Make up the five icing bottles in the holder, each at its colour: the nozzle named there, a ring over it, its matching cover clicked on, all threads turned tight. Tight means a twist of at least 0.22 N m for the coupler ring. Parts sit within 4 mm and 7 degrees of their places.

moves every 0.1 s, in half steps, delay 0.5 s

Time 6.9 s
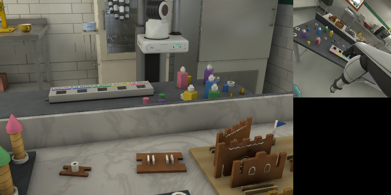C521 R469533613500600499516500401136t521485675i530648677m506649678r482650673l460647646e521446725

hold
B503498500
B511493500
B521487500
B532480500
B540474500
B547470500
B551468500
B554466500
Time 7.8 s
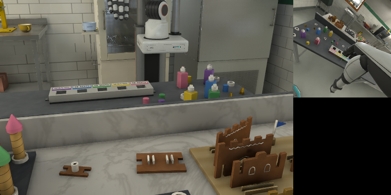C521 R468532610499600499516499401136t521484675i530648677m506649678r482650673l460647646e520446724

B554465500
R500500500 B552467500
B549469500
B543473500
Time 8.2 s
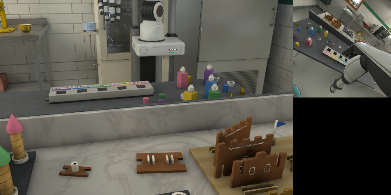C521 R459533590499600499516499401136t521484675i530648677m506649678r482650673l460647646e512446706

B535478500
B525484500
B515490500
hold
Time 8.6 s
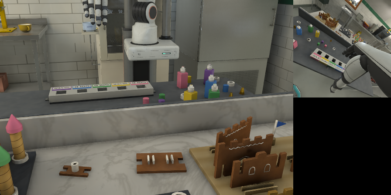C521 R448533565500600500516500401136t521484675i530648677m506649678r482650673l460647646e501446681

hold
hold
hold
hold
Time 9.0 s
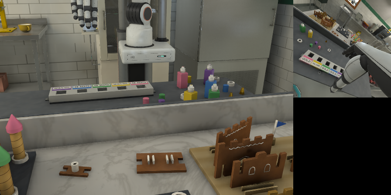C521 R441533550500600500516500401136t521484675i530648677m506649678r482650673l460647646e493446663

hold
hold
R500500500
R500510500e500510500
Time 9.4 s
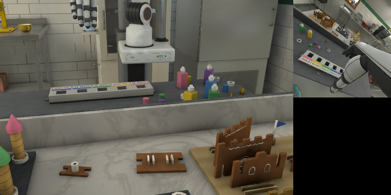C521 R442533550500600499516500401136t521484675i530648677m506649678r482650673l460647646e493446662

R500524500e500524500
R500538502e500536500
R500546502e500540500
R500550500e498542498
R500544500e500542500
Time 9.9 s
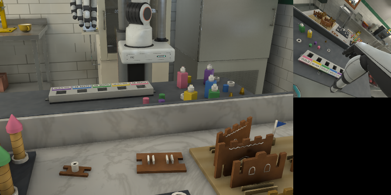C521 R441533549500600499516499401136t521484675i530648677m506649678r482650673l460647646e493446662

R502542500e500542500
R502540502e500542500
R500540502e500542500
R500538500e500542500
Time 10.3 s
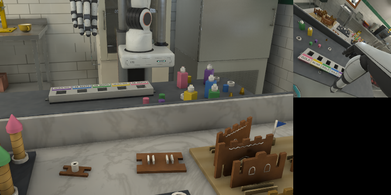C521 R441542550499600500516500401136t521484675i530648677m506649678r482650673l460647646e493452662

R500540500e500542500
R500540500e500542500
R500538502e500542502
R500526500e502542502
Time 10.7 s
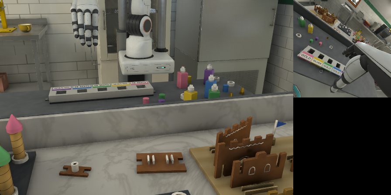C521 R442552550500600500516500401136t521484675i530648677m506649678r482650673l460647646e493461662

R500512500
hold
hold
hold
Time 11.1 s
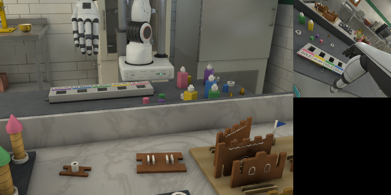C521 R441561550500600500516500401136t521484675i530648677m506649678r482650673l460647646e493470662

hold
hold
Ri499500500m500495500
Ri496500500m500466495r500478502l501493503
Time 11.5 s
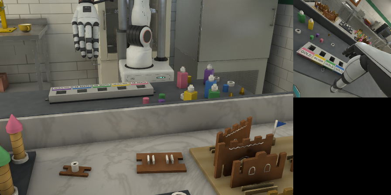C521 R441563549500600499516499401136t521484675i530648677m506649678r482650673l460647646e493476662

Ri494500500m501428470r501439488l503462509
Ri493500499m502427443r503413448l509419487
Rm503455440r503435425l509418448
Rm502484464r502473438l505452435
Rr501497472l501490458
Rm500498492l501502482
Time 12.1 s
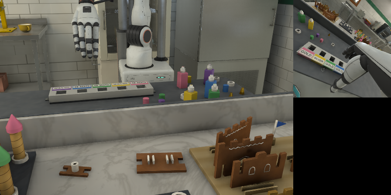C521 R441563550500600499516500401131t521485675i527648677m506626676r482636674l461642648e493476662

Rt500501500i499500500m500499494r501500497l501502493
R510500497500498500500t500507501i500495500r500500498
R522502493500494500500t500512501i500490500
R547504485500482500500t500516501i500489500
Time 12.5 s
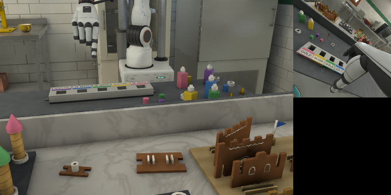C521 R441563550500600499516500401098t521484675i522643678m509563612r485557598l469553595e493476662

R571506478500470500500t500513500i500489499
R593510475500458500500t500513500i500489500
R609512476500448498500t500513500i500488500
R617512482500442498500t500513500i500487500
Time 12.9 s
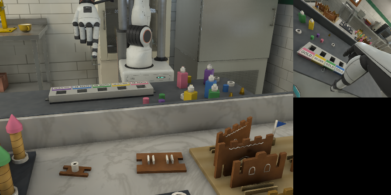C521 R443563549500600499517500401090t522489676i521639679m509562606r486557594l470555585e493476662

R618510488500438498500t500511500i500488500
R620512498500436496500t500510500i500488500
R620512506500438494500t500510500i500495500
R619510514500436496500t500509500i500495500
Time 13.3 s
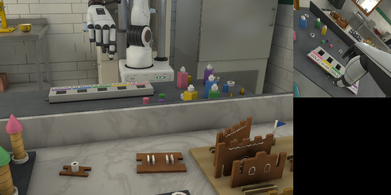C521 R459565544499600500541500409065t522507676i521624678m509562606r486557594l469556585e491476661

R617510522502436496500t500504499i500493499m500500499l501500499
R616510528502436496500t500498500i500499500m500501500l501500500
R614512536502434496500t500501500i500498500m500501500
R610512542502434496500t500514498i501488498m500500498r500501497l500500498
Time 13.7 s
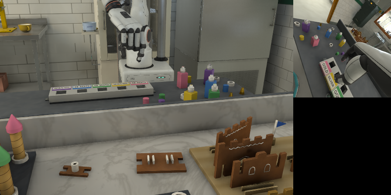C521 R485568542498600500578501437043t522521677i521609678m509562606r486557594l469556585e487475655

R607512548502436496500t500503500i500499500m500500501r500501500l500499500
R593510547502446496500m500500501r500500501l500500501
R574510542502460498500l500500501
R552510531502474498500
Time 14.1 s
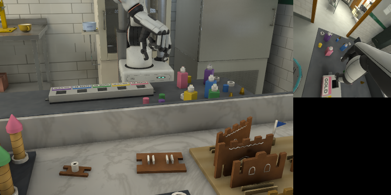C521 R511570547498600499598501481036t522526676i522605678m509562605r486557594l470556585e487475648

R531510520502486496500
R515508511502494496500l501500500
hold
hold
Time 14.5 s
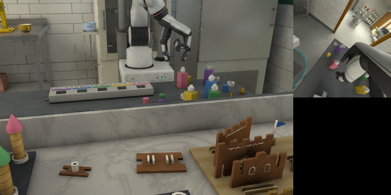C521 R533573556499600499597501524031t522530676i522603678m509562606r486557594l470555585e489476642

R498500500
hold
hold
R498498502
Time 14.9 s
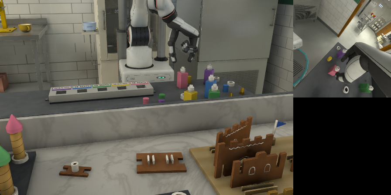C521 R539575560499600500594501534033t522529676i522604678m509562606r486557594l470555585e490476640

hold
hold
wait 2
R498498502
hold
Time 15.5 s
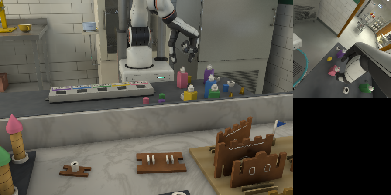C521 R539576560500600500594500533033t522529676i522604678m509562606r486557594l470555585e490477640

hold
R498508498t500501500i500499500
R498518494500498500500t500504500i500496500
R498534494
R500544498t500504500i500496500
R500552500t500503500i500496500
R498548500t499503500i499496500
R498534502t499503500i499496500
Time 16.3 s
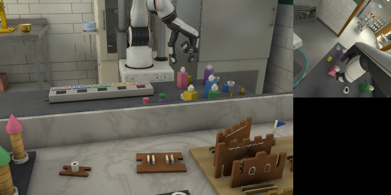C521 R539577560500600500594500533032t522529676i522604678m509562606r486557594l470555585e490477640

R498520502t500503500i500495500
Rt500504500i500495500
Ri500495500
Rt500499500i499498500
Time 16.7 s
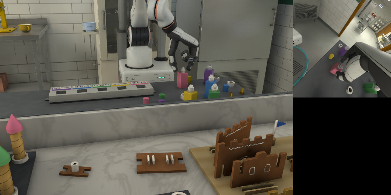C521 R539587559500600500594500534025t522534676i522599678m509562605r486557594l470555585e491478635

Rt501505499i501493498m500500499r500500499l500500499
Rt501513497i502487496m500499495r500500496l501500496
R500500502t502519495i503482495
R498498500i502484495m500500495r500500496l501501496
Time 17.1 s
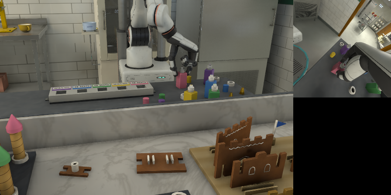C521 R539591559500600500594500534020t521537676i522595678m509562605r486557594l470555585e492478633

R494486498m500500495r500500496l501501496
R484472495r500500496
R459464482500502500500i502483496m500500496r500501496l500501497
R430462466500506500500m500500496r500501496l500501497
R403468455502510500500
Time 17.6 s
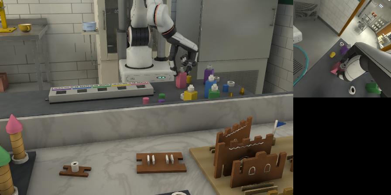C521 R539591559500600500594500534017t521538676i522592678m509561601r486557591l470555582e492478633

R389474448502510500500t501517496i502483495m500500496r500501496l500501497
R385478444502510502500
R387482444500510502500m500501497r499501497l500501498
R399486451500508502500m500502498r499502498l500501498
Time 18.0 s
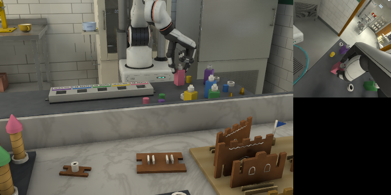C521 R535586557500600500594500534016t522539676i522592678m509562596r486557586l470557578e490478634

R414492461500506504500
R440498473500504504500
R463502482r500502499
R484504493
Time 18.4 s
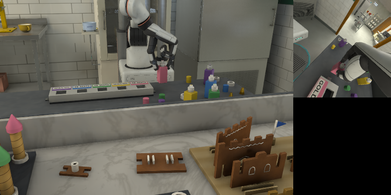C521 R513580546501600500596499527017t521539676i522592678m509562591r486558582l469558574e486479629

hold
hold
hold
hold
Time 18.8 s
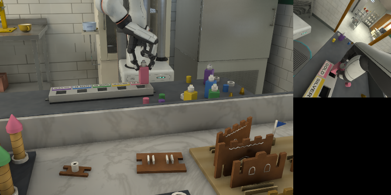C521 R494578538501600500598499522017t521539676i522592678m509564589r486560580l469559572e481482622

R500500502
R500504502
R500506502
R500506502
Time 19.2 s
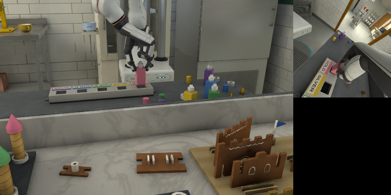C521 R492579536500600500598499522018t521539676i522592678m509564589r486561579l469559572e480482621

R502506502
R502508502
R500508504
R500508504
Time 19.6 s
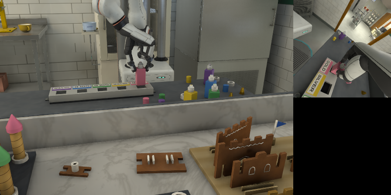C521 R492580536500600500598500522018t521539676i522592678m509564589r486561579l469559572e480482620

R500508502
R500508502
R498508502
R498508502
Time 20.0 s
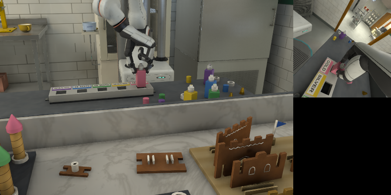C521 R493582536500600500598500522018t521539676i522592678m509564589r486561579l469559572e480483620

R500508500
R500508500
R500508502
R500508502
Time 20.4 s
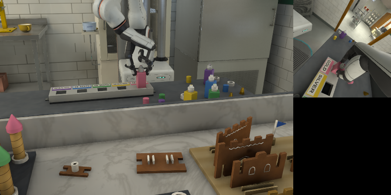C521 R493584537500600500598500522018t521539676i522592678m509564589r486561579l469559572e480483619

R500508502
R498508502
R498508502
R500508502
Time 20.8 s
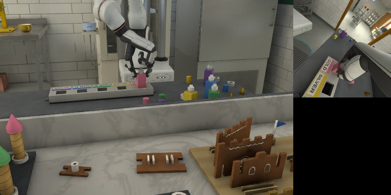C521 R493586536500600500598500522018t521539676i522592678m509564589r486561579l469559572e480483619

R500508502
R500508502
R498508502
R500498502
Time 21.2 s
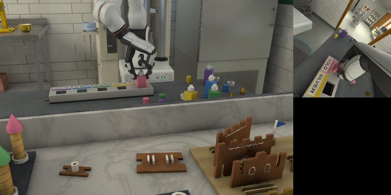C521 R493588537500600500598500522017t521539676i521592678m509564589r486561579l469559572e480484618

hold
hold
hold
hold
hold
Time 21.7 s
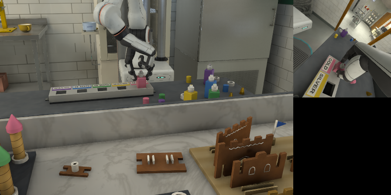C521 R493589537500600500598500522017t521539676i522592678m509564589r486561579l469559572e480484617

R498498502t500511497i502489497
R498496502t500503499i500497499
R498494502t500499500i500501500
R500490502t500499500i500501500
R500480502t500498500i500501500
R500468502500502500500t500498500i500502500
R500450502500504500500t500493500i500508500m500500503r500499502l500499502
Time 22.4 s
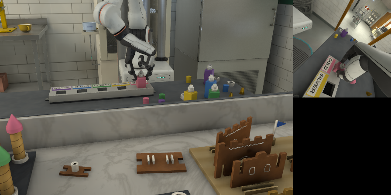C521 R493589537500600500598500522018t521539676i522592678m509564589r486561579l469559572e480484618

R504436502500506500500t500492500i500510500m500499508r500495505l501496504
R524442499500512500500m500499508r500497509l501497507
R552460495500518500500m500500509r500499505l501499505
R586480491500526500500m500499508r500500503l501500503
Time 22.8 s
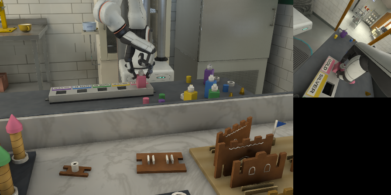C521 R493586537500600500598500522021t521536676i521595678m509564589r486561579l469559572e480483618

R610490490500534500500r500500503l500501504
R624498489498538500500m500500503l500501504
R625502487498538498500m500500502r500500503
R625504487496538498500t500500501r500500503l501500502
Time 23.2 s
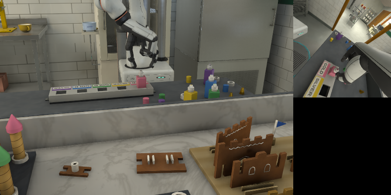C521 R496575536500600500599500515033t521529676i521604678m509563597r486557586l469556578e481481623

R623504487496540498500r500500503
R623502487496540496500r500500503l501499501
R621502487494538496500l500499501
R608506490494530498500
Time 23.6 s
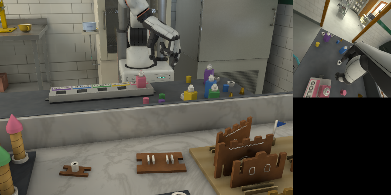C521 R520573533499600502599501490034t521528676i521605678m509562604r486557590l469557582e486479629

R588508493496524496500
R560508493496514496500
R536508496l501500500
R516506499
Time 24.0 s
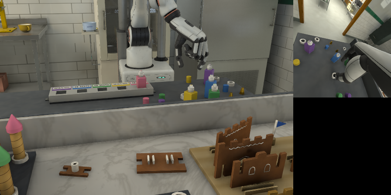C521 R547574530499600502592502461034t521528677i521605678m509562605r486557593l470556584e492478633

hold
R498500500
hold
hold
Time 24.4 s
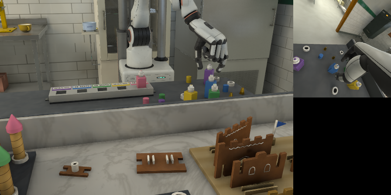C521 R564576528499600501586501448034t521528677i521605678m509562605r486557594l469556584e496479632

R498498502500502500500
hold
hold
R498514502t500504500i500498500
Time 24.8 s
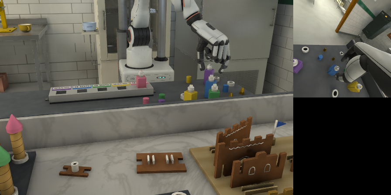C521 R565577528500600500586500449034t521528677i521605678m509562605r486557594l470556584e497479632

R498532502t500506500i500495500
R498552502t500506500
R498560504t500505500i500495500
R498552504t500505500i500495500
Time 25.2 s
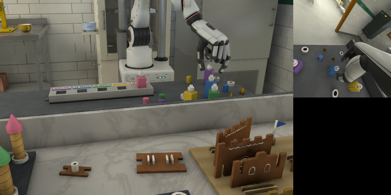C521 R565577528500600500585500448034t521528677i521605678m509562605r486557594l470556584e497479632

R498532502t500505500i500495500
R498512500t500505500i500495500
Rt500505500i500495500
R498498502t500501500i500499500
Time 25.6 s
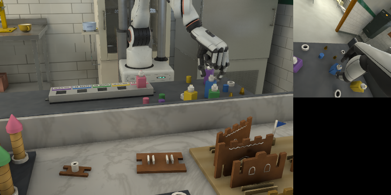C521 R565585528500600500585501448026t521534677i522601678m509562605r486557594l470556584e498479630

Rt501508498i501493498m500500498r500500498l500500499
Rt501515496i501486496m500499495r500500496l500500496
Rt501519494i502482495r500500496l501500496
Rm500500495r500500496l501501496
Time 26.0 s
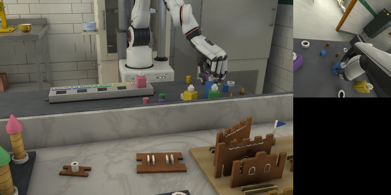C521 R565592528500600500585500448018t521539677i522596678m509562605r486557594l470556584e499480627

Rt502518495i503481495m500500495r500500496l501501496
Rr500500496
Rm500500496r500501496l500501497
Rt501518495m500500496r499501496l500501497
R498496500
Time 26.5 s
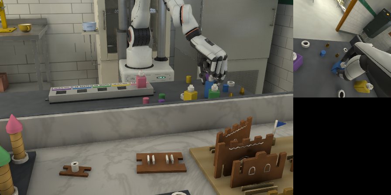C521 R565592528500600500585500448015t521541676i521595678m509561601r486557590l470556581e499480627

Rm500501496r499501496l500501497
hold
hold
R498484502m500502498r500502499l500501499
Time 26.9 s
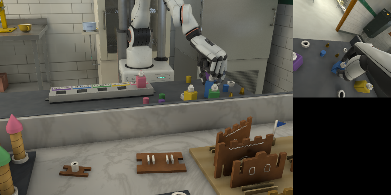C521 R565592528500600500585500448015t521541676i522594678m510561595r486557585l470557576e499480627

R494466502
R480438501500504500500
R460418500500508500500r500502499
R430412498500514500500
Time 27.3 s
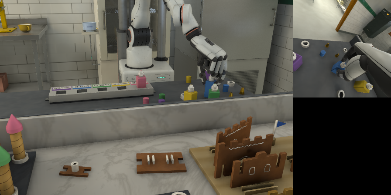C521 R565592528500600500585500448015t521541676i522594678m510562591r486558581l469559573e499480627

R404424497500518500500
R384442496500520500500
R374458497502522500500
R372476495502522502500
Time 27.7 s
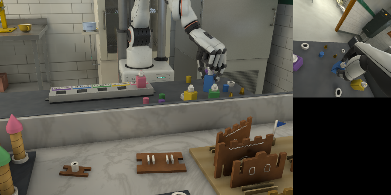C521 R563583528500600500584500446016t521541676i522594678m510564589r486560580l469560573e497479630

R370484495502522502500
R370492495502522502500
R368496495502522504500
R370502495500522504500
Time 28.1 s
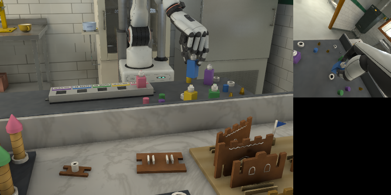C521 R542568527501600499576499435016t521541676i522594678m510564589r486561579l469560572e491476642

R370504495500522502500
R368502495500522502500
R370502495502522504500
R368502495502524504500
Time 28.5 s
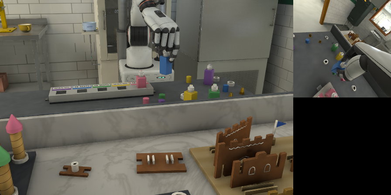C521 R514565526502600500564499423016t521541676i522594678m510564589r486561579l469560572e487475648

R368504495500522504500
R368504495500522504500
R369506493500522504500
R371514493500522502500
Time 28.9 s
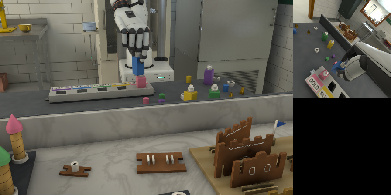C521 R486565525502600499551499414016t521541676i522594678m510564589r486561579l469560572e486475649

R378526495500520502500
R400542497500516504500
R430552498500510504500
R460548500
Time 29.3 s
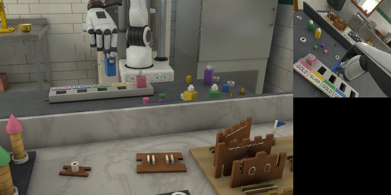C521 R458566524501600500536499407016t521541676i522594678m510564589r486561579l469560572e483476645

R484536501
R496520500498502502500
hold
R500500502
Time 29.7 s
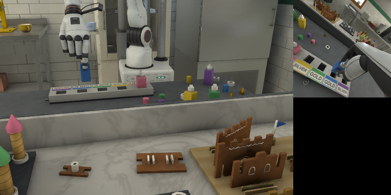C521 R434573523501600500524500403016t521542676i522594678m510564589r486561579l469560572e476478637

R502498502
hold
hold
hold
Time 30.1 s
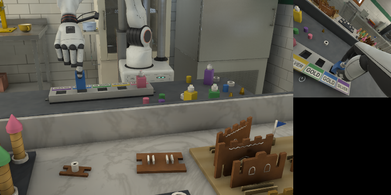C521 R430580522501600500522500402016t521542676i522594678m510564589r486561579l469560572e473479634

hold
hold
R502500502
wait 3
R502500502
R502502504
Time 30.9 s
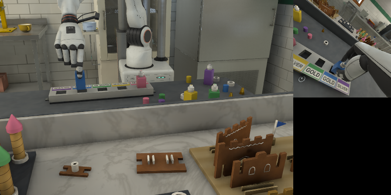C521 R430580522500600500522500402016t521542676i522594678m510564589r486561579l469560572e473479634

R502504504
R502506504
R502506504
R504506504t502517496
R502506502
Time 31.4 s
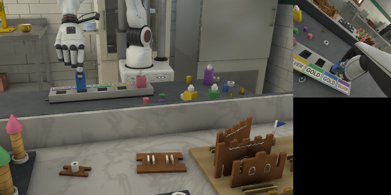C521 R431581522500600500522500402016t521542676i522594678m510564589r486561579l469560572e473479634

R502506502
R502508502500502500500
R500508502
R500508502
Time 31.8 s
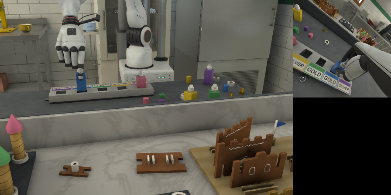C521 R431582523500600500522500402016t521542676i522594678m510564589r486561579l469560572e473479634

R500508502
R502508502
R502508500
R500508500
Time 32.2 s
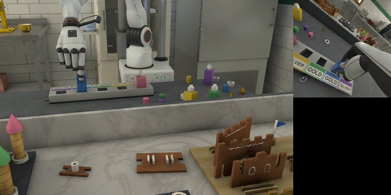C521 R431584523500600500521500402017t521541677i522594678m510564589r486561579l469560572e473479634

R500508502
R500508502
R500508502
R500508502
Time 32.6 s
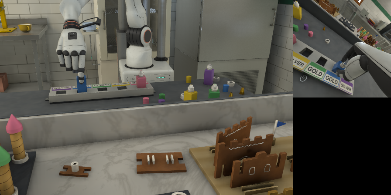C521 R431586523500600500521500402017t521541677i522594678m510564589r486561579l469560572e472479633

R502508502
R502508500
R502508500
R502508502
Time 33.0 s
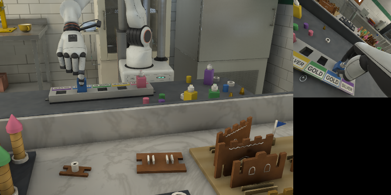C521 R431588523500600500521500402017t521541677i522594678m510564589r486561579l469560572e472479632

R500498502
hold
hold
hold
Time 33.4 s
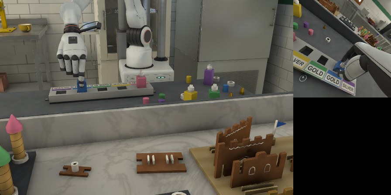C521 R431590523500600500521500402017t521541677i522594678m510564589r486561579l469560572e471480632

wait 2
R502498502t502512497i502488497
R502496502t500503499i500497499
R502494502t500499500i500501500
R500490502t500499500i500501500
R500480502t500498500i500502500
R500470500t500498500i500502500
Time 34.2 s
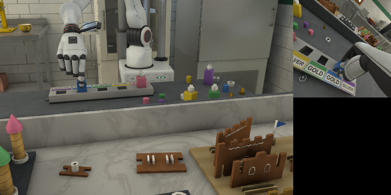C521 R431590523500600500521500402017t521541677i522594678m510564589r486561579l469560572e471480632

R504456500t500492500i500507500m500499504r500499502l500499502
R512448499t500490500i500508500m500498509r500500505l501497507
R540454496500502500500i500506500m499497511r500498505l500498505
R572470490500504500500m499499510r500497509l501498507
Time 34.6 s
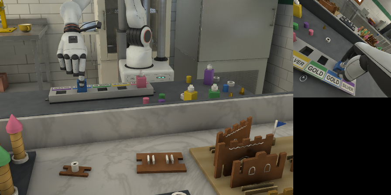C521 R431589523500600500521500402020t521539677i522596678m510564589r486561579l469560572e472480632

R601484483500508500500m499500507l501499506
R617492480500510500500m500501504r499501505l501499505
R627494479500510500500r500500503
R625496479500510500500m500500501r500500503l501500502
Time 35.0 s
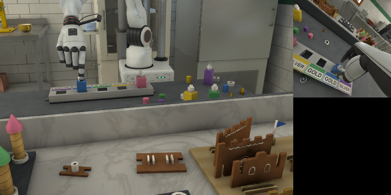C521 R432581523500600500521500402029t521532677i522602678m510563593r486560582l469558575e474478635

R623496479498510500500m500500501r500499502
R625496479498510498500
R625496479498510498500
R623496479500510498500
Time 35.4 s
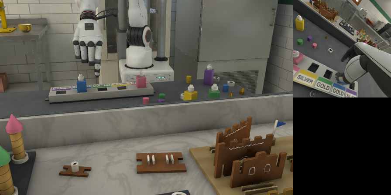C521 R452577519500600500516500401034t521528677i522605678m509561604r486558591l469556583e481477641

R623496479500512498500
R623496477498512498500
R625496477498510498500
R625498479500510498500
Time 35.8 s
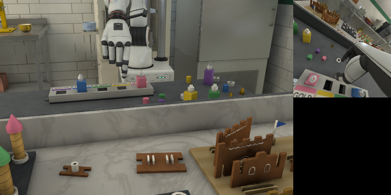C521 R480576514499600500508500400034t521528677i522605678m509562605r486558593l470556585e486476644

R623496477498510498500
R621496477498510498500
R623496479498510498500
R619498480500510498500
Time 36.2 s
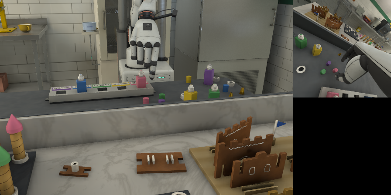C521 R507575510499600500500500400034t521528677i522605678m509562605r486558593l470556585e489477640

R605498482500508498500
R585500485
R558504491498502498500
R534506496
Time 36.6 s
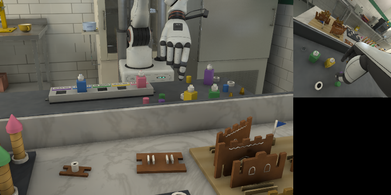C521 R534575505499600500493500400034t521528677i522605678m509562605r486558593l470556585e496479631

R514504499
R502500500
hold
hold
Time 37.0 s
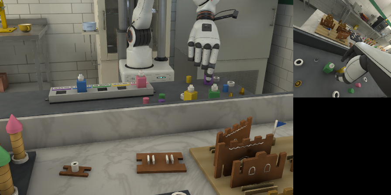C521 R558575500499600501487501401034t521528677i522605678m509562605r486558593l470556585e507484621

hold
hold
hold
R496498502
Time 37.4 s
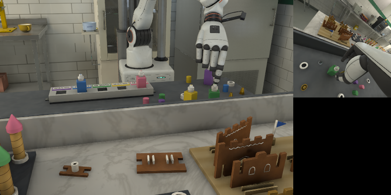C521 R563577500500600500486500401034t521528677i522605678m509562605r486558593l470556585e509486619

R494498502
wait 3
R498512502500498500500t500505500i499496500
R498530502
R498554502500498500500t500505500i500495500
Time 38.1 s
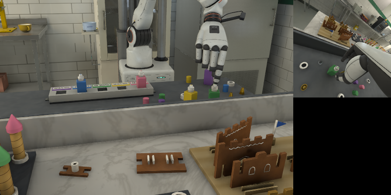C521 R562577500500600500486500401034t521528677i522605678m509562605r486558593l470556585e509486619

R498562502t500504500i500495500
R498552504500498500500t500504500i500495500
R498530502t500504500i500495500
R498512502t500504500i500495500
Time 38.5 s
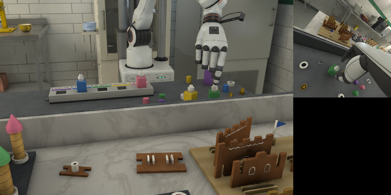C521 R562579500500600500487500401031t521530677i521603678m509562605r486558593l470556585e509486619

Rt500504500i500495500
R498498502t500504500i500495500
Rt500501500i500498500
Rt501507498i501492498m500500498r500500499l500500498
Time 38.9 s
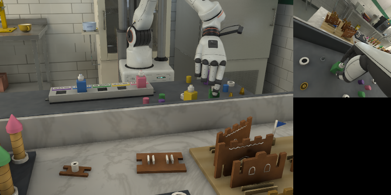C521 R562591500500600500488500401023t521535677i521598678m509562605r486558593l470556585e511488616

Rt501514496i502485496m500500495r500500496l500500496
Rt501519495i502481495l501500496
Rm500500495r500500496l501501496
R498494500t501519495i502482495m500500496r500500496l501501496
R496484500t502519495m500500496r500501496
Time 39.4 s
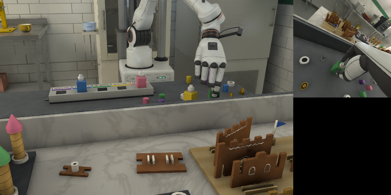C521 R562592500500600500488500401019t521538677i522595679m509562605r486558593l470556585e511488616

R494466502m500500496r500501496l500501497
R490436505500498498500m500500496r500501496l500501497
R480410507500496498500m500500496r500501496l500501497
R459394512500494500500m500500496r500501496l500501497
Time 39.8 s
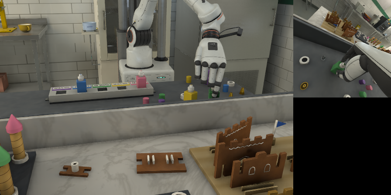C521 R562592500500600500488500401016t521539676i521593678m509562599r486558589l470557580e511488616

R439396517500490500500
R415412523500488500500m500501497r499502498l500501498
R395434528502490500500
R383458530502490500500
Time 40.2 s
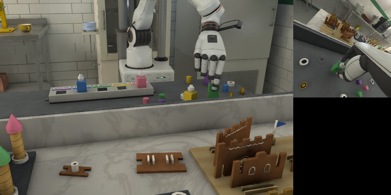C521 R561582500500600500489500401016t521540676i521593678m509562594r486558583l469558576e509486618

R376476533502490500500
R372494533502490502500
R376506533502490502500
R378516533502490502500
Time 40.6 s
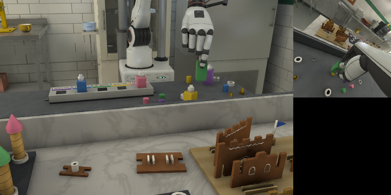C521 R546562504500600499496499400017t521540676i521593678m509563590r486560580l469559573e500480629

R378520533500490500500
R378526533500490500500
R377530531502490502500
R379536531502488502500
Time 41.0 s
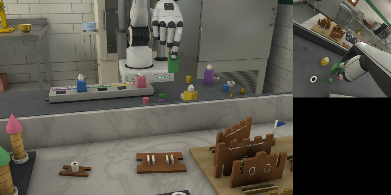C521 R520558510500600500504500400017t521540676i521593678m509563589r486560580l469559572e491476642

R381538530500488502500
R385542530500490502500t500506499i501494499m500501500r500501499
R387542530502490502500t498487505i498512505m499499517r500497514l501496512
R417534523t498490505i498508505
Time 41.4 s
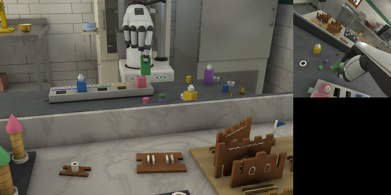C521 R494563517501600499511499401017t521540676i521593678m509563589r486560580l469559572e487475651

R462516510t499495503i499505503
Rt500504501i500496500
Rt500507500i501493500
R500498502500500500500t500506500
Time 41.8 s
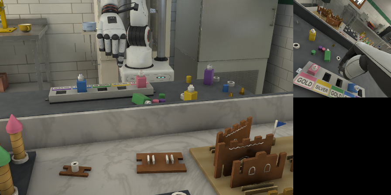C521 R468572524501600499519499402000t523557672i524576674m509563589r486561580l469559573e486475650

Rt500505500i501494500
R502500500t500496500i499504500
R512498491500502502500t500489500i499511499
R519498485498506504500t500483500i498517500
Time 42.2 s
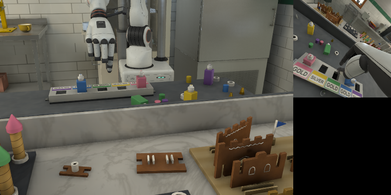C521 R460575526501600500521500402000t521551677i523582678m509562606r486557594l469555584e484476647

R525502483498514508500t500482500i499519500
R529506482499520510500t500484500i499517500
R531508478499522512500
R529510478499522512500
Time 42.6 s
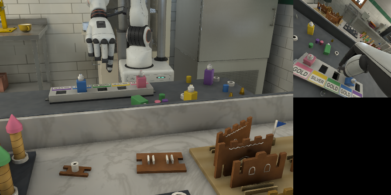C521 R460575525501600500521500402000t521553677i523579679m508562606r486557594l469555584e484476647

R527510481499522512500t500498500
R525510483499522512500
R527510481499520514500
R531512476499522514500
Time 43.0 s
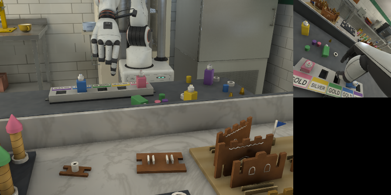C521 R465576521495600500509500400028t521532677i522601678m509562606r486557594l469555584e485476648

R533514472501526516500
R534516470503528518500
R540518466503534520500
R546522459505544522500
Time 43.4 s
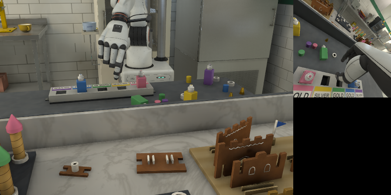C521 R471579517487599501493501400032t521529677i522604678m509562606r486557594l469555584e486476646

R548524455507550522500
R544522460509552520500
R538520466511552515500
R532520470511552513500
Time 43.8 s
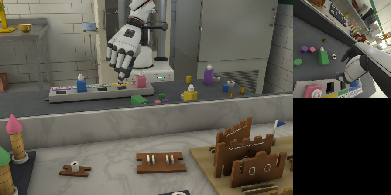C521 R478582511476597507474501403033t521529677i522604678m509562606r486557594l469555584e488477637

R527520475511548509500
R523520479510542507500
R517518483508530504500
R515518487506518502500
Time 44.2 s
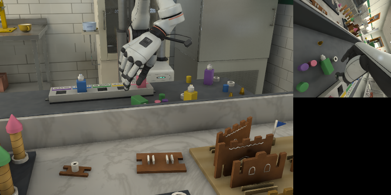C521 R487587503468592523440500420033t521529677i522604678m509562606r486557594l469555584e497486614

R510512493504508500500
R504508500
hold
R498500502500500500500
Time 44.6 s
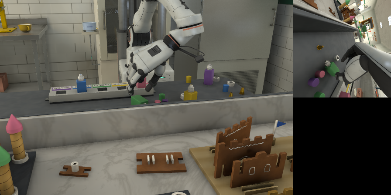C521 R493591498472588539417499444033t521529677i522604678m509562606r486557594l469555584e506503593

hold
hold
hold
hold
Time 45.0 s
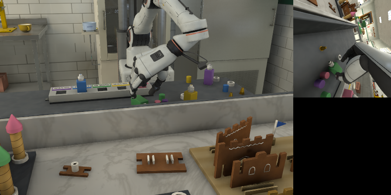C521 R496593497474587543415500448033t521529677i522604678m509562606r486557594l469555584e508510587

hold
R500498502
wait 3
R496512506t500505500i500496500
R493526512t500506500i500495500
R491536515500498500500t500506500
R491536515t500505500i500495500
R493528512t500504500i500495500
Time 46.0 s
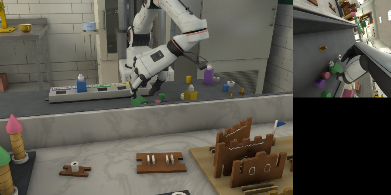C521 R496593496474587543414500448033t521529677i522604678m509562606r486557594l469555584e508511587

R494516508t500504500
R498506504t500504500i499495500
Rt500504500i499495500
R498500502500498500500t500503499i500496499
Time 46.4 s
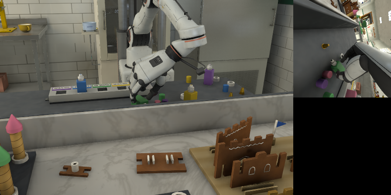C521 R494599499473586543415500447024t521535677i522600678m509562606r486557594l469555584e508510587

Rt501511497i502488497m500500496r500500497l501501497
Rt502520494i503481494m500499495r500500496l501501496
Rt502522494i503479494m500500495r500500496
Rt502522494i503478494m500500495r500500496l501501496
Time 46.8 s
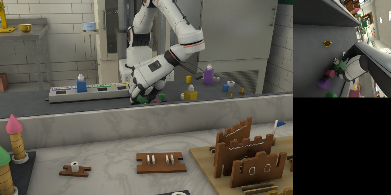C521 R494603500474587542415500447018t521539677i522596678m509562606r486557594l469555584e508509588

Rm500500495r500500496
Rm500500496r500501496l501501497
Rm500500496r500501496l500501497
R500496502m500500496r500501496l500501497
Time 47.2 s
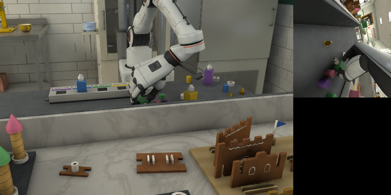C521 R494603500473587542415500447015t522541676i522594678m509561602r486558590l470556581e508509588

R500488502m500500496r500501496l500501497
R498478500m500501496r500501496l500501497
R498464500
R498456502m500502498r499502498
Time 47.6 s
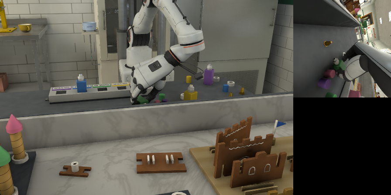C521 R494603500473587542415500447015t522541676i522593678m509562596r486558586l470557577e508509588

R500462502
R500476502
R498488502
hold
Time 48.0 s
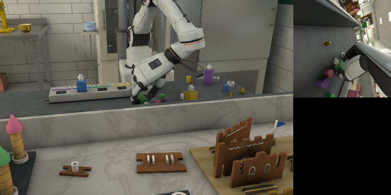C521 R494600500473587542415500447016t522541676i522593678m509562591r486559581l469559573e508509588

hold
hold
R498492502494496494500
R496488504485492489500
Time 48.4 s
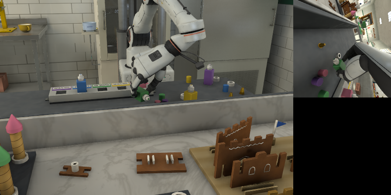C521 R494594500473587542415500447017t522541676i522593678m509564589r485560580l469559573e507507590

R494482508473486481500
R493486510465482476500
R493484512462480470500
R491488513462478466500
R489490513462478464500
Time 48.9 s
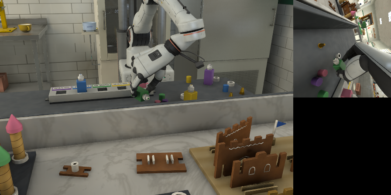C521 R494593500474588541416500446017t522541676i522593678m509564589r485560580l469559573e507505591

R489496513464478464500
R489502513466478462500
R489506513470480462500
R491506511474482467500
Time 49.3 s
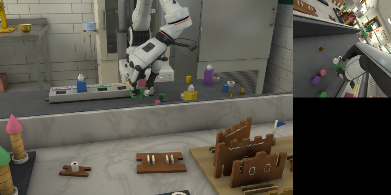C521 R493591500486597517423500436017t522541676i522593678m509564589r485560580l469559573e500490608

R492506506481486475500
R494504504487490481500
R496502502491494486500
R496500502493496490500
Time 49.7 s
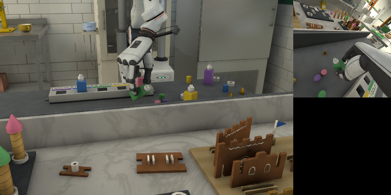C521 R493591500512599491435501424017t522541676i522593678m509564589r485560580l469559573e491480626

R498500502496496492500
R498500502496498494500
R500502504496498494500
R500500502496498494500
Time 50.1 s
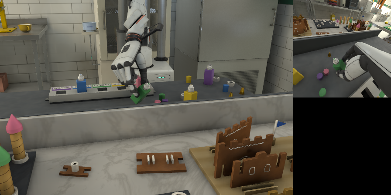C521 R492592501532592479444501417017t522541676i522593678m509564589r485560580l469559573e487478632

R498498502498498494500
R498498502498496494500
R500500502496496494500
R500500502496496494500
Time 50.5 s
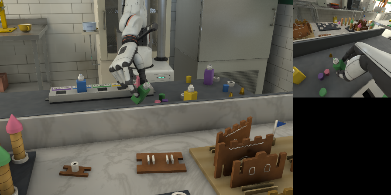C521 R492592501538590476446500416017t522541676i522593678m509564589r485560580l469559573e486478632

R498500502496496492500
R498500502493496488500
R498500500491494486500
R494502500487490481500
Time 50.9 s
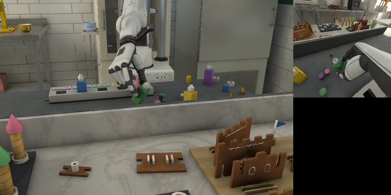C521 R492592501541588475447501415017t522541676i522593678m509564589r485560580l469559573e485478632

R490508503482484469500
R488514503480480459500
R488514501482480455500
R490514503484482459500
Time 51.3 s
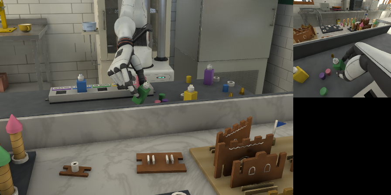C521 R492593501547584474450501414017t522541676i522593678m509564589r485560580l469559573e484478631

R494514502488486471500
R496510504495492482500
hold
R500498504500500496500
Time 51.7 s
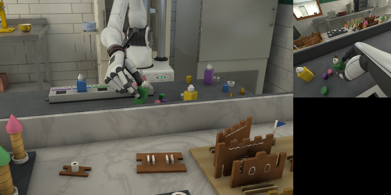C521 R491594501566569471460500409017t522541676i522593678m509564589r485560580l469559573e479481624

R502498502
hold
hold
R500500502
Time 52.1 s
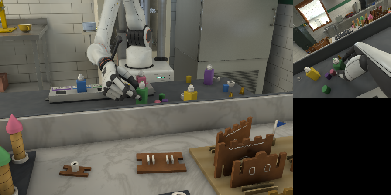C521 R491596501582551473469500405017t521541676i522593678m509564589r485560580l469559573e470488612

R500504502
R500504502
R500504502
R500506502
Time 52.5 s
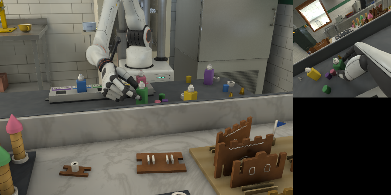C521 R491596501583550473469500405017t521541676i522593678m509564589r485560580l469559573e470488612

R500510502
R500510502
R500498502
hold
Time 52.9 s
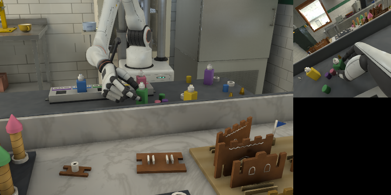C521 R491597501583549473469500405017t521541676i522593678m509564589r485560580l469559573e470489611

hold
hold
hold
hold
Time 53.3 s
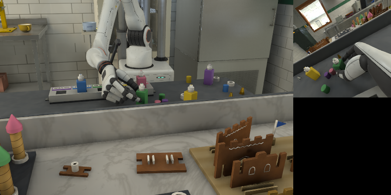C521 R491598501583549473469500405017t522541676i523593678m509564589r485560580l469559573e469489610

Rt502520494i502481494r500501499
Rt501509498i501491498
R500498502t500499500i501500500r500499500
Rt500499500i500501500r500499500
Rt500499500i500502500
Rt500498500i500502500
Rt500496500i500503500
Rt500490500i500509500m500498507r500499506l501498505
Rt500490500i499509500m500499508r500499505l500498504
Rm500500508r500498510l501497508
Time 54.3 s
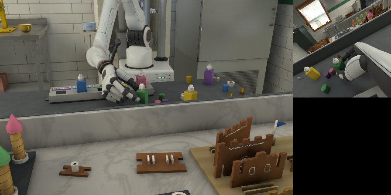C521 R491598501583550473469500405020t522539677i522595678m509564589r486560580l469559573e470489610

Rm500500508
Rm500499507r500499507l501499506
Rm500499506r500500503
Rr500500502l500500502
Rr500500501
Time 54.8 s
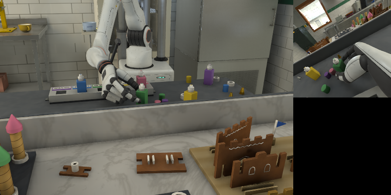C521 R491598501583550473469500405032t522530677i522604678m509562595r486559584l469557576e470489610

Rl501500501
R500496502l501500501
R498490504
R492484504
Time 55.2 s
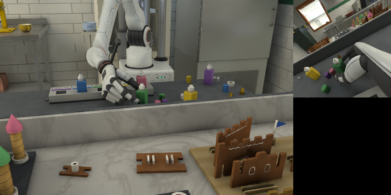C521 R491598501583550473469500405036t522527677i522606678m509562604r486557592l470555583e470489610

R484472507
R478458509
R475450511500498502500
R472452509
R474454509
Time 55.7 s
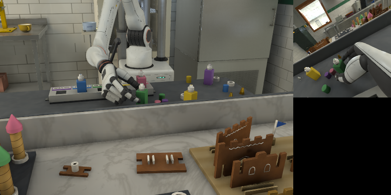C521 R491597501583550473469500405036t522527677i522606678m509562605r486557594l470555585e470489611

R474454509
R480462509
R486474507
R494484502
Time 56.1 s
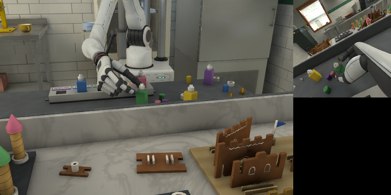C521 R486588503582550473469500405036t522527677i522606678m509562605r486557594l470555585e470486617

hold
hold
hold
hold
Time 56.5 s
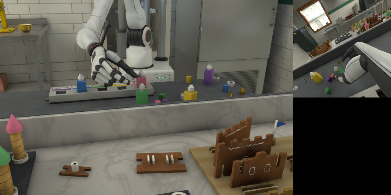C521 R481580505582550473469500405036t522527677i522606678m509562605r486557594l470555585e471483622

hold
hold
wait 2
R506498500502500504500t500502500i500498500
R512494499503500512500t500506499i500494499m500500498r500500498l500500498
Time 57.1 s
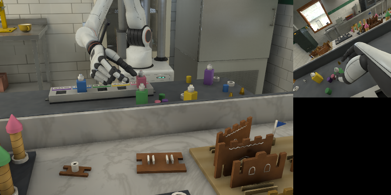C521 R480579504582550474469500405036t522527677i522606678m509562605r486557594l470555585e471483623

R518490497507500524500t500503500i500497500m500501500r500499500l500500499
R520488497510500534500t500499500i499500500m500500501r500500501l500500501
R524486495512500543500i500502500l500500501
R524486495515500549500i500501500
R522484495514502545500
R520486495512502539500
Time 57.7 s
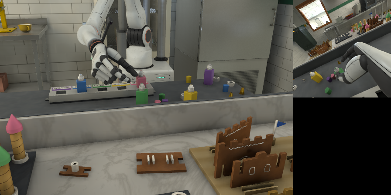C521 R482579504579555475470500405031t522530676i522603678m509562604r486557593l470555584e472482624

R518490495510500534500l501500500
R516492495510500532500
R514494497510500530500
R514494497508500528500
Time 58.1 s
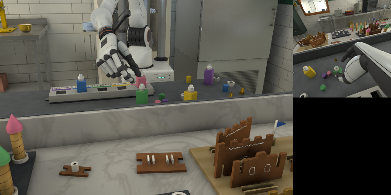C521 R486578503558579482470501405033t522528676i522604678m509562606r486557594l469555585e480478633

R514496497508500528500
R514496497509500528500
R514496497509500528500
R512498495508500528500
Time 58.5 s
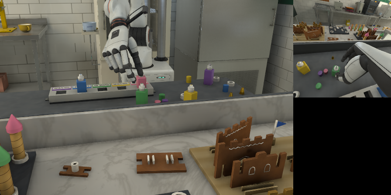C521 R488576502537592488469501405034t522528676i522604678m509562606r486557594l470555585e484477637

R512500495507500526500
R510502497507500520500
R506502500503500512500
R502504502502500506500
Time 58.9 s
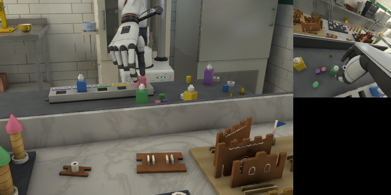C521 R491576501518598494469500405034t522528676i522604678m509562606r486557594l470555585e487477636

hold
R500500500
hold
hold
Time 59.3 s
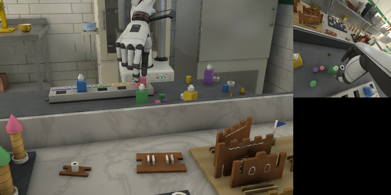C521 R493576501502600500469500405034t522528676i522604678m509562606r486557594l470555585e489478633

hold
hold
hold
R498498502
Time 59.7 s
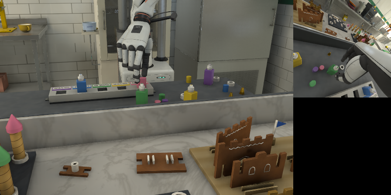C521 R493577501501600500469501405034t522528676i522604678m509562606r486557594l470555585e489478632

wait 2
R502512502498496500500t500501500i500499500
R506528502498494502500t500505500i500495500
R506550502500496500500
R504562500500498500500i500495500
R498554500t499503500i499495500
R498536502t499503500i499495500
R498514502t500503500i500495500
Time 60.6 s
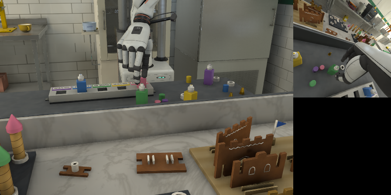C521 R493579501500600500471500404033t522529676i522604678m509562606r486557594l470555585e489478631

R500502502t500504500i500494500
Rt500504500i500494500
Rt500504500i500494500
Ri500495498m500500499r500500499
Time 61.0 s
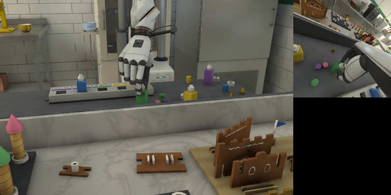C521 R494590500500600500472500404025t521534676i521598678m509562606r486557594l470555585e490480627

Rt501510498i502489497m500500496r500500496l500501497
Rt502517495i503483494m500499495l501500496
Rt502519495i503483495m500500495r500500496l501501496
R498496502t501520495i502481495m500500495r500500496l501501496
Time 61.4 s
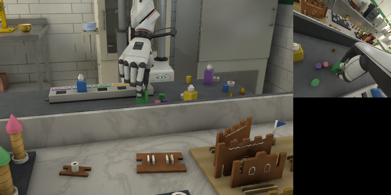C521 R494592500500600500472500404019t521537677i521593679m509561606r486557594l470555585e490480626

R494486504i502482495m500500495r500500496
R488476509500496500500m500500496r500501496l500501497
R473468519500490500500t502519495m500500496r500501496l500501497
R458468530500484500500m500500496r500501496l500501497
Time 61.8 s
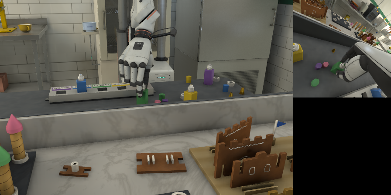C521 R494592500500600500472500404017t522538676i522591678m509561601r486557591l470556581e490480626

R446470537500480498500m500500496r499501496l500501497
R442478539500478498500m500501496r499501496l500501497
R440484539502480500500
R440488541502480500500m500502498r500502498
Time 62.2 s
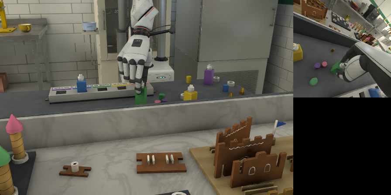C521 R492588501500600500474500403017t521538676i521591678m509562596r486558586l470557577e489479628

R442490541502478500500
R440490541502476500500
R436488542500476500500
R432488544500476500500
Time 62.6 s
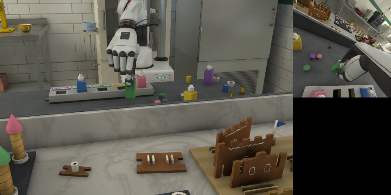C521 R481583509500600499489499401017t521538676i521591678m510562591r486559581l469559573e486477637

R436490543502476500500
R442492539502480500500
R455498528502488500500
R469504520502494500500
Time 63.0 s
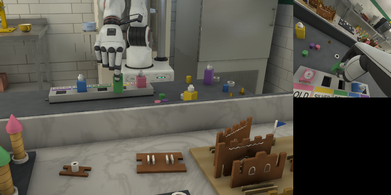C521 R468581518500600500505500400018t521538676i521591678m510564589r486560580l469559573e485476643

R485504511
R496502506
hold
hold
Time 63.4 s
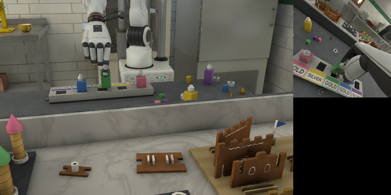C521 R454579526500600499520499402018t521538676i521591678m510564589r486560580l469559573e483476645

R500500500
hold
hold
hold
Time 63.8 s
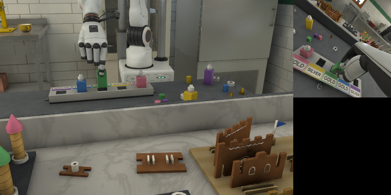C521 R451580528500600500522500402018t521538676i521591678m510564589r486560580l469559573e482476645

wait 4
R502502500
R502504498
R500506498
R498508496
R500508498
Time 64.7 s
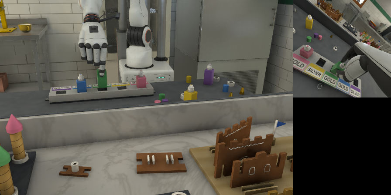C521 R451580528500600500522500402018t521538676i521591678m510564589r486560580l469559573e482476645

R500508500498500500500
R500508502
R500508502
R500508500
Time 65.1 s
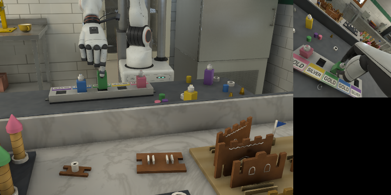C521 R452581527500600500522500402018t521538676i521591678m510564589r486560580l469559573e482476644

R500508500
R500508500
R500508502
R500508502
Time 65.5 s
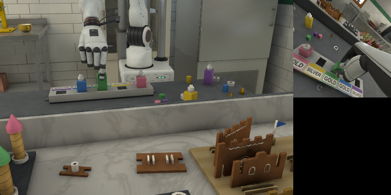C521 R451584527500600499522499402018t521538676i521591678m510564589r486560580l469559573e481476643

R500508502
R500508500
R500510500
R500510502
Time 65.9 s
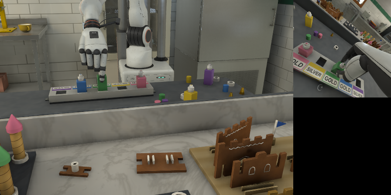C521 R451586527500600499522499402018t521538676i521591678m510564589r486560580l469559573e481476642

R502508502
R500506502
R500508500
R500508502
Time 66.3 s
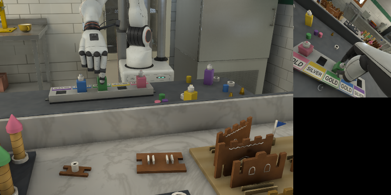C521 R451588527500600499522499402018t521538676i521591678m510564589r486560580l469559573e481476641

R500498502
hold
hold
hold
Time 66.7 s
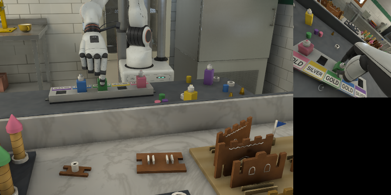C521 R451590527500600499521499402018t521538676i521591678m510564589r486560580l469559573e480477641

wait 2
Rt501514497i502486496
R500496502t500505499i500495499
R500494502t500499500i500501500
R500490500t500499500i500501500
R500480500t500498500i500501500
R502466502t500498500i500502500
R504442502500498500500t500495500i500507500m500499502r500499502l500499502
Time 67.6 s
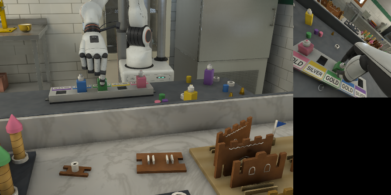C521 R451590527500600499522499402018t521538676i521591678m510564589r486560580l469559573e480477641

R512426497500496500500t500491500i500511500m500501505r500496504l500498505
R539426486500490500500t500494500m499499508r500498508
R573444476502486500500m499500508r500499506l501498508
R600468467502482500500m499500508r500500504
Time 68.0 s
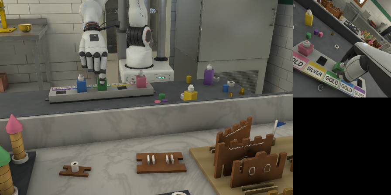C521 R451588527500600499522499402022t521536676i521593678m510564589r486560580l469559573e481476641

R616486462500480500500m500499507r500500503l501499506
R620500459500478500500m500498506r500500503l501500503
R622506459500478498500m500500502r500500503
R622510459500478496500m500500502r500500503
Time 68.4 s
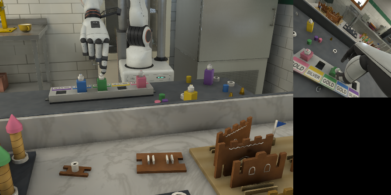C521 R455574526500600499525499403034t521528676i521603678m509564594r486557584l469557577e483476646

R622510459498480496500r500500503
R622510459498480498500
R622510459498478498500
R620510459498478496500
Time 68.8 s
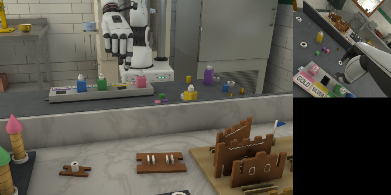C521 R479570518499600500539500408034t521528676i521605678m509562604r486557590l470555584e485476643

R618510460498480496500
R604510464498484496500
R587512471498488496500
R559512481
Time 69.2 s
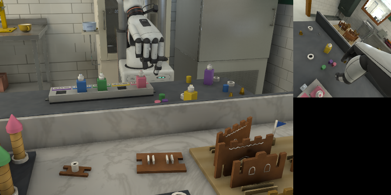C521 R505572509499600501553501415034t521528676i521605678m509562605r486557593l470556584e487478633

R535510488498498498500
R514506495
hold
R498500502
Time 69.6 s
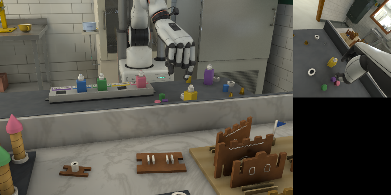C521 R530574500499600501565501424034t521528676i521605678m509562605r486557594l470556584e492482621

hold
hold
R498498500
hold
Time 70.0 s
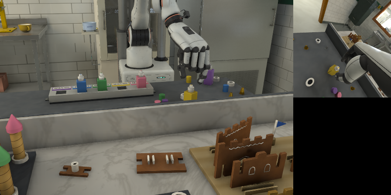C521 R540577497499600501567501426034t521528676i521605678m509562605r486557594l470556584e495485616

hold
hold
hold
R498498502
hold
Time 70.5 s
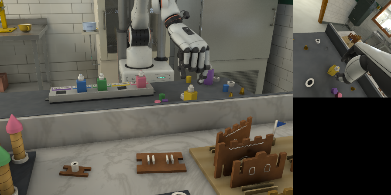C521 R540577497500600500567500426034t521528676i521605678m509562605r486557594l470556584e495484616

hold
R496512502t500505500i500494499
R496530502
R498552502500498498500i500494500
R498562502t500504500i500496500
R498554504500498500500i500496500
R498532502t500503500i500495500
R498512502t500504500
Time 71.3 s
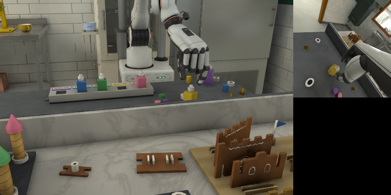C521 R539579497500600500567500426030t521530676i521602678m509562605r486557594l470556584e495485616

R498502502i500496500
Rt500504500i500495500
Rt500499500i500499500
Rt500506498i500493498m500500498r500500498l500500499
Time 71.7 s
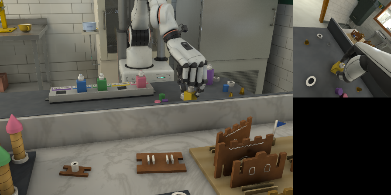C521 R539591497500600500568500427023t521535676i522598678m509562605r486557594l470556584e495486612

Rt501514497i501487496m500499495r500500496l500500496
Rt501519495i502483495r500500496l501500496
Rm500500495r500500496l501501496
R500494502t502518495i503483495m500500495r500500496l501501496
R498484502t502518496r500500496
R492472504500502500500m500500496r500501496l500501497
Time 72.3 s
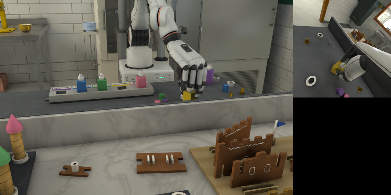C521 R539592497500600500568500427019t521537676i522594678m509562605r486557593l470556584e495487612

R473454515500506500500m500500496r499501496l500501497
R451442527500510500500
R426440540500516500500m500501496r499501496l500501497
R407450551500522500500
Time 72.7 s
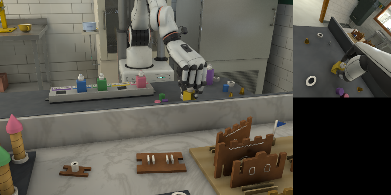C521 R539592497500600500568500427016t521539676i522593678m509561598r486557588l470557579e495487612

R397460556500524500500
R393466558502524500500m500502498r500502499l500501499
R391470558502522502500
R393472558502522502500
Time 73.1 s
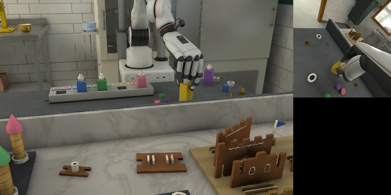C521 R534583500500600500565500424016t521540676i522593678m509561593r486558583l470558575e493483618

R393476558504524502500r500502499
R391482558504524502500
R393498558502522504500
R401516553502520504500
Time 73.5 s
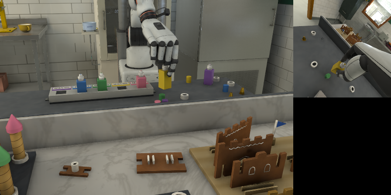C521 R513574511501600499551498414017t521540676i522593678m509563590r486559580l469559573e488477636

R424538540504516502500
R447550527504512502500
R473548515
R490534507500502504500
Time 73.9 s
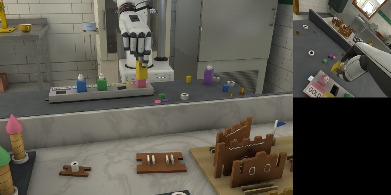C521 R490568523502600499535498406017t521540676i522593678m509564589r486561580l469560572e487475651

R498518502500502502500
R500508502
hold
hold
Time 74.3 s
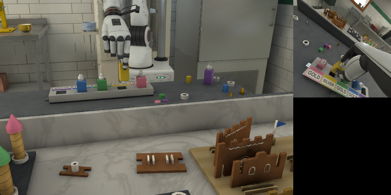C521 R473575532502600499523499403017t521540676i522593678m509564589r486561579l469560572e488475656

hold
R498500500
R498504500
R500508498500502500500
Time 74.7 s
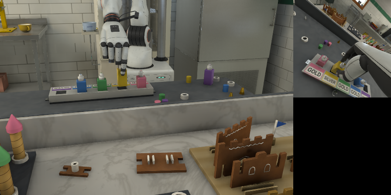C521 R472580533501600500522500402017t521540676i522593678m509564589r486561579l469560572e487475655

R500510500
R500508500500502500500
R500508500
R500508500
R500510502
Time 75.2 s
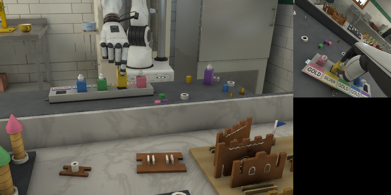C521 R472581533500600500522500402017t521540676i522593678m509564589r486561579l469560572e487475655

R500508502
R500508502
R500508500
R500510500
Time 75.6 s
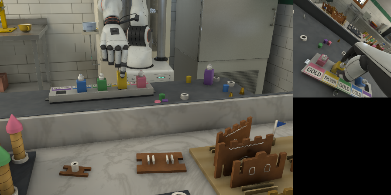C521 R472583532500600500520500402017t521540676i522593678m509564589r486561579l469560572e487475654

R500510502
R500508502
R500508500
R500508500
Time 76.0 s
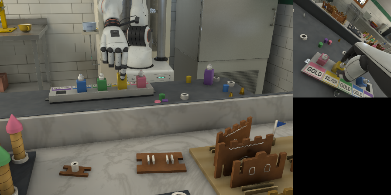C521 R472585532500600500520500402017t521540676i522593678m509564589r486561579l469560572e487475653

R500508500t503518495i501483495
R498508502
R498510502
R500508502
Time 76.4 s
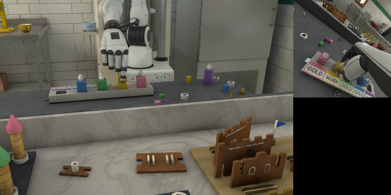C521 R472587532500600500521500402017t521540676i522593678m509564589r486561579l469560572e486475652

R500498502
hold
hold
hold
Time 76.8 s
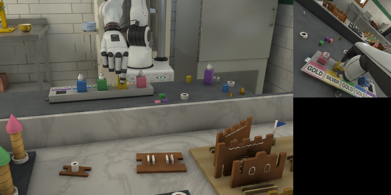C521 R472590532500600500521500402017t522540676i521593678m509564589r486561579l469560572e486475651

hold
hold
Rt501514496i503485496
R500496502t500506499i501494499
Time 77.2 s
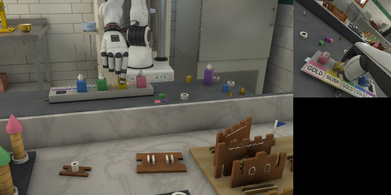C521 R472590532500600500521500402017t522540676i521593678m509564589r486561579l469560572e486475651

R500494502t500499500i500501500
R500492502
R502482502t501499500i500501500
R508472504t500498500i500502500
R530462508500504500500t500496500i500504500m500500501r500500501l500500501
R553458515500510500500t500491500i500509500m500499507r500500504l500500504
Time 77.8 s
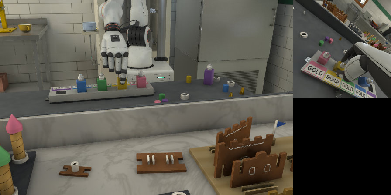C521 R472589532500600500520500402018t522539676i522593678m509564589r486561579l469560572e486475651

R571466520500514500500t499492500m500497510r500499506l501497507
R577482524500516500500m500498511r500498505l502495506
R577492524500516500500m500500508r500495506l501497506
R571494522500516500500m500500506r500497506l501499505
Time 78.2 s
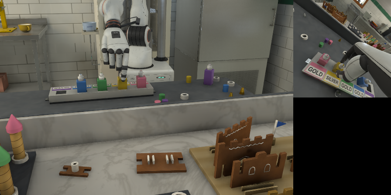C521 R473585533500600500520500402022t522537676i521596678m509564589r486561579l469560572e487475653

R571496522502516500500r500499507
R571496522502516498500r500500503l501500502
R574496526500516498500r500500502l500500501
R576494528500516500500l500500501
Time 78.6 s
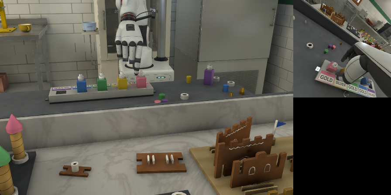C521 R489579537500600499510499400033t522529676i521604678m509561601r486559586l470556579e488476665

R588494533500520500500
R600494535500522498500
R606494540500524498500
R611494544502524498500
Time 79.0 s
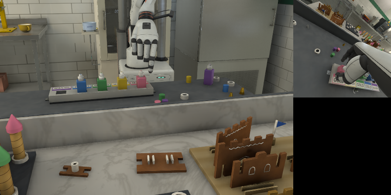C521 R505578542500600500498500400033t521528676i521605678m509561605r486557593l470555584e485477671

R615494550502524498500
R615496552502526498500
R613496554504526498500
R609496554504524498500
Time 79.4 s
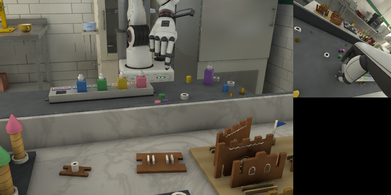C521 R525577550499600499483499401033t521528676i521605678m509561605r486557593l470555585e480477670

R595500551504518498500
R580504544504512498500
R556506531504506498500
R533506518504502498500
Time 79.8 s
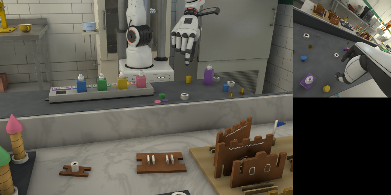C521 R550576561499600498464498407033t521528676i521605678m509561605r486557593l470555585e482476660

R515506509
R504504504504500498500
hold
R498500500
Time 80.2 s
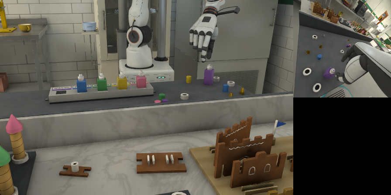C521 R570576571499600498453498412033t521528676i521605678m509561605r486557593l470555585e494476651

hold
hold
hold
hold
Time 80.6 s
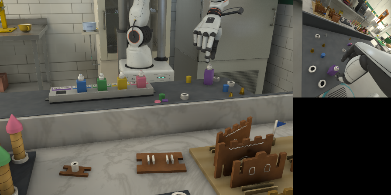C521 R573577573500600499452499412033t521528676i521605678m509561605r486557593l470555585e498476649

hold
R498500498
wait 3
R498512500t500504500i500496500
R498530500500498500500i500495500
R498552500t500504500i500495500
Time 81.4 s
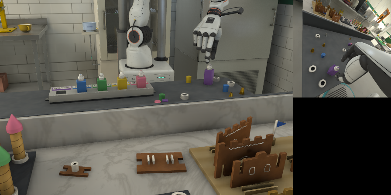C521 R573577573500600500452500412033t521528676i521605678m509561605r486557593l470555585e498476649

R498562500500498500500t500503500i500495500
R498552500t500503500i500495500
R498532500t500503500i500495500
R498512500t500503500i500495500
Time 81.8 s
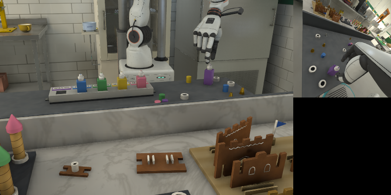C521 R573578573500600500452500412032t521529676i521604678m509561605r486557593l470555585e498476649

Rt500503500i500495500
Rt500503500i500495500
Rt500499500i500498500
Rt500506499i500493498m499501499r500500499l500500499
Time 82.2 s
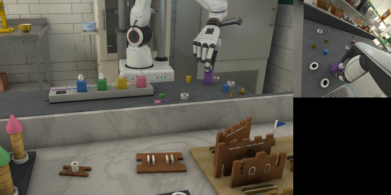C521 R573590573499600500453500412025t521534676i522598678m509561605r486557593l470555585e503477647

Rt501513497i502487496m500500496r500500496l501500496
Rt501519495i502482494m500500495l501501496
Rm500500495r500500496l501501496
R498496500t501519495i502483495m500500495r500500496l501501496
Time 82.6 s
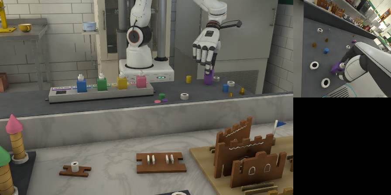C521 R573592573500600500453500412020t522536677i522593679m509561605r486557593l470555585e503477646

R498486500m500500496r500500496
R494470498t502518496m500500496r500501496l500501497
R482446493500498500500m500500496r499501496l500501497
R467428484500496500500m500500496r499501496l500501497
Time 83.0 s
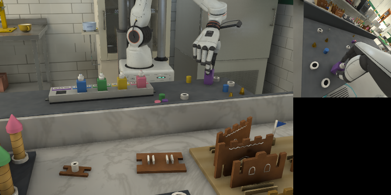C521 R573592573500600500453500412017t521537676i522590677m509562601r486557590l470556581e503477646

R442422473500494500500m500500496r499501497l500501497
R420428462500490500500
R403442455500488500500m500501497r500502498l500501498
R395454452500486500500
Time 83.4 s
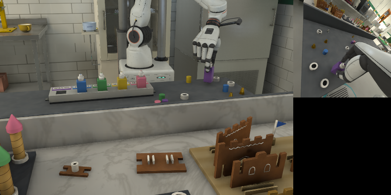C521 R572588572500600500453500411017t521538676i522590678m509562595r487557585l470557577e502477647

R391466452500486502500
R389474452498486502500m500501499r499502499
R385482454498488502500
R385486454498488502500
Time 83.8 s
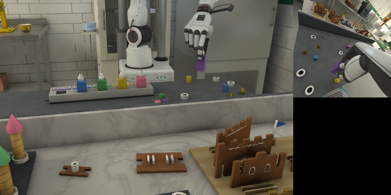C521 R559572565500600500459500409017t522538676i521591678m509562591r486558581l469558574e489475654

R387488456498486502500
R385486456498486502500
R386488458498488502500
R384486458498488502500
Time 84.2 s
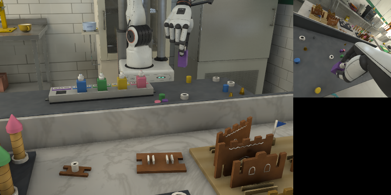C521 R536565555501600501470501405018t522538676i521591678m509563589r486560580l469559572e478476665

R384488460498486502500
R384486460498486502500
R384488462498486502500
R384486464498486500500
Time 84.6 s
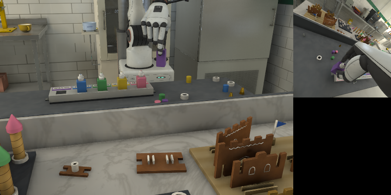C521 R511562545501600501480501402018t522538676i521591678m509564589r485561579l469559572e480478674

R382488466498488500500
R382488468498488502500
R382490470500486502500
R382492470500486502500
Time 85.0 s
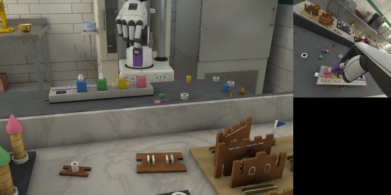C521 R486559536501600501491501400018t522538676i521591678m509564589r485561579l469559572e487477672

R380500470498486502500
R382506474498486502500
R383518478500486502500
R387530480500486502500t501518495
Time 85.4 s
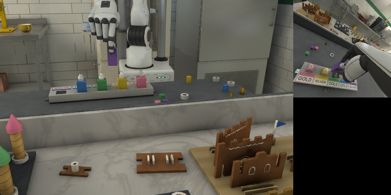C521 R461557529501600500501500400018t522538676i521591678m509564589r485561579l469559572e489475660

R399550481498488502500
R413566485498490502500
R441574491498494500500
R468570496498496500500
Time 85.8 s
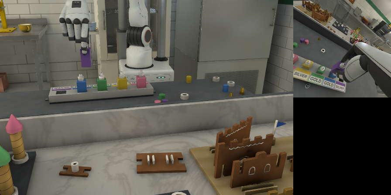C521 R434557523501600500512500401018t522538676i521591678m509564588r485561579l469559572e481476644

R488552499
R498534500
R502516502
R502504504
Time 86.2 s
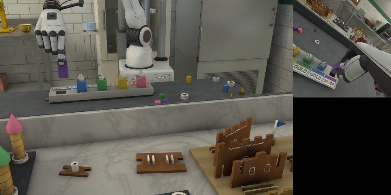C521 R413569519501600500521500402018t521538676i521591678m509564588r485561579l469559572e467481630

R502498502500500502500
hold
hold
hold
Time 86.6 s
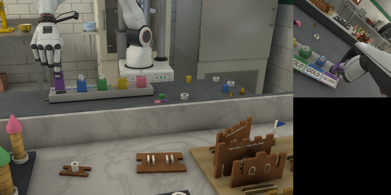C521 R410580518501600500522500402018t521538676i521591678m509564588r485561579l469559572e462484625

hold
R502498502
R504498504
R506496504
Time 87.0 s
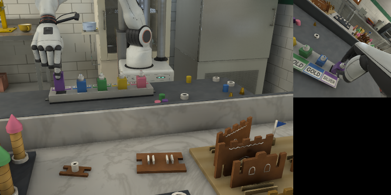C521 R410580518500600500522500402018t521538676i521591678m509564588r485561579l469559572e462484625

R504496502
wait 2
R502500502
R502504500
R504506498
R504508496
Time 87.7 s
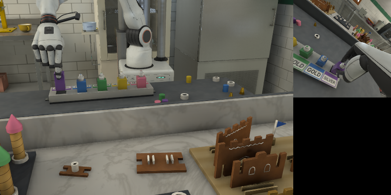C521 R411580519500600500522500402018t521538676i521591678m509564588r485561579l469559572e462484625

R504506498
R504506500
R502508502
R502510502
R500508502
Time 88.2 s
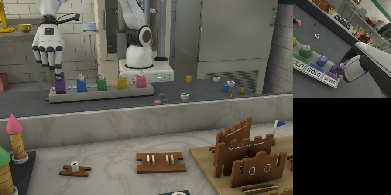C521 R411581518500600500522500402018t521538676i521591678m509564588r485561579l469559572e462484625

R500506502
R500508502
R502508502
R502508502
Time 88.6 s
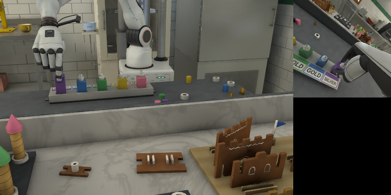C521 R411583518500600500522500402018t521538676i521591678m509564588r485561579l469559572e462485624

R502506502
R502508502
R500508502
R500508502
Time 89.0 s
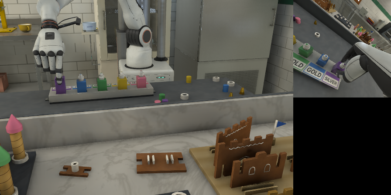C521 R411586518500600500522500402018t521538676i521591678m509564588r485561579l469559572e461485624

R500506502
R502506500
R502508500
R502506502
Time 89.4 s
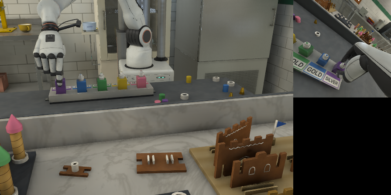C521 R411588518500600500522500402018t521538676i521591678m509564588r485561579l469559572e461485623

R502498502
hold
hold
hold
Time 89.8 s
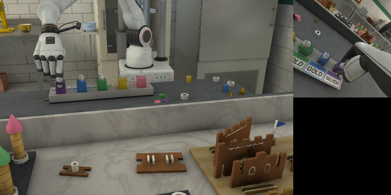C521 R411590518500600500522500402018t521538676i521591678m509564588r485561579l469559572e460486623

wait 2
R502498502t500515497i502487497
R502496502t500506499i501495499
R502494502t500499500i500501500
R500490502
R500480502t500498500i500501500
R500466502t500498500i500502500
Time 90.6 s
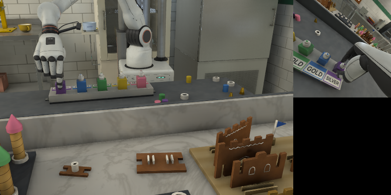C521 R411590518500600500522500402018t521538676i521591678m509564588r485561579l469559572e460486623

R502446500t500495500i500506500m500499502r500499501l500499501
R506432500t501493500i500510500m500499508r500500505l501498505
R514442495t501495500r500498505l501498504
R522462491t500498500m499500509r500498510l501498508
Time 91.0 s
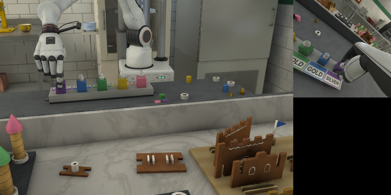C521 R411589518500600500522500402021t521536676i521593678m509564588r485561579l469559572e461486623

R525488489m499500508l500499505
R522500491m500499508r500499507l500500504
R514504495t500500501m500500503l501500502
R506500500m500500503r500500502l501500502
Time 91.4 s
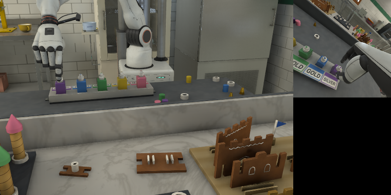C521 R412579517500600500522500402028t521531676i521599678m509563591r485560581l469558574e463484625

Rr500500501l501500502
Rl501500502
hold
Rt500496501i499506502
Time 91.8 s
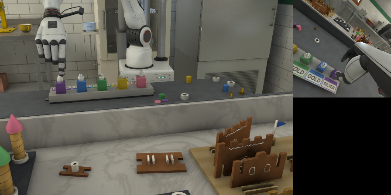C521 R416575515500600500522500402032t521529676i522604678m509562603r486558591l469556581e465483626

Rt500482502i499520502
Rt500469501i499535500
Rt501465498i501534497
Rt500472496i501523496
Rt500485497
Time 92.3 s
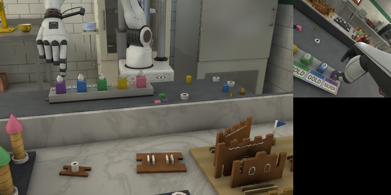C521 R417575515500600500522500402033t521529677i522604678m509562605r486557593l470556584e465483626

hold
hold
hold
hold
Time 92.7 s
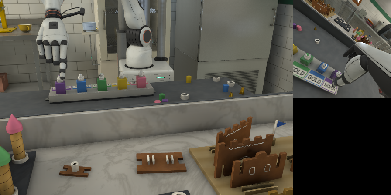C521 R417575515500600500522500402086t522494678i521642678m509562606r486557593l470556584e465483626

R502496502t500504501i500497501
R506486500t500510502i500488502
R514476495500502500500t500515501i500483502
R535478484500510500500t500513500i500486500
R561490473498518500500t500509499i500490499
R574506466498524500500t500510500i500490500
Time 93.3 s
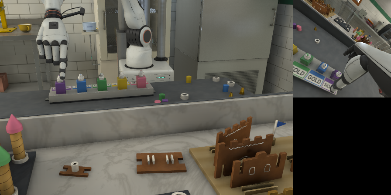C521 R417575515500600500522500402099t521485675i521648676m509562606r486557593l470556584e465483626

R576516464498530500500t500513500i500487500
R576524464498530500500t500513500i500487499
R576524464496526502500t500511500i500488493
R576526464496524502500t500509496i501488483
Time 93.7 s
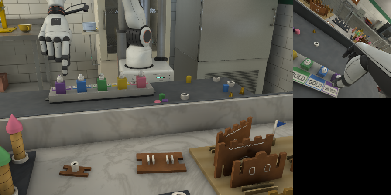C521 R422571512500600500517500401074t522501677i521630678m509562606r486557593l470556584e467482627

R578526464496522502500t500509490i502488481
R576526464498522500500t501510482i502490486
R574524462498520500500t501506486i501496495
R574524462496520500500t500504491i500498499
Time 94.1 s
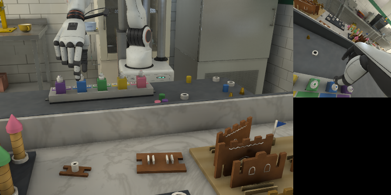C521 R438575504501600499496499400052t522515677i521614677m509562606r486557593l470556584e474480628

R576524464496522502500t501505494i501496500
R574524464496524502500
R574524464496524500500i500497500
R574524464498526500500t500502499
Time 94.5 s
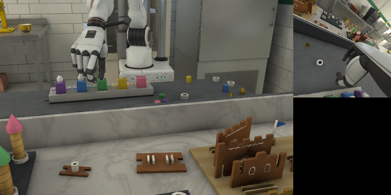C521 R454581496500600498479498402030t523528663i524598657m509562606r486557593l470556584e479481626

R574524462498530500500t500503500
R574526462496536502500t500502500i500499500
R572526464496540502500t501504499i501496498m500500498r500500498l500500499
R572526464496536500500t500501500i500499500m500499500r500499500l500499500
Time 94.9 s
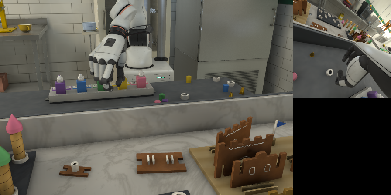C521 R471587487499600497464497407023t524534655i525595656m509562606r486557593l470556584e484483619

R564526468498528500500t501502500i500501500m500500501r500500501
R549524477500516500500t500501501m500500501
R529518486
R514508493
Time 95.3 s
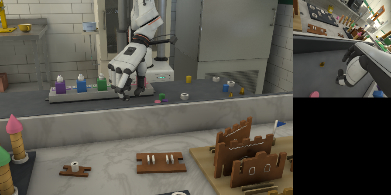C521 R487593479497600496442496419021t523536654i524594657m509562605r486557593l470556584e492489608

hold
R498498502
R498500502
hold
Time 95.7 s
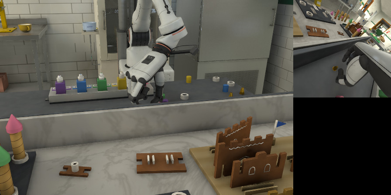C521 R500599473496600497428495430018t524538655i524594656m509562606r486557594l469555584e500498597

hold
R498498502
hold
hold
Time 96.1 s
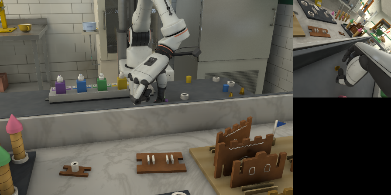C521 R501600472496600496429495430018t524538655i524595656m509562605r486557594l469555584e501499596

hold
R496498502
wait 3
R498508500t500506500i500495500
R498520500
R500536502
R500542502i500495500
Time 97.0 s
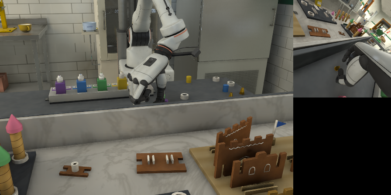C521 R500600472497600496429495430018t524538655i524595656m509562605r486557594l469555584e501499596

R500534502
R498522502t500501500i500495500
Rt500503500i500495500
R498502502t500503500i500495500
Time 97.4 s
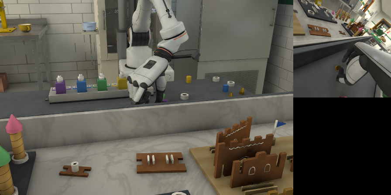C521 R500603472497600496429495430011t524544655i525591656m509561605r486557594l469555584e501500595

Rt500504500i500495500
Rt500499499i500499499
Rt501502498i501497498m500500499r500500499l501501499
Rt501504497i501495497m500500496r500500496l501501497
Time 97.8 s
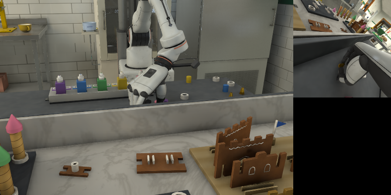C521 R500610472497600497429495430007t524545655i525586657m509561605r486557594l469555584e501502593

Rt501506498m500500495l501501496
Rm500500495r500500496l501501496
R498494502t501506498i501495498m500500495r500500496l501501496
R496484504m500500496r500500496
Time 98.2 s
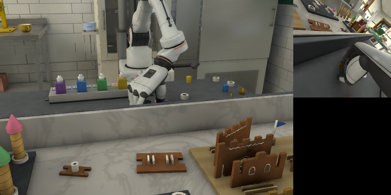C521 R500610472497600496429495430005t524546655i525583657m509561605r486557594l469555584e501502593

R488472509t500506498i501494498m500500496r500501496l500501497
R467462524m500500496r500501496l500501497
R444454543
R423452560m500500496r500501496l500501497
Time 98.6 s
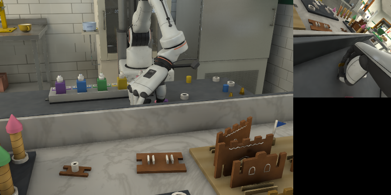C521 R500610472497600496429495430003t525548654i526582656m509562599r486557589l470557580e501502593

R410458569
R404464571m500501497r499501497l500501498
R402464573
R400464576m500502498r499502498
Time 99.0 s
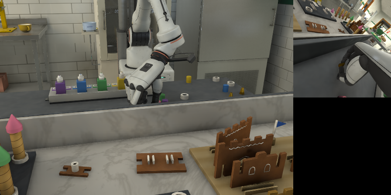C521 R496604476496600496429495430003t524548654i526582657m509562594r486558584l470558576e500498596

R402464573502502502500
R402466573
R404466573
R406466573
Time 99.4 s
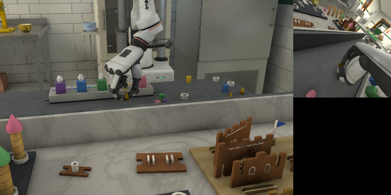C521 R476595490497600496429495430003t524548654i526582657m509562590r486559581l469559573e492487610

R408464571
R417470563
R431478552
R452490537
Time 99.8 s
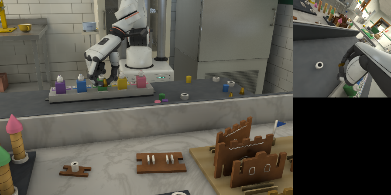C521 R455588506497600496429495430004t524548654i526582657m509564589r485560580l469559573e485480626

R469498524
R487502511
R496500504
hold
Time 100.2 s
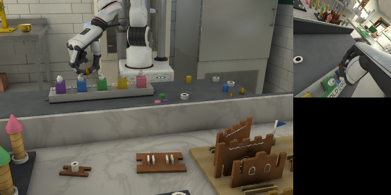C521 R436581520497600495429495430004t524548654i526582657m509564589r485560580l469559573e484477640

R500500500
hold
hold
hold
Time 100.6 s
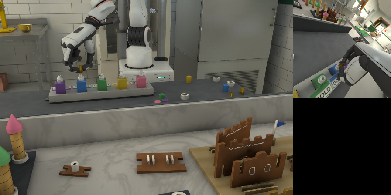C521 R431581524497600496429495430004t524548654i526582657m509564589r485560580l469559573e483476643

hold
hold
R502498502
hold
hold
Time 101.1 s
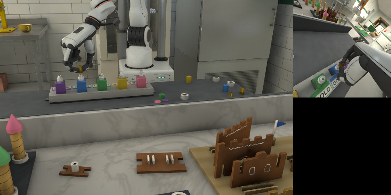C521 R430581524496600496428494430004t524548654i526582657m509564589r485560580l469559573e483476643

hold
R500502500
R500504500
R500506500
R500506500
R500508500t502505498i501494497r500501499
R500508502
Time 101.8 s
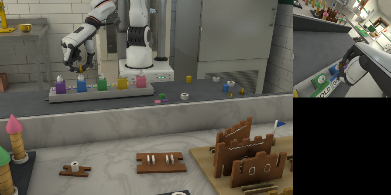C521 R431581524496600496428494430004t524548654i526582657m509564589r485560580l469559573e483476643

R500508502
R500508502
R500508502
R500508500
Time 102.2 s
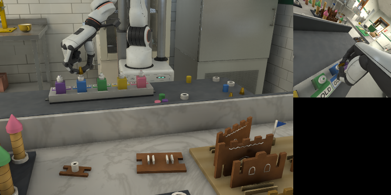C521 R431583524496600496428494430004t524548654i526582657m509564589r485560580l469559573e483476643

R500506500
R500506502
R500498502
hold
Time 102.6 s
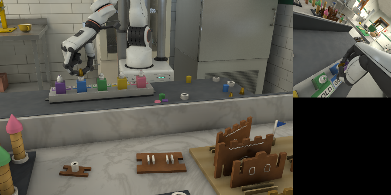C521 R431585524496600496428494430004t525548654i526582656m509564589r486561579l469559573e483476642

hold
hold
hold
hold
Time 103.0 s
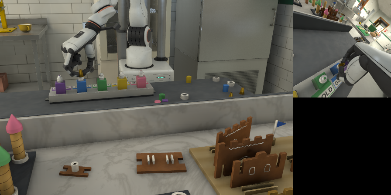C521 R431585524496600496428494430004t525548654i526581656m509564589r486561579l469559573e483476641

Rt500504499i501496498
R502498502t500501500i500499500
R502494502t500499500i500501500
R500492502t500498500i500501500
R502482500t500498499i500502499
R510474499t500497500i499503500
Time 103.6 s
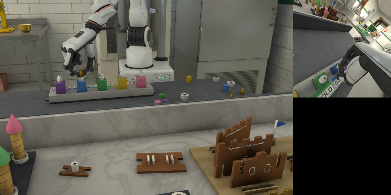C521 R431585524496600496428494430004t525548654i526581656m509564589r486561579l469559573e483476641

R538466494t500494500i499508500m500499505r500498503l501498503
R565468486500498500500t499493500i498510500m500499508r500499505l501497504
R593484481500496500500t499496500i499508500m500499508r501496507l501497508
R613504478500494500500m500500509r500498508
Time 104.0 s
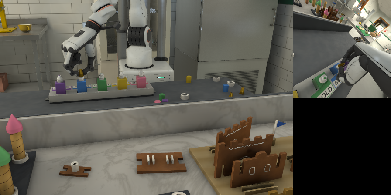C521 R431584524496600496429494430006t525546655i526583657m509564589r486561579l469559573e483476642

R621514475500492500500m500500508r500499506l501499505
R619516476500492498500m500499507r499501505
R621518475500492498500r500500503l500500503
R623518475500492498500r500500503
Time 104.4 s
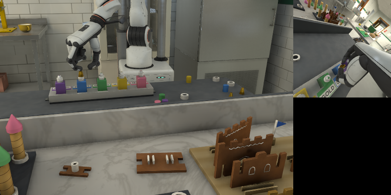C521 R438578522496600496429494430015t525540654i525590656m509563593r486559582l469557575e485476645

R621518475500492498500
R621518475500492496500l501500501
R619518476500492496500
R619518476500492498500
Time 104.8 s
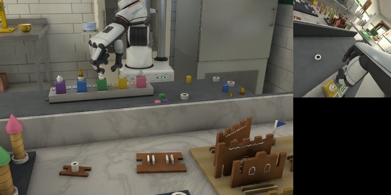C521 R463580517495600495432494427018t524539654i524595656m509562604r486557591l470555582e487476643

R619518476500492498500
R619516476500492498500
R619516476500492496500
R619518476500492496500
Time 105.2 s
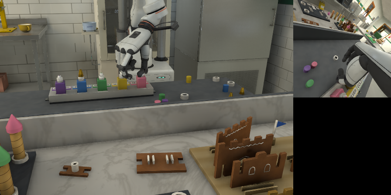C521 R490584511495600495436493423018t524539654i524595656m509561605r486557593l469555584e491477635

R619518476500492498500
R619516476500492498500
R619514476500492498500
R617514476500492498500
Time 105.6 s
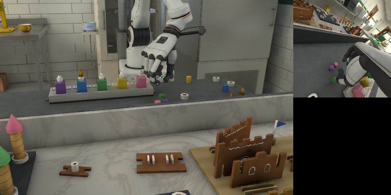C521 R516588506496600495440494420018t524539654i524595656m509561605r486557594l470555585e499481626

R619516478500492498500
R615516478498494496500
R599516481498494496500
R577514484
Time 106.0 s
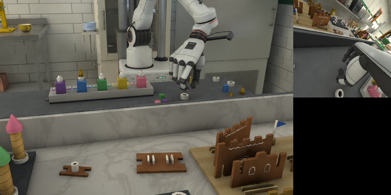C521 R542593500496600496445494417018t524539654i524595656m509561605r486557594l470555585e510488616

R551512487
R532510492
R512506497
hold
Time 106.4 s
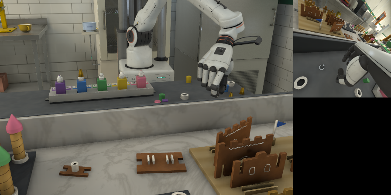C521 R568597495496600496449495414018t524539654i524595656m509561605r486557594l470555585e524499607

hold
R498498500
R498498500500500500500
hold
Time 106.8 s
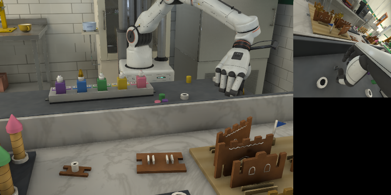C521 R582600492497600496450495413018t524539654i524595656m509561605r486557594l470555585e531507603

hold
hold
hold
R496498502
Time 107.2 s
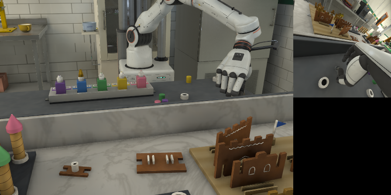C521 R582600492498600495450495413018t524539654i524595656m509561605r486557594l470555585e531507603

hold
R496496502
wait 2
R498508500t500502500i500497500
R498520500t500505500i500495500
R498536502
R498542502i501495500
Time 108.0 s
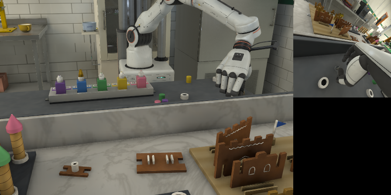C521 R582600492497600495450495413018t524539654i524595656m509561605r486557594l470555585e531507603

R498534502i501495500
R498518502t500501500i501495500
R498506502t500502500i500495500
Rt500503500i500495500
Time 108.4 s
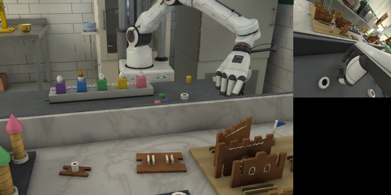C521 R582604492497600495450495413013t524542654i524591657m509561605r486557594l470555585e532508602

Rt500504500i500495500
Rt500504500i501495500
Rt500501499i500498498
Rt501503498i501497497m500500497r500500497l500501497
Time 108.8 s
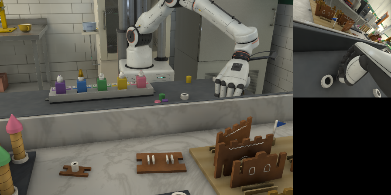C521 R582610492497600495450495413008t524544654i525586657m509561605r486557594l470555585e533510601

Rt501505497i501495496m500499495r500500496l501500496
Ri501495498r500500496l501501496
R496496502t501506498i501494498m500500495r500500496l501501496
R492486502m500500495r500500496
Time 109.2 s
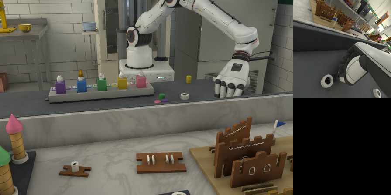C521 R582610492497600495450495413004t524547655i526582658m509561605r486557594l470555585e533510601

R484472507r500501496l500501497
R457458516m500500496r500501496l500501497
R427452526m500500496r500501496l500501497
R402454535
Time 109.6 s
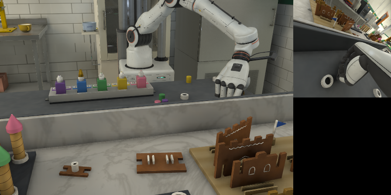C521 R582610492497600495450495413003t524547654i526581656m509561600r486557589l470556581e533510601

R388462542m500501497r499501496l500501497
R378466545
R378468545502500502500m500502498r499502498l500501498
R378468545
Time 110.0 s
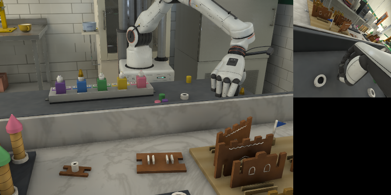C521 R576604494497600495450494413003t524547654i526581656m509561595r486558584l470558576e530505603

R382468544m500502498r500502499
R382468544
R378466545
R378466545
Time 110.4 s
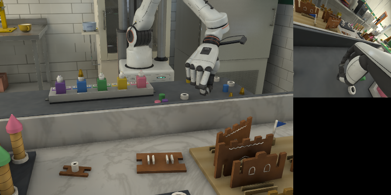C521 R552596503498600495450494413003t524547654i526581656m509562591r486559580l469559573e515490614

R378468545
R380468545
R382468542
R382468542
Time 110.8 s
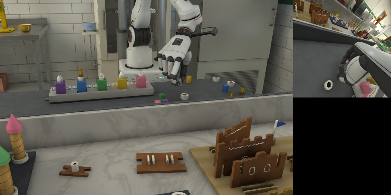C521 R526590513498600495451495413004t524547654i526581656m509564589r486561580l469559572e501480629

R384472542
R398482538
R416494531
R445508521
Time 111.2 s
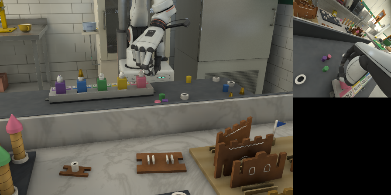C521 R500583522498600495451495413004t524547654i526581656m509564589r486561580l469559572e490476645

R471516512
R488512503502500502500
R496506500
hold
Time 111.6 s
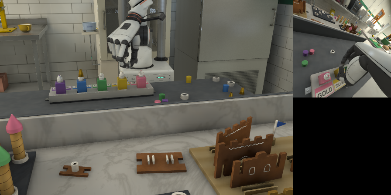C521 R477578530498600494451494413004t524547654i526581656m509564589r486561580l469559572e487475660

hold
hold
hold
R500500500
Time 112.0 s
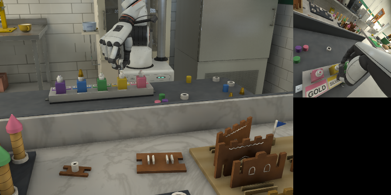C521 R471580532498600495451495413004t524547654i526581656m509564589r486561580l469559572e488476662

hold
R502500500
hold
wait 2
R498502500
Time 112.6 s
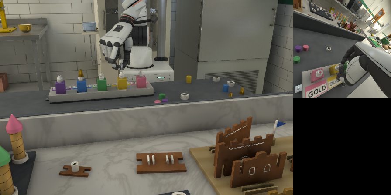C521 R471581532498600496451495413004t524547654i526581656m509564589r486561580l469559572e487475661

R500506500
R500508500
R500508498
R500508498
R500508500
R500506500t501507497i500495498
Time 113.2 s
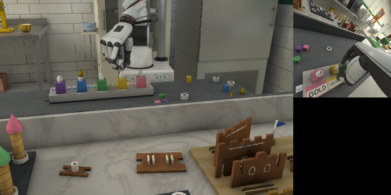C521 R471581532498600496451495413004t524547654i526581656m509564589r486561580l469559572e487475661

R500506500
R500506500
R500508500
R500508500
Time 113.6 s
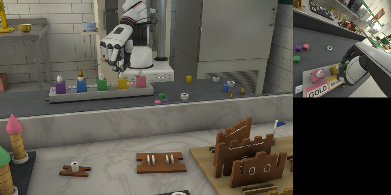C521 R471583532498600496451495413004t524547654i526581656m509564589r486561580l469559572e487475659

R500508502
R500500502
hold
hold
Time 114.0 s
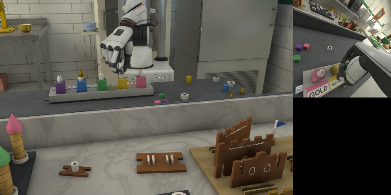C521 R472585532498600496451495413004t524547654i526581657m509564589r486561580l469559572e487475659

hold
hold
hold
R498498500t501504499i501497499
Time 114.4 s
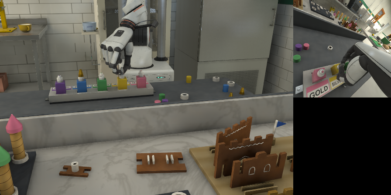C521 R472585532498600495451495413004t524547654i526581657m509564589r486561580l469559572e487475658

Rt500501500i500499500
R500494500t500499500i500501500
R500492502t500498500i500501500
R502482502t500498499i500502499
R510472501t500497500i499503500
R538468502500498500500t500493500i499509500m500498507r500498506l500500503
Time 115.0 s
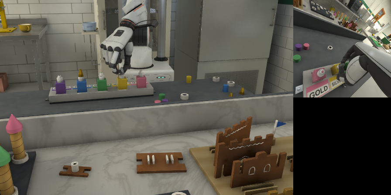C521 R472585532498600496451495413004t525547654i526582657m509564589r486561580l469559572e487475658

R570474504500496500500t500493501i499510500m500499508r500498505l500499505
R601490507500492500500t500496501m500499508r500496506l502495506
R616508506500488500500m499500508r500498507l501497507
R623520507502486500500m499499508r500499506l500500504
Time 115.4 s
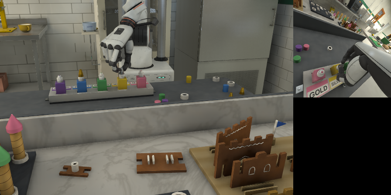C521 R472582532498600495451495413007t524545654i526584657m509564589r486561580l469559572e487475660

R625522507502486498500r500501505l500501504
R627522507500486498500r500500503
R625522507500486498500m500500501r500500503l501499503
R627524507502486496500m500500501
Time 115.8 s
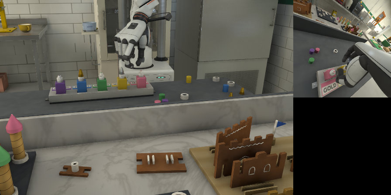C521 R489578533497600495454494411018t524538655i524594657m509563598r486557586l470556578e486476662

R627524507502486496500
R625522507502486496500
R625522507500486496500
R623522507500486498500
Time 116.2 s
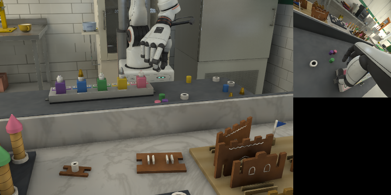C521 R516583534496600495463494407018t524539655i524594657m508562604r486557593l469556583e487475656

R625522507500486498500
R625522507502486496500
R623522507502486496500
R623522507500486496500
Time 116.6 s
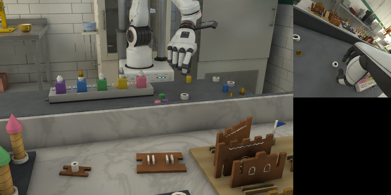C521 R543588536497600495472494404018t524539655i524594657m508561605r486557594l470556585e493476647

R620520506500486498500
R606520506500488498500
R584518505
R556516503500496496500
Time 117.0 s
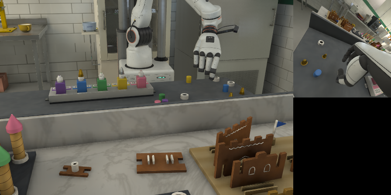C521 R571593537498600495482495402018t524539655i524594657m508561605r486557594l470556585e505479637

R534512500
R514508499
hold
hold
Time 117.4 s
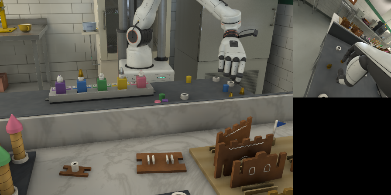C521 R595598539498600495490495401018t524539655i524594657m508561605r486557594l470556585e519485630

R498498500
hold
hold
hold
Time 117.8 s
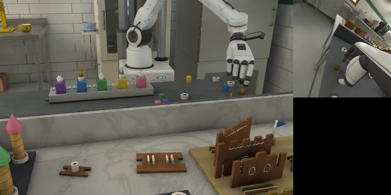C521 R602601539499600495491495400018t524539655i524594657m508561605r486557594l470556585e525488628

hold
hold
R496496502
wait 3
R498508502t500503500i500497500
R498520502t500505500i500495500
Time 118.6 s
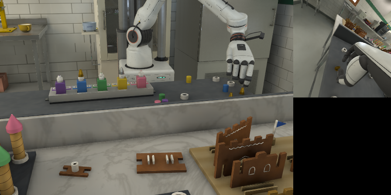C521 R602601539499600495492495400018t524539655i524594657m508561605r486557594l470556585e525488628

R498534502i500495500
R498540502t500503500i500495500
R498534502i501494500
R498520502t500502500i501494500
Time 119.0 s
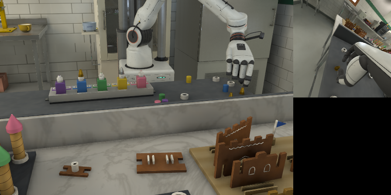C521 R602601539499600495492495400018t524539655i524594657m508561605r486557594l470556585e525488628

R498508502498500498500t500502500i501494500
Rt500503500i500494500
Rt500504500i500494500
R498498500t500500499i500498499
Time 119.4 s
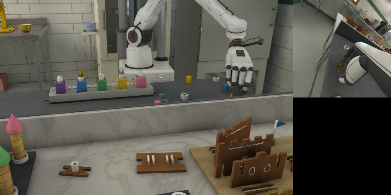C521 R602609539499600495492495400010t524544655i525589657m509561605r486557594l470556585e527490627

Rt501502498i501497497m500500499r500500498l500500499
Rt501504497i501495496m500500496r500500496l501500496
Rt501506498i501494497m500500495r500500496
Rm500500495r500500496l501501496
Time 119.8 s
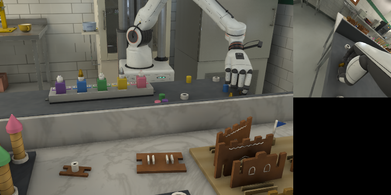C521 R602610539500600495491495401005t524546655i525583658m509561605r486557594l470556585e528491626

R498496502t500507498i501494498m500500495r500500496l501501496
R496484502m500500496r500500496
R490472501m500500496r500501496l500501497
R468454500500502500500m500500496r500501496l500501497
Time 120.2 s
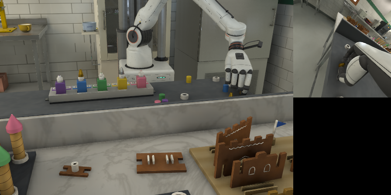C521 R602611539500600495491495401005t525546654i526582656m509561602r486557591l470556582e528491626

R442444499500504500500m500500496r500501496l500501497
R412446499500506500500m500500496r499501496l500501497
R390456500502506500500
R380468498502508500500m500502498r499502498l500501498
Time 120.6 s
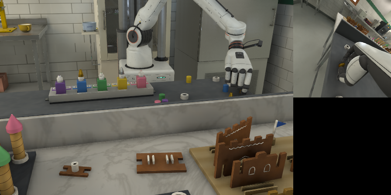C521 R602609539500600494491494401004t524546655i526582657m509562596r486557586l470557578e528490626

R378474499500508502500
R376476499500508502500
R378476499500508502500m500501499r500502499
R376476499500508502500
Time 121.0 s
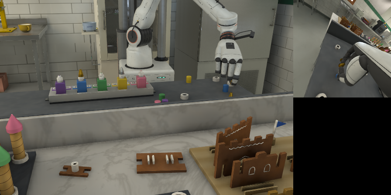C521 R587598539500600494488494401004t524546655i526582657m509562591r486558581l470558574e518484631

R378476499500508502500
R376476499500508502500
R376476499500508504500
R378476499500508504500
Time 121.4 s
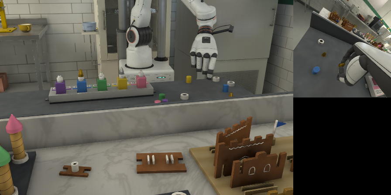C521 R561592538500600495483495402005t524546655i526582657m509564590r486560580l469559573e502478640

R378476499500510502500
R382476498500510502500
R384478498500508502500
R396482498500506502500
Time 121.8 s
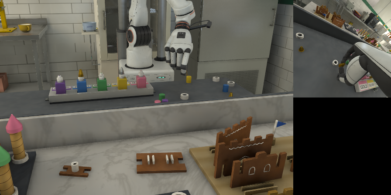C521 R535587538500600495478495403006t524546655i526582657m509564589r486561580l469559572e490475651

R416488499500504504500
R442494499
R464500498
R482502499
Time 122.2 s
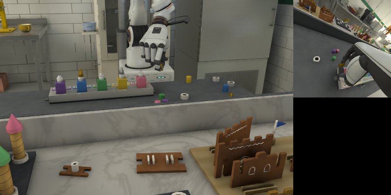C521 R509582538500600495472495404006t524546655i526582657m509564589r486561580l469559572e485476662

hold
R498500500
hold
hold
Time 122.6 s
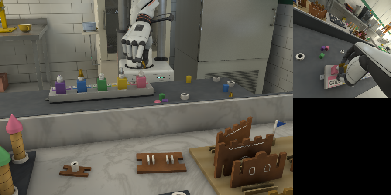C521 R493580537499600495470495405006t524546655i526582657m509564589r486561580l469559572e485476668

hold
hold
hold
R502500500
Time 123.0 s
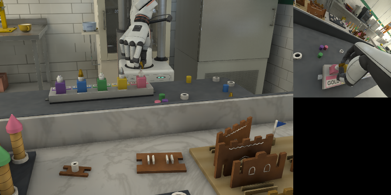C521 R491581537498600495470494405006t524546655i526582657m509564589r486561580l469559572e486476668

hold
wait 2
R498502500
R500504500
R500508498
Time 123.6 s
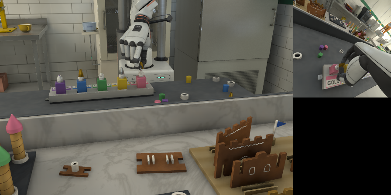C521 R492581537498600495470494405006t524546655i526582657m509564589r486561580l469559572e486476667

R500508498
R500508498
R500508500
R500508500
R500508500
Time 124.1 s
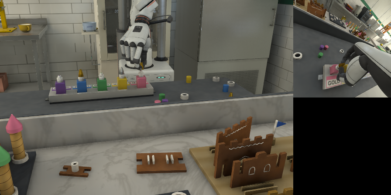C521 R492582537498600495470494405006t524546655i526582657m509564589r486561580l469559572e486476667

R498508502
R498508502
R498506500
R500508500
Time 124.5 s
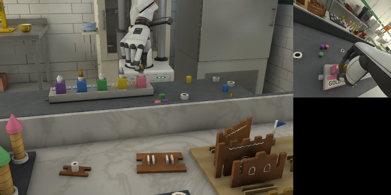C521 R492584536498600495470494405006t524546655i526582657m509564589r486561580l469559572e486476666

R500500500
hold
hold
hold
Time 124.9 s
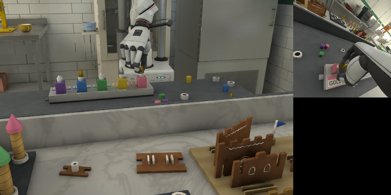C521 R492585536498600495470494405006t524546655i526582657m509564589r486561580l469559572e486476665

hold
hold
hold
hold
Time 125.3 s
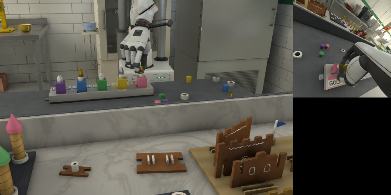C521 R492585536498600495470494405006t524546655i526582657m509564589r486561580l469559572e486476664

hold
hold
Rt502507497
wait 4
Rt501506498i501495498
hold
Rt501505498
Rt501506498
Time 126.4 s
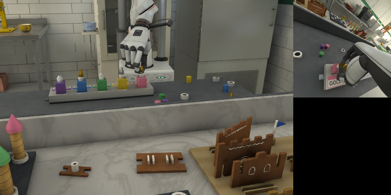C521 R492585536498600495470494405005t524546654i526582657m509564589r486561580l469559572e486476664

Rt501507497i501494497
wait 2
Rt501505498i500496498
Rt501503499i500498499m500499502r500500501l500500501
Rm500499503r500499502l501499502
Rt500502499m500500502r500499501
R500498500t500501500i500499500m500501498r500500499l500500499
R500496500t500499500i500501500r500501498
R498494500t500498500i500502500
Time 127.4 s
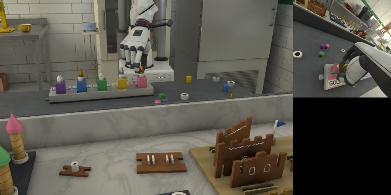C521 R492585536498600495470494405006t524546654i526582657m509564589r486561580l469559572e486476664

R502490500t500497500i500502500
R510482499t500497500i500503500
R532482496500502500500t500493500i499509500m500498506r500498503l501499502
R566490490500504500500i499510499m500499508r500499505l501497508
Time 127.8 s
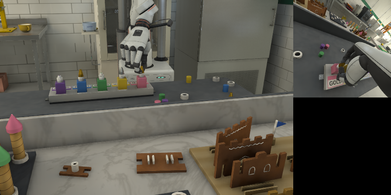C521 R492585536498600495470494405006t524546654i525582657m509564591r486560581l469558574e486476664

R595502487500506500500t500497500m500499508r500498505l501499506
R615514484500510500500m500500509r500498509l501499504
R623522483500512498500m500499508l501500502
R625526483500510498500m500499506r500499506l500500502
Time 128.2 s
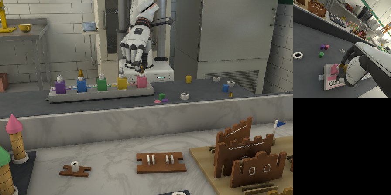C521 R493583536498600495470494405010t524543654i525585657m509564589r486561580l468559572e486476665

R625524483500510498500m500500503l500500502
R625524483500510498500r499500502l500500502
R625524483500510498500l500500502
R623524483500510498500r500500501l500500502
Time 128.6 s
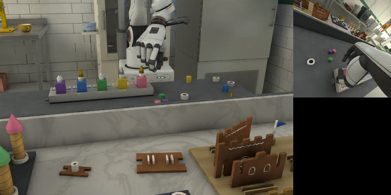C521 R512583534497600495465494407019t524538654i524595656m509562599r486558586l469557579e486475657

R623524483500510496500r500500501l501500502
R623524483500510496500
R615524486500510498500l501499501
R600522489500508498500
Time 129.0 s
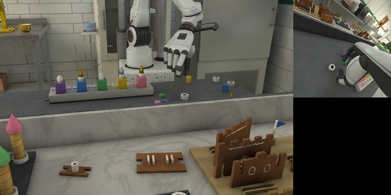C521 R539589530497600495457494410019t524538654i524595656m509562605r486557592l469556581e498477640

R576518490
R546514494
R524510497500500498500
R508504500
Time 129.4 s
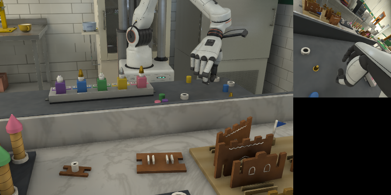C521 R567595526497600495449494414019t524538654i524595656m509562605r486557594l470556584e516485626

hold
hold
hold
R498498500
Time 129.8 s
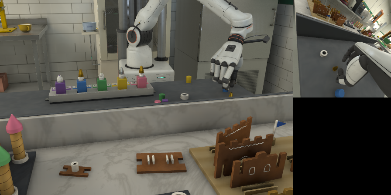C521 R584600524496600496445494416019t524538654i524595656m509562605r486557594l470556584e528494619

hold
hold
hold
hold
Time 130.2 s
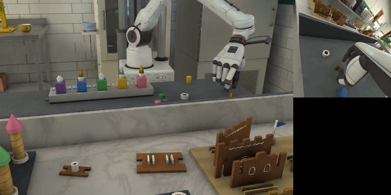C521 R585601524496600496445495417019t524538654i524595656m509562605r486557594l470556584e529495619

hold
R496496502
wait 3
R498508502t500505500i500495500
R498520502
R498536502i500495500
R498542502500500498500t500502500i501495500
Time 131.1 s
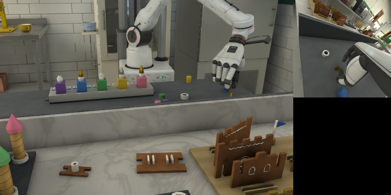C521 R585600524497600496445495416019t524538654i524595656m509562605r486557594l470556584e529494619

R498534502i501495500
R498520502t500502500i501495500
R498506502t500503500i500495500
Rt500504500i500495500
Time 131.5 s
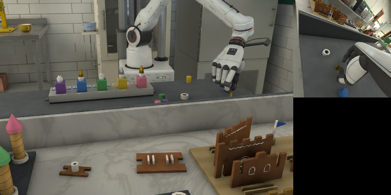C521 R585604524497600496445495416012t524543654i524591657m509562605r486557594l470556584e530495618

Rt500504500i500495500
Rt500500499i500499499
Rt501502499i501497498m500500499r500500498l500500499
Rt501504498i501495497m500500495r500500496l501500496
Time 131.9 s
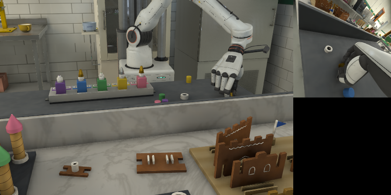C521 R585610524497600496445495417008t524545655i526585657m509562605r486557594l470556584e532497617

Rt501505498r500500496
Rt500507498i501494498m500500495r500500496l501501496
R498496500m500500496r500500496l501501496
R496484500t500507497m500500496r500500496
R488470501m500500496r500501496l500501497
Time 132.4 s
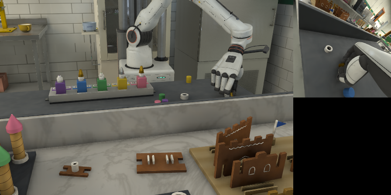C521 R585610524497600496445495417005t524546655i526583657m509562605r486557594l470556584e532497617

R466452504t501507497i501494497m500500496r500501496l500501497
R440442503m500500496r500501496l500501497
R410442505t501506498m500500496r500501496l500501497
R390452506
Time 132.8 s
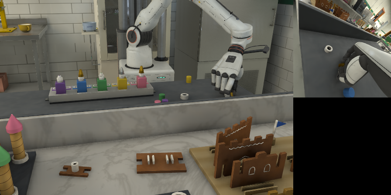C521 R585610524497600496445495417004t524547655i526582656m509562598r486557588l470556579e532497617

R376462505500502502500m500501497r499502498l500501498
R376468505
R376470505500502502500
R376468507m500501499r500502499
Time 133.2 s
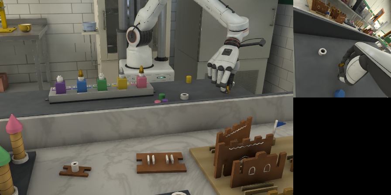C521 R578601524498600496445495416003t524548654i526582657m509562593r486557583l470558575e525491620

R378470507500502502500
R376470505500504502500
R374470505
R376468505
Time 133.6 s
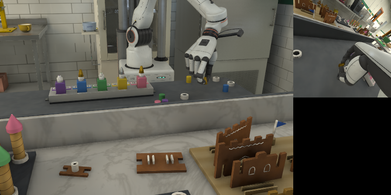C521 R554593525498600496445495417003t524548655i526582657m509563589r486559580l469559572e509482629

R378468505500502502500
R376468505
R378470505
R378470505500502504500
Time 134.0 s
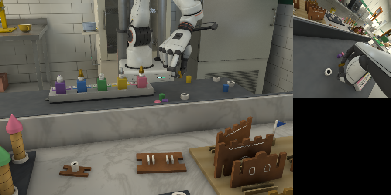C521 R527586526498600496444495417004t524548655i526582657m509564589r486561580l469559572e496477639

R376470505500504504500
R378472505
R378480505
R380492502500502502500
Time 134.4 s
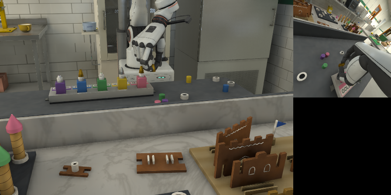C521 R501580527499600496443496418004t524548655i526582657m509564588r486561580l469559572e488475651

R400514501
R428534502
R462540502
R484532499
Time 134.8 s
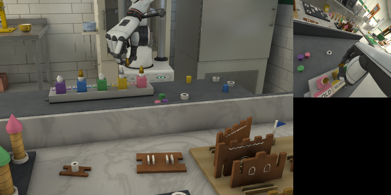C521 R474574528498600496442496418004t524548655i526582657m509564588r486561580l469559572e487475658

R496518498
R500506500
hold
hold
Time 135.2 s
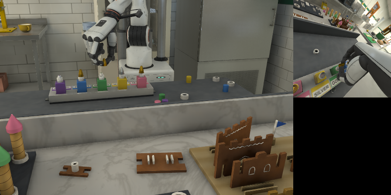C521 R453576528498600496442496419004t524548655i526582657m509564588r486561580l469559572e487475656

R500500500
hold
hold
hold
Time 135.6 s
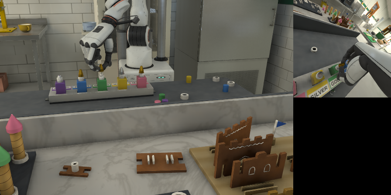C521 R451581528497600496442495419004t524548655i526582657m509564588r486561580l469559572e487475653

hold
hold
hold
R502500500
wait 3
R500500502
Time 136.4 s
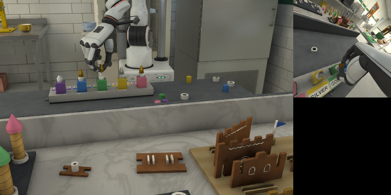C521 R451581528497600496442495419004t524548655i526582657m509564588r486561580l469559572e487475653

R498504502
R498506500
R498508500
R500508500
R500508500
R500506502
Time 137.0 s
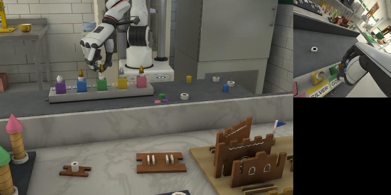C521 R451581528497600496442495419004t524548655i526582657m509564588r486561580l469559572e487475653

R500508502
R500508502
R500508500t502507498i501494498
R500506500
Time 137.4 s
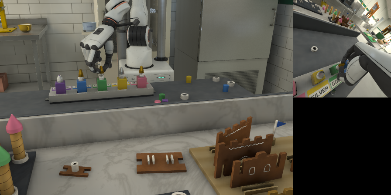C521 R451583528497600496442495419004t524548655i526582657m509564588r486561580l469559572e487475652

R500508502
R500500502
hold
hold
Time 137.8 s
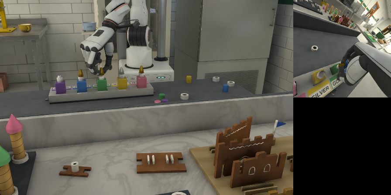C521 R451585528497600496442495419004t524548655i526582657m509564588r486561580l469559572e487475651

hold
hold
hold
R500498500t500503499i500497499
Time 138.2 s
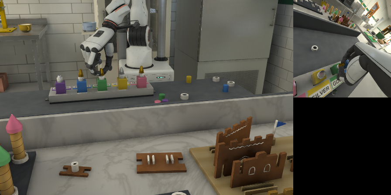C521 R451585528497600496442495419004t525548655i526582657m509564588r486561580l469559572e486475651

Rt500500501i500499500
R500496502t500499500i500501500
R500492502t500498500i500502500
R498482502500502500500t500498499i500502499
R498472504500506500500t500497499i500503499
R501466516498516498500t500493499i499509499m500498506r500500504l501498505
R502468528498528498500t500493500i499510500m500497510r500499506l500498504
R502492540498534498500t500496500i499507500m500497511r500495507l501497508
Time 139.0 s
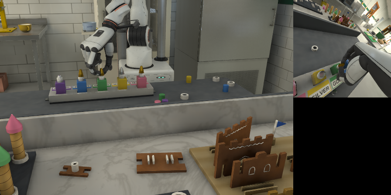C521 R451585528497600496442495419005t525547656i526583658m509564588r486561580l469559572e487475651

R505526550498540498500i499503500m500500509r500497507l500499505
R505558560498550496500m500501507r500501505
R505574564496558498500r500501505l501500502
R503576560496556498500l501499503
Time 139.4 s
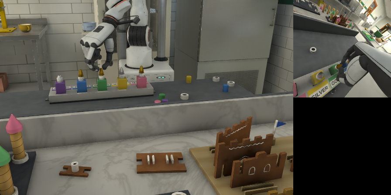C521 R451580529497600495437495423011t525543654i526587657m509563590r486561580l469558573e487475655

R505570550496550500500l501499503
R502554534498532500500r500499502l500500503
R501536520502516500500
R501518510
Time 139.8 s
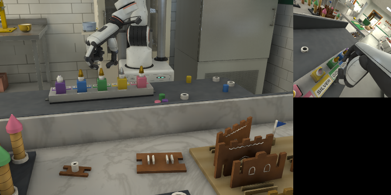C521 R452584539498600494416495445018t524539654i524594657m509561603r486557589l469556580e488475659

R500506504
R500502502
hold
hold
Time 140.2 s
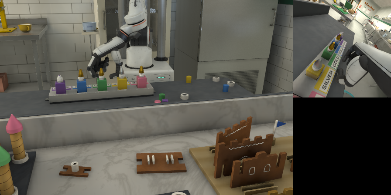C521 R453598550496599491403494477018t525539654i524595657m509562605r486557593l470555584e487475652

hold
R500510500t500505500i501495500
R500522500
R500534500i501495500
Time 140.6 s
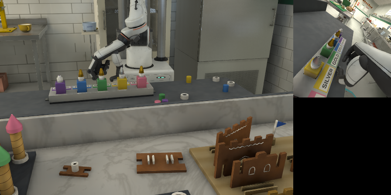C521 R453601551496600492402495480018t525539654i524595657m509562605r486557594l469556585e487475650

R500540500t500502500i500495500
R500534500i500495500
R500522500t499502500i500495500
Rt500503500i501495500
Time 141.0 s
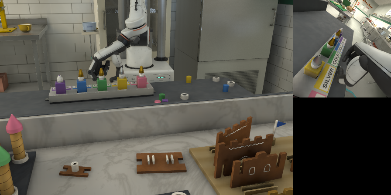C521 R453602551496600492402495480014t525541654i525592657m509562605r486557594l469556585e487475649

Rt500504500i501495500
R500500502t500504500i501495500
Rt500500499i500498498r500500499
Rt500503498i500496497m500500497r500501497l501500497
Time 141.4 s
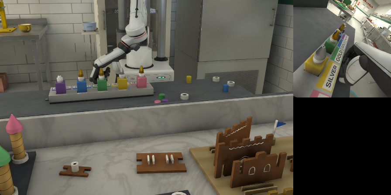C521 R453610551496600492402495480008t525544654i525586657m509562605r486557594l469556585e487476643

Rt501505497i501494496m500500495r500500496l501501496
Ri501495498r500500496
Rt501507498i501494498m500500495r500500496l501501496
R498496500m500500496r500500496
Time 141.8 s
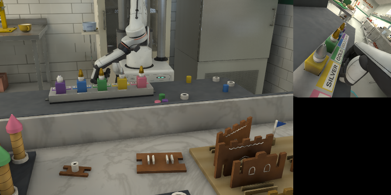C521 R453610551496600492402495480005t524546655i526583658m509562605r486557594l469556585e487476642

R498488500m500500496r499500496l501501497
R498472500i501494497m500500496r499501496l500501497
R494446496m500500496r500501496l500501497
R488424493m500500496r500501496l500501497
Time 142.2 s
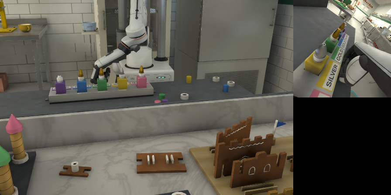C521 R453610551496600492402495480005t524546654i526583657m509562600r486557590l470556581e487476642

R473408481m500501496r500501496l500501497
R458404470
R440414457m500502498r499502498l500501498
R425428446500502500500
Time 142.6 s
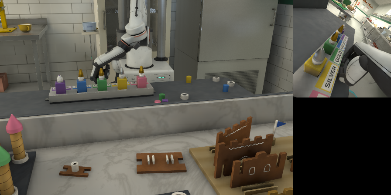C521 R453606551496600492402495480005t525546655i525583657m509562594r486558585l470558577e487476644

R416448436
R412466433r500502499
R408480431
R410490433
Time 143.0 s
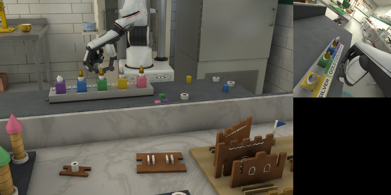C521 R446587546496600492402495480005t525546655i525583657m509563590r486558580l469559573e487475653

R425504442
R441516455
R465524474
R483524489
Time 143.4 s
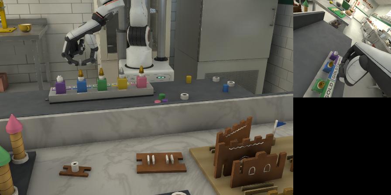C521 R427577532497600493402496480006t525546655i525583657m509564589r486561579l469560572e485476644

R496516496
hold
R502502502
hold
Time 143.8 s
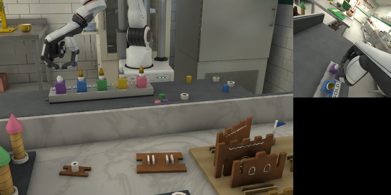C521 R412578520497600493402496480006t525546655i525583657m509564589r486561579l469560572e478479630

hold
hold
R502500502
R502504500
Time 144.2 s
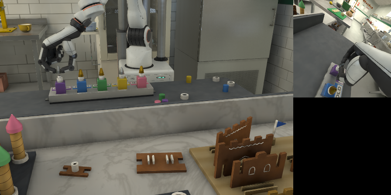C521 R411581519496600492402495480006t525546655i525583657m509564589r486561579l469560572e477480627

R500508500
R500510502
R500508502
R502506502
R502506502
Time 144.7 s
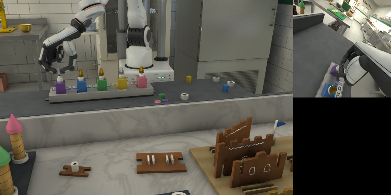C521 R411581519496600492402495480006t525546655i525583657m509564589r486561579l469560572e477480627

R500508502
R500508502
R500506502
R500504502
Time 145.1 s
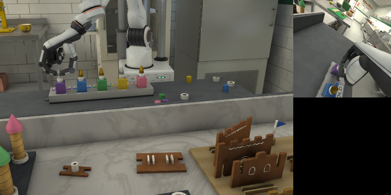C521 R411584519496600492402495480006t525546655i525583657m509564589r486561579l469560572e477481626

R500506500
R500508502
R500498502
hold
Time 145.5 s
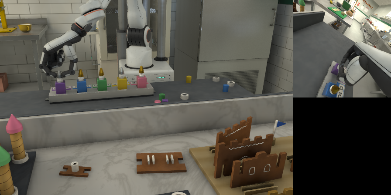C521 R411586519496600492402495481006t525546655i525583657m509564589r486561579l469560572e477481625

hold
hold
hold
hold
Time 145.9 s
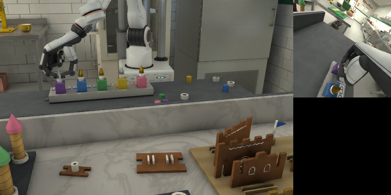C521 R411586519496600492402495480005t525547654i526583657m509564589r486561579l469560572e477481625

R500496502t500504498i501496498
Rt500501499i500498499
R500494500t500499500i500501500
R502490500t500499500i500502500
R504478500502500498500t500498500i500502500
R506462500504500498500t500497500i499502500
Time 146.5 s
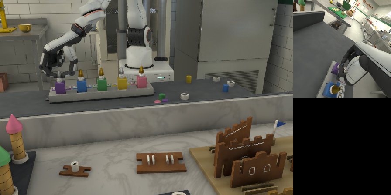C521 R411586519496600492402495480005t525547654i526582657m509564589r486561579l469560572e477481625

R516442493508500496500t500494500i499507500m500499502r500499502l500499502
R525428489512500495500i499509500m500499508
R525442489510500495500m500497511r500497508l501497507
R520464493506500498500t500499500m499498510r500498506l502496506
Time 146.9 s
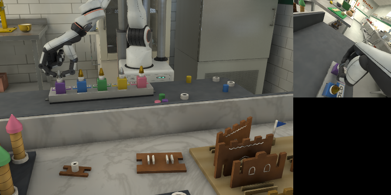C521 R411585519496600492402495481007t524545654i525584657m509564589r486561579l469560572e477481625

R510484497504500498500m499500508r500497506l501498507
R502494500r500498505l501499505
Rr500498504l500501504
Rm500500502r500500503l501500503
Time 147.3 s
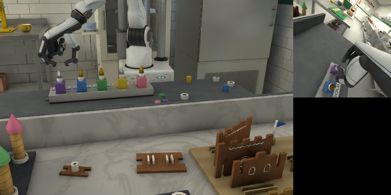C521 R415572517499600498402499480016t524540654i524592657m509563594r486560581l468559574e478481626

Rm500500501r500500502
Rt500497505i500504506m500500506
Rt500482518i497522519m499503528
Rt501465522i504541521m498532559r500501501
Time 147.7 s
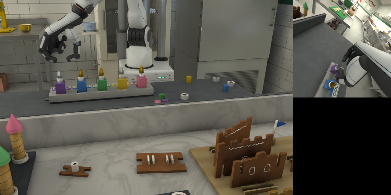C521 R417569517500600500402500480017t524539654i524594657m509562604r486556590l470555582e478481625

Rt500455515i507541512m497577563
Rt498463503i506527501m501573540
Rt497480498i506509500m502544512
Ri505507499m503522500
Ri504504499
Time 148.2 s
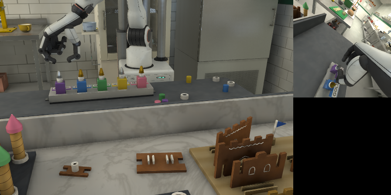C521 R417569516500600500402500480026t524534662i523602666m508561615r486556592l470555585e478481625

hold
R504498500t500502501i500495501m500496500
R512498497500496500500t500508501i500488501m500488500
R526500491500488500500t500512501i500486501m500487500
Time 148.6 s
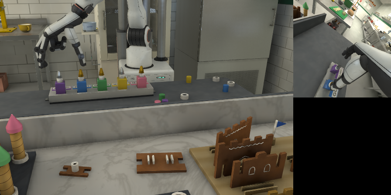C521 R417569516500600500402500480133t523486676i530645678m508637678r486557593l470555585e478481625

R543502484500470500500t500513501i500489500m500488500
R557504477500454500500i500489500m500488501
R563506475500442500500i500489500m500488501
R565504472498440500500t499503498i500489500m500488500
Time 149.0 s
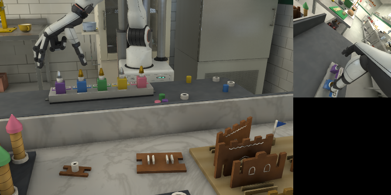C521 R417569516500600500402500480136t522485675i534647677m509648678r486557593l470555585e478481625

R565506472498442498500t500508499i500489499m500488499
R565506474498444498500t500511500i500489500m500488500
R565508474498446498500t500511500i500488500m500488500
R563510475498452498500t500512500i500488500m500488500
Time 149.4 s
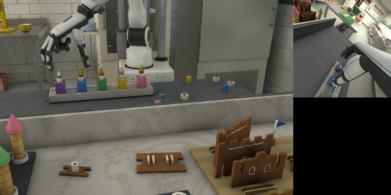C521 R425570513500600501408500461109t522500679i534630678m509631678r486557593l470555585e480480628

R563512473498454498500t500511500i500488500m500487500
R563516473498454498500t500511500i500495500m500495500
R563520475500456498500t500511500i500495500m500495500
R561524475500458496500t500511500i500497500
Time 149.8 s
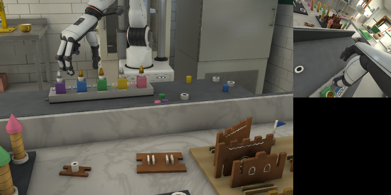C521 R439572506499600501434500425086t522508677i534615678m509615678r486557593l470555585e482479631

R557528475498458496500t500501500i500499500m500499500
R555534477498458496500t500503499i500497499m500497499r500500499l500500499
R551542481498458496500t500502500i500499500m500499500r500500501l500500501
R545548482498458498500t500505500l500500501
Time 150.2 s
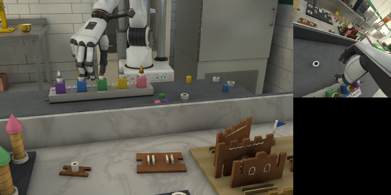C521 R453574500499600500464500407058t521521677i534601678m509600678r486557593l470555585e482479630

R533556484498462498500t500504500l500500501
R525558489500468496500t500502500i500499500m500499500r499500500l500500499
R514548497500482496500t500505499i500497499m500497499r499501497l500500497
R506532500498492498500t500501500i500499500m500500499r500501500l500500499
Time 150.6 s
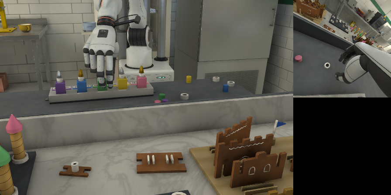C521 R465581495499600501495500400049t521529677i534599678m509599678r486557593l470555584e481481624

R500516502i500501500m500501500r500500501
hold
R500502502500500498500l501500501
hold
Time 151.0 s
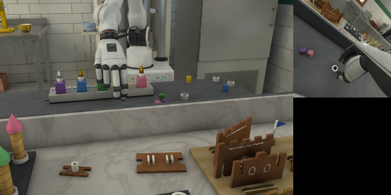C521 R473593491499600501523501403043t522534676i534598678m509597678r486557594l470555585e479485615

hold
hold
R500512502t500502500i500498500m500498500
R498526502t500504500i500496500m500495500
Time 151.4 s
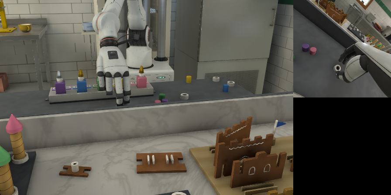C521 R474597491500600500526500403041t522535676i534597678m509597678r486557594l469555584e479486613

R500532504t500504500
R500524504t500504500i500496500m500495500
R500512502t500503500i500496500m500495500
Rt499503500i500496500m500495500
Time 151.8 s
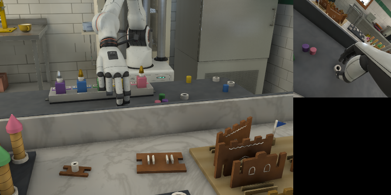C521 R474598491500600500526500404041t522535676i534598678m509597678r486557594l470555585e478486612

Rt499503500i500496500m500495500
R500498502t500499500i500496500m500501500
Rt500499500i500496500m500501500
Ri500496500
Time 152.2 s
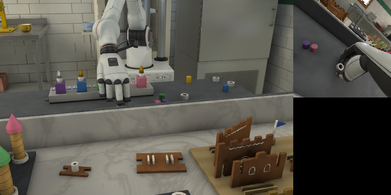C521 R474604491500600500526500404031t522540676i534593678m509592678r486557594l470555585e478488610

Rt500506499i500499500m500496499r500500499l500500499
Rt501511498i499499499m500494498r500500496l501500496
R500496502t501509498m500496499
R498488504500498500500t501509498i499497499m500496499r500500496l501501496
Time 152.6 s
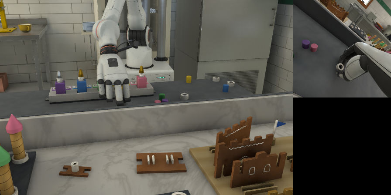C521 R474604491500600500526500403027t521540677i534588678m509589678r486557594l470555585e478488610

R496474508500494500500t501509498m500495498r500500496l501501496
R489456521498482500500t500509498i499495499r500500496
R480442533500468500500r500501496l500501497
R471436548500452500500t500510497r500501496l500501497
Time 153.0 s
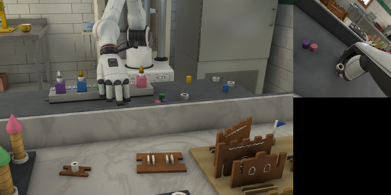C521 R474604491500600500526500403025t521542676i534588678m509588678r486557592l470555582e478488610

R465436556502438500500t501512497m499494498r500501496l500501497
R463438562502428500500t501513497i499494498m499493498r500501496l500501497
R461440564504422498500t501514497l500501497
R460442566506420498500r499502497l500501498
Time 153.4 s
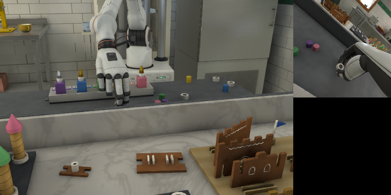C521 R472598494500600499535499406024t522542676i533588678m509588678r486557587l470557578e478486613

R461444564506422500500m500493497l500501499
R463446560506424500500
R465452556506430500500r500502499
R469462552508446500500
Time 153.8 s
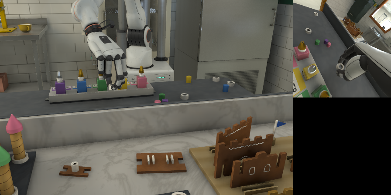C521 R465584505499600498574499433024t522542676i533587678m508588678r486558582l469558574e473485617

R476476543508462500500
R484494531506476500500
R489508521
R495510512
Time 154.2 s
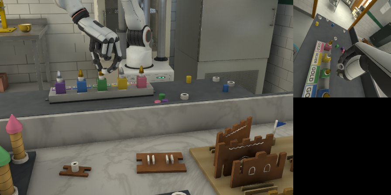C521 R457572518499600497599500485023t522542677i533587678m508587678r486559580l469559572e468488613

Rt499511497i500495499m500495498
R500500502t499509498i500496499
R500500502502498500500
Rm500495498
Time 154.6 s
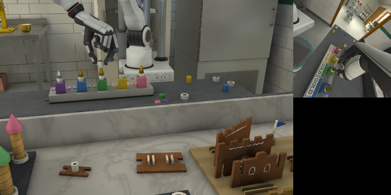C521 R453569526500600498599500510023t522542677i533587678m508587678r486561580l469559572e466490611

Ri499497499
hold
hold
hold
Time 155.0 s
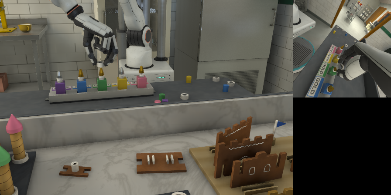C521 R452570527500600499599500511024t521542677i534587678m508588678r486561580l469559572e465490611

hold
hold
R502498504
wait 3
R500508502
R500520502
R500532502t500508498m500496499
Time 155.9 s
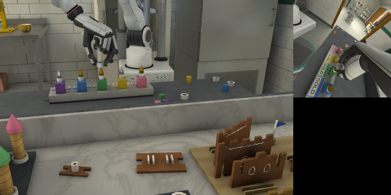C521 R452570527500600500599500511024t521542677i533587678m508588678r486561580l469559572e465490610

R500534502
R500532502
R500524502t500509498m500495498
R500516502
R500508504498502500500
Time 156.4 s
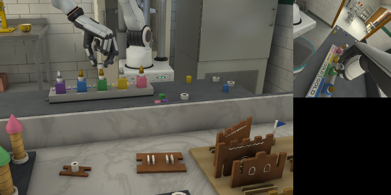C521 R452572528500600500599500511024t521542677i533587678m508588678r486561580l469559572e465490610

R500502502498518500500
R500502502500536500500
R500502502500560500500t500510497
R500500502498580500500t501511497i499496499m500494498
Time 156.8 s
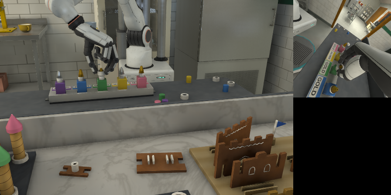C521 R452579527500600500599500511024t521542677i533587678m508588678r486561580l469559572e464491609

R500500504496592500500
R500500504496596502500
R500500504496596502500
R500500504496590502500
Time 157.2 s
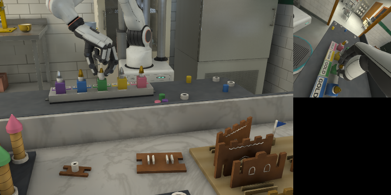C521 R452581527500600500600500498024t521542677i533587678m509588678r486561580l469559572e465490612

R500500504496580502500
R500500502496572502500
R500502502498562502500
R500502502498556502500
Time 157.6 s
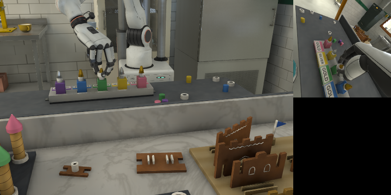C521 R452580527500600501578500438024t521542676i533588678m509588678r486561580l469559572e471481628

R502500502498548502500
R502500502500542502500
R500502502500538502500
R500502502500536502500
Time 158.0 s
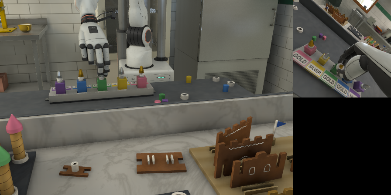C521 R452580528501600500528500404024t521542676i533588678m509588678r486561580l469559572e481476643

R502500502500534502500
R502502502500534502500
R500502502500534502500
R500500502500534502500
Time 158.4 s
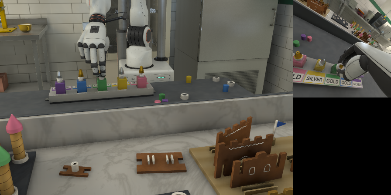C521 R452580528501600500491500400024t521542676i533588678m509588678r486561580l469559572e485475650

R500500502500540502500
R500500500502546502500
R500500500502554502500
R500500500500562502500
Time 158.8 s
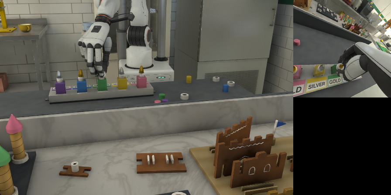C521 R452580528501600499465500406024t521543676i533588678m509588678r486561580l469559572e487475652

R498500500500574502500
R498500500500590500500
R500500500500598500500
R502500500502600500500
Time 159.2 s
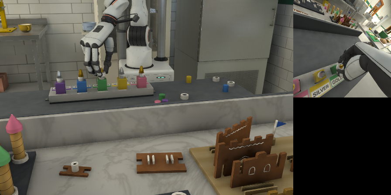C521 R452580528501600499439500421024t521542676i533588678m509588678r486561580l469559572e487475652

R502500500504600500500
R502502502504604500500
R502502502502606498500
R500502502502608498500
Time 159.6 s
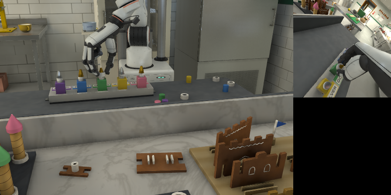C521 R452581528501600498406500465024t521543676i533588678m509588678r486561580l469559572e486476641

R500502502502606498500
R502502502502606496500
R502502502500606496500
R502502500500606496500
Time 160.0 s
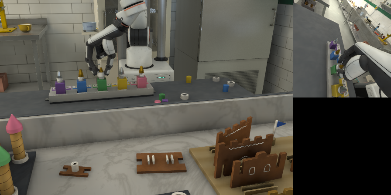C521 R452581528499600499408500539024t521543676i533588678m509588678r486561580l469559572e487483619

R502500500500604496500
R502500500498596496500
R502500502498590496500
R500500502498584496500
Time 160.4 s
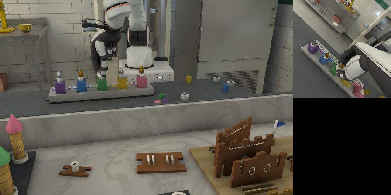C521 R452581528498600500464500593024t521543676i533588678m509588678r486561580l469559572e481494600

R500500502498572496500
R502498502496554496500
R502498502496536496500
hold
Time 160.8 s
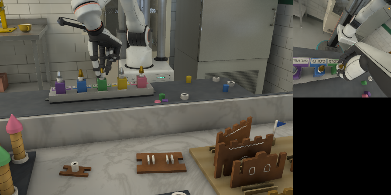C521 R452581528498600501538500592024t521542676i533588678m509588678r486561580l469559572e471501594

hold
R502500500498500498500t500510498
Rt500507499i500497499m500495498
hold
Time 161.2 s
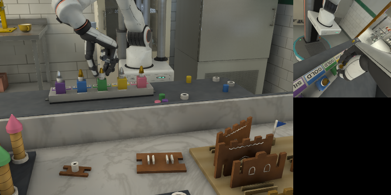C521 R452581528499600501580500560024t521542676i533587678m509588678r486561580l469559572e466499598

Rt500509498i500496499
R502498502t500506498i500498499m500497498
R502496502500494500500t500501500i500499500m500499500
R500496502500484500500t500499500i499501500m500501500
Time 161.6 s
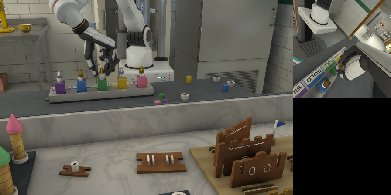C521 R452581528500600500585500553024t521542676i533587678m509588678r486561580l469559572e465498600

R500496502500470500500t500499500i499502500m500501500
R500496502500456500500t500498500i500503500m500502500
R502498504500436500500t500498500i500503500m500503500
R502500504500420502500t500495500i500506500m500507500r500499502l500499502
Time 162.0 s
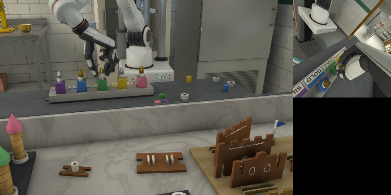C521 R452581528500600500585500553024t521542677i534587678m509588678r486561580l469559572e465498600

R502502502500408502500t500497500i500506500r500498506l500500504
R500500502502400502500r500498505l500498506
R500500502502394504500t501500500r500498509l502496506
R500500502502390504500l501497507
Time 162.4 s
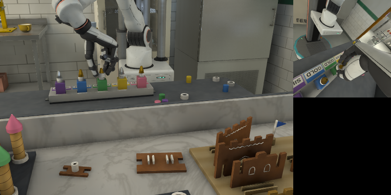C521 R452581528500600500571500570028t521540677i533589678m509589678r486561580l469559572e467499597

R500498502502390504500r500499507l501499505
R500496502502392504500r500500503
R500496502500390502500r500500502l501500502
R500496502500390502500r500500501
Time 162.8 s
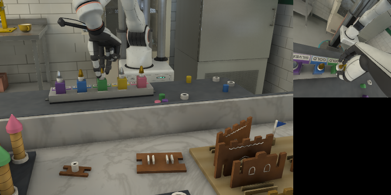C521 R452581528501600499512501599039t521536677i533596678m509596678r486559585l468558576e474499595

R500496502500390502500
R500496500498396502500
R500498500498398502500
R500496502498400500500
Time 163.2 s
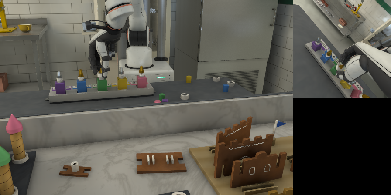C521 R452582528501600500436500576039t521536677i534596678m509596678r486557593l469556583e484490606

R502496502498408500500
R502496502498414500500
R500498502498424500500
R498498502498438498500
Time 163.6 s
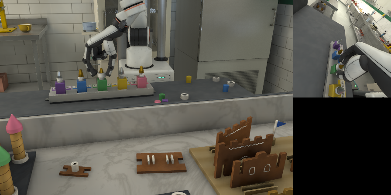C521 R452582528500600501400500506039t521536677i534596678m509596678r486557594l470555585e487479628

R500496502498448498500
R500496500496456498500
R498496500496460498500
R498498502498464498500
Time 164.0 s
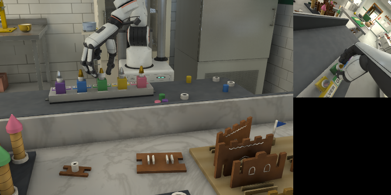C521 R452581528500600502420501440039t521536677i534596678m509596678r486557594l470555585e486476646

R498498500500466498500
R500498500500466498500
R500498500498464498500
R500498500498464498500
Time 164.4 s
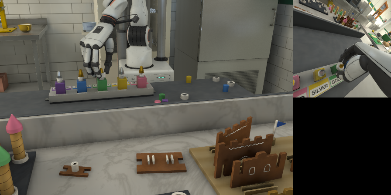C521 R452581528500600501451501413039t521536677i534596678m509596678r486557594l470555585e486475652

R498498500498462498500
R498498500500458498500
R500498500500452498500
R500498500500446498500
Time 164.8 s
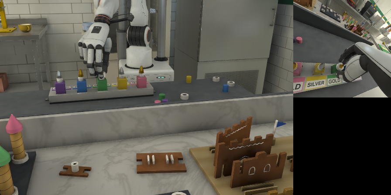C521 R452581528499600501476501403039t521536677i534596678m509596678r486557594l470555585e486475651

R500500502500440498500
R500500502500430498500
R500500500500420496500
R498500500502410498500
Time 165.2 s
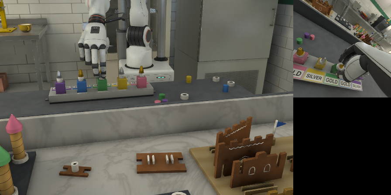C521 R452581528499600500505500400039t521536677i534596678m509596678r486557594l470555585e484476648

R498500500504402498500
R500500502504400498500
R500500502504404498500
R500500502504422498500
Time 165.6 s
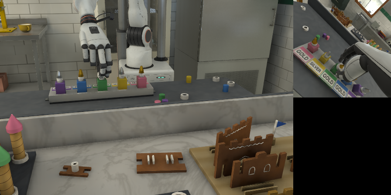C521 R452581528498600499549500413039t521536677i534596678m509596678r486557594l470555585e478477639

R500500500506446500500
R500500502506472500500
R500500502504490500500
R500498502502498500500
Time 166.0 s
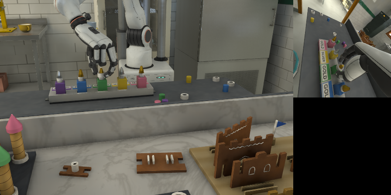C521 R452581527499600498594500467039t521536677i534596678m509596678r486557594l470555585e468484621

R500498502
Rt500501500
R500498502500504500500t500506500i500496500m500495500
R498500502500510500500
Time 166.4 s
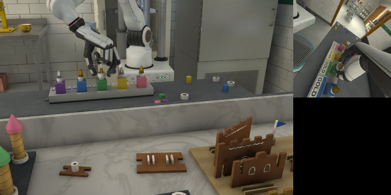C521 R452581527500600499600500510039t521536677i534596678m509596678r486557594l470555585e465491610

R498500504500510500500t500505500i500496500m500495500
R500498504500508500500t500505500i500496500m500495500
R500498502500506500500i500496500m500495500
R500498502500504500500t500499500i500496500m500499500
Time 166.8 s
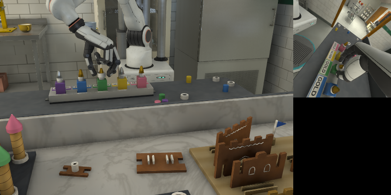C521 R452581527500600500599500511039t521536677i534596678m509596678r486557594l470555585e464491609

R500498502500506500500i500495500m500501499
R502498502498510500500t500505499i500499500m500497499
R502500502498522500500t501512497i500499499m500495498r500500497l500501498
R500500502500534500500m500495499r500500496l501500496
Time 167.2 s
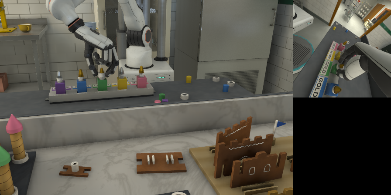C521 R452581528500600500600500504028t522542677i534592678m509591678r486557594l470555585e465491610

R500500502500554500500t501509498m500496499r500500496l501501496
R500500502498576500500i499497499r500500496l501501496
R502500504496590502500t500510498i499496499m500494498r500500496l501501496
R502500504496598502500t501511497r500501496
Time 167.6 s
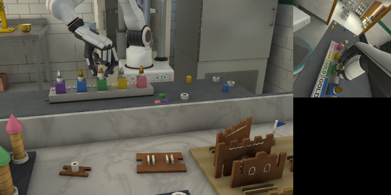C521 R452581527500600500600500499027t521541677i534588678m509590678r486557594l470555585e465490611

R500500504496594502500t501513497i499495499m500494498r500501496l500501497
R500500502496584502500t501514497m500493498r499501496l500501497
R500500502496576502500r499501496l500501497
R500500502498566502500r499501497l500501497
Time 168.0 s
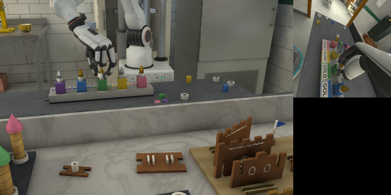C521 R452582527500600501592500460025t522543677i534589678m509589678r486557589l470556580e468484621

R500500502498558502500r500502497
R502500502498550502500
R500500500498544502500
R500500500500540504500r499502499l500501499
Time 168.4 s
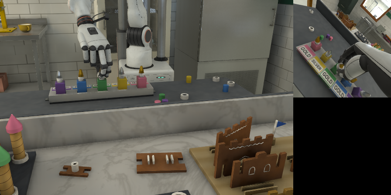C521 R451582528500600501546501411024t522543677i534589678m509589678r486558584l470558576e478477638

R500500502500536504500
R500500500500534502500
R500500500500534502500
R500500500500534502500
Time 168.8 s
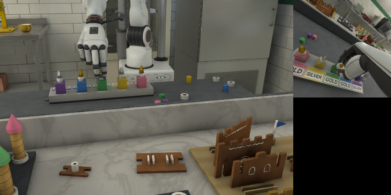C521 R452581528501600500502500400024t522544677i534589678m509589678r486560580l469559573e484476647

R500500500500534502500
R500500500500538500500
R500500502500542500500
R500500502500548502500
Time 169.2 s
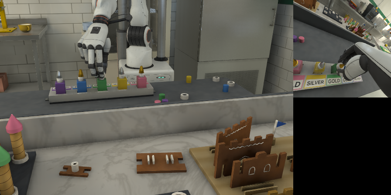C521 R452581528500600500475500403024t522544677i534589678m509589678r485561579l469560572e486475651

R500500500500556502500
R498500500500568502500
R498500500500584502500m499492496
R500500500500594502500
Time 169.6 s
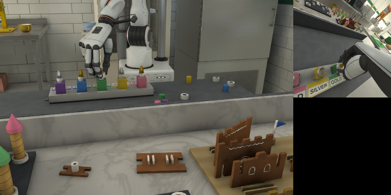C521 R452582528501600500450500413024t522544677i534589678m509589678r485561579l469560572e486475652

R500500500500598500500
R500502502502600500500
R500502502502604500500
R500502502502608498500
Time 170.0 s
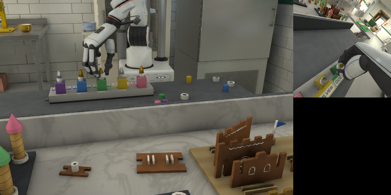C521 R452582528501600500419500442024t522544677i534589678m509589678r485561579l469560572e486476647

R502502502502610498500
R502504504504610498500
R502504504502610496500
R500502502500610496500
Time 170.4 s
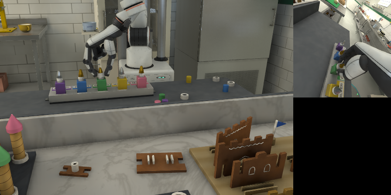C521 R452582528500600498400500510024t522544677i534589678m508589678r485561579l469560572e487479628

R500502502500610496500
R502502502500608496500
R502502502500602494500
R502500502500596494500
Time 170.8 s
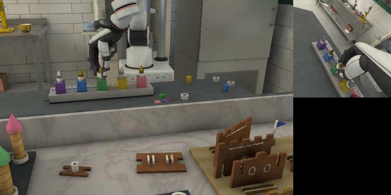C521 R452582528498600499439500579024t522544677i534589678m508589678r485561579l469560572e484490606

R502500502498588496500
R502500502498578496500
R502498502496560496500
R502498500496540496500
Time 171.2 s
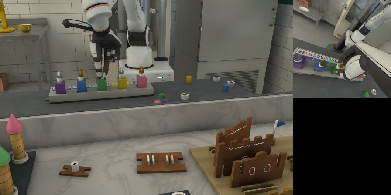C521 R452582528498600500516501599024t522544677i534589678m508588678r485561579l469560572e475500595

R502500500496520496500
R502498502498506496500
R502498502
hold
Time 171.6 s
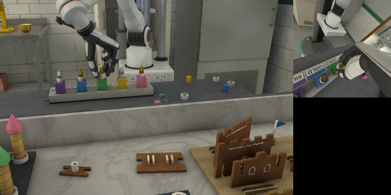C521 R452582528498600501573501568024t522544677i534589678m508588677r485561579l469560572e467500597

Rt500509498i499496499m500495499
R502498502498494500500t500503500i500499500m500499500
R502496502500484500500t500499500i500501500m500501500
R502496502500472500500t500499500i500502500
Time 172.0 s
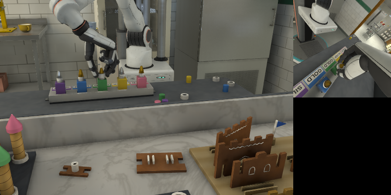C521 R452582528499600501585500553024t522544677i534589678m508588677r485561579l469560572e465498600

R500498502500458500500t500498499m500502499
R500498504500438500500t500498500i500503500m500503500
R500500504502420500500t500493500i500506500m500507500r500499502l500499502
R500500502502408502500t500494500i500505500r500498506l501498505
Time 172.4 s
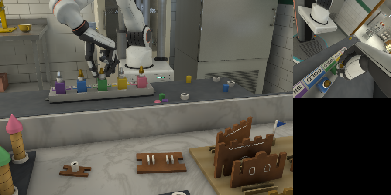C521 R452582528500600500584500555025t522543677i533589678m508589678r485561579l469560572e465498600

R502498502502400502500t499497499m500503500r501495507l502495506
R502498502502394502500r500498508l501498504
R500498502502392504500l500499502
R498498502502390504500r500500506l500500502
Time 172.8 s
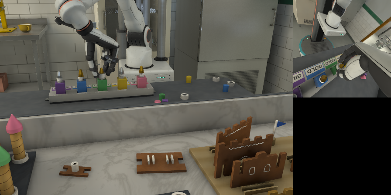C521 R452582528500600499562501578030t522540677i534591678m508591677r485561579l469560572e468500597

R500496502500388504500m501500500r500500503l501500502
R500496500500388502500r500500503l501500502
R500496500500392502500r500500502l501500502
R500496502500392502500l500500502
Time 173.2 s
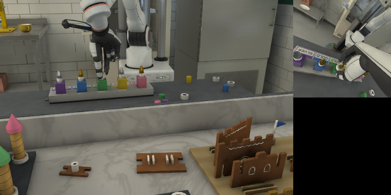C521 R452582528501600499494501600039t521536676i534596678m508596678r486557587l470556578e477498596

R500496502500392502500l500500503
R500498502498396502500
R500498502498400500500l501500502
R502498502498406500500
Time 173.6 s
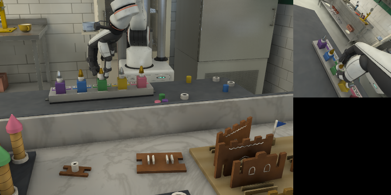C521 R452582528501600500422501563039t521536676i534596678m509596678r486557592l470556580e485487611

R502496502498414500500
R502496502498424498500
R500496502496438498500
R498498500496448498500
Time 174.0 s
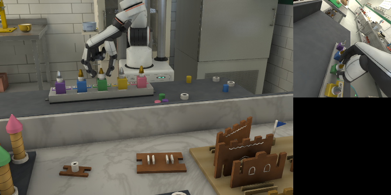C521 R452582528500600501401500488039t521536676i534596678m509596678r486557594l469556583e487478632

R498498500498456498500
R498498500498460498500
R500496500498464498500
R498496500498466498500
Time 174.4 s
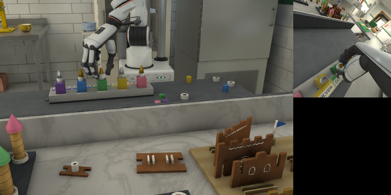C521 R452582528500600502429501430039t521536676i534596678m509596678r486557594l470556584e486475648

R498498500498466498500
R498498500498466498500
R500498500500466498500
R500498502500464498500
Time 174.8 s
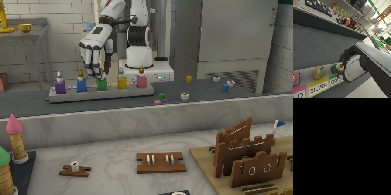C521 R452582528499600501458501409039t521536676i534596678m509596678r486557594l470556584e486475651

R500498500500458498500
R500498500498454496500
R500498500498448496500
R498498500500440498500
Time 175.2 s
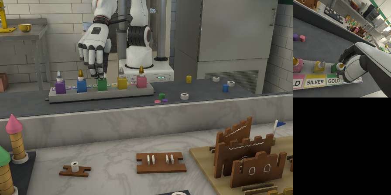C521 R452582528499600500482500402039t521536676i534596678m509596678r486557594l470556584e486475650

R498500500502434498500
R500500500502424498500
R500500500502414498500
R500500500502404498500
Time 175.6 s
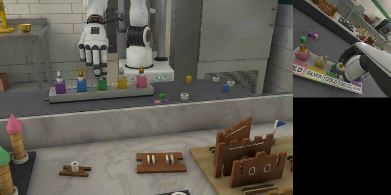C521 R452582528499600500513500401039t521536676i534596678m509596678r486557594l470556584e483476646

R498500502504400498500
R498500502504404498500
R500500502504418498500
R500500500506442498500
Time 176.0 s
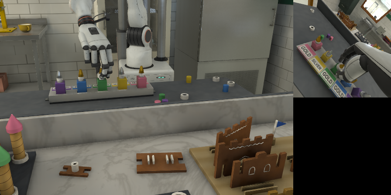C521 R452582528499600500560501420039t521536676i534596678m509596678r486557594l470556584e476478635

R500500500506466500500
R500500502504486500500
hold
hold
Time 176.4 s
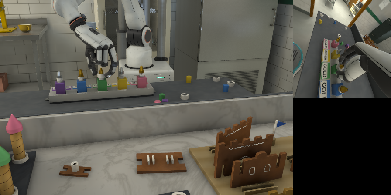C521 R452582528499600498598501481039t521536676i534596678m509596678r486557594l470556584e467486617

hold
R500498502500506500500t500504500i500495500m500496500
R500498504500510500500
R500498504500510500500i500495500m500495500
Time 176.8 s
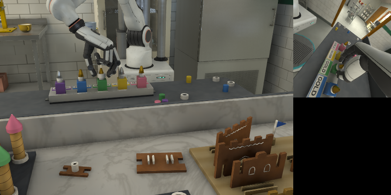C521 R452582527500600499599500511039t521536676i534596678m509596678r486557594l470556584e464491609

R502498502500506500500t500503500i500495500m500495500
R500500502500506500500t500503500i500495500
R500500502500506500500t500503500i500495500m500495500
R500498502498508500500t500498500i500495500m499500500
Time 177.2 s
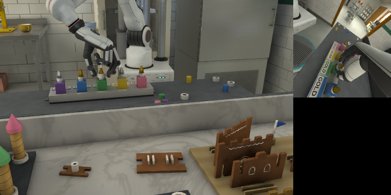C521 R452582527500600500600500509037t521537676i534596678m509596678r486557594l470556584e464491609

R502498502498514500500t500503499i500499499m500499499
R500500504500526500500t501508498i499498499m500497499r500500497l500500498
R500500502500538500500t501514497i499497498m500495498r500500496l501500496
R500498502498562500500t501510498i499496499r500500496
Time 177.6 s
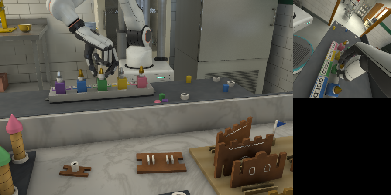C521 R452582528500600500600500503027t521541676i534588678m509590678r486557594l470556584e465490610

R500500502498584502500t501510498i499495499r500500496l501501496
R500500502498594502500t501511497m500495498r500500496l501501496
R500500502496596502500r500500496
R498500502496590502500i499495498r500501496l500501497
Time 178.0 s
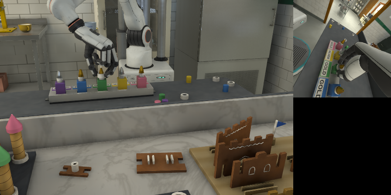C521 R452582528500600500600500491026t521541676i534587678m509589678r486557593l470556584e465489613

R498500504496582502500t501511498r500501496l500501497
R500500502496572502500
R500500502496562502500r499501497l500501497
R500500502498554504500
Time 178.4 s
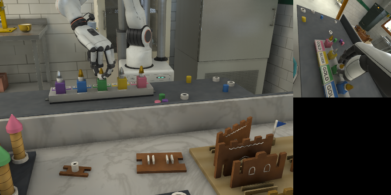C521 R452582528500600502579501439024t521542676i533587678m509588677r486557588l470557579e471481627

R500500502500548504500m499494498r499502498
R500500502500542502500
R500500502498538502500
R500500502498536502500r500502498l500501499
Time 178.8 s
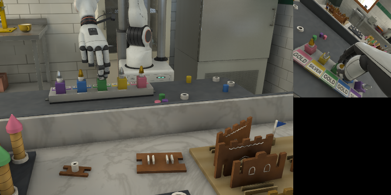C521 R452582528501600501529501404024t521542676i533587678m509589677r486558583l470558575e480476642

R500500502500534502500
R500500500500534502500
R500500500500534502500
R500500500500536502500
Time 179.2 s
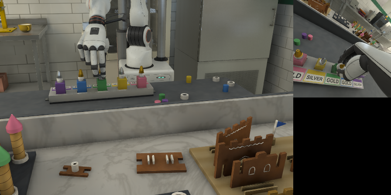C521 R452582528501600501492501400024t521543676i533587678m509589677r486559581l469559573e485475649

R500500500500540502500
R500500502500544502500
R498500502500550502500
R498500500500560502500
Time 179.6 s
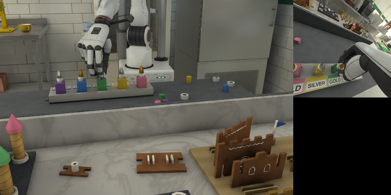C521 R452582528501600500467500406024t521542676i533587678m508589677r486561579l469560572e486475651

R498500500500574500500
R498500500500584500500
R500500500500592502500
R500500500502598502500
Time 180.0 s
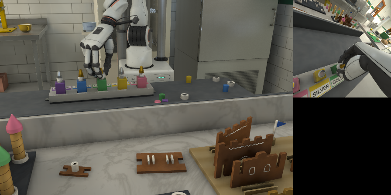C521 R452582528500600500441500419024t521542676i533587678m508589677r486561579l469560572e486475651

R500502500502602500500
R500502502502606498500
R502502502502608498500
R502502502502608498500
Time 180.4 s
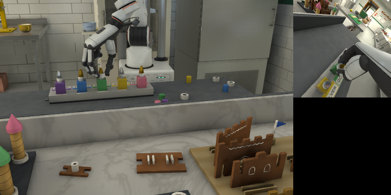C521 R452582528501600499408500460024t521542676i533587678m508589678r486561579l469560572e486476642

R500504502502608498500
R500502504502608496500
R500502502502604496500
R502502502500598496500
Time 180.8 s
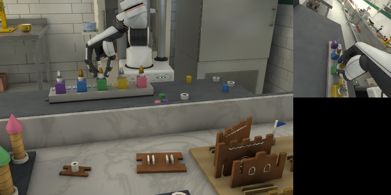C521 R452582528499600498406500534024t521542676i533587678m508589678r486561579l469560572e487482620

R502502502500574496500
R500500502500550496500
R502500502500526496500
hold
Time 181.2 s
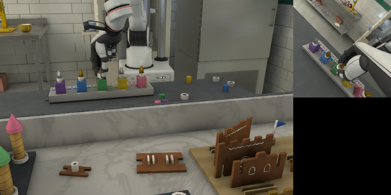C521 R452583528498600499460500592024t521542676i533587678m508589678r486561579l469560572e482494601

hold
R500498502500494498500t500509497i500496499m500495498
R500496502500486498500t500504499i500498499m500498499
R500496502500474500500t500499500i500501500m500501500
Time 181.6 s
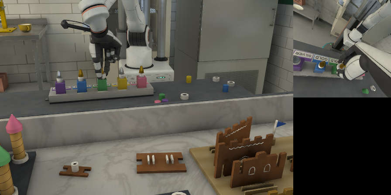C521 R452583528498600500516500599024t521542676i533587678m508589678r486561579l469560572e474500594

R500496502500462500500t500499500
R500498502500440500500t500498500i500502500m500502500
R500498502500420502500t500498500i500503500m500502500
R502498502500406502500t500496500i500505500m500505500r500500501l500500501
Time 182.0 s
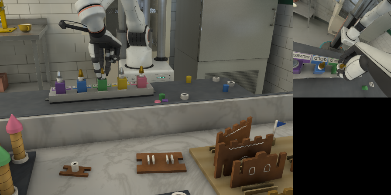C521 R452583528500600500518500598024t521542676i533587678m508589678r486561579l469560572e474500594

R502496502500398502500t500496500i500506500m500505500r500499502l500499502
R500496502500394502500i500505500r500497509l501497508
R498496502500396502500t500499500r500498506l502495507
R500498502500396502500t500501500l501498507
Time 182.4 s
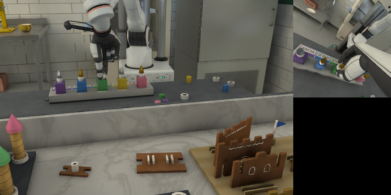C521 R452583528501600500488500599028t522540676i534588678m508590678r486561579l469560572e477498596

R500498502500396502500m500501500r500498505l500501504
R500496502498398500500l500501504
R500496502498400500500r500498504
R500498502498402500500r500500503
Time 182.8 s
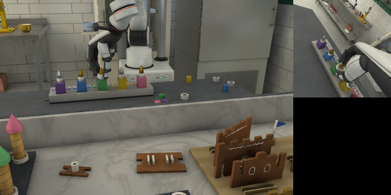C521 R452583528501600500424500565038t521536676i534595678m509596678r486559583l469558575e485488610

R502498502498404500500r500501502l501499501
R500496502498418498500
R500496502498434498500r500501501
R498498500498448498500
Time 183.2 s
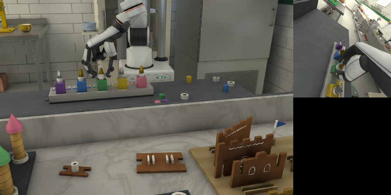C521 R452583528500600501400500493038t521537676i534596678m509597678r486556590l469557582e487479631

R498498500498456498500
R498498502498462498500
R498496502498466498500
R498498500498468498500
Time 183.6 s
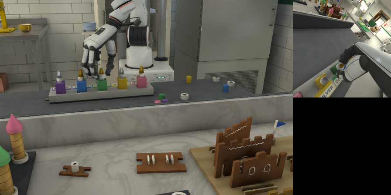C521 R452583528500600502428501431038t521537676i534596678m509597678r486557593l470556584e486476648

R498498500498470498500
R500498500498470498500
R500498500500468498500
R498500500500466498500
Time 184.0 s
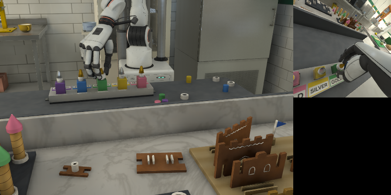C521 R452583528499600501457501410038t521537676i534596678m509597678r486557594l470555584e486475651

R500500500500462498500
R500498500500456498500
R500498500500452498500
R500500500500456498500
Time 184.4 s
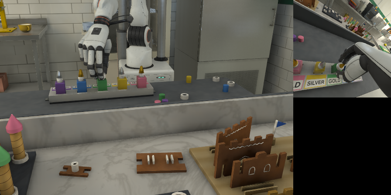C521 R452582528499600500479500402038t521537676i534596678m509597678r486557594l470555584e486475651

R500500502500464498500
R500498502500478498500
hold
R500500502500498498500
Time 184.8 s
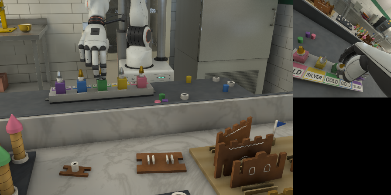C521 R452582528499600500508501400038t521537676i534596678m509597678r486557594l470555584e484476647

hold
hold
R500498500500506500500m500499500
R500498500500512500500t500504500i500496500m500495500
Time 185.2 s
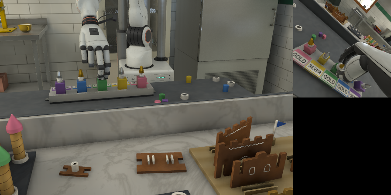C521 R452582528499600500534500406038t521537676i534596678m509597678r486557594l470555584e480476642

R500500502500510500500
R500500502500506500500t500504500m500495500
R500498500500506500500t500504500i500496500m500495500
R500498500500506500500m500495500
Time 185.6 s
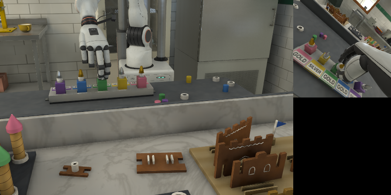C521 R452582528500600500535500406038t521537676i534596678m509597678r486557594l470555584e480477641

R500500502500508500500t500499500i500496500m501500500
R500500502500514502500t500501500i500501500m500499500
R500500502500524502500t501512497i499496499m500495498r500500498l500500498
R500500502500534500500t502524493i498491497m499489495r500500496l500500496
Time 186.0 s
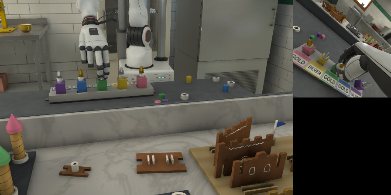C521 R451582528500600500529500404030t522540676i534592678m508592678r486557594l470555584e481476642

R500500502500540500500t503530490i498486496m499485494r500500496l501501496
R502500502500540502500r500500496l501501496
R500498500500538502500r500500496l501501496
R500498500500536502500r500500496
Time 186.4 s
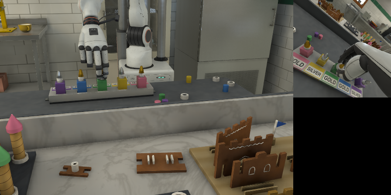C521 R451582528500600500521500402028t522540677i534590678m509590678r486557594l470555584e482476644

R500500500500534502500r499501496l500501497
R500500502500534502500r499501496l500501497
R500500502500534502500
R500500500500536502500r500501497l500501497
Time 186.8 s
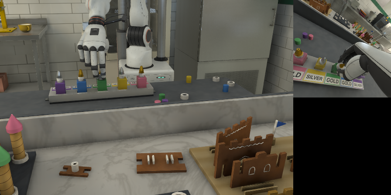C521 R452583528500600500494501400023t521544676i534589678m508588678r486557589l470556580e485476648

R500500500500538502500
R500500502500540500500r500502498l500501498
R500500502500546500500
R498500500500552502500
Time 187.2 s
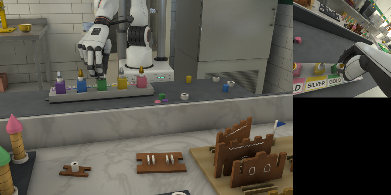C521 R452583528500600500468500405023t521544676i534589678m508588678r486557584l470558576e486475651

R498498500500554502500r499502499
R500498500500554502500
R500500500500556502500
R500500500500558500500
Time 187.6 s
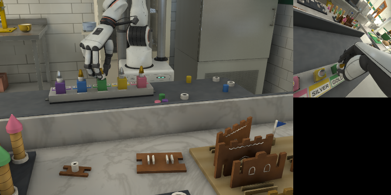C521 R452583528501600500443500418023t521544676i534589678m508588678r486559581l469559573e486475651

R500500502502556500500
R500500502502556500500
R500502502502556500500
R500502502502556500500
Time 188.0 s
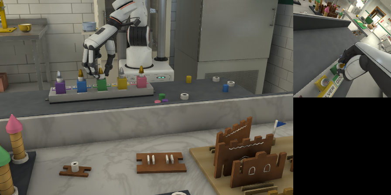C521 R452583528500600499416500446023t521544676i534589678m508588678r485561580l469559572e486476645

R500502502502556500500
R500500502502556498500
R500500502502556498500
R500502502500556498500
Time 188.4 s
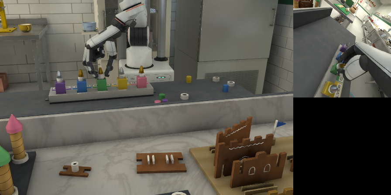C521 R452583528500600499401500485023t521545676i534589678m508588678r485561580l469559572e487478634

R500502502500556500500i498486495
R500500504502556498500
R500500504502556498500
R500500502500556498500
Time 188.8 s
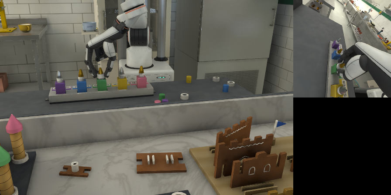C521 R452583528499600499404500526023t521545676i534589678m508588678r485561580l469559572e487482622

R500500502500556498500t507526492i497487496m500485494
R500500504502556498500
R502500504500558498500
R502500504500558498500t511527491m499485493
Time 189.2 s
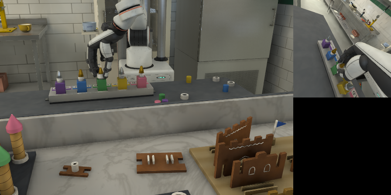C521 R452583528499600499423500563022t520545676i534588677m508588678r485561580l469559572e486487610

R502500504500548496500
R500500502500532496500t514528491i498491497
R500498502500486500500
Rt516528491m499484493
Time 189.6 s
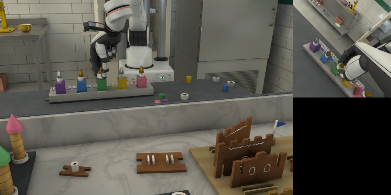C521 R452583528499600500455499589022t517544676i534587677m509589678r485561580l469559572e482493601

hold
hold
hold
hold
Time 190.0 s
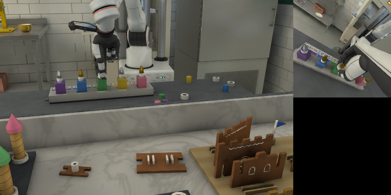C521 R452583528499600500486500599022t515544676i534585677m509589678r485561580l469559572e478498596

R502496504t507515496i499495498m500492497
Rt499500500i500499500m500499500
R500494504t500499500i500501500m500501500
Rt501499500i500502500m500502500
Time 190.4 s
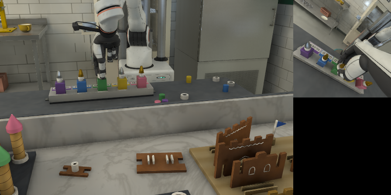C521 R452583528498600500475499597022t518544676i534586677m508588678r485561580l469559572e480496598

R500494502t501499500i500503500
R502492502500500500500t501498500i500503500m500502500
R502480502t502493500i500508501m500507500r500499502l501498504
R502466502500496500500t502494500r500497509l500498504
R504444502500482500500t502497500i499506500r500499507l501498508
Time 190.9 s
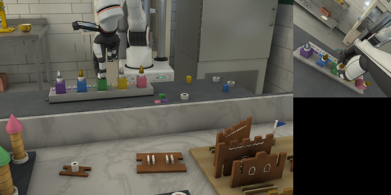C521 R452583528498600500475499597026t517541676i534587677m509590678r485561580l469559572e480496598

R512430501500468500500r500499503l501499506
R536436502500450500500t501500500r500500503
R564458501500432500500l500500502
R592482499500416502500r500500503l500500503
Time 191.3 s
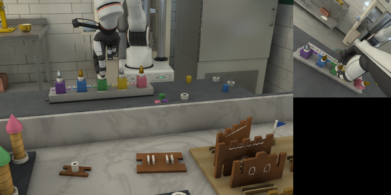C521 R452580528498600500475499597036t519537676i534593678m509595678r485560582l469558574e480496598

R606502500500408502500r500500503
R612518500500404502500r500500503
R610526498500402500500l501499501
R606528498500404498500r500499502
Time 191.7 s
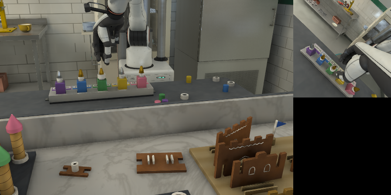C521 R457567528499600500448500585041t521535676i533597678m509598678r486558588l469556581e484491604

R608530498500402498500
R610530500500402498500
R610530500500404498500
R610530498500404498500
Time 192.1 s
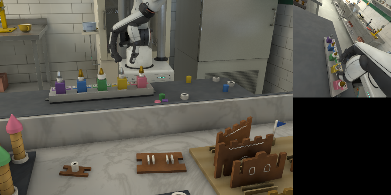C521 R480568527498600499405499532041t521535676i533597678m509598678r486558592l469556584e493483620

R612534498500404496500
R610544498500406496500
R606556500500410496500
R584564499498430496500
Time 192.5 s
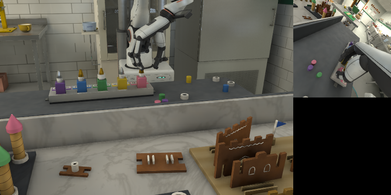C521 R504575527499600500408499461041t521535676i533597678m509598678r486557594l470555584e495478634

R558564499498454494500
R530554500500476494500
R510538501
R502520500498500496500
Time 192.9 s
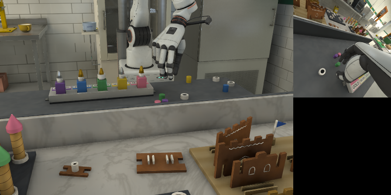C521 R527584526498600501456500410041t521535676i533597678m509598678r486557594l470555584e494477641

R500506500498500498500
R498500500
hold
hold
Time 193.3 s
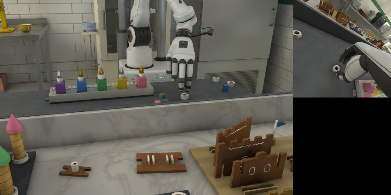C521 R539596526499600501485500401041t521535676i533597678m509598678r486557594l470555584e497477638

hold
hold
hold
R496498502
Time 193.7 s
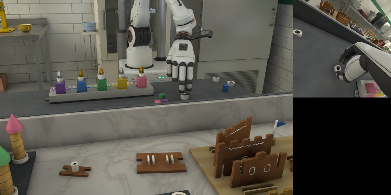C521 R539598526500600500485500401041t521535676i533597678m509598678r486557594l470555584e497478637

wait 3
R498514500t500504501i500497501m500495500
R496526502
R496532502t500505500i500496500m500494500
R498524502t500506500i500494500m500494500
R500514502t500506500i500494500m500494500
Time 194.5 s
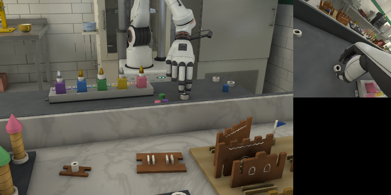C521 R538598526500600500485500401041t521535676i533597678m509598678r486557594l470555584e497478637

Rt500505500i500495500m500494500
Rt501502499i500498499m500499499
Rt501508497i500496498m500497498r500500499l500501499
Rt502514496i499494498m500495497r500500496l501501496
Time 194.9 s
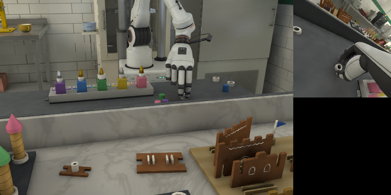C521 R538602526500600500485500401033t521539677i533594678m509593678r486557594l470555584e498478634

Rt502517495i499492498m500493497
R498498500t502516496r500500496l501501496
Rr500500496l501501496
Rt501514497i498491498r500501496
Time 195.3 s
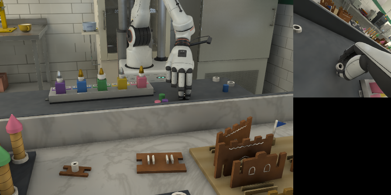C521 R538604526500600500485500401026t521542677i534590679m509588679r486557594l470555584e499479634

Rr500501496l500501497
R498492502r500501496l500501497
R496480502500498500500
R494464502500490500500t502515496m500494498r500501496l500501497
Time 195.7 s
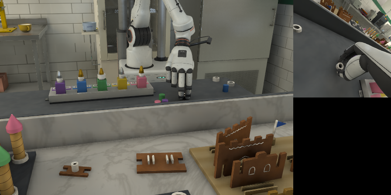C521 R538604526500600500485500401024t521544676i534590678m509588677r486557589l470556580e499479633

R492450502500480500500
R486446503502472500500
R482448503502468500500r499502498l500501499
R480452503502468498500
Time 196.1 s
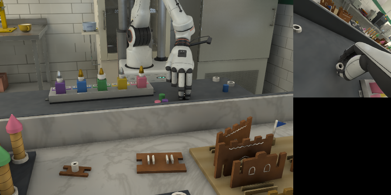C521 R538604526500600500485500401024t521544677i534590678m509588677r486558584l470558576e498478634

R476456505500472498500
R472460504500474498500
R468462504500476500500
R464464504502476500500
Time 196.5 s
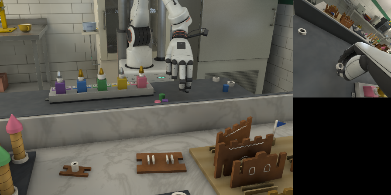C521 R537595526499600500498500400024t521544677i533590678m509588677r486559581l469559573e494477640

R460464506502474500500
R454466506502472500500
R450470507500470500500
R446474507500468500500
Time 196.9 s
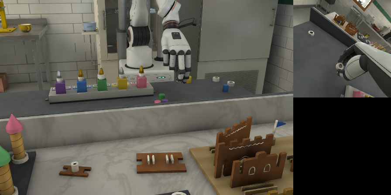C521 R532585527500600499520499402024t521544677i533590678m509588677r485560580l469560572e490476647

R444476507502466500500
R440480505502460500500
R438484507502454500500
R436486507502448500500
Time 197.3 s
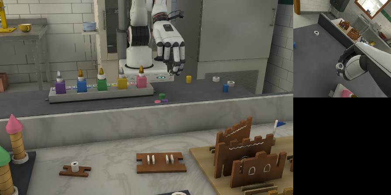C521 R523578527500600500538500407024t521544677i533590678m509588677r485560580l469560572e488475651

R434488508502440500500
R432490506504434500500
R428494508504428502500
R426496508504424502500
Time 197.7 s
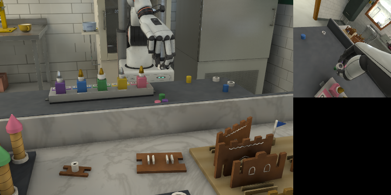C521 R512572528500600499561499420024t521544677i533590678m509588677r485560580l469560572e487475651

R426498508506424502500
R426500506506430502500
R432502508506444502500
R442506507506462504500
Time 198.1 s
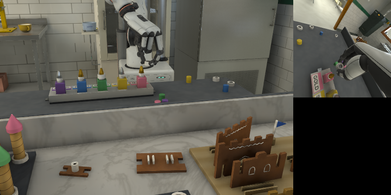C521 R498569530501600498589498454024t521544677i533590678m509588677r485560580l469560572e484477640

R456510506504480504500
R470510506
R484506505
hold
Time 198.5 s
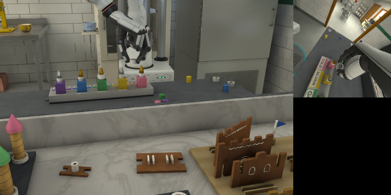C521 R483568531502600497600499507024t521544677i533590678m509588677r485560580l469560572e478482622

R500502502
R500500502502500502500
hold
hold
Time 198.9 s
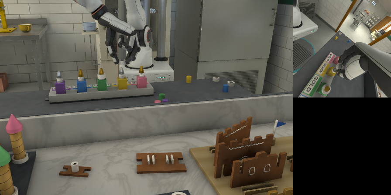C521 R473570532502600498597499525024t521544677i533590678m509588677r485560580l469560572e474485616

hold
hold
hold
R502500502
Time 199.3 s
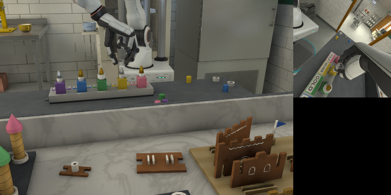C521 R472570532500600500597500525024t521544677i533590678m509588677r485560580l469560572e474486615

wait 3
R500508500i499491497m500495498r500501499
R500520498
R500532498t501514496
R500536500i499492498m499496499
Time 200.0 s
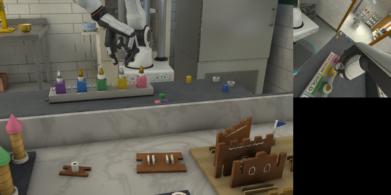C521 R472570532500600500597500525024t521544677i533590678m509588677r485560580l469560572e474486615

R500532502t501513497
R500524502
R500516502
R500510502498504500500
R500502502498518500500
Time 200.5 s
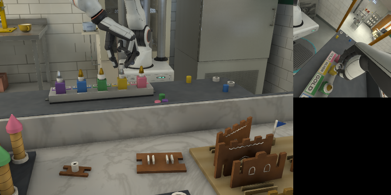C521 R472574531500600500597500525024t521543677i534590678m509588677r486561579l469560572e473487613

R498502502500536500500
R498502504500560500500
R498502504498580500500
R498502504496594500500
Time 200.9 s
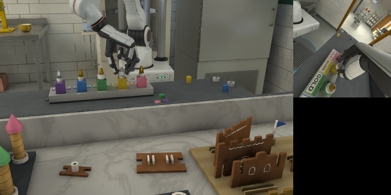C521 R472581531500600500597500525024t520544677i534590678m508588678r486561579l469560572e473487612

R496502504496598500500t504513497
R498502504496596500500
R498502504496590500500
R498502506496580502500
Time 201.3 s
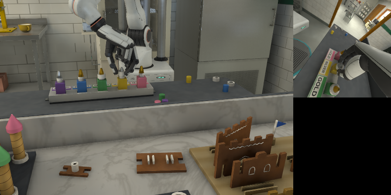C521 R472581531500600501600500499024t520544677i534589678m508588678r486561579l469560572e473484618

R498502504498570502500
R500502504498562502500
R500502504498556502500
R500502504498548502500
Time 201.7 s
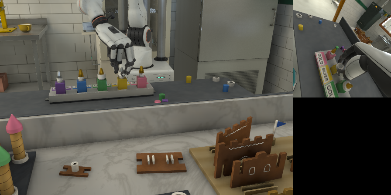C521 R472581531501600501576500435024t521543677i534589678m508587678r486561579l469560572e480477637

R500502502498542504500
R500502502500538504500
R500502502500534502500
R500502502500534502500
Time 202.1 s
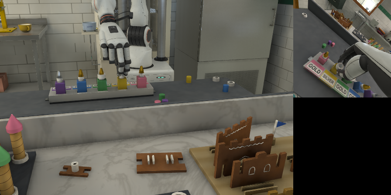C521 R471581532502600501531500405024t521543677i534590678m508587678r486561579l469560572e486475652

R500502502500534502500
R500502502500534502500
R500502502500536502500
R500502502500538502500
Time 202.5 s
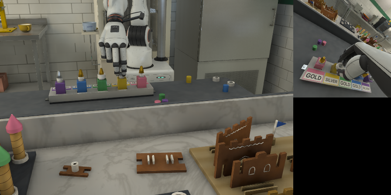C521 R471580533501600500499500400024t521544677i534590678m508587678r486561579l469560572e488475658

R500502502500542502500
R500502502500550502500
R500502502500558502500
R500502502500572502500
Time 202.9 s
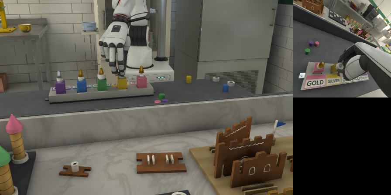C521 R472581533501600500474500404024t521544677i534590678m508587678r486561579l469560572e488475661

R500500500500588502500
R500500500502598502500
R502502500502604500500
R502502500502606500500
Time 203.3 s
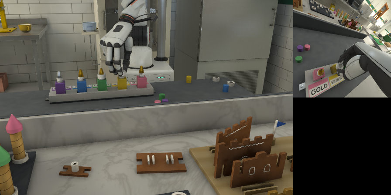C521 R472581533501600499445500417024t521544677i534590678m508587678r486561579l469560572e487475659

R502500500502606500500t501512496i498491497
R502500498502606500500
R502502498502608500500
R502502498502606498500
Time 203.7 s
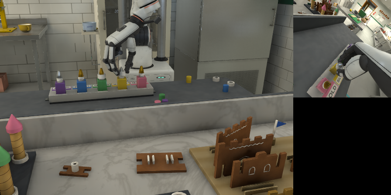C521 R473581533501600499407500464024t521544677i534590678m508587678r486561579l469560572e488476646

R500502500502606498500
R498500500502606498500
R498500498502608496500
R498500498500606496500
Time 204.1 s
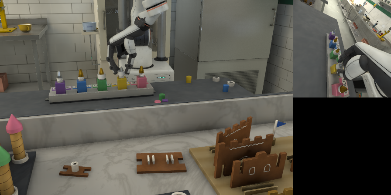C521 R473581533500600498409501541024t520543676i534590678m508587678r486561579l469560572e492481622

R498500500500604498500
R498500500500600498500
R498498500498590498500
R498498502498576496500
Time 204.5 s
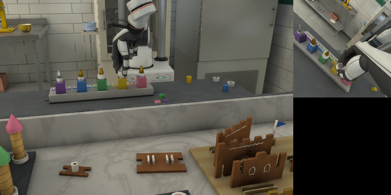C521 R474581533499600500465500594024t520543676i534589678m508587678r486561579l469560572e488491604

R498498502498556496500t503513497m501497499
R498498500498534498500
R500498502
hold
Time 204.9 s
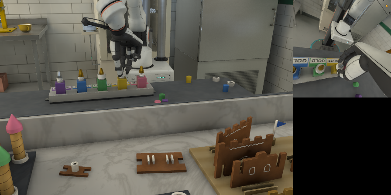C521 R473582532499600501540500592024t520543676i534589678m508587678r486561579l469560572e479495599

R500498502498500498500
hold
hold
R500498502500494500500t502507499i499496499m500498499
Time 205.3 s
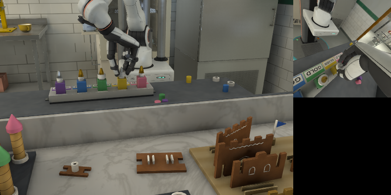C521 R473582531500600501575499566024t521543676i534589678m509587678r486561579l469560572e475493603

R500496502500486500500t500501500i500499500m500499500
R502496502500474500500t500499500i500501500m500501500
R502498504500460500500t500499500i500501500m500502500
R500500506500438502500t500498500i500502500m500503500
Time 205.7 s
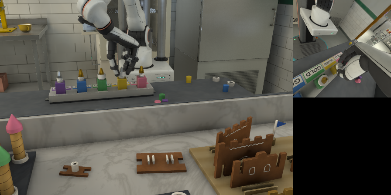C521 R473581531500600500576499565024t521543676i534589678m509587678r486561579l469560572e475493603

R500500506500416502500t500498500i500503500m500503500
R500500504500402502500t500495500i500505500m500508500r500499502l500499502
R500500504500394502500m500506500r500497509l501497507
R498500504502390502500t500498500r500499507l501498505
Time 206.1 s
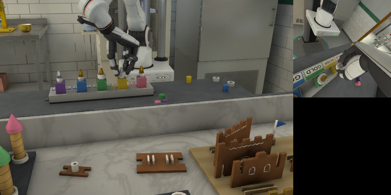C521 R473581531501600500568499573026t521541677i534590678m509588678r486561579l469560572e476493602

R498500504502390504500r500499504l501498507
R498498502500390504500r500497505l500500504
R498496502500388504500i499500500r500497505l500500502
R498496500500390504500l501500502
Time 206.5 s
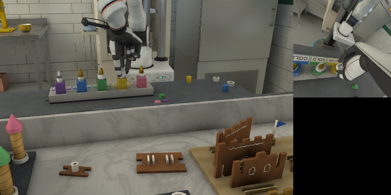C521 R473581532501600499516501599033t521539677i534594678m509592678r486561580l469560573e482494600

R500498500500390502500r500500502
R500498500500388502500r500501502
R500496502498388502500r500501502l500499502
R500496502498394502500
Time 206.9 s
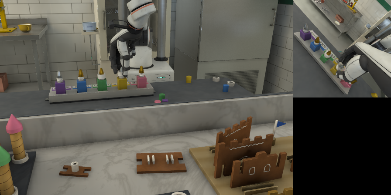C521 R473582533502600499439501579039t521536677i534596678m509596678r486558588l469557581e490488610

R500498502498400500500
R502498502498408500500l501500501
R502498504498416498500
R500498502498428498500
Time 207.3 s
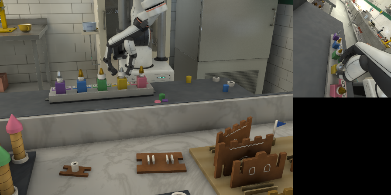C521 R472582532501600501400501509039t521536677i533596678m509596678r486556592l470557583e491479630

R498498502496440498500
R500498502496450498500
R498496500498458498500
R498498500498462498500
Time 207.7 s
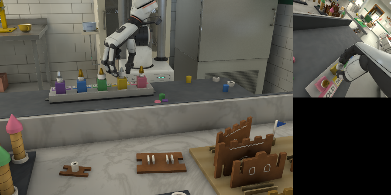C521 R473582532500600501422501438039t521536677i533596678m509596678r486557594l469556584e488475651

R498498500498464498500
R498498500498466498500
R500498500500466498500
R500500500500466498500
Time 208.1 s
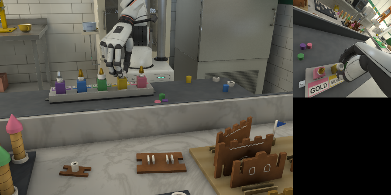C521 R473582533500600501459501409039t521536677i533596678m509596678r486557594l470556585e488475659

R500500500500464498500
R498498500498462498500
R500498500498458498500
R500498500500454498500
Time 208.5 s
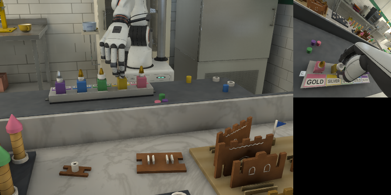C521 R472581532500600500485500401039t521536677i533596678m509596678r486557594l470556585e488475660

R500498500500448498500
R500500500500442498500
R500500500502432498500
R498500500502422498500
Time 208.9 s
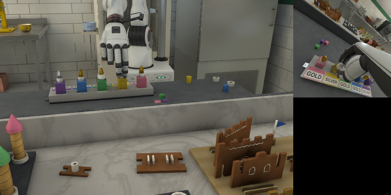C521 R472581532500600500513500401039t521536677i533596678m509596678r486557594l470556585e488475656

R498500500502414498500
R500500502502404498500
R500502502504400498500
R498502502504402500500
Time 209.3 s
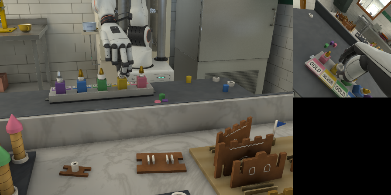C521 R472581532499600499549500413039t521536677i533596678m509596678r486557594l470556585e485476648

R500502502504418500500
R500500502506444500500
R500500502506468500500
hold
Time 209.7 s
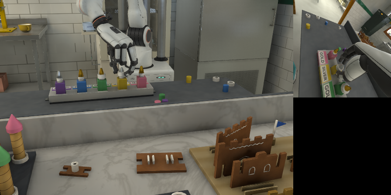C521 R473581532499600498592500461039t521536677i533596678m509596678r486557594l470556585e477479631

hold
hold
R498498502500506500500t500503500i500497500m500497500
R498498504500510500500t500506500i500495500m500494500
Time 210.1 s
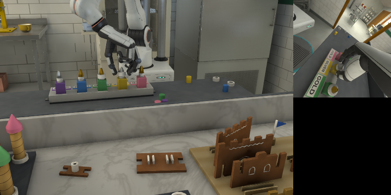C521 R473581532501600498598500520039t521536677i533596678m509596678r486557594l470556585e473486615

R498498504500510500500i500495500
R498498502500508502500t500505500i500495500m500494500
R500498502500506500500t500501500i500495500m500494500
R500498504500504500500t500499500i500495500m500499500
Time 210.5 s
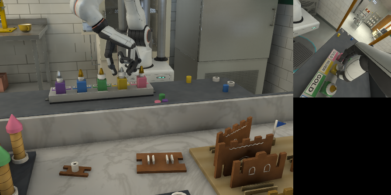C521 R473582532501600500597499525039t521536677i533596678m509596678r486557594l470556585e473487613

R498500502500508500500t500502499i500499500m500498499
R500500502500514500500t501509498i500499499m500497498r500500499l500500499
R500500502498526500500t501513497i500497499m500495498r500500496l500500496
R500498502498540500500l501500496
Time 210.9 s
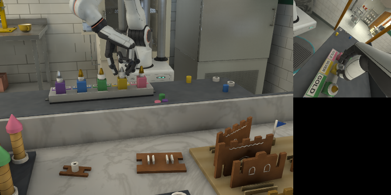C521 R472581532500600500598500519028t521542677i533591678m509591678r486557594l470556585e473486614

R500498502498564500500i499496499m499494498r500500496l501501496
R500500502498584500500t502512497i499495498r500500496l501501496
R500500502498594500500t502513497i499494498m499493498r500500496
R502500502498596502500r500501496l500501497
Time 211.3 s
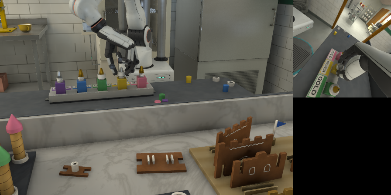C521 R472582532501600501599499512026t521541677i534588678m509589678r486557594l470556585e473486616

R500500502496590502500m500494498r500501496l500501497
R500500504496582502500r500501496l500501497
R500500502496570502500
R500500502496562502500r499501497l500501497
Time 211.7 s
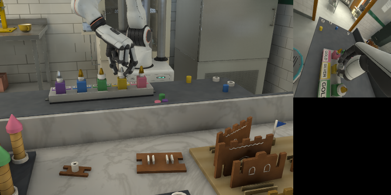C521 R472582532500600501595500467024t521543676i534588678m509588678r486557588l470557579e476480627

R500500502498554502500
R500500502498548502500
R500500502498542502500r500502499
R500500502500538502500
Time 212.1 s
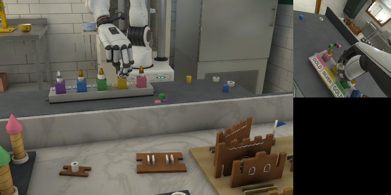C521 R472582532501600501553501415024t521543677i534588678m509588678r486557583l470558575e483476645

R500500500500536502500
R500500500500534502500r499502499
R500500502500532502500
R500500502500532502500
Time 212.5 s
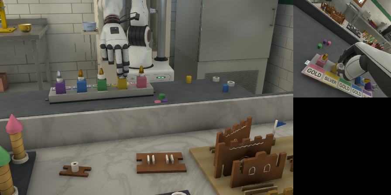C521 R472582532501600500514500401024t521543677i534588678m509588678r486558580l469559573e487475655

R500500500500536502500
R500500500500538502500
R500500500500542502500
R498500500500548502500
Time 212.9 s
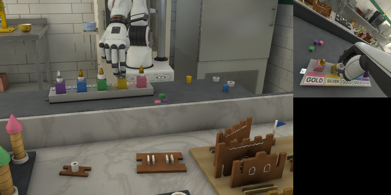C521 R472582532501600500487500401024t521543677i534588678m509588678r486560580l469559572e488475659

R498500500500558500500
R498500500500572500500
R500500500500584502500
R500500500500592502500
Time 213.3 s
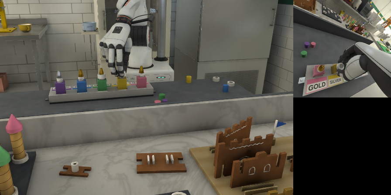C521 R472582532501600500462500408024t521543677i534588678m509588678r485561579l469559572e488475660

R500500500502600500500
R500500502502606500500
R500502502502608500500
R500502502504608498500
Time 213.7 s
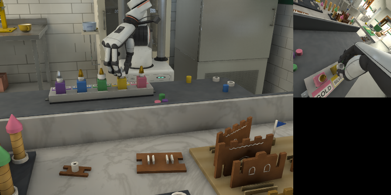C521 R472582533501600499426500433024t521543677i534588678m509588678r485561579l469559572e487475654

R500504502504610496500
R502504502502610498500
R502502502502608498500
R502502502502610496500
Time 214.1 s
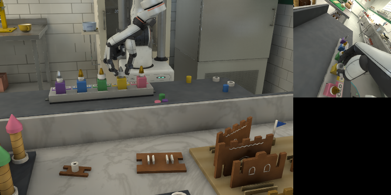C521 R472582533500600498400500500024t521543677i534588678m509588678r485561579l469559572e491478634

R500502502500610496500
R500502502500608496500
R500500502500606494500
R500500500500600494500
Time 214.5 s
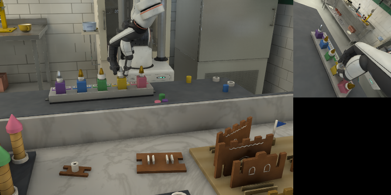C521 R472582533499600499431500572024t521543677i534588678m509588678r485561579l469559572e491486612

R500500500498594496500
R502498502498574496500
R500498502496552496500
R500498500496528496500
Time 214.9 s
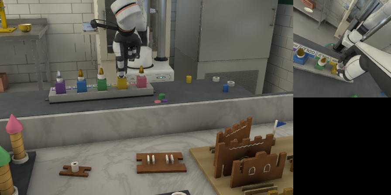C521 R473583533498600500506500600024t521543677i534588678m509588678r485561579l469559572e484494600

hold
R502498502498502496500
Rt501510498i498495499m500496499
Rt501509498
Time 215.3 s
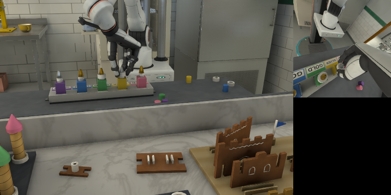C521 R472583532499600501567500574024t521543677i534588678m509588678r485561579l469559572e476493602

Rt501508498i499496499m500497499
R500498502500496500500t500504499i500498499m500498499
R500498502500490500500t500500499i501500500m500500499
R500498502500478500500t500499500i500501500m500501500
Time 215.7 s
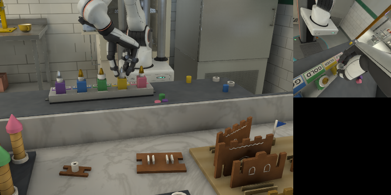C521 R473583532500600500576500565024t521543677i534588678m509588678r485561579l469559572e475492604

R500496502500464500500t500499500i500502500m500502500
R500498502500442500500t500498500i500503500m500502500
R500498502500420502500t500497500i500504500m500504500
R502500502500404502500t500494500i500506500m500507500r500498506l501498505
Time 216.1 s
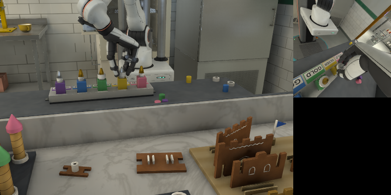C521 R473582532500600500575500566025t521542677i533588678m509588678r485561579l469559572e475492604

R502498502500396502500t500496500m500505500r500498505l500498504
R500498502502390502500t500499500r500497510l501497508
R500498502502388504500
R500498502500388504500r500500505l501500504
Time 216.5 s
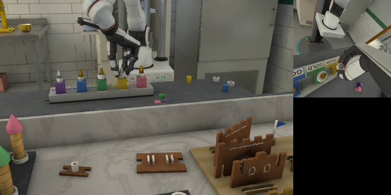C521 R472582532501600499554500584029t521540677i534591678m509591678r485561579l469559572e477494601

R500496502500390504500r500500503l501500502
R498496500500390504500r500500503l501500503
R498498500500390502500
R500496502500390502500r500500502
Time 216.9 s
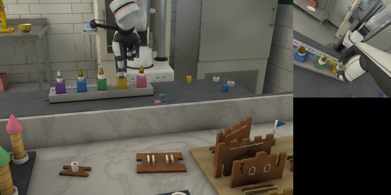C521 R473582533502600499481501598040t521535677i534596678m509597678r486558586l469557577e486492602

R500496502498390502500
R502496502498392500500
R500498502498396500500
R500498502498406500500
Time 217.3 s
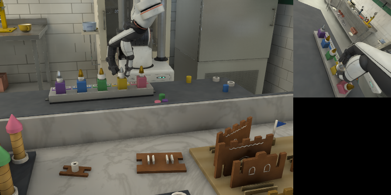C521 R472583533501600500414501552039t521536677i534596678m509596678r486557592l470556583e492484617

R502498502498416500500
R502498502498424498500
R500498502498436498500
R498496500498446498500
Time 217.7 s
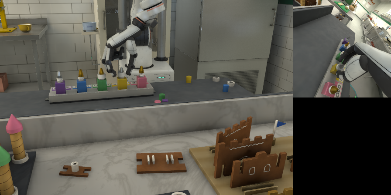C521 R472582533501600501404501473039t521536677i534597678m509597678r486557594l470556584e489476640

R498496500498456498500
R498498500498462498500
R500498502498466498500
R500498500498466498500
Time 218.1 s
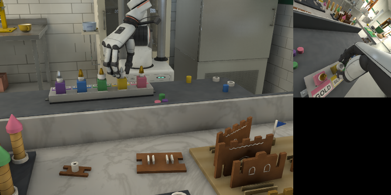C521 R473583533500600502440501420039t521536677i534597678m509596678r486557594l470556584e487475656

R498498500498466498500
R498498500498466498500
R500498500498466498500
R500498500500464498500
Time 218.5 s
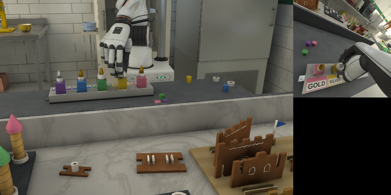C521 R472582532500600501471501404039t521536677i534597678m509597678r486557594l470556584e488475659

R500498500500460498500
R500498500500456498500
R500498500500450498500
R500498500500442498500
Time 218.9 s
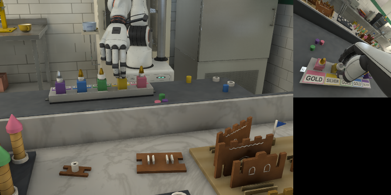C521 R472582532499600500497500400039t521536677i534597678m509597678r486557594l470556584e488475658

R500500500500434498500
R498500500502424498500
R498500502504414498500
R500500502504404498500
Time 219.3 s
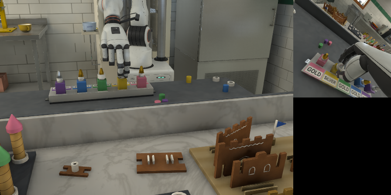C521 R472582532499600500527500404039t521536677i534597678m509596678r486557594l470556584e487475653

R500502502504400498500
R500502500504400498500
R500500500504414500500
R500500502504438500500
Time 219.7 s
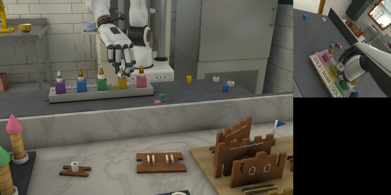C521 R472582532499600499569500428039t521536677i534597678m509596678r486557594l470556584e482476641

R500500502506462500500
hold
hold
R500498504502500500500
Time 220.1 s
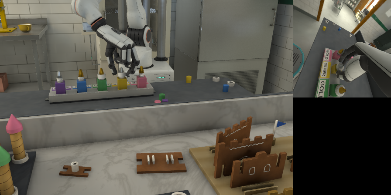C521 R473582532500600498600500493039t521536677i534597678m509596678r486557594l470556584e474483622

hold
hold
R500500504500506500500t500505500i500495500m500495500
R500498504500512500500m500494500
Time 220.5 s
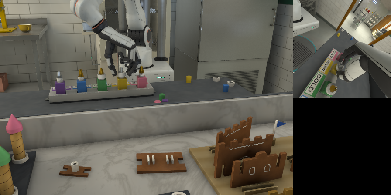C521 R473582532501600499597500525039t521536677i534597678m509596678r486557594l470556584e473487613

R498498504500510500500t500505500i500495500m500494500
R498498502498506502500t500505500i500494500m500494500
R500498502498504500500i500495500m500494500
R500498504500504500500t500499500i500494500m500499500
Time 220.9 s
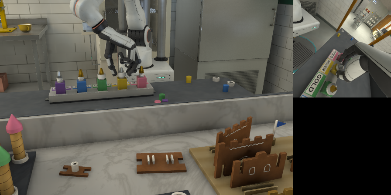C521 R473582532501600500597499526039t521536677i534597678m509596678r486557594l470556584e473487612

R500500502500508500500t500504499i500498500m500498499
R500498502500514500500t501510498i499498499m500496498r500500498l500500498
R500498502500526500500t502514496i499497498m500494497r500500496l501500496
R500500502498540500500t502511498m500495498r500500496
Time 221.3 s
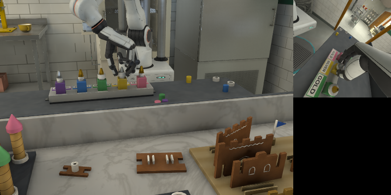C521 R472582532500600500598500519027t521541677i534590678m509590679r486557594l470556584e473486614

R500500502498560500500r500500496l501501496
R500498502498580500500t501511498i499495499m500494498r500500496l501501496
R500500502498594500500t501513497r500501496
R500500502496596500500m500493497r500501496l500501497
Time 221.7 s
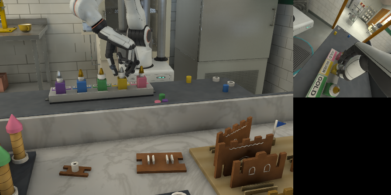C521 R473582532500600500599500513025t521541677i534587679m509588679r486557593l470556584e473486616

R500500504496590500500i499495498r500501496l500501497
R500500504496584502500t502513496r500501496l500501497
R500500502496574502500r500501496l500501497
R500500502496564502500
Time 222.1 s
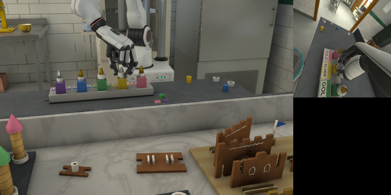C521 R472582532500600501595500469024t521542677i534588678m509588678r486557588l470556579e476481626

R500500502498554502500t501513497i499494499m499493498r499502498l500501498
R500500502500548502500
R500500502500542502500
R502500502498538502500
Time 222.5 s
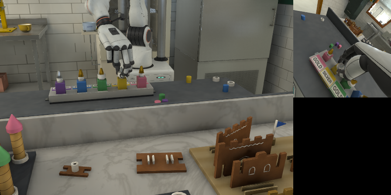C521 R472582532501600501555500416024t521543677i534587678m509588678r486558583l470558575e483476645

R500500502498534502500
R500500502500532502500
R500500500500532502500
R500500500500534502500
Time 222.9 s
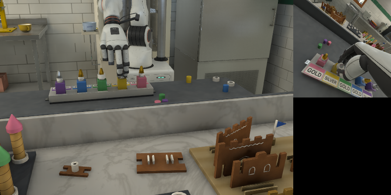C521 R472582532501600501515500401024t522543676i534588678m509588678r486560580l469559572e487475655

R500500502500534502500
R500500502500536502500
R498500500500540502500
R498500500500546500500
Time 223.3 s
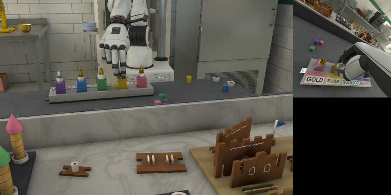C521 R472582532501600500488500401023t521543677i534588678m508588678r486560580l469559572e488475659

R500500500500556500500
R500500500500568502500
R498500500500580502500
R498500500500590500500
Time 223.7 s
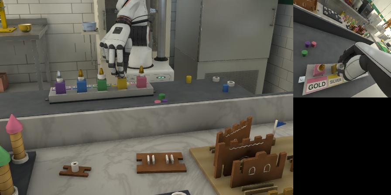C521 R473582533500600499463500407023t521543677i534588678m508588678r486560580l469559572e488475660

R500500500502598500500
R500502500502604500500
R500502502502606500500
R500502502502606498500
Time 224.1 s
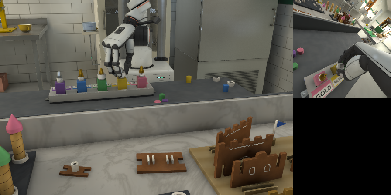C521 R473583533500600499429500430023t521543677i534588678m508588678r486560580l469559572e487475655

R502502502504608498500
R502502502504606498500
R500504502502606498500
R500502502500606496500
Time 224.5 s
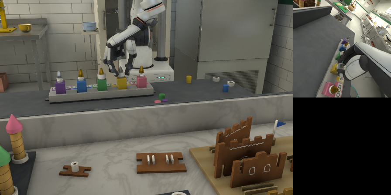C521 R472583533500600498400500494023t521543677i534588678m508588679r486560580l469559572e490477636

R500502502500606496500
R500500502500604496500
R502500502500604496500
R502500502500598494500
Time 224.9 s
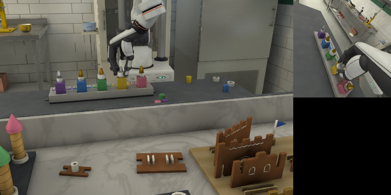C521 R473583533499600499426500567023t521543677i534588678m508588679r486560580l469559572e491486613

R500500500500584494500
R500500500498560496500
R502500502498536496500
R502498502498516496500
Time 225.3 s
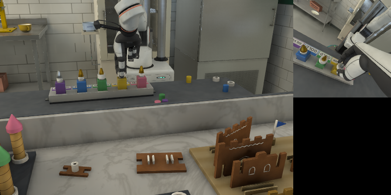C521 R472583533498600500496500600023t521543677i534588678m508588678r486560580l469559572e485493601

hold
hold
R500500502
R500500502498498498500t500508498i499496499m500496499
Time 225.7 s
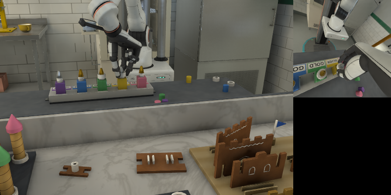C521 R472583533498600501554500584023t521543677i534588678m508588678r486560580l469559572e478494601

R500498502500492500500t500501500i500499500m500499500
R500496502500484500500t500499500i500501500m500501500
R500498502500472500500t500499500i500502500m500502500
R498498502500454500500t500499500i500502500m500502500
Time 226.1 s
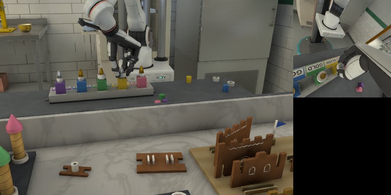C521 R473583533500600501560500580023t521543677i534588678m508588678r486560580l469559572e477494601

R500498502500430500500t500498500i500503500m500503500
R502498502500410502500t500494499i500507499m500508499r500499502l501498503
R502498502500398502500t500493499m500506499r500499505l500498504
R500498502500394502500t500496500i500504500r501496507l501497508
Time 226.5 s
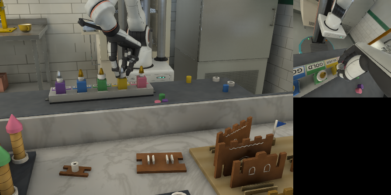C521 R473583533500600500555500584026t521541677i534588679m508589679r486560580l469559572e477494601

R498498502500392504500t500501500r500498509l500500506
R498496502500392504500l501499504
R500496500502392504500t500502500r500501505l501500502
R500496500500392502500r500500503l501500502
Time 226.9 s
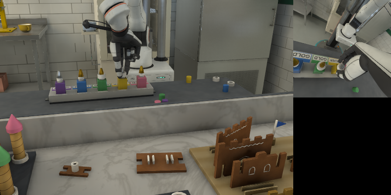C521 R473583533501600499509501600033t521538677i534592678m508593678r486560580l469559572e483494600

R500498500500392502500l500500502
R500496502498394502500r500500502l500500503
R500496502498396500500r500500501
R500496502498398500500
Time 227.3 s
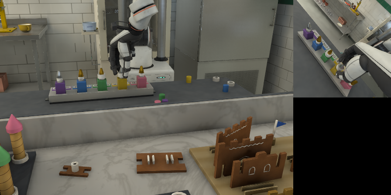C521 R472583533501600499435501576039t521536676i534596678m508597678r486557590l469557580e490487611

R500498502498398500500l501499501
R500498502498402500500
R500496502498416500500
R500496502498432498500
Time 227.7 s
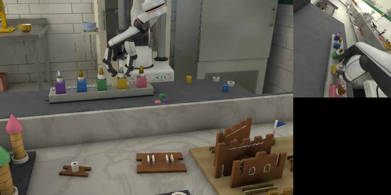C521 R472583533500600501400500505039t521536676i534596678m508597678r486557593l469556583e491479631

R500496500498448498500
R498496500496462498500
R498498500496478498500
hold
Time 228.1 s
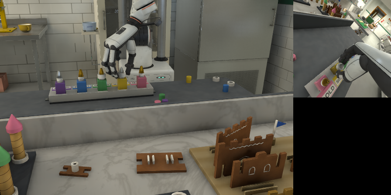C521 R472583533500600502425501434039t521536676i534596678m508597678r486557594l470555585e487475652

hold
hold
R500498500500506500500t500504500i500495500m500496500
R500498498500512500500m500495500
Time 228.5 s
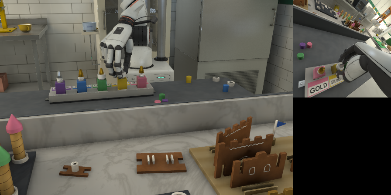C521 R472583533500600501458501409039t521536676i534596678m508597678r486557594l470555585e487475659

R500498498500510500500t500504500i500494500
R498498498500506500500t500504500i500494500m500495500
R498498500500506500500t500504500i500494500m500495500
R500500502500506500500t500499500i500499500m500495500
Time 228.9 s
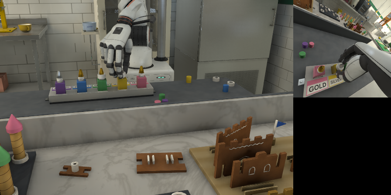C521 R472583533500600500461500408039t521536676i534596678m508597678r486557594l470555585e488475660

R500500502500508500500m501495500
R500500500500514500500t500502500i499497500m501500500
R500500500500524500500t501514497i499492498m500496498r500500498l500501498
R500500502500538500500t502525493i498487496m499492496r500500496l501500496
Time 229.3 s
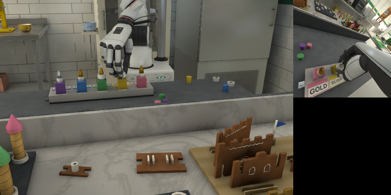C521 R472582532500600500455500411029t521541677i534590678m508592678r486557594l470555585e487475659

R500502502500560500500t504532489i497484494m499487494r500500496l501501496
R500500500500578502500r500500496l501501496
R500500500500582502500t505530490i497484494m499487494r500500496l501501496
R500502500500574502500r500500496
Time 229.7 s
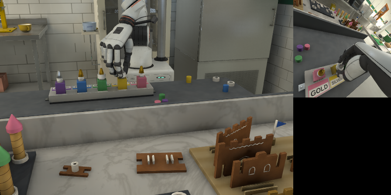C521 R472582532500600500448500414027t521539677i534588679m509587678r486557594l470555585e487475658

R500502502502564500500r500501496l500501497
R500500502502556500500r500501496l500500497
R498500500502552500500m500487495r499501496l500501497
R498500500502552500500
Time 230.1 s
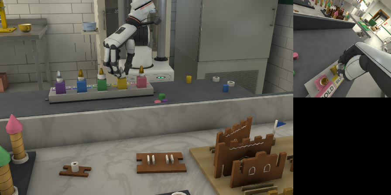C521 R472583533501600499418500443022t520543676i534587678m509587677r486557590l470556580e488475650

R498500502502554500500r499501497l500501498
R500500502502554500500
R500500502500552498500t506529490r500502498l500501498
R500500500500552498500
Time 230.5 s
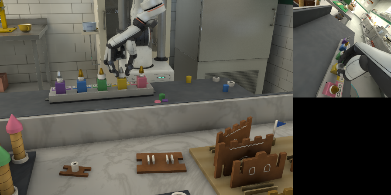C521 R473583533500600499401500489022t520543676i534586678m508587677r487557584l470557576e490477636

R498500502502552500500
R498500502502554500500r499502499
R498500502500552498500
R498500502500552498500
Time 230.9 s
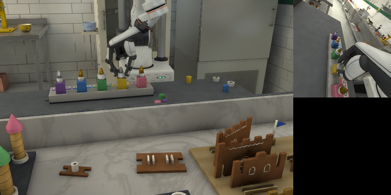C521 R473583533500600499404500529022t520543676i534586678m509587677r486558581l469558573e492481624

R498500502500554498500
R500500502500554498500
R500500502500552498500
R500500502502554498500
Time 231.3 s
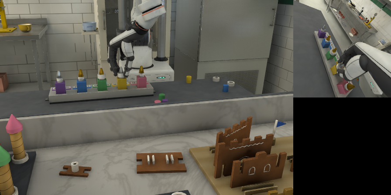C521 R473583533499600500423500564022t521543676i534587678m509586677r486560580l469559572e492485614

R500500502502554498500t509530491m499486494
R500500502500550498500
R500498502498538498500t513529491
R500498502500484500500t515530490i497486495
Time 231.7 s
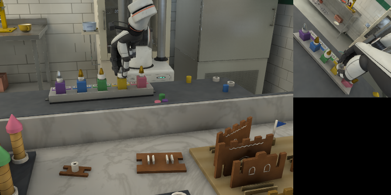C521 R473583533500600499453500588022t519543676i534586678m509587677r485561579l469559572e489490606

hold
Rt516530490
hold
hold
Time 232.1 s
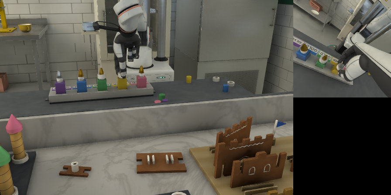C521 R473583533500600500490500600021t514544676i534585678m509588678r485561579l469559572e485494600

Rt507517496i498491498m500492497
R498496502t500502500i500499500m500499500
Rt500499500i500501500m500501500
R500494502t501499500i500502500m500501500
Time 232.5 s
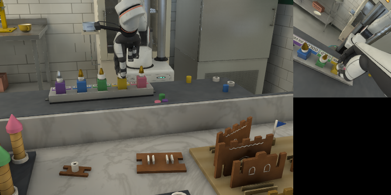C521 R473583532500600500483500598022t518543676i535585678m508587678r485561579l469559572e486493601

R500494502t501499499i500502499m500502499
R500492502t501498499i500502499m500502499
R500484502t502493500i500510500m500508500r500498503l500499502
R500476502t503493500i499510500m500508500r500497509l501497508
R500468502t503496501r500499507l500499506
R498462502t502500500i499502500r500499504l501499503
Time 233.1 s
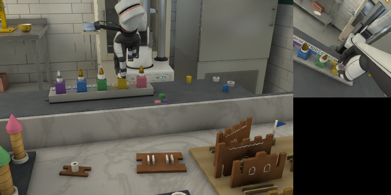C521 R473583533500600500483500599026t516541677i535587678m508589678r485561579l469559572e486493601

R498456502r500500503l501498504
R500454502t501501500r500501504
R504460502r500501504l501498504
R512468503500494500500r500500503l501500502
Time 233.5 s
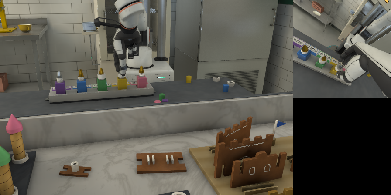C521 R473580533500600500483500599040t519535676i535596678m508596678r486558583l469558575e486493602

R537478510500480500500l501501502
R565484517500464500500r500499502
R589502523500440502500l500501501
R602516529500418502500r500499501
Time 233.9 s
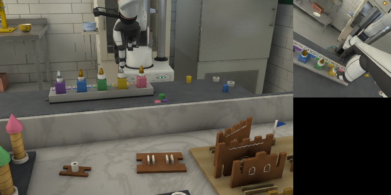C521 R473571533500600500483500599042t521535676i534598678m508598677r486558589l469555581e486492603

R604524532502410500500
R602526533502410500500
R598528535500410500500
R598526539500410498500
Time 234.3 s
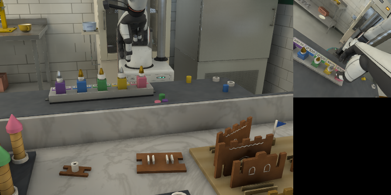C521 R480566534500600500469500595042t521535676i534598678m508598677r486558593l470555584e490489607

R596524539500410498500
R596526541500408498500
R594526543500408498500
R592526543500410498500
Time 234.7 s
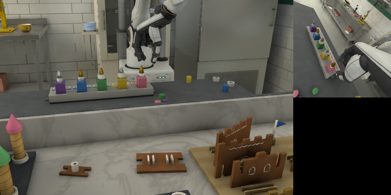C521 R502571540499600501418499557042t521535676i534598678m508598677r486557594l470556585e499483621

R593526545500410498500
R591526549502410498500
R589526551502410496500
R589526551502410496500
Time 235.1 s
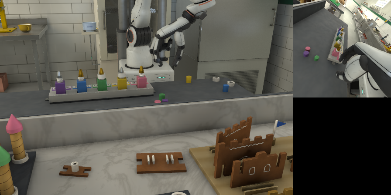C521 R524577548499600500400499491042t521535676i534598678m508598677r486557594l470556585e501478636

R589526555502410496500
R591526559502408496500
R589528561502414496500
R587528561502420496500
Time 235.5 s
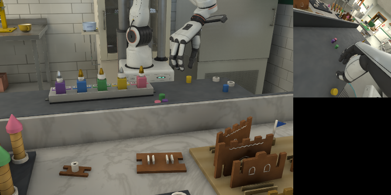C521 R545583558498600500429498430042t521535676i534598678m508598677r486557594l470556585e495476648

R575526554502438496500
R561522545502458496500
R540518530502478494500
R523514515502490496500
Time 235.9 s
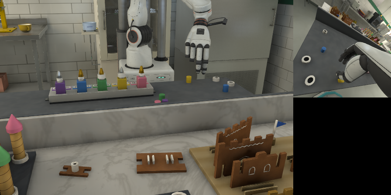C521 R565590571498600500489500401042t521535676i534598678m508598677r486557594l470556585e488475654

R508508506
R502502500
R498500498
R498500498500500498500
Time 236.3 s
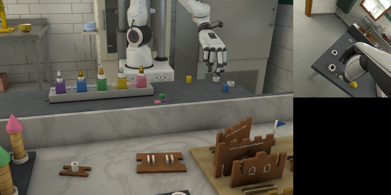C521 R582596583498600500537500407042t521535676i534598678m508598677r486557594l470556585e489475654

hold
hold
hold
hold
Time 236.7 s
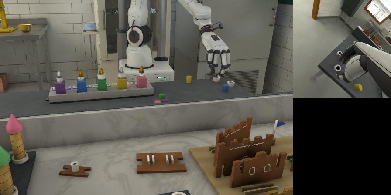C521 R585598585499600500541501409042t521535676i534598678m508598677r486557594l470556585e491475653

R496498498
hold
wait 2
R496512500t500504500i500496500m501496500
R496526502
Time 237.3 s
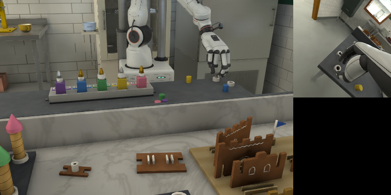C521 R585598585500600500541500409042t521535676i534598678m508598677r486557594l470556585e491475653

R496530502t500504500i500496500
R498522502t500504500i500496500m500496500
R498512500i500496500m500496500
Rt500504500i500495500m500496500
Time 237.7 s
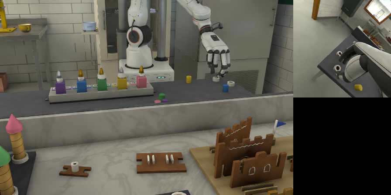C521 R585598585500600500541500409041t521535676i534598678m508598677r486557594l470556585e491475653

Rt500504500i500495500m500496500
Rt500499500i500501500m500496500
Rm500496501
Rt501505499i499497499m499500500
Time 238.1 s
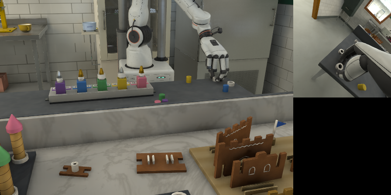C521 R585604585500600500541500409030t521540676i534592678m509592677r486557594l470556585e494476651

Rt501512498i499493499m499499499r500500497l500500497
Rt501511498r500500496l501501496
R498496500t501511497i499493498m500496498r500500496
R494488498r500500496l501501496
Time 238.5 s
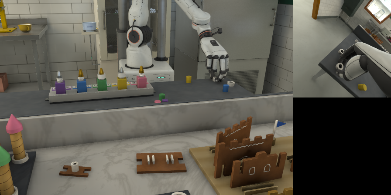C521 R585604585500600500541500409027t521540677i534591678m509588678r486557594l470556585e494476651

R490476493r500500496
R473464483500494500500r500501496l501501497
R458460472500490500500r500501496l500501497
R448466467500484500500t501511497i499492498r500501496l500501497
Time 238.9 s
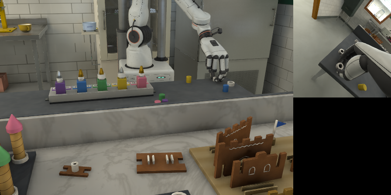C521 R585604585500600500541500409025t521543677i534590679m508588678r486557590l470556581e494476651

R448474467502482500500t501513497m500496498r500501496l500501497
R450478469500482500500t501514497i498491498m500495498r500501497l500501497
R452482471500484502500r499501497
R454484472500486502500r499502498l500501498
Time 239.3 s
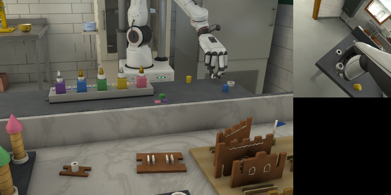C521 R581599583500600500544500410024t521543676i534590678m509588677r486558586l470557577e490475653

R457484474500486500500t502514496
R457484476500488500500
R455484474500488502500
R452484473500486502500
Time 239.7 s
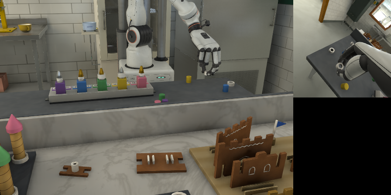C521 R570593575500600500555500416024t521543676i534590678m509587677r486559581l469559574e482475659

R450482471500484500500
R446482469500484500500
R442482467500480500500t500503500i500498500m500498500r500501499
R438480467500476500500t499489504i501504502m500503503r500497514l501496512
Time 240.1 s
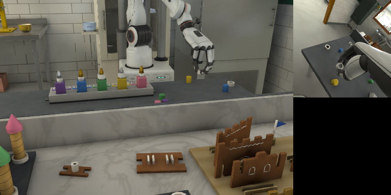C521 R561590570500600500562500422024t521544676i534590679m509587677r486560580l469560572e480476664

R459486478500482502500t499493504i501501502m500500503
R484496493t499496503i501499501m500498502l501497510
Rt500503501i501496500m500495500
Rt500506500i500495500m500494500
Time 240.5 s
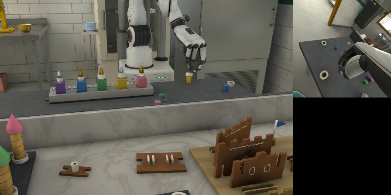C521 R550586563500600500571500429004t523557673i532581676m509583675r486560580l469560572e481476666

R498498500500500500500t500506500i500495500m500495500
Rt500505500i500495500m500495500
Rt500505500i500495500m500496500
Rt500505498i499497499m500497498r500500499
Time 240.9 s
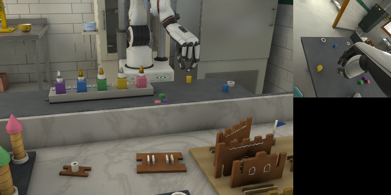C521 R543584559500600500577500437010t522550677i533581678m509582678r486557593l470555584e484476665

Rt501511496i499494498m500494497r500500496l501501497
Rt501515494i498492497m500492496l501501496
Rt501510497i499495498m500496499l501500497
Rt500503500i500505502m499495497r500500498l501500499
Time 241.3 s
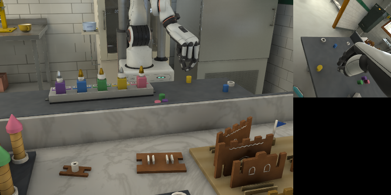C521 R543584559500600500577500437000t522557677i534576678m509575678r486557594l470555584e484476665

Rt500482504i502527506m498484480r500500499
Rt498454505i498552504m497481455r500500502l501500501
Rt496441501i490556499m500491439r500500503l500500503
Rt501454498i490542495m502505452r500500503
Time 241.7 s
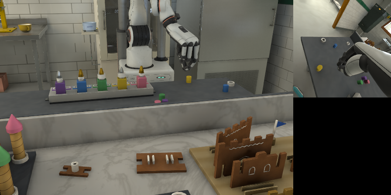C521 R543584559500600500577500437000t522560676i533573678m509572677r486557590l470556581e484476665

Rt502467495i493526494m502508475r500500503l500500503
Rt502480496i495513496
hold
hold
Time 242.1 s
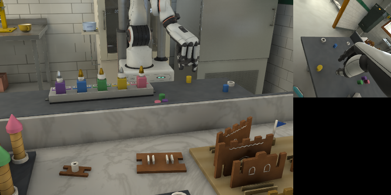C521 R543584559500600500577500437031t521530681i534612684m507554642r486557590l471556581e484476665

R508500508502498500500t500504501i500499500
R523498519504498500500t500510502i500493502
R542498536508496500500t500514501i500488501
R561498553510494499500t500513500i500484501
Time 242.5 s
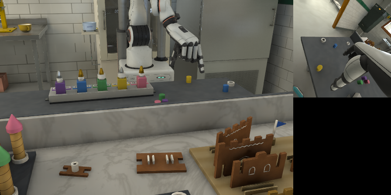C521 R543584559500600500577500437097t522486676i523647677m509561606r486557594l470556585e484476665

R574500570514492501500t500510500i500488500
R579500584516492503500t500510500i500489500
R577502592518494505500t500513500i500488500
R573504596518496505500t500511500i500488500
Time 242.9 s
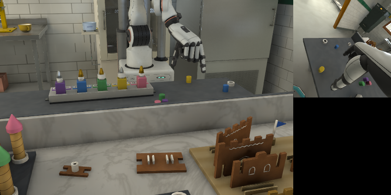C521 R547584562500600503578502438090t522492677i522644678m509562606r486557594l470556585e484476665

R568508601518498507500t500510500i500488500
R562510603517500509500t500510500i500488500
R554516607517500511500t500509500i500488500
R548520610517502513500t500509500i500489500
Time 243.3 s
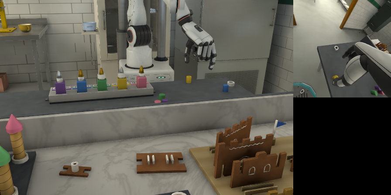C521 R563584578497599513581510443066t522506677i522626678m509562606r486557594l470556585e481476664

R542528612515506517500t500509500i500495500
R538534612513510519500t500499500i500499500
R530544609509514524500t500503499i500494499m500500499r500500498l500500499
R524554607505518526500t500502500i500498500m500501500r500501500
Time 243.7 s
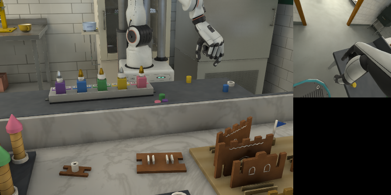C521 R577586601489596524581523445044t522520677i522610678m509562606r486557594l470556585e481476661

R517568599502522528500i500498500r500501500
R515582589496526532500t500508499i500494499m500500498r500500498l500500498
R510596570490528533500t500501500i499500500m500500501r500499500l500500501
R507608556484532531500t500505499i500496499m500500499r500500499l501500500
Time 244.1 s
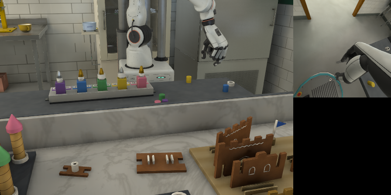C521 R586593626477591534573539444034t522527677i522603678m509561605r486557594l470556585e486475655

R504614534479532527500t499499501i499503501m500500502r500500502l500500501
R503616518477530525500t500499500
R500616504477526521500r500500501
R498620494477524519500t500499500
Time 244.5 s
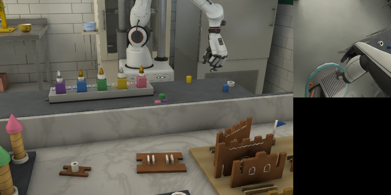C521 R589609647462585538551553432026t522533676i522598677m509562604r486557592l470556583e503477652

R493622482477524517500
R489618477479522515500
R482618471479520515500
R476618467481520515500
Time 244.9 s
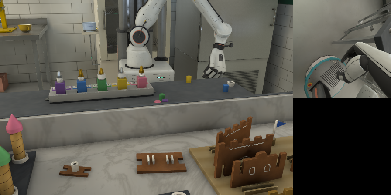C521 R589634653452581534522549416027t521532677i521601678m509561605r486557594l469556584e532487655

R470616466483518513500
R466612464485516513500
R462610464485516513500
R456608462485516511500
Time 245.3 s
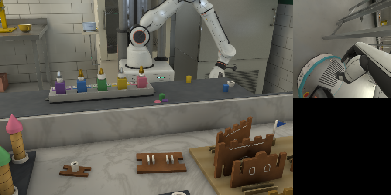C521 R587660649446578530500536407028t521532677i521601678m509561605r486557594l469556584e555507658

R448606465487514511500
R442604467489514511500
R438600467491514511500
R432598468491514511500
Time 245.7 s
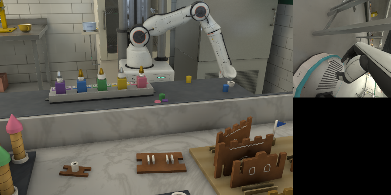C521 R580685642440575528484523404028t521532677i521601678m509561605r486557594l469556584e570531656

R428594472493514510500
R427588476493512510500
R429578480492510508500
R439562485494508506500
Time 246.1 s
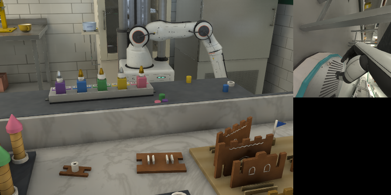C521 R568708634436571529471512405028t521532677i521601678m509561605r486557594l469556584e576556651

R458542492496506504500
R472526496498504502500
R486512497
hold
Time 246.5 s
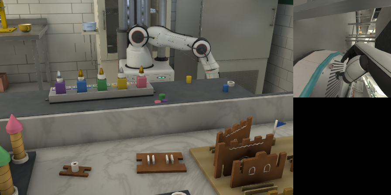C521 R552728629432566532460503408028t521532677i521601678m509561605r486557594l469556584e574579645

R498500500
R498500500500500500500
hold
hold
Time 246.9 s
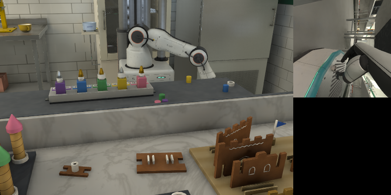C521 R543737627431564534456500410028t521532677i521601678m509561605r486557594l469556584e571591642

hold
hold
R502498502
hold
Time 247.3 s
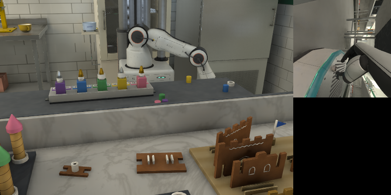C521 R543737627431564534456500410028t521532677i521601678m509561605r486557594l469556584e571592641

hold
R498500500
hold
R498500500
R490508505
R480518509
R473526511
R473528513
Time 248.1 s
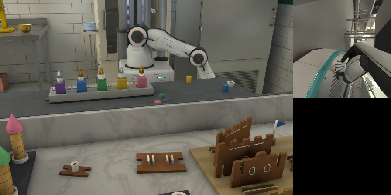C521 R543737627431564534456500410028t521532677i521601678m509561605r486557594l469556584e571592642

R477524511
R486514507
R492506502
hold
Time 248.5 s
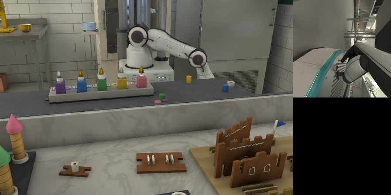C521 R541740629431564533456500410028t521532677i521601678m509561605r486557594l469556584e570594642

hold
hold
Rt500505500i500493500
hold
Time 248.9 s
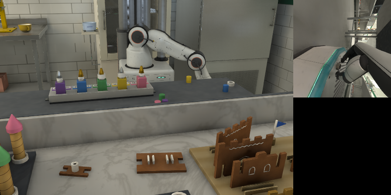C521 R536744631431564533456500410028t521532677i521601678m509561605r486557594l469556584e569598644

Rt500505500i500493499
Rt500504500i500493499
Rt500504500i500494500
Rt500504500
Rt500504500i500499500
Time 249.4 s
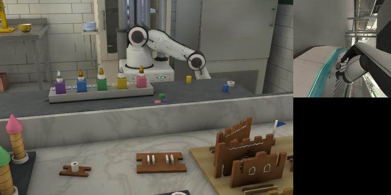C521 R536744631431564534456500410024t521534677i521598679m509561605r486557594l469556584e569598644

Rt500503499i500497499m500501499l501500500
Rt500506499i501493498m500500496r500501497l501500497
Rt500509498i501489497m500499495r500500496l501501496
Rm500500495r500500496
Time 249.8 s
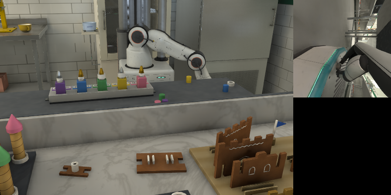C521 R536744631431564534456500410016t522539677i522591678m509561605r486557594l469556584e569598644

Rt501511497i501490497m500500495r500500496l501501496
Rm500500495r500500496
Rm500500496r500500496l500501497
Rm500500496r500501496l500501497
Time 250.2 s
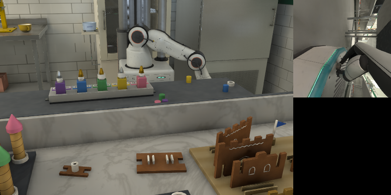C521 R536744631431564534456500410014t521540677i522589678m509562603r486557592l470556583e569598644

Rm500500496r500501496l500501497
Rm500500496r500501496l500501497
Rm500501496r499501496l500501497
hold
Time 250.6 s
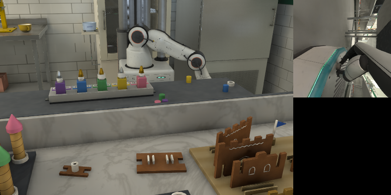C521 R536744631431564534456500410014t521540676i522588678m509562597r486557587l470557578e569598644

hold
R500492500m500501499r500502499
R500486500
R500486500
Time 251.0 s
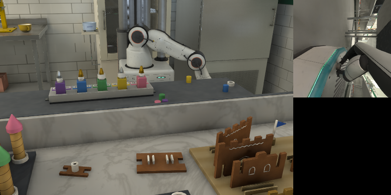C521 R536744631431564534456500410014t521540676i522589678m509562592r486558582l470559574e569598644

R498488500
R500490500
hold
hold
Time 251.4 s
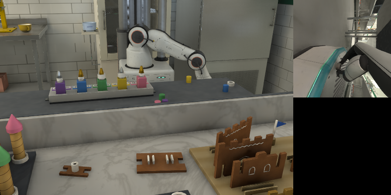C521 R536743631431564534456500410014t521540676i522589678m509563590r486559580l469559573e569597644

hold
R506488500
R516472497
R536448496502498496500
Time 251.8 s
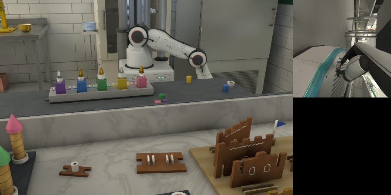C521 R536741631431564534456500410015t521540676i522589678m509564589r486560580l469559573e570594643

R552430497502496494500
R568414502504494492500
R573406508506492492500
R575400512507490490500
R573400514507488490500
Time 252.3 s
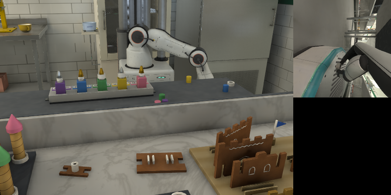C521 R538739630431564534456500410015t521540676i522589678m509564589r486560580l469559573e571592643

R569398518509488487500
R565396521509488487500
R561394525511488487500
R558392529513486485500
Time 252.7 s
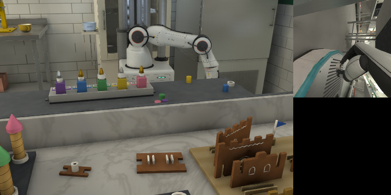C521 R552721631434568532460505408015t521540676i522589678m509564589r486560580l469559573e575572645

R550390529513486485500
R544388530513486485500
R538388532515484485500
R532384532517482485500
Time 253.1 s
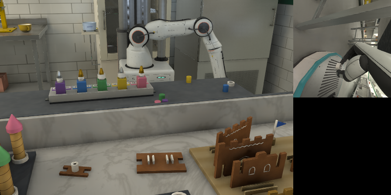C521 R568700634439573531470514406015t521540676i522589678m509564589r486560580l469559573e575548649

R524384531519482485500
R520380531521482483500t502511498i501491498r499501499
R512382529523480483500
R505380526525478481500
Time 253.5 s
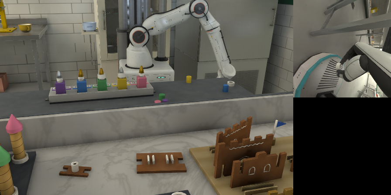C521 R580676640445577531482526405015t521540676i522589678m509564589r486560580l469559573e566524653

R501380520527476479500
R497384512527476477500
R494384498529474472500
R493388482530474470500
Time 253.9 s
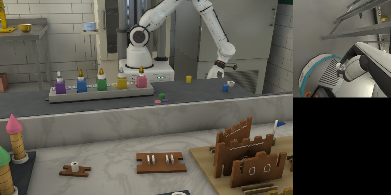C521 R586651648451580534500540408015t521540676i522589678m509564589r486560580l469559573e550501655

R498394456528474466500
R504404430524476463500
R507418407518484461500
R508436395512492463500
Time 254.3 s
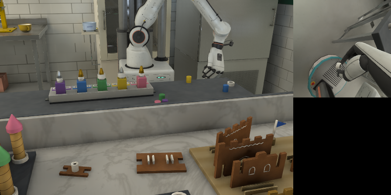C521 R588626653458581541524553419014t522541677i522590678m509564589r485561579l469559573e525484654

R506450390506498468500
R502458384502502472500
R496464382499506474500
R492468380497508476500
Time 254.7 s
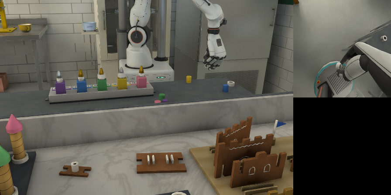C521 R588603644471582549553557437014t522541677i522590678m509564589r485561579l469559573e500476652

R486472383495510478500
R482474381495514480500
R474478383495516482500
R468482386495516482500
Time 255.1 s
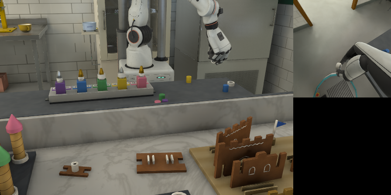C521 R591591621490584554568545442014t522541677i522590678m509564589r485561579l469559573e493475651

R462484384495516482500
R458488386493516484500
R452492388493516484500
R448496391493518486500
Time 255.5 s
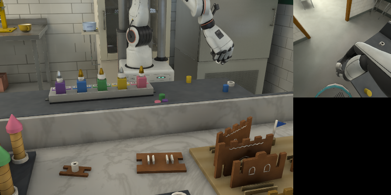C521 R590584594509585552570532436014t522541677i522590678m509564589r485561579l469559573e493476648

R444502395495518486500
R440508395493516486500
R436518397493516486500
R435528403495516486500
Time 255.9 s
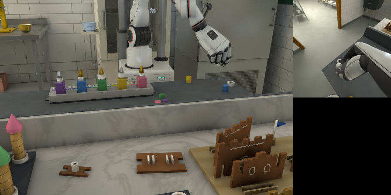C521 R583581568526585547565520427014t522541677i522590678m509564589r485561579l469559573e495477641

R435542409495516486500t500510498i502489497
R437554415495514488500
R448564431497512490500
R463566452498508492500
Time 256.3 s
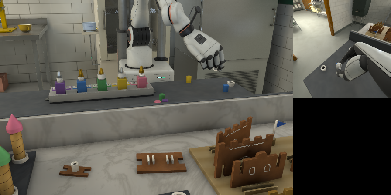C521 R571581544540583539557511419014t522541677i522590678m509564589r485561579l469559573e495479631

R481556473498506494500
R489540487500504496500
R498520496
hold
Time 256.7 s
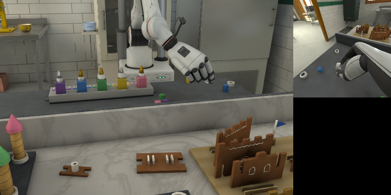C521 R558589522552579532549503413014t522541677i522589678m509564589r485561579l469559573e492484616

R502500504
hold
hold
hold
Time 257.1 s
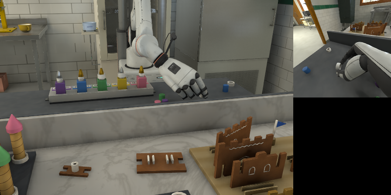C521 R552601514557577529545500411014t521541677i522589678m509564589r485561579l469559573e491491605

hold
R500498504
hold
hold
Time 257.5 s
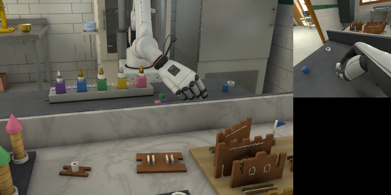C521 R552602514557577529545500411014t521541677i522589678m509564589r485561579l469559573e491491604

hold
R498502502
R498504502
R500506500
R500506500
R500504502
R498502502
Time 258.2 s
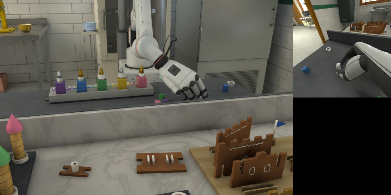C521 R552602514557577529545500411014t521541677i522589678m509564589r485561579l469559573e491491605

R498502502t502510497
R498502500
R498502500
hold
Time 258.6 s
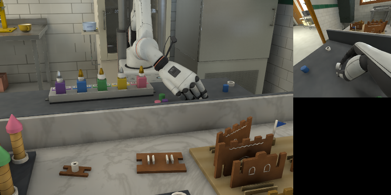C521 R552603514557577529545500411014t521541677i522589678m509564589r485561579l469559573e491491604

R500500502
hold
hold
Rt501509498i501491498
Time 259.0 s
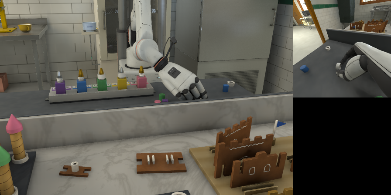C521 R552604514557577529545500411014t522541676i522589678m509564589r485561579l469559573e491492603

Rt500504499i500496499
Rt500499500i500501500
hold
Rt500498500i500502500
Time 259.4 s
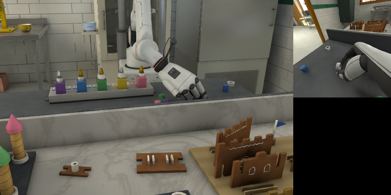C521 R552604514557577529545500411014t522541676i522589678m509564589r485561579l469559573e491492603

Rt500498500i500502500
Rt500496500i500504500
Rt500491500i500510500m500497505r500500504l501497504
Rt499493500i499510500m500496507r500498505l501497508
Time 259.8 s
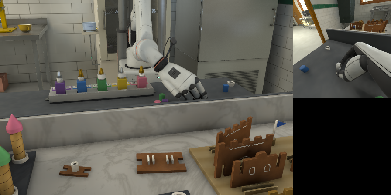C521 R552604514557577529545500411016t522539676i522590678m509564589r485561579l469559573e491492603

Rm499499512r500497510l500498505
Rm499500509r500499506l500499503
Ri500501500m500502508r500501505l501500502
Rm500500503r500500503
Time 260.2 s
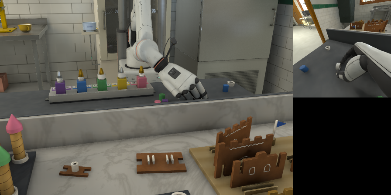C521 R552605514557577529545500411021t522536676i522594678m509564589r485561580l469559573e491492603

Rm500501503r500500503l501500502
R498496502l500500502
R500494502496500506500r500499502l500500503
R502490504491500517500
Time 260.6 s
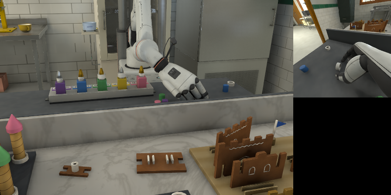C521 R552605514557577529545500411030t521530676i521603678m509561602r486558589l469556579e491492603

R509486510484500533500l501500502
R513482513475500549500
R515480513473500554500
R515484511475500549500
R510490507478500539500
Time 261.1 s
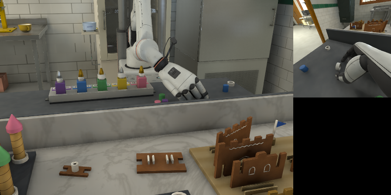C521 R552604514556578528545500411031t521530676i521603678m509562605r486558592l469556583e491491604

R508492506484498531500
R508496506487498525500
R508496504489500521500
R504498506491500519500
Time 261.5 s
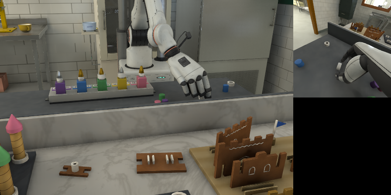C521 R553602516530594515545501411031t521530676i521603678m509562605r486557593l470556584e496484617

R504498504491500519500
R504500504491500519500
R504498504491500517500
R504498506489500519500
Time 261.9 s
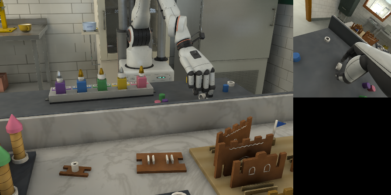C521 R554601516506600503545500411031t521530676i521603678m509562605r486557593l470556584e499482624

R504498506489500521500
R506500506487500525500
R506502506484500529500
R510504505480500535500
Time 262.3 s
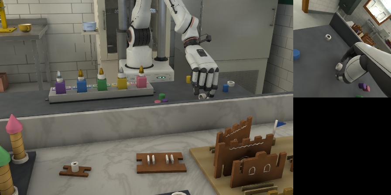C521 R555601517493600497545500411031t521530676i521603678m509562605r486557593l470556584e502481625

R512506507478500543500
R514508507475500549500
R512510507473500552500
R510508505476500545500
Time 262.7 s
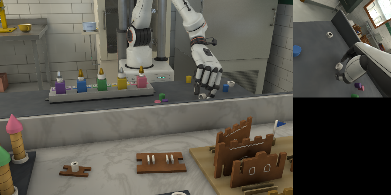C521 R556601517478597489545500411031t521530676i521603678m509562605r486557593l470556584e505482626

R504506506484500533500
R500502504491500519500
hold
hold
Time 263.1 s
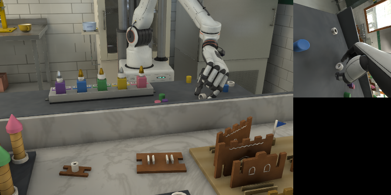C521 R557603518450583475545500411031t521530676i521603678m509562605r486557593l470556584e514485625

hold
hold
hold
R496500500
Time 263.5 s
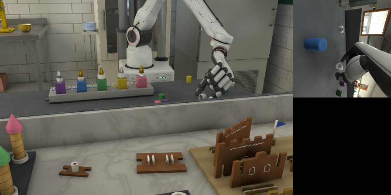C521 R558603518432565466545500411031t521530676i521603678m509562605r486557593l470556584e524490622

hold
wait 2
R498504504t500503500i500496500
R500510504t500505500i500495500
Ri500495500
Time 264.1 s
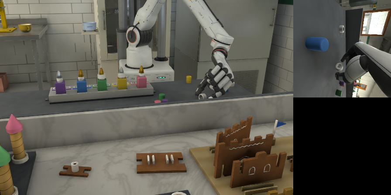C521 R557603518432564466545500411031t521530676i521603678m509562605r486557593l470556584e524490621

Rt500504500i500494500
Rt500503500i500494500
R498498502t500503500i500494500
Rt500503500i500494500
Rt500504500i500494500
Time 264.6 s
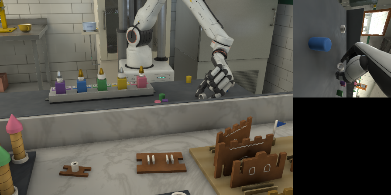C521 R558605519432564466545500411026t521533676i522600678m509562605r486557593l470556584e525491621

Rt500504500i500494500
Rt500504500i500494500
Rt500503499i500495498m500500499
Rt500507498i501492497m500500496r500500497l500500497
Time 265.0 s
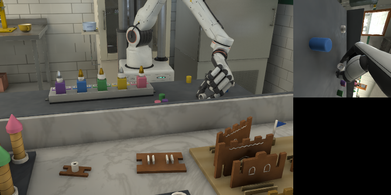C521 R558605519432564466545500411019t522537676i522593678m509562605r486557593l470556584e525491621

Rt501511497i502489496m500499495r500500496l501500496
Rm500500495r500500496l501501496
R498496502500500498500t501512497m500500495r500500496l501501496
R496490500503500490500m500500496r500500496
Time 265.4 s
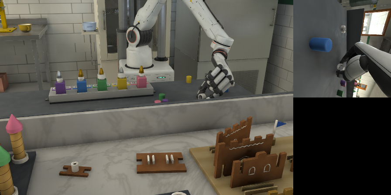C521 R558605519432564466545500411015t522539677i522589679m509562605r486557593l470556584e525491621

R492484500509500479500m500500496r500501496l501501497
R486478499520500465500i501489497m500500496r500501496l500501497
R486474495527500450500
R486478495527500446500m500500496r500501496l500501497
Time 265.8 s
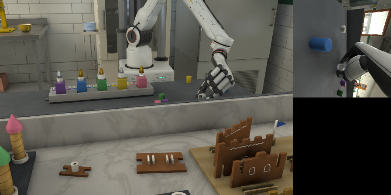C521 R558605519432564466545500411014t522539676i522588678m509562600r486557589l470556580e525491621

R488486497523500451500m500500496l500501497
R490490497520500459500
R490492497518500467500m500501497r499502498l500501498
R492494496514500471500
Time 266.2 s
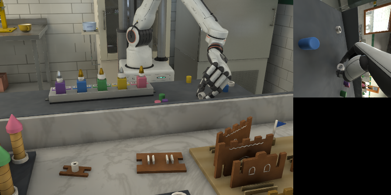C521 R557603519446579473545501411014t522540676i522588678m509562595r486558584l470558576e518487624

R492496496511500475500
R492498498511500479500
R492498498511500481500
R494498498509500481500
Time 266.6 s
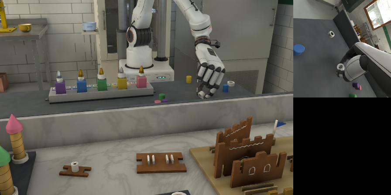C521 R557601518475596488545500411014t522540676i522588678m509562591r486559581l469559573e506482627

R494498500509500481500
R494498500509500481500
R494498498509500479500
R494500498511500477500
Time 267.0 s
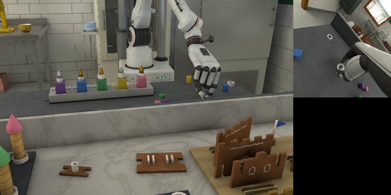C521 R556601518491600496545500411014t522540676i522588678m509563589r486560580l469560572e502481626

R492500500515500473500
R490502499518500465500
R490506497520500457500
R488510495523500451500
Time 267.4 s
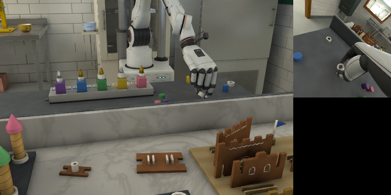C521 R556601517504600502545500411014t522540676i522588678m509563589r486560580l469560572e500481625

R488512493525500449500
R488510495522500457500
R492506498514500471500
R496500502507502486500
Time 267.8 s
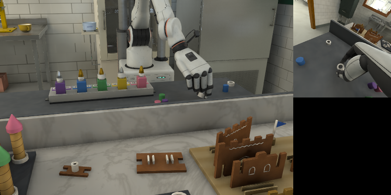C521 R555601517526596513545500411014t522540676i522588678m509563589r486560580l469560572e497483621

hold
R500498502502500498500
hold
hold
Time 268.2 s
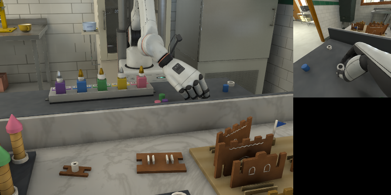C521 R554603516554580527545500411014t522540676i522588678m509563589r486560580l469560572e493489608

hold
hold
R500498502
R502498504
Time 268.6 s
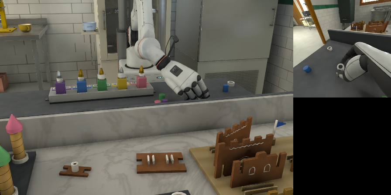C521 R555603516558576529545500411014t522540676i522588678m509563589r486560580l469560572e492490605

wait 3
R498500500
R498504500
R498506502
R498506502
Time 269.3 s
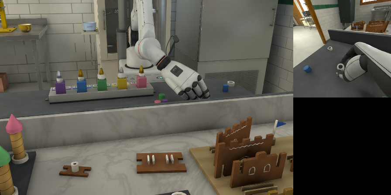C521 R555603517558576529545500411014t522540676i522588678m509563589r486560580l469560572e492490605

R498506502
R500504502
R500502502
R500498502t500510498m500501500r500501499
hold
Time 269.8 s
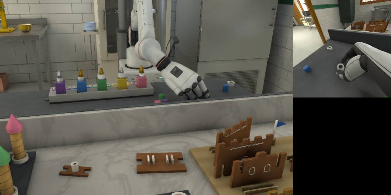C521 R555604517558576529545500411014t522540676i522588678m509563589r486560580l469560572e492491605

hold
hold
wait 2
Rt500506499i501493499
Rt500501500i500499500
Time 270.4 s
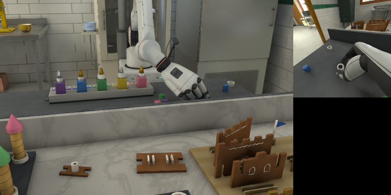C521 R555605517558576529545500411015t522540676i522588678m509564589r486561579l469560572e492491604

Rt500499500i500501500
Rt500499500i500501500
Rt500498500i500502500
Rt500497500i500503500
Rt500492500i500511500m500498504r500498503l501498503
Rt500488500i500515499m500499505r500499505l500498505
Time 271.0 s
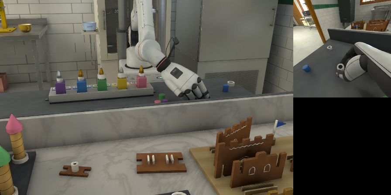C521 R555605517558576529545500411016t522539676i522589678m509564589r486561579l469560572e492491604

Rt499488500i499515499m500498510r500496507l501497509
Rt499491500i499508500m499498510r500498508
Ri500500501m499500509r500500506l500500504
R498496502t499500500i500500501m500501506r500500507l501499505
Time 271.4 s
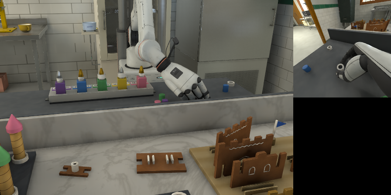C521 R555605517558576529545500411020t522537676i522592678m509564589r486561579l469560572e492491604

R500494502498496504500t500502500
R502486500493490512500t500508500i500495499m500500501r500500502l501499502
R508474502483478523500t501512499i501491498m500500496r500500496l501501497
R512462505470462540500t500503500i500497500m500500501r499500500l500501500
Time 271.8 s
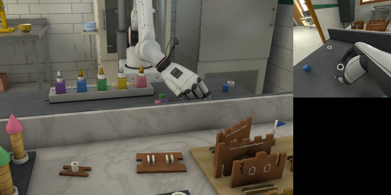C521 R555605517558576529545500411039t521524676i521607678m509561601r486557589l469556581e492491604

R516462507459450552500t500501500i500498500m500500501r500500501l500500501
R517474509453446551500t500497501i499503501m500500503
R513488511454450543500r500500501
R507494510465466528500
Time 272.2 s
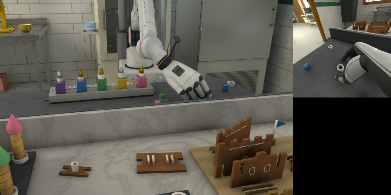C521 R555603517551581529550500413034t521528677i521604678m509562605r486557593l470555584e492490605

R502496506481480513500
R500498504492492504500
hold
R498498502500500500500
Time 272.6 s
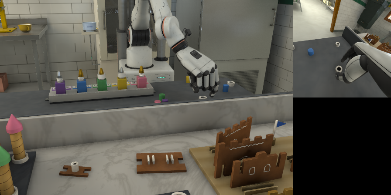C521 R556598517511599512578499437031t521530677i521603678m509562605r486557593l470556585e497486613

hold
hold
R498486502
R498474504
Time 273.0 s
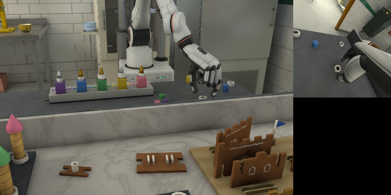C521 R557598517500600500585500448032t521530677i521604678m509562605r486557594l470555585e499484618

R494472506
R492480506
R494490504
hold
R498498502
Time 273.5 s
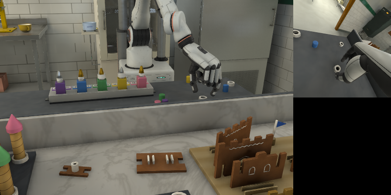C521 R557596517500600500585500448032t521530677i521604678m509562605r486557594l470555585e498484618

hold
hold
R498498502
Rt500499500i500502500m500500501
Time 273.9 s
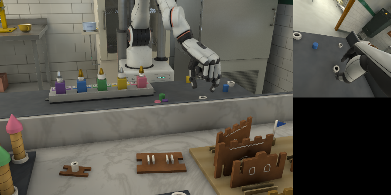C521 R556593518500600500585500448032t521530677i521604678m509562605r486557594l470555585e498483620

Rt500490501i501508501m499500514
Rt500478502i506528502m497520549
Rt500464500i507531501m497558566
Rt501471499i510531498m499574554
Rt501482498i507518497m503565522
Rt500489497i505510497m503530504
Rm502516499
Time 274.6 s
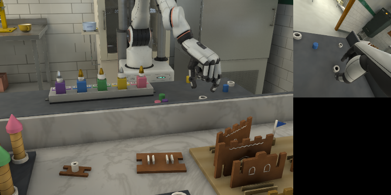C521 R556593518500600500585500448040t521524678i522610679m509561615r486557594l470555585e498483620

hold
hold
Rm500501500
R498502502t500510502i500499499m500494500
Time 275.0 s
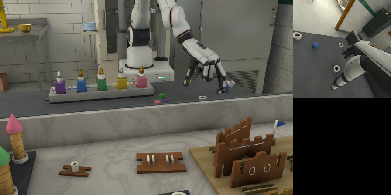C521 R556593518500600500585500448132t522490677i533646678m508640679r486557594l470555585e498483620

R500510500t500516502i500494499m500489500
R500518498t500515501i500494499m500489500
R500520498t500510500m500488500
R498514500t500509500i501494499m500488500
R498506502t500511500i501490500m500488500
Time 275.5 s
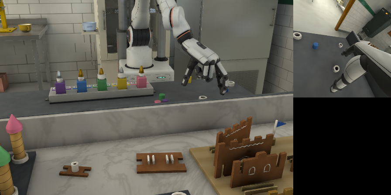C521 R556593518500600500585500448136t522484675i533642679m509649678r486557594l470555585e498483620

R498502502t500511500i500490500m500488500
Rt500509500i500490500m500488500
Rt500509500i500490500m500488500
Rt500508500i500490500m500488500
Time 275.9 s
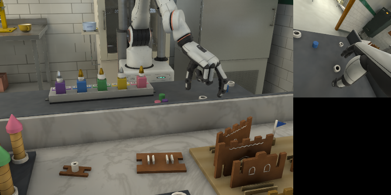C521 R556597518500600500585500448113t522501677i533635679m509636678r486557594l470555585e498484618

Rt500509500i500489500m500488500
Rt500509500i500488500m500488500
Rt500509500i500487500m500489500
Rt500510500i500493500m500495500
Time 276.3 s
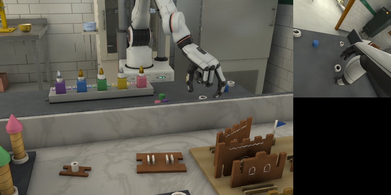C521 R556598518500600500585500448087t522514677i534623678m509620678r486557594l470555585e498484618

Rt500503500i500493500m500497500
Rt500504500
R498502502t500502499i500497499m500497499
R500514502t500504500i500496500m500496500
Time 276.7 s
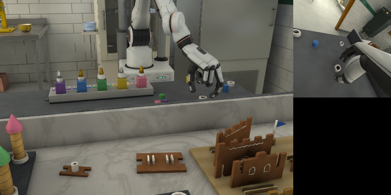C521 R556598518500600500585500448061t522524677i534609679m509605678r486557594l470555585e498484618

R500526504t500505500i500494500m500495500
R500528504i500495500m500496500
R498520502t499505500i500494500m500495500
R498510502500500498500t499505500i500494500m500495500
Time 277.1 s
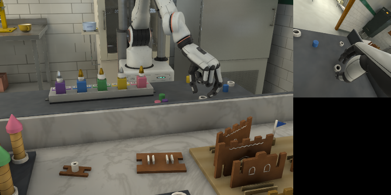C521 R556598518500600500585500448045t522532677i534598679m509599678r486557594l470555585e498484618

Rt500505500i500494500m500495500
Rt500506500i500494500m500495500
Rt500502499i500498499m500499499
Rt501508498i499496499m500497499r500500498l501500499
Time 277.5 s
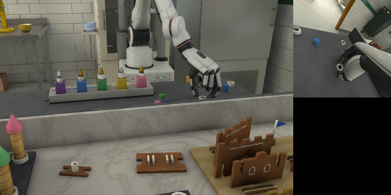C521 R556603518500600500585500448034t522537677i534593678m509593678r486557594l470555585e499485616

Rt501514496i499494498m500495498r500500496l501500496
Rt501517496i498493498m500493498r500500496
Rm500493497r500500496l501501496
Rt501516496i498491497m500492497r500500496l501501496
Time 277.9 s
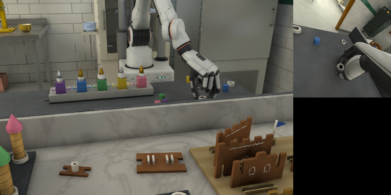C521 R556604518500600500585500448026t521540677i534587679m509588678r486557594l470555585e499485615

Rr500501496
Rr500501496l500501497
Rr500501496l500501497
hold
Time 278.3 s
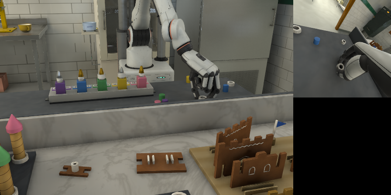C521 R556604518500600500585500448024t521542677i534586678m509588678r486557590l470556581e499485615

Rt502516496r500501496l500501497
hold
hold
R494486502r499502499l500501499
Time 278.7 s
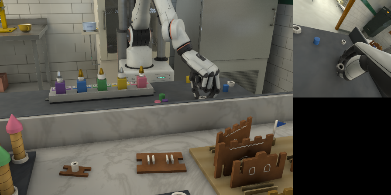C521 R556604518500600500585500448023t521542677i534586678m509588678r486557586l470557577e499485615

R488472505500496500500
R466454510500488500500
R443446517500476500500r500502499
R417442524500462500500
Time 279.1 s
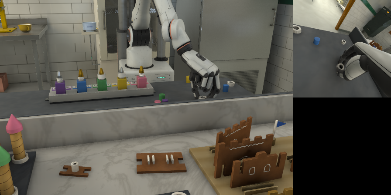C521 R556604518500600500585500448023t521542677i534586678m509588678r486558581l469558574e499485615

R401444529502452500500
R393448530504448502500
R394450532504448502500
R394450532504448502500
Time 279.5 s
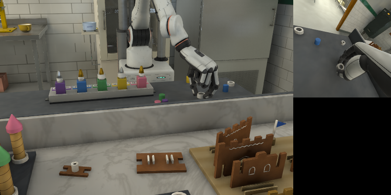C521 R553599519500600500587500451023t521542677i534586678m509588678r486560580l469559573e497484618

R394450532504446502500
R393450530506446504500
R395452530506450504500
R407460527506462504500
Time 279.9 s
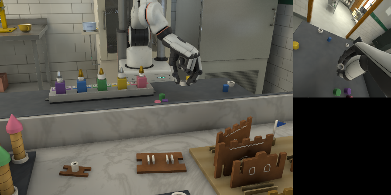C521 R534587524501600498598499482023t521542677i534586678m509588678r486561580l469559573e490482621

R423470524506476504500
R447482517506488504500
R465492512
R482500505
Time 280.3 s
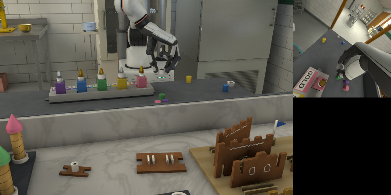C521 R512577531501600497598499522023t521542677i534586678m509588678r486561580l469559573e485483619

hold
R500500502
hold
hold
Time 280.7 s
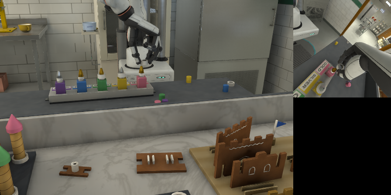C521 R495570536501600499591499541023t521542677i534586678m509588678r486561580l469559573e482483618

hold
R500510502t502515496i499492498
R500524504
R500534504i499493498m499493497
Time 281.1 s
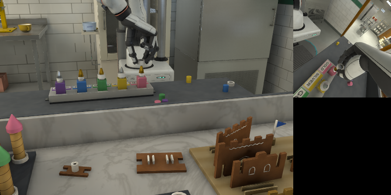C521 R493570536500600500591500541023t521542677i534586678m509588678r486561580l469559573e481484618

R500534502t501514496
R500530502
R500524502
R500516504
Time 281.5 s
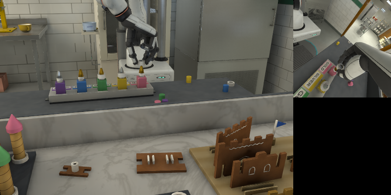C521 R493572536500600501591500541023t521542677i534586678m509588678r486561580l469559573e481484618

R498510502500502500500
R500504502500518498500
R498502502498540500500
R498502502498566500500
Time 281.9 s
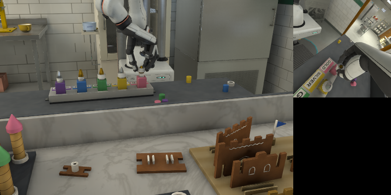C521 R493579537500600501591500541023t521542677i534586678m508588678r486561580l469559573e481484616

R498502502498586500500
R498502502498598500500
R498502502498602500500
R498502502496596500500
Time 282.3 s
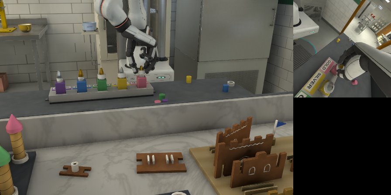C521 R493581537500600501595499532023t521542676i534586678m508587677r486561580l469559573e480484616

R498502502496588500500t501514497m500495498
R498502502496578502500
R498502502496568502500
R498502502496558502500
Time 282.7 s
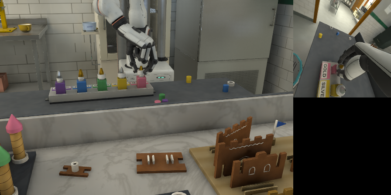C521 R493581536500600502595500468023t521542676i534586678m508587677r486561580l469559573e482479631

R498502504498552502500
R498502502498546502500
R498502502498540502500
R500502502500536502500
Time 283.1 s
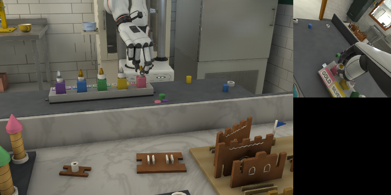C521 R493581536501600501558500419023t521542677i534586678m509588677r486561580l469559573e486475651

R500504502500536502500
R498502500500534502500
R498502502498534502500
R498502502500534502500
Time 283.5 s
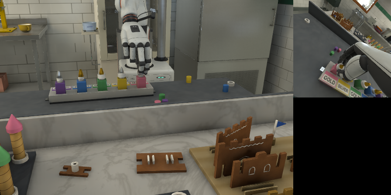C521 R492581537501600500524500403023t521542677i534586678m509588677r486561580l469559573e488475662

R500502502500534502500
R498502500500538502500
R498502500500544502500
R498502500500550502500
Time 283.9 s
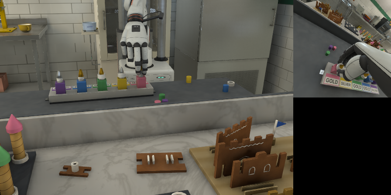C521 R493581537501600500498500400023t521542677i534586678m509588677r486561580l469559573e487476665

R498502500500560502500t503513497
R498502500500572502500
R498502500500582502500
R498502500500592502500
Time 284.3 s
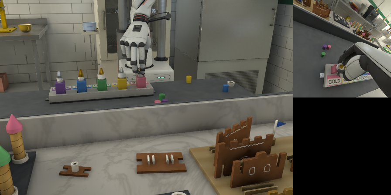C521 R493581537501600500471500404023t521542677i534586678m509588677r486561580l469559573e486476666

R500502500502600502500
R500502500502606500500
R500502502502598500500
R500500502502572502500
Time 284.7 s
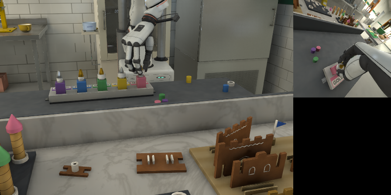C521 R493581537501600499430500428023t521542677i534586678m509588677r486561580l469559573e486475659

R500500502502548502500
R498500502502538500500
R498502502502538498500
R498502500502538500500
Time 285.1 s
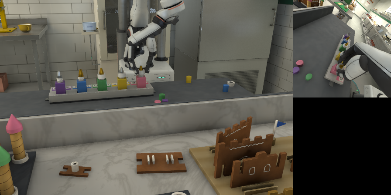C521 R493581537501600498400501494023t522542677i534586678m509588677r486561580l469559573e493477639

R498500502502548500500
R498500502500576500500
R498502502500600498500
R498502500500610498500
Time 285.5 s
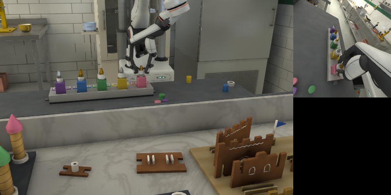C521 R493581537500600499405500531023t522542677i534586678m509588677r486561580l469559573e497480626

R498502502502612498500
R500502502502610498500
R500500502500608498500
R498500502500600498500
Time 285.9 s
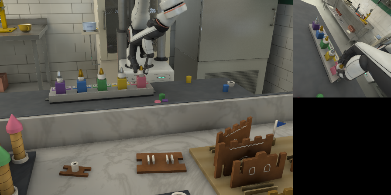C521 R493581537499600499429500571023t522542677i534586678m509588677r486561580l469559573e497485616

R498500502500586496500
R500500502498564496500
R500500502498538498500
R500500502498518498500
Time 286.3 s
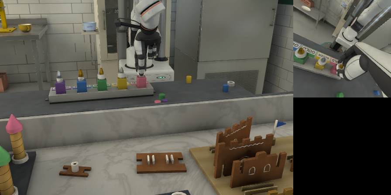C521 R493582537499600500505500600023t522542677i534586678m509588677r486561580l469559573e492491604

hold
hold
Rt500513497i498492498m500495499
R500500502500496500500t500508498i499495498m500497499
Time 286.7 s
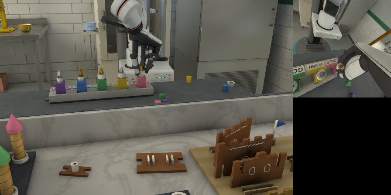C521 R493582537499600501558499582023t522542677i534586678m509588677r486561580l469559573e485490605

R500498502500492500500t500501500i500499500m500499500
R500498502500482500500t501499500i500501500m500501500
R500498502500470500500t501499500i500502500m500502500
R500498502500452500500t500498500i500502500m500502500
R500500502500428500500t500498500i500503500m500503500
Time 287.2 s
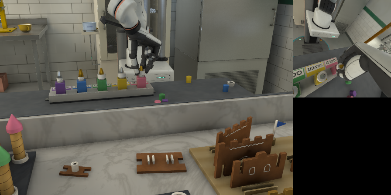C521 R493582537500600501561500579023t522542677i534586678m509588677r486561580l469559573e484489607

R500500502500408500500t499494500i500509500m500506500r500498503l501498503
R500500504500396502500r500496505l501497504
R498498504500392502500t499498500i500505500m500504500r500497509l501497508
R498498502500390502500t500501500r500499508
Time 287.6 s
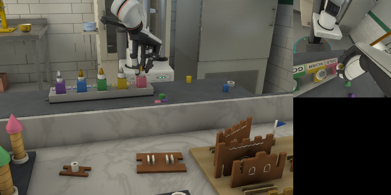C521 R493581537500600500550500587027t522540677i534588679m509589678r486561580l469559573e485490605

R498498500500390504500r500499506l501499505
R500498500500390504500r500500503
R500496500500390502500r500500503l500500503
R498496502500388502500r500500503l500500502
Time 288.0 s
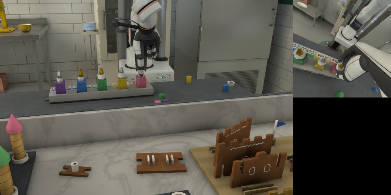C521 R493582537501600499488501599039t521535677i534596678m509595678r486559582l469557575e492490605

R498496502500388502500l500500502
R498496502498390502500
R498496502498392500500
R500498502498394500500
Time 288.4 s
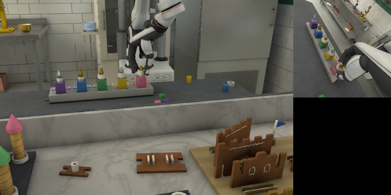C521 R493582537501600500420501559039t521536677i534597678m509596678r486557591l470555582e497484617

R500498502498402500500
R500496502498414500500
R500496502498422498500
R500498502498434498500
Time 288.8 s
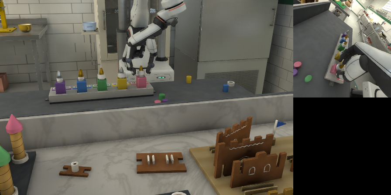C521 R493582537500600501402501481039t521536677i534597678m509596678r486557594l469555584e493477638

R498498500498446498500
R498498500498454498500
R498496500498460498500
R498496500498464498500
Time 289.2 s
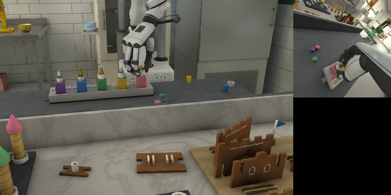C521 R493582537500600502440501420039t521536677i534597678m509596678r486557594l469555585e486475658

R498498500498466498500
R498498500500468498500
R498498500500468498500
R500498500500466496500
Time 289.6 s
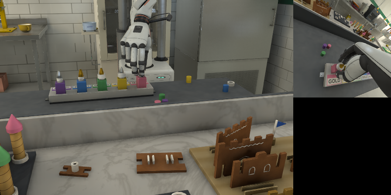C521 R493582537499600501479501402039t521536677i534597678m509596678r486557594l469555585e486476665

R500498500498462498500
R500498500498460498500
R498500500500456498500
R498500498500450498500
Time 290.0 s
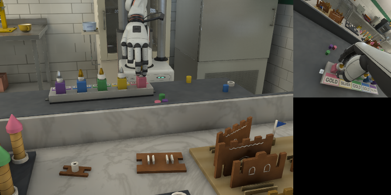C521 R493581537499600501505501400039t521536677i534597678m509596678r486557594l469555585e487476665

R500500500502444498500
R500498500502438498500
R498500500502426498500
R498500500502416498500
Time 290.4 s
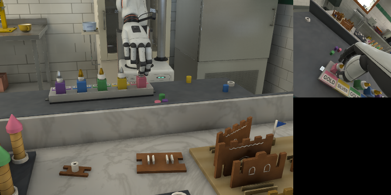C521 R493581537499600500533500405039t521536677i534597678m509596678r486557594l469555585e488475661

R500500500502408498500
R500500502504402500500
R498502502504400500500
R498502502504408500500
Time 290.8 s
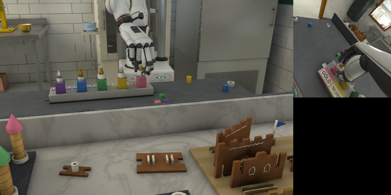C521 R493581537499600500568500427039t521536677i534597678m509596678r486557594l469555585e486475651

R498500502506432500500
R500500502506456502500
R498500502504478502500
R498500502
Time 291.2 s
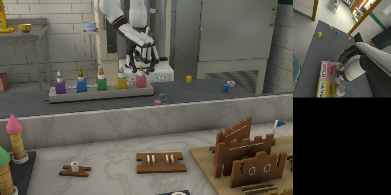C521 R493581536500600498599500487039t521536677i534597678m509596678r486557594l469555585e482479631

hold
hold
R498498502500506500500t500507499i499493499m500495500
R498498502500512500500
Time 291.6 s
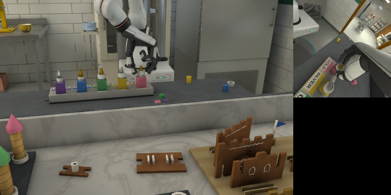C521 R493581537501600499592500539039t521536677i534597678m509596678r486557594l469555585e481484617

R496498504500510500500t500506500i500494500m500495500
R498498504500506500500t500503500i500496500m500495500
R500498502500504500500t500498500i500496500m500495500
R500500502500506500500i500499500m500499500
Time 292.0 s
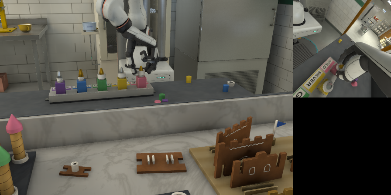C521 R493582537500600500591500542039t521536677i534597678m509596678r486557594l469555585e481485615

R498500502500510500500t500506498i500499499m500499499r500500499l501500499
R498498502498514500500t501513498i500498499m500499499r500500496l501501497
R500498502498526500500t501515497i499494498m500496498l501501496
R500498502500540500500t501512498m500495498r500500496l501501496
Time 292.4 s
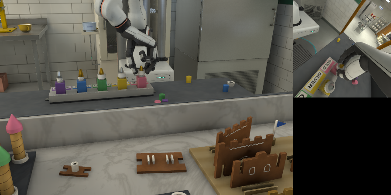C521 R493581537500600500593500536027t521542677i534590678m509590678r486557594l469555585e480484617

R500500502500564500500i499493498m500494497r500500496l501501496
R500500502498584500500m500494498r500500496
R500500504496594500500t502511497r500501496l500501497
R500500502496596500500r499501496l500501497
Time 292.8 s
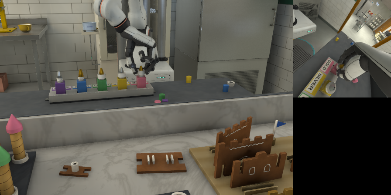C521 R493582537500600500596500529025t521543676i534589678m509590678r486557592l470555583e480483618

R500500502496592500500
R500500502496584500500r499501496l500501497
R500500502496572502500
R500500502496562502500t501512497l500501497
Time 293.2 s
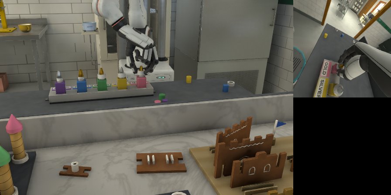C521 R492582536500600502599500484024t521543677i534588678m509589677r486557587l470557578e481479630

R500500502498554502500r500502498
R500500502498548502500
R500502500498542502500
R500500500498536502500
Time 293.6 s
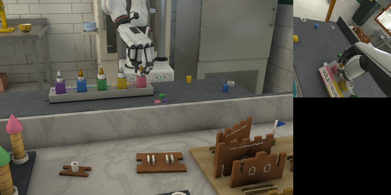C521 R492582537501600502566501425024t522543676i534588677m509589677r486558583l469558575e486475650

R500500500498534502500
R498502500500534502500
R498500500500534502500
R500500502500534502500
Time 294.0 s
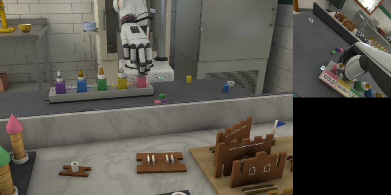C521 R492582537501600501529501404024t521543676i534588678m509589678r486560580l469559572e488475661

R500502502500536502500
R498502500500536502500
R498500500500540502500
R498500500500548502500
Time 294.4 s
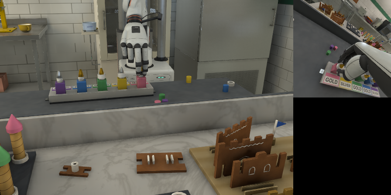C521 R492582537501600500503500400024t521543676i534588677m509589678r486560580l469559572e487476665

R498502500500560502500
R498500500498574502500
R500500500500584502500
R500500500500592500500
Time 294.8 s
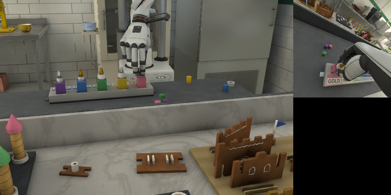C521 R493582537501600500477501403024t521543676i534588677m509589678r486560580l469559572e486476665

R500502500502600500500
R498502500502606500500
R500502502502608500500
R500502502504610500500
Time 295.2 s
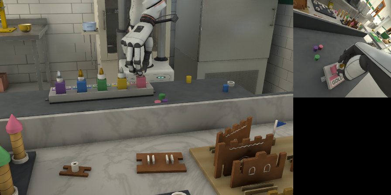C521 R493582537501600500438500422024t521543676i534588678m509589678r486560580l469559572e486475659

R500502502504610500500
R500504502504610498500
R502504504502610498500t503512497r500501499
R500502502502610498500
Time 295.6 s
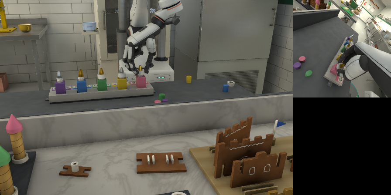C521 R493582537501600499401501483024t521543676i534588678m509589678r486560580l469559572e493477639

R500500502502608496500
R500500502502608496500
R502500502500608496500
R502500502500602496500
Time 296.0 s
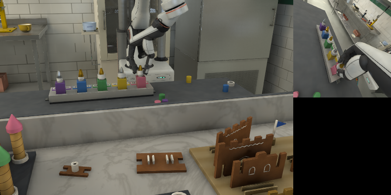C521 R493582537499600499420500560024t521543676i534588678m509589678r486560580l469559572e497484617

R500500502500592494500
R500500502500570494500
R500498502498544496500
R502498502498522496500
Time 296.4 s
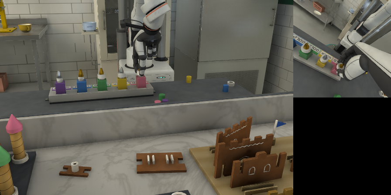C521 R493582537498600500489500599024t522543676i534588678m509589678r486561579l469559572e492491605

hold
hold
hold
R500498502500494498500t501509498i499495499m500496499
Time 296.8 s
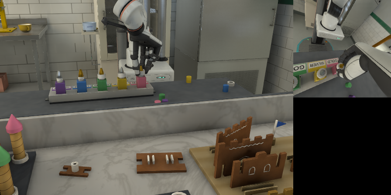C521 R493582537499600501553500585024t522543676i534588678m509589678r486561579l469559572e485490605

R500498502500486498500t500503500i500498500m500499500
R500498502500474500500t500499500i500501500m500501500
R500498502500458500500t500499500m500501500
R500498502500434500500t500498500i500502500m500502500
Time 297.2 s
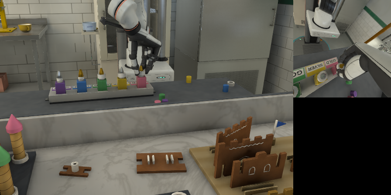C521 R493582537500600501561500579024t522543676i534588678m509589678r486561579l469559572e484489607

R500500502500414500500t500498500i500503500m500503500
R500500502500400502500t499495500i500506500m500506500r500499502l500499502
R500498502500392502500t499495500
R500498502500390504500t499497500i499504500r500497509l500499506
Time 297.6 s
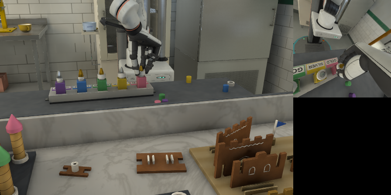C521 R493582537500600500552500585025t522542677i534589678m509589678r486561579l469559572e485490606

R498498502500390504500r500498506l502496506
R498498502502390504500l501498508
R498496502500390502500r500498505
R498498500500390502500l500501504
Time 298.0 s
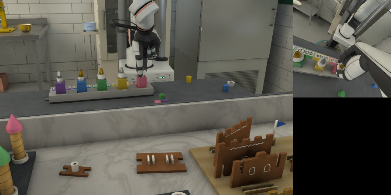C521 R493582537501600499495501600032t522539677i534592678m509593678r486561580l469559572e491491605

R498496500500390502500r500499504
R500498500500390500500r500501502l501500502
R500496502498390500500r500501502l501499501
R500498502498396500500
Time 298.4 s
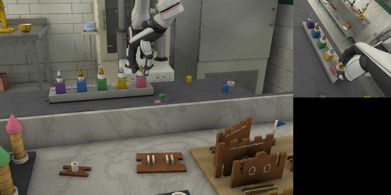C521 R493582538501600500423500564039t522536677i533596678m509596678r486558587l470555580e497485616

R500498502498398500500
R498498502498410498500
R498498504498420498500
R500498502498432498500
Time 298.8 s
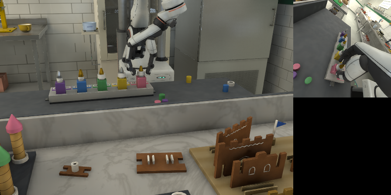C521 R493582537501600502401501486039t522536677i533596678m509596678r486556592l469556584e493477637

R500496500498444498500
R498496500498454496500
R498498500498460496500
R498498500498464498500
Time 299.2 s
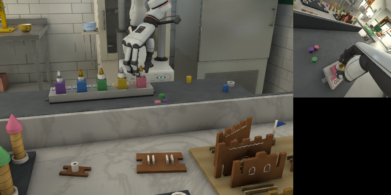C521 R493582537500600502437501422039t522536677i533596678m509596678r486557593l470555584e487475657

R498498500498466498500
R498498500498468498500
R500498500500468498500
R500498500500466498500
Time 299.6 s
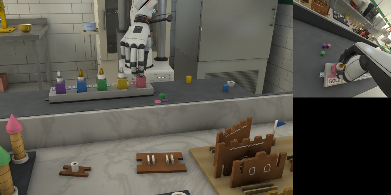C521 R493582537500600502477502403039t522536677i533596678m509596678r486557593l470555584e486476664

R500500500500464498500
R498500500500462498500
R498498500500458498500
R500498500500452496500
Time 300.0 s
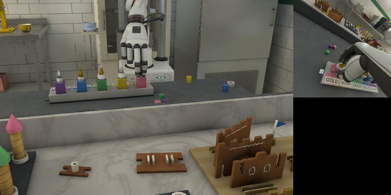C521 R492582537499600501503501400039t522536677i533596678m509596678r486557593l470555584e487476665

R500498498500446496500
R500500498500440498500
R498500500502430500500
R498500502502420500500
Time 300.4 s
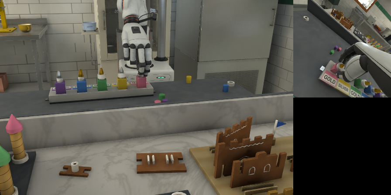C521 R492582537499600500530501405039t522536677i533596678m509596678r486557593l470555584e488475661

R498500502502410498500
R500502502504402498500
R498502500504398500500
R498502500506402500500
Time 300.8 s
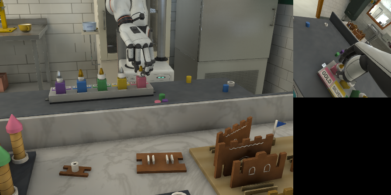C521 R492582537500600499565500424039t522536677i533596678m509596678r486557593l470555584e487475652

R500500502506424500500
R500500502504448500500
R498500502504472502500
R498500502504490502500
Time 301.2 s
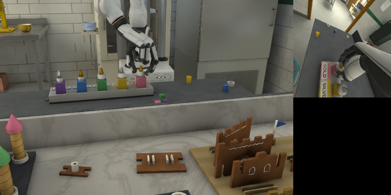C521 R493582537500600498598500480039t522536677i533596678m509596678r486557593l470555584e482478633

hold
hold
R498500504500506500500t500502500i500499500m500498500
R498500504500512500500t500506500i500495500m500495500
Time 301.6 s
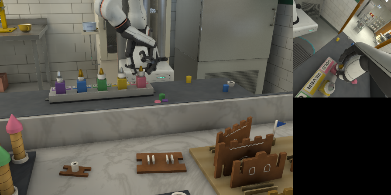C521 R493582537501600498593500537039t522536677i533596678m509596678r486557593l470555584e481484617

R498498504500510500500m500495500
R500498502500506500500t500505500i500495500m500494500
R500498502500504500500t500505500i500495500m500495500
R498498502500506500500t499500500i500495500m500499500
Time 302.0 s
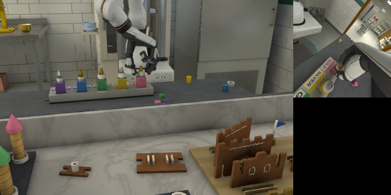C521 R493582537501600500591499542039t522536677i533596678m509596678r486557593l470555584e481485615

R498498502500510500500i500495500
R500500502500514500500t500505499i500499500m500497499
R500500502498526500500t501511497i500499499m500495498r500501498l500501498
R500500502498540500500t502514497i499498499m500494498r500500496l501500496
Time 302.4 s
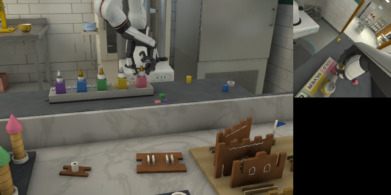C521 R493582537501600500594499535029t522541677i533591678m509591678r486557593l470555584e480484617

R500500502498564500500i499497499r500500496l501501496
R500500502498584500500i499495498m500493497r500500496l501501496
R498500502498594500500t501513496r499500496l501501496
R500500502498598500500t501514496m499492497r499500496
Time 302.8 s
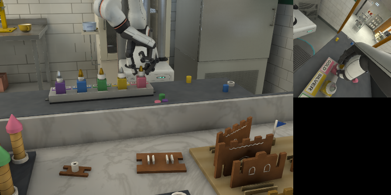C521 R493582537500600501596499529027t521540677i534587678m509590678r486557593l470555584e480483618

R500500502496590502500m499493498r500501496l500501497
R498500504496582502500r500501496l500501497
R498500502496570502500r500501496l500501497
R500500502496562502500
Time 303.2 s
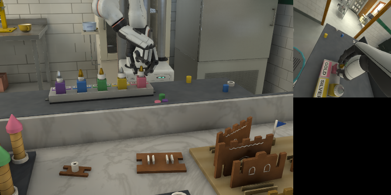C521 R493582537500600501599500484025t522543677i533588678m509589678r486557589l470556580e481479630

R500500502498554502500t500513497r499502498l500501498
R498500502498548502500
R498500502498542502500
R500500502498538502500r500502499
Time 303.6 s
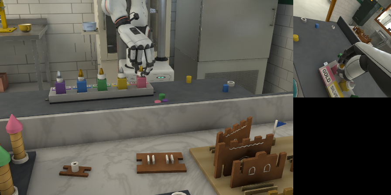C521 R492582537501600502567501426024t522543676i534588677m509589678r486558584l470558576e486475649

R500500500500536502500
R500502500500532502500
R500502502500532502500
R500500502500534502500
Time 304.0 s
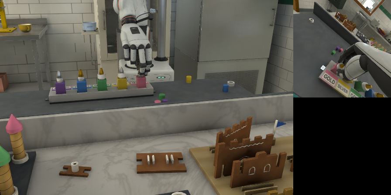C521 R492582537501600501530500405024t522543677i534588677m509589678r486559581l469559573e488475661

R500500502500534502500
R498502500500536502500
R498502500500542502500
R498500500500548502500
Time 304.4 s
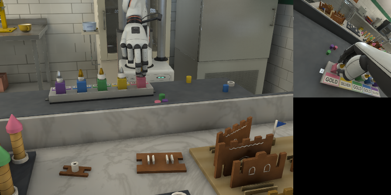C521 R492582537501600500503500400024t522543677i534588677m509590678r486561580l469559573e487476665

R500500502500556500500
R500502500500570500500
R498502500500582502500
R498502500500592502500
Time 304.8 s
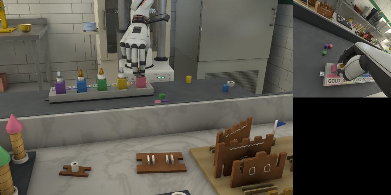C521 R493582537500600500478500402024t522543677i534588677m509590678r486561580l469559573e486476665

R500500502502600500500
R500502502502606500500
R500502502502610500500
R500502502504610500500m500491497
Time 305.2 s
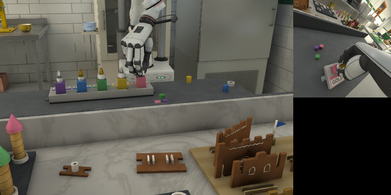C521 R493582538501600500439500420024t522543677i534588677m509590678r486561580l469559573e486475659

R500502502504608500500
R502504502504610498500
R502504502502610498500
R500502502502608498500
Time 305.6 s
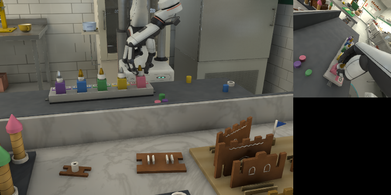C521 R492583538501600498402500481024t521543677i534588677m509590679r486561580l469559573e492477640

R500502502502610496500
R502502502502610496500
R502500502500608496500
R502500502500602496500
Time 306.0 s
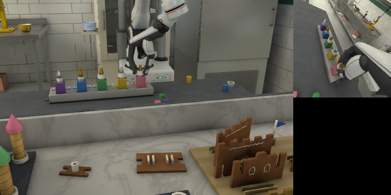C521 R493583538499600499419500559024t521543677i534588677m509590679r486561580l469559573e497484618

R500500502498594494500
R500500502498572494500
R502500502498548496500
R502500502498524496500
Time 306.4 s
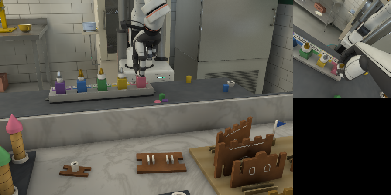C521 R493583537498600500487500599024t522543677i534588677m509590679r486561580l469559573e493491605

hold
hold
hold
R502498500500494498500t500507498i500498499m500495498
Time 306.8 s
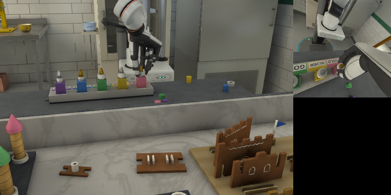C521 R493583537499600501552500585024t521543677i534588677m509589678r486561580l469559573e485490605

R502498500500486498500t500501500i500499500m500499500
R502498502500474498500t500499500i500501500m500501500
R500498502500462500500t500499500i500502500m500502500
R500498502500440500500t500499500i500503500m500503500
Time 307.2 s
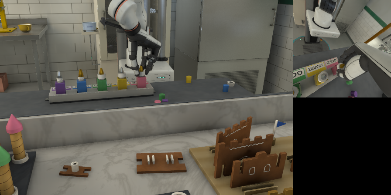C521 R493583537499600500561500579024t521543677i534588677m509589678r486561580l469559573e484489607

R500498502500420500500t500498500i500503500m500503500
R500498502500406500500t500495500i500505501m500506500r500498503l501498503
R500498502500400502500t500496500i500505501r500499505l500499505
R502500502502396502500m500503499r500499505l501496506
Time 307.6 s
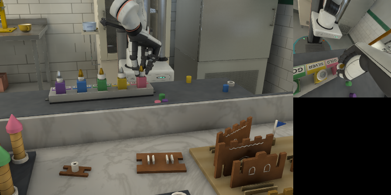C521 R493583537500600500552500585027t522541677i534588677m509590679r486561580l469559573e485490606

R500500502502394502500i500502500r500498509l501498507
R498498500500394502500r500498507l501499506
R500496502500396502500r500499506
R500496502500396502500r500500503l500500502
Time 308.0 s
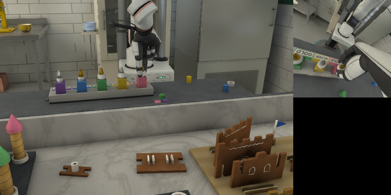C521 R493583538501600499500501600033t522539677i534592678m509594679r486560581l469558573e491491605

R500498500500396502500l500500502
R498498500498396502500
R500498502498396500500
R500498504500396500500
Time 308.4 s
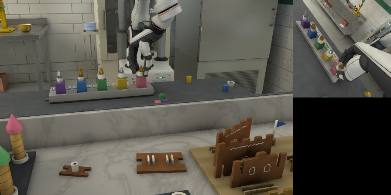C521 R493583538501600500429501570039t522536677i534596678m509597678r486557590l470555582e497486614

R500498504500398500500
R500498502498400498500
R500498502498406498500
R500498502498420498500
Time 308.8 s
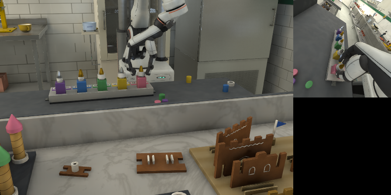C521 R492583537500600501400500500039t522536677i534596678m509597678r486557593l469556585e495478633

R500496502498438498500
R498496500498448498500
R498496500498456498500
R498498500498466496500
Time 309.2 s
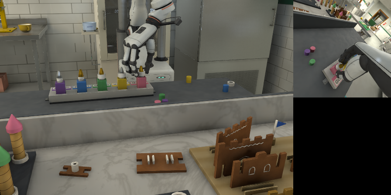C521 R493583537500600502428501430039t522536677i534596678m509597678r486557593l469556585e487475654

R498498500498476496500
R498498500498488498500
hold
hold
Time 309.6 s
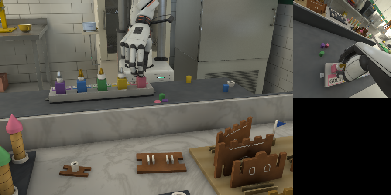C521 R493583537499600501472501404039t522536677i534596678m509597678r486557593l469556585e486476664

hold
hold
R500498498
hold
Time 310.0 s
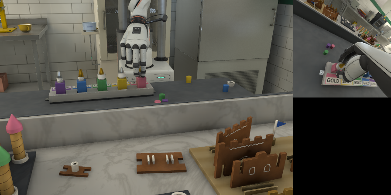C521 R492583537500600500491500400039t522536677i534596678m509597678r486557593l469556585e487476665

hold
hold
R500500498500504500500t500505500i500496500m500497500
R500500496500510500500t500506500i500495500m500496500
R500500498500510500500t500506500i500495500m500496500
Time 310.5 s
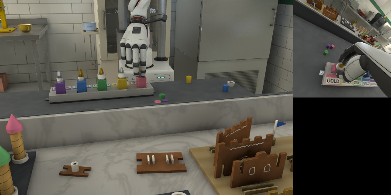C521 R492582537500600500491500400039t522536677i534596678m509597678r486557593l469556585e487476665

R500498500500506500500t500505500i500495500m500496500
R500498500500504500500t500500499i500495500m500496500
R500498500500506500500i500500499m500496500
R500500500500510500500i499500499m500496500
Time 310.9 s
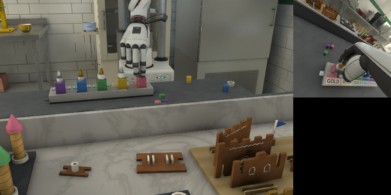C521 R493583537500600500489500401035t522538677i534594678m509596678r486557593l469556585e487476665

R500500500500514500500m500496500
R500500502500524500500m500501500
R500500502500534500500t501511498i500495499m500496498r500500498l501500498
R498500502500548502500t502522494i499490497m500492496r500500496l501501496
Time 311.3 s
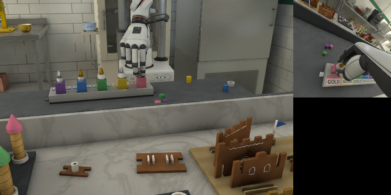C521 R493582536500600500483500401028t521541677i534590679m509590678r486557593l469556585e487476664

R498500502500560502500t503529491i498486496m499487494r500500496
R498500500498576502500r500500496l501501496
R498500500500590502500i498486496m499486495r500500496l501501497
R500500500500588502500r500500496l501501497
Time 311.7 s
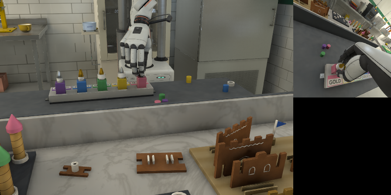C521 R493583537501600500469501405028t521540676i533590678m509588678r486557593l469556585e486476664

R500502502502578500500m500487495r500501496l500501497
R500502502502568500500r499501496l500500497
R500502500502560500500r499501496l500501497
R500500502502554500500
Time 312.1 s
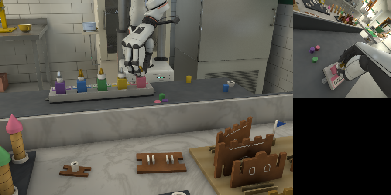C521 R493583537501600499427500431022t521545676i534589678m508587677r486557588l470557580e487475657

R500500502502552500500r500501497l500501497
R500500502502552500500
R500502500502552500500r500502498
R498502502502552500500
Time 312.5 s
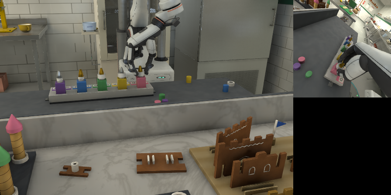C521 R493583537500600499402500481022t521544676i534589678m509587677r486558583l470558576e492476641

R498500502502554498500
R500500502502554498500
R498500502502552498500
R498500502500552498500
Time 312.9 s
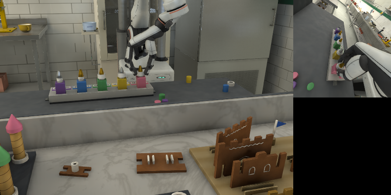C521 R493583537500600499402500520022t521544676i534589678m509587677r486559580l469559573e496479629

R498500502500554498500
R500500502500554498500t508527491r499501499
R500500500500552498500
R500500502500552498500
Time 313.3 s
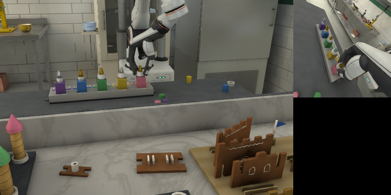C521 R493583537500600500418500557022t520544676i534588678m509587677r486560580l469559572e498484618

R498500502500554498500t511527492i497488496m499485494r500501500
R500498502500544498500t513527491
R500498504500530498500
R498498502500520500500t516527491
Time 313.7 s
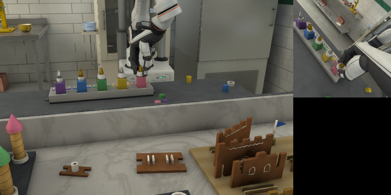C521 R493583537499600500446500584022t517544676i534587677m509588678r486560579l469559572e496488610

R498498502500518498500
R498498502500498500500
Rt518527491i497487495
hold
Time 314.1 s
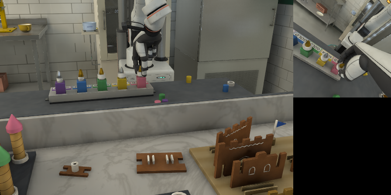C521 R493584537500600501477499597021t514545675i534587677m509587677r486561579l469559572e494491605

hold
hold
Rt515523493i497488496m499490496
R496496502t507510498i499495498m500496498
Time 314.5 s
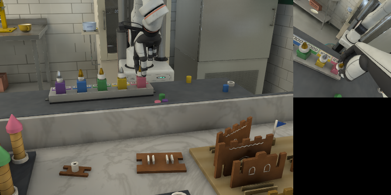C521 R493584537499600501481499598020t515545675i534588677m509586677r486561579l469559572e493491604

R496494502t500499500i500501500m500501500
Rt500499500i500501500
R498494500t500498500i500501500m500502500
R500492500t501498500i500502500m500502500
R500484502t501496500i500504500m500505500r500500501l500500501
R500472502t504494500i499507500m500508500r500499502l500499502
R498452502t504495500i499505500r500497509l501497507
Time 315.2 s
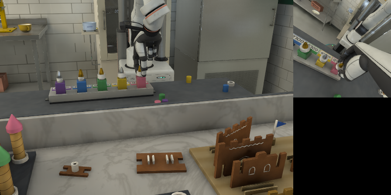C521 R493583537499600501481499598023t515543676i535590677m509587677r486561579l469559572e493491604

R500434504498502498500t504497501m500505501r500498505l501498505
R500428502t503499501r500496506l502497505
R498436502r500497505l501498504
R498458500
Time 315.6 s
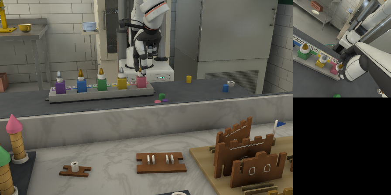C521 R493581537499600501481499598030t516540676i535593678m509591677r486561580l469559573e493491605

R500474502r500500503l501500503
R500488502r500501502
Rr500501502l500501502
Rr500501502
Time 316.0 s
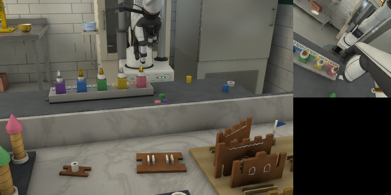C521 R493567537500600499482501598040t520536676i534597678m509597678r486557588l470555579e493489608

hold
hold
hold
R498498504
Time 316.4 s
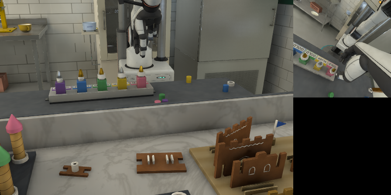C521 R493562537500600500482500598040t521536677i534597678m509597678r486556592l470555583e493489608

hold
R498496504
hold
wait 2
B500497500
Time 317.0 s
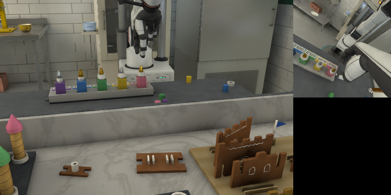C521 R493562537500600500482500598040t521536677i534597678m509597678r486557594l470555584e493489608

B502487500
B503473501
B505459501
B506450500
B507443500
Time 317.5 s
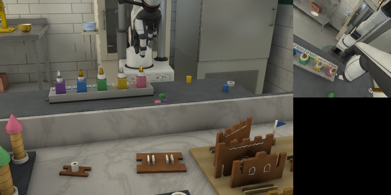C521 R493562537500600500482500598040t521536677i534597678m509597678r486557594l470555584e493488608

B507439501
B507440501
B506445501
B506452501
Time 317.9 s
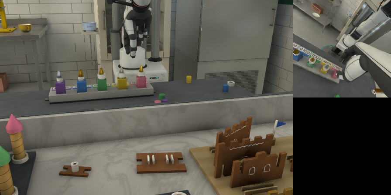C521 R481562534500600500482500598040t521536677i534597678m509597678r486557594l470555584e483488606

B505462501
B503475500
hold
hold
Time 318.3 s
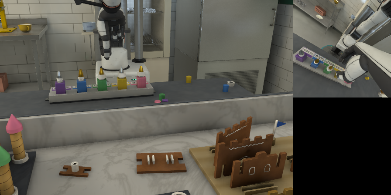C521 R456562527500600500482500598040t521536677i534597678m509597678r486557594l470555584e458488599

hold
hold
hold
R498500502
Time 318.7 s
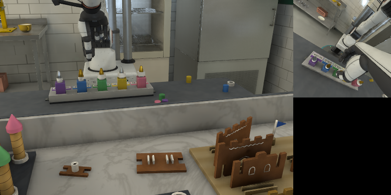C521 R442562523501600500481500598040t521536677i534597678m509597678r486557594l470555584e442488594

hold
hold
hold
R508490506500496500500t500499500i500501501m500501500
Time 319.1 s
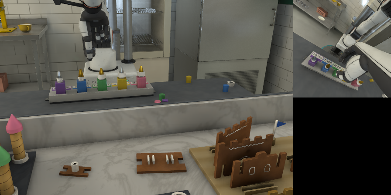C521 R443562523500600500481500598040t521536677i534597678m509597678r486557594l470555584e442488594

R523486509500490500500
R553490517500470500500i500501500
R577498524500448500500
R590506529500426502500
R588510527500412502500
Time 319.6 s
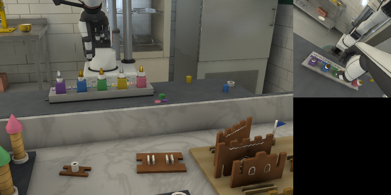C521 R442562523500600500481500598040t521536677i534597678m509597678r486557594l470555584e442488594

R585512525500406500500
R582510526500404500500
R580510526500402500500
R579510524500404498500
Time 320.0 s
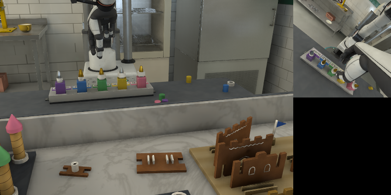C521 R453561526500600500460500592042t521535677i534598678m509598678r486557594l470555584e446487598

R579510524500404498500
R579510524500404498500
R580512526500404498500
R579512524498404498500
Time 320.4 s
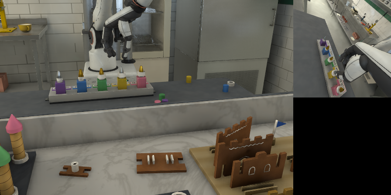C521 R472563531499600500411499545042t521535677i534598678m509598678r486557594l470555584e453482610

R579510524498404498500
R580510526500404498500
R582512526500404496500
R583512524500406496500
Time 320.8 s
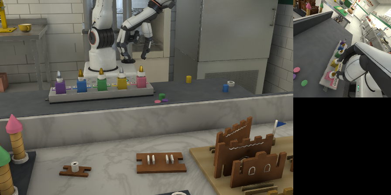C521 R490566537499600501404499473042t521535677i534598678m509598678r486557594l470555584e452478624

R587512525502404496500
R594514527502406496500
R596514527500412496500
R594514527500422496500
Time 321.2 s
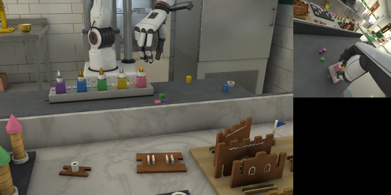C521 R508570542498600500446499416042t521535677i534598678m509598678r486557594l470555584e444476634

R591512525502430494500
R587512523502438494500
R585512523502444494500
R583512524502448496500
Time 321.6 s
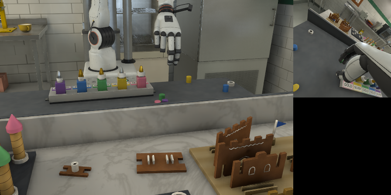C521 R528573548498600500516501401042t521535677i534598678m509598678r486557594l470555584e440475638

R583512522502448496500
R585512521504448496500
R585514521504448496500
R585514521504446496500
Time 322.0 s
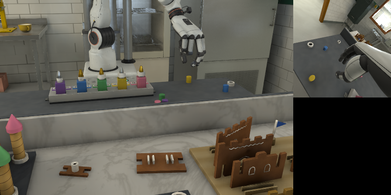C521 R549576554498600499565501424042t521535677i534598678m509598678r486557594l470555584e445476634

R587522523504442496500
R589530523504440496500
R585542521504442496500
R567554516504456496500
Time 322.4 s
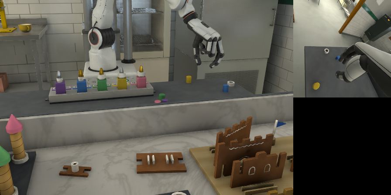C521 R568579559498600499589501455042t521535677i534598678m509598678r486557594l470555584e457479626

R543556512502472496500
R520544505502486496500
R506526500
R498512496
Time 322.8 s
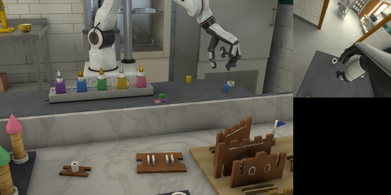C521 R587585565498600499600502498042t521535677i534598678m509598678r486557594l470555584e473487616

hold
hold
R498498500
hold
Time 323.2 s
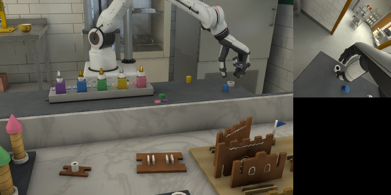C521 R598596568499600499598501522042t521535677i534598678m509598678r486557594l470555584e485497609

hold
hold
hold
R498498500
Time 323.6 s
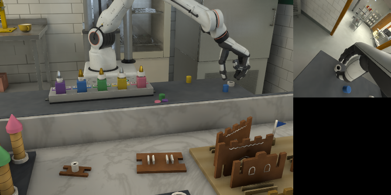C521 R598598567500600500598500522042t521535677i534598678m509598678r486557594l470555584e485497608

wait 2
R498512500t500503500i500499500m500497500
R500524500t500505500i500496500m500494500
R500530502t500505500
R500524502t500504500i500496500m500494500
R498512502500500500500t500504500i500496500m500494500
Rt500504500i500496500m500494500
Rt500499500i500496500m500499499
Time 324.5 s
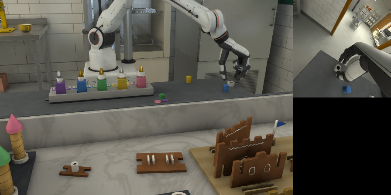C521 R598599567500600500598500522041t521535677i534598678m509597678r486557594l470555584e485498608

Ri500496500m500500499
Ri500496500
Ri500495500
Rt500505499i499499499m500498499
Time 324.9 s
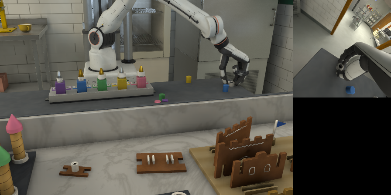C521 R599604567500600500598500522029t521541677i534593678m509590678r486557594l470555584e487499607

Rt501511498i499498499m500496499r500501496l501501497
R498496500t501514497i499497498m500495498r500500496l501501496
R496486500t501511498r500500496
R490470499i499494499r500500496l501501496
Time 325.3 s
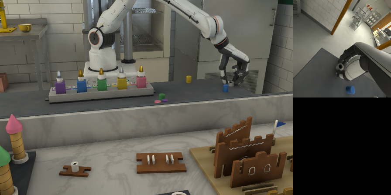C521 R599604567500600500598500522028t521540677i534588678m509589678r486557594l470555584e487499607

R468450494r500500496
R441438485r500501496l501501497
R413442479500498500500t501511497m499495498r500501496l500501497
R394452474t501512497i499494498m499494498r499501496l500501497
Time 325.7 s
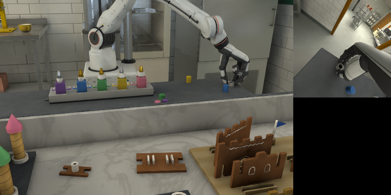C521 R599604567500600500598500522025t521542676i534588678m509588678r486557591l470556582e487499607

R384462470502496502500t501514496i499493498r499501496l500501497
R378466469t501514496m500493497r499501497l500501497
R378470471m500493498l500501498
R380468470500496504500r500502498
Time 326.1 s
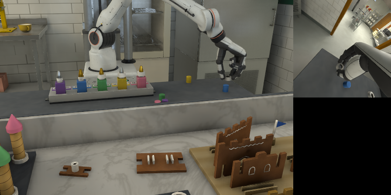C521 R592595565501600499598500522024t521542677i534588678m509588677r486557586l470557578e481494609

R380468470
R378470469502496504500
R378470469
R378468469
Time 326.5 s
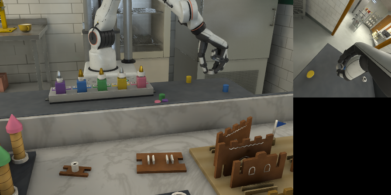C521 R568586559502600499597499524024t521543676i534588678m508588677r486558581l469559574e466485613

R380468470500496504500
R378470469
R376470467502496504500
R378468469
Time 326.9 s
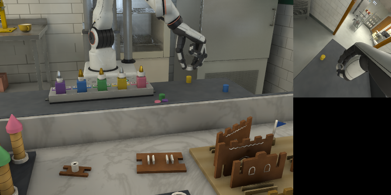C521 R543580552502600499597498526024t521543676i534588678m509587678r486560580l469559573e453480617

R380468468502498506500
R380470468502496506500
R380470468
R380470468
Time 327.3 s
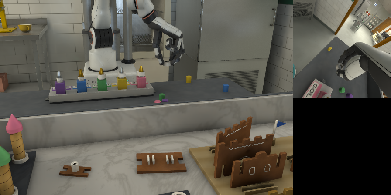C521 R518573545502600499596498527024t521543676i534588678m509587678r486560580l469559573e444478622

R380468468500498504500
R380470468500496504500
R380476468502496504500
R380482466
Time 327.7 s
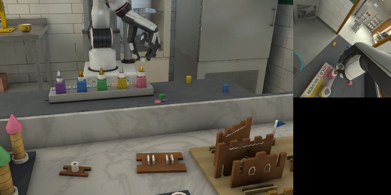C521 R492567538502600499596499530024t521543676i534588678m509587678r486560580l469559573e440477622

R378496467502498504500
R386512470
R411536477502498504500
R439552483
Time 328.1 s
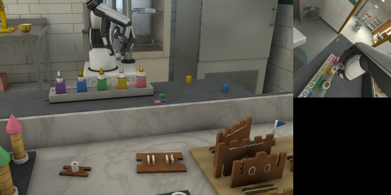C521 R466560532502600499595499531024t521543676i534588678m509587678r486560580l469559573e436478619

R468550492500498504500
R486536497
R498518502
R500506502t501511497m500494497r499501499
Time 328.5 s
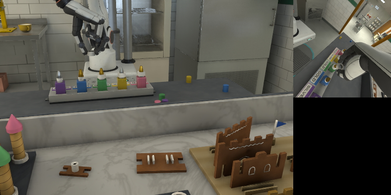C521 R441559525502600499595499533024t521543676i534588678m509587678r486560580l469559573e430481610

Rt501509498i499494498m500495498
hold
Ri499495498m500496498
hold
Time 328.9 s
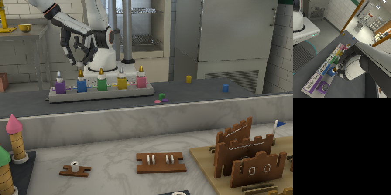C521 R432569522501600500594499534024t521543676i534588678m509587678r486560580l469559573e427483605

hold
hold
hold
R502500502
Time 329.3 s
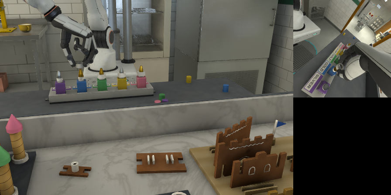C521 R432570522500600500594500534024t521542677i534587678m509587677r485561579l469560572e427483605

hold
hold
hold
R500510502
R500522502
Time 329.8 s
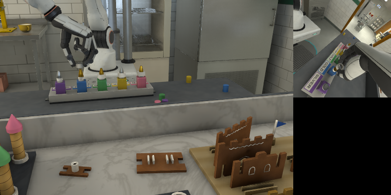C521 R432570522500600500594500534024t521542677i534588678m509587677r485561579l469560572e427483605

R500532502t501509498i499496499m500496499
R500536502
R500532502
R500526502
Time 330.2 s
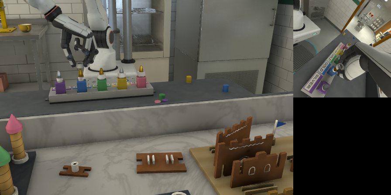C521 R432570522500600500594500534024t521542677i534588678m509587677r485561579l469560572e427483605

R500516502
R500510502498502500500
R500502502498518500500
R498502502500540500500
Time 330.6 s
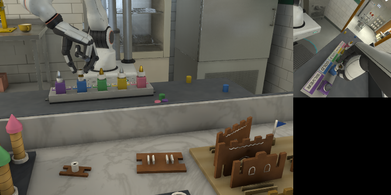C521 R432577522500600500594500534024t521542677i533588678m509587678r485561579l469560572e427484603

R498502502500566500500t501511497i499495498
R498502502498586500500t501512497i499494498m500495498
R498502504496598500500
R498502504496602500500
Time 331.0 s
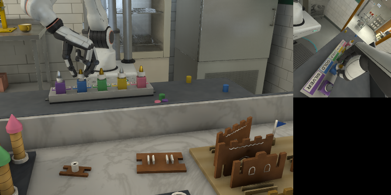C521 R432581522500600500595500531024t521542677i533588678m509587677r485561579l469560572e427484602

R498502504496598500500
R498502502496588500500
R500500502496576502500
R500500502496568502500
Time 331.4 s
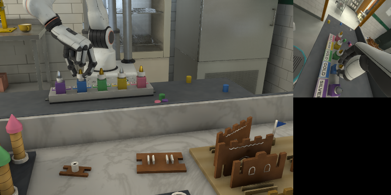C521 R432581522499600501598501480024t521542676i533588677m509587677r485561579l469560572e428480613

R500502504496558502500
R498502504498552502500
R500502502498546502500
R500502502498542502500
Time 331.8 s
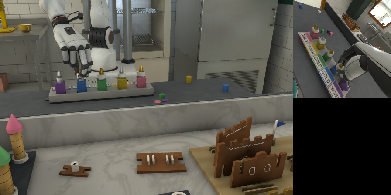C521 R431581523500600501562501421024t521542676i533588677m509587677r485561579l469560572e434476634

R500500502500538502500
R500502502500536502500
R500502502500534502500
R500500502498534502500
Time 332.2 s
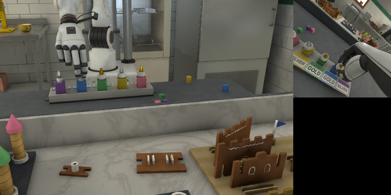C521 R431580523500600501523501403024t521542676i533588677m509587677r485561579l469560572e437475646

R500502502498536502500
R500502502500538500500
R500500502500540500500
R500500502500544502500
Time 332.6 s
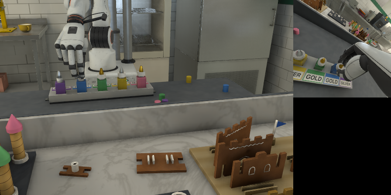C521 R431580523500600501496501400024t521542676i533588677m509587677r485561579l469560572e437476651

R500502500500554502500
R500502500500564502500
R500500500500574502500
R500500502500584502500
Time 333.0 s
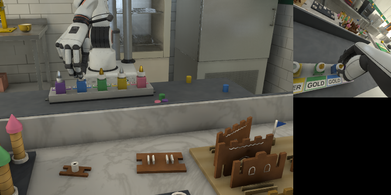C521 R432581523501600500469500405024t521542676i533588677m509587677r485561579l469560572e436476652

R500500500500594500500
R500500500502602500500
R502500500502608500500
R502500500502612500500
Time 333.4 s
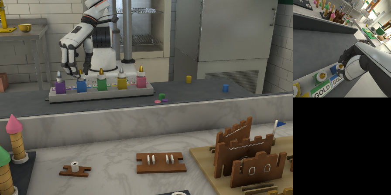C521 R432581524501600499433500426024t521542676i533588677m509587677r485561579l469560572e435476648

R502502500504610500500
R502502500504610498500
R502502500502612498500
R500500500502612498500
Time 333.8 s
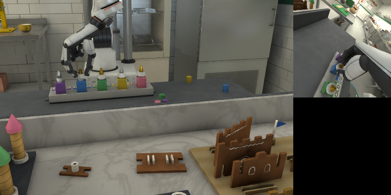C521 R432581524501600498401501489024t521542676i533588677m509587677r485561579l469560572e439476630

R500500500502610498500
R500500500500610498500
R500500500500612498500
R500500500500608498500
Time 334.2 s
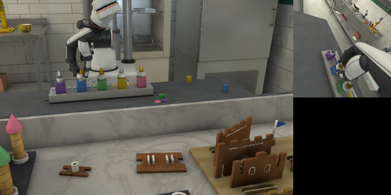C521 R433581524500600499425501566024t521542676i533588677m509587677r485561579l469560572e443483606

R498500500498600496500
R498500502498580496500
R500498502498556496500
R502498500498532496500
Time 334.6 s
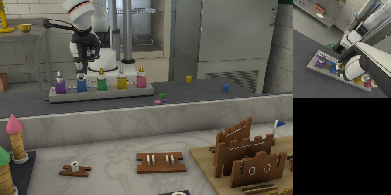C521 R433581523499600499498501600024t521542676i533588677m509587677r485561579l469560572e438490592

hold
hold
R500500502500498500500t502507499i500497500m499496499
R500498502500494500500t501504500i500498500m500498500
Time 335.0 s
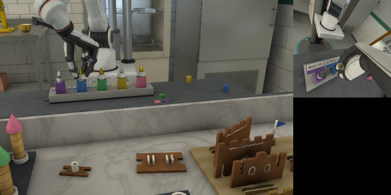C521 R432581523499600501560500580024t521542676i533588677m509587677r485561579l469560572e430490592

R500496502500488500500t499500500i500500499m501500500l500500501
R500498504500474500500t499499500i500501500m500501500l500500501
R500500504500458500500t500499499i500502499m500502499l501500500
R500500502500434500500t500498499i500502500m500503499l501500500
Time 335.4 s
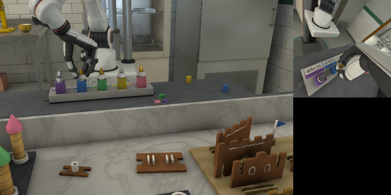C521 R433581523500600500567500574024t521542676i533588677m509587677r485561579l469560572e429489593

R498500502500414502500t500497500i499503500m500504500
R500500504500400502500t500496500i500505501m500506501r500499502l500499502
R500500504502392502500t500498501m500505501r501497509l501496505
R498498502502388504500t500499500i500504500m500504500r500498506l502495506
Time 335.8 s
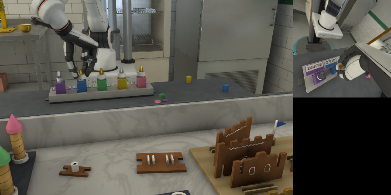C521 R433581523500600500555500583027t521540677i534589678m509588678r485561579l468560573e430490593

R498498500502390504500m500502500r500499504l501498507
R498496502500390504500i500501500r500498505
R498496502500390502500l500501504
R500496502500390502500r500498504
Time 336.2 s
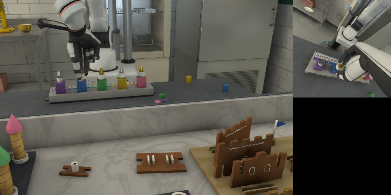C521 R433582523501600499493501600036t521537676i534594678m509594678r485560581l468559574e436490591

R500496500500390502500r500500503l501500502
R500496500500390502500r500501502l501500502
R498496500498390502500r500501502
R500498502498394500500
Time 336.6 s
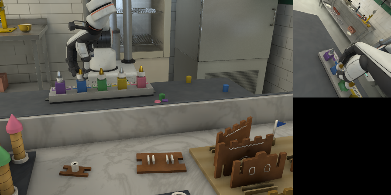C521 R432582524501600500422501562039t521536677i534596678m509596678r486557589l469556582e443484602

R500498502498400500500
R500496502498410500500
R500496502498420500500
R500498502498432498500
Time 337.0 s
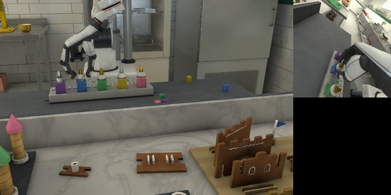C521 R432582523500600501401501484039t521536676i534596678m509596678r486556593l470556584e441477623

R500498502498442498500
R500496500498452498500
R498496500498458498500
R498498500498462498500
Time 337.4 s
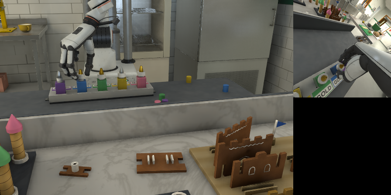C521 R432582523500600502436501423039t521536676i534596678m509596678r486557594l470556585e435475643

R498498500498466498500
R498498500498466498500
R498498500500466498500
R500498500500466498500
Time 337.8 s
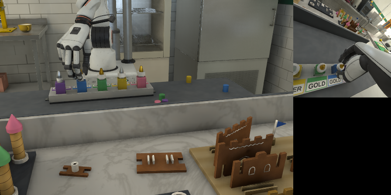C521 R432581523499600501473501404039t521536676i534596678m509596678r486557594l470556585e436476651

R500498498500464498500
R500498500500462498500
R500500500500458498500
R500500500500452498500
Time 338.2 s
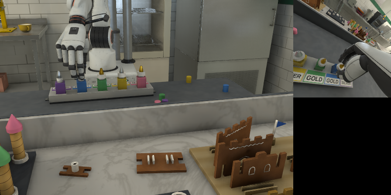C521 R432581523499600500499500400039t521536676i534596678m509596678r486557594l470556585e437476651

R498498500500446498500
R498498500500440498500
R500500500502430498500
R500500500502420498500
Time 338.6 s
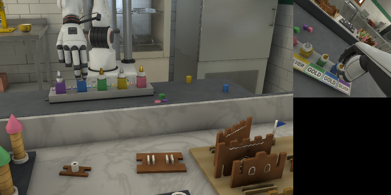C521 R432581523499600500527501404039t521536676i534596678m509596678r486557594l470556585e437476648

R498502500502410498500
R498500502504402500500
R498502502504400500500
R500500502504404500500
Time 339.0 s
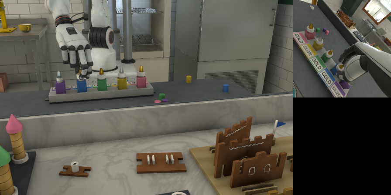C521 R432581523499600499564500423039t521536676i534596678m509596678r486557594l470556585e435475638

R500502502506424500500
R500500502506448502500
R498500502504472502500
hold
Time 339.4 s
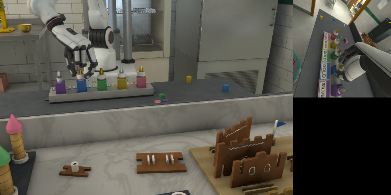C521 R432581523499600498598500482039t521536676i534596678m509596678r486557594l470556585e429478619

hold
hold
R498500504502506500500t500501500i500499500m500499500
R496500504500510500500t500505500i500495500m500495500
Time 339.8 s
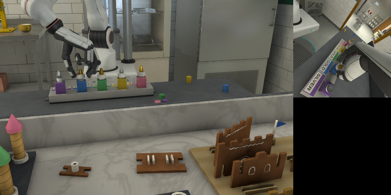C521 R433581523500600499595500532039t521536676i534596678m509596678r486557594l470556585e427484604

R496498504500510500500
R498498502500508500500t500504500i500495500m500495500
Rt500504500i500495500m500495500
R500498502500504500500t500504500i500495500m500495500
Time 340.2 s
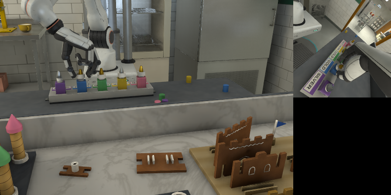C521 R432581523500600500594500534039t521536676i534596678m509596678r486557594l470556585e427484602

R500498502500508500500t500499500i500495500m499500500
R500500502500514500500t500503499i500499499m500499499
R500500502498526500500t501508498i499498499m500497499r500501498l500500498
R500498502498540500500t502513497i499496498m500495498r500500496l501500496
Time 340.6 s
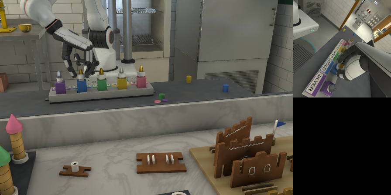C521 R432582523500600500596500527028t521541677i534591678m509591678r486557594l470556585e426484604

R500498502498564500500t501511498i499496499r500500496
R500500502498584500500t501511498i499495499r500500496l501501496
R500500504498594500500t501512497i499495499m500495498r500500496l501501496
R502500502496596500500r500501496
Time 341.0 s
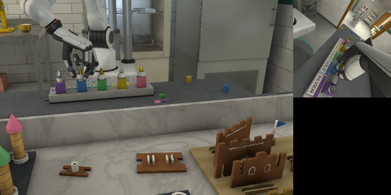C521 R432582523500600501598500519026t521541677i534588678m509589678r486557594l470556585e426483605

R502500502496590500500r500501496l500501497
R500500502496582502500r500501496l500501497
R500500502496572502500
R500500502496562502500r499501497l500501497
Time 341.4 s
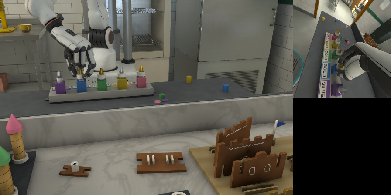C521 R432582523500600501595501468024t521543677i534588678m509589677r486557588l470556580e428479617

R500500502498552502500
R500500502498548502500r499502498l500501498
R500500500498544502500
R500500500498540502500
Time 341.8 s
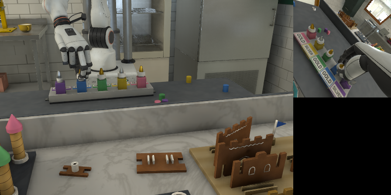C521 R431582523500600502555501417024t521543676i534588678m509589677r486558583l470558576e435475636

R500500500498536502500r500502498
R500500500498532502500
R500500500500532502500
R500500500500534502500
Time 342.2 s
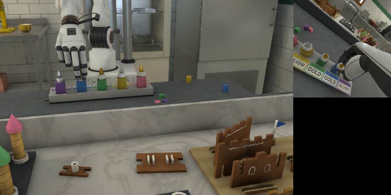C521 R431582523501600501519501402024t521543676i534588678m509589677r486559581l469559573e437475647

R500500500500536502500
R500500500500538502500
R498500500500544502500
R498500500500548502500
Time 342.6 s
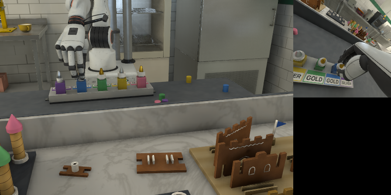C521 R432582523501600500493500400024t521543676i534588678m509589677r486561579l469559573e437476651

R500500500500558502500
R500500500500572500500
R498500500500584500500
R498500500500594502500
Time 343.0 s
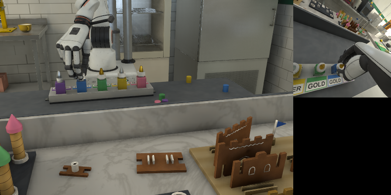C521 R432582523500600500466500406024t521543676i534588678m509589677r486561579l469559573e436476652

R500500500502602502500
R500502502502606500500
R500502502502606500500
R500502502502610500500
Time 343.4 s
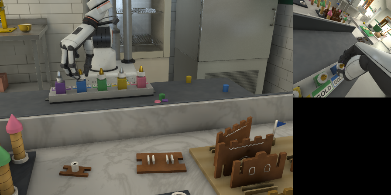C521 R432582524501600500427500432024t521543676i534588678m509589678r486561579l469559573e435475645

R502504502504610498500
R502504504504610496500
R502502504502610496500
R500502502502608498500
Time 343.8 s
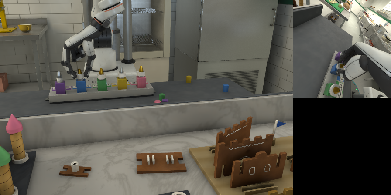C521 R432582524500600498400500501024t521543676i534588678m509589678r486561579l469559573e440477625

R502502502502610496500
R502502502500610496500
R500500504500606496500
R502500502500600494500
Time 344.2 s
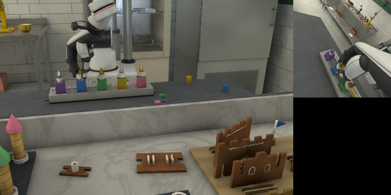C521 R432582524499600499433500574024t521543676i534588678m509589678r486561579l469559573e443484603

R502500502500592494500
R502498502498570496500
R502498502498546496500
R502498502498522496500
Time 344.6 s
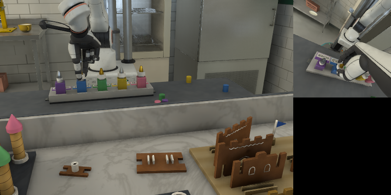C521 R432582523498600500507501600024t521543676i534588678m509589678r486561579l469559573e437490591

hold
hold
hold
R500498502500494498500t501506499i500497499m500497499
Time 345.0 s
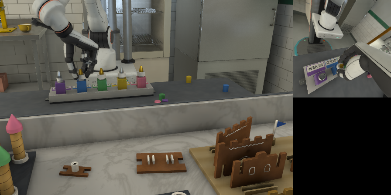C521 R432582523498600501563501578024t521543676i534588678m509589677r486561579l469559573e430490592

R500498502500486498500t499500500i500499500m500499500
R500498502500474500500t500499500i500501500m500501500
R500498502500458500500t500499500i500502500m500502500
R500498502500434500500t500498500i500503500m500503500
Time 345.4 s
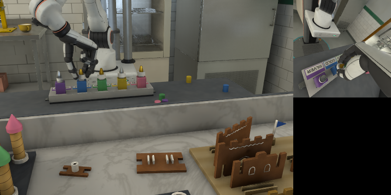C521 R432582523499600500567500574024t521543676i534588678m509589677r486561579l469559573e429489594

R500498502500414502500t500498500i500503500m500503500
R502498502500400502500t500494500i500506500m500505500r500498505l501498503
R500498502502392502500t500496500l501496505
R500498502502390504500t500498500m500503500r500496506l501497508
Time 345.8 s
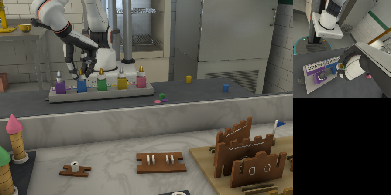C521 R432582523500600500555500583027t521541677i534589678m509590678r486561579l469559573e430490592

R500498500500390504500r500499507l500499505
R498498500500390502500l501500503
R498498502502390502500r500500506l501500502
R498496502500390502500r500500503l501500502
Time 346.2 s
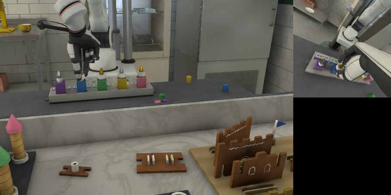C521 R432582524501600499492501600036t521537677i534594678m509595678r486559582l469558574e436490591

R500496500498390502500r500500503l500500503
R500496500498388502500r500500502
R500496502500390502500l500500502
R500496502500394500500
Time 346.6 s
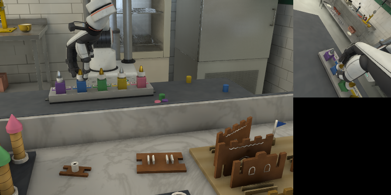C521 R432583524501600500421501562039t521536677i534596678m509596678r486558590l470556581e443484602

R500498502498398500500
R500498502496408500500
R500498502498422498500
R500498502498432498500
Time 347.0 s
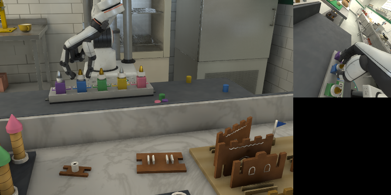C521 R432582523500600501401500484039t521536677i534596678m509596678r486557593l469555584e441477623

R500498500498444498500
R500496500498454498500
R498496500498460498500
R498496500498462498500
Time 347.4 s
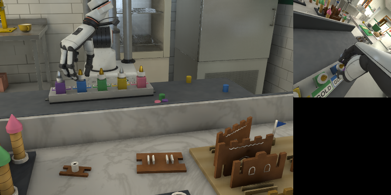C521 R432582524499600501437501423039t521536677i534596678m509596678r486557594l469555584e435475644

R498498500498466498500
R498498500498468498500
R500498500500468498500
R500498498500466498500
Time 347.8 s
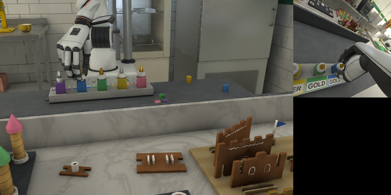C521 R432582523499600501472501404039t521536677i534596678m509596678r486557594l469555584e436476651

R500500500500464498500
R500500500500462498500
R500498500500458498500
R498498500500454498500
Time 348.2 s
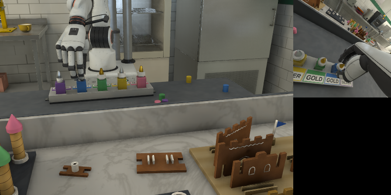C521 R431582523499600500498500400039t521536677i534596678m509596678r486557594l469555584e437476651

R498498500500448498500
R500500500500442496500
R500500500502432498500
R500500500502422498500
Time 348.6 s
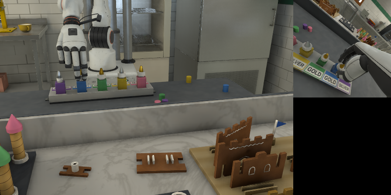C521 R432582523499600500526501403039t521536677i534596678m509596678r486557594l469555585e437476648

R500500500504410498500
R498500502504402498500
R498500502504400500500
R500500502504402500500
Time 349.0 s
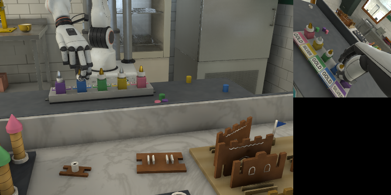C521 R432582523499600499562500422039t521536677i534596678m509596678r486557594l469555585e435475639

R500502500506420500500
R498502500506444500500
R498500502504470500500
hold
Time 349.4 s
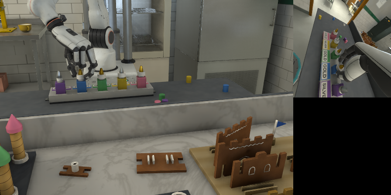C521 R432582523500600498598500479039t521536677i534596678m509596678r486557594l469555585e429478620

R500498502502498502500
hold
Rt500501500i500498500
R498500504500504500500t500506500i500494500m500495500
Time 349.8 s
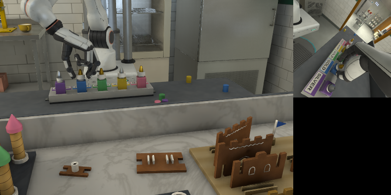C521 R432582523501600499595500532039t521536677i534596678m509596678r486557594l469555585e426484604

R498500504500510500500
R498498504500510500500t500505500i499494500m500495500
R500498502500508500500t500505500i499494500m500495500
R500498502500506500500t500500499i500494500m500495500
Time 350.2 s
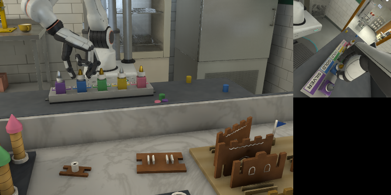C521 R432582523500600500594500534039t521536677i534596678m509596678r486557594l469555585e426484602

R500498502500504500500t500502499i500498499m500500499
R500500502500506500500t501508498i500497499m500499499r500500498l501500499
R500500502500510500500t502514497i499497498m500498498r500500496l501501496
R500498502498522500500t502515496i499494498m499495498r500500496
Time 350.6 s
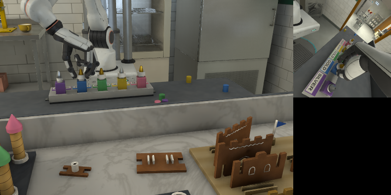C521 R432582523500600500596500529028t521541677i534590679m509591678r486557594l469555585e426484603

R500498502498534500500t501513497r500500496l501501496
R500498502498554500500t501512497i499493498m500494498r500500496l501501497
R500500502498576500500r500500496l501501497
R500500502498592500500r500501496l500501497
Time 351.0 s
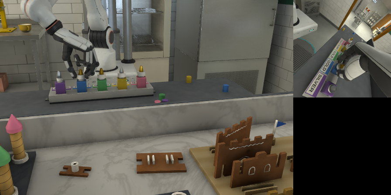C521 R432582523500600500597500524026t521542677i534588678m509590678r486557593l470556584e426484604

R498500502496598500500r499501496l500500497
R500500502496594500500r499501496l500501497
R500500502496586502500
R500500502496576502500r500501497l500501497
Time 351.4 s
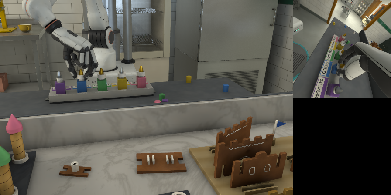C521 R432582523499600501600501492024t521543676i534588678m509590677r486557587l470557579e427481610

R500500502496566502500
R498500502496556502500r500502498l500501498
R500500502498550502500
R500500502498546502500
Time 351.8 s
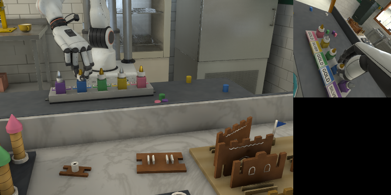C521 R432582523500600502571501429024t521543676i534588678m509590677r486558583l470558575e432476630

R500500500498540502500t502512497r499502499
R500500500500536502500
R500500500500534502500
R498500500500532502500
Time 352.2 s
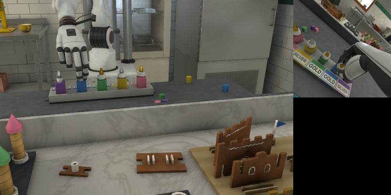C521 R431582523501600501530500405024t521543676i534588678m509590677r486559580l469559572e437475644

R498500502500532502500
R500500500500534502500
R500500500500536502500
R498500500500540502500
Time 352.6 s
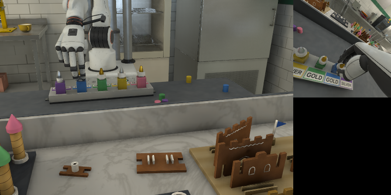C521 R432582523501600500501500400024t522543676i534588678m509589677r485561579l469560572e437476650

R498500502500546502500
R498500500500552500500
R498500500500564500500
R498500500500576502500
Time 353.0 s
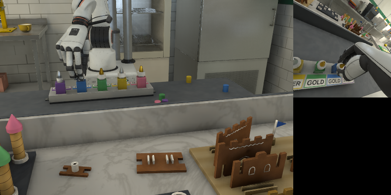C521 R432582523500600500476500403024t522543676i534588678m509589677r485561579l469560572e436476652

R500500500500590502500
R500500500500598502500
R500500500502604500500
R500502502502606500500
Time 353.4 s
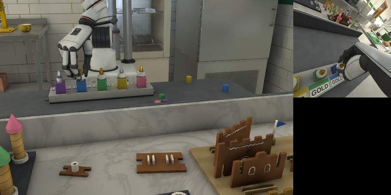C521 R432583524501600500443501418024t522543676i534588678m509589677r485561579l469560572e435476649

R500502502502608500500
R500502502504608500500
R500502502504608498500
R500504502502608498500
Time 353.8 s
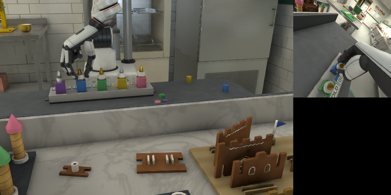C521 R432583524500600499404500472024t522543676i534588678m509589677r485561579l469560572e438476633

R500504502502608496500
R500502502500608496500
R500502502500608496500
R502500502500610496500
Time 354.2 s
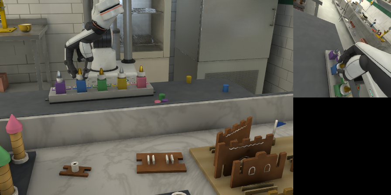C521 R432582524499600499413500550024t522543676i534588678m509589677r485561579l469560572e443481610

R500500502500606496500
R500500502500596496500
R500498502498576494500
R500498500498552494500
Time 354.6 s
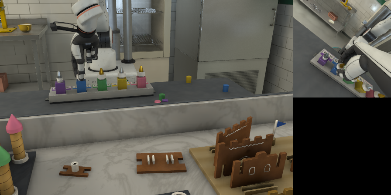C521 R432583524498600499476500597024t522543676i534588678m509589677r485561579l469560572e440489594

R502498500498528496500
hold
Rt500511497i498493498m500496499
Rt500508498i498495498m500497499
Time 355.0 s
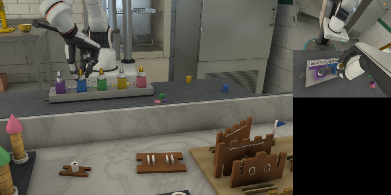C521 R432583524498600501548500588024t522543676i534588678m509589677r485561579l469560572e432491591

hold
Ri499495499
Rt500508498m500497499
R498498504500498500500t500503500i500498500m500499500
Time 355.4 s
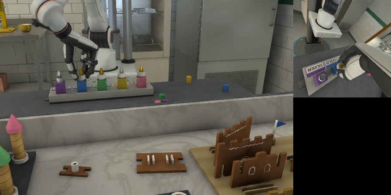C521 R432583523499600500563500578024t522543676i534588678m509589677r485561579l469560572e429490593

R498498504500492500500t500499500i500500499m500501500
R500498502500480500500t500499500i500501500
R500498502500466500500t500499500i500502500m500502500
R500498502500446500500t500498500i500503500m500502500
R500498502500426500500t500496500i500504500m500504500
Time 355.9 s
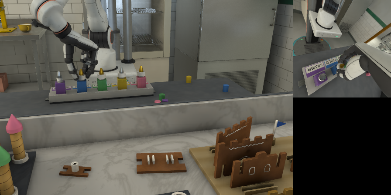C521 R432583523500600500563500578025t521543676i534588678m509590678r485561579l469560572e429489593

R502498502502412502500t500496500i500505500m500504500r500498506l501498505
R500500502502402502500i500504500r500498505l500498504
R498500502502396502500i500503500m500502500r500497509l501497508
R498498502500396502500r500500506l500499505
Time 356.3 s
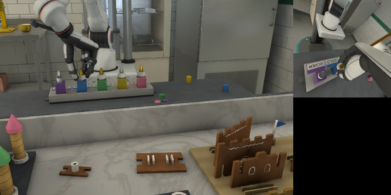C521 R432583524500600500551500586028t521541677i534590678m509591678r485561579l469560572e431490592

R500496500500398504500r500501505l500501504
R500498500500396504500r500500503l501500502
R498498500500396502500l501500502
R498498502500398502500r500499502
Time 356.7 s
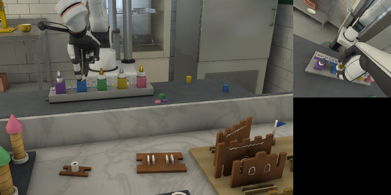C521 R432583524501600500490500600037t521537677i534595678m509595678r486559584l469558576e437490591

R498496502500396502500r500499502l500499502
R500496502500396500500
R500496500498396500500r500499502l501499501
R500498500498396500500l501500501
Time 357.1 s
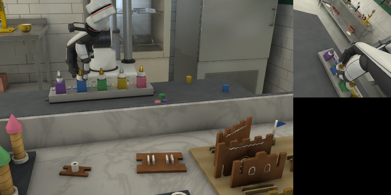C521 R432583524500600500423500564038t521537677i534596678m509596678r486559590l469557581e443484603

R500498502498400500500l501500501
R500498502498406498500
R500498502498418498500
R500498502498434498500
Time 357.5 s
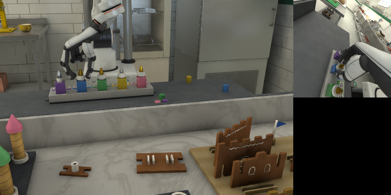C521 R432583524500600501400500492039t521536677i534596678m509596678r486558593l469556584e440477623

R500498502498448498500
R498496500496462498500
R498496500496476498500
R500496500498490498500
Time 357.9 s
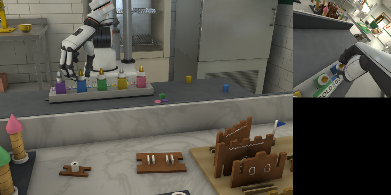C521 R432583524500600502433501426039t521536677i534596678m509596678r486557594l470556585e435475644

hold
hold
R498500500
hold
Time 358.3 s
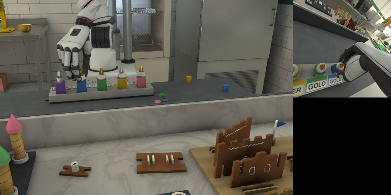C521 R432583524499600501468501405039t521536677i534596678m509596678r486557594l470556585e436476651

R500500500500502500500t500505500i500495500m500495500
R500500498500508500500
R500500498500512500500t500505500i500495500m500495500
R500498498500510500500t500505500i500495500m500495500
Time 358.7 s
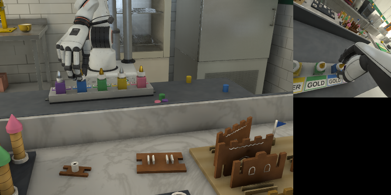C521 R432582524500600500472500404039t521536677i534596678m509596678r486557594l470556585e436476652

R500498500500506500500t500499500i500495500m500495500
R500498500500504500500t500499500i500499500m500495500
R500500500500506500500t501507498i499497499m499499499r500500499
R500500500500510500500t502521495i499493498m499496498r500500496l500500497
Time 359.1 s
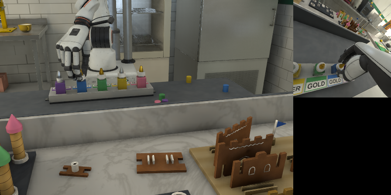C521 R432583523500600500469500405030t521541677i534592678m509592678r486557594l470556585e436476651

R500500502500518500500t502525493i498490497m499493496l501500496
R498500502498530500500t502523493i498488496m500491496r500500496l501501496
R498500500498546500500t503524492i498486495m500489495r500500496l501501496
R498500500500566502500t504527491i498485495m500488495r500500496
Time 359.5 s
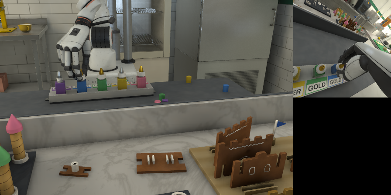C521 R432583523500600500464500407028t521539677i534589678m509587678r486557594l470556585e436476651

R500500500500582502500t505528491i497485495m499487495r500501496l501501497
R500500500500592500500r500501496l500501497
R500500500502594500500r500501496l500501497
R500502500502580502500
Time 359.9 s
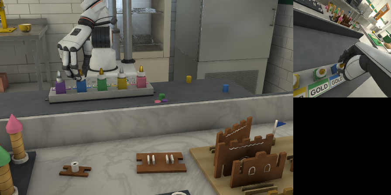C521 R432583523501600500448500415023t520544676i534589678m509588678r486557590l470556581e435476649

R500502502502566502500t506528490r500501497l500501497
R498502502502558500500
R498502502502554500500r499502498l500501498
R498500502502554500500
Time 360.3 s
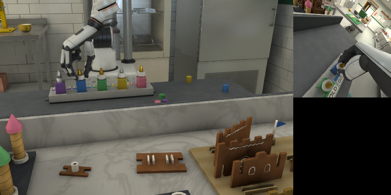C521 R432583524501600499408500461022t519544676i534589678m508588678r486558585l470558576e437475636

R500500502502554498500
R500500500502554498500i498484495r500502498
R498502500502554500500
R498502502502552500500
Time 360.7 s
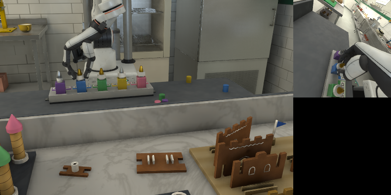C521 R432583524500600499400500510022t520545676i534589678m508588678r486558581l469559573e441478620

R500500502502554498500
R500500502500554498500
R498500502500554498500t508527491m500487494
R498500502500554498500
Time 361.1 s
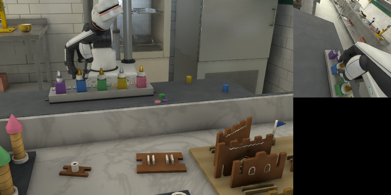C521 R432583524500600499412500548022t520545676i534589678m508588678r486561580l469559573e443481609

R500500502500554498500
R500500504500554498500t512528491i496486495m499486494
R500500504500550498500
R500500504500536498500
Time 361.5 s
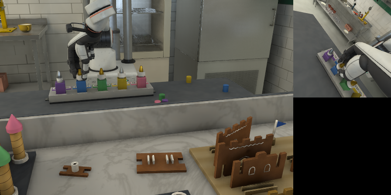C521 R432583523499600500438500579022t517545676i535588678m508588678r486561579l469559572e443486599

R500498502500492500500t516529491i497488496
hold
Rt517529491
hold
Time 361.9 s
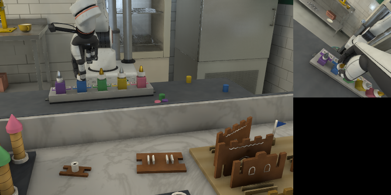C521 R432583523499600500473500596021t514545676i534585677m509589678r486561579l469559572e440489593

hold
Rt512522493i497490496m499488495
R500496504t504508498i499497499m500496498
Rt499500500i500501500m500501500
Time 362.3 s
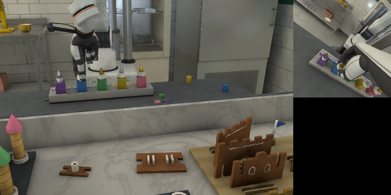C521 R432583523499600500473500596022t516544676i534586677m509589678r486561579l469559572e439490592

R500494502t500499500i500501500
R498492502t501499500i500502500m500502500
R498490502t501498500i500502500m500502500
R500482502t502495500i500507500m500505500r500499502l500499502
R500468502t503493500i500509500m500507500
R502444502500494500500t504495500m500505500r500497508l501497507
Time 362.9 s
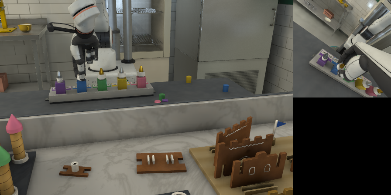C521 R432583523499600500473500596024t516543676i534587678m509590678r486561579l469559572e439490592

R510428499500486500500m500502500r500498506l501499504
R540434496500474500500t502500500i499501500r500496506l501498508
R570452492500458500500r500498505
R600480489500442502500l501499505
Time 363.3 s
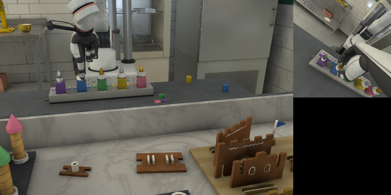C521 R432581524499600500474500597031t516540676i534590678m509593678r486561580l469559573e439489593

R620500488500432502500r500500503
R625516487500428500500r500501502
R623520487500426500500r500501502
R621524487498428500500r500501502l500500501
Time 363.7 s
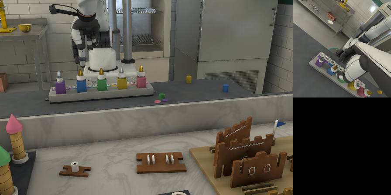C521 R436568523500600500464500593042t520535676i534598678m509598678r486557587l469556579e441487596

R623524485498430498500
R625524485498432498500
R623524485500432498500
R623524487500432496500
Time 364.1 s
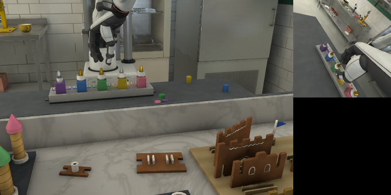C521 R460567520499600500425499566042t521535676i533598678m509598678r486556592l470555584e452488598

R623524487498434496500
R621522485498436496500
R623524485498434496500
R621524485498436496500
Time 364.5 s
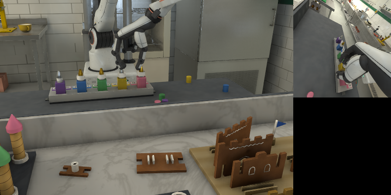C521 R486572517498600500402498519042t521535676i533598678m509598678r486557594l469555585e463490600

R623524485498438496500
R625524485498440496500
R623522485498440496500
R621522485500442496500
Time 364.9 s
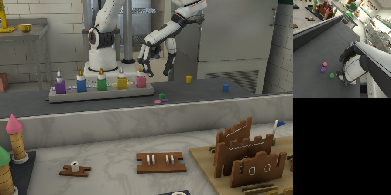C521 R513578514498600501405499470041t521535676i533598678m509598678r486557594l469555585e474494602

R621522485500442496500
R623524485498444494500
R621524483498446494500
R623524483498448494500
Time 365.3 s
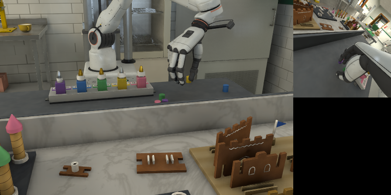C521 R540584510498600500428499431041t521535676i533598678m509598678r486557594l469555585e483499602

R619524484498456496500
R595520487498470496500
R572518490500484494500
R548512491500492494500
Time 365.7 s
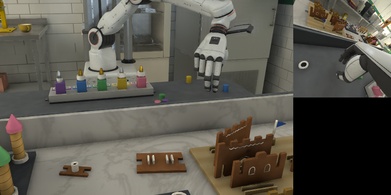C521 R567589507498600501464500407041t521535676i533598678m509598678r486557594l469555585e492508600

R530512494500496496500
R516508497498498496500
R506502498
R500498500
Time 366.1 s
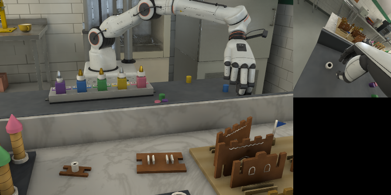C521 R591595504497600500495500400041t521535676i533598678m509598678r486557594l469555585e503526596

hold
hold
hold
hold
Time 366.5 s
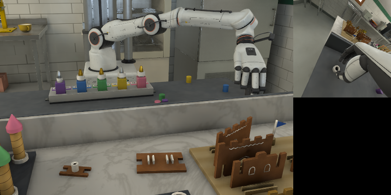C521 R599598503499600500499500400041t521535676i533598678m509598678r486557594l469555585e508541593

hold
R494498502
R494496502
R494496502
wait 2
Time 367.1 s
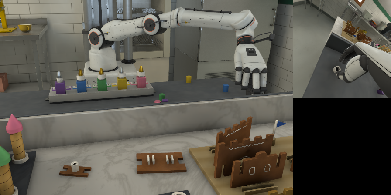C521 R599598503500600499499499400041t521535676i533598678m509598678r486557594l469555585e508541593

hold
R498510506t501504500i500496500m500495500
R499524510
R499532510t500504500m500495500
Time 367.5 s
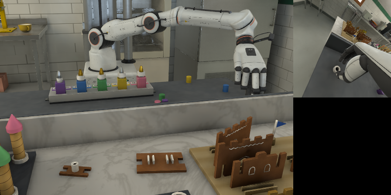C521 R599598503500600500499500400041t521535676i533598678m509598678r486557594l469555585e507539594

R498526504t500503500i500496500m500495500
R496516502t500503500m500495500
Rt500503500i500496500m500495500
Rt500503500i500496500m500495500
R498498502t500499500i500496500m500500499
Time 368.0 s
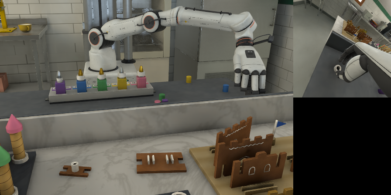C521 R599601504500600500499500400035t521538676i533595678m509594678r486557594l469555585e507537594

Rt500502500i501500500m500498499
Rt501509498i500499499m500496498r500500498l501500498
Rt501512497i499497499m500495498r500500496l501501496
Rr500500496
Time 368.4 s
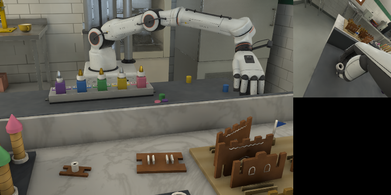C521 R599605504500600500499500400028t521541676i533591678m509589678r486557594l469555585e507536594

R496496502i499495499m500494499r500500496l501501496
R492486502r500500496l501501496
R486474501500498500500t500510498m500494498r500500496
R470464502500496500500r500501496l500501497
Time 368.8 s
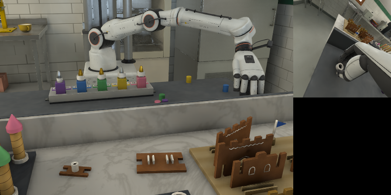C521 R599605504500600499499500400026t521541677i534590678m509588678r486557593l470555585e507536594

R452464505500494500500r499501496l500501497
R438468507500488500500t501512497i499494498m499494497r499501496l500501497
R432476508502482500500t501514496m499493497r499501496l500501497
R430482508502480500500l500501497
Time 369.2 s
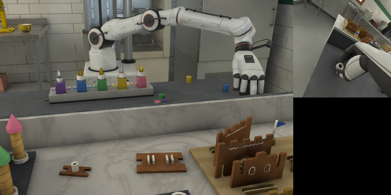C521 R599604504500600500499500400025t522542676i534590678m509587678r486557588l470557579e507535595

R420482506500476500500i499494498r500502498l500501498
R404480509500468500500r500502499
R392478510502464500500r500502499
R380478512502464502500
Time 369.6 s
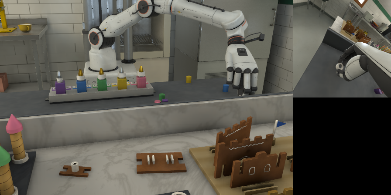C521 R590598505500600499504499400025t521542676i534589678m509587678r486558583l470558575e498518597

R377478513502468502500
R375478513502472500500
R378476511502474500500
R378478511502478502500
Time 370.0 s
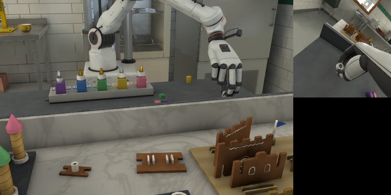C521 R573594506500600499523499403024t522543676i534589677m508587678r486559580l469560573e483500601

R382478510504480502500
R384478510504480502500
R388478510504480502500
R386478510502478502500
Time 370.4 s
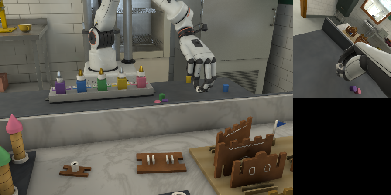C521 R548589508501600499547499411024t522543676i534589677m508587678r486560579l469560572e464486609

R384478510502476500500
R378476511504474500500
R376476511504470502500
R376476509504464502500
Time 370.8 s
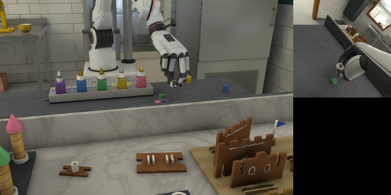C521 R522585510501600499560499420024t522543676i534589677m508587678r486560579l469560572e450479617

R378476509504460502500
R378476509504454502500
R378476509504450502500
R374476509504448502500
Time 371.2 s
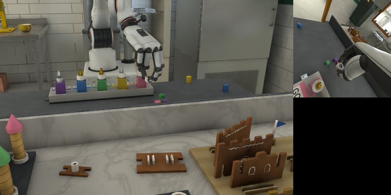C521 R497580512501600499573499431024t522543676i534589677m508587678r486560579l469560572e441477624

R374476509506448502500
R374476509506448502500
R374476509506450502500
R376478509506456504500
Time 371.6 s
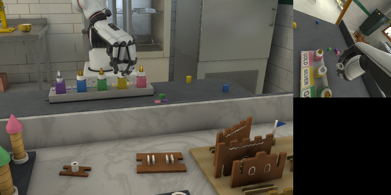C521 R471575514500600498589499455024t522543676i534589677m508587678r486560579l469560572e436477623

R382482506506468504500
R398492505506482502500
R418504506
R448514505
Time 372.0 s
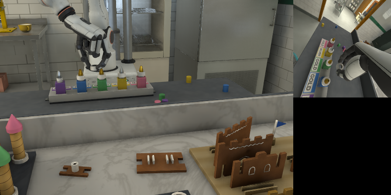C521 R444570516501600497600499493024t522543676i534589677m508587678r486560579l469560572e430480613

R472518502
R492512500
hold
R502500502500500502500
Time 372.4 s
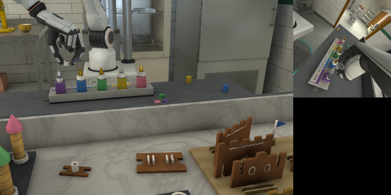C521 R419567518501600498598499517024t522543676i534589677m508587678r486560579l469560572e422484604

hold
hold
hold
hold
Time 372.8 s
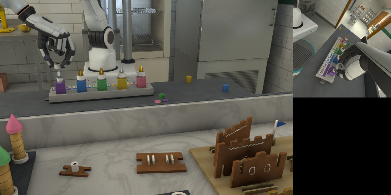C521 R411570518501600500598499518024t522543676i534589677m508587678r486560579l469560572e419486601

hold
R502498502t500514496i499493498m500494498r499501500
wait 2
R500502502
R500510500
R502522496t501512497m500494498
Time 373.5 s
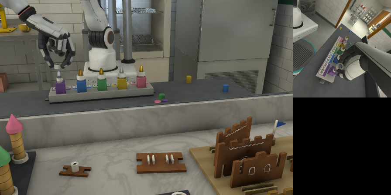C521 R411570518500600500598500518024t522543676i534589677m508587678r486560579l469560572e419486601

R502530498
R500536500i499494498
R500532502
R500526502t501508498i499496499m500496498
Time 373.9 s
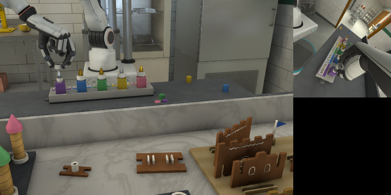C521 R412570518500600500598500518024t521543676i534589677m509587678r485561580l469560572e419486601

R500516502
R500510502500502500500
R500504502500518500500m500497499
R498504502500536500500t501509498i499495499m500496499
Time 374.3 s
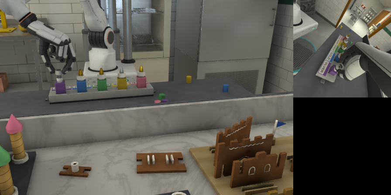C521 R412577518500600500598500518024t521543676i534589677m509587678r485561580l469560572e419487599

R498504504498560500500t501511498
R500502504498582500500t502512497i499494499m500495499
R500502504498594500500
R500502504496598502500
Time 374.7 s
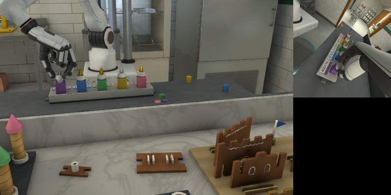C521 R412581517500600500599500517025t521542676i533589677m509587677r485561580l469560572e418488598

R500502504496594502500
R500502504496590502500
R500502504496580502500
R500502504496570502500
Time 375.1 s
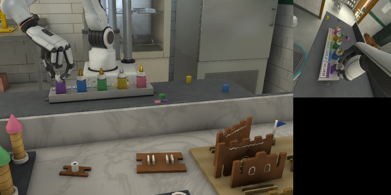C521 R411581518500600501597500475024t521542676i533589678m509587678r485561580l469560572e420483608

R502502504498562502500
R502502504498556502500
R502502502498548502500
R502502502500542502500
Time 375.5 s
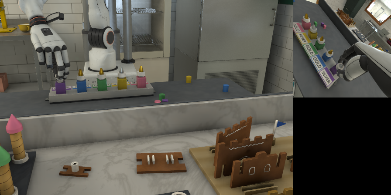C521 R411581518501600501558501418024t521542676i533589678m509587678r485561580l469560572e429477627

R502502502500538502500
R500502502500534502500
R502502504500532502500
R502502502500532502500
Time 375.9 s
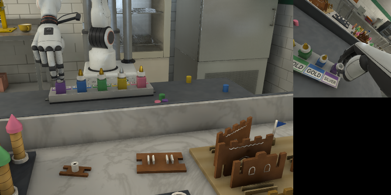C521 R411581518501600500514500401024t521542676i533589678m509587678r485561580l469560572e435475639

R502502502500534502500
R502502502500536502500
R502502502500540502500
R500502502500544502500
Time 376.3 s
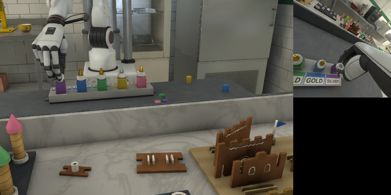C521 R411581519501600500485500401024t521542676i533589678m509587678r485561580l469560572e437475644

R500502502500552502500
R502502502500560500500
R502502500500574500500
R502502500502588502500
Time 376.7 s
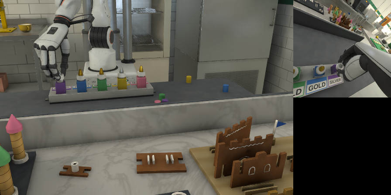C521 R411581519500600500460500408024t521542676i533589678m509587678r485561580l469560572e437475645

R502502500502598502500
R502502500502604500500
R504502500502606500500
R504502500502608500500
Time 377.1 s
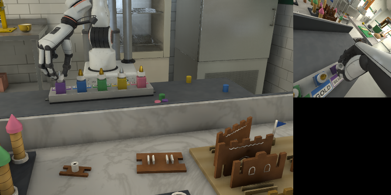C521 R412581519501600499429500429024t521543676i533589678m509587678r485561580l469560572e436475642

R502502500502606500500
R502502500502606500500t503512498
R502502498502606498500
R502502498500608498500
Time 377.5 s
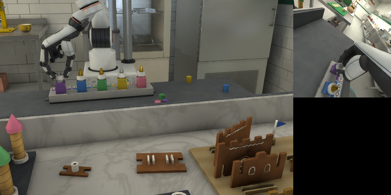C521 R412581519500600499400500492024t521543676i533589678m509587678r485561580l469560572e437477624

R500502500500606498500
R500502500500606496500
R500502500500604496500
R500502500500604498500
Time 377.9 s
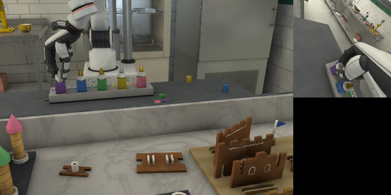C521 R412581519499600499425500566024t521543676i533589678m509587678r485561580l469560572e438485600

R500502500500598498500
R498502500498590498500
R500502502498574496500
R500502502498552496500
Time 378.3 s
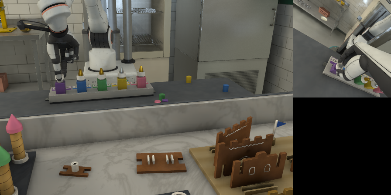C521 R413581518499600500494500600024t522543677i534590678m509587678r485561580l469560572e431494586

R500500502498530498500
hold
R502502502498504498500
hold
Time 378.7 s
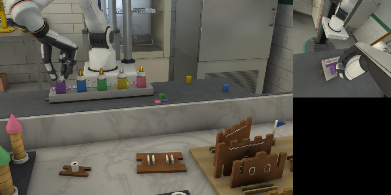C521 R412582518499600501562500579024t522543677i534589678m509587678r485561580l469560572e422495586

hold
R502500502500494500500t500506499i499496499m500498500
R502498502500486500500t499500500i500499500m500499500
R502500502500472500500t500499500i500501500m500501500
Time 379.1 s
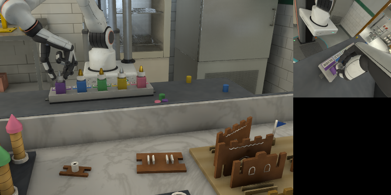C521 R412581518500600501580500560024t522543677i534589678m509587678r485561580l469560572e420493589

R500500504500458500500t500499500i500502500m500502500
R500500504500436500500t500499500i500503500m500503500
R502500504500416500500t500498500i500503500m500503500
R502500504502402502500t500495500i500505500m500509500r500497504l501497503
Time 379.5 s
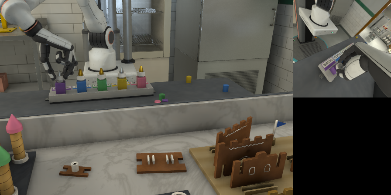C521 R412581518500600500580500560024t522542677i533589678m509587678r485561580l469560572e420493589

R500498504502396504500t500496500m500507500r501496505l500498504
R500498504502390502500r500498509l501497508
R498496504502388502500t499500500r500499506l501500505
R498496502502390504500l501500503
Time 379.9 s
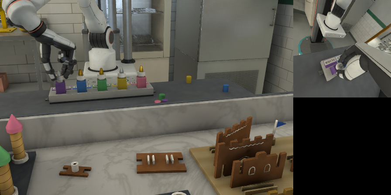C521 R412582518501600499557500582029t522540677i534592678m509589679r485561580l469560572e422495586

R500496502500390504500r500500503l500500502
R500496500500388502500r500500503l500500502
R500496500500390502500r500500503l500500502
R500496502500392502500r500500503l501500502
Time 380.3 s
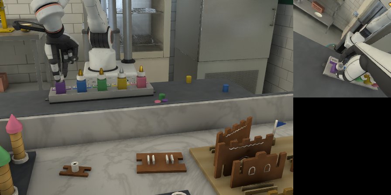C521 R412582519501600499483501599039t522536677i534597678m509596678r486557585l469557577e431493588

R500496502498390502500
R500496502498394500500
R502496502498398500500l500499501
R502496502498408500500
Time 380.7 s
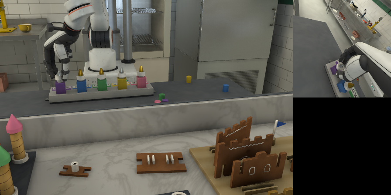C521 R412582519501600500416501554039t521536677i534597678m509597678r486557591l469556581e438483603

R500496502498418500500
R500496502498426500500
R500496502498438500500
R498496500498448498500
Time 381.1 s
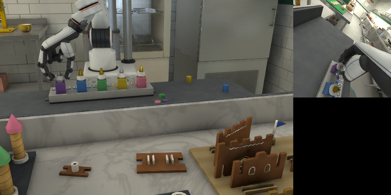C521 R412582519501600501403501476039t521536677i534597678m509597678r486557594l470556583e437476626

R498496500498456498500
R498496500498462498500
R500498500498464498500
R498498500498464498500
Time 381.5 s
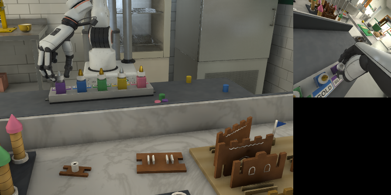C521 R412582519500600502436501423039t521536677i534597678m509597678r486557594l469555584e436475641

R498498500498466498500
R500498500498466498500
R500498500500464498500
R500498500500462498500
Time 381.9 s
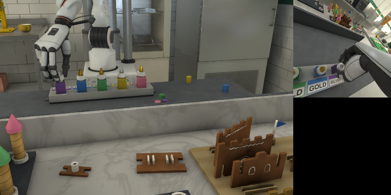C521 R412582519500600501466501406039t521536677i534597678m509597678r486557594l469555584e437475644

R500498500500458498500
R500498500500454498500
R500498500500446498500
R500498500500440498500
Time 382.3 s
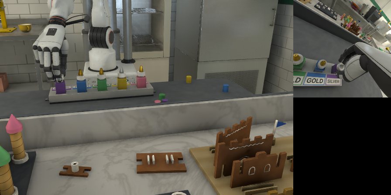C521 R412582518500600500491500400039t521536677i534597678m509597678r486557594l469555584e437475643

R500498500500432498500
R500500502500422498500
R500500502502410498500
R498500502504404498500
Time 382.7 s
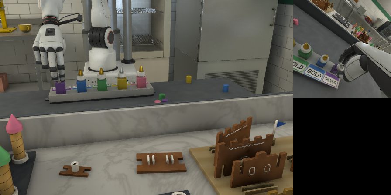C521 R412581518499600501523501403039t521536677i534597678m509597678r486557594l469555584e435475637

R498500500504400498500
R500500500504402498500
R500500502506422500500
R500500502506446500500
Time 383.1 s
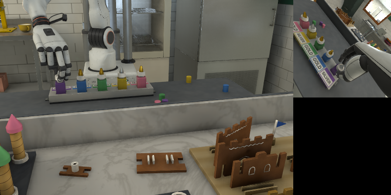C521 R412581518499600499568500427039t521536677i534597678m509597678r486557594l469555584e428477625

R500500502504470500500
hold
hold
hold
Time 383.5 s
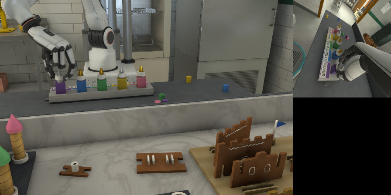C521 R412581518500600498600500491039t521536677i534597678m509597678r486557594l469555584e420484606

Rt500502500i500499500m500498500
R498498504500506500500t500507500i500494500m500494500
R496498506500510500500
R498498506500510500500t500506500i500494500m500494500
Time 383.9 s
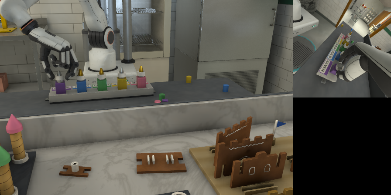C521 R412582518500600499598500518039t521536677i534597678m509597678r486557594l469555584e419487599

R500498504500506500500t500506500i500494500m500494500
R500498502500504500500t500501499i500494499m500499499
R500498502500506500500t501505498i500498499m500498498l501500500
R500500502500508500500t501510497i499498499m500496498r500500497l501500498
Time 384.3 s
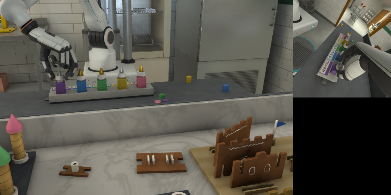C521 R412582518500600500599500515032t521540677i534593678m509593679r486557594l469555584e419487599

R500498502500514500500t502515496i499496498m500494498r500500496l501501496
R502498502500526500500t501511498i499496499m500495499r500500496
R502498502498540502500i499495499r500500496l501501496
R500498502498564502500t501511498r500500496l501501497
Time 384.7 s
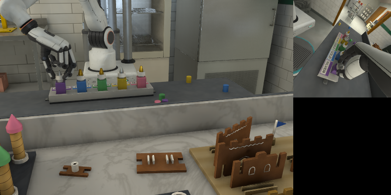C521 R412582519500600500599500510026t521541677i534588678m509589678r486557594l469555584e419487601

R500500502498584500500t502512497i499494498m499494498r500501496l501501497
R500500502496596500500t502514496m499493497r500501496l500501497
R500500502496598502500i499494498r500501496l500501497
R500500502496592502500m500494498r500501496l500501497
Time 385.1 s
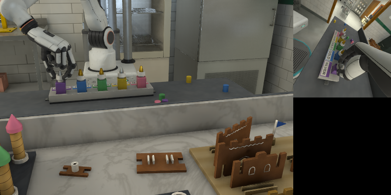C521 R412582518500600501600500495024t521544677i534589678m509589678r486557590l470556580e419485603

R502500502496582502500r500501496l500501497
R500500502496570502500
R500500502496560502500r499502498
R500500502498552502500
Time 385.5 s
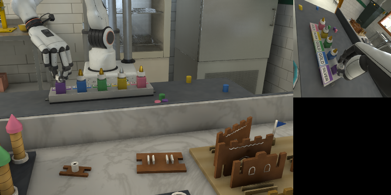C521 R411582518500600502578501437024t521544677i534589678m508589678r486558585l470558576e424479617

R502500502498548502500
R502500500500542504500
R500500502500540504500
R500500500500536502500
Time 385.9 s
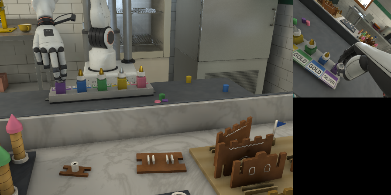C521 R411582518501600501530501405024t521544677i534589678m509589678r486559580l469559573e433476634

R502500502500534502500
R500500500500534502500
R500500500500534502500
R500500500500534502500
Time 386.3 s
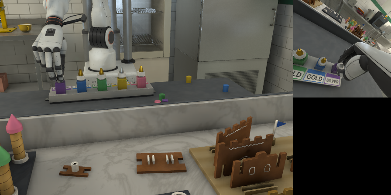C521 R411582518500600501495501400024t521544677i534589678m509589678r486560580l469559573e436475641

R500500502500538502500
R500500502500542502500
R500500500500550502500
R500500500500558502500
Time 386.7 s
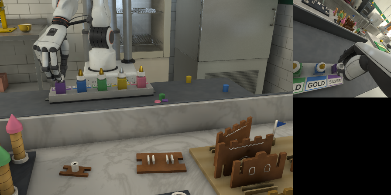C521 R411582519501600500470500405024t521544677i534589678m509589678r486560580l469559573e437475644

R498500500500572502500
R498500500500586502500
R500500500502594502500
R500500500502600502500
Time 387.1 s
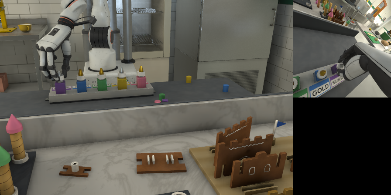C521 R412582519501600500443500418024t521544677i534589678m509589678r486560580l469559573e436475644

R500500500502604500500
R502500500502608500500
R500500500504610500500
R500502502504610500500
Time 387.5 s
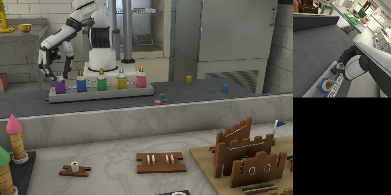C521 R412582519501600499407500462024t521544677i534589678m509589678r486560580l469559573e436475634

R500502502502610498500
R500502502500608498500
R500502502500610498500
R502502502500610496500
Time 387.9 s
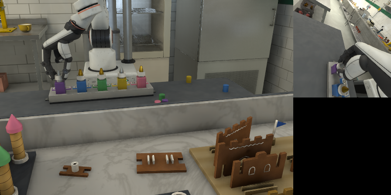C521 R412582519500600499408500539024t521544677i534589678m509589678r486560580l469559573e438480612

R500500500500608496500
R500500502500606498500
R500500502500598498500
R500500502498590496500
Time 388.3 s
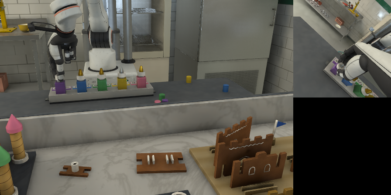C521 R412583519499600499466500594024t521544677i534589678m509589678r486560580l469559573e435490592

R500500502498572496500
R502498502498550496500
R502500502498526498500
hold
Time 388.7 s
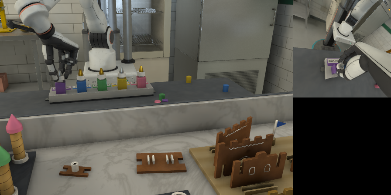C521 R412583519498600501543500590024t521544677i534589678m509589678r486560580l469559573e425495585

R500498502498502498500
hold
Rt502511497m500495498r500501499
R502498502498494500500t501505499i500498499m500498499
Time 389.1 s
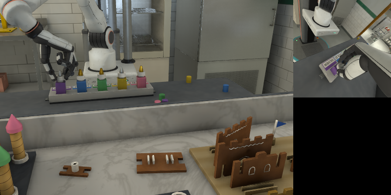C521 R412583518500600501580500561024t521544677i534589678m509589678r486560580l469559573e420493589

R502498502500488500500t500499500i500501500m500501500r500499500
R500496502500476500500r500499500
R500498502500462500500t500498500i500502500m500502500
R500498504500440500500t500498500i500502500m500502500
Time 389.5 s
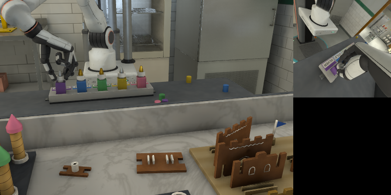C521 R412583518500600501581500559024t521544677i534589678m509589678r486560580l469559573e419493590

R500500502500420502500t500496500i500505500m500505500r500500501l500500501
R500500502502404502500t500494500i500505500m500506500r500497504l501497504
R502500502502394502500t500496500m500504500r500498508l501497508
R502498502502390502500l500499506
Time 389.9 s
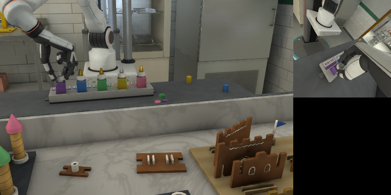C521 R412582518500600500572500570027t521542677i534590678m509590678r486559580l469559573e420494589

R500496502502390504500r500500504l500499504
R498498502502388504500t500501500r500500503l500500502
R498498502502388502500r500500503l501500502
R500496502500390502500r500500503l501500502
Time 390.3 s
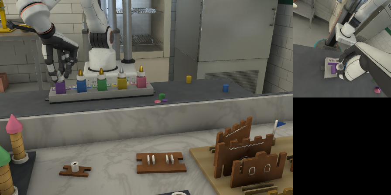C521 R412583519501600499518501598038t521537677i534596678m509596678r486558583l469557575e426495586

R500496500500390502500r500500503l501500502
R500496500500390502500r500500503l500500502
R500498502500390502500l500500502
R500498502498392500500
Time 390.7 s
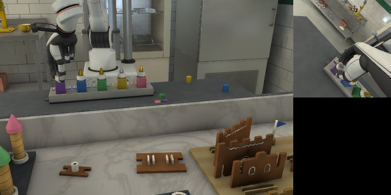C521 R412583519501600500439500579039t521536677i534596678m509597678r486557589l469556581e435489593

R500498502498398500500
R500496502498406500500
R500498502498416500500
R500498502498426498500
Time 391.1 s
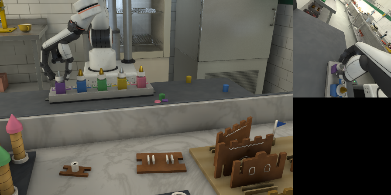C521 R412583519501600501400500509038t521537677i534596678m509597678r486557593l469556584e438480613

R500498502498438498500
R500496500498448498500
R498498500498456498500
R498498500498460498500
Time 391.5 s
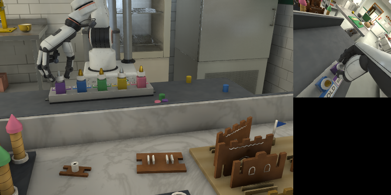C521 R412583519500600502421501439038t521537677i534596678m509597678r486557594l469556585e436475635

R498498502498466498500
R498498500498466498500
R498498500498466498500
R500498500498466498500
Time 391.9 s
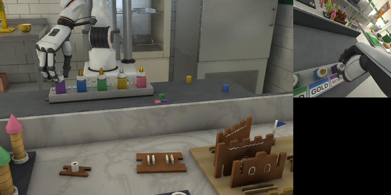C521 R412582519500600502455501411038t521537677i534596678m509597678r486557594l469556585e436475643

R500498500500466498500
R500500500500464498500
R500500500500460498500
R500500500500454496500
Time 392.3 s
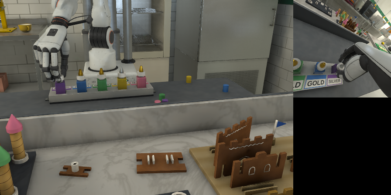C521 R411582518499600501480501402038t521537677i534596678m509597678r486557594l469556585e437475644

R500498500500448496500
R498498500500442498500
R500498500500434498500
R500500500502424498500
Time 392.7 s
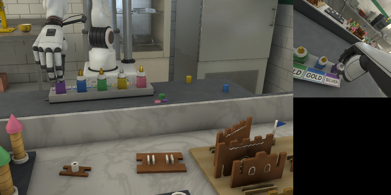C521 R411582518499600501507501400038t521537677i534596678m509597678r486557594l469556585e436475641

R500500502502414498500
R498500502504404498500
R498500502504398498500
R500502500504400498500
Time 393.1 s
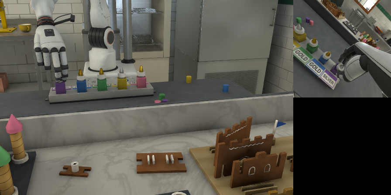C521 R411582518499600500547500412038t521537677i534596678m509597678r486557594l469556585e433476633

R500502500504416498500
R500502502506440500500
R498500502506466500500
R500500502504486500500
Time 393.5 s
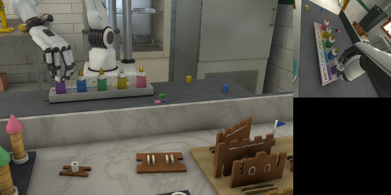C521 R412582518499600499592501460038t521537677i534596678m509597678r486557594l469556585e424479617

hold
hold
hold
R498498504500506500500t500506500i500495500m500494500
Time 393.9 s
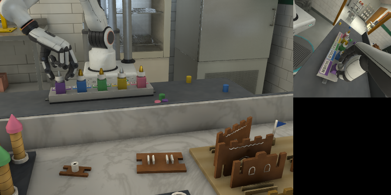C521 R412582518500600499599500515038t521537677i534596678m509597678r486557594l469556585e419486601

R498498506500510500500
R498498504500510500500t500506500i500495500m500494500
R500498502500506500500t500505500i500495500m500494500
R500498502500506500500t500500499i500495500m500494500
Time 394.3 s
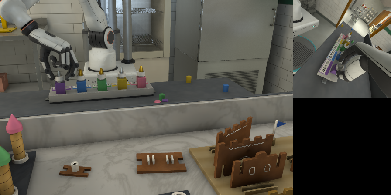C521 R412582518500600500598500518038t521537677i534596678m509597678r486557594l469556585e418488599

R502498502500506500500t500500499i500495500m500499499
R500498502500508500500t501506498i499499499m500498498
R500498502500514502500t501513498i499499499m500497498r500500497l501500497
R500498502498526500500t501515497i499498499m500495498r500500496l501501496
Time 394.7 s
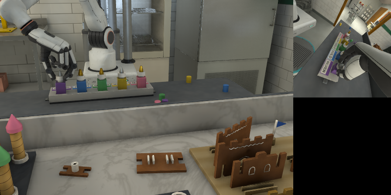C521 R412582518500600500599500512027t521542677i534591678m509591679r486557594l469556585e418487600

R500498502498540500500t501511498r500500496
R500498502498560500500t501511497i499495499m500493498r500500496l501501496
R502500502498580500500t501512497i499494498r500500496
R500500504498594502500t501513496r500501496l500501497
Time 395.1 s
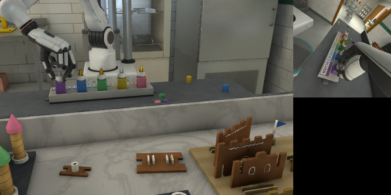C521 R412582518500600501600500506025t521542676i534588678m509589678r486557594l469556585e418487601

R500500504496596502500r500501496l500501497
R500500502496592502500r500501496l500501497
R500500502496584502500t501513497r499501496l500501497
R500500502496572502500
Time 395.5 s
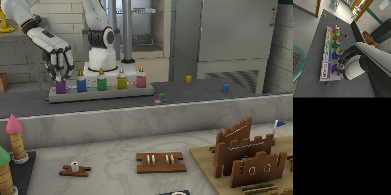C521 R412582518500600501595500470024t521544677i534589678m509589678r486557588l470557579e420483608

R502500502496562502500r499501497l500501497
R500500502498554502500
R500500502500548502500r500502498
R500500502500542502500
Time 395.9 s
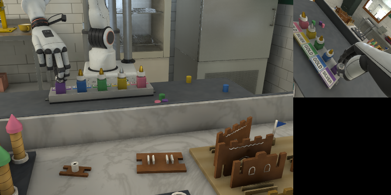C521 R411582518500600502554501416024t521544676i534589678m509589678r486558583l470558575e429477626

R502500502500538504500
R502500500500536504500
R500500500498534502500
R500500500500532502500
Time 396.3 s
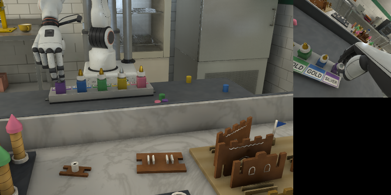C521 R411582519501600501511501401024t521543677i534589678m509589678r486559580l469560572e435475638

R500500502500532502500
R500500500500534502500
R500500502500536502500
R500500500500542502500
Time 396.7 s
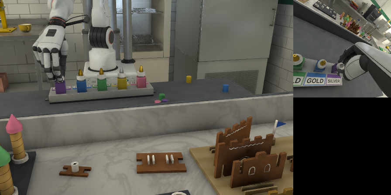C521 R411582519500600500483501401024t521543677i534588678m509589678r486560579l469560572e437475643

R500500500500546502500
R500500500500558502500
R498500500500570502500
R498498500500580502500
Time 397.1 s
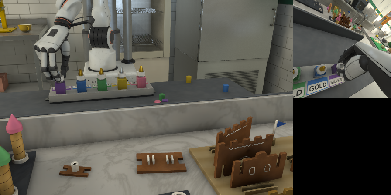C521 R412583519501600500459500409024t521543677i534588678m509589678r486560579l469560572e437475644

R498498500502592502500
R500500500502600502500
R502502500502604500500
R502502502502606500500
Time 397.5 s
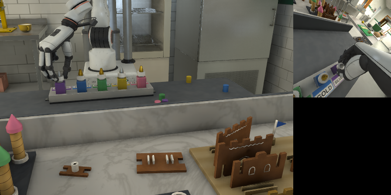C521 R412583519501600499427500431024t521544677i534589678m509589678r486560579l469560572e436475641

R500502502502608500500
R500502502504606500500
R500502502502608498500
R500502502502608498500
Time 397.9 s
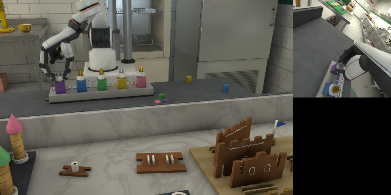C521 R412583519500600499400500494024t521544677i534589678m509589678r486560579l469560572e437477625

R500500502502608498500
R500500502500606496500
R500500502500606498500
R500500502500604498500
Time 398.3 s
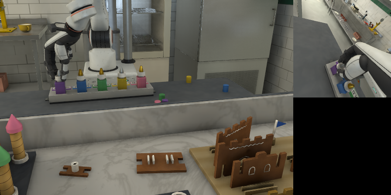C521 R412583519499600499426500567024t521544677i534589678m509589678r486560579l469560572e438484602

R500500502500598496500
R500500502498586496500
R500500502498562496500
R502498502498538498500
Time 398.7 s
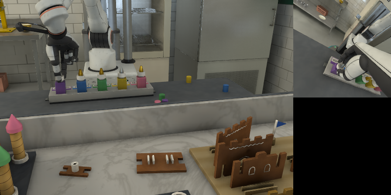C521 R412583519499600500498500600024t521544677i534589678m509589678r486560579l469560572e431493587

R502498502498518498500
hold
hold
R500498502500494498500t502509498i500497499m499495498
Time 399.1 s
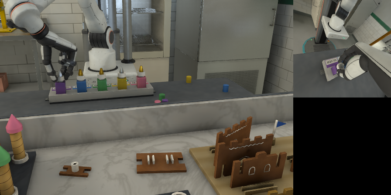C521 R412583519499600501561500579024t521544677i534589678m509589678r486560579l469560572e422495586

R500498502500486500500t500502500i500499500m500499500
R500498502500474500500t500499500i500501500m500501500
R500496502500460500500t499499500i500501500m501502500
R500498502500436500500t500498500i500502500m500502500
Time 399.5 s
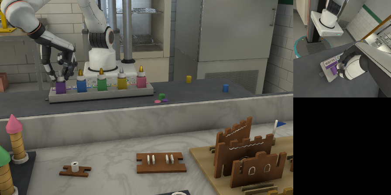C521 R412583519500600500570500571024t521544677i534589678m509589678r486560579l469560572e421494588

R502498504500414502500t500498500i500503500m500503500
R500500502502400502500t500494499i500506500m500507499r500499502l500499502
R500498502502394502500r500496505l501496504
R500498502502390502500t500497500m500503500r500498508l500498506
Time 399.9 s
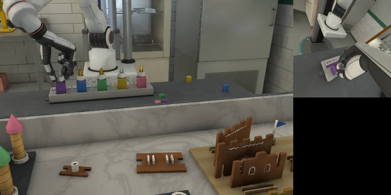C521 R412583519500600500559500581027t521542677i534590678m509590679r486560579l469560572e422495587

R500496504502390502500l502497506
R500498502500390504500r500500504l501499508
R498498500500392502500r500500503
R500496500500392502500r500500503
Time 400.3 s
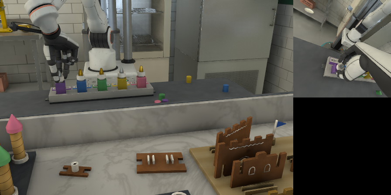C521 R412583519501600500497500600036t521538677i534594678m509595678r486559581l469559573e428494586

R500496500500390502500r500500503
R500496502498392502500r500500503
R500498502498396500500r500500503
R500498502498398500500
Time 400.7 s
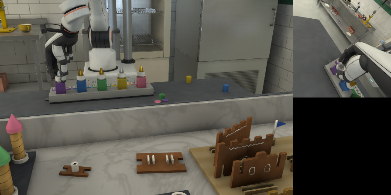C521 R412583519501600500425500566039t521536677i534596678m509597678r486557588l470555582e437486597

R500498502498402500500
R500496502498414500500
R500496502498426498500
R500498502498438498500
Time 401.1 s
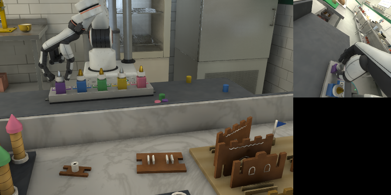C521 R412583519500600501400500491039t521536677i534596678m509597678r486557592l470555584e438478618

R500498502498454498500
R500496500498470498500
R498496500496486498500
hold
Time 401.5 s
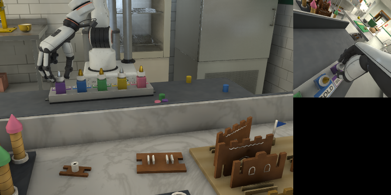C521 R412583519500600502429501430039t521536677i534596678m509597678r486557594l470555584e436475638

hold
hold
hold
R500500498500506500500t500503500i500499501m500497500
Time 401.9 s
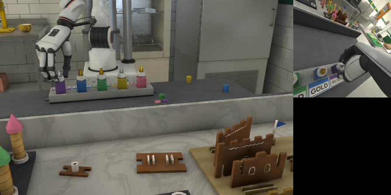C521 R412583519500600501454501411039t521536677i534596678m509597678r486557594l470555584e436475643

R500500498500512500500t500506500i500496501m500494500
R500498498500510500500i500495500
R498498500500506500500t500505500i500493500m500494500
R498500500500504502500t500505500i500493500m500494500
R500500502500506502500t500500499i500494500m500499500
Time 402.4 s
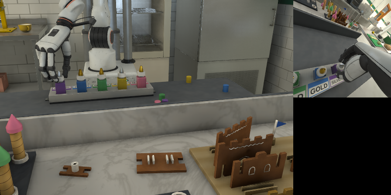C521 R412583519500600500454500411039t521536677i534596678m509597678r486557594l470555584e437475644

R500500502500508500500t500500499m500500499
R500500502500514500500t501513497i499494498m500493497r500500498l500500499
R500500500500526500500t502525493i498490496m499488495r500500496l501500496
R500500500500538500500t503526493i498489496m499488496r500500496l501501496
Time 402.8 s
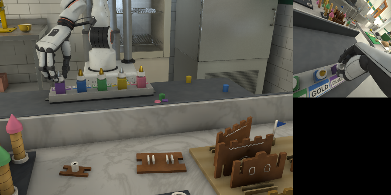C521 R411583518500600500448500415028t521541677i534591678m509591679r486557594l470555584e436475643

R500500500500562500500t503527492i497488496m499487495r500500496l501501496
R498500502500582500500t504529490i497486495m499486494r500500496l501501496
R500500500500594502500t504531490m499485494r500500496
R500500500500600502500r500501496l500501497
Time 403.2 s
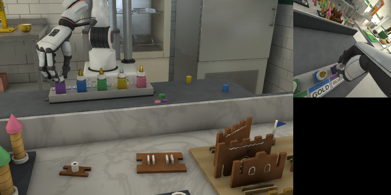C521 R411583519500600500442500418025t521541677i534587679m509588678r486557593l470555584e436475643

R500502500502588500500t504530490i497485495r500501496l500501497
R500502502502570500500
R500500502502560500500r499501496l500501497
R500500502502556500500
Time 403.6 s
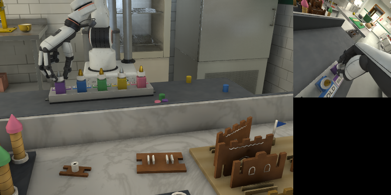C521 R412583519501600500413500451022t520543676i534587678m509587678r486557588l470556579e436475635

R500502500502554500500
R498502502502552498500i498485495r500502499l500501499
R498500502502552498500
R500500502502554498500
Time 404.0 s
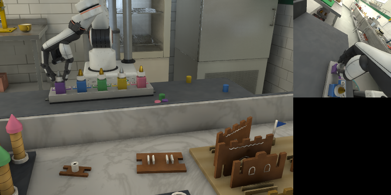C521 R412583519500600499401500514022t520544676i533587678m508587678r486558583l470558575e438479616

R500500502500552500500r499502499
R500500502500552500500
R500500502500552498500
R498502502500552498500
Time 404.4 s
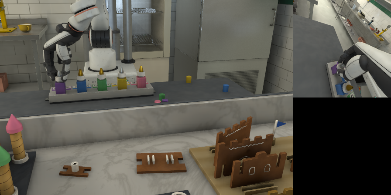C521 R412583519499600499415500552022t520544676i534587678m508587678r486559580l469559573e438483604

R500500502500552498500
R500500502500554498500
R500500502500554498500t509530490m500484492
R502500504500554498500
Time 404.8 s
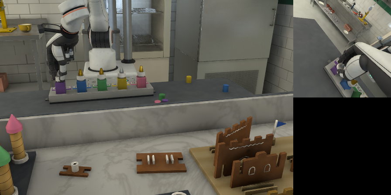C521 R412583519499600500442500581022t520544676i534586678m508587678r485561579l469560572e436488594

R502500502500554498500t513529490m499482492
R500498502500500500500t515529491
hold
Rt517530490
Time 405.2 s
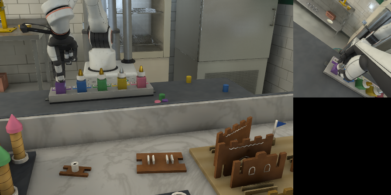C521 R412583519499600500478500598021t515544676i534585678m508589678r485561579l469560572e432493588

hold
hold
Rt515529491i497488496m500483493
Rt507514497i498494498m500492497
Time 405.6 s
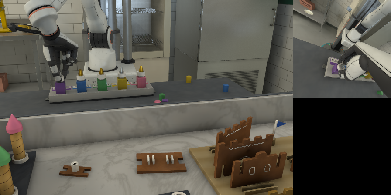C521 R411584519499600501502499600021t513544676i534584678m509589678r485561579l469560572e429495585

R500496502t499500500i500500499m499500500
R500494502t500499500i500501500m499501500
Rt501499500i500502500m500501500
R500494502t501499499i500502500m500502499
R500490502t501498500i500503500m500503500
R500482502t503493500i500511500m500507500r500500504l500499502
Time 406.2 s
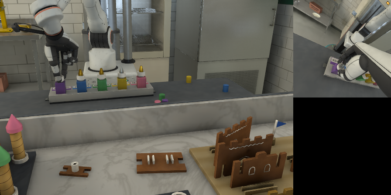C521 R411584519499600501497499600022t516543676i535585678m509589678r485561579l469560572e430494586

R500472502500496500500t505494500i499510500m500505500r501496508l501497507
R502450502500484500500t504497500i499506500r500498505l501498505
R508432502500470500500t503500500r500498508l501498507
R528434496500452500500r500499507l501499506
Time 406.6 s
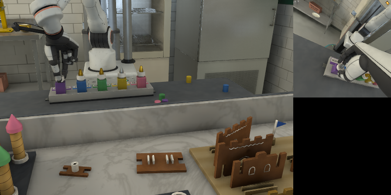C521 R412583519499600501498499600027t515541676i535587678m509591678r485561579l469560572e430494586

R550454491500436502500
R571478488500422502500
R583496485500412502500r500500501l500500501
R589512485500408502500r500500501
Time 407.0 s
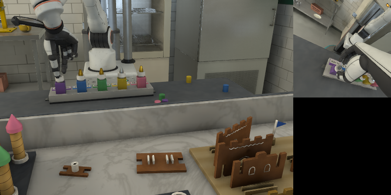C521 R412576519499600500493499600041t519535676i534597678m508597678r486558586l469557578e430493587

R587520483500410500500
R587524483500408500500l501500501
R587524483498408500500
R589526485498410498500
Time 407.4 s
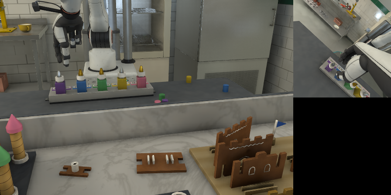C521 R421566517500600500449500586040t521535676i534597678m508597678r486557593l470556583e438488594

R589526485498410498500
R587526483498410498500
R589526483500408498500
R591528483500408498500
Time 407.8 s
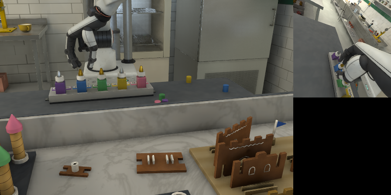C521 R440570513499600500406499534040t521535676i534597678m508597678r486557594l469556584e446484604

R593528483498408496500m501500500
R595528483498408496500
R599530483498410496500
R605532482500414496500
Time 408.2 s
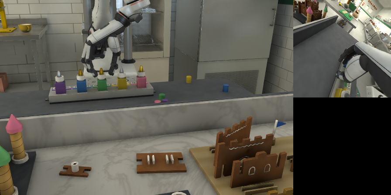C521 R459576509499600500405499468040t521535676i534597678m508597678r486557594l470556585e448480614

R605534480500420496500
R591532481498440496500
R573526484498462494500
R550520491498480494500
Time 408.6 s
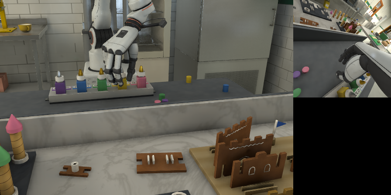C521 R480583505499600501448500415040t521535676i534597678m509597678r486557594l470556585e447478620

R530516494498490496500
R512510497
hold
R498498500
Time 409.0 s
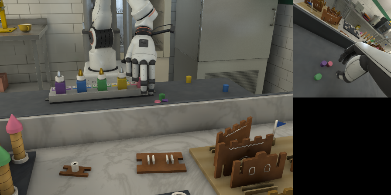C521 R502590501498600501502501400040t521535676i534597678m509597678r486557594l470556585e451480615

hold
hold
hold
hold
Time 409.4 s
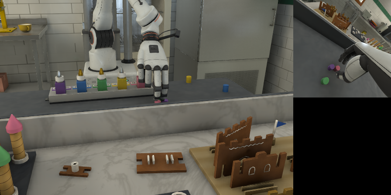C521 R510594499499600500512500401040t521535676i534597678m509597678r486557594l470556585e454482611

R496498502
hold
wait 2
R496516502t501504500i500496500m500495500
R494534504500500498500
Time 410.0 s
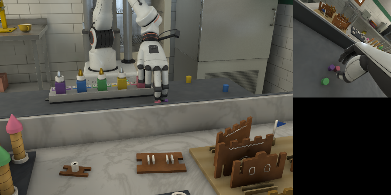C521 R510594499500600500512500401040t521535676i534597678m509597678r486557594l470556585e453482611

R494540504t500504500i500496500m500495500
R498530502t500503500i500496500m500495500
R498516502t500503500i500496500m500495500
Rt500503500i500496500m500495500
Rt500503500i500496500m500495500
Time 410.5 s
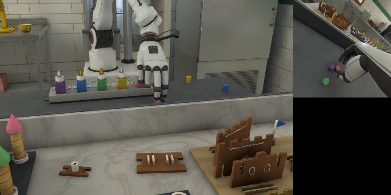C521 R509595499500600499512500401038t521536676i534596678m509596678r486557594l470556585e454482611

Rt500503500i500496500m500495500
Rt500504500i500496500m500495500
Rt500504500i500495500m500494500
Rt500499500i500495500m500499500
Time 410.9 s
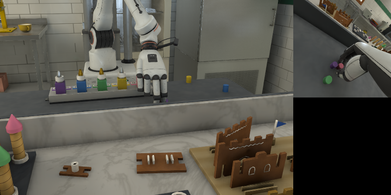C521 R509603499500600500512500401027t521541676i534590678m509589678r486557594l470556585e455483608

Rt500502500i499500500m499498499
Rt500508498i499499499m499497498r500500498l500500498
Rt501513497i499498499m499495498r500500496l501500496
Rt501509497m500496498r500500496
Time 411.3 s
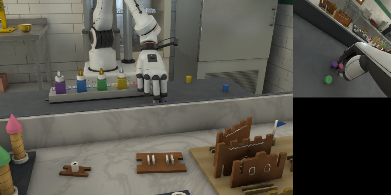C521 R509602499500600500512500401019t522544676i534585678m509583678r486557594l470556585e455483608

Rt501509498i499495499m500495498r500500496l501501496
R498496502t500508498i499494498r500500496l501501496
R498488504r500500496
R496474508t500509498r500501496l500501497
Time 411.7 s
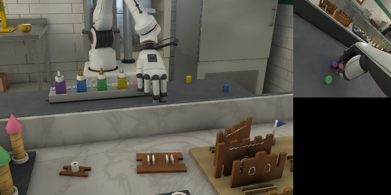C521 R509602499500600500512500401017t522544677i534584678m509581678r486557593l470556584e455483608

R489454523r500501496l500501497
R482438539r499501496l500501497
R473428558t501511497m500495498r499501496l500501497
R468424574t501512497
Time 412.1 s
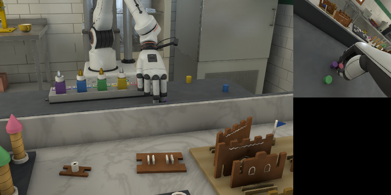C521 R509602499500600500512500401015t522546676i534584678m509581678r486557588l470557579e455483608

R464424584i499494498m500494497r500502498l500501498
R462426584t501512497m500494498l500501499
R462430582r500502499
R466434580504500502500r499502499
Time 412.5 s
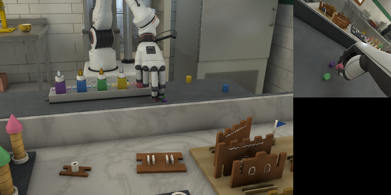C521 R507594504501600499512499401015t521546676i534583678m509581678r486558583l470558575e451480615

R472452570
R475470555
R482492535
R489506521
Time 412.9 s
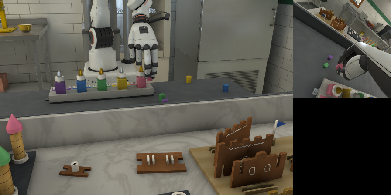C521 R500577520501600498512498401015t521546676i534583678m509580678r486560580l469559573e439475636

hold
R498504502
hold
hold
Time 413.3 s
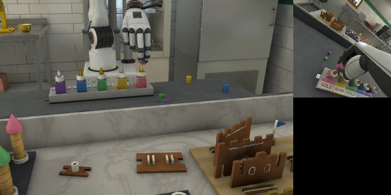C521 R494567535501600498512498401015t521546676i534583678m509581678r485561579l469560572e429476652

hold
R498510502496500504500
R498520500492500506500
R500526500494500504500
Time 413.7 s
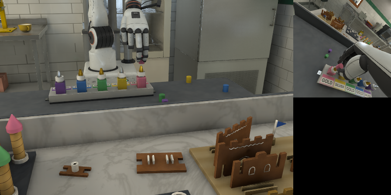C521 R493568538500600499512499401015t521546676i534583678m509581678r485561579l469560572e427477653

R500528500
R498526500
R498520500
R498512502
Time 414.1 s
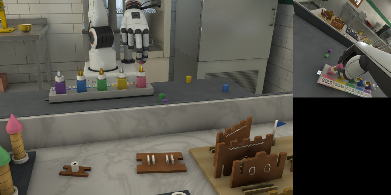C521 R493569538499600499512499401015t521546676i534583678m509581678r485561579l469560572e427477653

R500506502
hold
R498502500
hold
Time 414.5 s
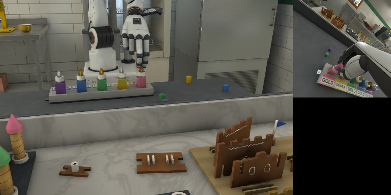C521 R493574537497600496512497401015t521546676i534583678m509581678r485561579l469560572e428476651

hold
R498504500t502516495i498492497m499492496
R498506500t504528490i497487495m499486493r500499501l501499501
R500508500t505538485i496482493m498482491r500500501
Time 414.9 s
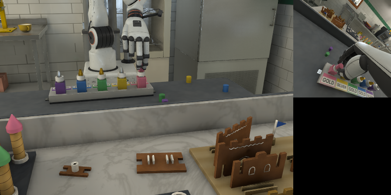C521 R493576538497600496512497401014t521546676i534583678m509581678r485561579l469560572e428476651

R500512500i497481493
R498516500t505537485r500501499
R498520502l500501499
R498520502i495480492
R498520500i495481493m501485492
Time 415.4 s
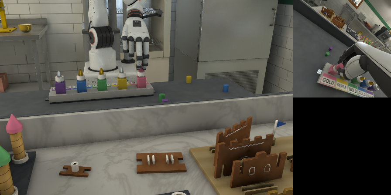C521 R493576537497600496512497401013t521547676i534583678m509580678r485561580l469559572e429476651

R498522500
hold
hold
R500520502
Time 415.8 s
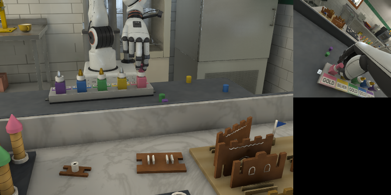C521 R493577537497600496512496401010t521549675i535583678m507577677r486561580l469559573e429476650

R500518502t503528490i497485495m499488494
R500514502t501510497i499495498m500496498
R500508502t500499500i500501500m500501500
R500502502t500499500
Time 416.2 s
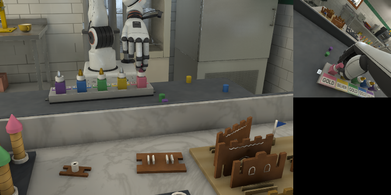C521 R493577537497600495512496401011t522548676i534584678m509577677r486561580l469560572e429476650

R500498502t500498500i499502500m500502500
R500500500t500498500i499502500m500502500
R500504500502500498500t500495500i500505500m500508501r500499502l500499502
R498508500504500496500t500489500i500511500m500519501r500500505l500500504
R498508500504500496500t500491501i500509500r500499506l501498505
R500508498504500498500t500496501i499505500m500509501r500495506l502497508
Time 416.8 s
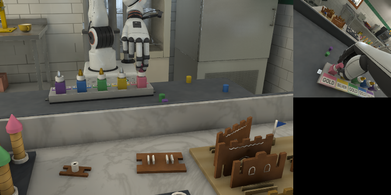C521 R493577537497600496512496401014t522546676i535586678m508578677r486561580l469560572e429476651

R500508498504500498500r500496506l501498505
R498512500t500501500r500499506l500500504
R498514500r500501505l500500502
R498510502r500500503l500500502
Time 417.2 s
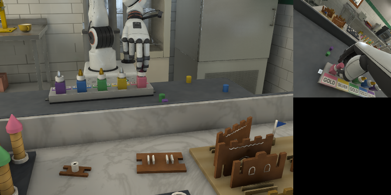C521 R493578537498600498512498401028t522540676i534592678m508588677r486560582l468559574e429476650

Rr500500502
Rl501499501
Rl501499501
hold
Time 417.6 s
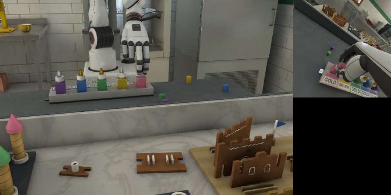C521 R493580537500600500512500401039t522536677i534597678m508597678r486557590l469557581e430476649

hold
R500500498
hold
hold
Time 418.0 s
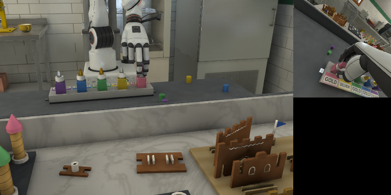C521 R493582538500600500512500401039t522536677i533597678m508597678r486557594l470556584e430476649

R498500500
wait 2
R498504502t500505500i500495500m500494500
R498508502
Rt500505500i500495500m500494500
R500502500t500505500i500495500m500494500
R500500500500502500500i500495500m501494500
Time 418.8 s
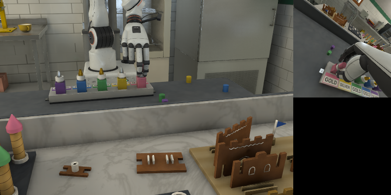C521 R493582537500600500512500401039t522536677i533597678m508597678r486557594l470556584e431476648

R498500500500506500500t500499500i500495500m500499499
R498500500500510500500t500503499i500499500m500498499
R498500500500516500500t501514496i499495498m500493497r500500498l500500499
R498500500500526500500t502525493i498491497m500488496r500500496l501500496
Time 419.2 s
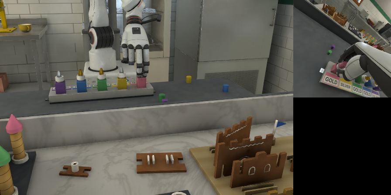C521 R493583537500600500512500401028t522541677i533591678m508590678r486557594l470556584e431476648

R498500500498536498500t502525493i498490497m499488495r500500496l501501496
R498500500498540500500t504522494i499491497r500500496l501501496
R498500500500538500500t506525493i498490497m499486495r500500496l501501497
R498502500500538500500t508528491i498489496m499484493r500501496l501501497
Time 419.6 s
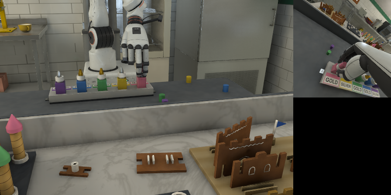C521 R493583537500600500506500400026t521541677i534588678m509589678r486557594l470556584e431476647

R498500500500536500500t510531490i497488496m500483493r500501496l500501497
R498500500502530502500r500501496l500501497
R496500500502520502500t511530490r500501496l500501497
R496500502500510500500t512530490r499501496l500501497
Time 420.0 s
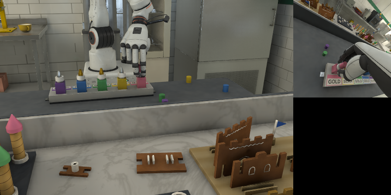C521 R493583537500600499481499402023t517543676i534586678m508589678r486557589l470557579e433475644

R496500502500504500500
Rt513531490r499502498l500501498
hold
Rt510523493i498491497m498487494
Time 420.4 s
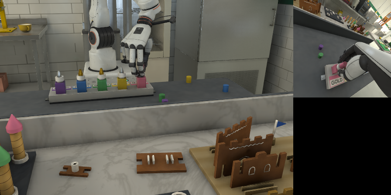C521 R493583537500600500458500409022t516544676i534585677m510588678r486558584l470558575e437475639

Rt503508498i499497499m499495498r500499500l500500501
R496498500t500499500i500501500m500501500r500499501l500499501
Rt500499500i500501500m501501500
R498496500t500499500i500502500m501502500
R498494500t500498500i500502500m500502500l501500500
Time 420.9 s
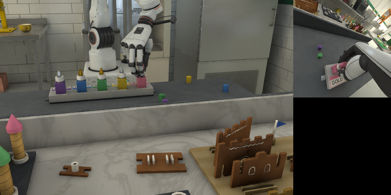C521 R493583537500600499456500410022t517543676i534586677m509588678r485560580l469560572e438475638

R498492502t501495500i500506500m500507500r500499502l501499502
R498482502t503493500i500508500m499507499r500497504l501497504
R500468500t504496500m499505499r500499508l500499503
R498446500t504499500l501498508
R500428502i499501500r500499505
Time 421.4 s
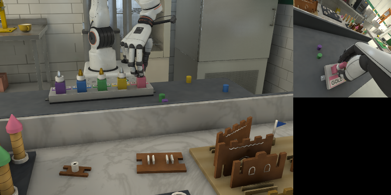C521 R493583537500600500455500410027t516541676i534588678m510591679r486559581l468559573e438475638

R507430510m500499500r500500503l501499506
R521448517r500500503
R546476534
R569502550r500500502
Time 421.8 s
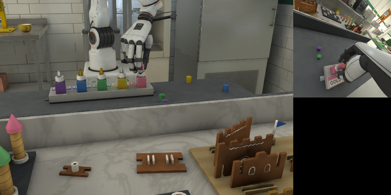C521 R493578537500600500455500410041t519535676i534596678m509598678r486557587l469557577e437475639

R586524563
R594536569
R596542569
R594542569
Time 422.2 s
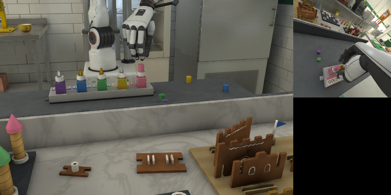C521 R496565540500600499455499410040t521536676i533597678m509597678r486557592l470556584e434475643

R594542571
R596542571
R592544567
R586550563
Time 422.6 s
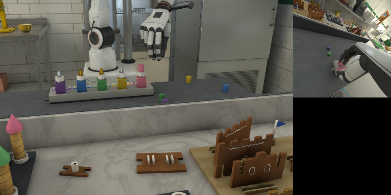C521 R515570554499600499455498411040t521536676i533597678m509597678r486557593l470556584e439475638

R569556550
R550558537
R527548521
R511534509
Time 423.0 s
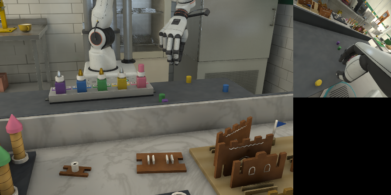C521 R536579569499600499455498411040t521536676i533597678m509597678r486557593l470556584e453477634

R500518502502500496500
R498506500
hold
R498500500
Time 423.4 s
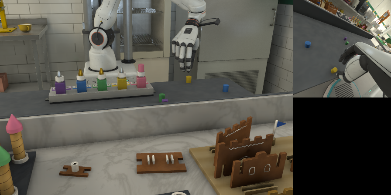C521 R549591579498600499455499411040t521536676i533597678m509597678r486557593l470556584e468482633

hold
hold
hold
R498516500t500504500i500496500m500495500
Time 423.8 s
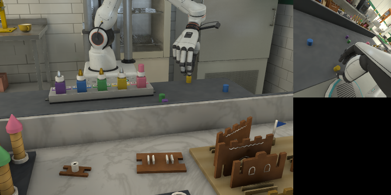C521 R550595579500600500455500411040t521536676i533597678m509597678r486557593l470556584e470482632

R498534500
R498540500t500504500i500496500m500495500
R498530500t500504500i500496500m500495500
R498516500i500496500m500495500
Rt500504500i500496500m500495500
Rt500504500i500496500m500495500
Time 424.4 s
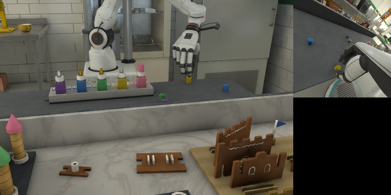C521 R550597579500600500455500411036t521537676i533595678m509594678r486557593l470556584e471483632

Rt500504500i500496500m500495500
Rt500504500i500496500m500495500
Rt500499500i500496500m500500499
Ri500495500m500501500
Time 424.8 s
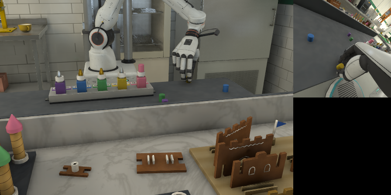C521 R550603579500600500455500411025t521542676i533589678m509588678r486557593l470556584e474484632

Rt500504499i500499500m500497499
Rt501510498i500499499m500495499r500501498l501500498
Rr500500496l501501496
Rt501509498i499498499r500500496
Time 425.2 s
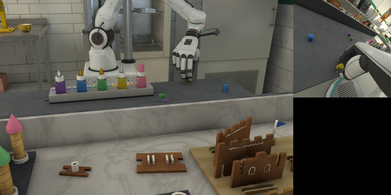C521 R550603579500600500455500411018t521545677i533585678m509583678r486557593l470556584e474484632

Rt501509498i499496499m500495498r500500496l501501496
R498496500r500500496l501501497
R496486500r500501496l501501497
R492470496r500501496l500501497
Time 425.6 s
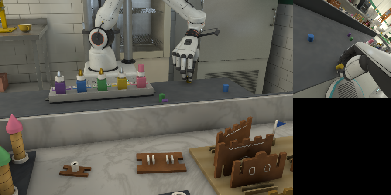C521 R550603579500600500455500411017t521546677i534584678m509583678r486557592l470556583e474484632

R473450485
R452434473r500501496l500501497
R428432460m499494498l500501497
R411438449t500511497i499495498m499494497r499501497l500501497
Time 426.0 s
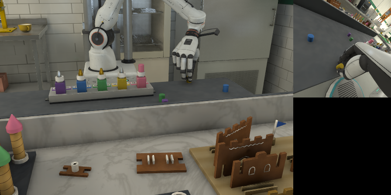C521 R550602579500600500455500411016t522546677i534584678m509583678r486557587l470557578e474484632

R401444443500500502500t500512497m499493497r499502498
R399448441
R397450439r500502499
R397452439r500502499
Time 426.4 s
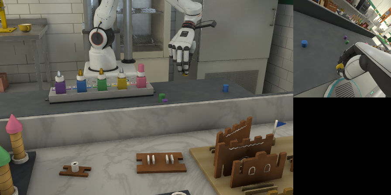C521 R543591575501600500455500411016t522546677i534584678m509583678r486558582l470558575e465481632

R397452441
R397452441
R397450439
R397452439
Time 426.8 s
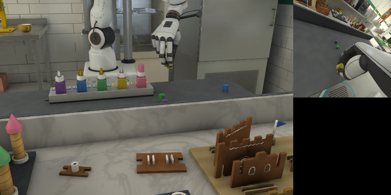C521 R522579563501600501456501410015t522546677i533584678m508582678r486560580l469559572e447476636

R397462441
R403474443
R417498450
R438522463
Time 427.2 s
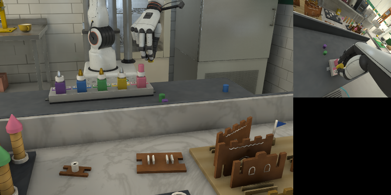C521 R501569550501600501456501410015t522546677i533584678m508582678r486561579l469559572e433475643

R465534480
R485532491
R498518498
R498508500
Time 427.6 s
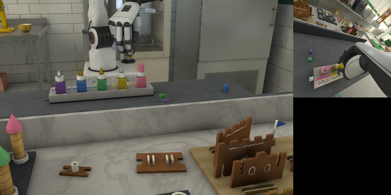C521 R479561537502600501456501410015t522547677i533584678m508582678r486561579l469559572e428476650

hold
hold
hold
R500510500500500504500
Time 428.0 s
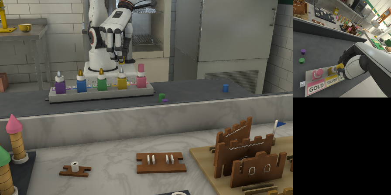C521 R473568533501600500456501410015t522547677i533584678m508582678r486561579l469559572e430476651

R502520498498500506500
R502526498498500506500
R500526500
R498524502
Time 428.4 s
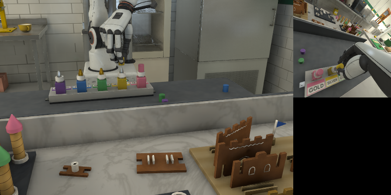C521 R473568533500600500455500410015t522547677i533584678m508582678r486561579l469559572e430476650

R496520502
R498512500
R500506500
R498502500
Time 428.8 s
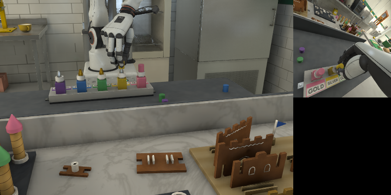C521 R473573533497600499456498410015t522547677i533584678m508582678r486561579l469559572e431476648

R498502500
hold
hold
hold
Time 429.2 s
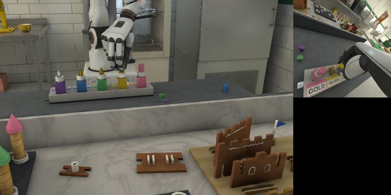C521 R473577533497600499456498410015t522547677i533584678m508582678r486561579l469559572e432476647

R498504502t500521493i498491497m500490495r500500501l500500501
R498506502t502534487i497484494m500484492
R498508500t503537485i497482494m499482491
R498512500t503537485i497482493m499481491l501500500
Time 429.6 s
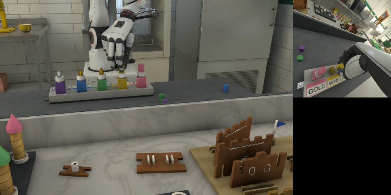C521 R473577533497600499456498410015t521547677i533584677m508582678r486561579l469559572e432476647

R498516500r499500499
R498520502
R498522502l500500499
R498522500t505537485
R498522500
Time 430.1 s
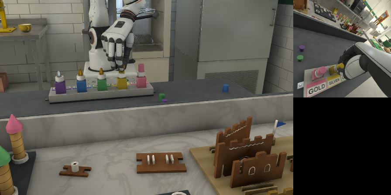C521 R473577533497600499456498410013t521548676i533583677m509582677r486561580l469559573e432475646

hold
hold
R498516502t502520494i498491497m499491496
R498508502t499500500i500499500m500499500
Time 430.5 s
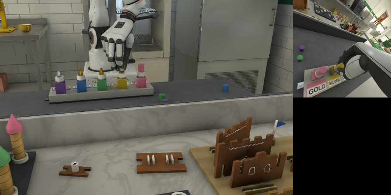C521 R473577533497600498456497410013t521548676i534582677m509582677r485561580l468559572e432475646

R498504500t500499500i500501500m500501500
R498500500t500499500i500501500m500501500
R498504500502500498500t500499500i500502500m500502500
R498508500502500496500t500498500i500503500m500503500
R496512498500500496500t501492500i500510500m501511500r500500504l501498504
R496512498500500496500t501489499i500512500m500513500r500498505
R498514500t501493500i500508500m500509500r500497510l501497508
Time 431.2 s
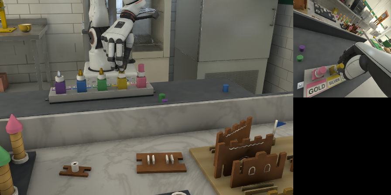C521 R473577533497600499456498410016t520546677i534584678m509583678r485561580l468559572e432476646

R498516500t500498500l500499505
Rr500500505l501500504
Rr500500503l501500502
R500500502r500500503l501500502
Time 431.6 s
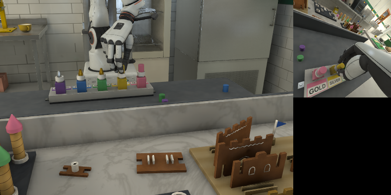C521 R473579533499600500455499410024t521542677i534588677m509587677r485560580l468559573e432476646

Rl500500502
Rt500502500i500499500m500498500r500499502l501499503
R498504500t500504500i500497500m500496500
R498508500t500504500
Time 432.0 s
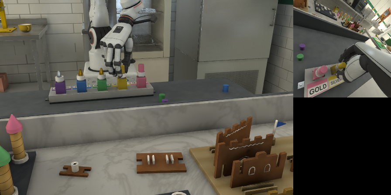C521 R472582533500600500455500411039t521536676i534596677m509596677r485558590l469556580e433475645

Rt500504500i500497500m500496500
Rt500504500i500497500m500496500
R498500500500502500500t500499500i500497500m500496500
R498500500500506500500i500497500m500496500
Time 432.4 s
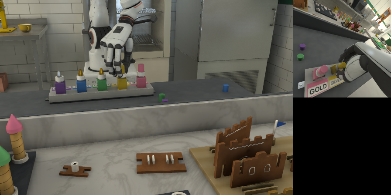C521 R473582533500600500455500410038t521536676i534596677m509596677r486557593l469556583e433475645

R500500500500510500500i500497500m500496500
R500500500500516500500i500497500m500496500
R500500500500526500500i500497500m500501500
R498500502500534500500i500497500
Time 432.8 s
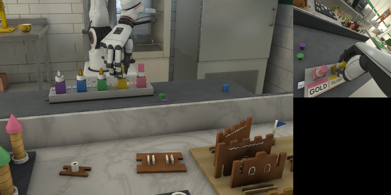C521 R473583533500600500455500410029t522541676i534592678m509591678r486557594l470555585e433475645

R498502502500538500500i500496500
R500500500500538500500t500506499i499499500m500497499
R500500500500538500500t501517496i498495498m500491497r500501497l500501497
R498500502500536500500t503527492i498490496m499487495r500500496l501500496
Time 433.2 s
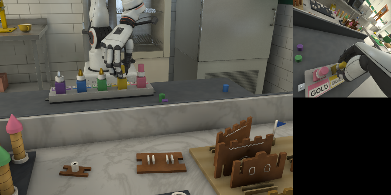C521 R473583533500600500449500414028t521539677i534589678m509587678r486557594l470555585e434475643

R498500502502528500500t504526492i498489496m499486494r500500496l501501496
R498500502502520500500t505520494i498492497m499488495r500500496l501501496
Rt506522493i498491497m500486494r500500496l501501496
R498500502500504500500t507526493i498490497m500484494r500501496
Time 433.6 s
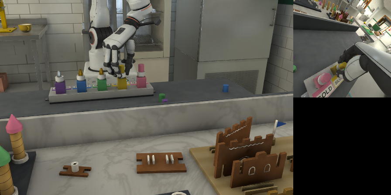C521 R473583533500600500427500431027t521539676i534586678m509588678r486557594l470555585e439475637

Rt508527492i498489496m499484493r500501496l500501497
Rr500501496l500501497
R498500502500502500500r500501496l500501497
R498500502500514500500r500501497l500501497
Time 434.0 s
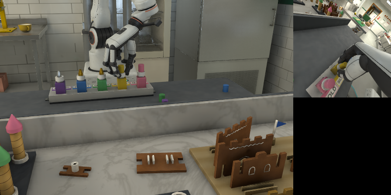C521 R473583533500600500414500448023t518542676i534585677m508588678r486557589l470556580e443476631

R498500502500524500500
R498500502500518500500t508527491m500484493r499502498l500501498
hold
hold
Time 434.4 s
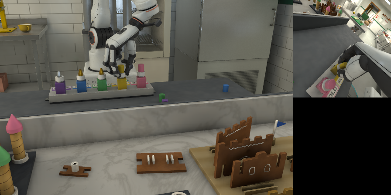C521 R473583533500600500414500450023t518542676i534584677m508588678r486558584l470558576e443476631

R498500502502514498500t510526492r500502499
R498500502500526498500
R498500502500520500500
hold
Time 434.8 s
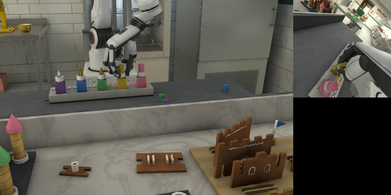C521 R473584533499600500409499459022t518543676i534584677m508588678r486559581l469559573e445477628

hold
Rt508520495i498493498m499487495
R498498502t503507498i499498499m500495498
R498496502t500499500i500501500m500501500
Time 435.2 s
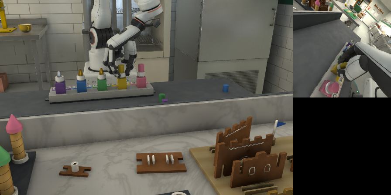C521 R473584533500600500405500468022t518543676i534584677m509588678r486561579l469559572e447477626

R498496502t500499500i500501500m500501500
R498494502t500499500i500502500m500502500
R498490500t501498500i500502500m500502500
R498482500t501495500i500507500m500506500r500499502l500499502
R498470502t503495501i500509501m500506500l501496504
R498446502t503497501r500497508l500499506
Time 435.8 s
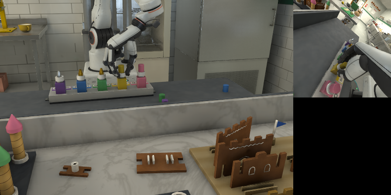C521 R473583533500600500404500471024t518542676i534585677m509589678r486561579l469559572e447477625

R502426502500498500500r500498505l502497506
R520424503500494500500t501501500r500496506l501499507
R542434506500490500500i499501500r500497505l501499506
R573460510502484500500
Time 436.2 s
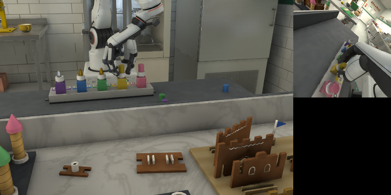C521 R473581533500600500404500471031t518538676i534589677m509593678r486561580l469559572e447477625

R599486513502480500500r500500503
R615512516500478500500r500501502l500500501
R615526516500478500500r500501502
R613532516500478498500r500501502
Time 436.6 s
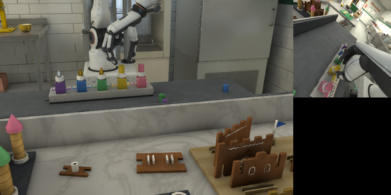C521 R474568533500600500405500469040t521536677i534596678m509597678r486557587l470555580e445476629

R615536516500478496500
R615536516500478496500
R615536516502478498500
R613536516502478498500
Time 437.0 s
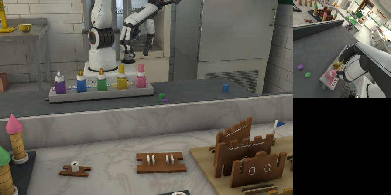C521 R494563536499600500410499457039t521536677i533597678m509597678r486556592l470555584e450478626

R615538516500476496500
R613536516500476496500
R615536516500478496500
R613538514500478496500
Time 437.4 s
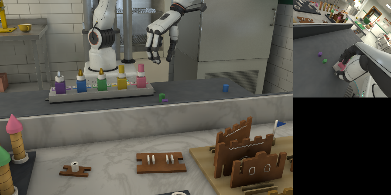C521 R519571539499600500418499443039t521536677i533597678m509597678r486557594l469555584e462481621

R613536516500478496500
R611536516500478496500
R611536516500478496500
R595534513500484496500
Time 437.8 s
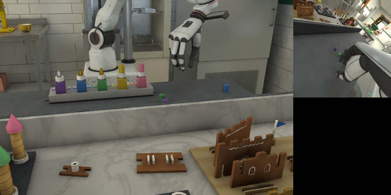C521 R544579542498600500428499430039t521536677i533597678m509597678r486557594l469555584e477488618

R577528510500490496500
R550524507
R530518504
R512508501
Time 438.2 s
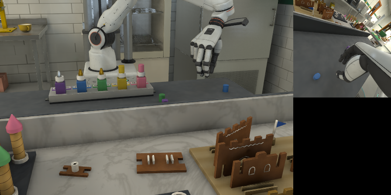C521 R568587545498600500440499420039t521536677i533597678m509597678r486557594l469555584e492500616

R502502500
hold
R498500500
hold
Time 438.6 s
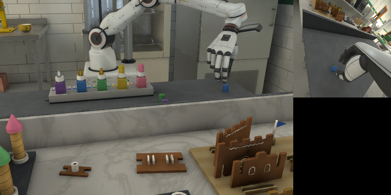C521 R585593547499600500446500416039t521536677i533597678m509597678r486557594l469555584e503512615

hold
hold
hold
hold
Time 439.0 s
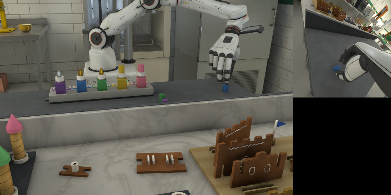C521 R587595547500600500447500415039t521536677i533597678m509597678r486557594l469555584e504513615

R498496502
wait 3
R496516502t500505500i500496500m500494500
R496532502
R498538500t500505500i500496500m500494500
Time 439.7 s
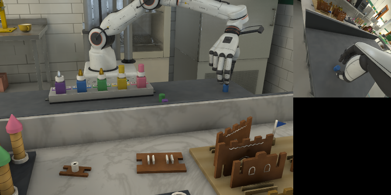C521 R587595547500600500447500415039t521536677i533597678m509597678r486557594l469555584e504513615

R498530500t500504500i500496500m500494500
R496516500t500504500i500496500m500494500
Rt500504500i500496500m500494500
R498496502t500504500i500496500m500494499
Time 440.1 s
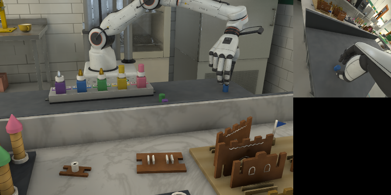C521 R587597548500600500447500415035t521539677i533595678m509594678r486557594l469555584e504513615

R498498502t500504500i500496500m500494499
Rt500499500i500496500m500499500
Rt500499500i500495500
Rt500502499i501500500m500499499
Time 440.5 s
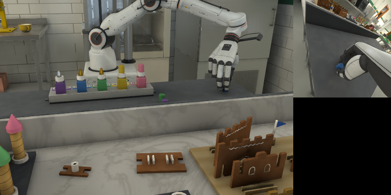C521 R587603547500600500447500415023t521544677i533589678m509587678r486557594l469555584e505515614

Rt501509498i500499499m500496498r500501499l501500499
Rt501512497i499498499m500495498r500500496l501501496
Rt501509498m500496499
Rt501509498i499496499m500495498r500500496l501501496
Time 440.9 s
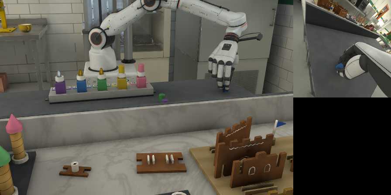C521 R587603548500600500447500415018t521545677i533585678m509583678r486557594l469555584e505515614

Rr500500496l501501497
R498496500r500500496l501501497
R496486500t500510498r500501496l500501497
R492470500r499501496l500501497
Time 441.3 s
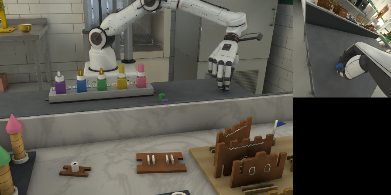C521 R587603548500600500447500415016t522547676i534585678m509583678r486557591l470556582e505515614

R476444497t500510497i499495498m499494498r499501496l500501497
R456424494r499501496l500501497
R427420490t501511497l500501497
R403430487t501512496m500494497r500502498
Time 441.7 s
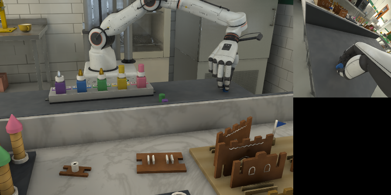C521 R587602548500600500447500415015t522547677i533585678m509583678r486557586l470557578e505515614

R389442484
R383452484500500502500r500502499
R379464484t501512497i499494498r499502499
R375468483
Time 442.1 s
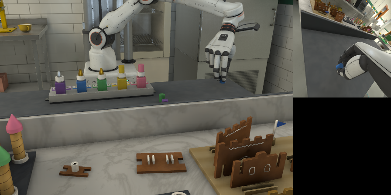C521 R580590546500600500447500415015t521547677i533585678m509582678r486558581l469559574e500508615

R375470481
R377470483
R375472483
R375472483
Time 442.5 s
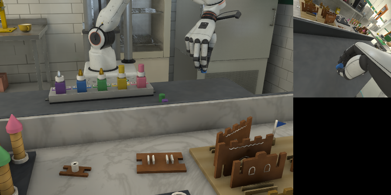C521 R557578543501600500447501415015t522548676i533585678m509583678r486560580l469559572e481491618

R375472481
R377470481
R375470483
R375470483
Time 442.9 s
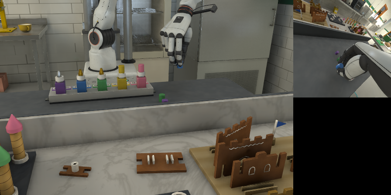C521 R530572539501600500447501415015t522547676i533585677m509582678r485561579l469559572e461480624

R375470481
R377472481
R377472481
R377472483
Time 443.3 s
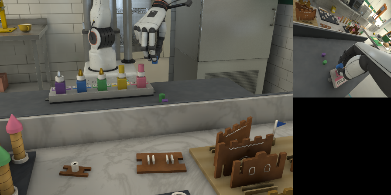C521 R504566535501600500447501415015t522547676i533585677m509582678r485561579l469559572e444476633

R375474483
R377482481500500504500
R377498481
R383514480
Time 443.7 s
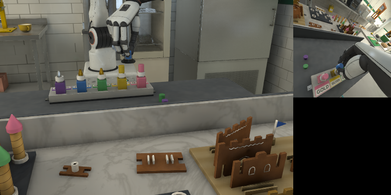C521 R477560531502600500447501415015t522547676i533585677m509582678r485561579l469559572e433475645

R407534485
R437550489
R468550494
R488536497
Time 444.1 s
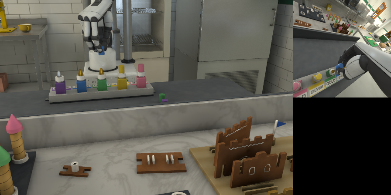C521 R450556527501600501447501415015t522547676i533585677m509582678r485561579l469559572e431476654

R498518500
R500508500
hold
R498500500
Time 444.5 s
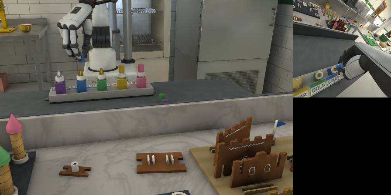C521 R433564524501600501447501415015t522547676i533585677m509582678r485561579l469559572e434477655

hold
hold
hold
hold
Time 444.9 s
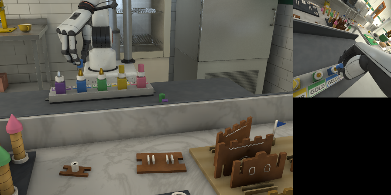C521 R432568524500600500447500415015t522547676i533585677m509582678r485561579l469559572e435476654

R500500500
hold
R502500500
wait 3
R498510500500500502500
R498520500498500504500
R500528500
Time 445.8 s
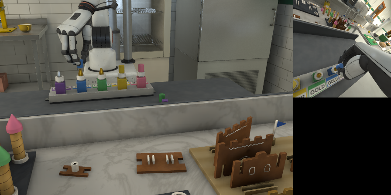C521 R432568524500600500447500415015t522547676i533585677m509582678r485561579l469559572e435476654

R500528502
R500524500
R498518502
R500512500
R500506500
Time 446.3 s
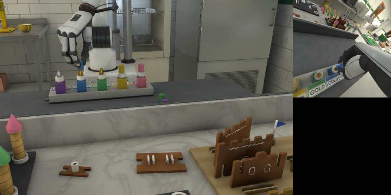C521 R432570523498600500447499415015t522547676i533585677m509582678r485561579l469559572e435476653

hold
R498504502
hold
hold
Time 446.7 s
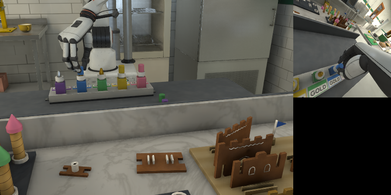C521 R432576524498600500447499415015t522547676i533585677m509582678r485561579l469559572e435476652

R500504500t500516495i499493498m500492496l500500501
R500506500t502527490i498487496m499486494r500500501l501499502
R500508500t503537485i497482494m499482491l501500501
R500512502t504537485m499481491
R500516502i497482493r500501499l500500499
R500520502l500500499
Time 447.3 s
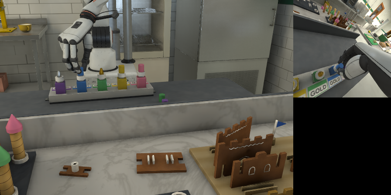C521 R432576523498600499447498415015t521547676i533585677m509582678r485561579l469559572e435476651

R500522500
R500522500t505538485i496484494m498482492r500500499
R500522502
hold
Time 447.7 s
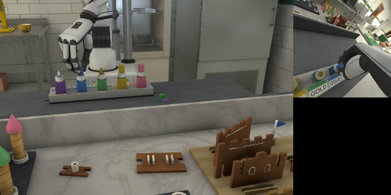C521 R432576523498600499447498415013t521549676i534584678m510582677r485561581l469559573e435476651

hold
R500516502t502520493i498492497m499491496
R500510502t501500500i501500500m500499500
R500504502t500499500i500501500m500501500
R498500500t500499500i500502500m501502500
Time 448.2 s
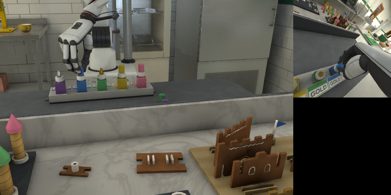C521 R432577523498600498447498415013t520548676i534583677m509582677r486561579l468559572e435476651

R498504500502500498500t500499500i500502500m500502500
R500510498t500498500i500502500m500503500
R500512498500500498500t501492500i500509500m500511500r500498505l501498504
R500512498500500498500t501490500i500510501m500514501
R498516500t501493500m500509501r500497510l501497508
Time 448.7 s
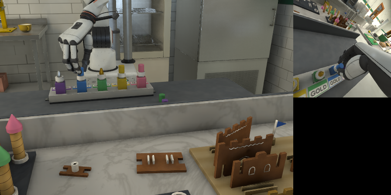C521 R432577524498600499447498415017t520546677i534585677m509583677r486561579l468559572e435476651

R498518500l500499505
Rr500500505l501499503
Rr500500503l501500502
R500498502t500501500r500500503l501500502
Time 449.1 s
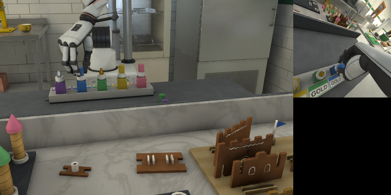C521 R432579523500600500447500415029t521541677i534591677m509591677r486560582l469558574e435476650

Rl500500502
R500500500t500503500i500497500m500497500r500499502l501500503
R500504500t500505500i500494500m500494500
R500508500r500500501
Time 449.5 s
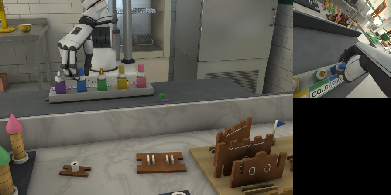C521 R432582523500600500447500415039t521536676i534596678m509597678r486558590l469556580e435476648

Rt500504500i500494500m500494500
R498502500t500504500i500494500m500494500
R498500500500502500500t500499500i500494500m500494500
R498500502500504500500i500497500m500500499
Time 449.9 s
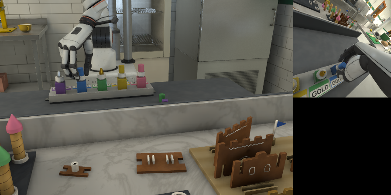C521 R432582523500600500447500415036t521538676i534595678m509595678r486557593l470556584e435476648

R500500502500510500500t501512497i499495498m499495497r500500498l500500499
R500500502500518500500t502525493i498492496m499491495r500500496l500500496
R500500500498526500500t503533489i497487495m499486494r500500496l501500496
R500500500498534500500t504530490r500500496l501501496
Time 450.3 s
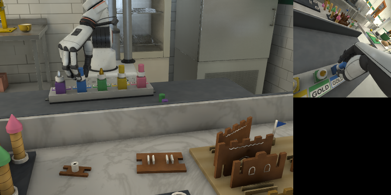C521 R432583523500600500447500415026t521541677i534587679m509589679r486557594l470556585e435476648

R498500500500538500500m499485494r500500496l501501496
R498500500500540500500t508529491r500500496
R498502500500540500500r500501496l500501497
R498502502502538500500t511529491m499483493r500501496l500501497
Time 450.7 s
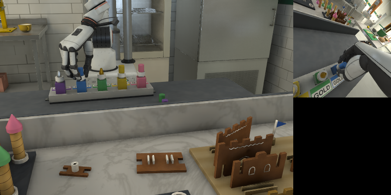C521 R432583523500600500438500421023t520542676i534586678m509588678r486557591l470556582e435475646

R498502502502530500500t513529491r500501496l500501497
R498502504502520500500
R498502504502512500500i498492497r499501497l500501497
hold
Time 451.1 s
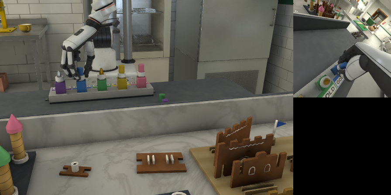C521 R432583523500600499419499441022t515543676i534583677m509589678r486557586l470557578e436475641

hold
R498500506t509522494i498494498m500486495r500501499
Rt503508498i499498499m500495498r500501500
R498498504t500499500i500501500m500501500r500500501l500500501
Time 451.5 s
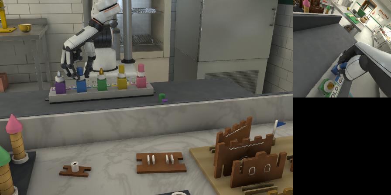C521 R432583523500600499410500457021t517543676i534582677m508590678r486558582l470558574e438475634

Rt500499500i500501500
R498496504t501498500i500502500m500501500
R498492502t501498500i500502500m500502500
R498484500t502495500i500508500m500505499r500499502l501499501
R500478500t503494500i500512500m500505499r500497504l500500504
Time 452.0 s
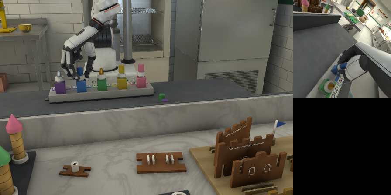C521 R432583523500600500409500458022t516543676i534582677m509590679r486559580l469559572e438476633

R500468502t504497501i500510501r500499508l501498507
R500462502r500500507l500499504
R498454502t502501500r500500504l500499503
R500452500r500500503l500500502
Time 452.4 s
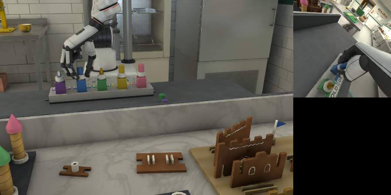C521 R432582523500600500409500458027t516540676i534585677m508592679r486559581l469559573e438476634

R504458500r500500503
R514468499l501500502
R542476498r500500502l501500502
R574484496
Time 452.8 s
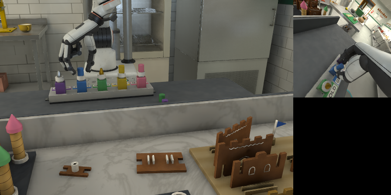C521 R432576523500600500409500459040t520535677i534596678m509597678r486557589l469557579e437475636

R600504495l500499502
R616520492
R626528491
R624528491l501499501
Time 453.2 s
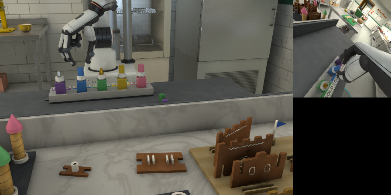C521 R434567523500600500409500459040t521536676i534597678m509597678r486557592l469557581e436475639

R622528491
R622530493500498496500
R624530493
R622532491
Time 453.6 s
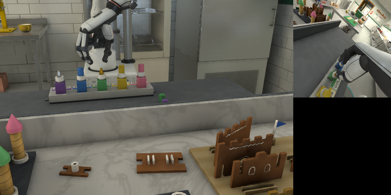C521 R454567522499600500409499459040t521536676i534597678m508597678r486557593l469556584e440476631

R618542492
R610552492
R586560495
R556562497
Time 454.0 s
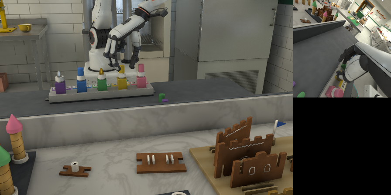C521 R481573520498600500409499458040t521536676i534597678m508597678r486557593l470555585e451479619

R528552498
R510536499
R500518500
R498506500
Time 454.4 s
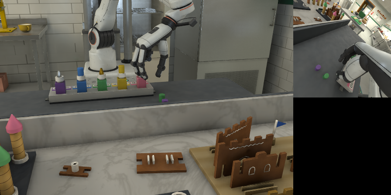C521 R506582518498600500409499458040t521536676i534597678m508597678r486557593l470555585e467487608

hold
hold
hold
hold
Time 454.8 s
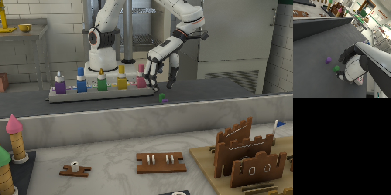C521 R515594518499600500409499458040t521536676i534597678m508597678r486557593l470555585e473492604

hold
R496498502
hold
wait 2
R496516500t501504500i500495500m500495500
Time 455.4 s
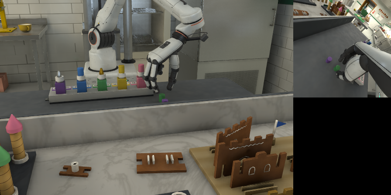C521 R515595518500600500409500458040t521536676i534597678m508597678r486557593l470555585e473492604

R496532500
R496538500i500495500m500495500
R498530502t500503500i500495500m500495500
R498516502t500503500i500495500m500495500
Rt500503500i500495500m500495500
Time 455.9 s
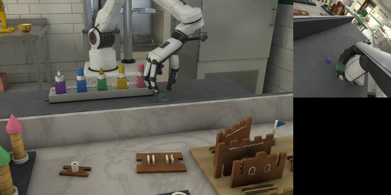C521 R515595518500600500409500458040t521536676i534596678m508597678r486557593l470555585e473492604

Rt500503500i499494500m500495500
Rt500503500i500495500m500495500
Rt500504500i500494500m500495500
Rt500499500i500499500m501495500
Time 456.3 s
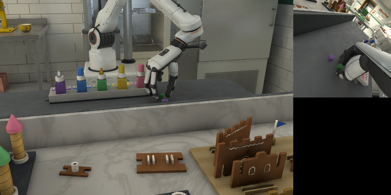C521 R514603518500600500409500458028t522541676i534589678m508590678r486557593l470555585e475494602

Rm501495500
Rt500502499i499497499m500499499
Rt500509499i499494499m499499499r500501499l500501499
Rt501513497i499494498m499498498r500500496l501500496
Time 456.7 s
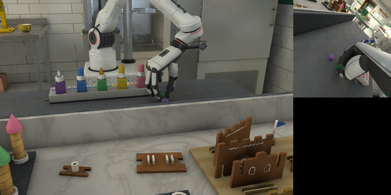C521 R514603518500600500409500458019t521544676i534584678m508584678r486557593l470555585e475494602

Rt501511498l501501496
Ri499494498m500496498r500500496l501501496
Ri499493498r500500496l501501496
R498488502r500500496
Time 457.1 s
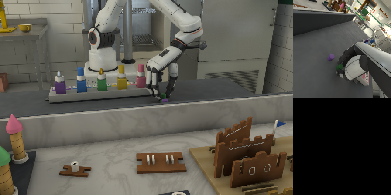C521 R514603518500600500409500458018t521542676i534582678m509581678r486557593l470555585e475494602

R496472502t502510498r500501496l500501497
R490448503r499501496l500500497
R482426505r499501496l500501497
R466410508
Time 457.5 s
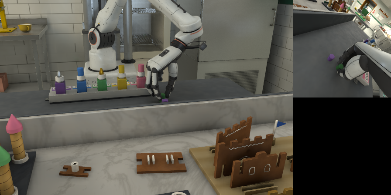C521 R514603518500600500409500458015t521545677i534582678m509581678r486557589l470557580e475494602

R447404511t503511497i498493498r500502497l500501497
R427410514t503513497i498492498m500495499l500501498
R413422515t503514496m500495498
R401438517i498491497r499502499l500501499
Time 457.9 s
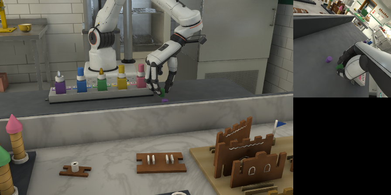C521 R513595518500600500409500458015t521545677i534581678m509581678r486557584l470557576e473492604

R395452520
R389464520r499502499
R385472520
R387480520
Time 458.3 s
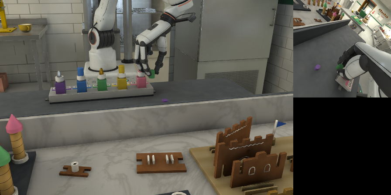C521 R501576520501600500409501458015t521545677i534582679m509581678r486559580l469559573e463484612

R389486522
R405500519
R427512514
R456520506
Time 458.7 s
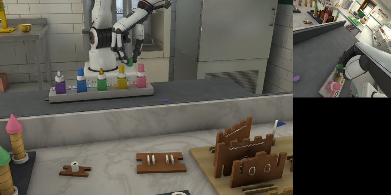C521 R479566524501600500409501458015t521545677i534581679m509581678r485561579l469560572e448478624

R478520503
R492516502
hold
hold
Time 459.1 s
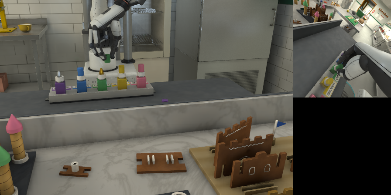C521 R457564528502600500409501458015t521545677i534581679m509581678r485561579l469560572e438475636

R498500500
hold
hold
hold
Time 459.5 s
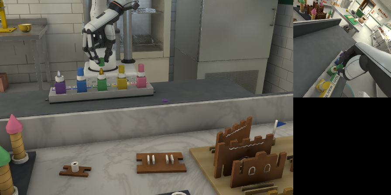C521 R453568529501600500409501458015t521545677i534581679m509581678r485561579l469560572e437475638

R498508500496500502500
R496518500492500502500
R496526500
R496528500496500500500
R498526500
R498518500
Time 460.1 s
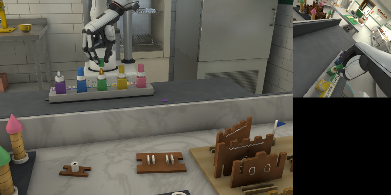C521 R453568528500600500409500458015t521545677i534581679m509581678r485561579l469560572e437475637

R498510500
R498506500
R500504502
hold
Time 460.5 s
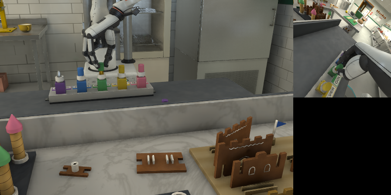C521 R452573528499600496409497458015t521545677i534581679m509581678r485561579l469560572e438475637

hold
hold
Rt504522493i497486495m499491496r500500501l501499501
R498506500t505535487i496480492m499485493
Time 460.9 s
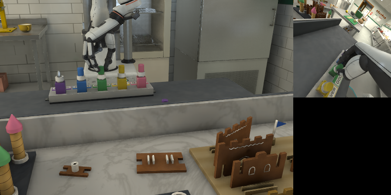C521 R452576528499600496409497458015t521545677i534581679m509581678r485561579l469560572e438475636

R498508500t506539484i495478490m499483492
R498512502i495477490
R498516502i495478491r500501499l500501500
R498520502
R498520500
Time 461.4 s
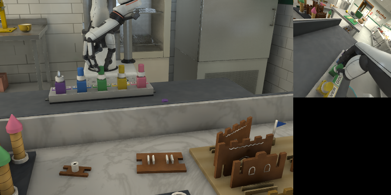C521 R452576528499600496409497458014t521546676i534581679m509581677r486561580l469559572e438475636

R498522500t504539485i496479492m499482492
hold
hold
hold
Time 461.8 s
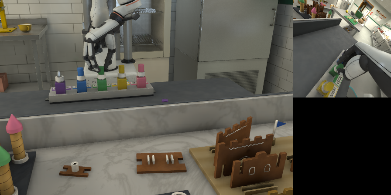C521 R452577528499600495409497458013t522546676i534581678m509580677r486561580l469559573e438475636

R498514500t502520494i497490496m499491496
R498508500t501500500i500501500m500499500
R498502500t500499500m500501500
R498498502t500499500i500502500m500502500
R500500500502500500500t500499500i500502500m500502500
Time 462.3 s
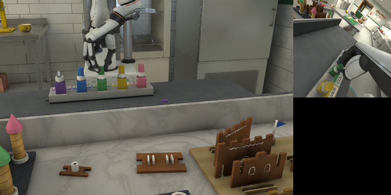C521 R452577528499600495409497458012t521546676i535580678m510580677r486561580l468560573e438475636

R500504500504500500500t500499500i500502500m500503500
R498508498t500493500i500511500m500511500r500497504l501497503
R498510498504500498500t500489500i499514500m499516500r500498504l500498504
R500510500504500498500t500493500i499511500m499511501r500497509l501497507
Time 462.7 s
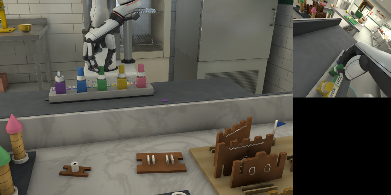C521 R452577528499600496409497458016t522544677i535582679m510581678r486561580l468560573e438475636

R500510500t500499500l501499505
R498514500502500500500r500500505
R498516502m500499500r500500503l501500502
R500510502r500500503l500500502
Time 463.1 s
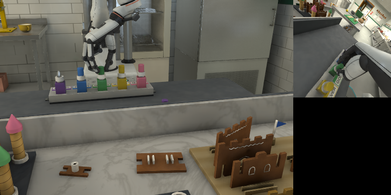C521 R452578528499600498409498458023t521541677i535586679m510586677r486560581l469559573e439475635

R500504502r500500503l500500502
R498500500r500500502l500500503
Rr500499502l501500502
hold
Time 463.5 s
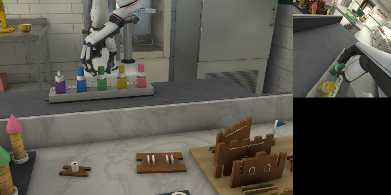C521 R452580528500600500409500458040t521535677i534597679m509597678r486558589l469556580e439476633

Rt500503500i500495500m500497500l501499501
R500504500t500505500i500493500m500494500
R500508500t500505500i499493500
Rt500505500i499493500m500494500
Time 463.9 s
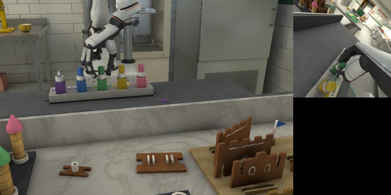C521 R452582528500600500409500458039t522536677i534597679m509596678r486558593l469556583e440476633

Rt500499500i500493500m500494500
R498498500498502500500i500498500m500494500
R498500500500504500500t500503499i500497499m500499499
R498500502500510500500t501516497i499494498m500497498r500501498l500501498
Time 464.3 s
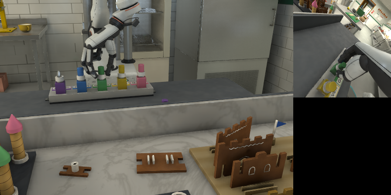C521 R452583528500600500409500458031t522539677i534591679m509592678r486557594l470555585e440476632

R498500502500518500500t502525493i498489496m500493496r500500496l501500496
R500500502500526500500i498488496m500491496r500500496l501501496
R500500500500534500500t503523493i498487495m500489495r500500496l501501496
R498500500500540500500t504524493m499488495r500500496l501501496
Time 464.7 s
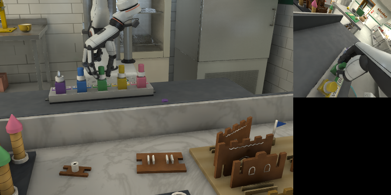C521 R452583528500600500409500459027t521538677i534586679m509586679r486557594l470555585e440476632

R498500500500540498500t507526493i497487496m499487495r500500496
R498500502500538498500t509529491i497487496m499485494r500501496l500501497
R498500502500536500500t512530490m499484493r500501496l500501497
R498500504502530500500r499501496l500501497
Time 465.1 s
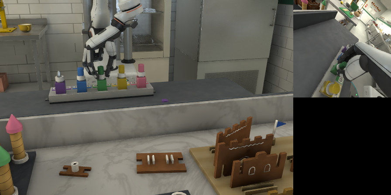C521 R452583528500600500404500474023t519542676i534585678m509588678r486557590l470556581e442476628

R498500504502520500500t515530490r499501496l500501497
R498500504500512500500
R498500504
Rm499482492r500502499l500501499
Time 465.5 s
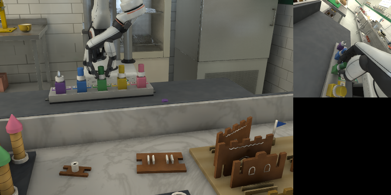C521 R452583528500600499400500502022t514542676i534583678m509589678r486557585l470557577e445478621

hold
Rt509522494i498492497m499486495
Rt503508498i499497499m500495498r500499500l500499500
R498498504t500499500i500501500m500501500l500499501
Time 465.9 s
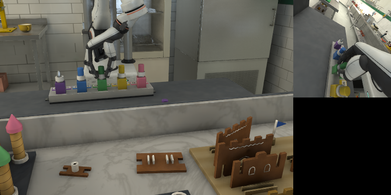C521 R452583527499600499401499514021t518543676i534582678m509589678r486558581l469559573e447479616

Rt500499500i500502500m500501500
R498496504t501499500i500502500m500502500
R498494502t501498500i500502500m500502500l501500500
R498492500t501495500i500507500m500505500r500499502l501499502
R498486500t502493500i499513500m500505499r500497504l501497504
R498478502t503496500i499511500r500499508l501497505
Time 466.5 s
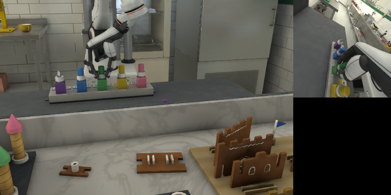C521 R452583528499600500401500515025t517541676i535583678m509591679r486559581l468559573e447479616

R498466502t502500500i499506500l501499507
R498458500i500501500r500500504l501500505
R498454500r500500503l501500505
R500454502t501501500r500500503
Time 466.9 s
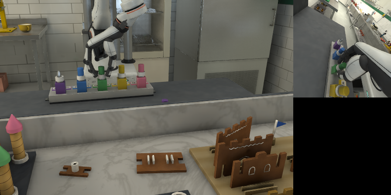C521 R452582528500600500401500515033t518537676i535589678m509595679r486558582l469558574e447479616

R502458500r500500503
R510470497502498500500r500500503l500500501
R533484486502494500500
R561498477500488500500
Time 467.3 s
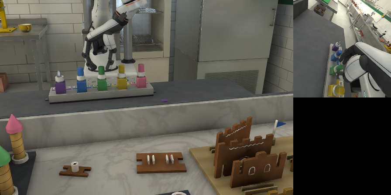C521 R452575528500600499401500515040t521536676i534597678m509597678r486556589l470556582e446479618

R586520467500482500500
R600538463500478500500
R606548460500474498500
R606548460498472498500
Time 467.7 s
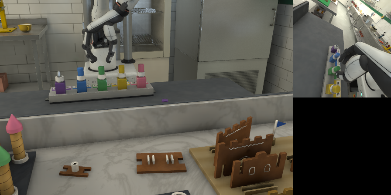C521 R454567527500600500401500514040t521536676i534597678m509597678r486556593l470555584e445478620

R606548460498472498500
R606548460498474496500
R606550458498474496500
R600548461498474496500
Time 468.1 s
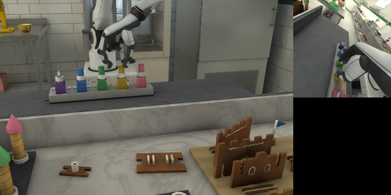C521 R473572520499600501400499500040t521536676i534597678m509597678r486556594l470555584e453482612

R588544465498478496500
R573538474498484496500
R547528481498490496500
R527518489
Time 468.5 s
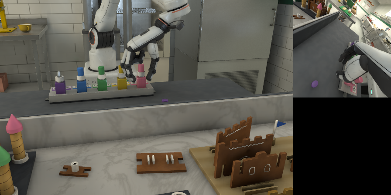C521 R496583511499600501402499481040t521536676i534597678m509597678r486556594l470555584e465490602

R510508495
R502502500
hold
R498498500
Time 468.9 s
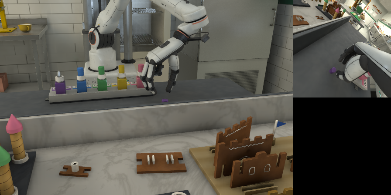C521 R514592504499600501406499467040t521536676i534597678m509597678r486556594l470555584e477500595

hold
hold
hold
R498516502t500504500i500496500m500495500
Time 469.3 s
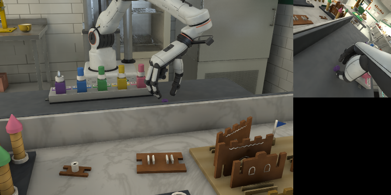C521 R517595503500600500406500466040t521536676i534597678m509597678r486556594l470555584e479502593

R498534500
R498540500i500496500m500495500
R498530500t500503500i500496500m500495500
R498516502t500503500i500496500m500495500
Rt500503500i500496500m500495500
Rt500503500i500496500m500495500
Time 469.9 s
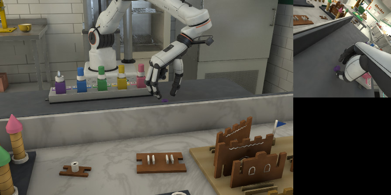C521 R517596503500600500406500466038t521537676i534596678m509596678r486556594l470555584e479502593

Rt500503500i500496500m500495500
Rt500504500i500496500m500495500
Ri500495500m500495500
Rt499499500i500495500m500500499
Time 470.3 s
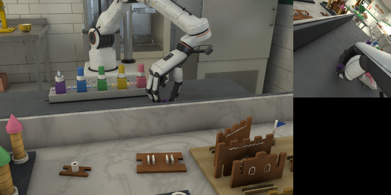C521 R517603503500600500406500466027t522541676i534591678m509589678r486556594l470555584e480504592

Ri500495500m500501499
Rt500504499i499500500m500497499
Rt501511498i499499499m500494499r500501497l500500498
Rt502510498i499500499m500495499r500500496l501501496
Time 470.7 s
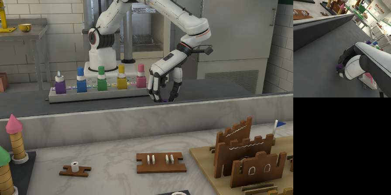C521 R517603503500600500406500466019t522545676i534586678m509583678r486556594l470555584e480504592

Rt501509498i499497499r500500496
R496496500t501509498m500495498r500500496l501501496
R494486500i499496499r500500496l501501497
R490470503m500494498r499500496l501501497
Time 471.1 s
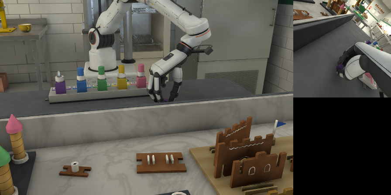C521 R517603503500600500406500466018t521543677i534582678m509583678r486556594l470555584e480504592

R470450508t500510497r499501496l500501497
R445438511m499494497r500501496l500501497
R415436515t500511497i500495498r500501496l500501497
R395444518t500512497m499493497r500501497l500501497
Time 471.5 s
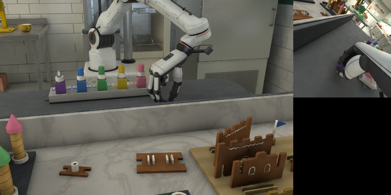C521 R517603503500600500406500466016t522546677i533583678m509582678r486557589l470556580e480504592

R383454518i499495498r499502498l500501497
R381460520500500502500r499502498
R381462520m500493497
R379460521r500502499
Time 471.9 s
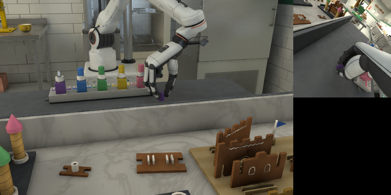C521 R511594504500600500406500466015t522546676i533583678m509582678r486557584l470558576e475498595

R381460520
R379460521
R379460521
R381460520
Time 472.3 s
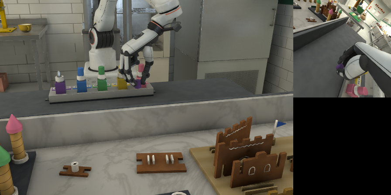C521 R487583507501600499406501466015t522546676i534583678m508582678r486559580l469559572e460486605

R379460521
R379462519
R381464518
R385470520
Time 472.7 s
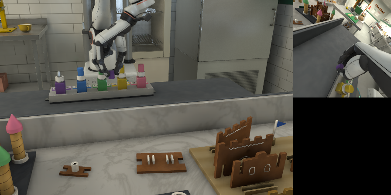C521 R461575511501600499406501466015t522546677i533583678m509582678r486561580l469559572e447479617

R401490517
R421512512
R454524506502500504500
R480524503
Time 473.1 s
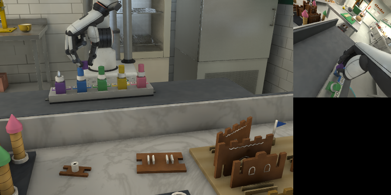C521 R436567515502600499406501466015t522546677i533583678m509582678r486561580l469559572e439476629

R494516500
R498508500
R500502500
hold
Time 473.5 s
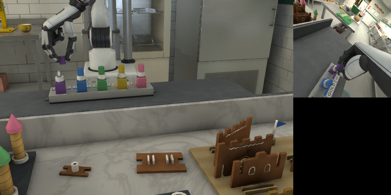C521 R415564519502600499406501466015t522546677i533583678m509582678r486561580l469559572e436475636

hold
hold
hold
R502500500
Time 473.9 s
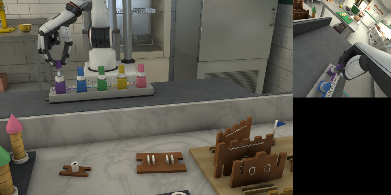C521 R412568519500600500406500466015t522546677i533583678m509582678r486561580l469559572e436475635

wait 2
Rt499512497i500496499m500492496
hold
R500502502
R500510500502500506500
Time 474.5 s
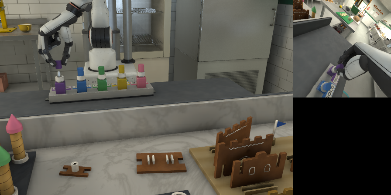C521 R412568519500600500406500466015t522546677i533583678m509582678r486561580l469559572e436475635

R500518498507500510500
R500524498504500508500
R498526500
R498524502
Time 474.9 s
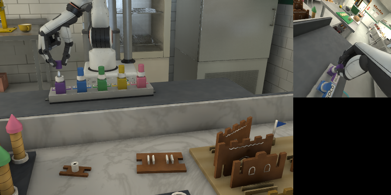C521 R412568519500600500406500466015t522546677i534583678m509581678r486561580l469559572e436475635

R500518502
R500512502
R500508502
hold
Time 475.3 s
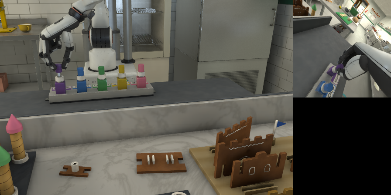C521 R412573519495600503406496466015t522546677i534582678m509581678r486561580l469559572e437476631

hold
R498504500t501516495i499495498m499490495l500500501
Rt502528490i498489496m499485492r500500501l501499502
R500508500t504538485i497484494m498480490l501500501
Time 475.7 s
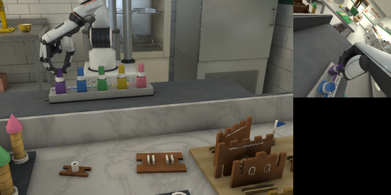C521 R412576519495600503406496466015t521546677i534582678m509581678r486561580l469559572e437476630

R500512502r499500500
R500516502m499479490
R498518502r500501499l500500499
R498520502502500500500
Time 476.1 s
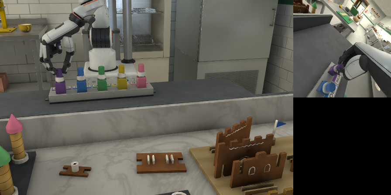C521 R412577519495600503406496466014t522546676i534582677m509581677r486561580l469559572e437476630

Rt503537485i495484494m499481491r500501499
R500520500
hold
hold
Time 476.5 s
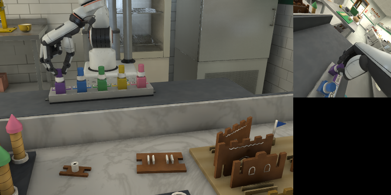C521 R412577519495600502406496466012t522548676i535581677m508581677r485561581l469559573e437476629

R500514502t502529490i497487495m499485494
R500508502t501510497i499496498m499495498
R500504500t500499500i500501500m500501500
R498500500t500499500i500501500
R498502502500500498500t500498500i500502500m501502500
R498506502498500496500t500498500i500502500m500502500
R498508502496500496500t500495500i500506500m500507500r500499502l500499502
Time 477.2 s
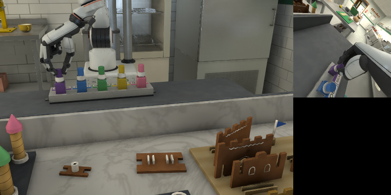C521 R412577519495600503406496466013t523548676i534582677m509581678r486561580l469559572e437476629

R498508502496500496500t499489500i499512500m500514500r500500505
R498508502496500494500t499492500m500512500r500499506l501497507
R498508502t499496500m500506500r500499504l501499504
R498512502r500496506l502497505
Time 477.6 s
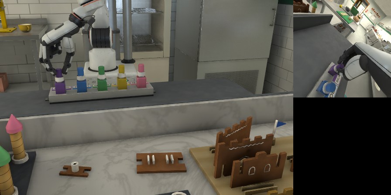C521 R412577519495600503406497465017t523545676i534584678m509583678r486561580l469559572e437476629

R498514500t500501500r500497505l501498504
Rr500498505l501498504
R500502502r500500503
R500500502r500500503l501501502
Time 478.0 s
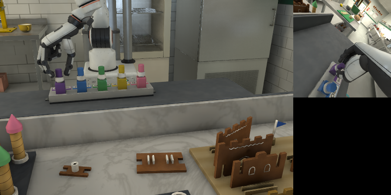C521 R412579519499600500406499466038t522536676i533595678m509596678r486561584l469557575e437476631

hold
Rt500502500i500499500m500498500l500501502
R500504500500500498500t500504500i500497500m500495500
R498508500
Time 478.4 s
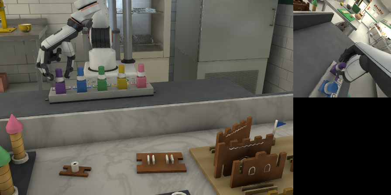C521 R412582519500600500406500466039t522536676i533597678m509597678r486557591l470554582e437476630

Rt500504500i500497500m500495500
Rt500503500i500497500m500495500
R500498502500502500500t500503500i500497500m500495500
R500500502500504500500t500498500i500497500m500495500
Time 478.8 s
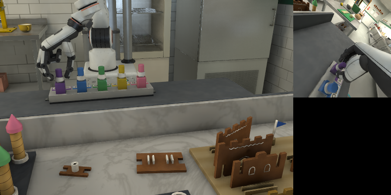C521 R412582519500600500406500466039t522537676i533597678m509596678r486557594l470555584e437476630

R500500502500510500500i500497501m500501500
R500500502500518500500i500497501
R500500500500526500500i500496500
R500500500500534500500i500494500
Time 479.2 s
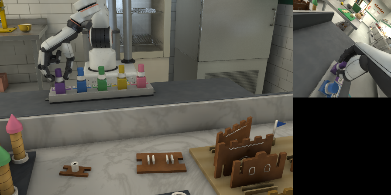C521 R412583519500600500406500466029t522541676i533593678m509590678r486557594l470555585e436476629

R500502500500538500500i500496500
R500502502500538500500t501511498i499495498m499494498r500500498l501500499
R500500502500538500500t502523494i498491496m499489496r500500496l501500496
R500500502500536500500t502530491i498487495m499486494r500500496
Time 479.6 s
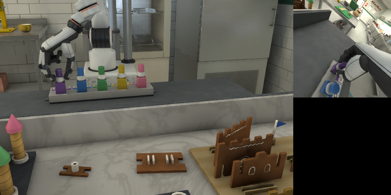C521 R412583519500600500404500473029t522539676i533589679m509589678r486557594l470555585e437476627

R500500502502528500500t503525493i498489496m499487495r500500496l501501496
R500500502502520500500t504520494i499491497m499488495r500500496l501501496
Rt506523493i498491497m499486495r500500496
Rt507526492i498489497m500484494r500501496l500501497
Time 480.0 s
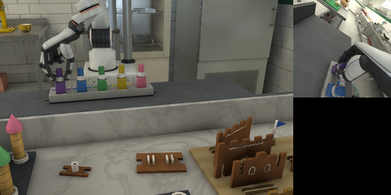C521 R412583519500600499400500500026t522540676i533585678m509589678r486557593l470555584e438478619

Rt508528491i498489496m500484493r500501496l500501497
Ri498488496r500501496l500501497
R498498502500504500500r499501496l500501497
R498498502500516500500
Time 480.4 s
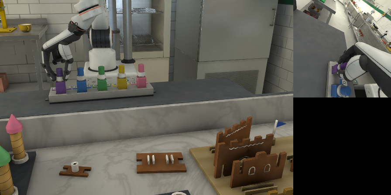C521 R412584519500600500402500521022t518542676i533583677m508589678r486557588l470556579e438480613

R500500502500526498500
R500500504500520498500t509528491r500502499l500501499
hold
hold
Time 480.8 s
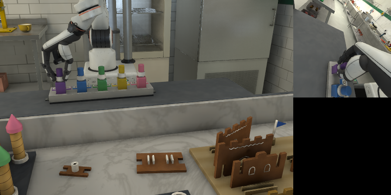C521 R412584519500600500402500522022t519543676i534583677m509589678r486558583l470557575e438480612

R500498502500502500500t509521494i498492497m499487495
Rt503507498i499497499m500496498
R500496504t500499500i500501500m500501500r500499500
R500494504t500499500i500501500m500501500
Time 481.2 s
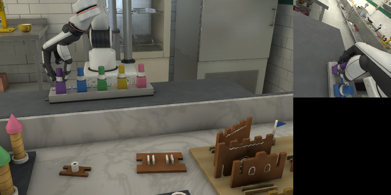C521 R412584518500600500406500534022t517543676i534582677m509589678r486559580l469559573e438481609

R500492502t501499500i500502500m500501500
R498490500t501499500i500502500m500502500
R498484502t502495500i500508500m500505500r500500502l500499502
R498474502t503489500i500516500m500510499r500497504
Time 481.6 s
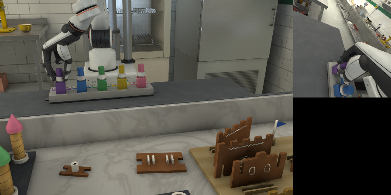C521 R412584519500600500406500534023t516542676i534583677m509590678r486560580l469559573e438481609

R498454502t503485500i499520500m500514499r500498508l501497507
R492436504t503488501i499516501m500513500l501499504
R480416509t502494500l502497505
R469404512t501498500i500504500r500500503l501498504
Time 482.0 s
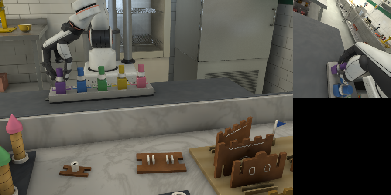C521 R412582519500600500406500535028t517540676i535586678m509592678r486559580l469559573e438481609

R461402514r500500503l501498504
R459412514r500500503
R465426514r500500503l500501502
R471442512
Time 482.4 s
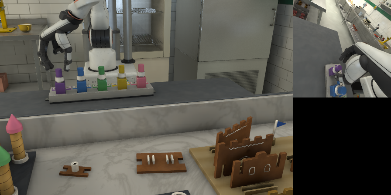C521 R410571519500600500406500535062t520524677i534607678m509608678r486557588l469557578e438480612

R478462507l500501502
R486478505
R494490502
hold
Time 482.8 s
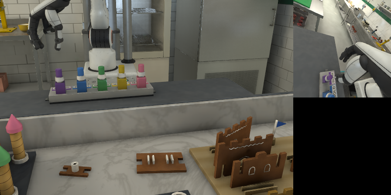C521 R402551522501600499406501535064t521524676i534609678m509609678r486557592l470554583e436478619

hold
hold
hold
hold
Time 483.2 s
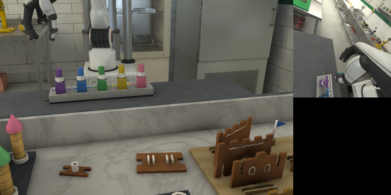C521 R399544523501600500406501535065t521523676i534609678m509609678r486557593l470555585e435478620

hold
hold
hold
hold
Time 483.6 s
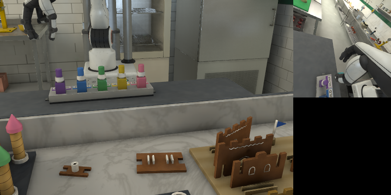C521 R398543523500600500406500535065t521523676i534609678m509609678r486557593l470555585e435478620

hold
hold
hold
hold
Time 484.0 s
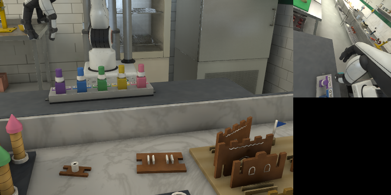C521 R398544523500600500406500535065t521523676i534609678m509609678r486557593l470555585e435478620

done
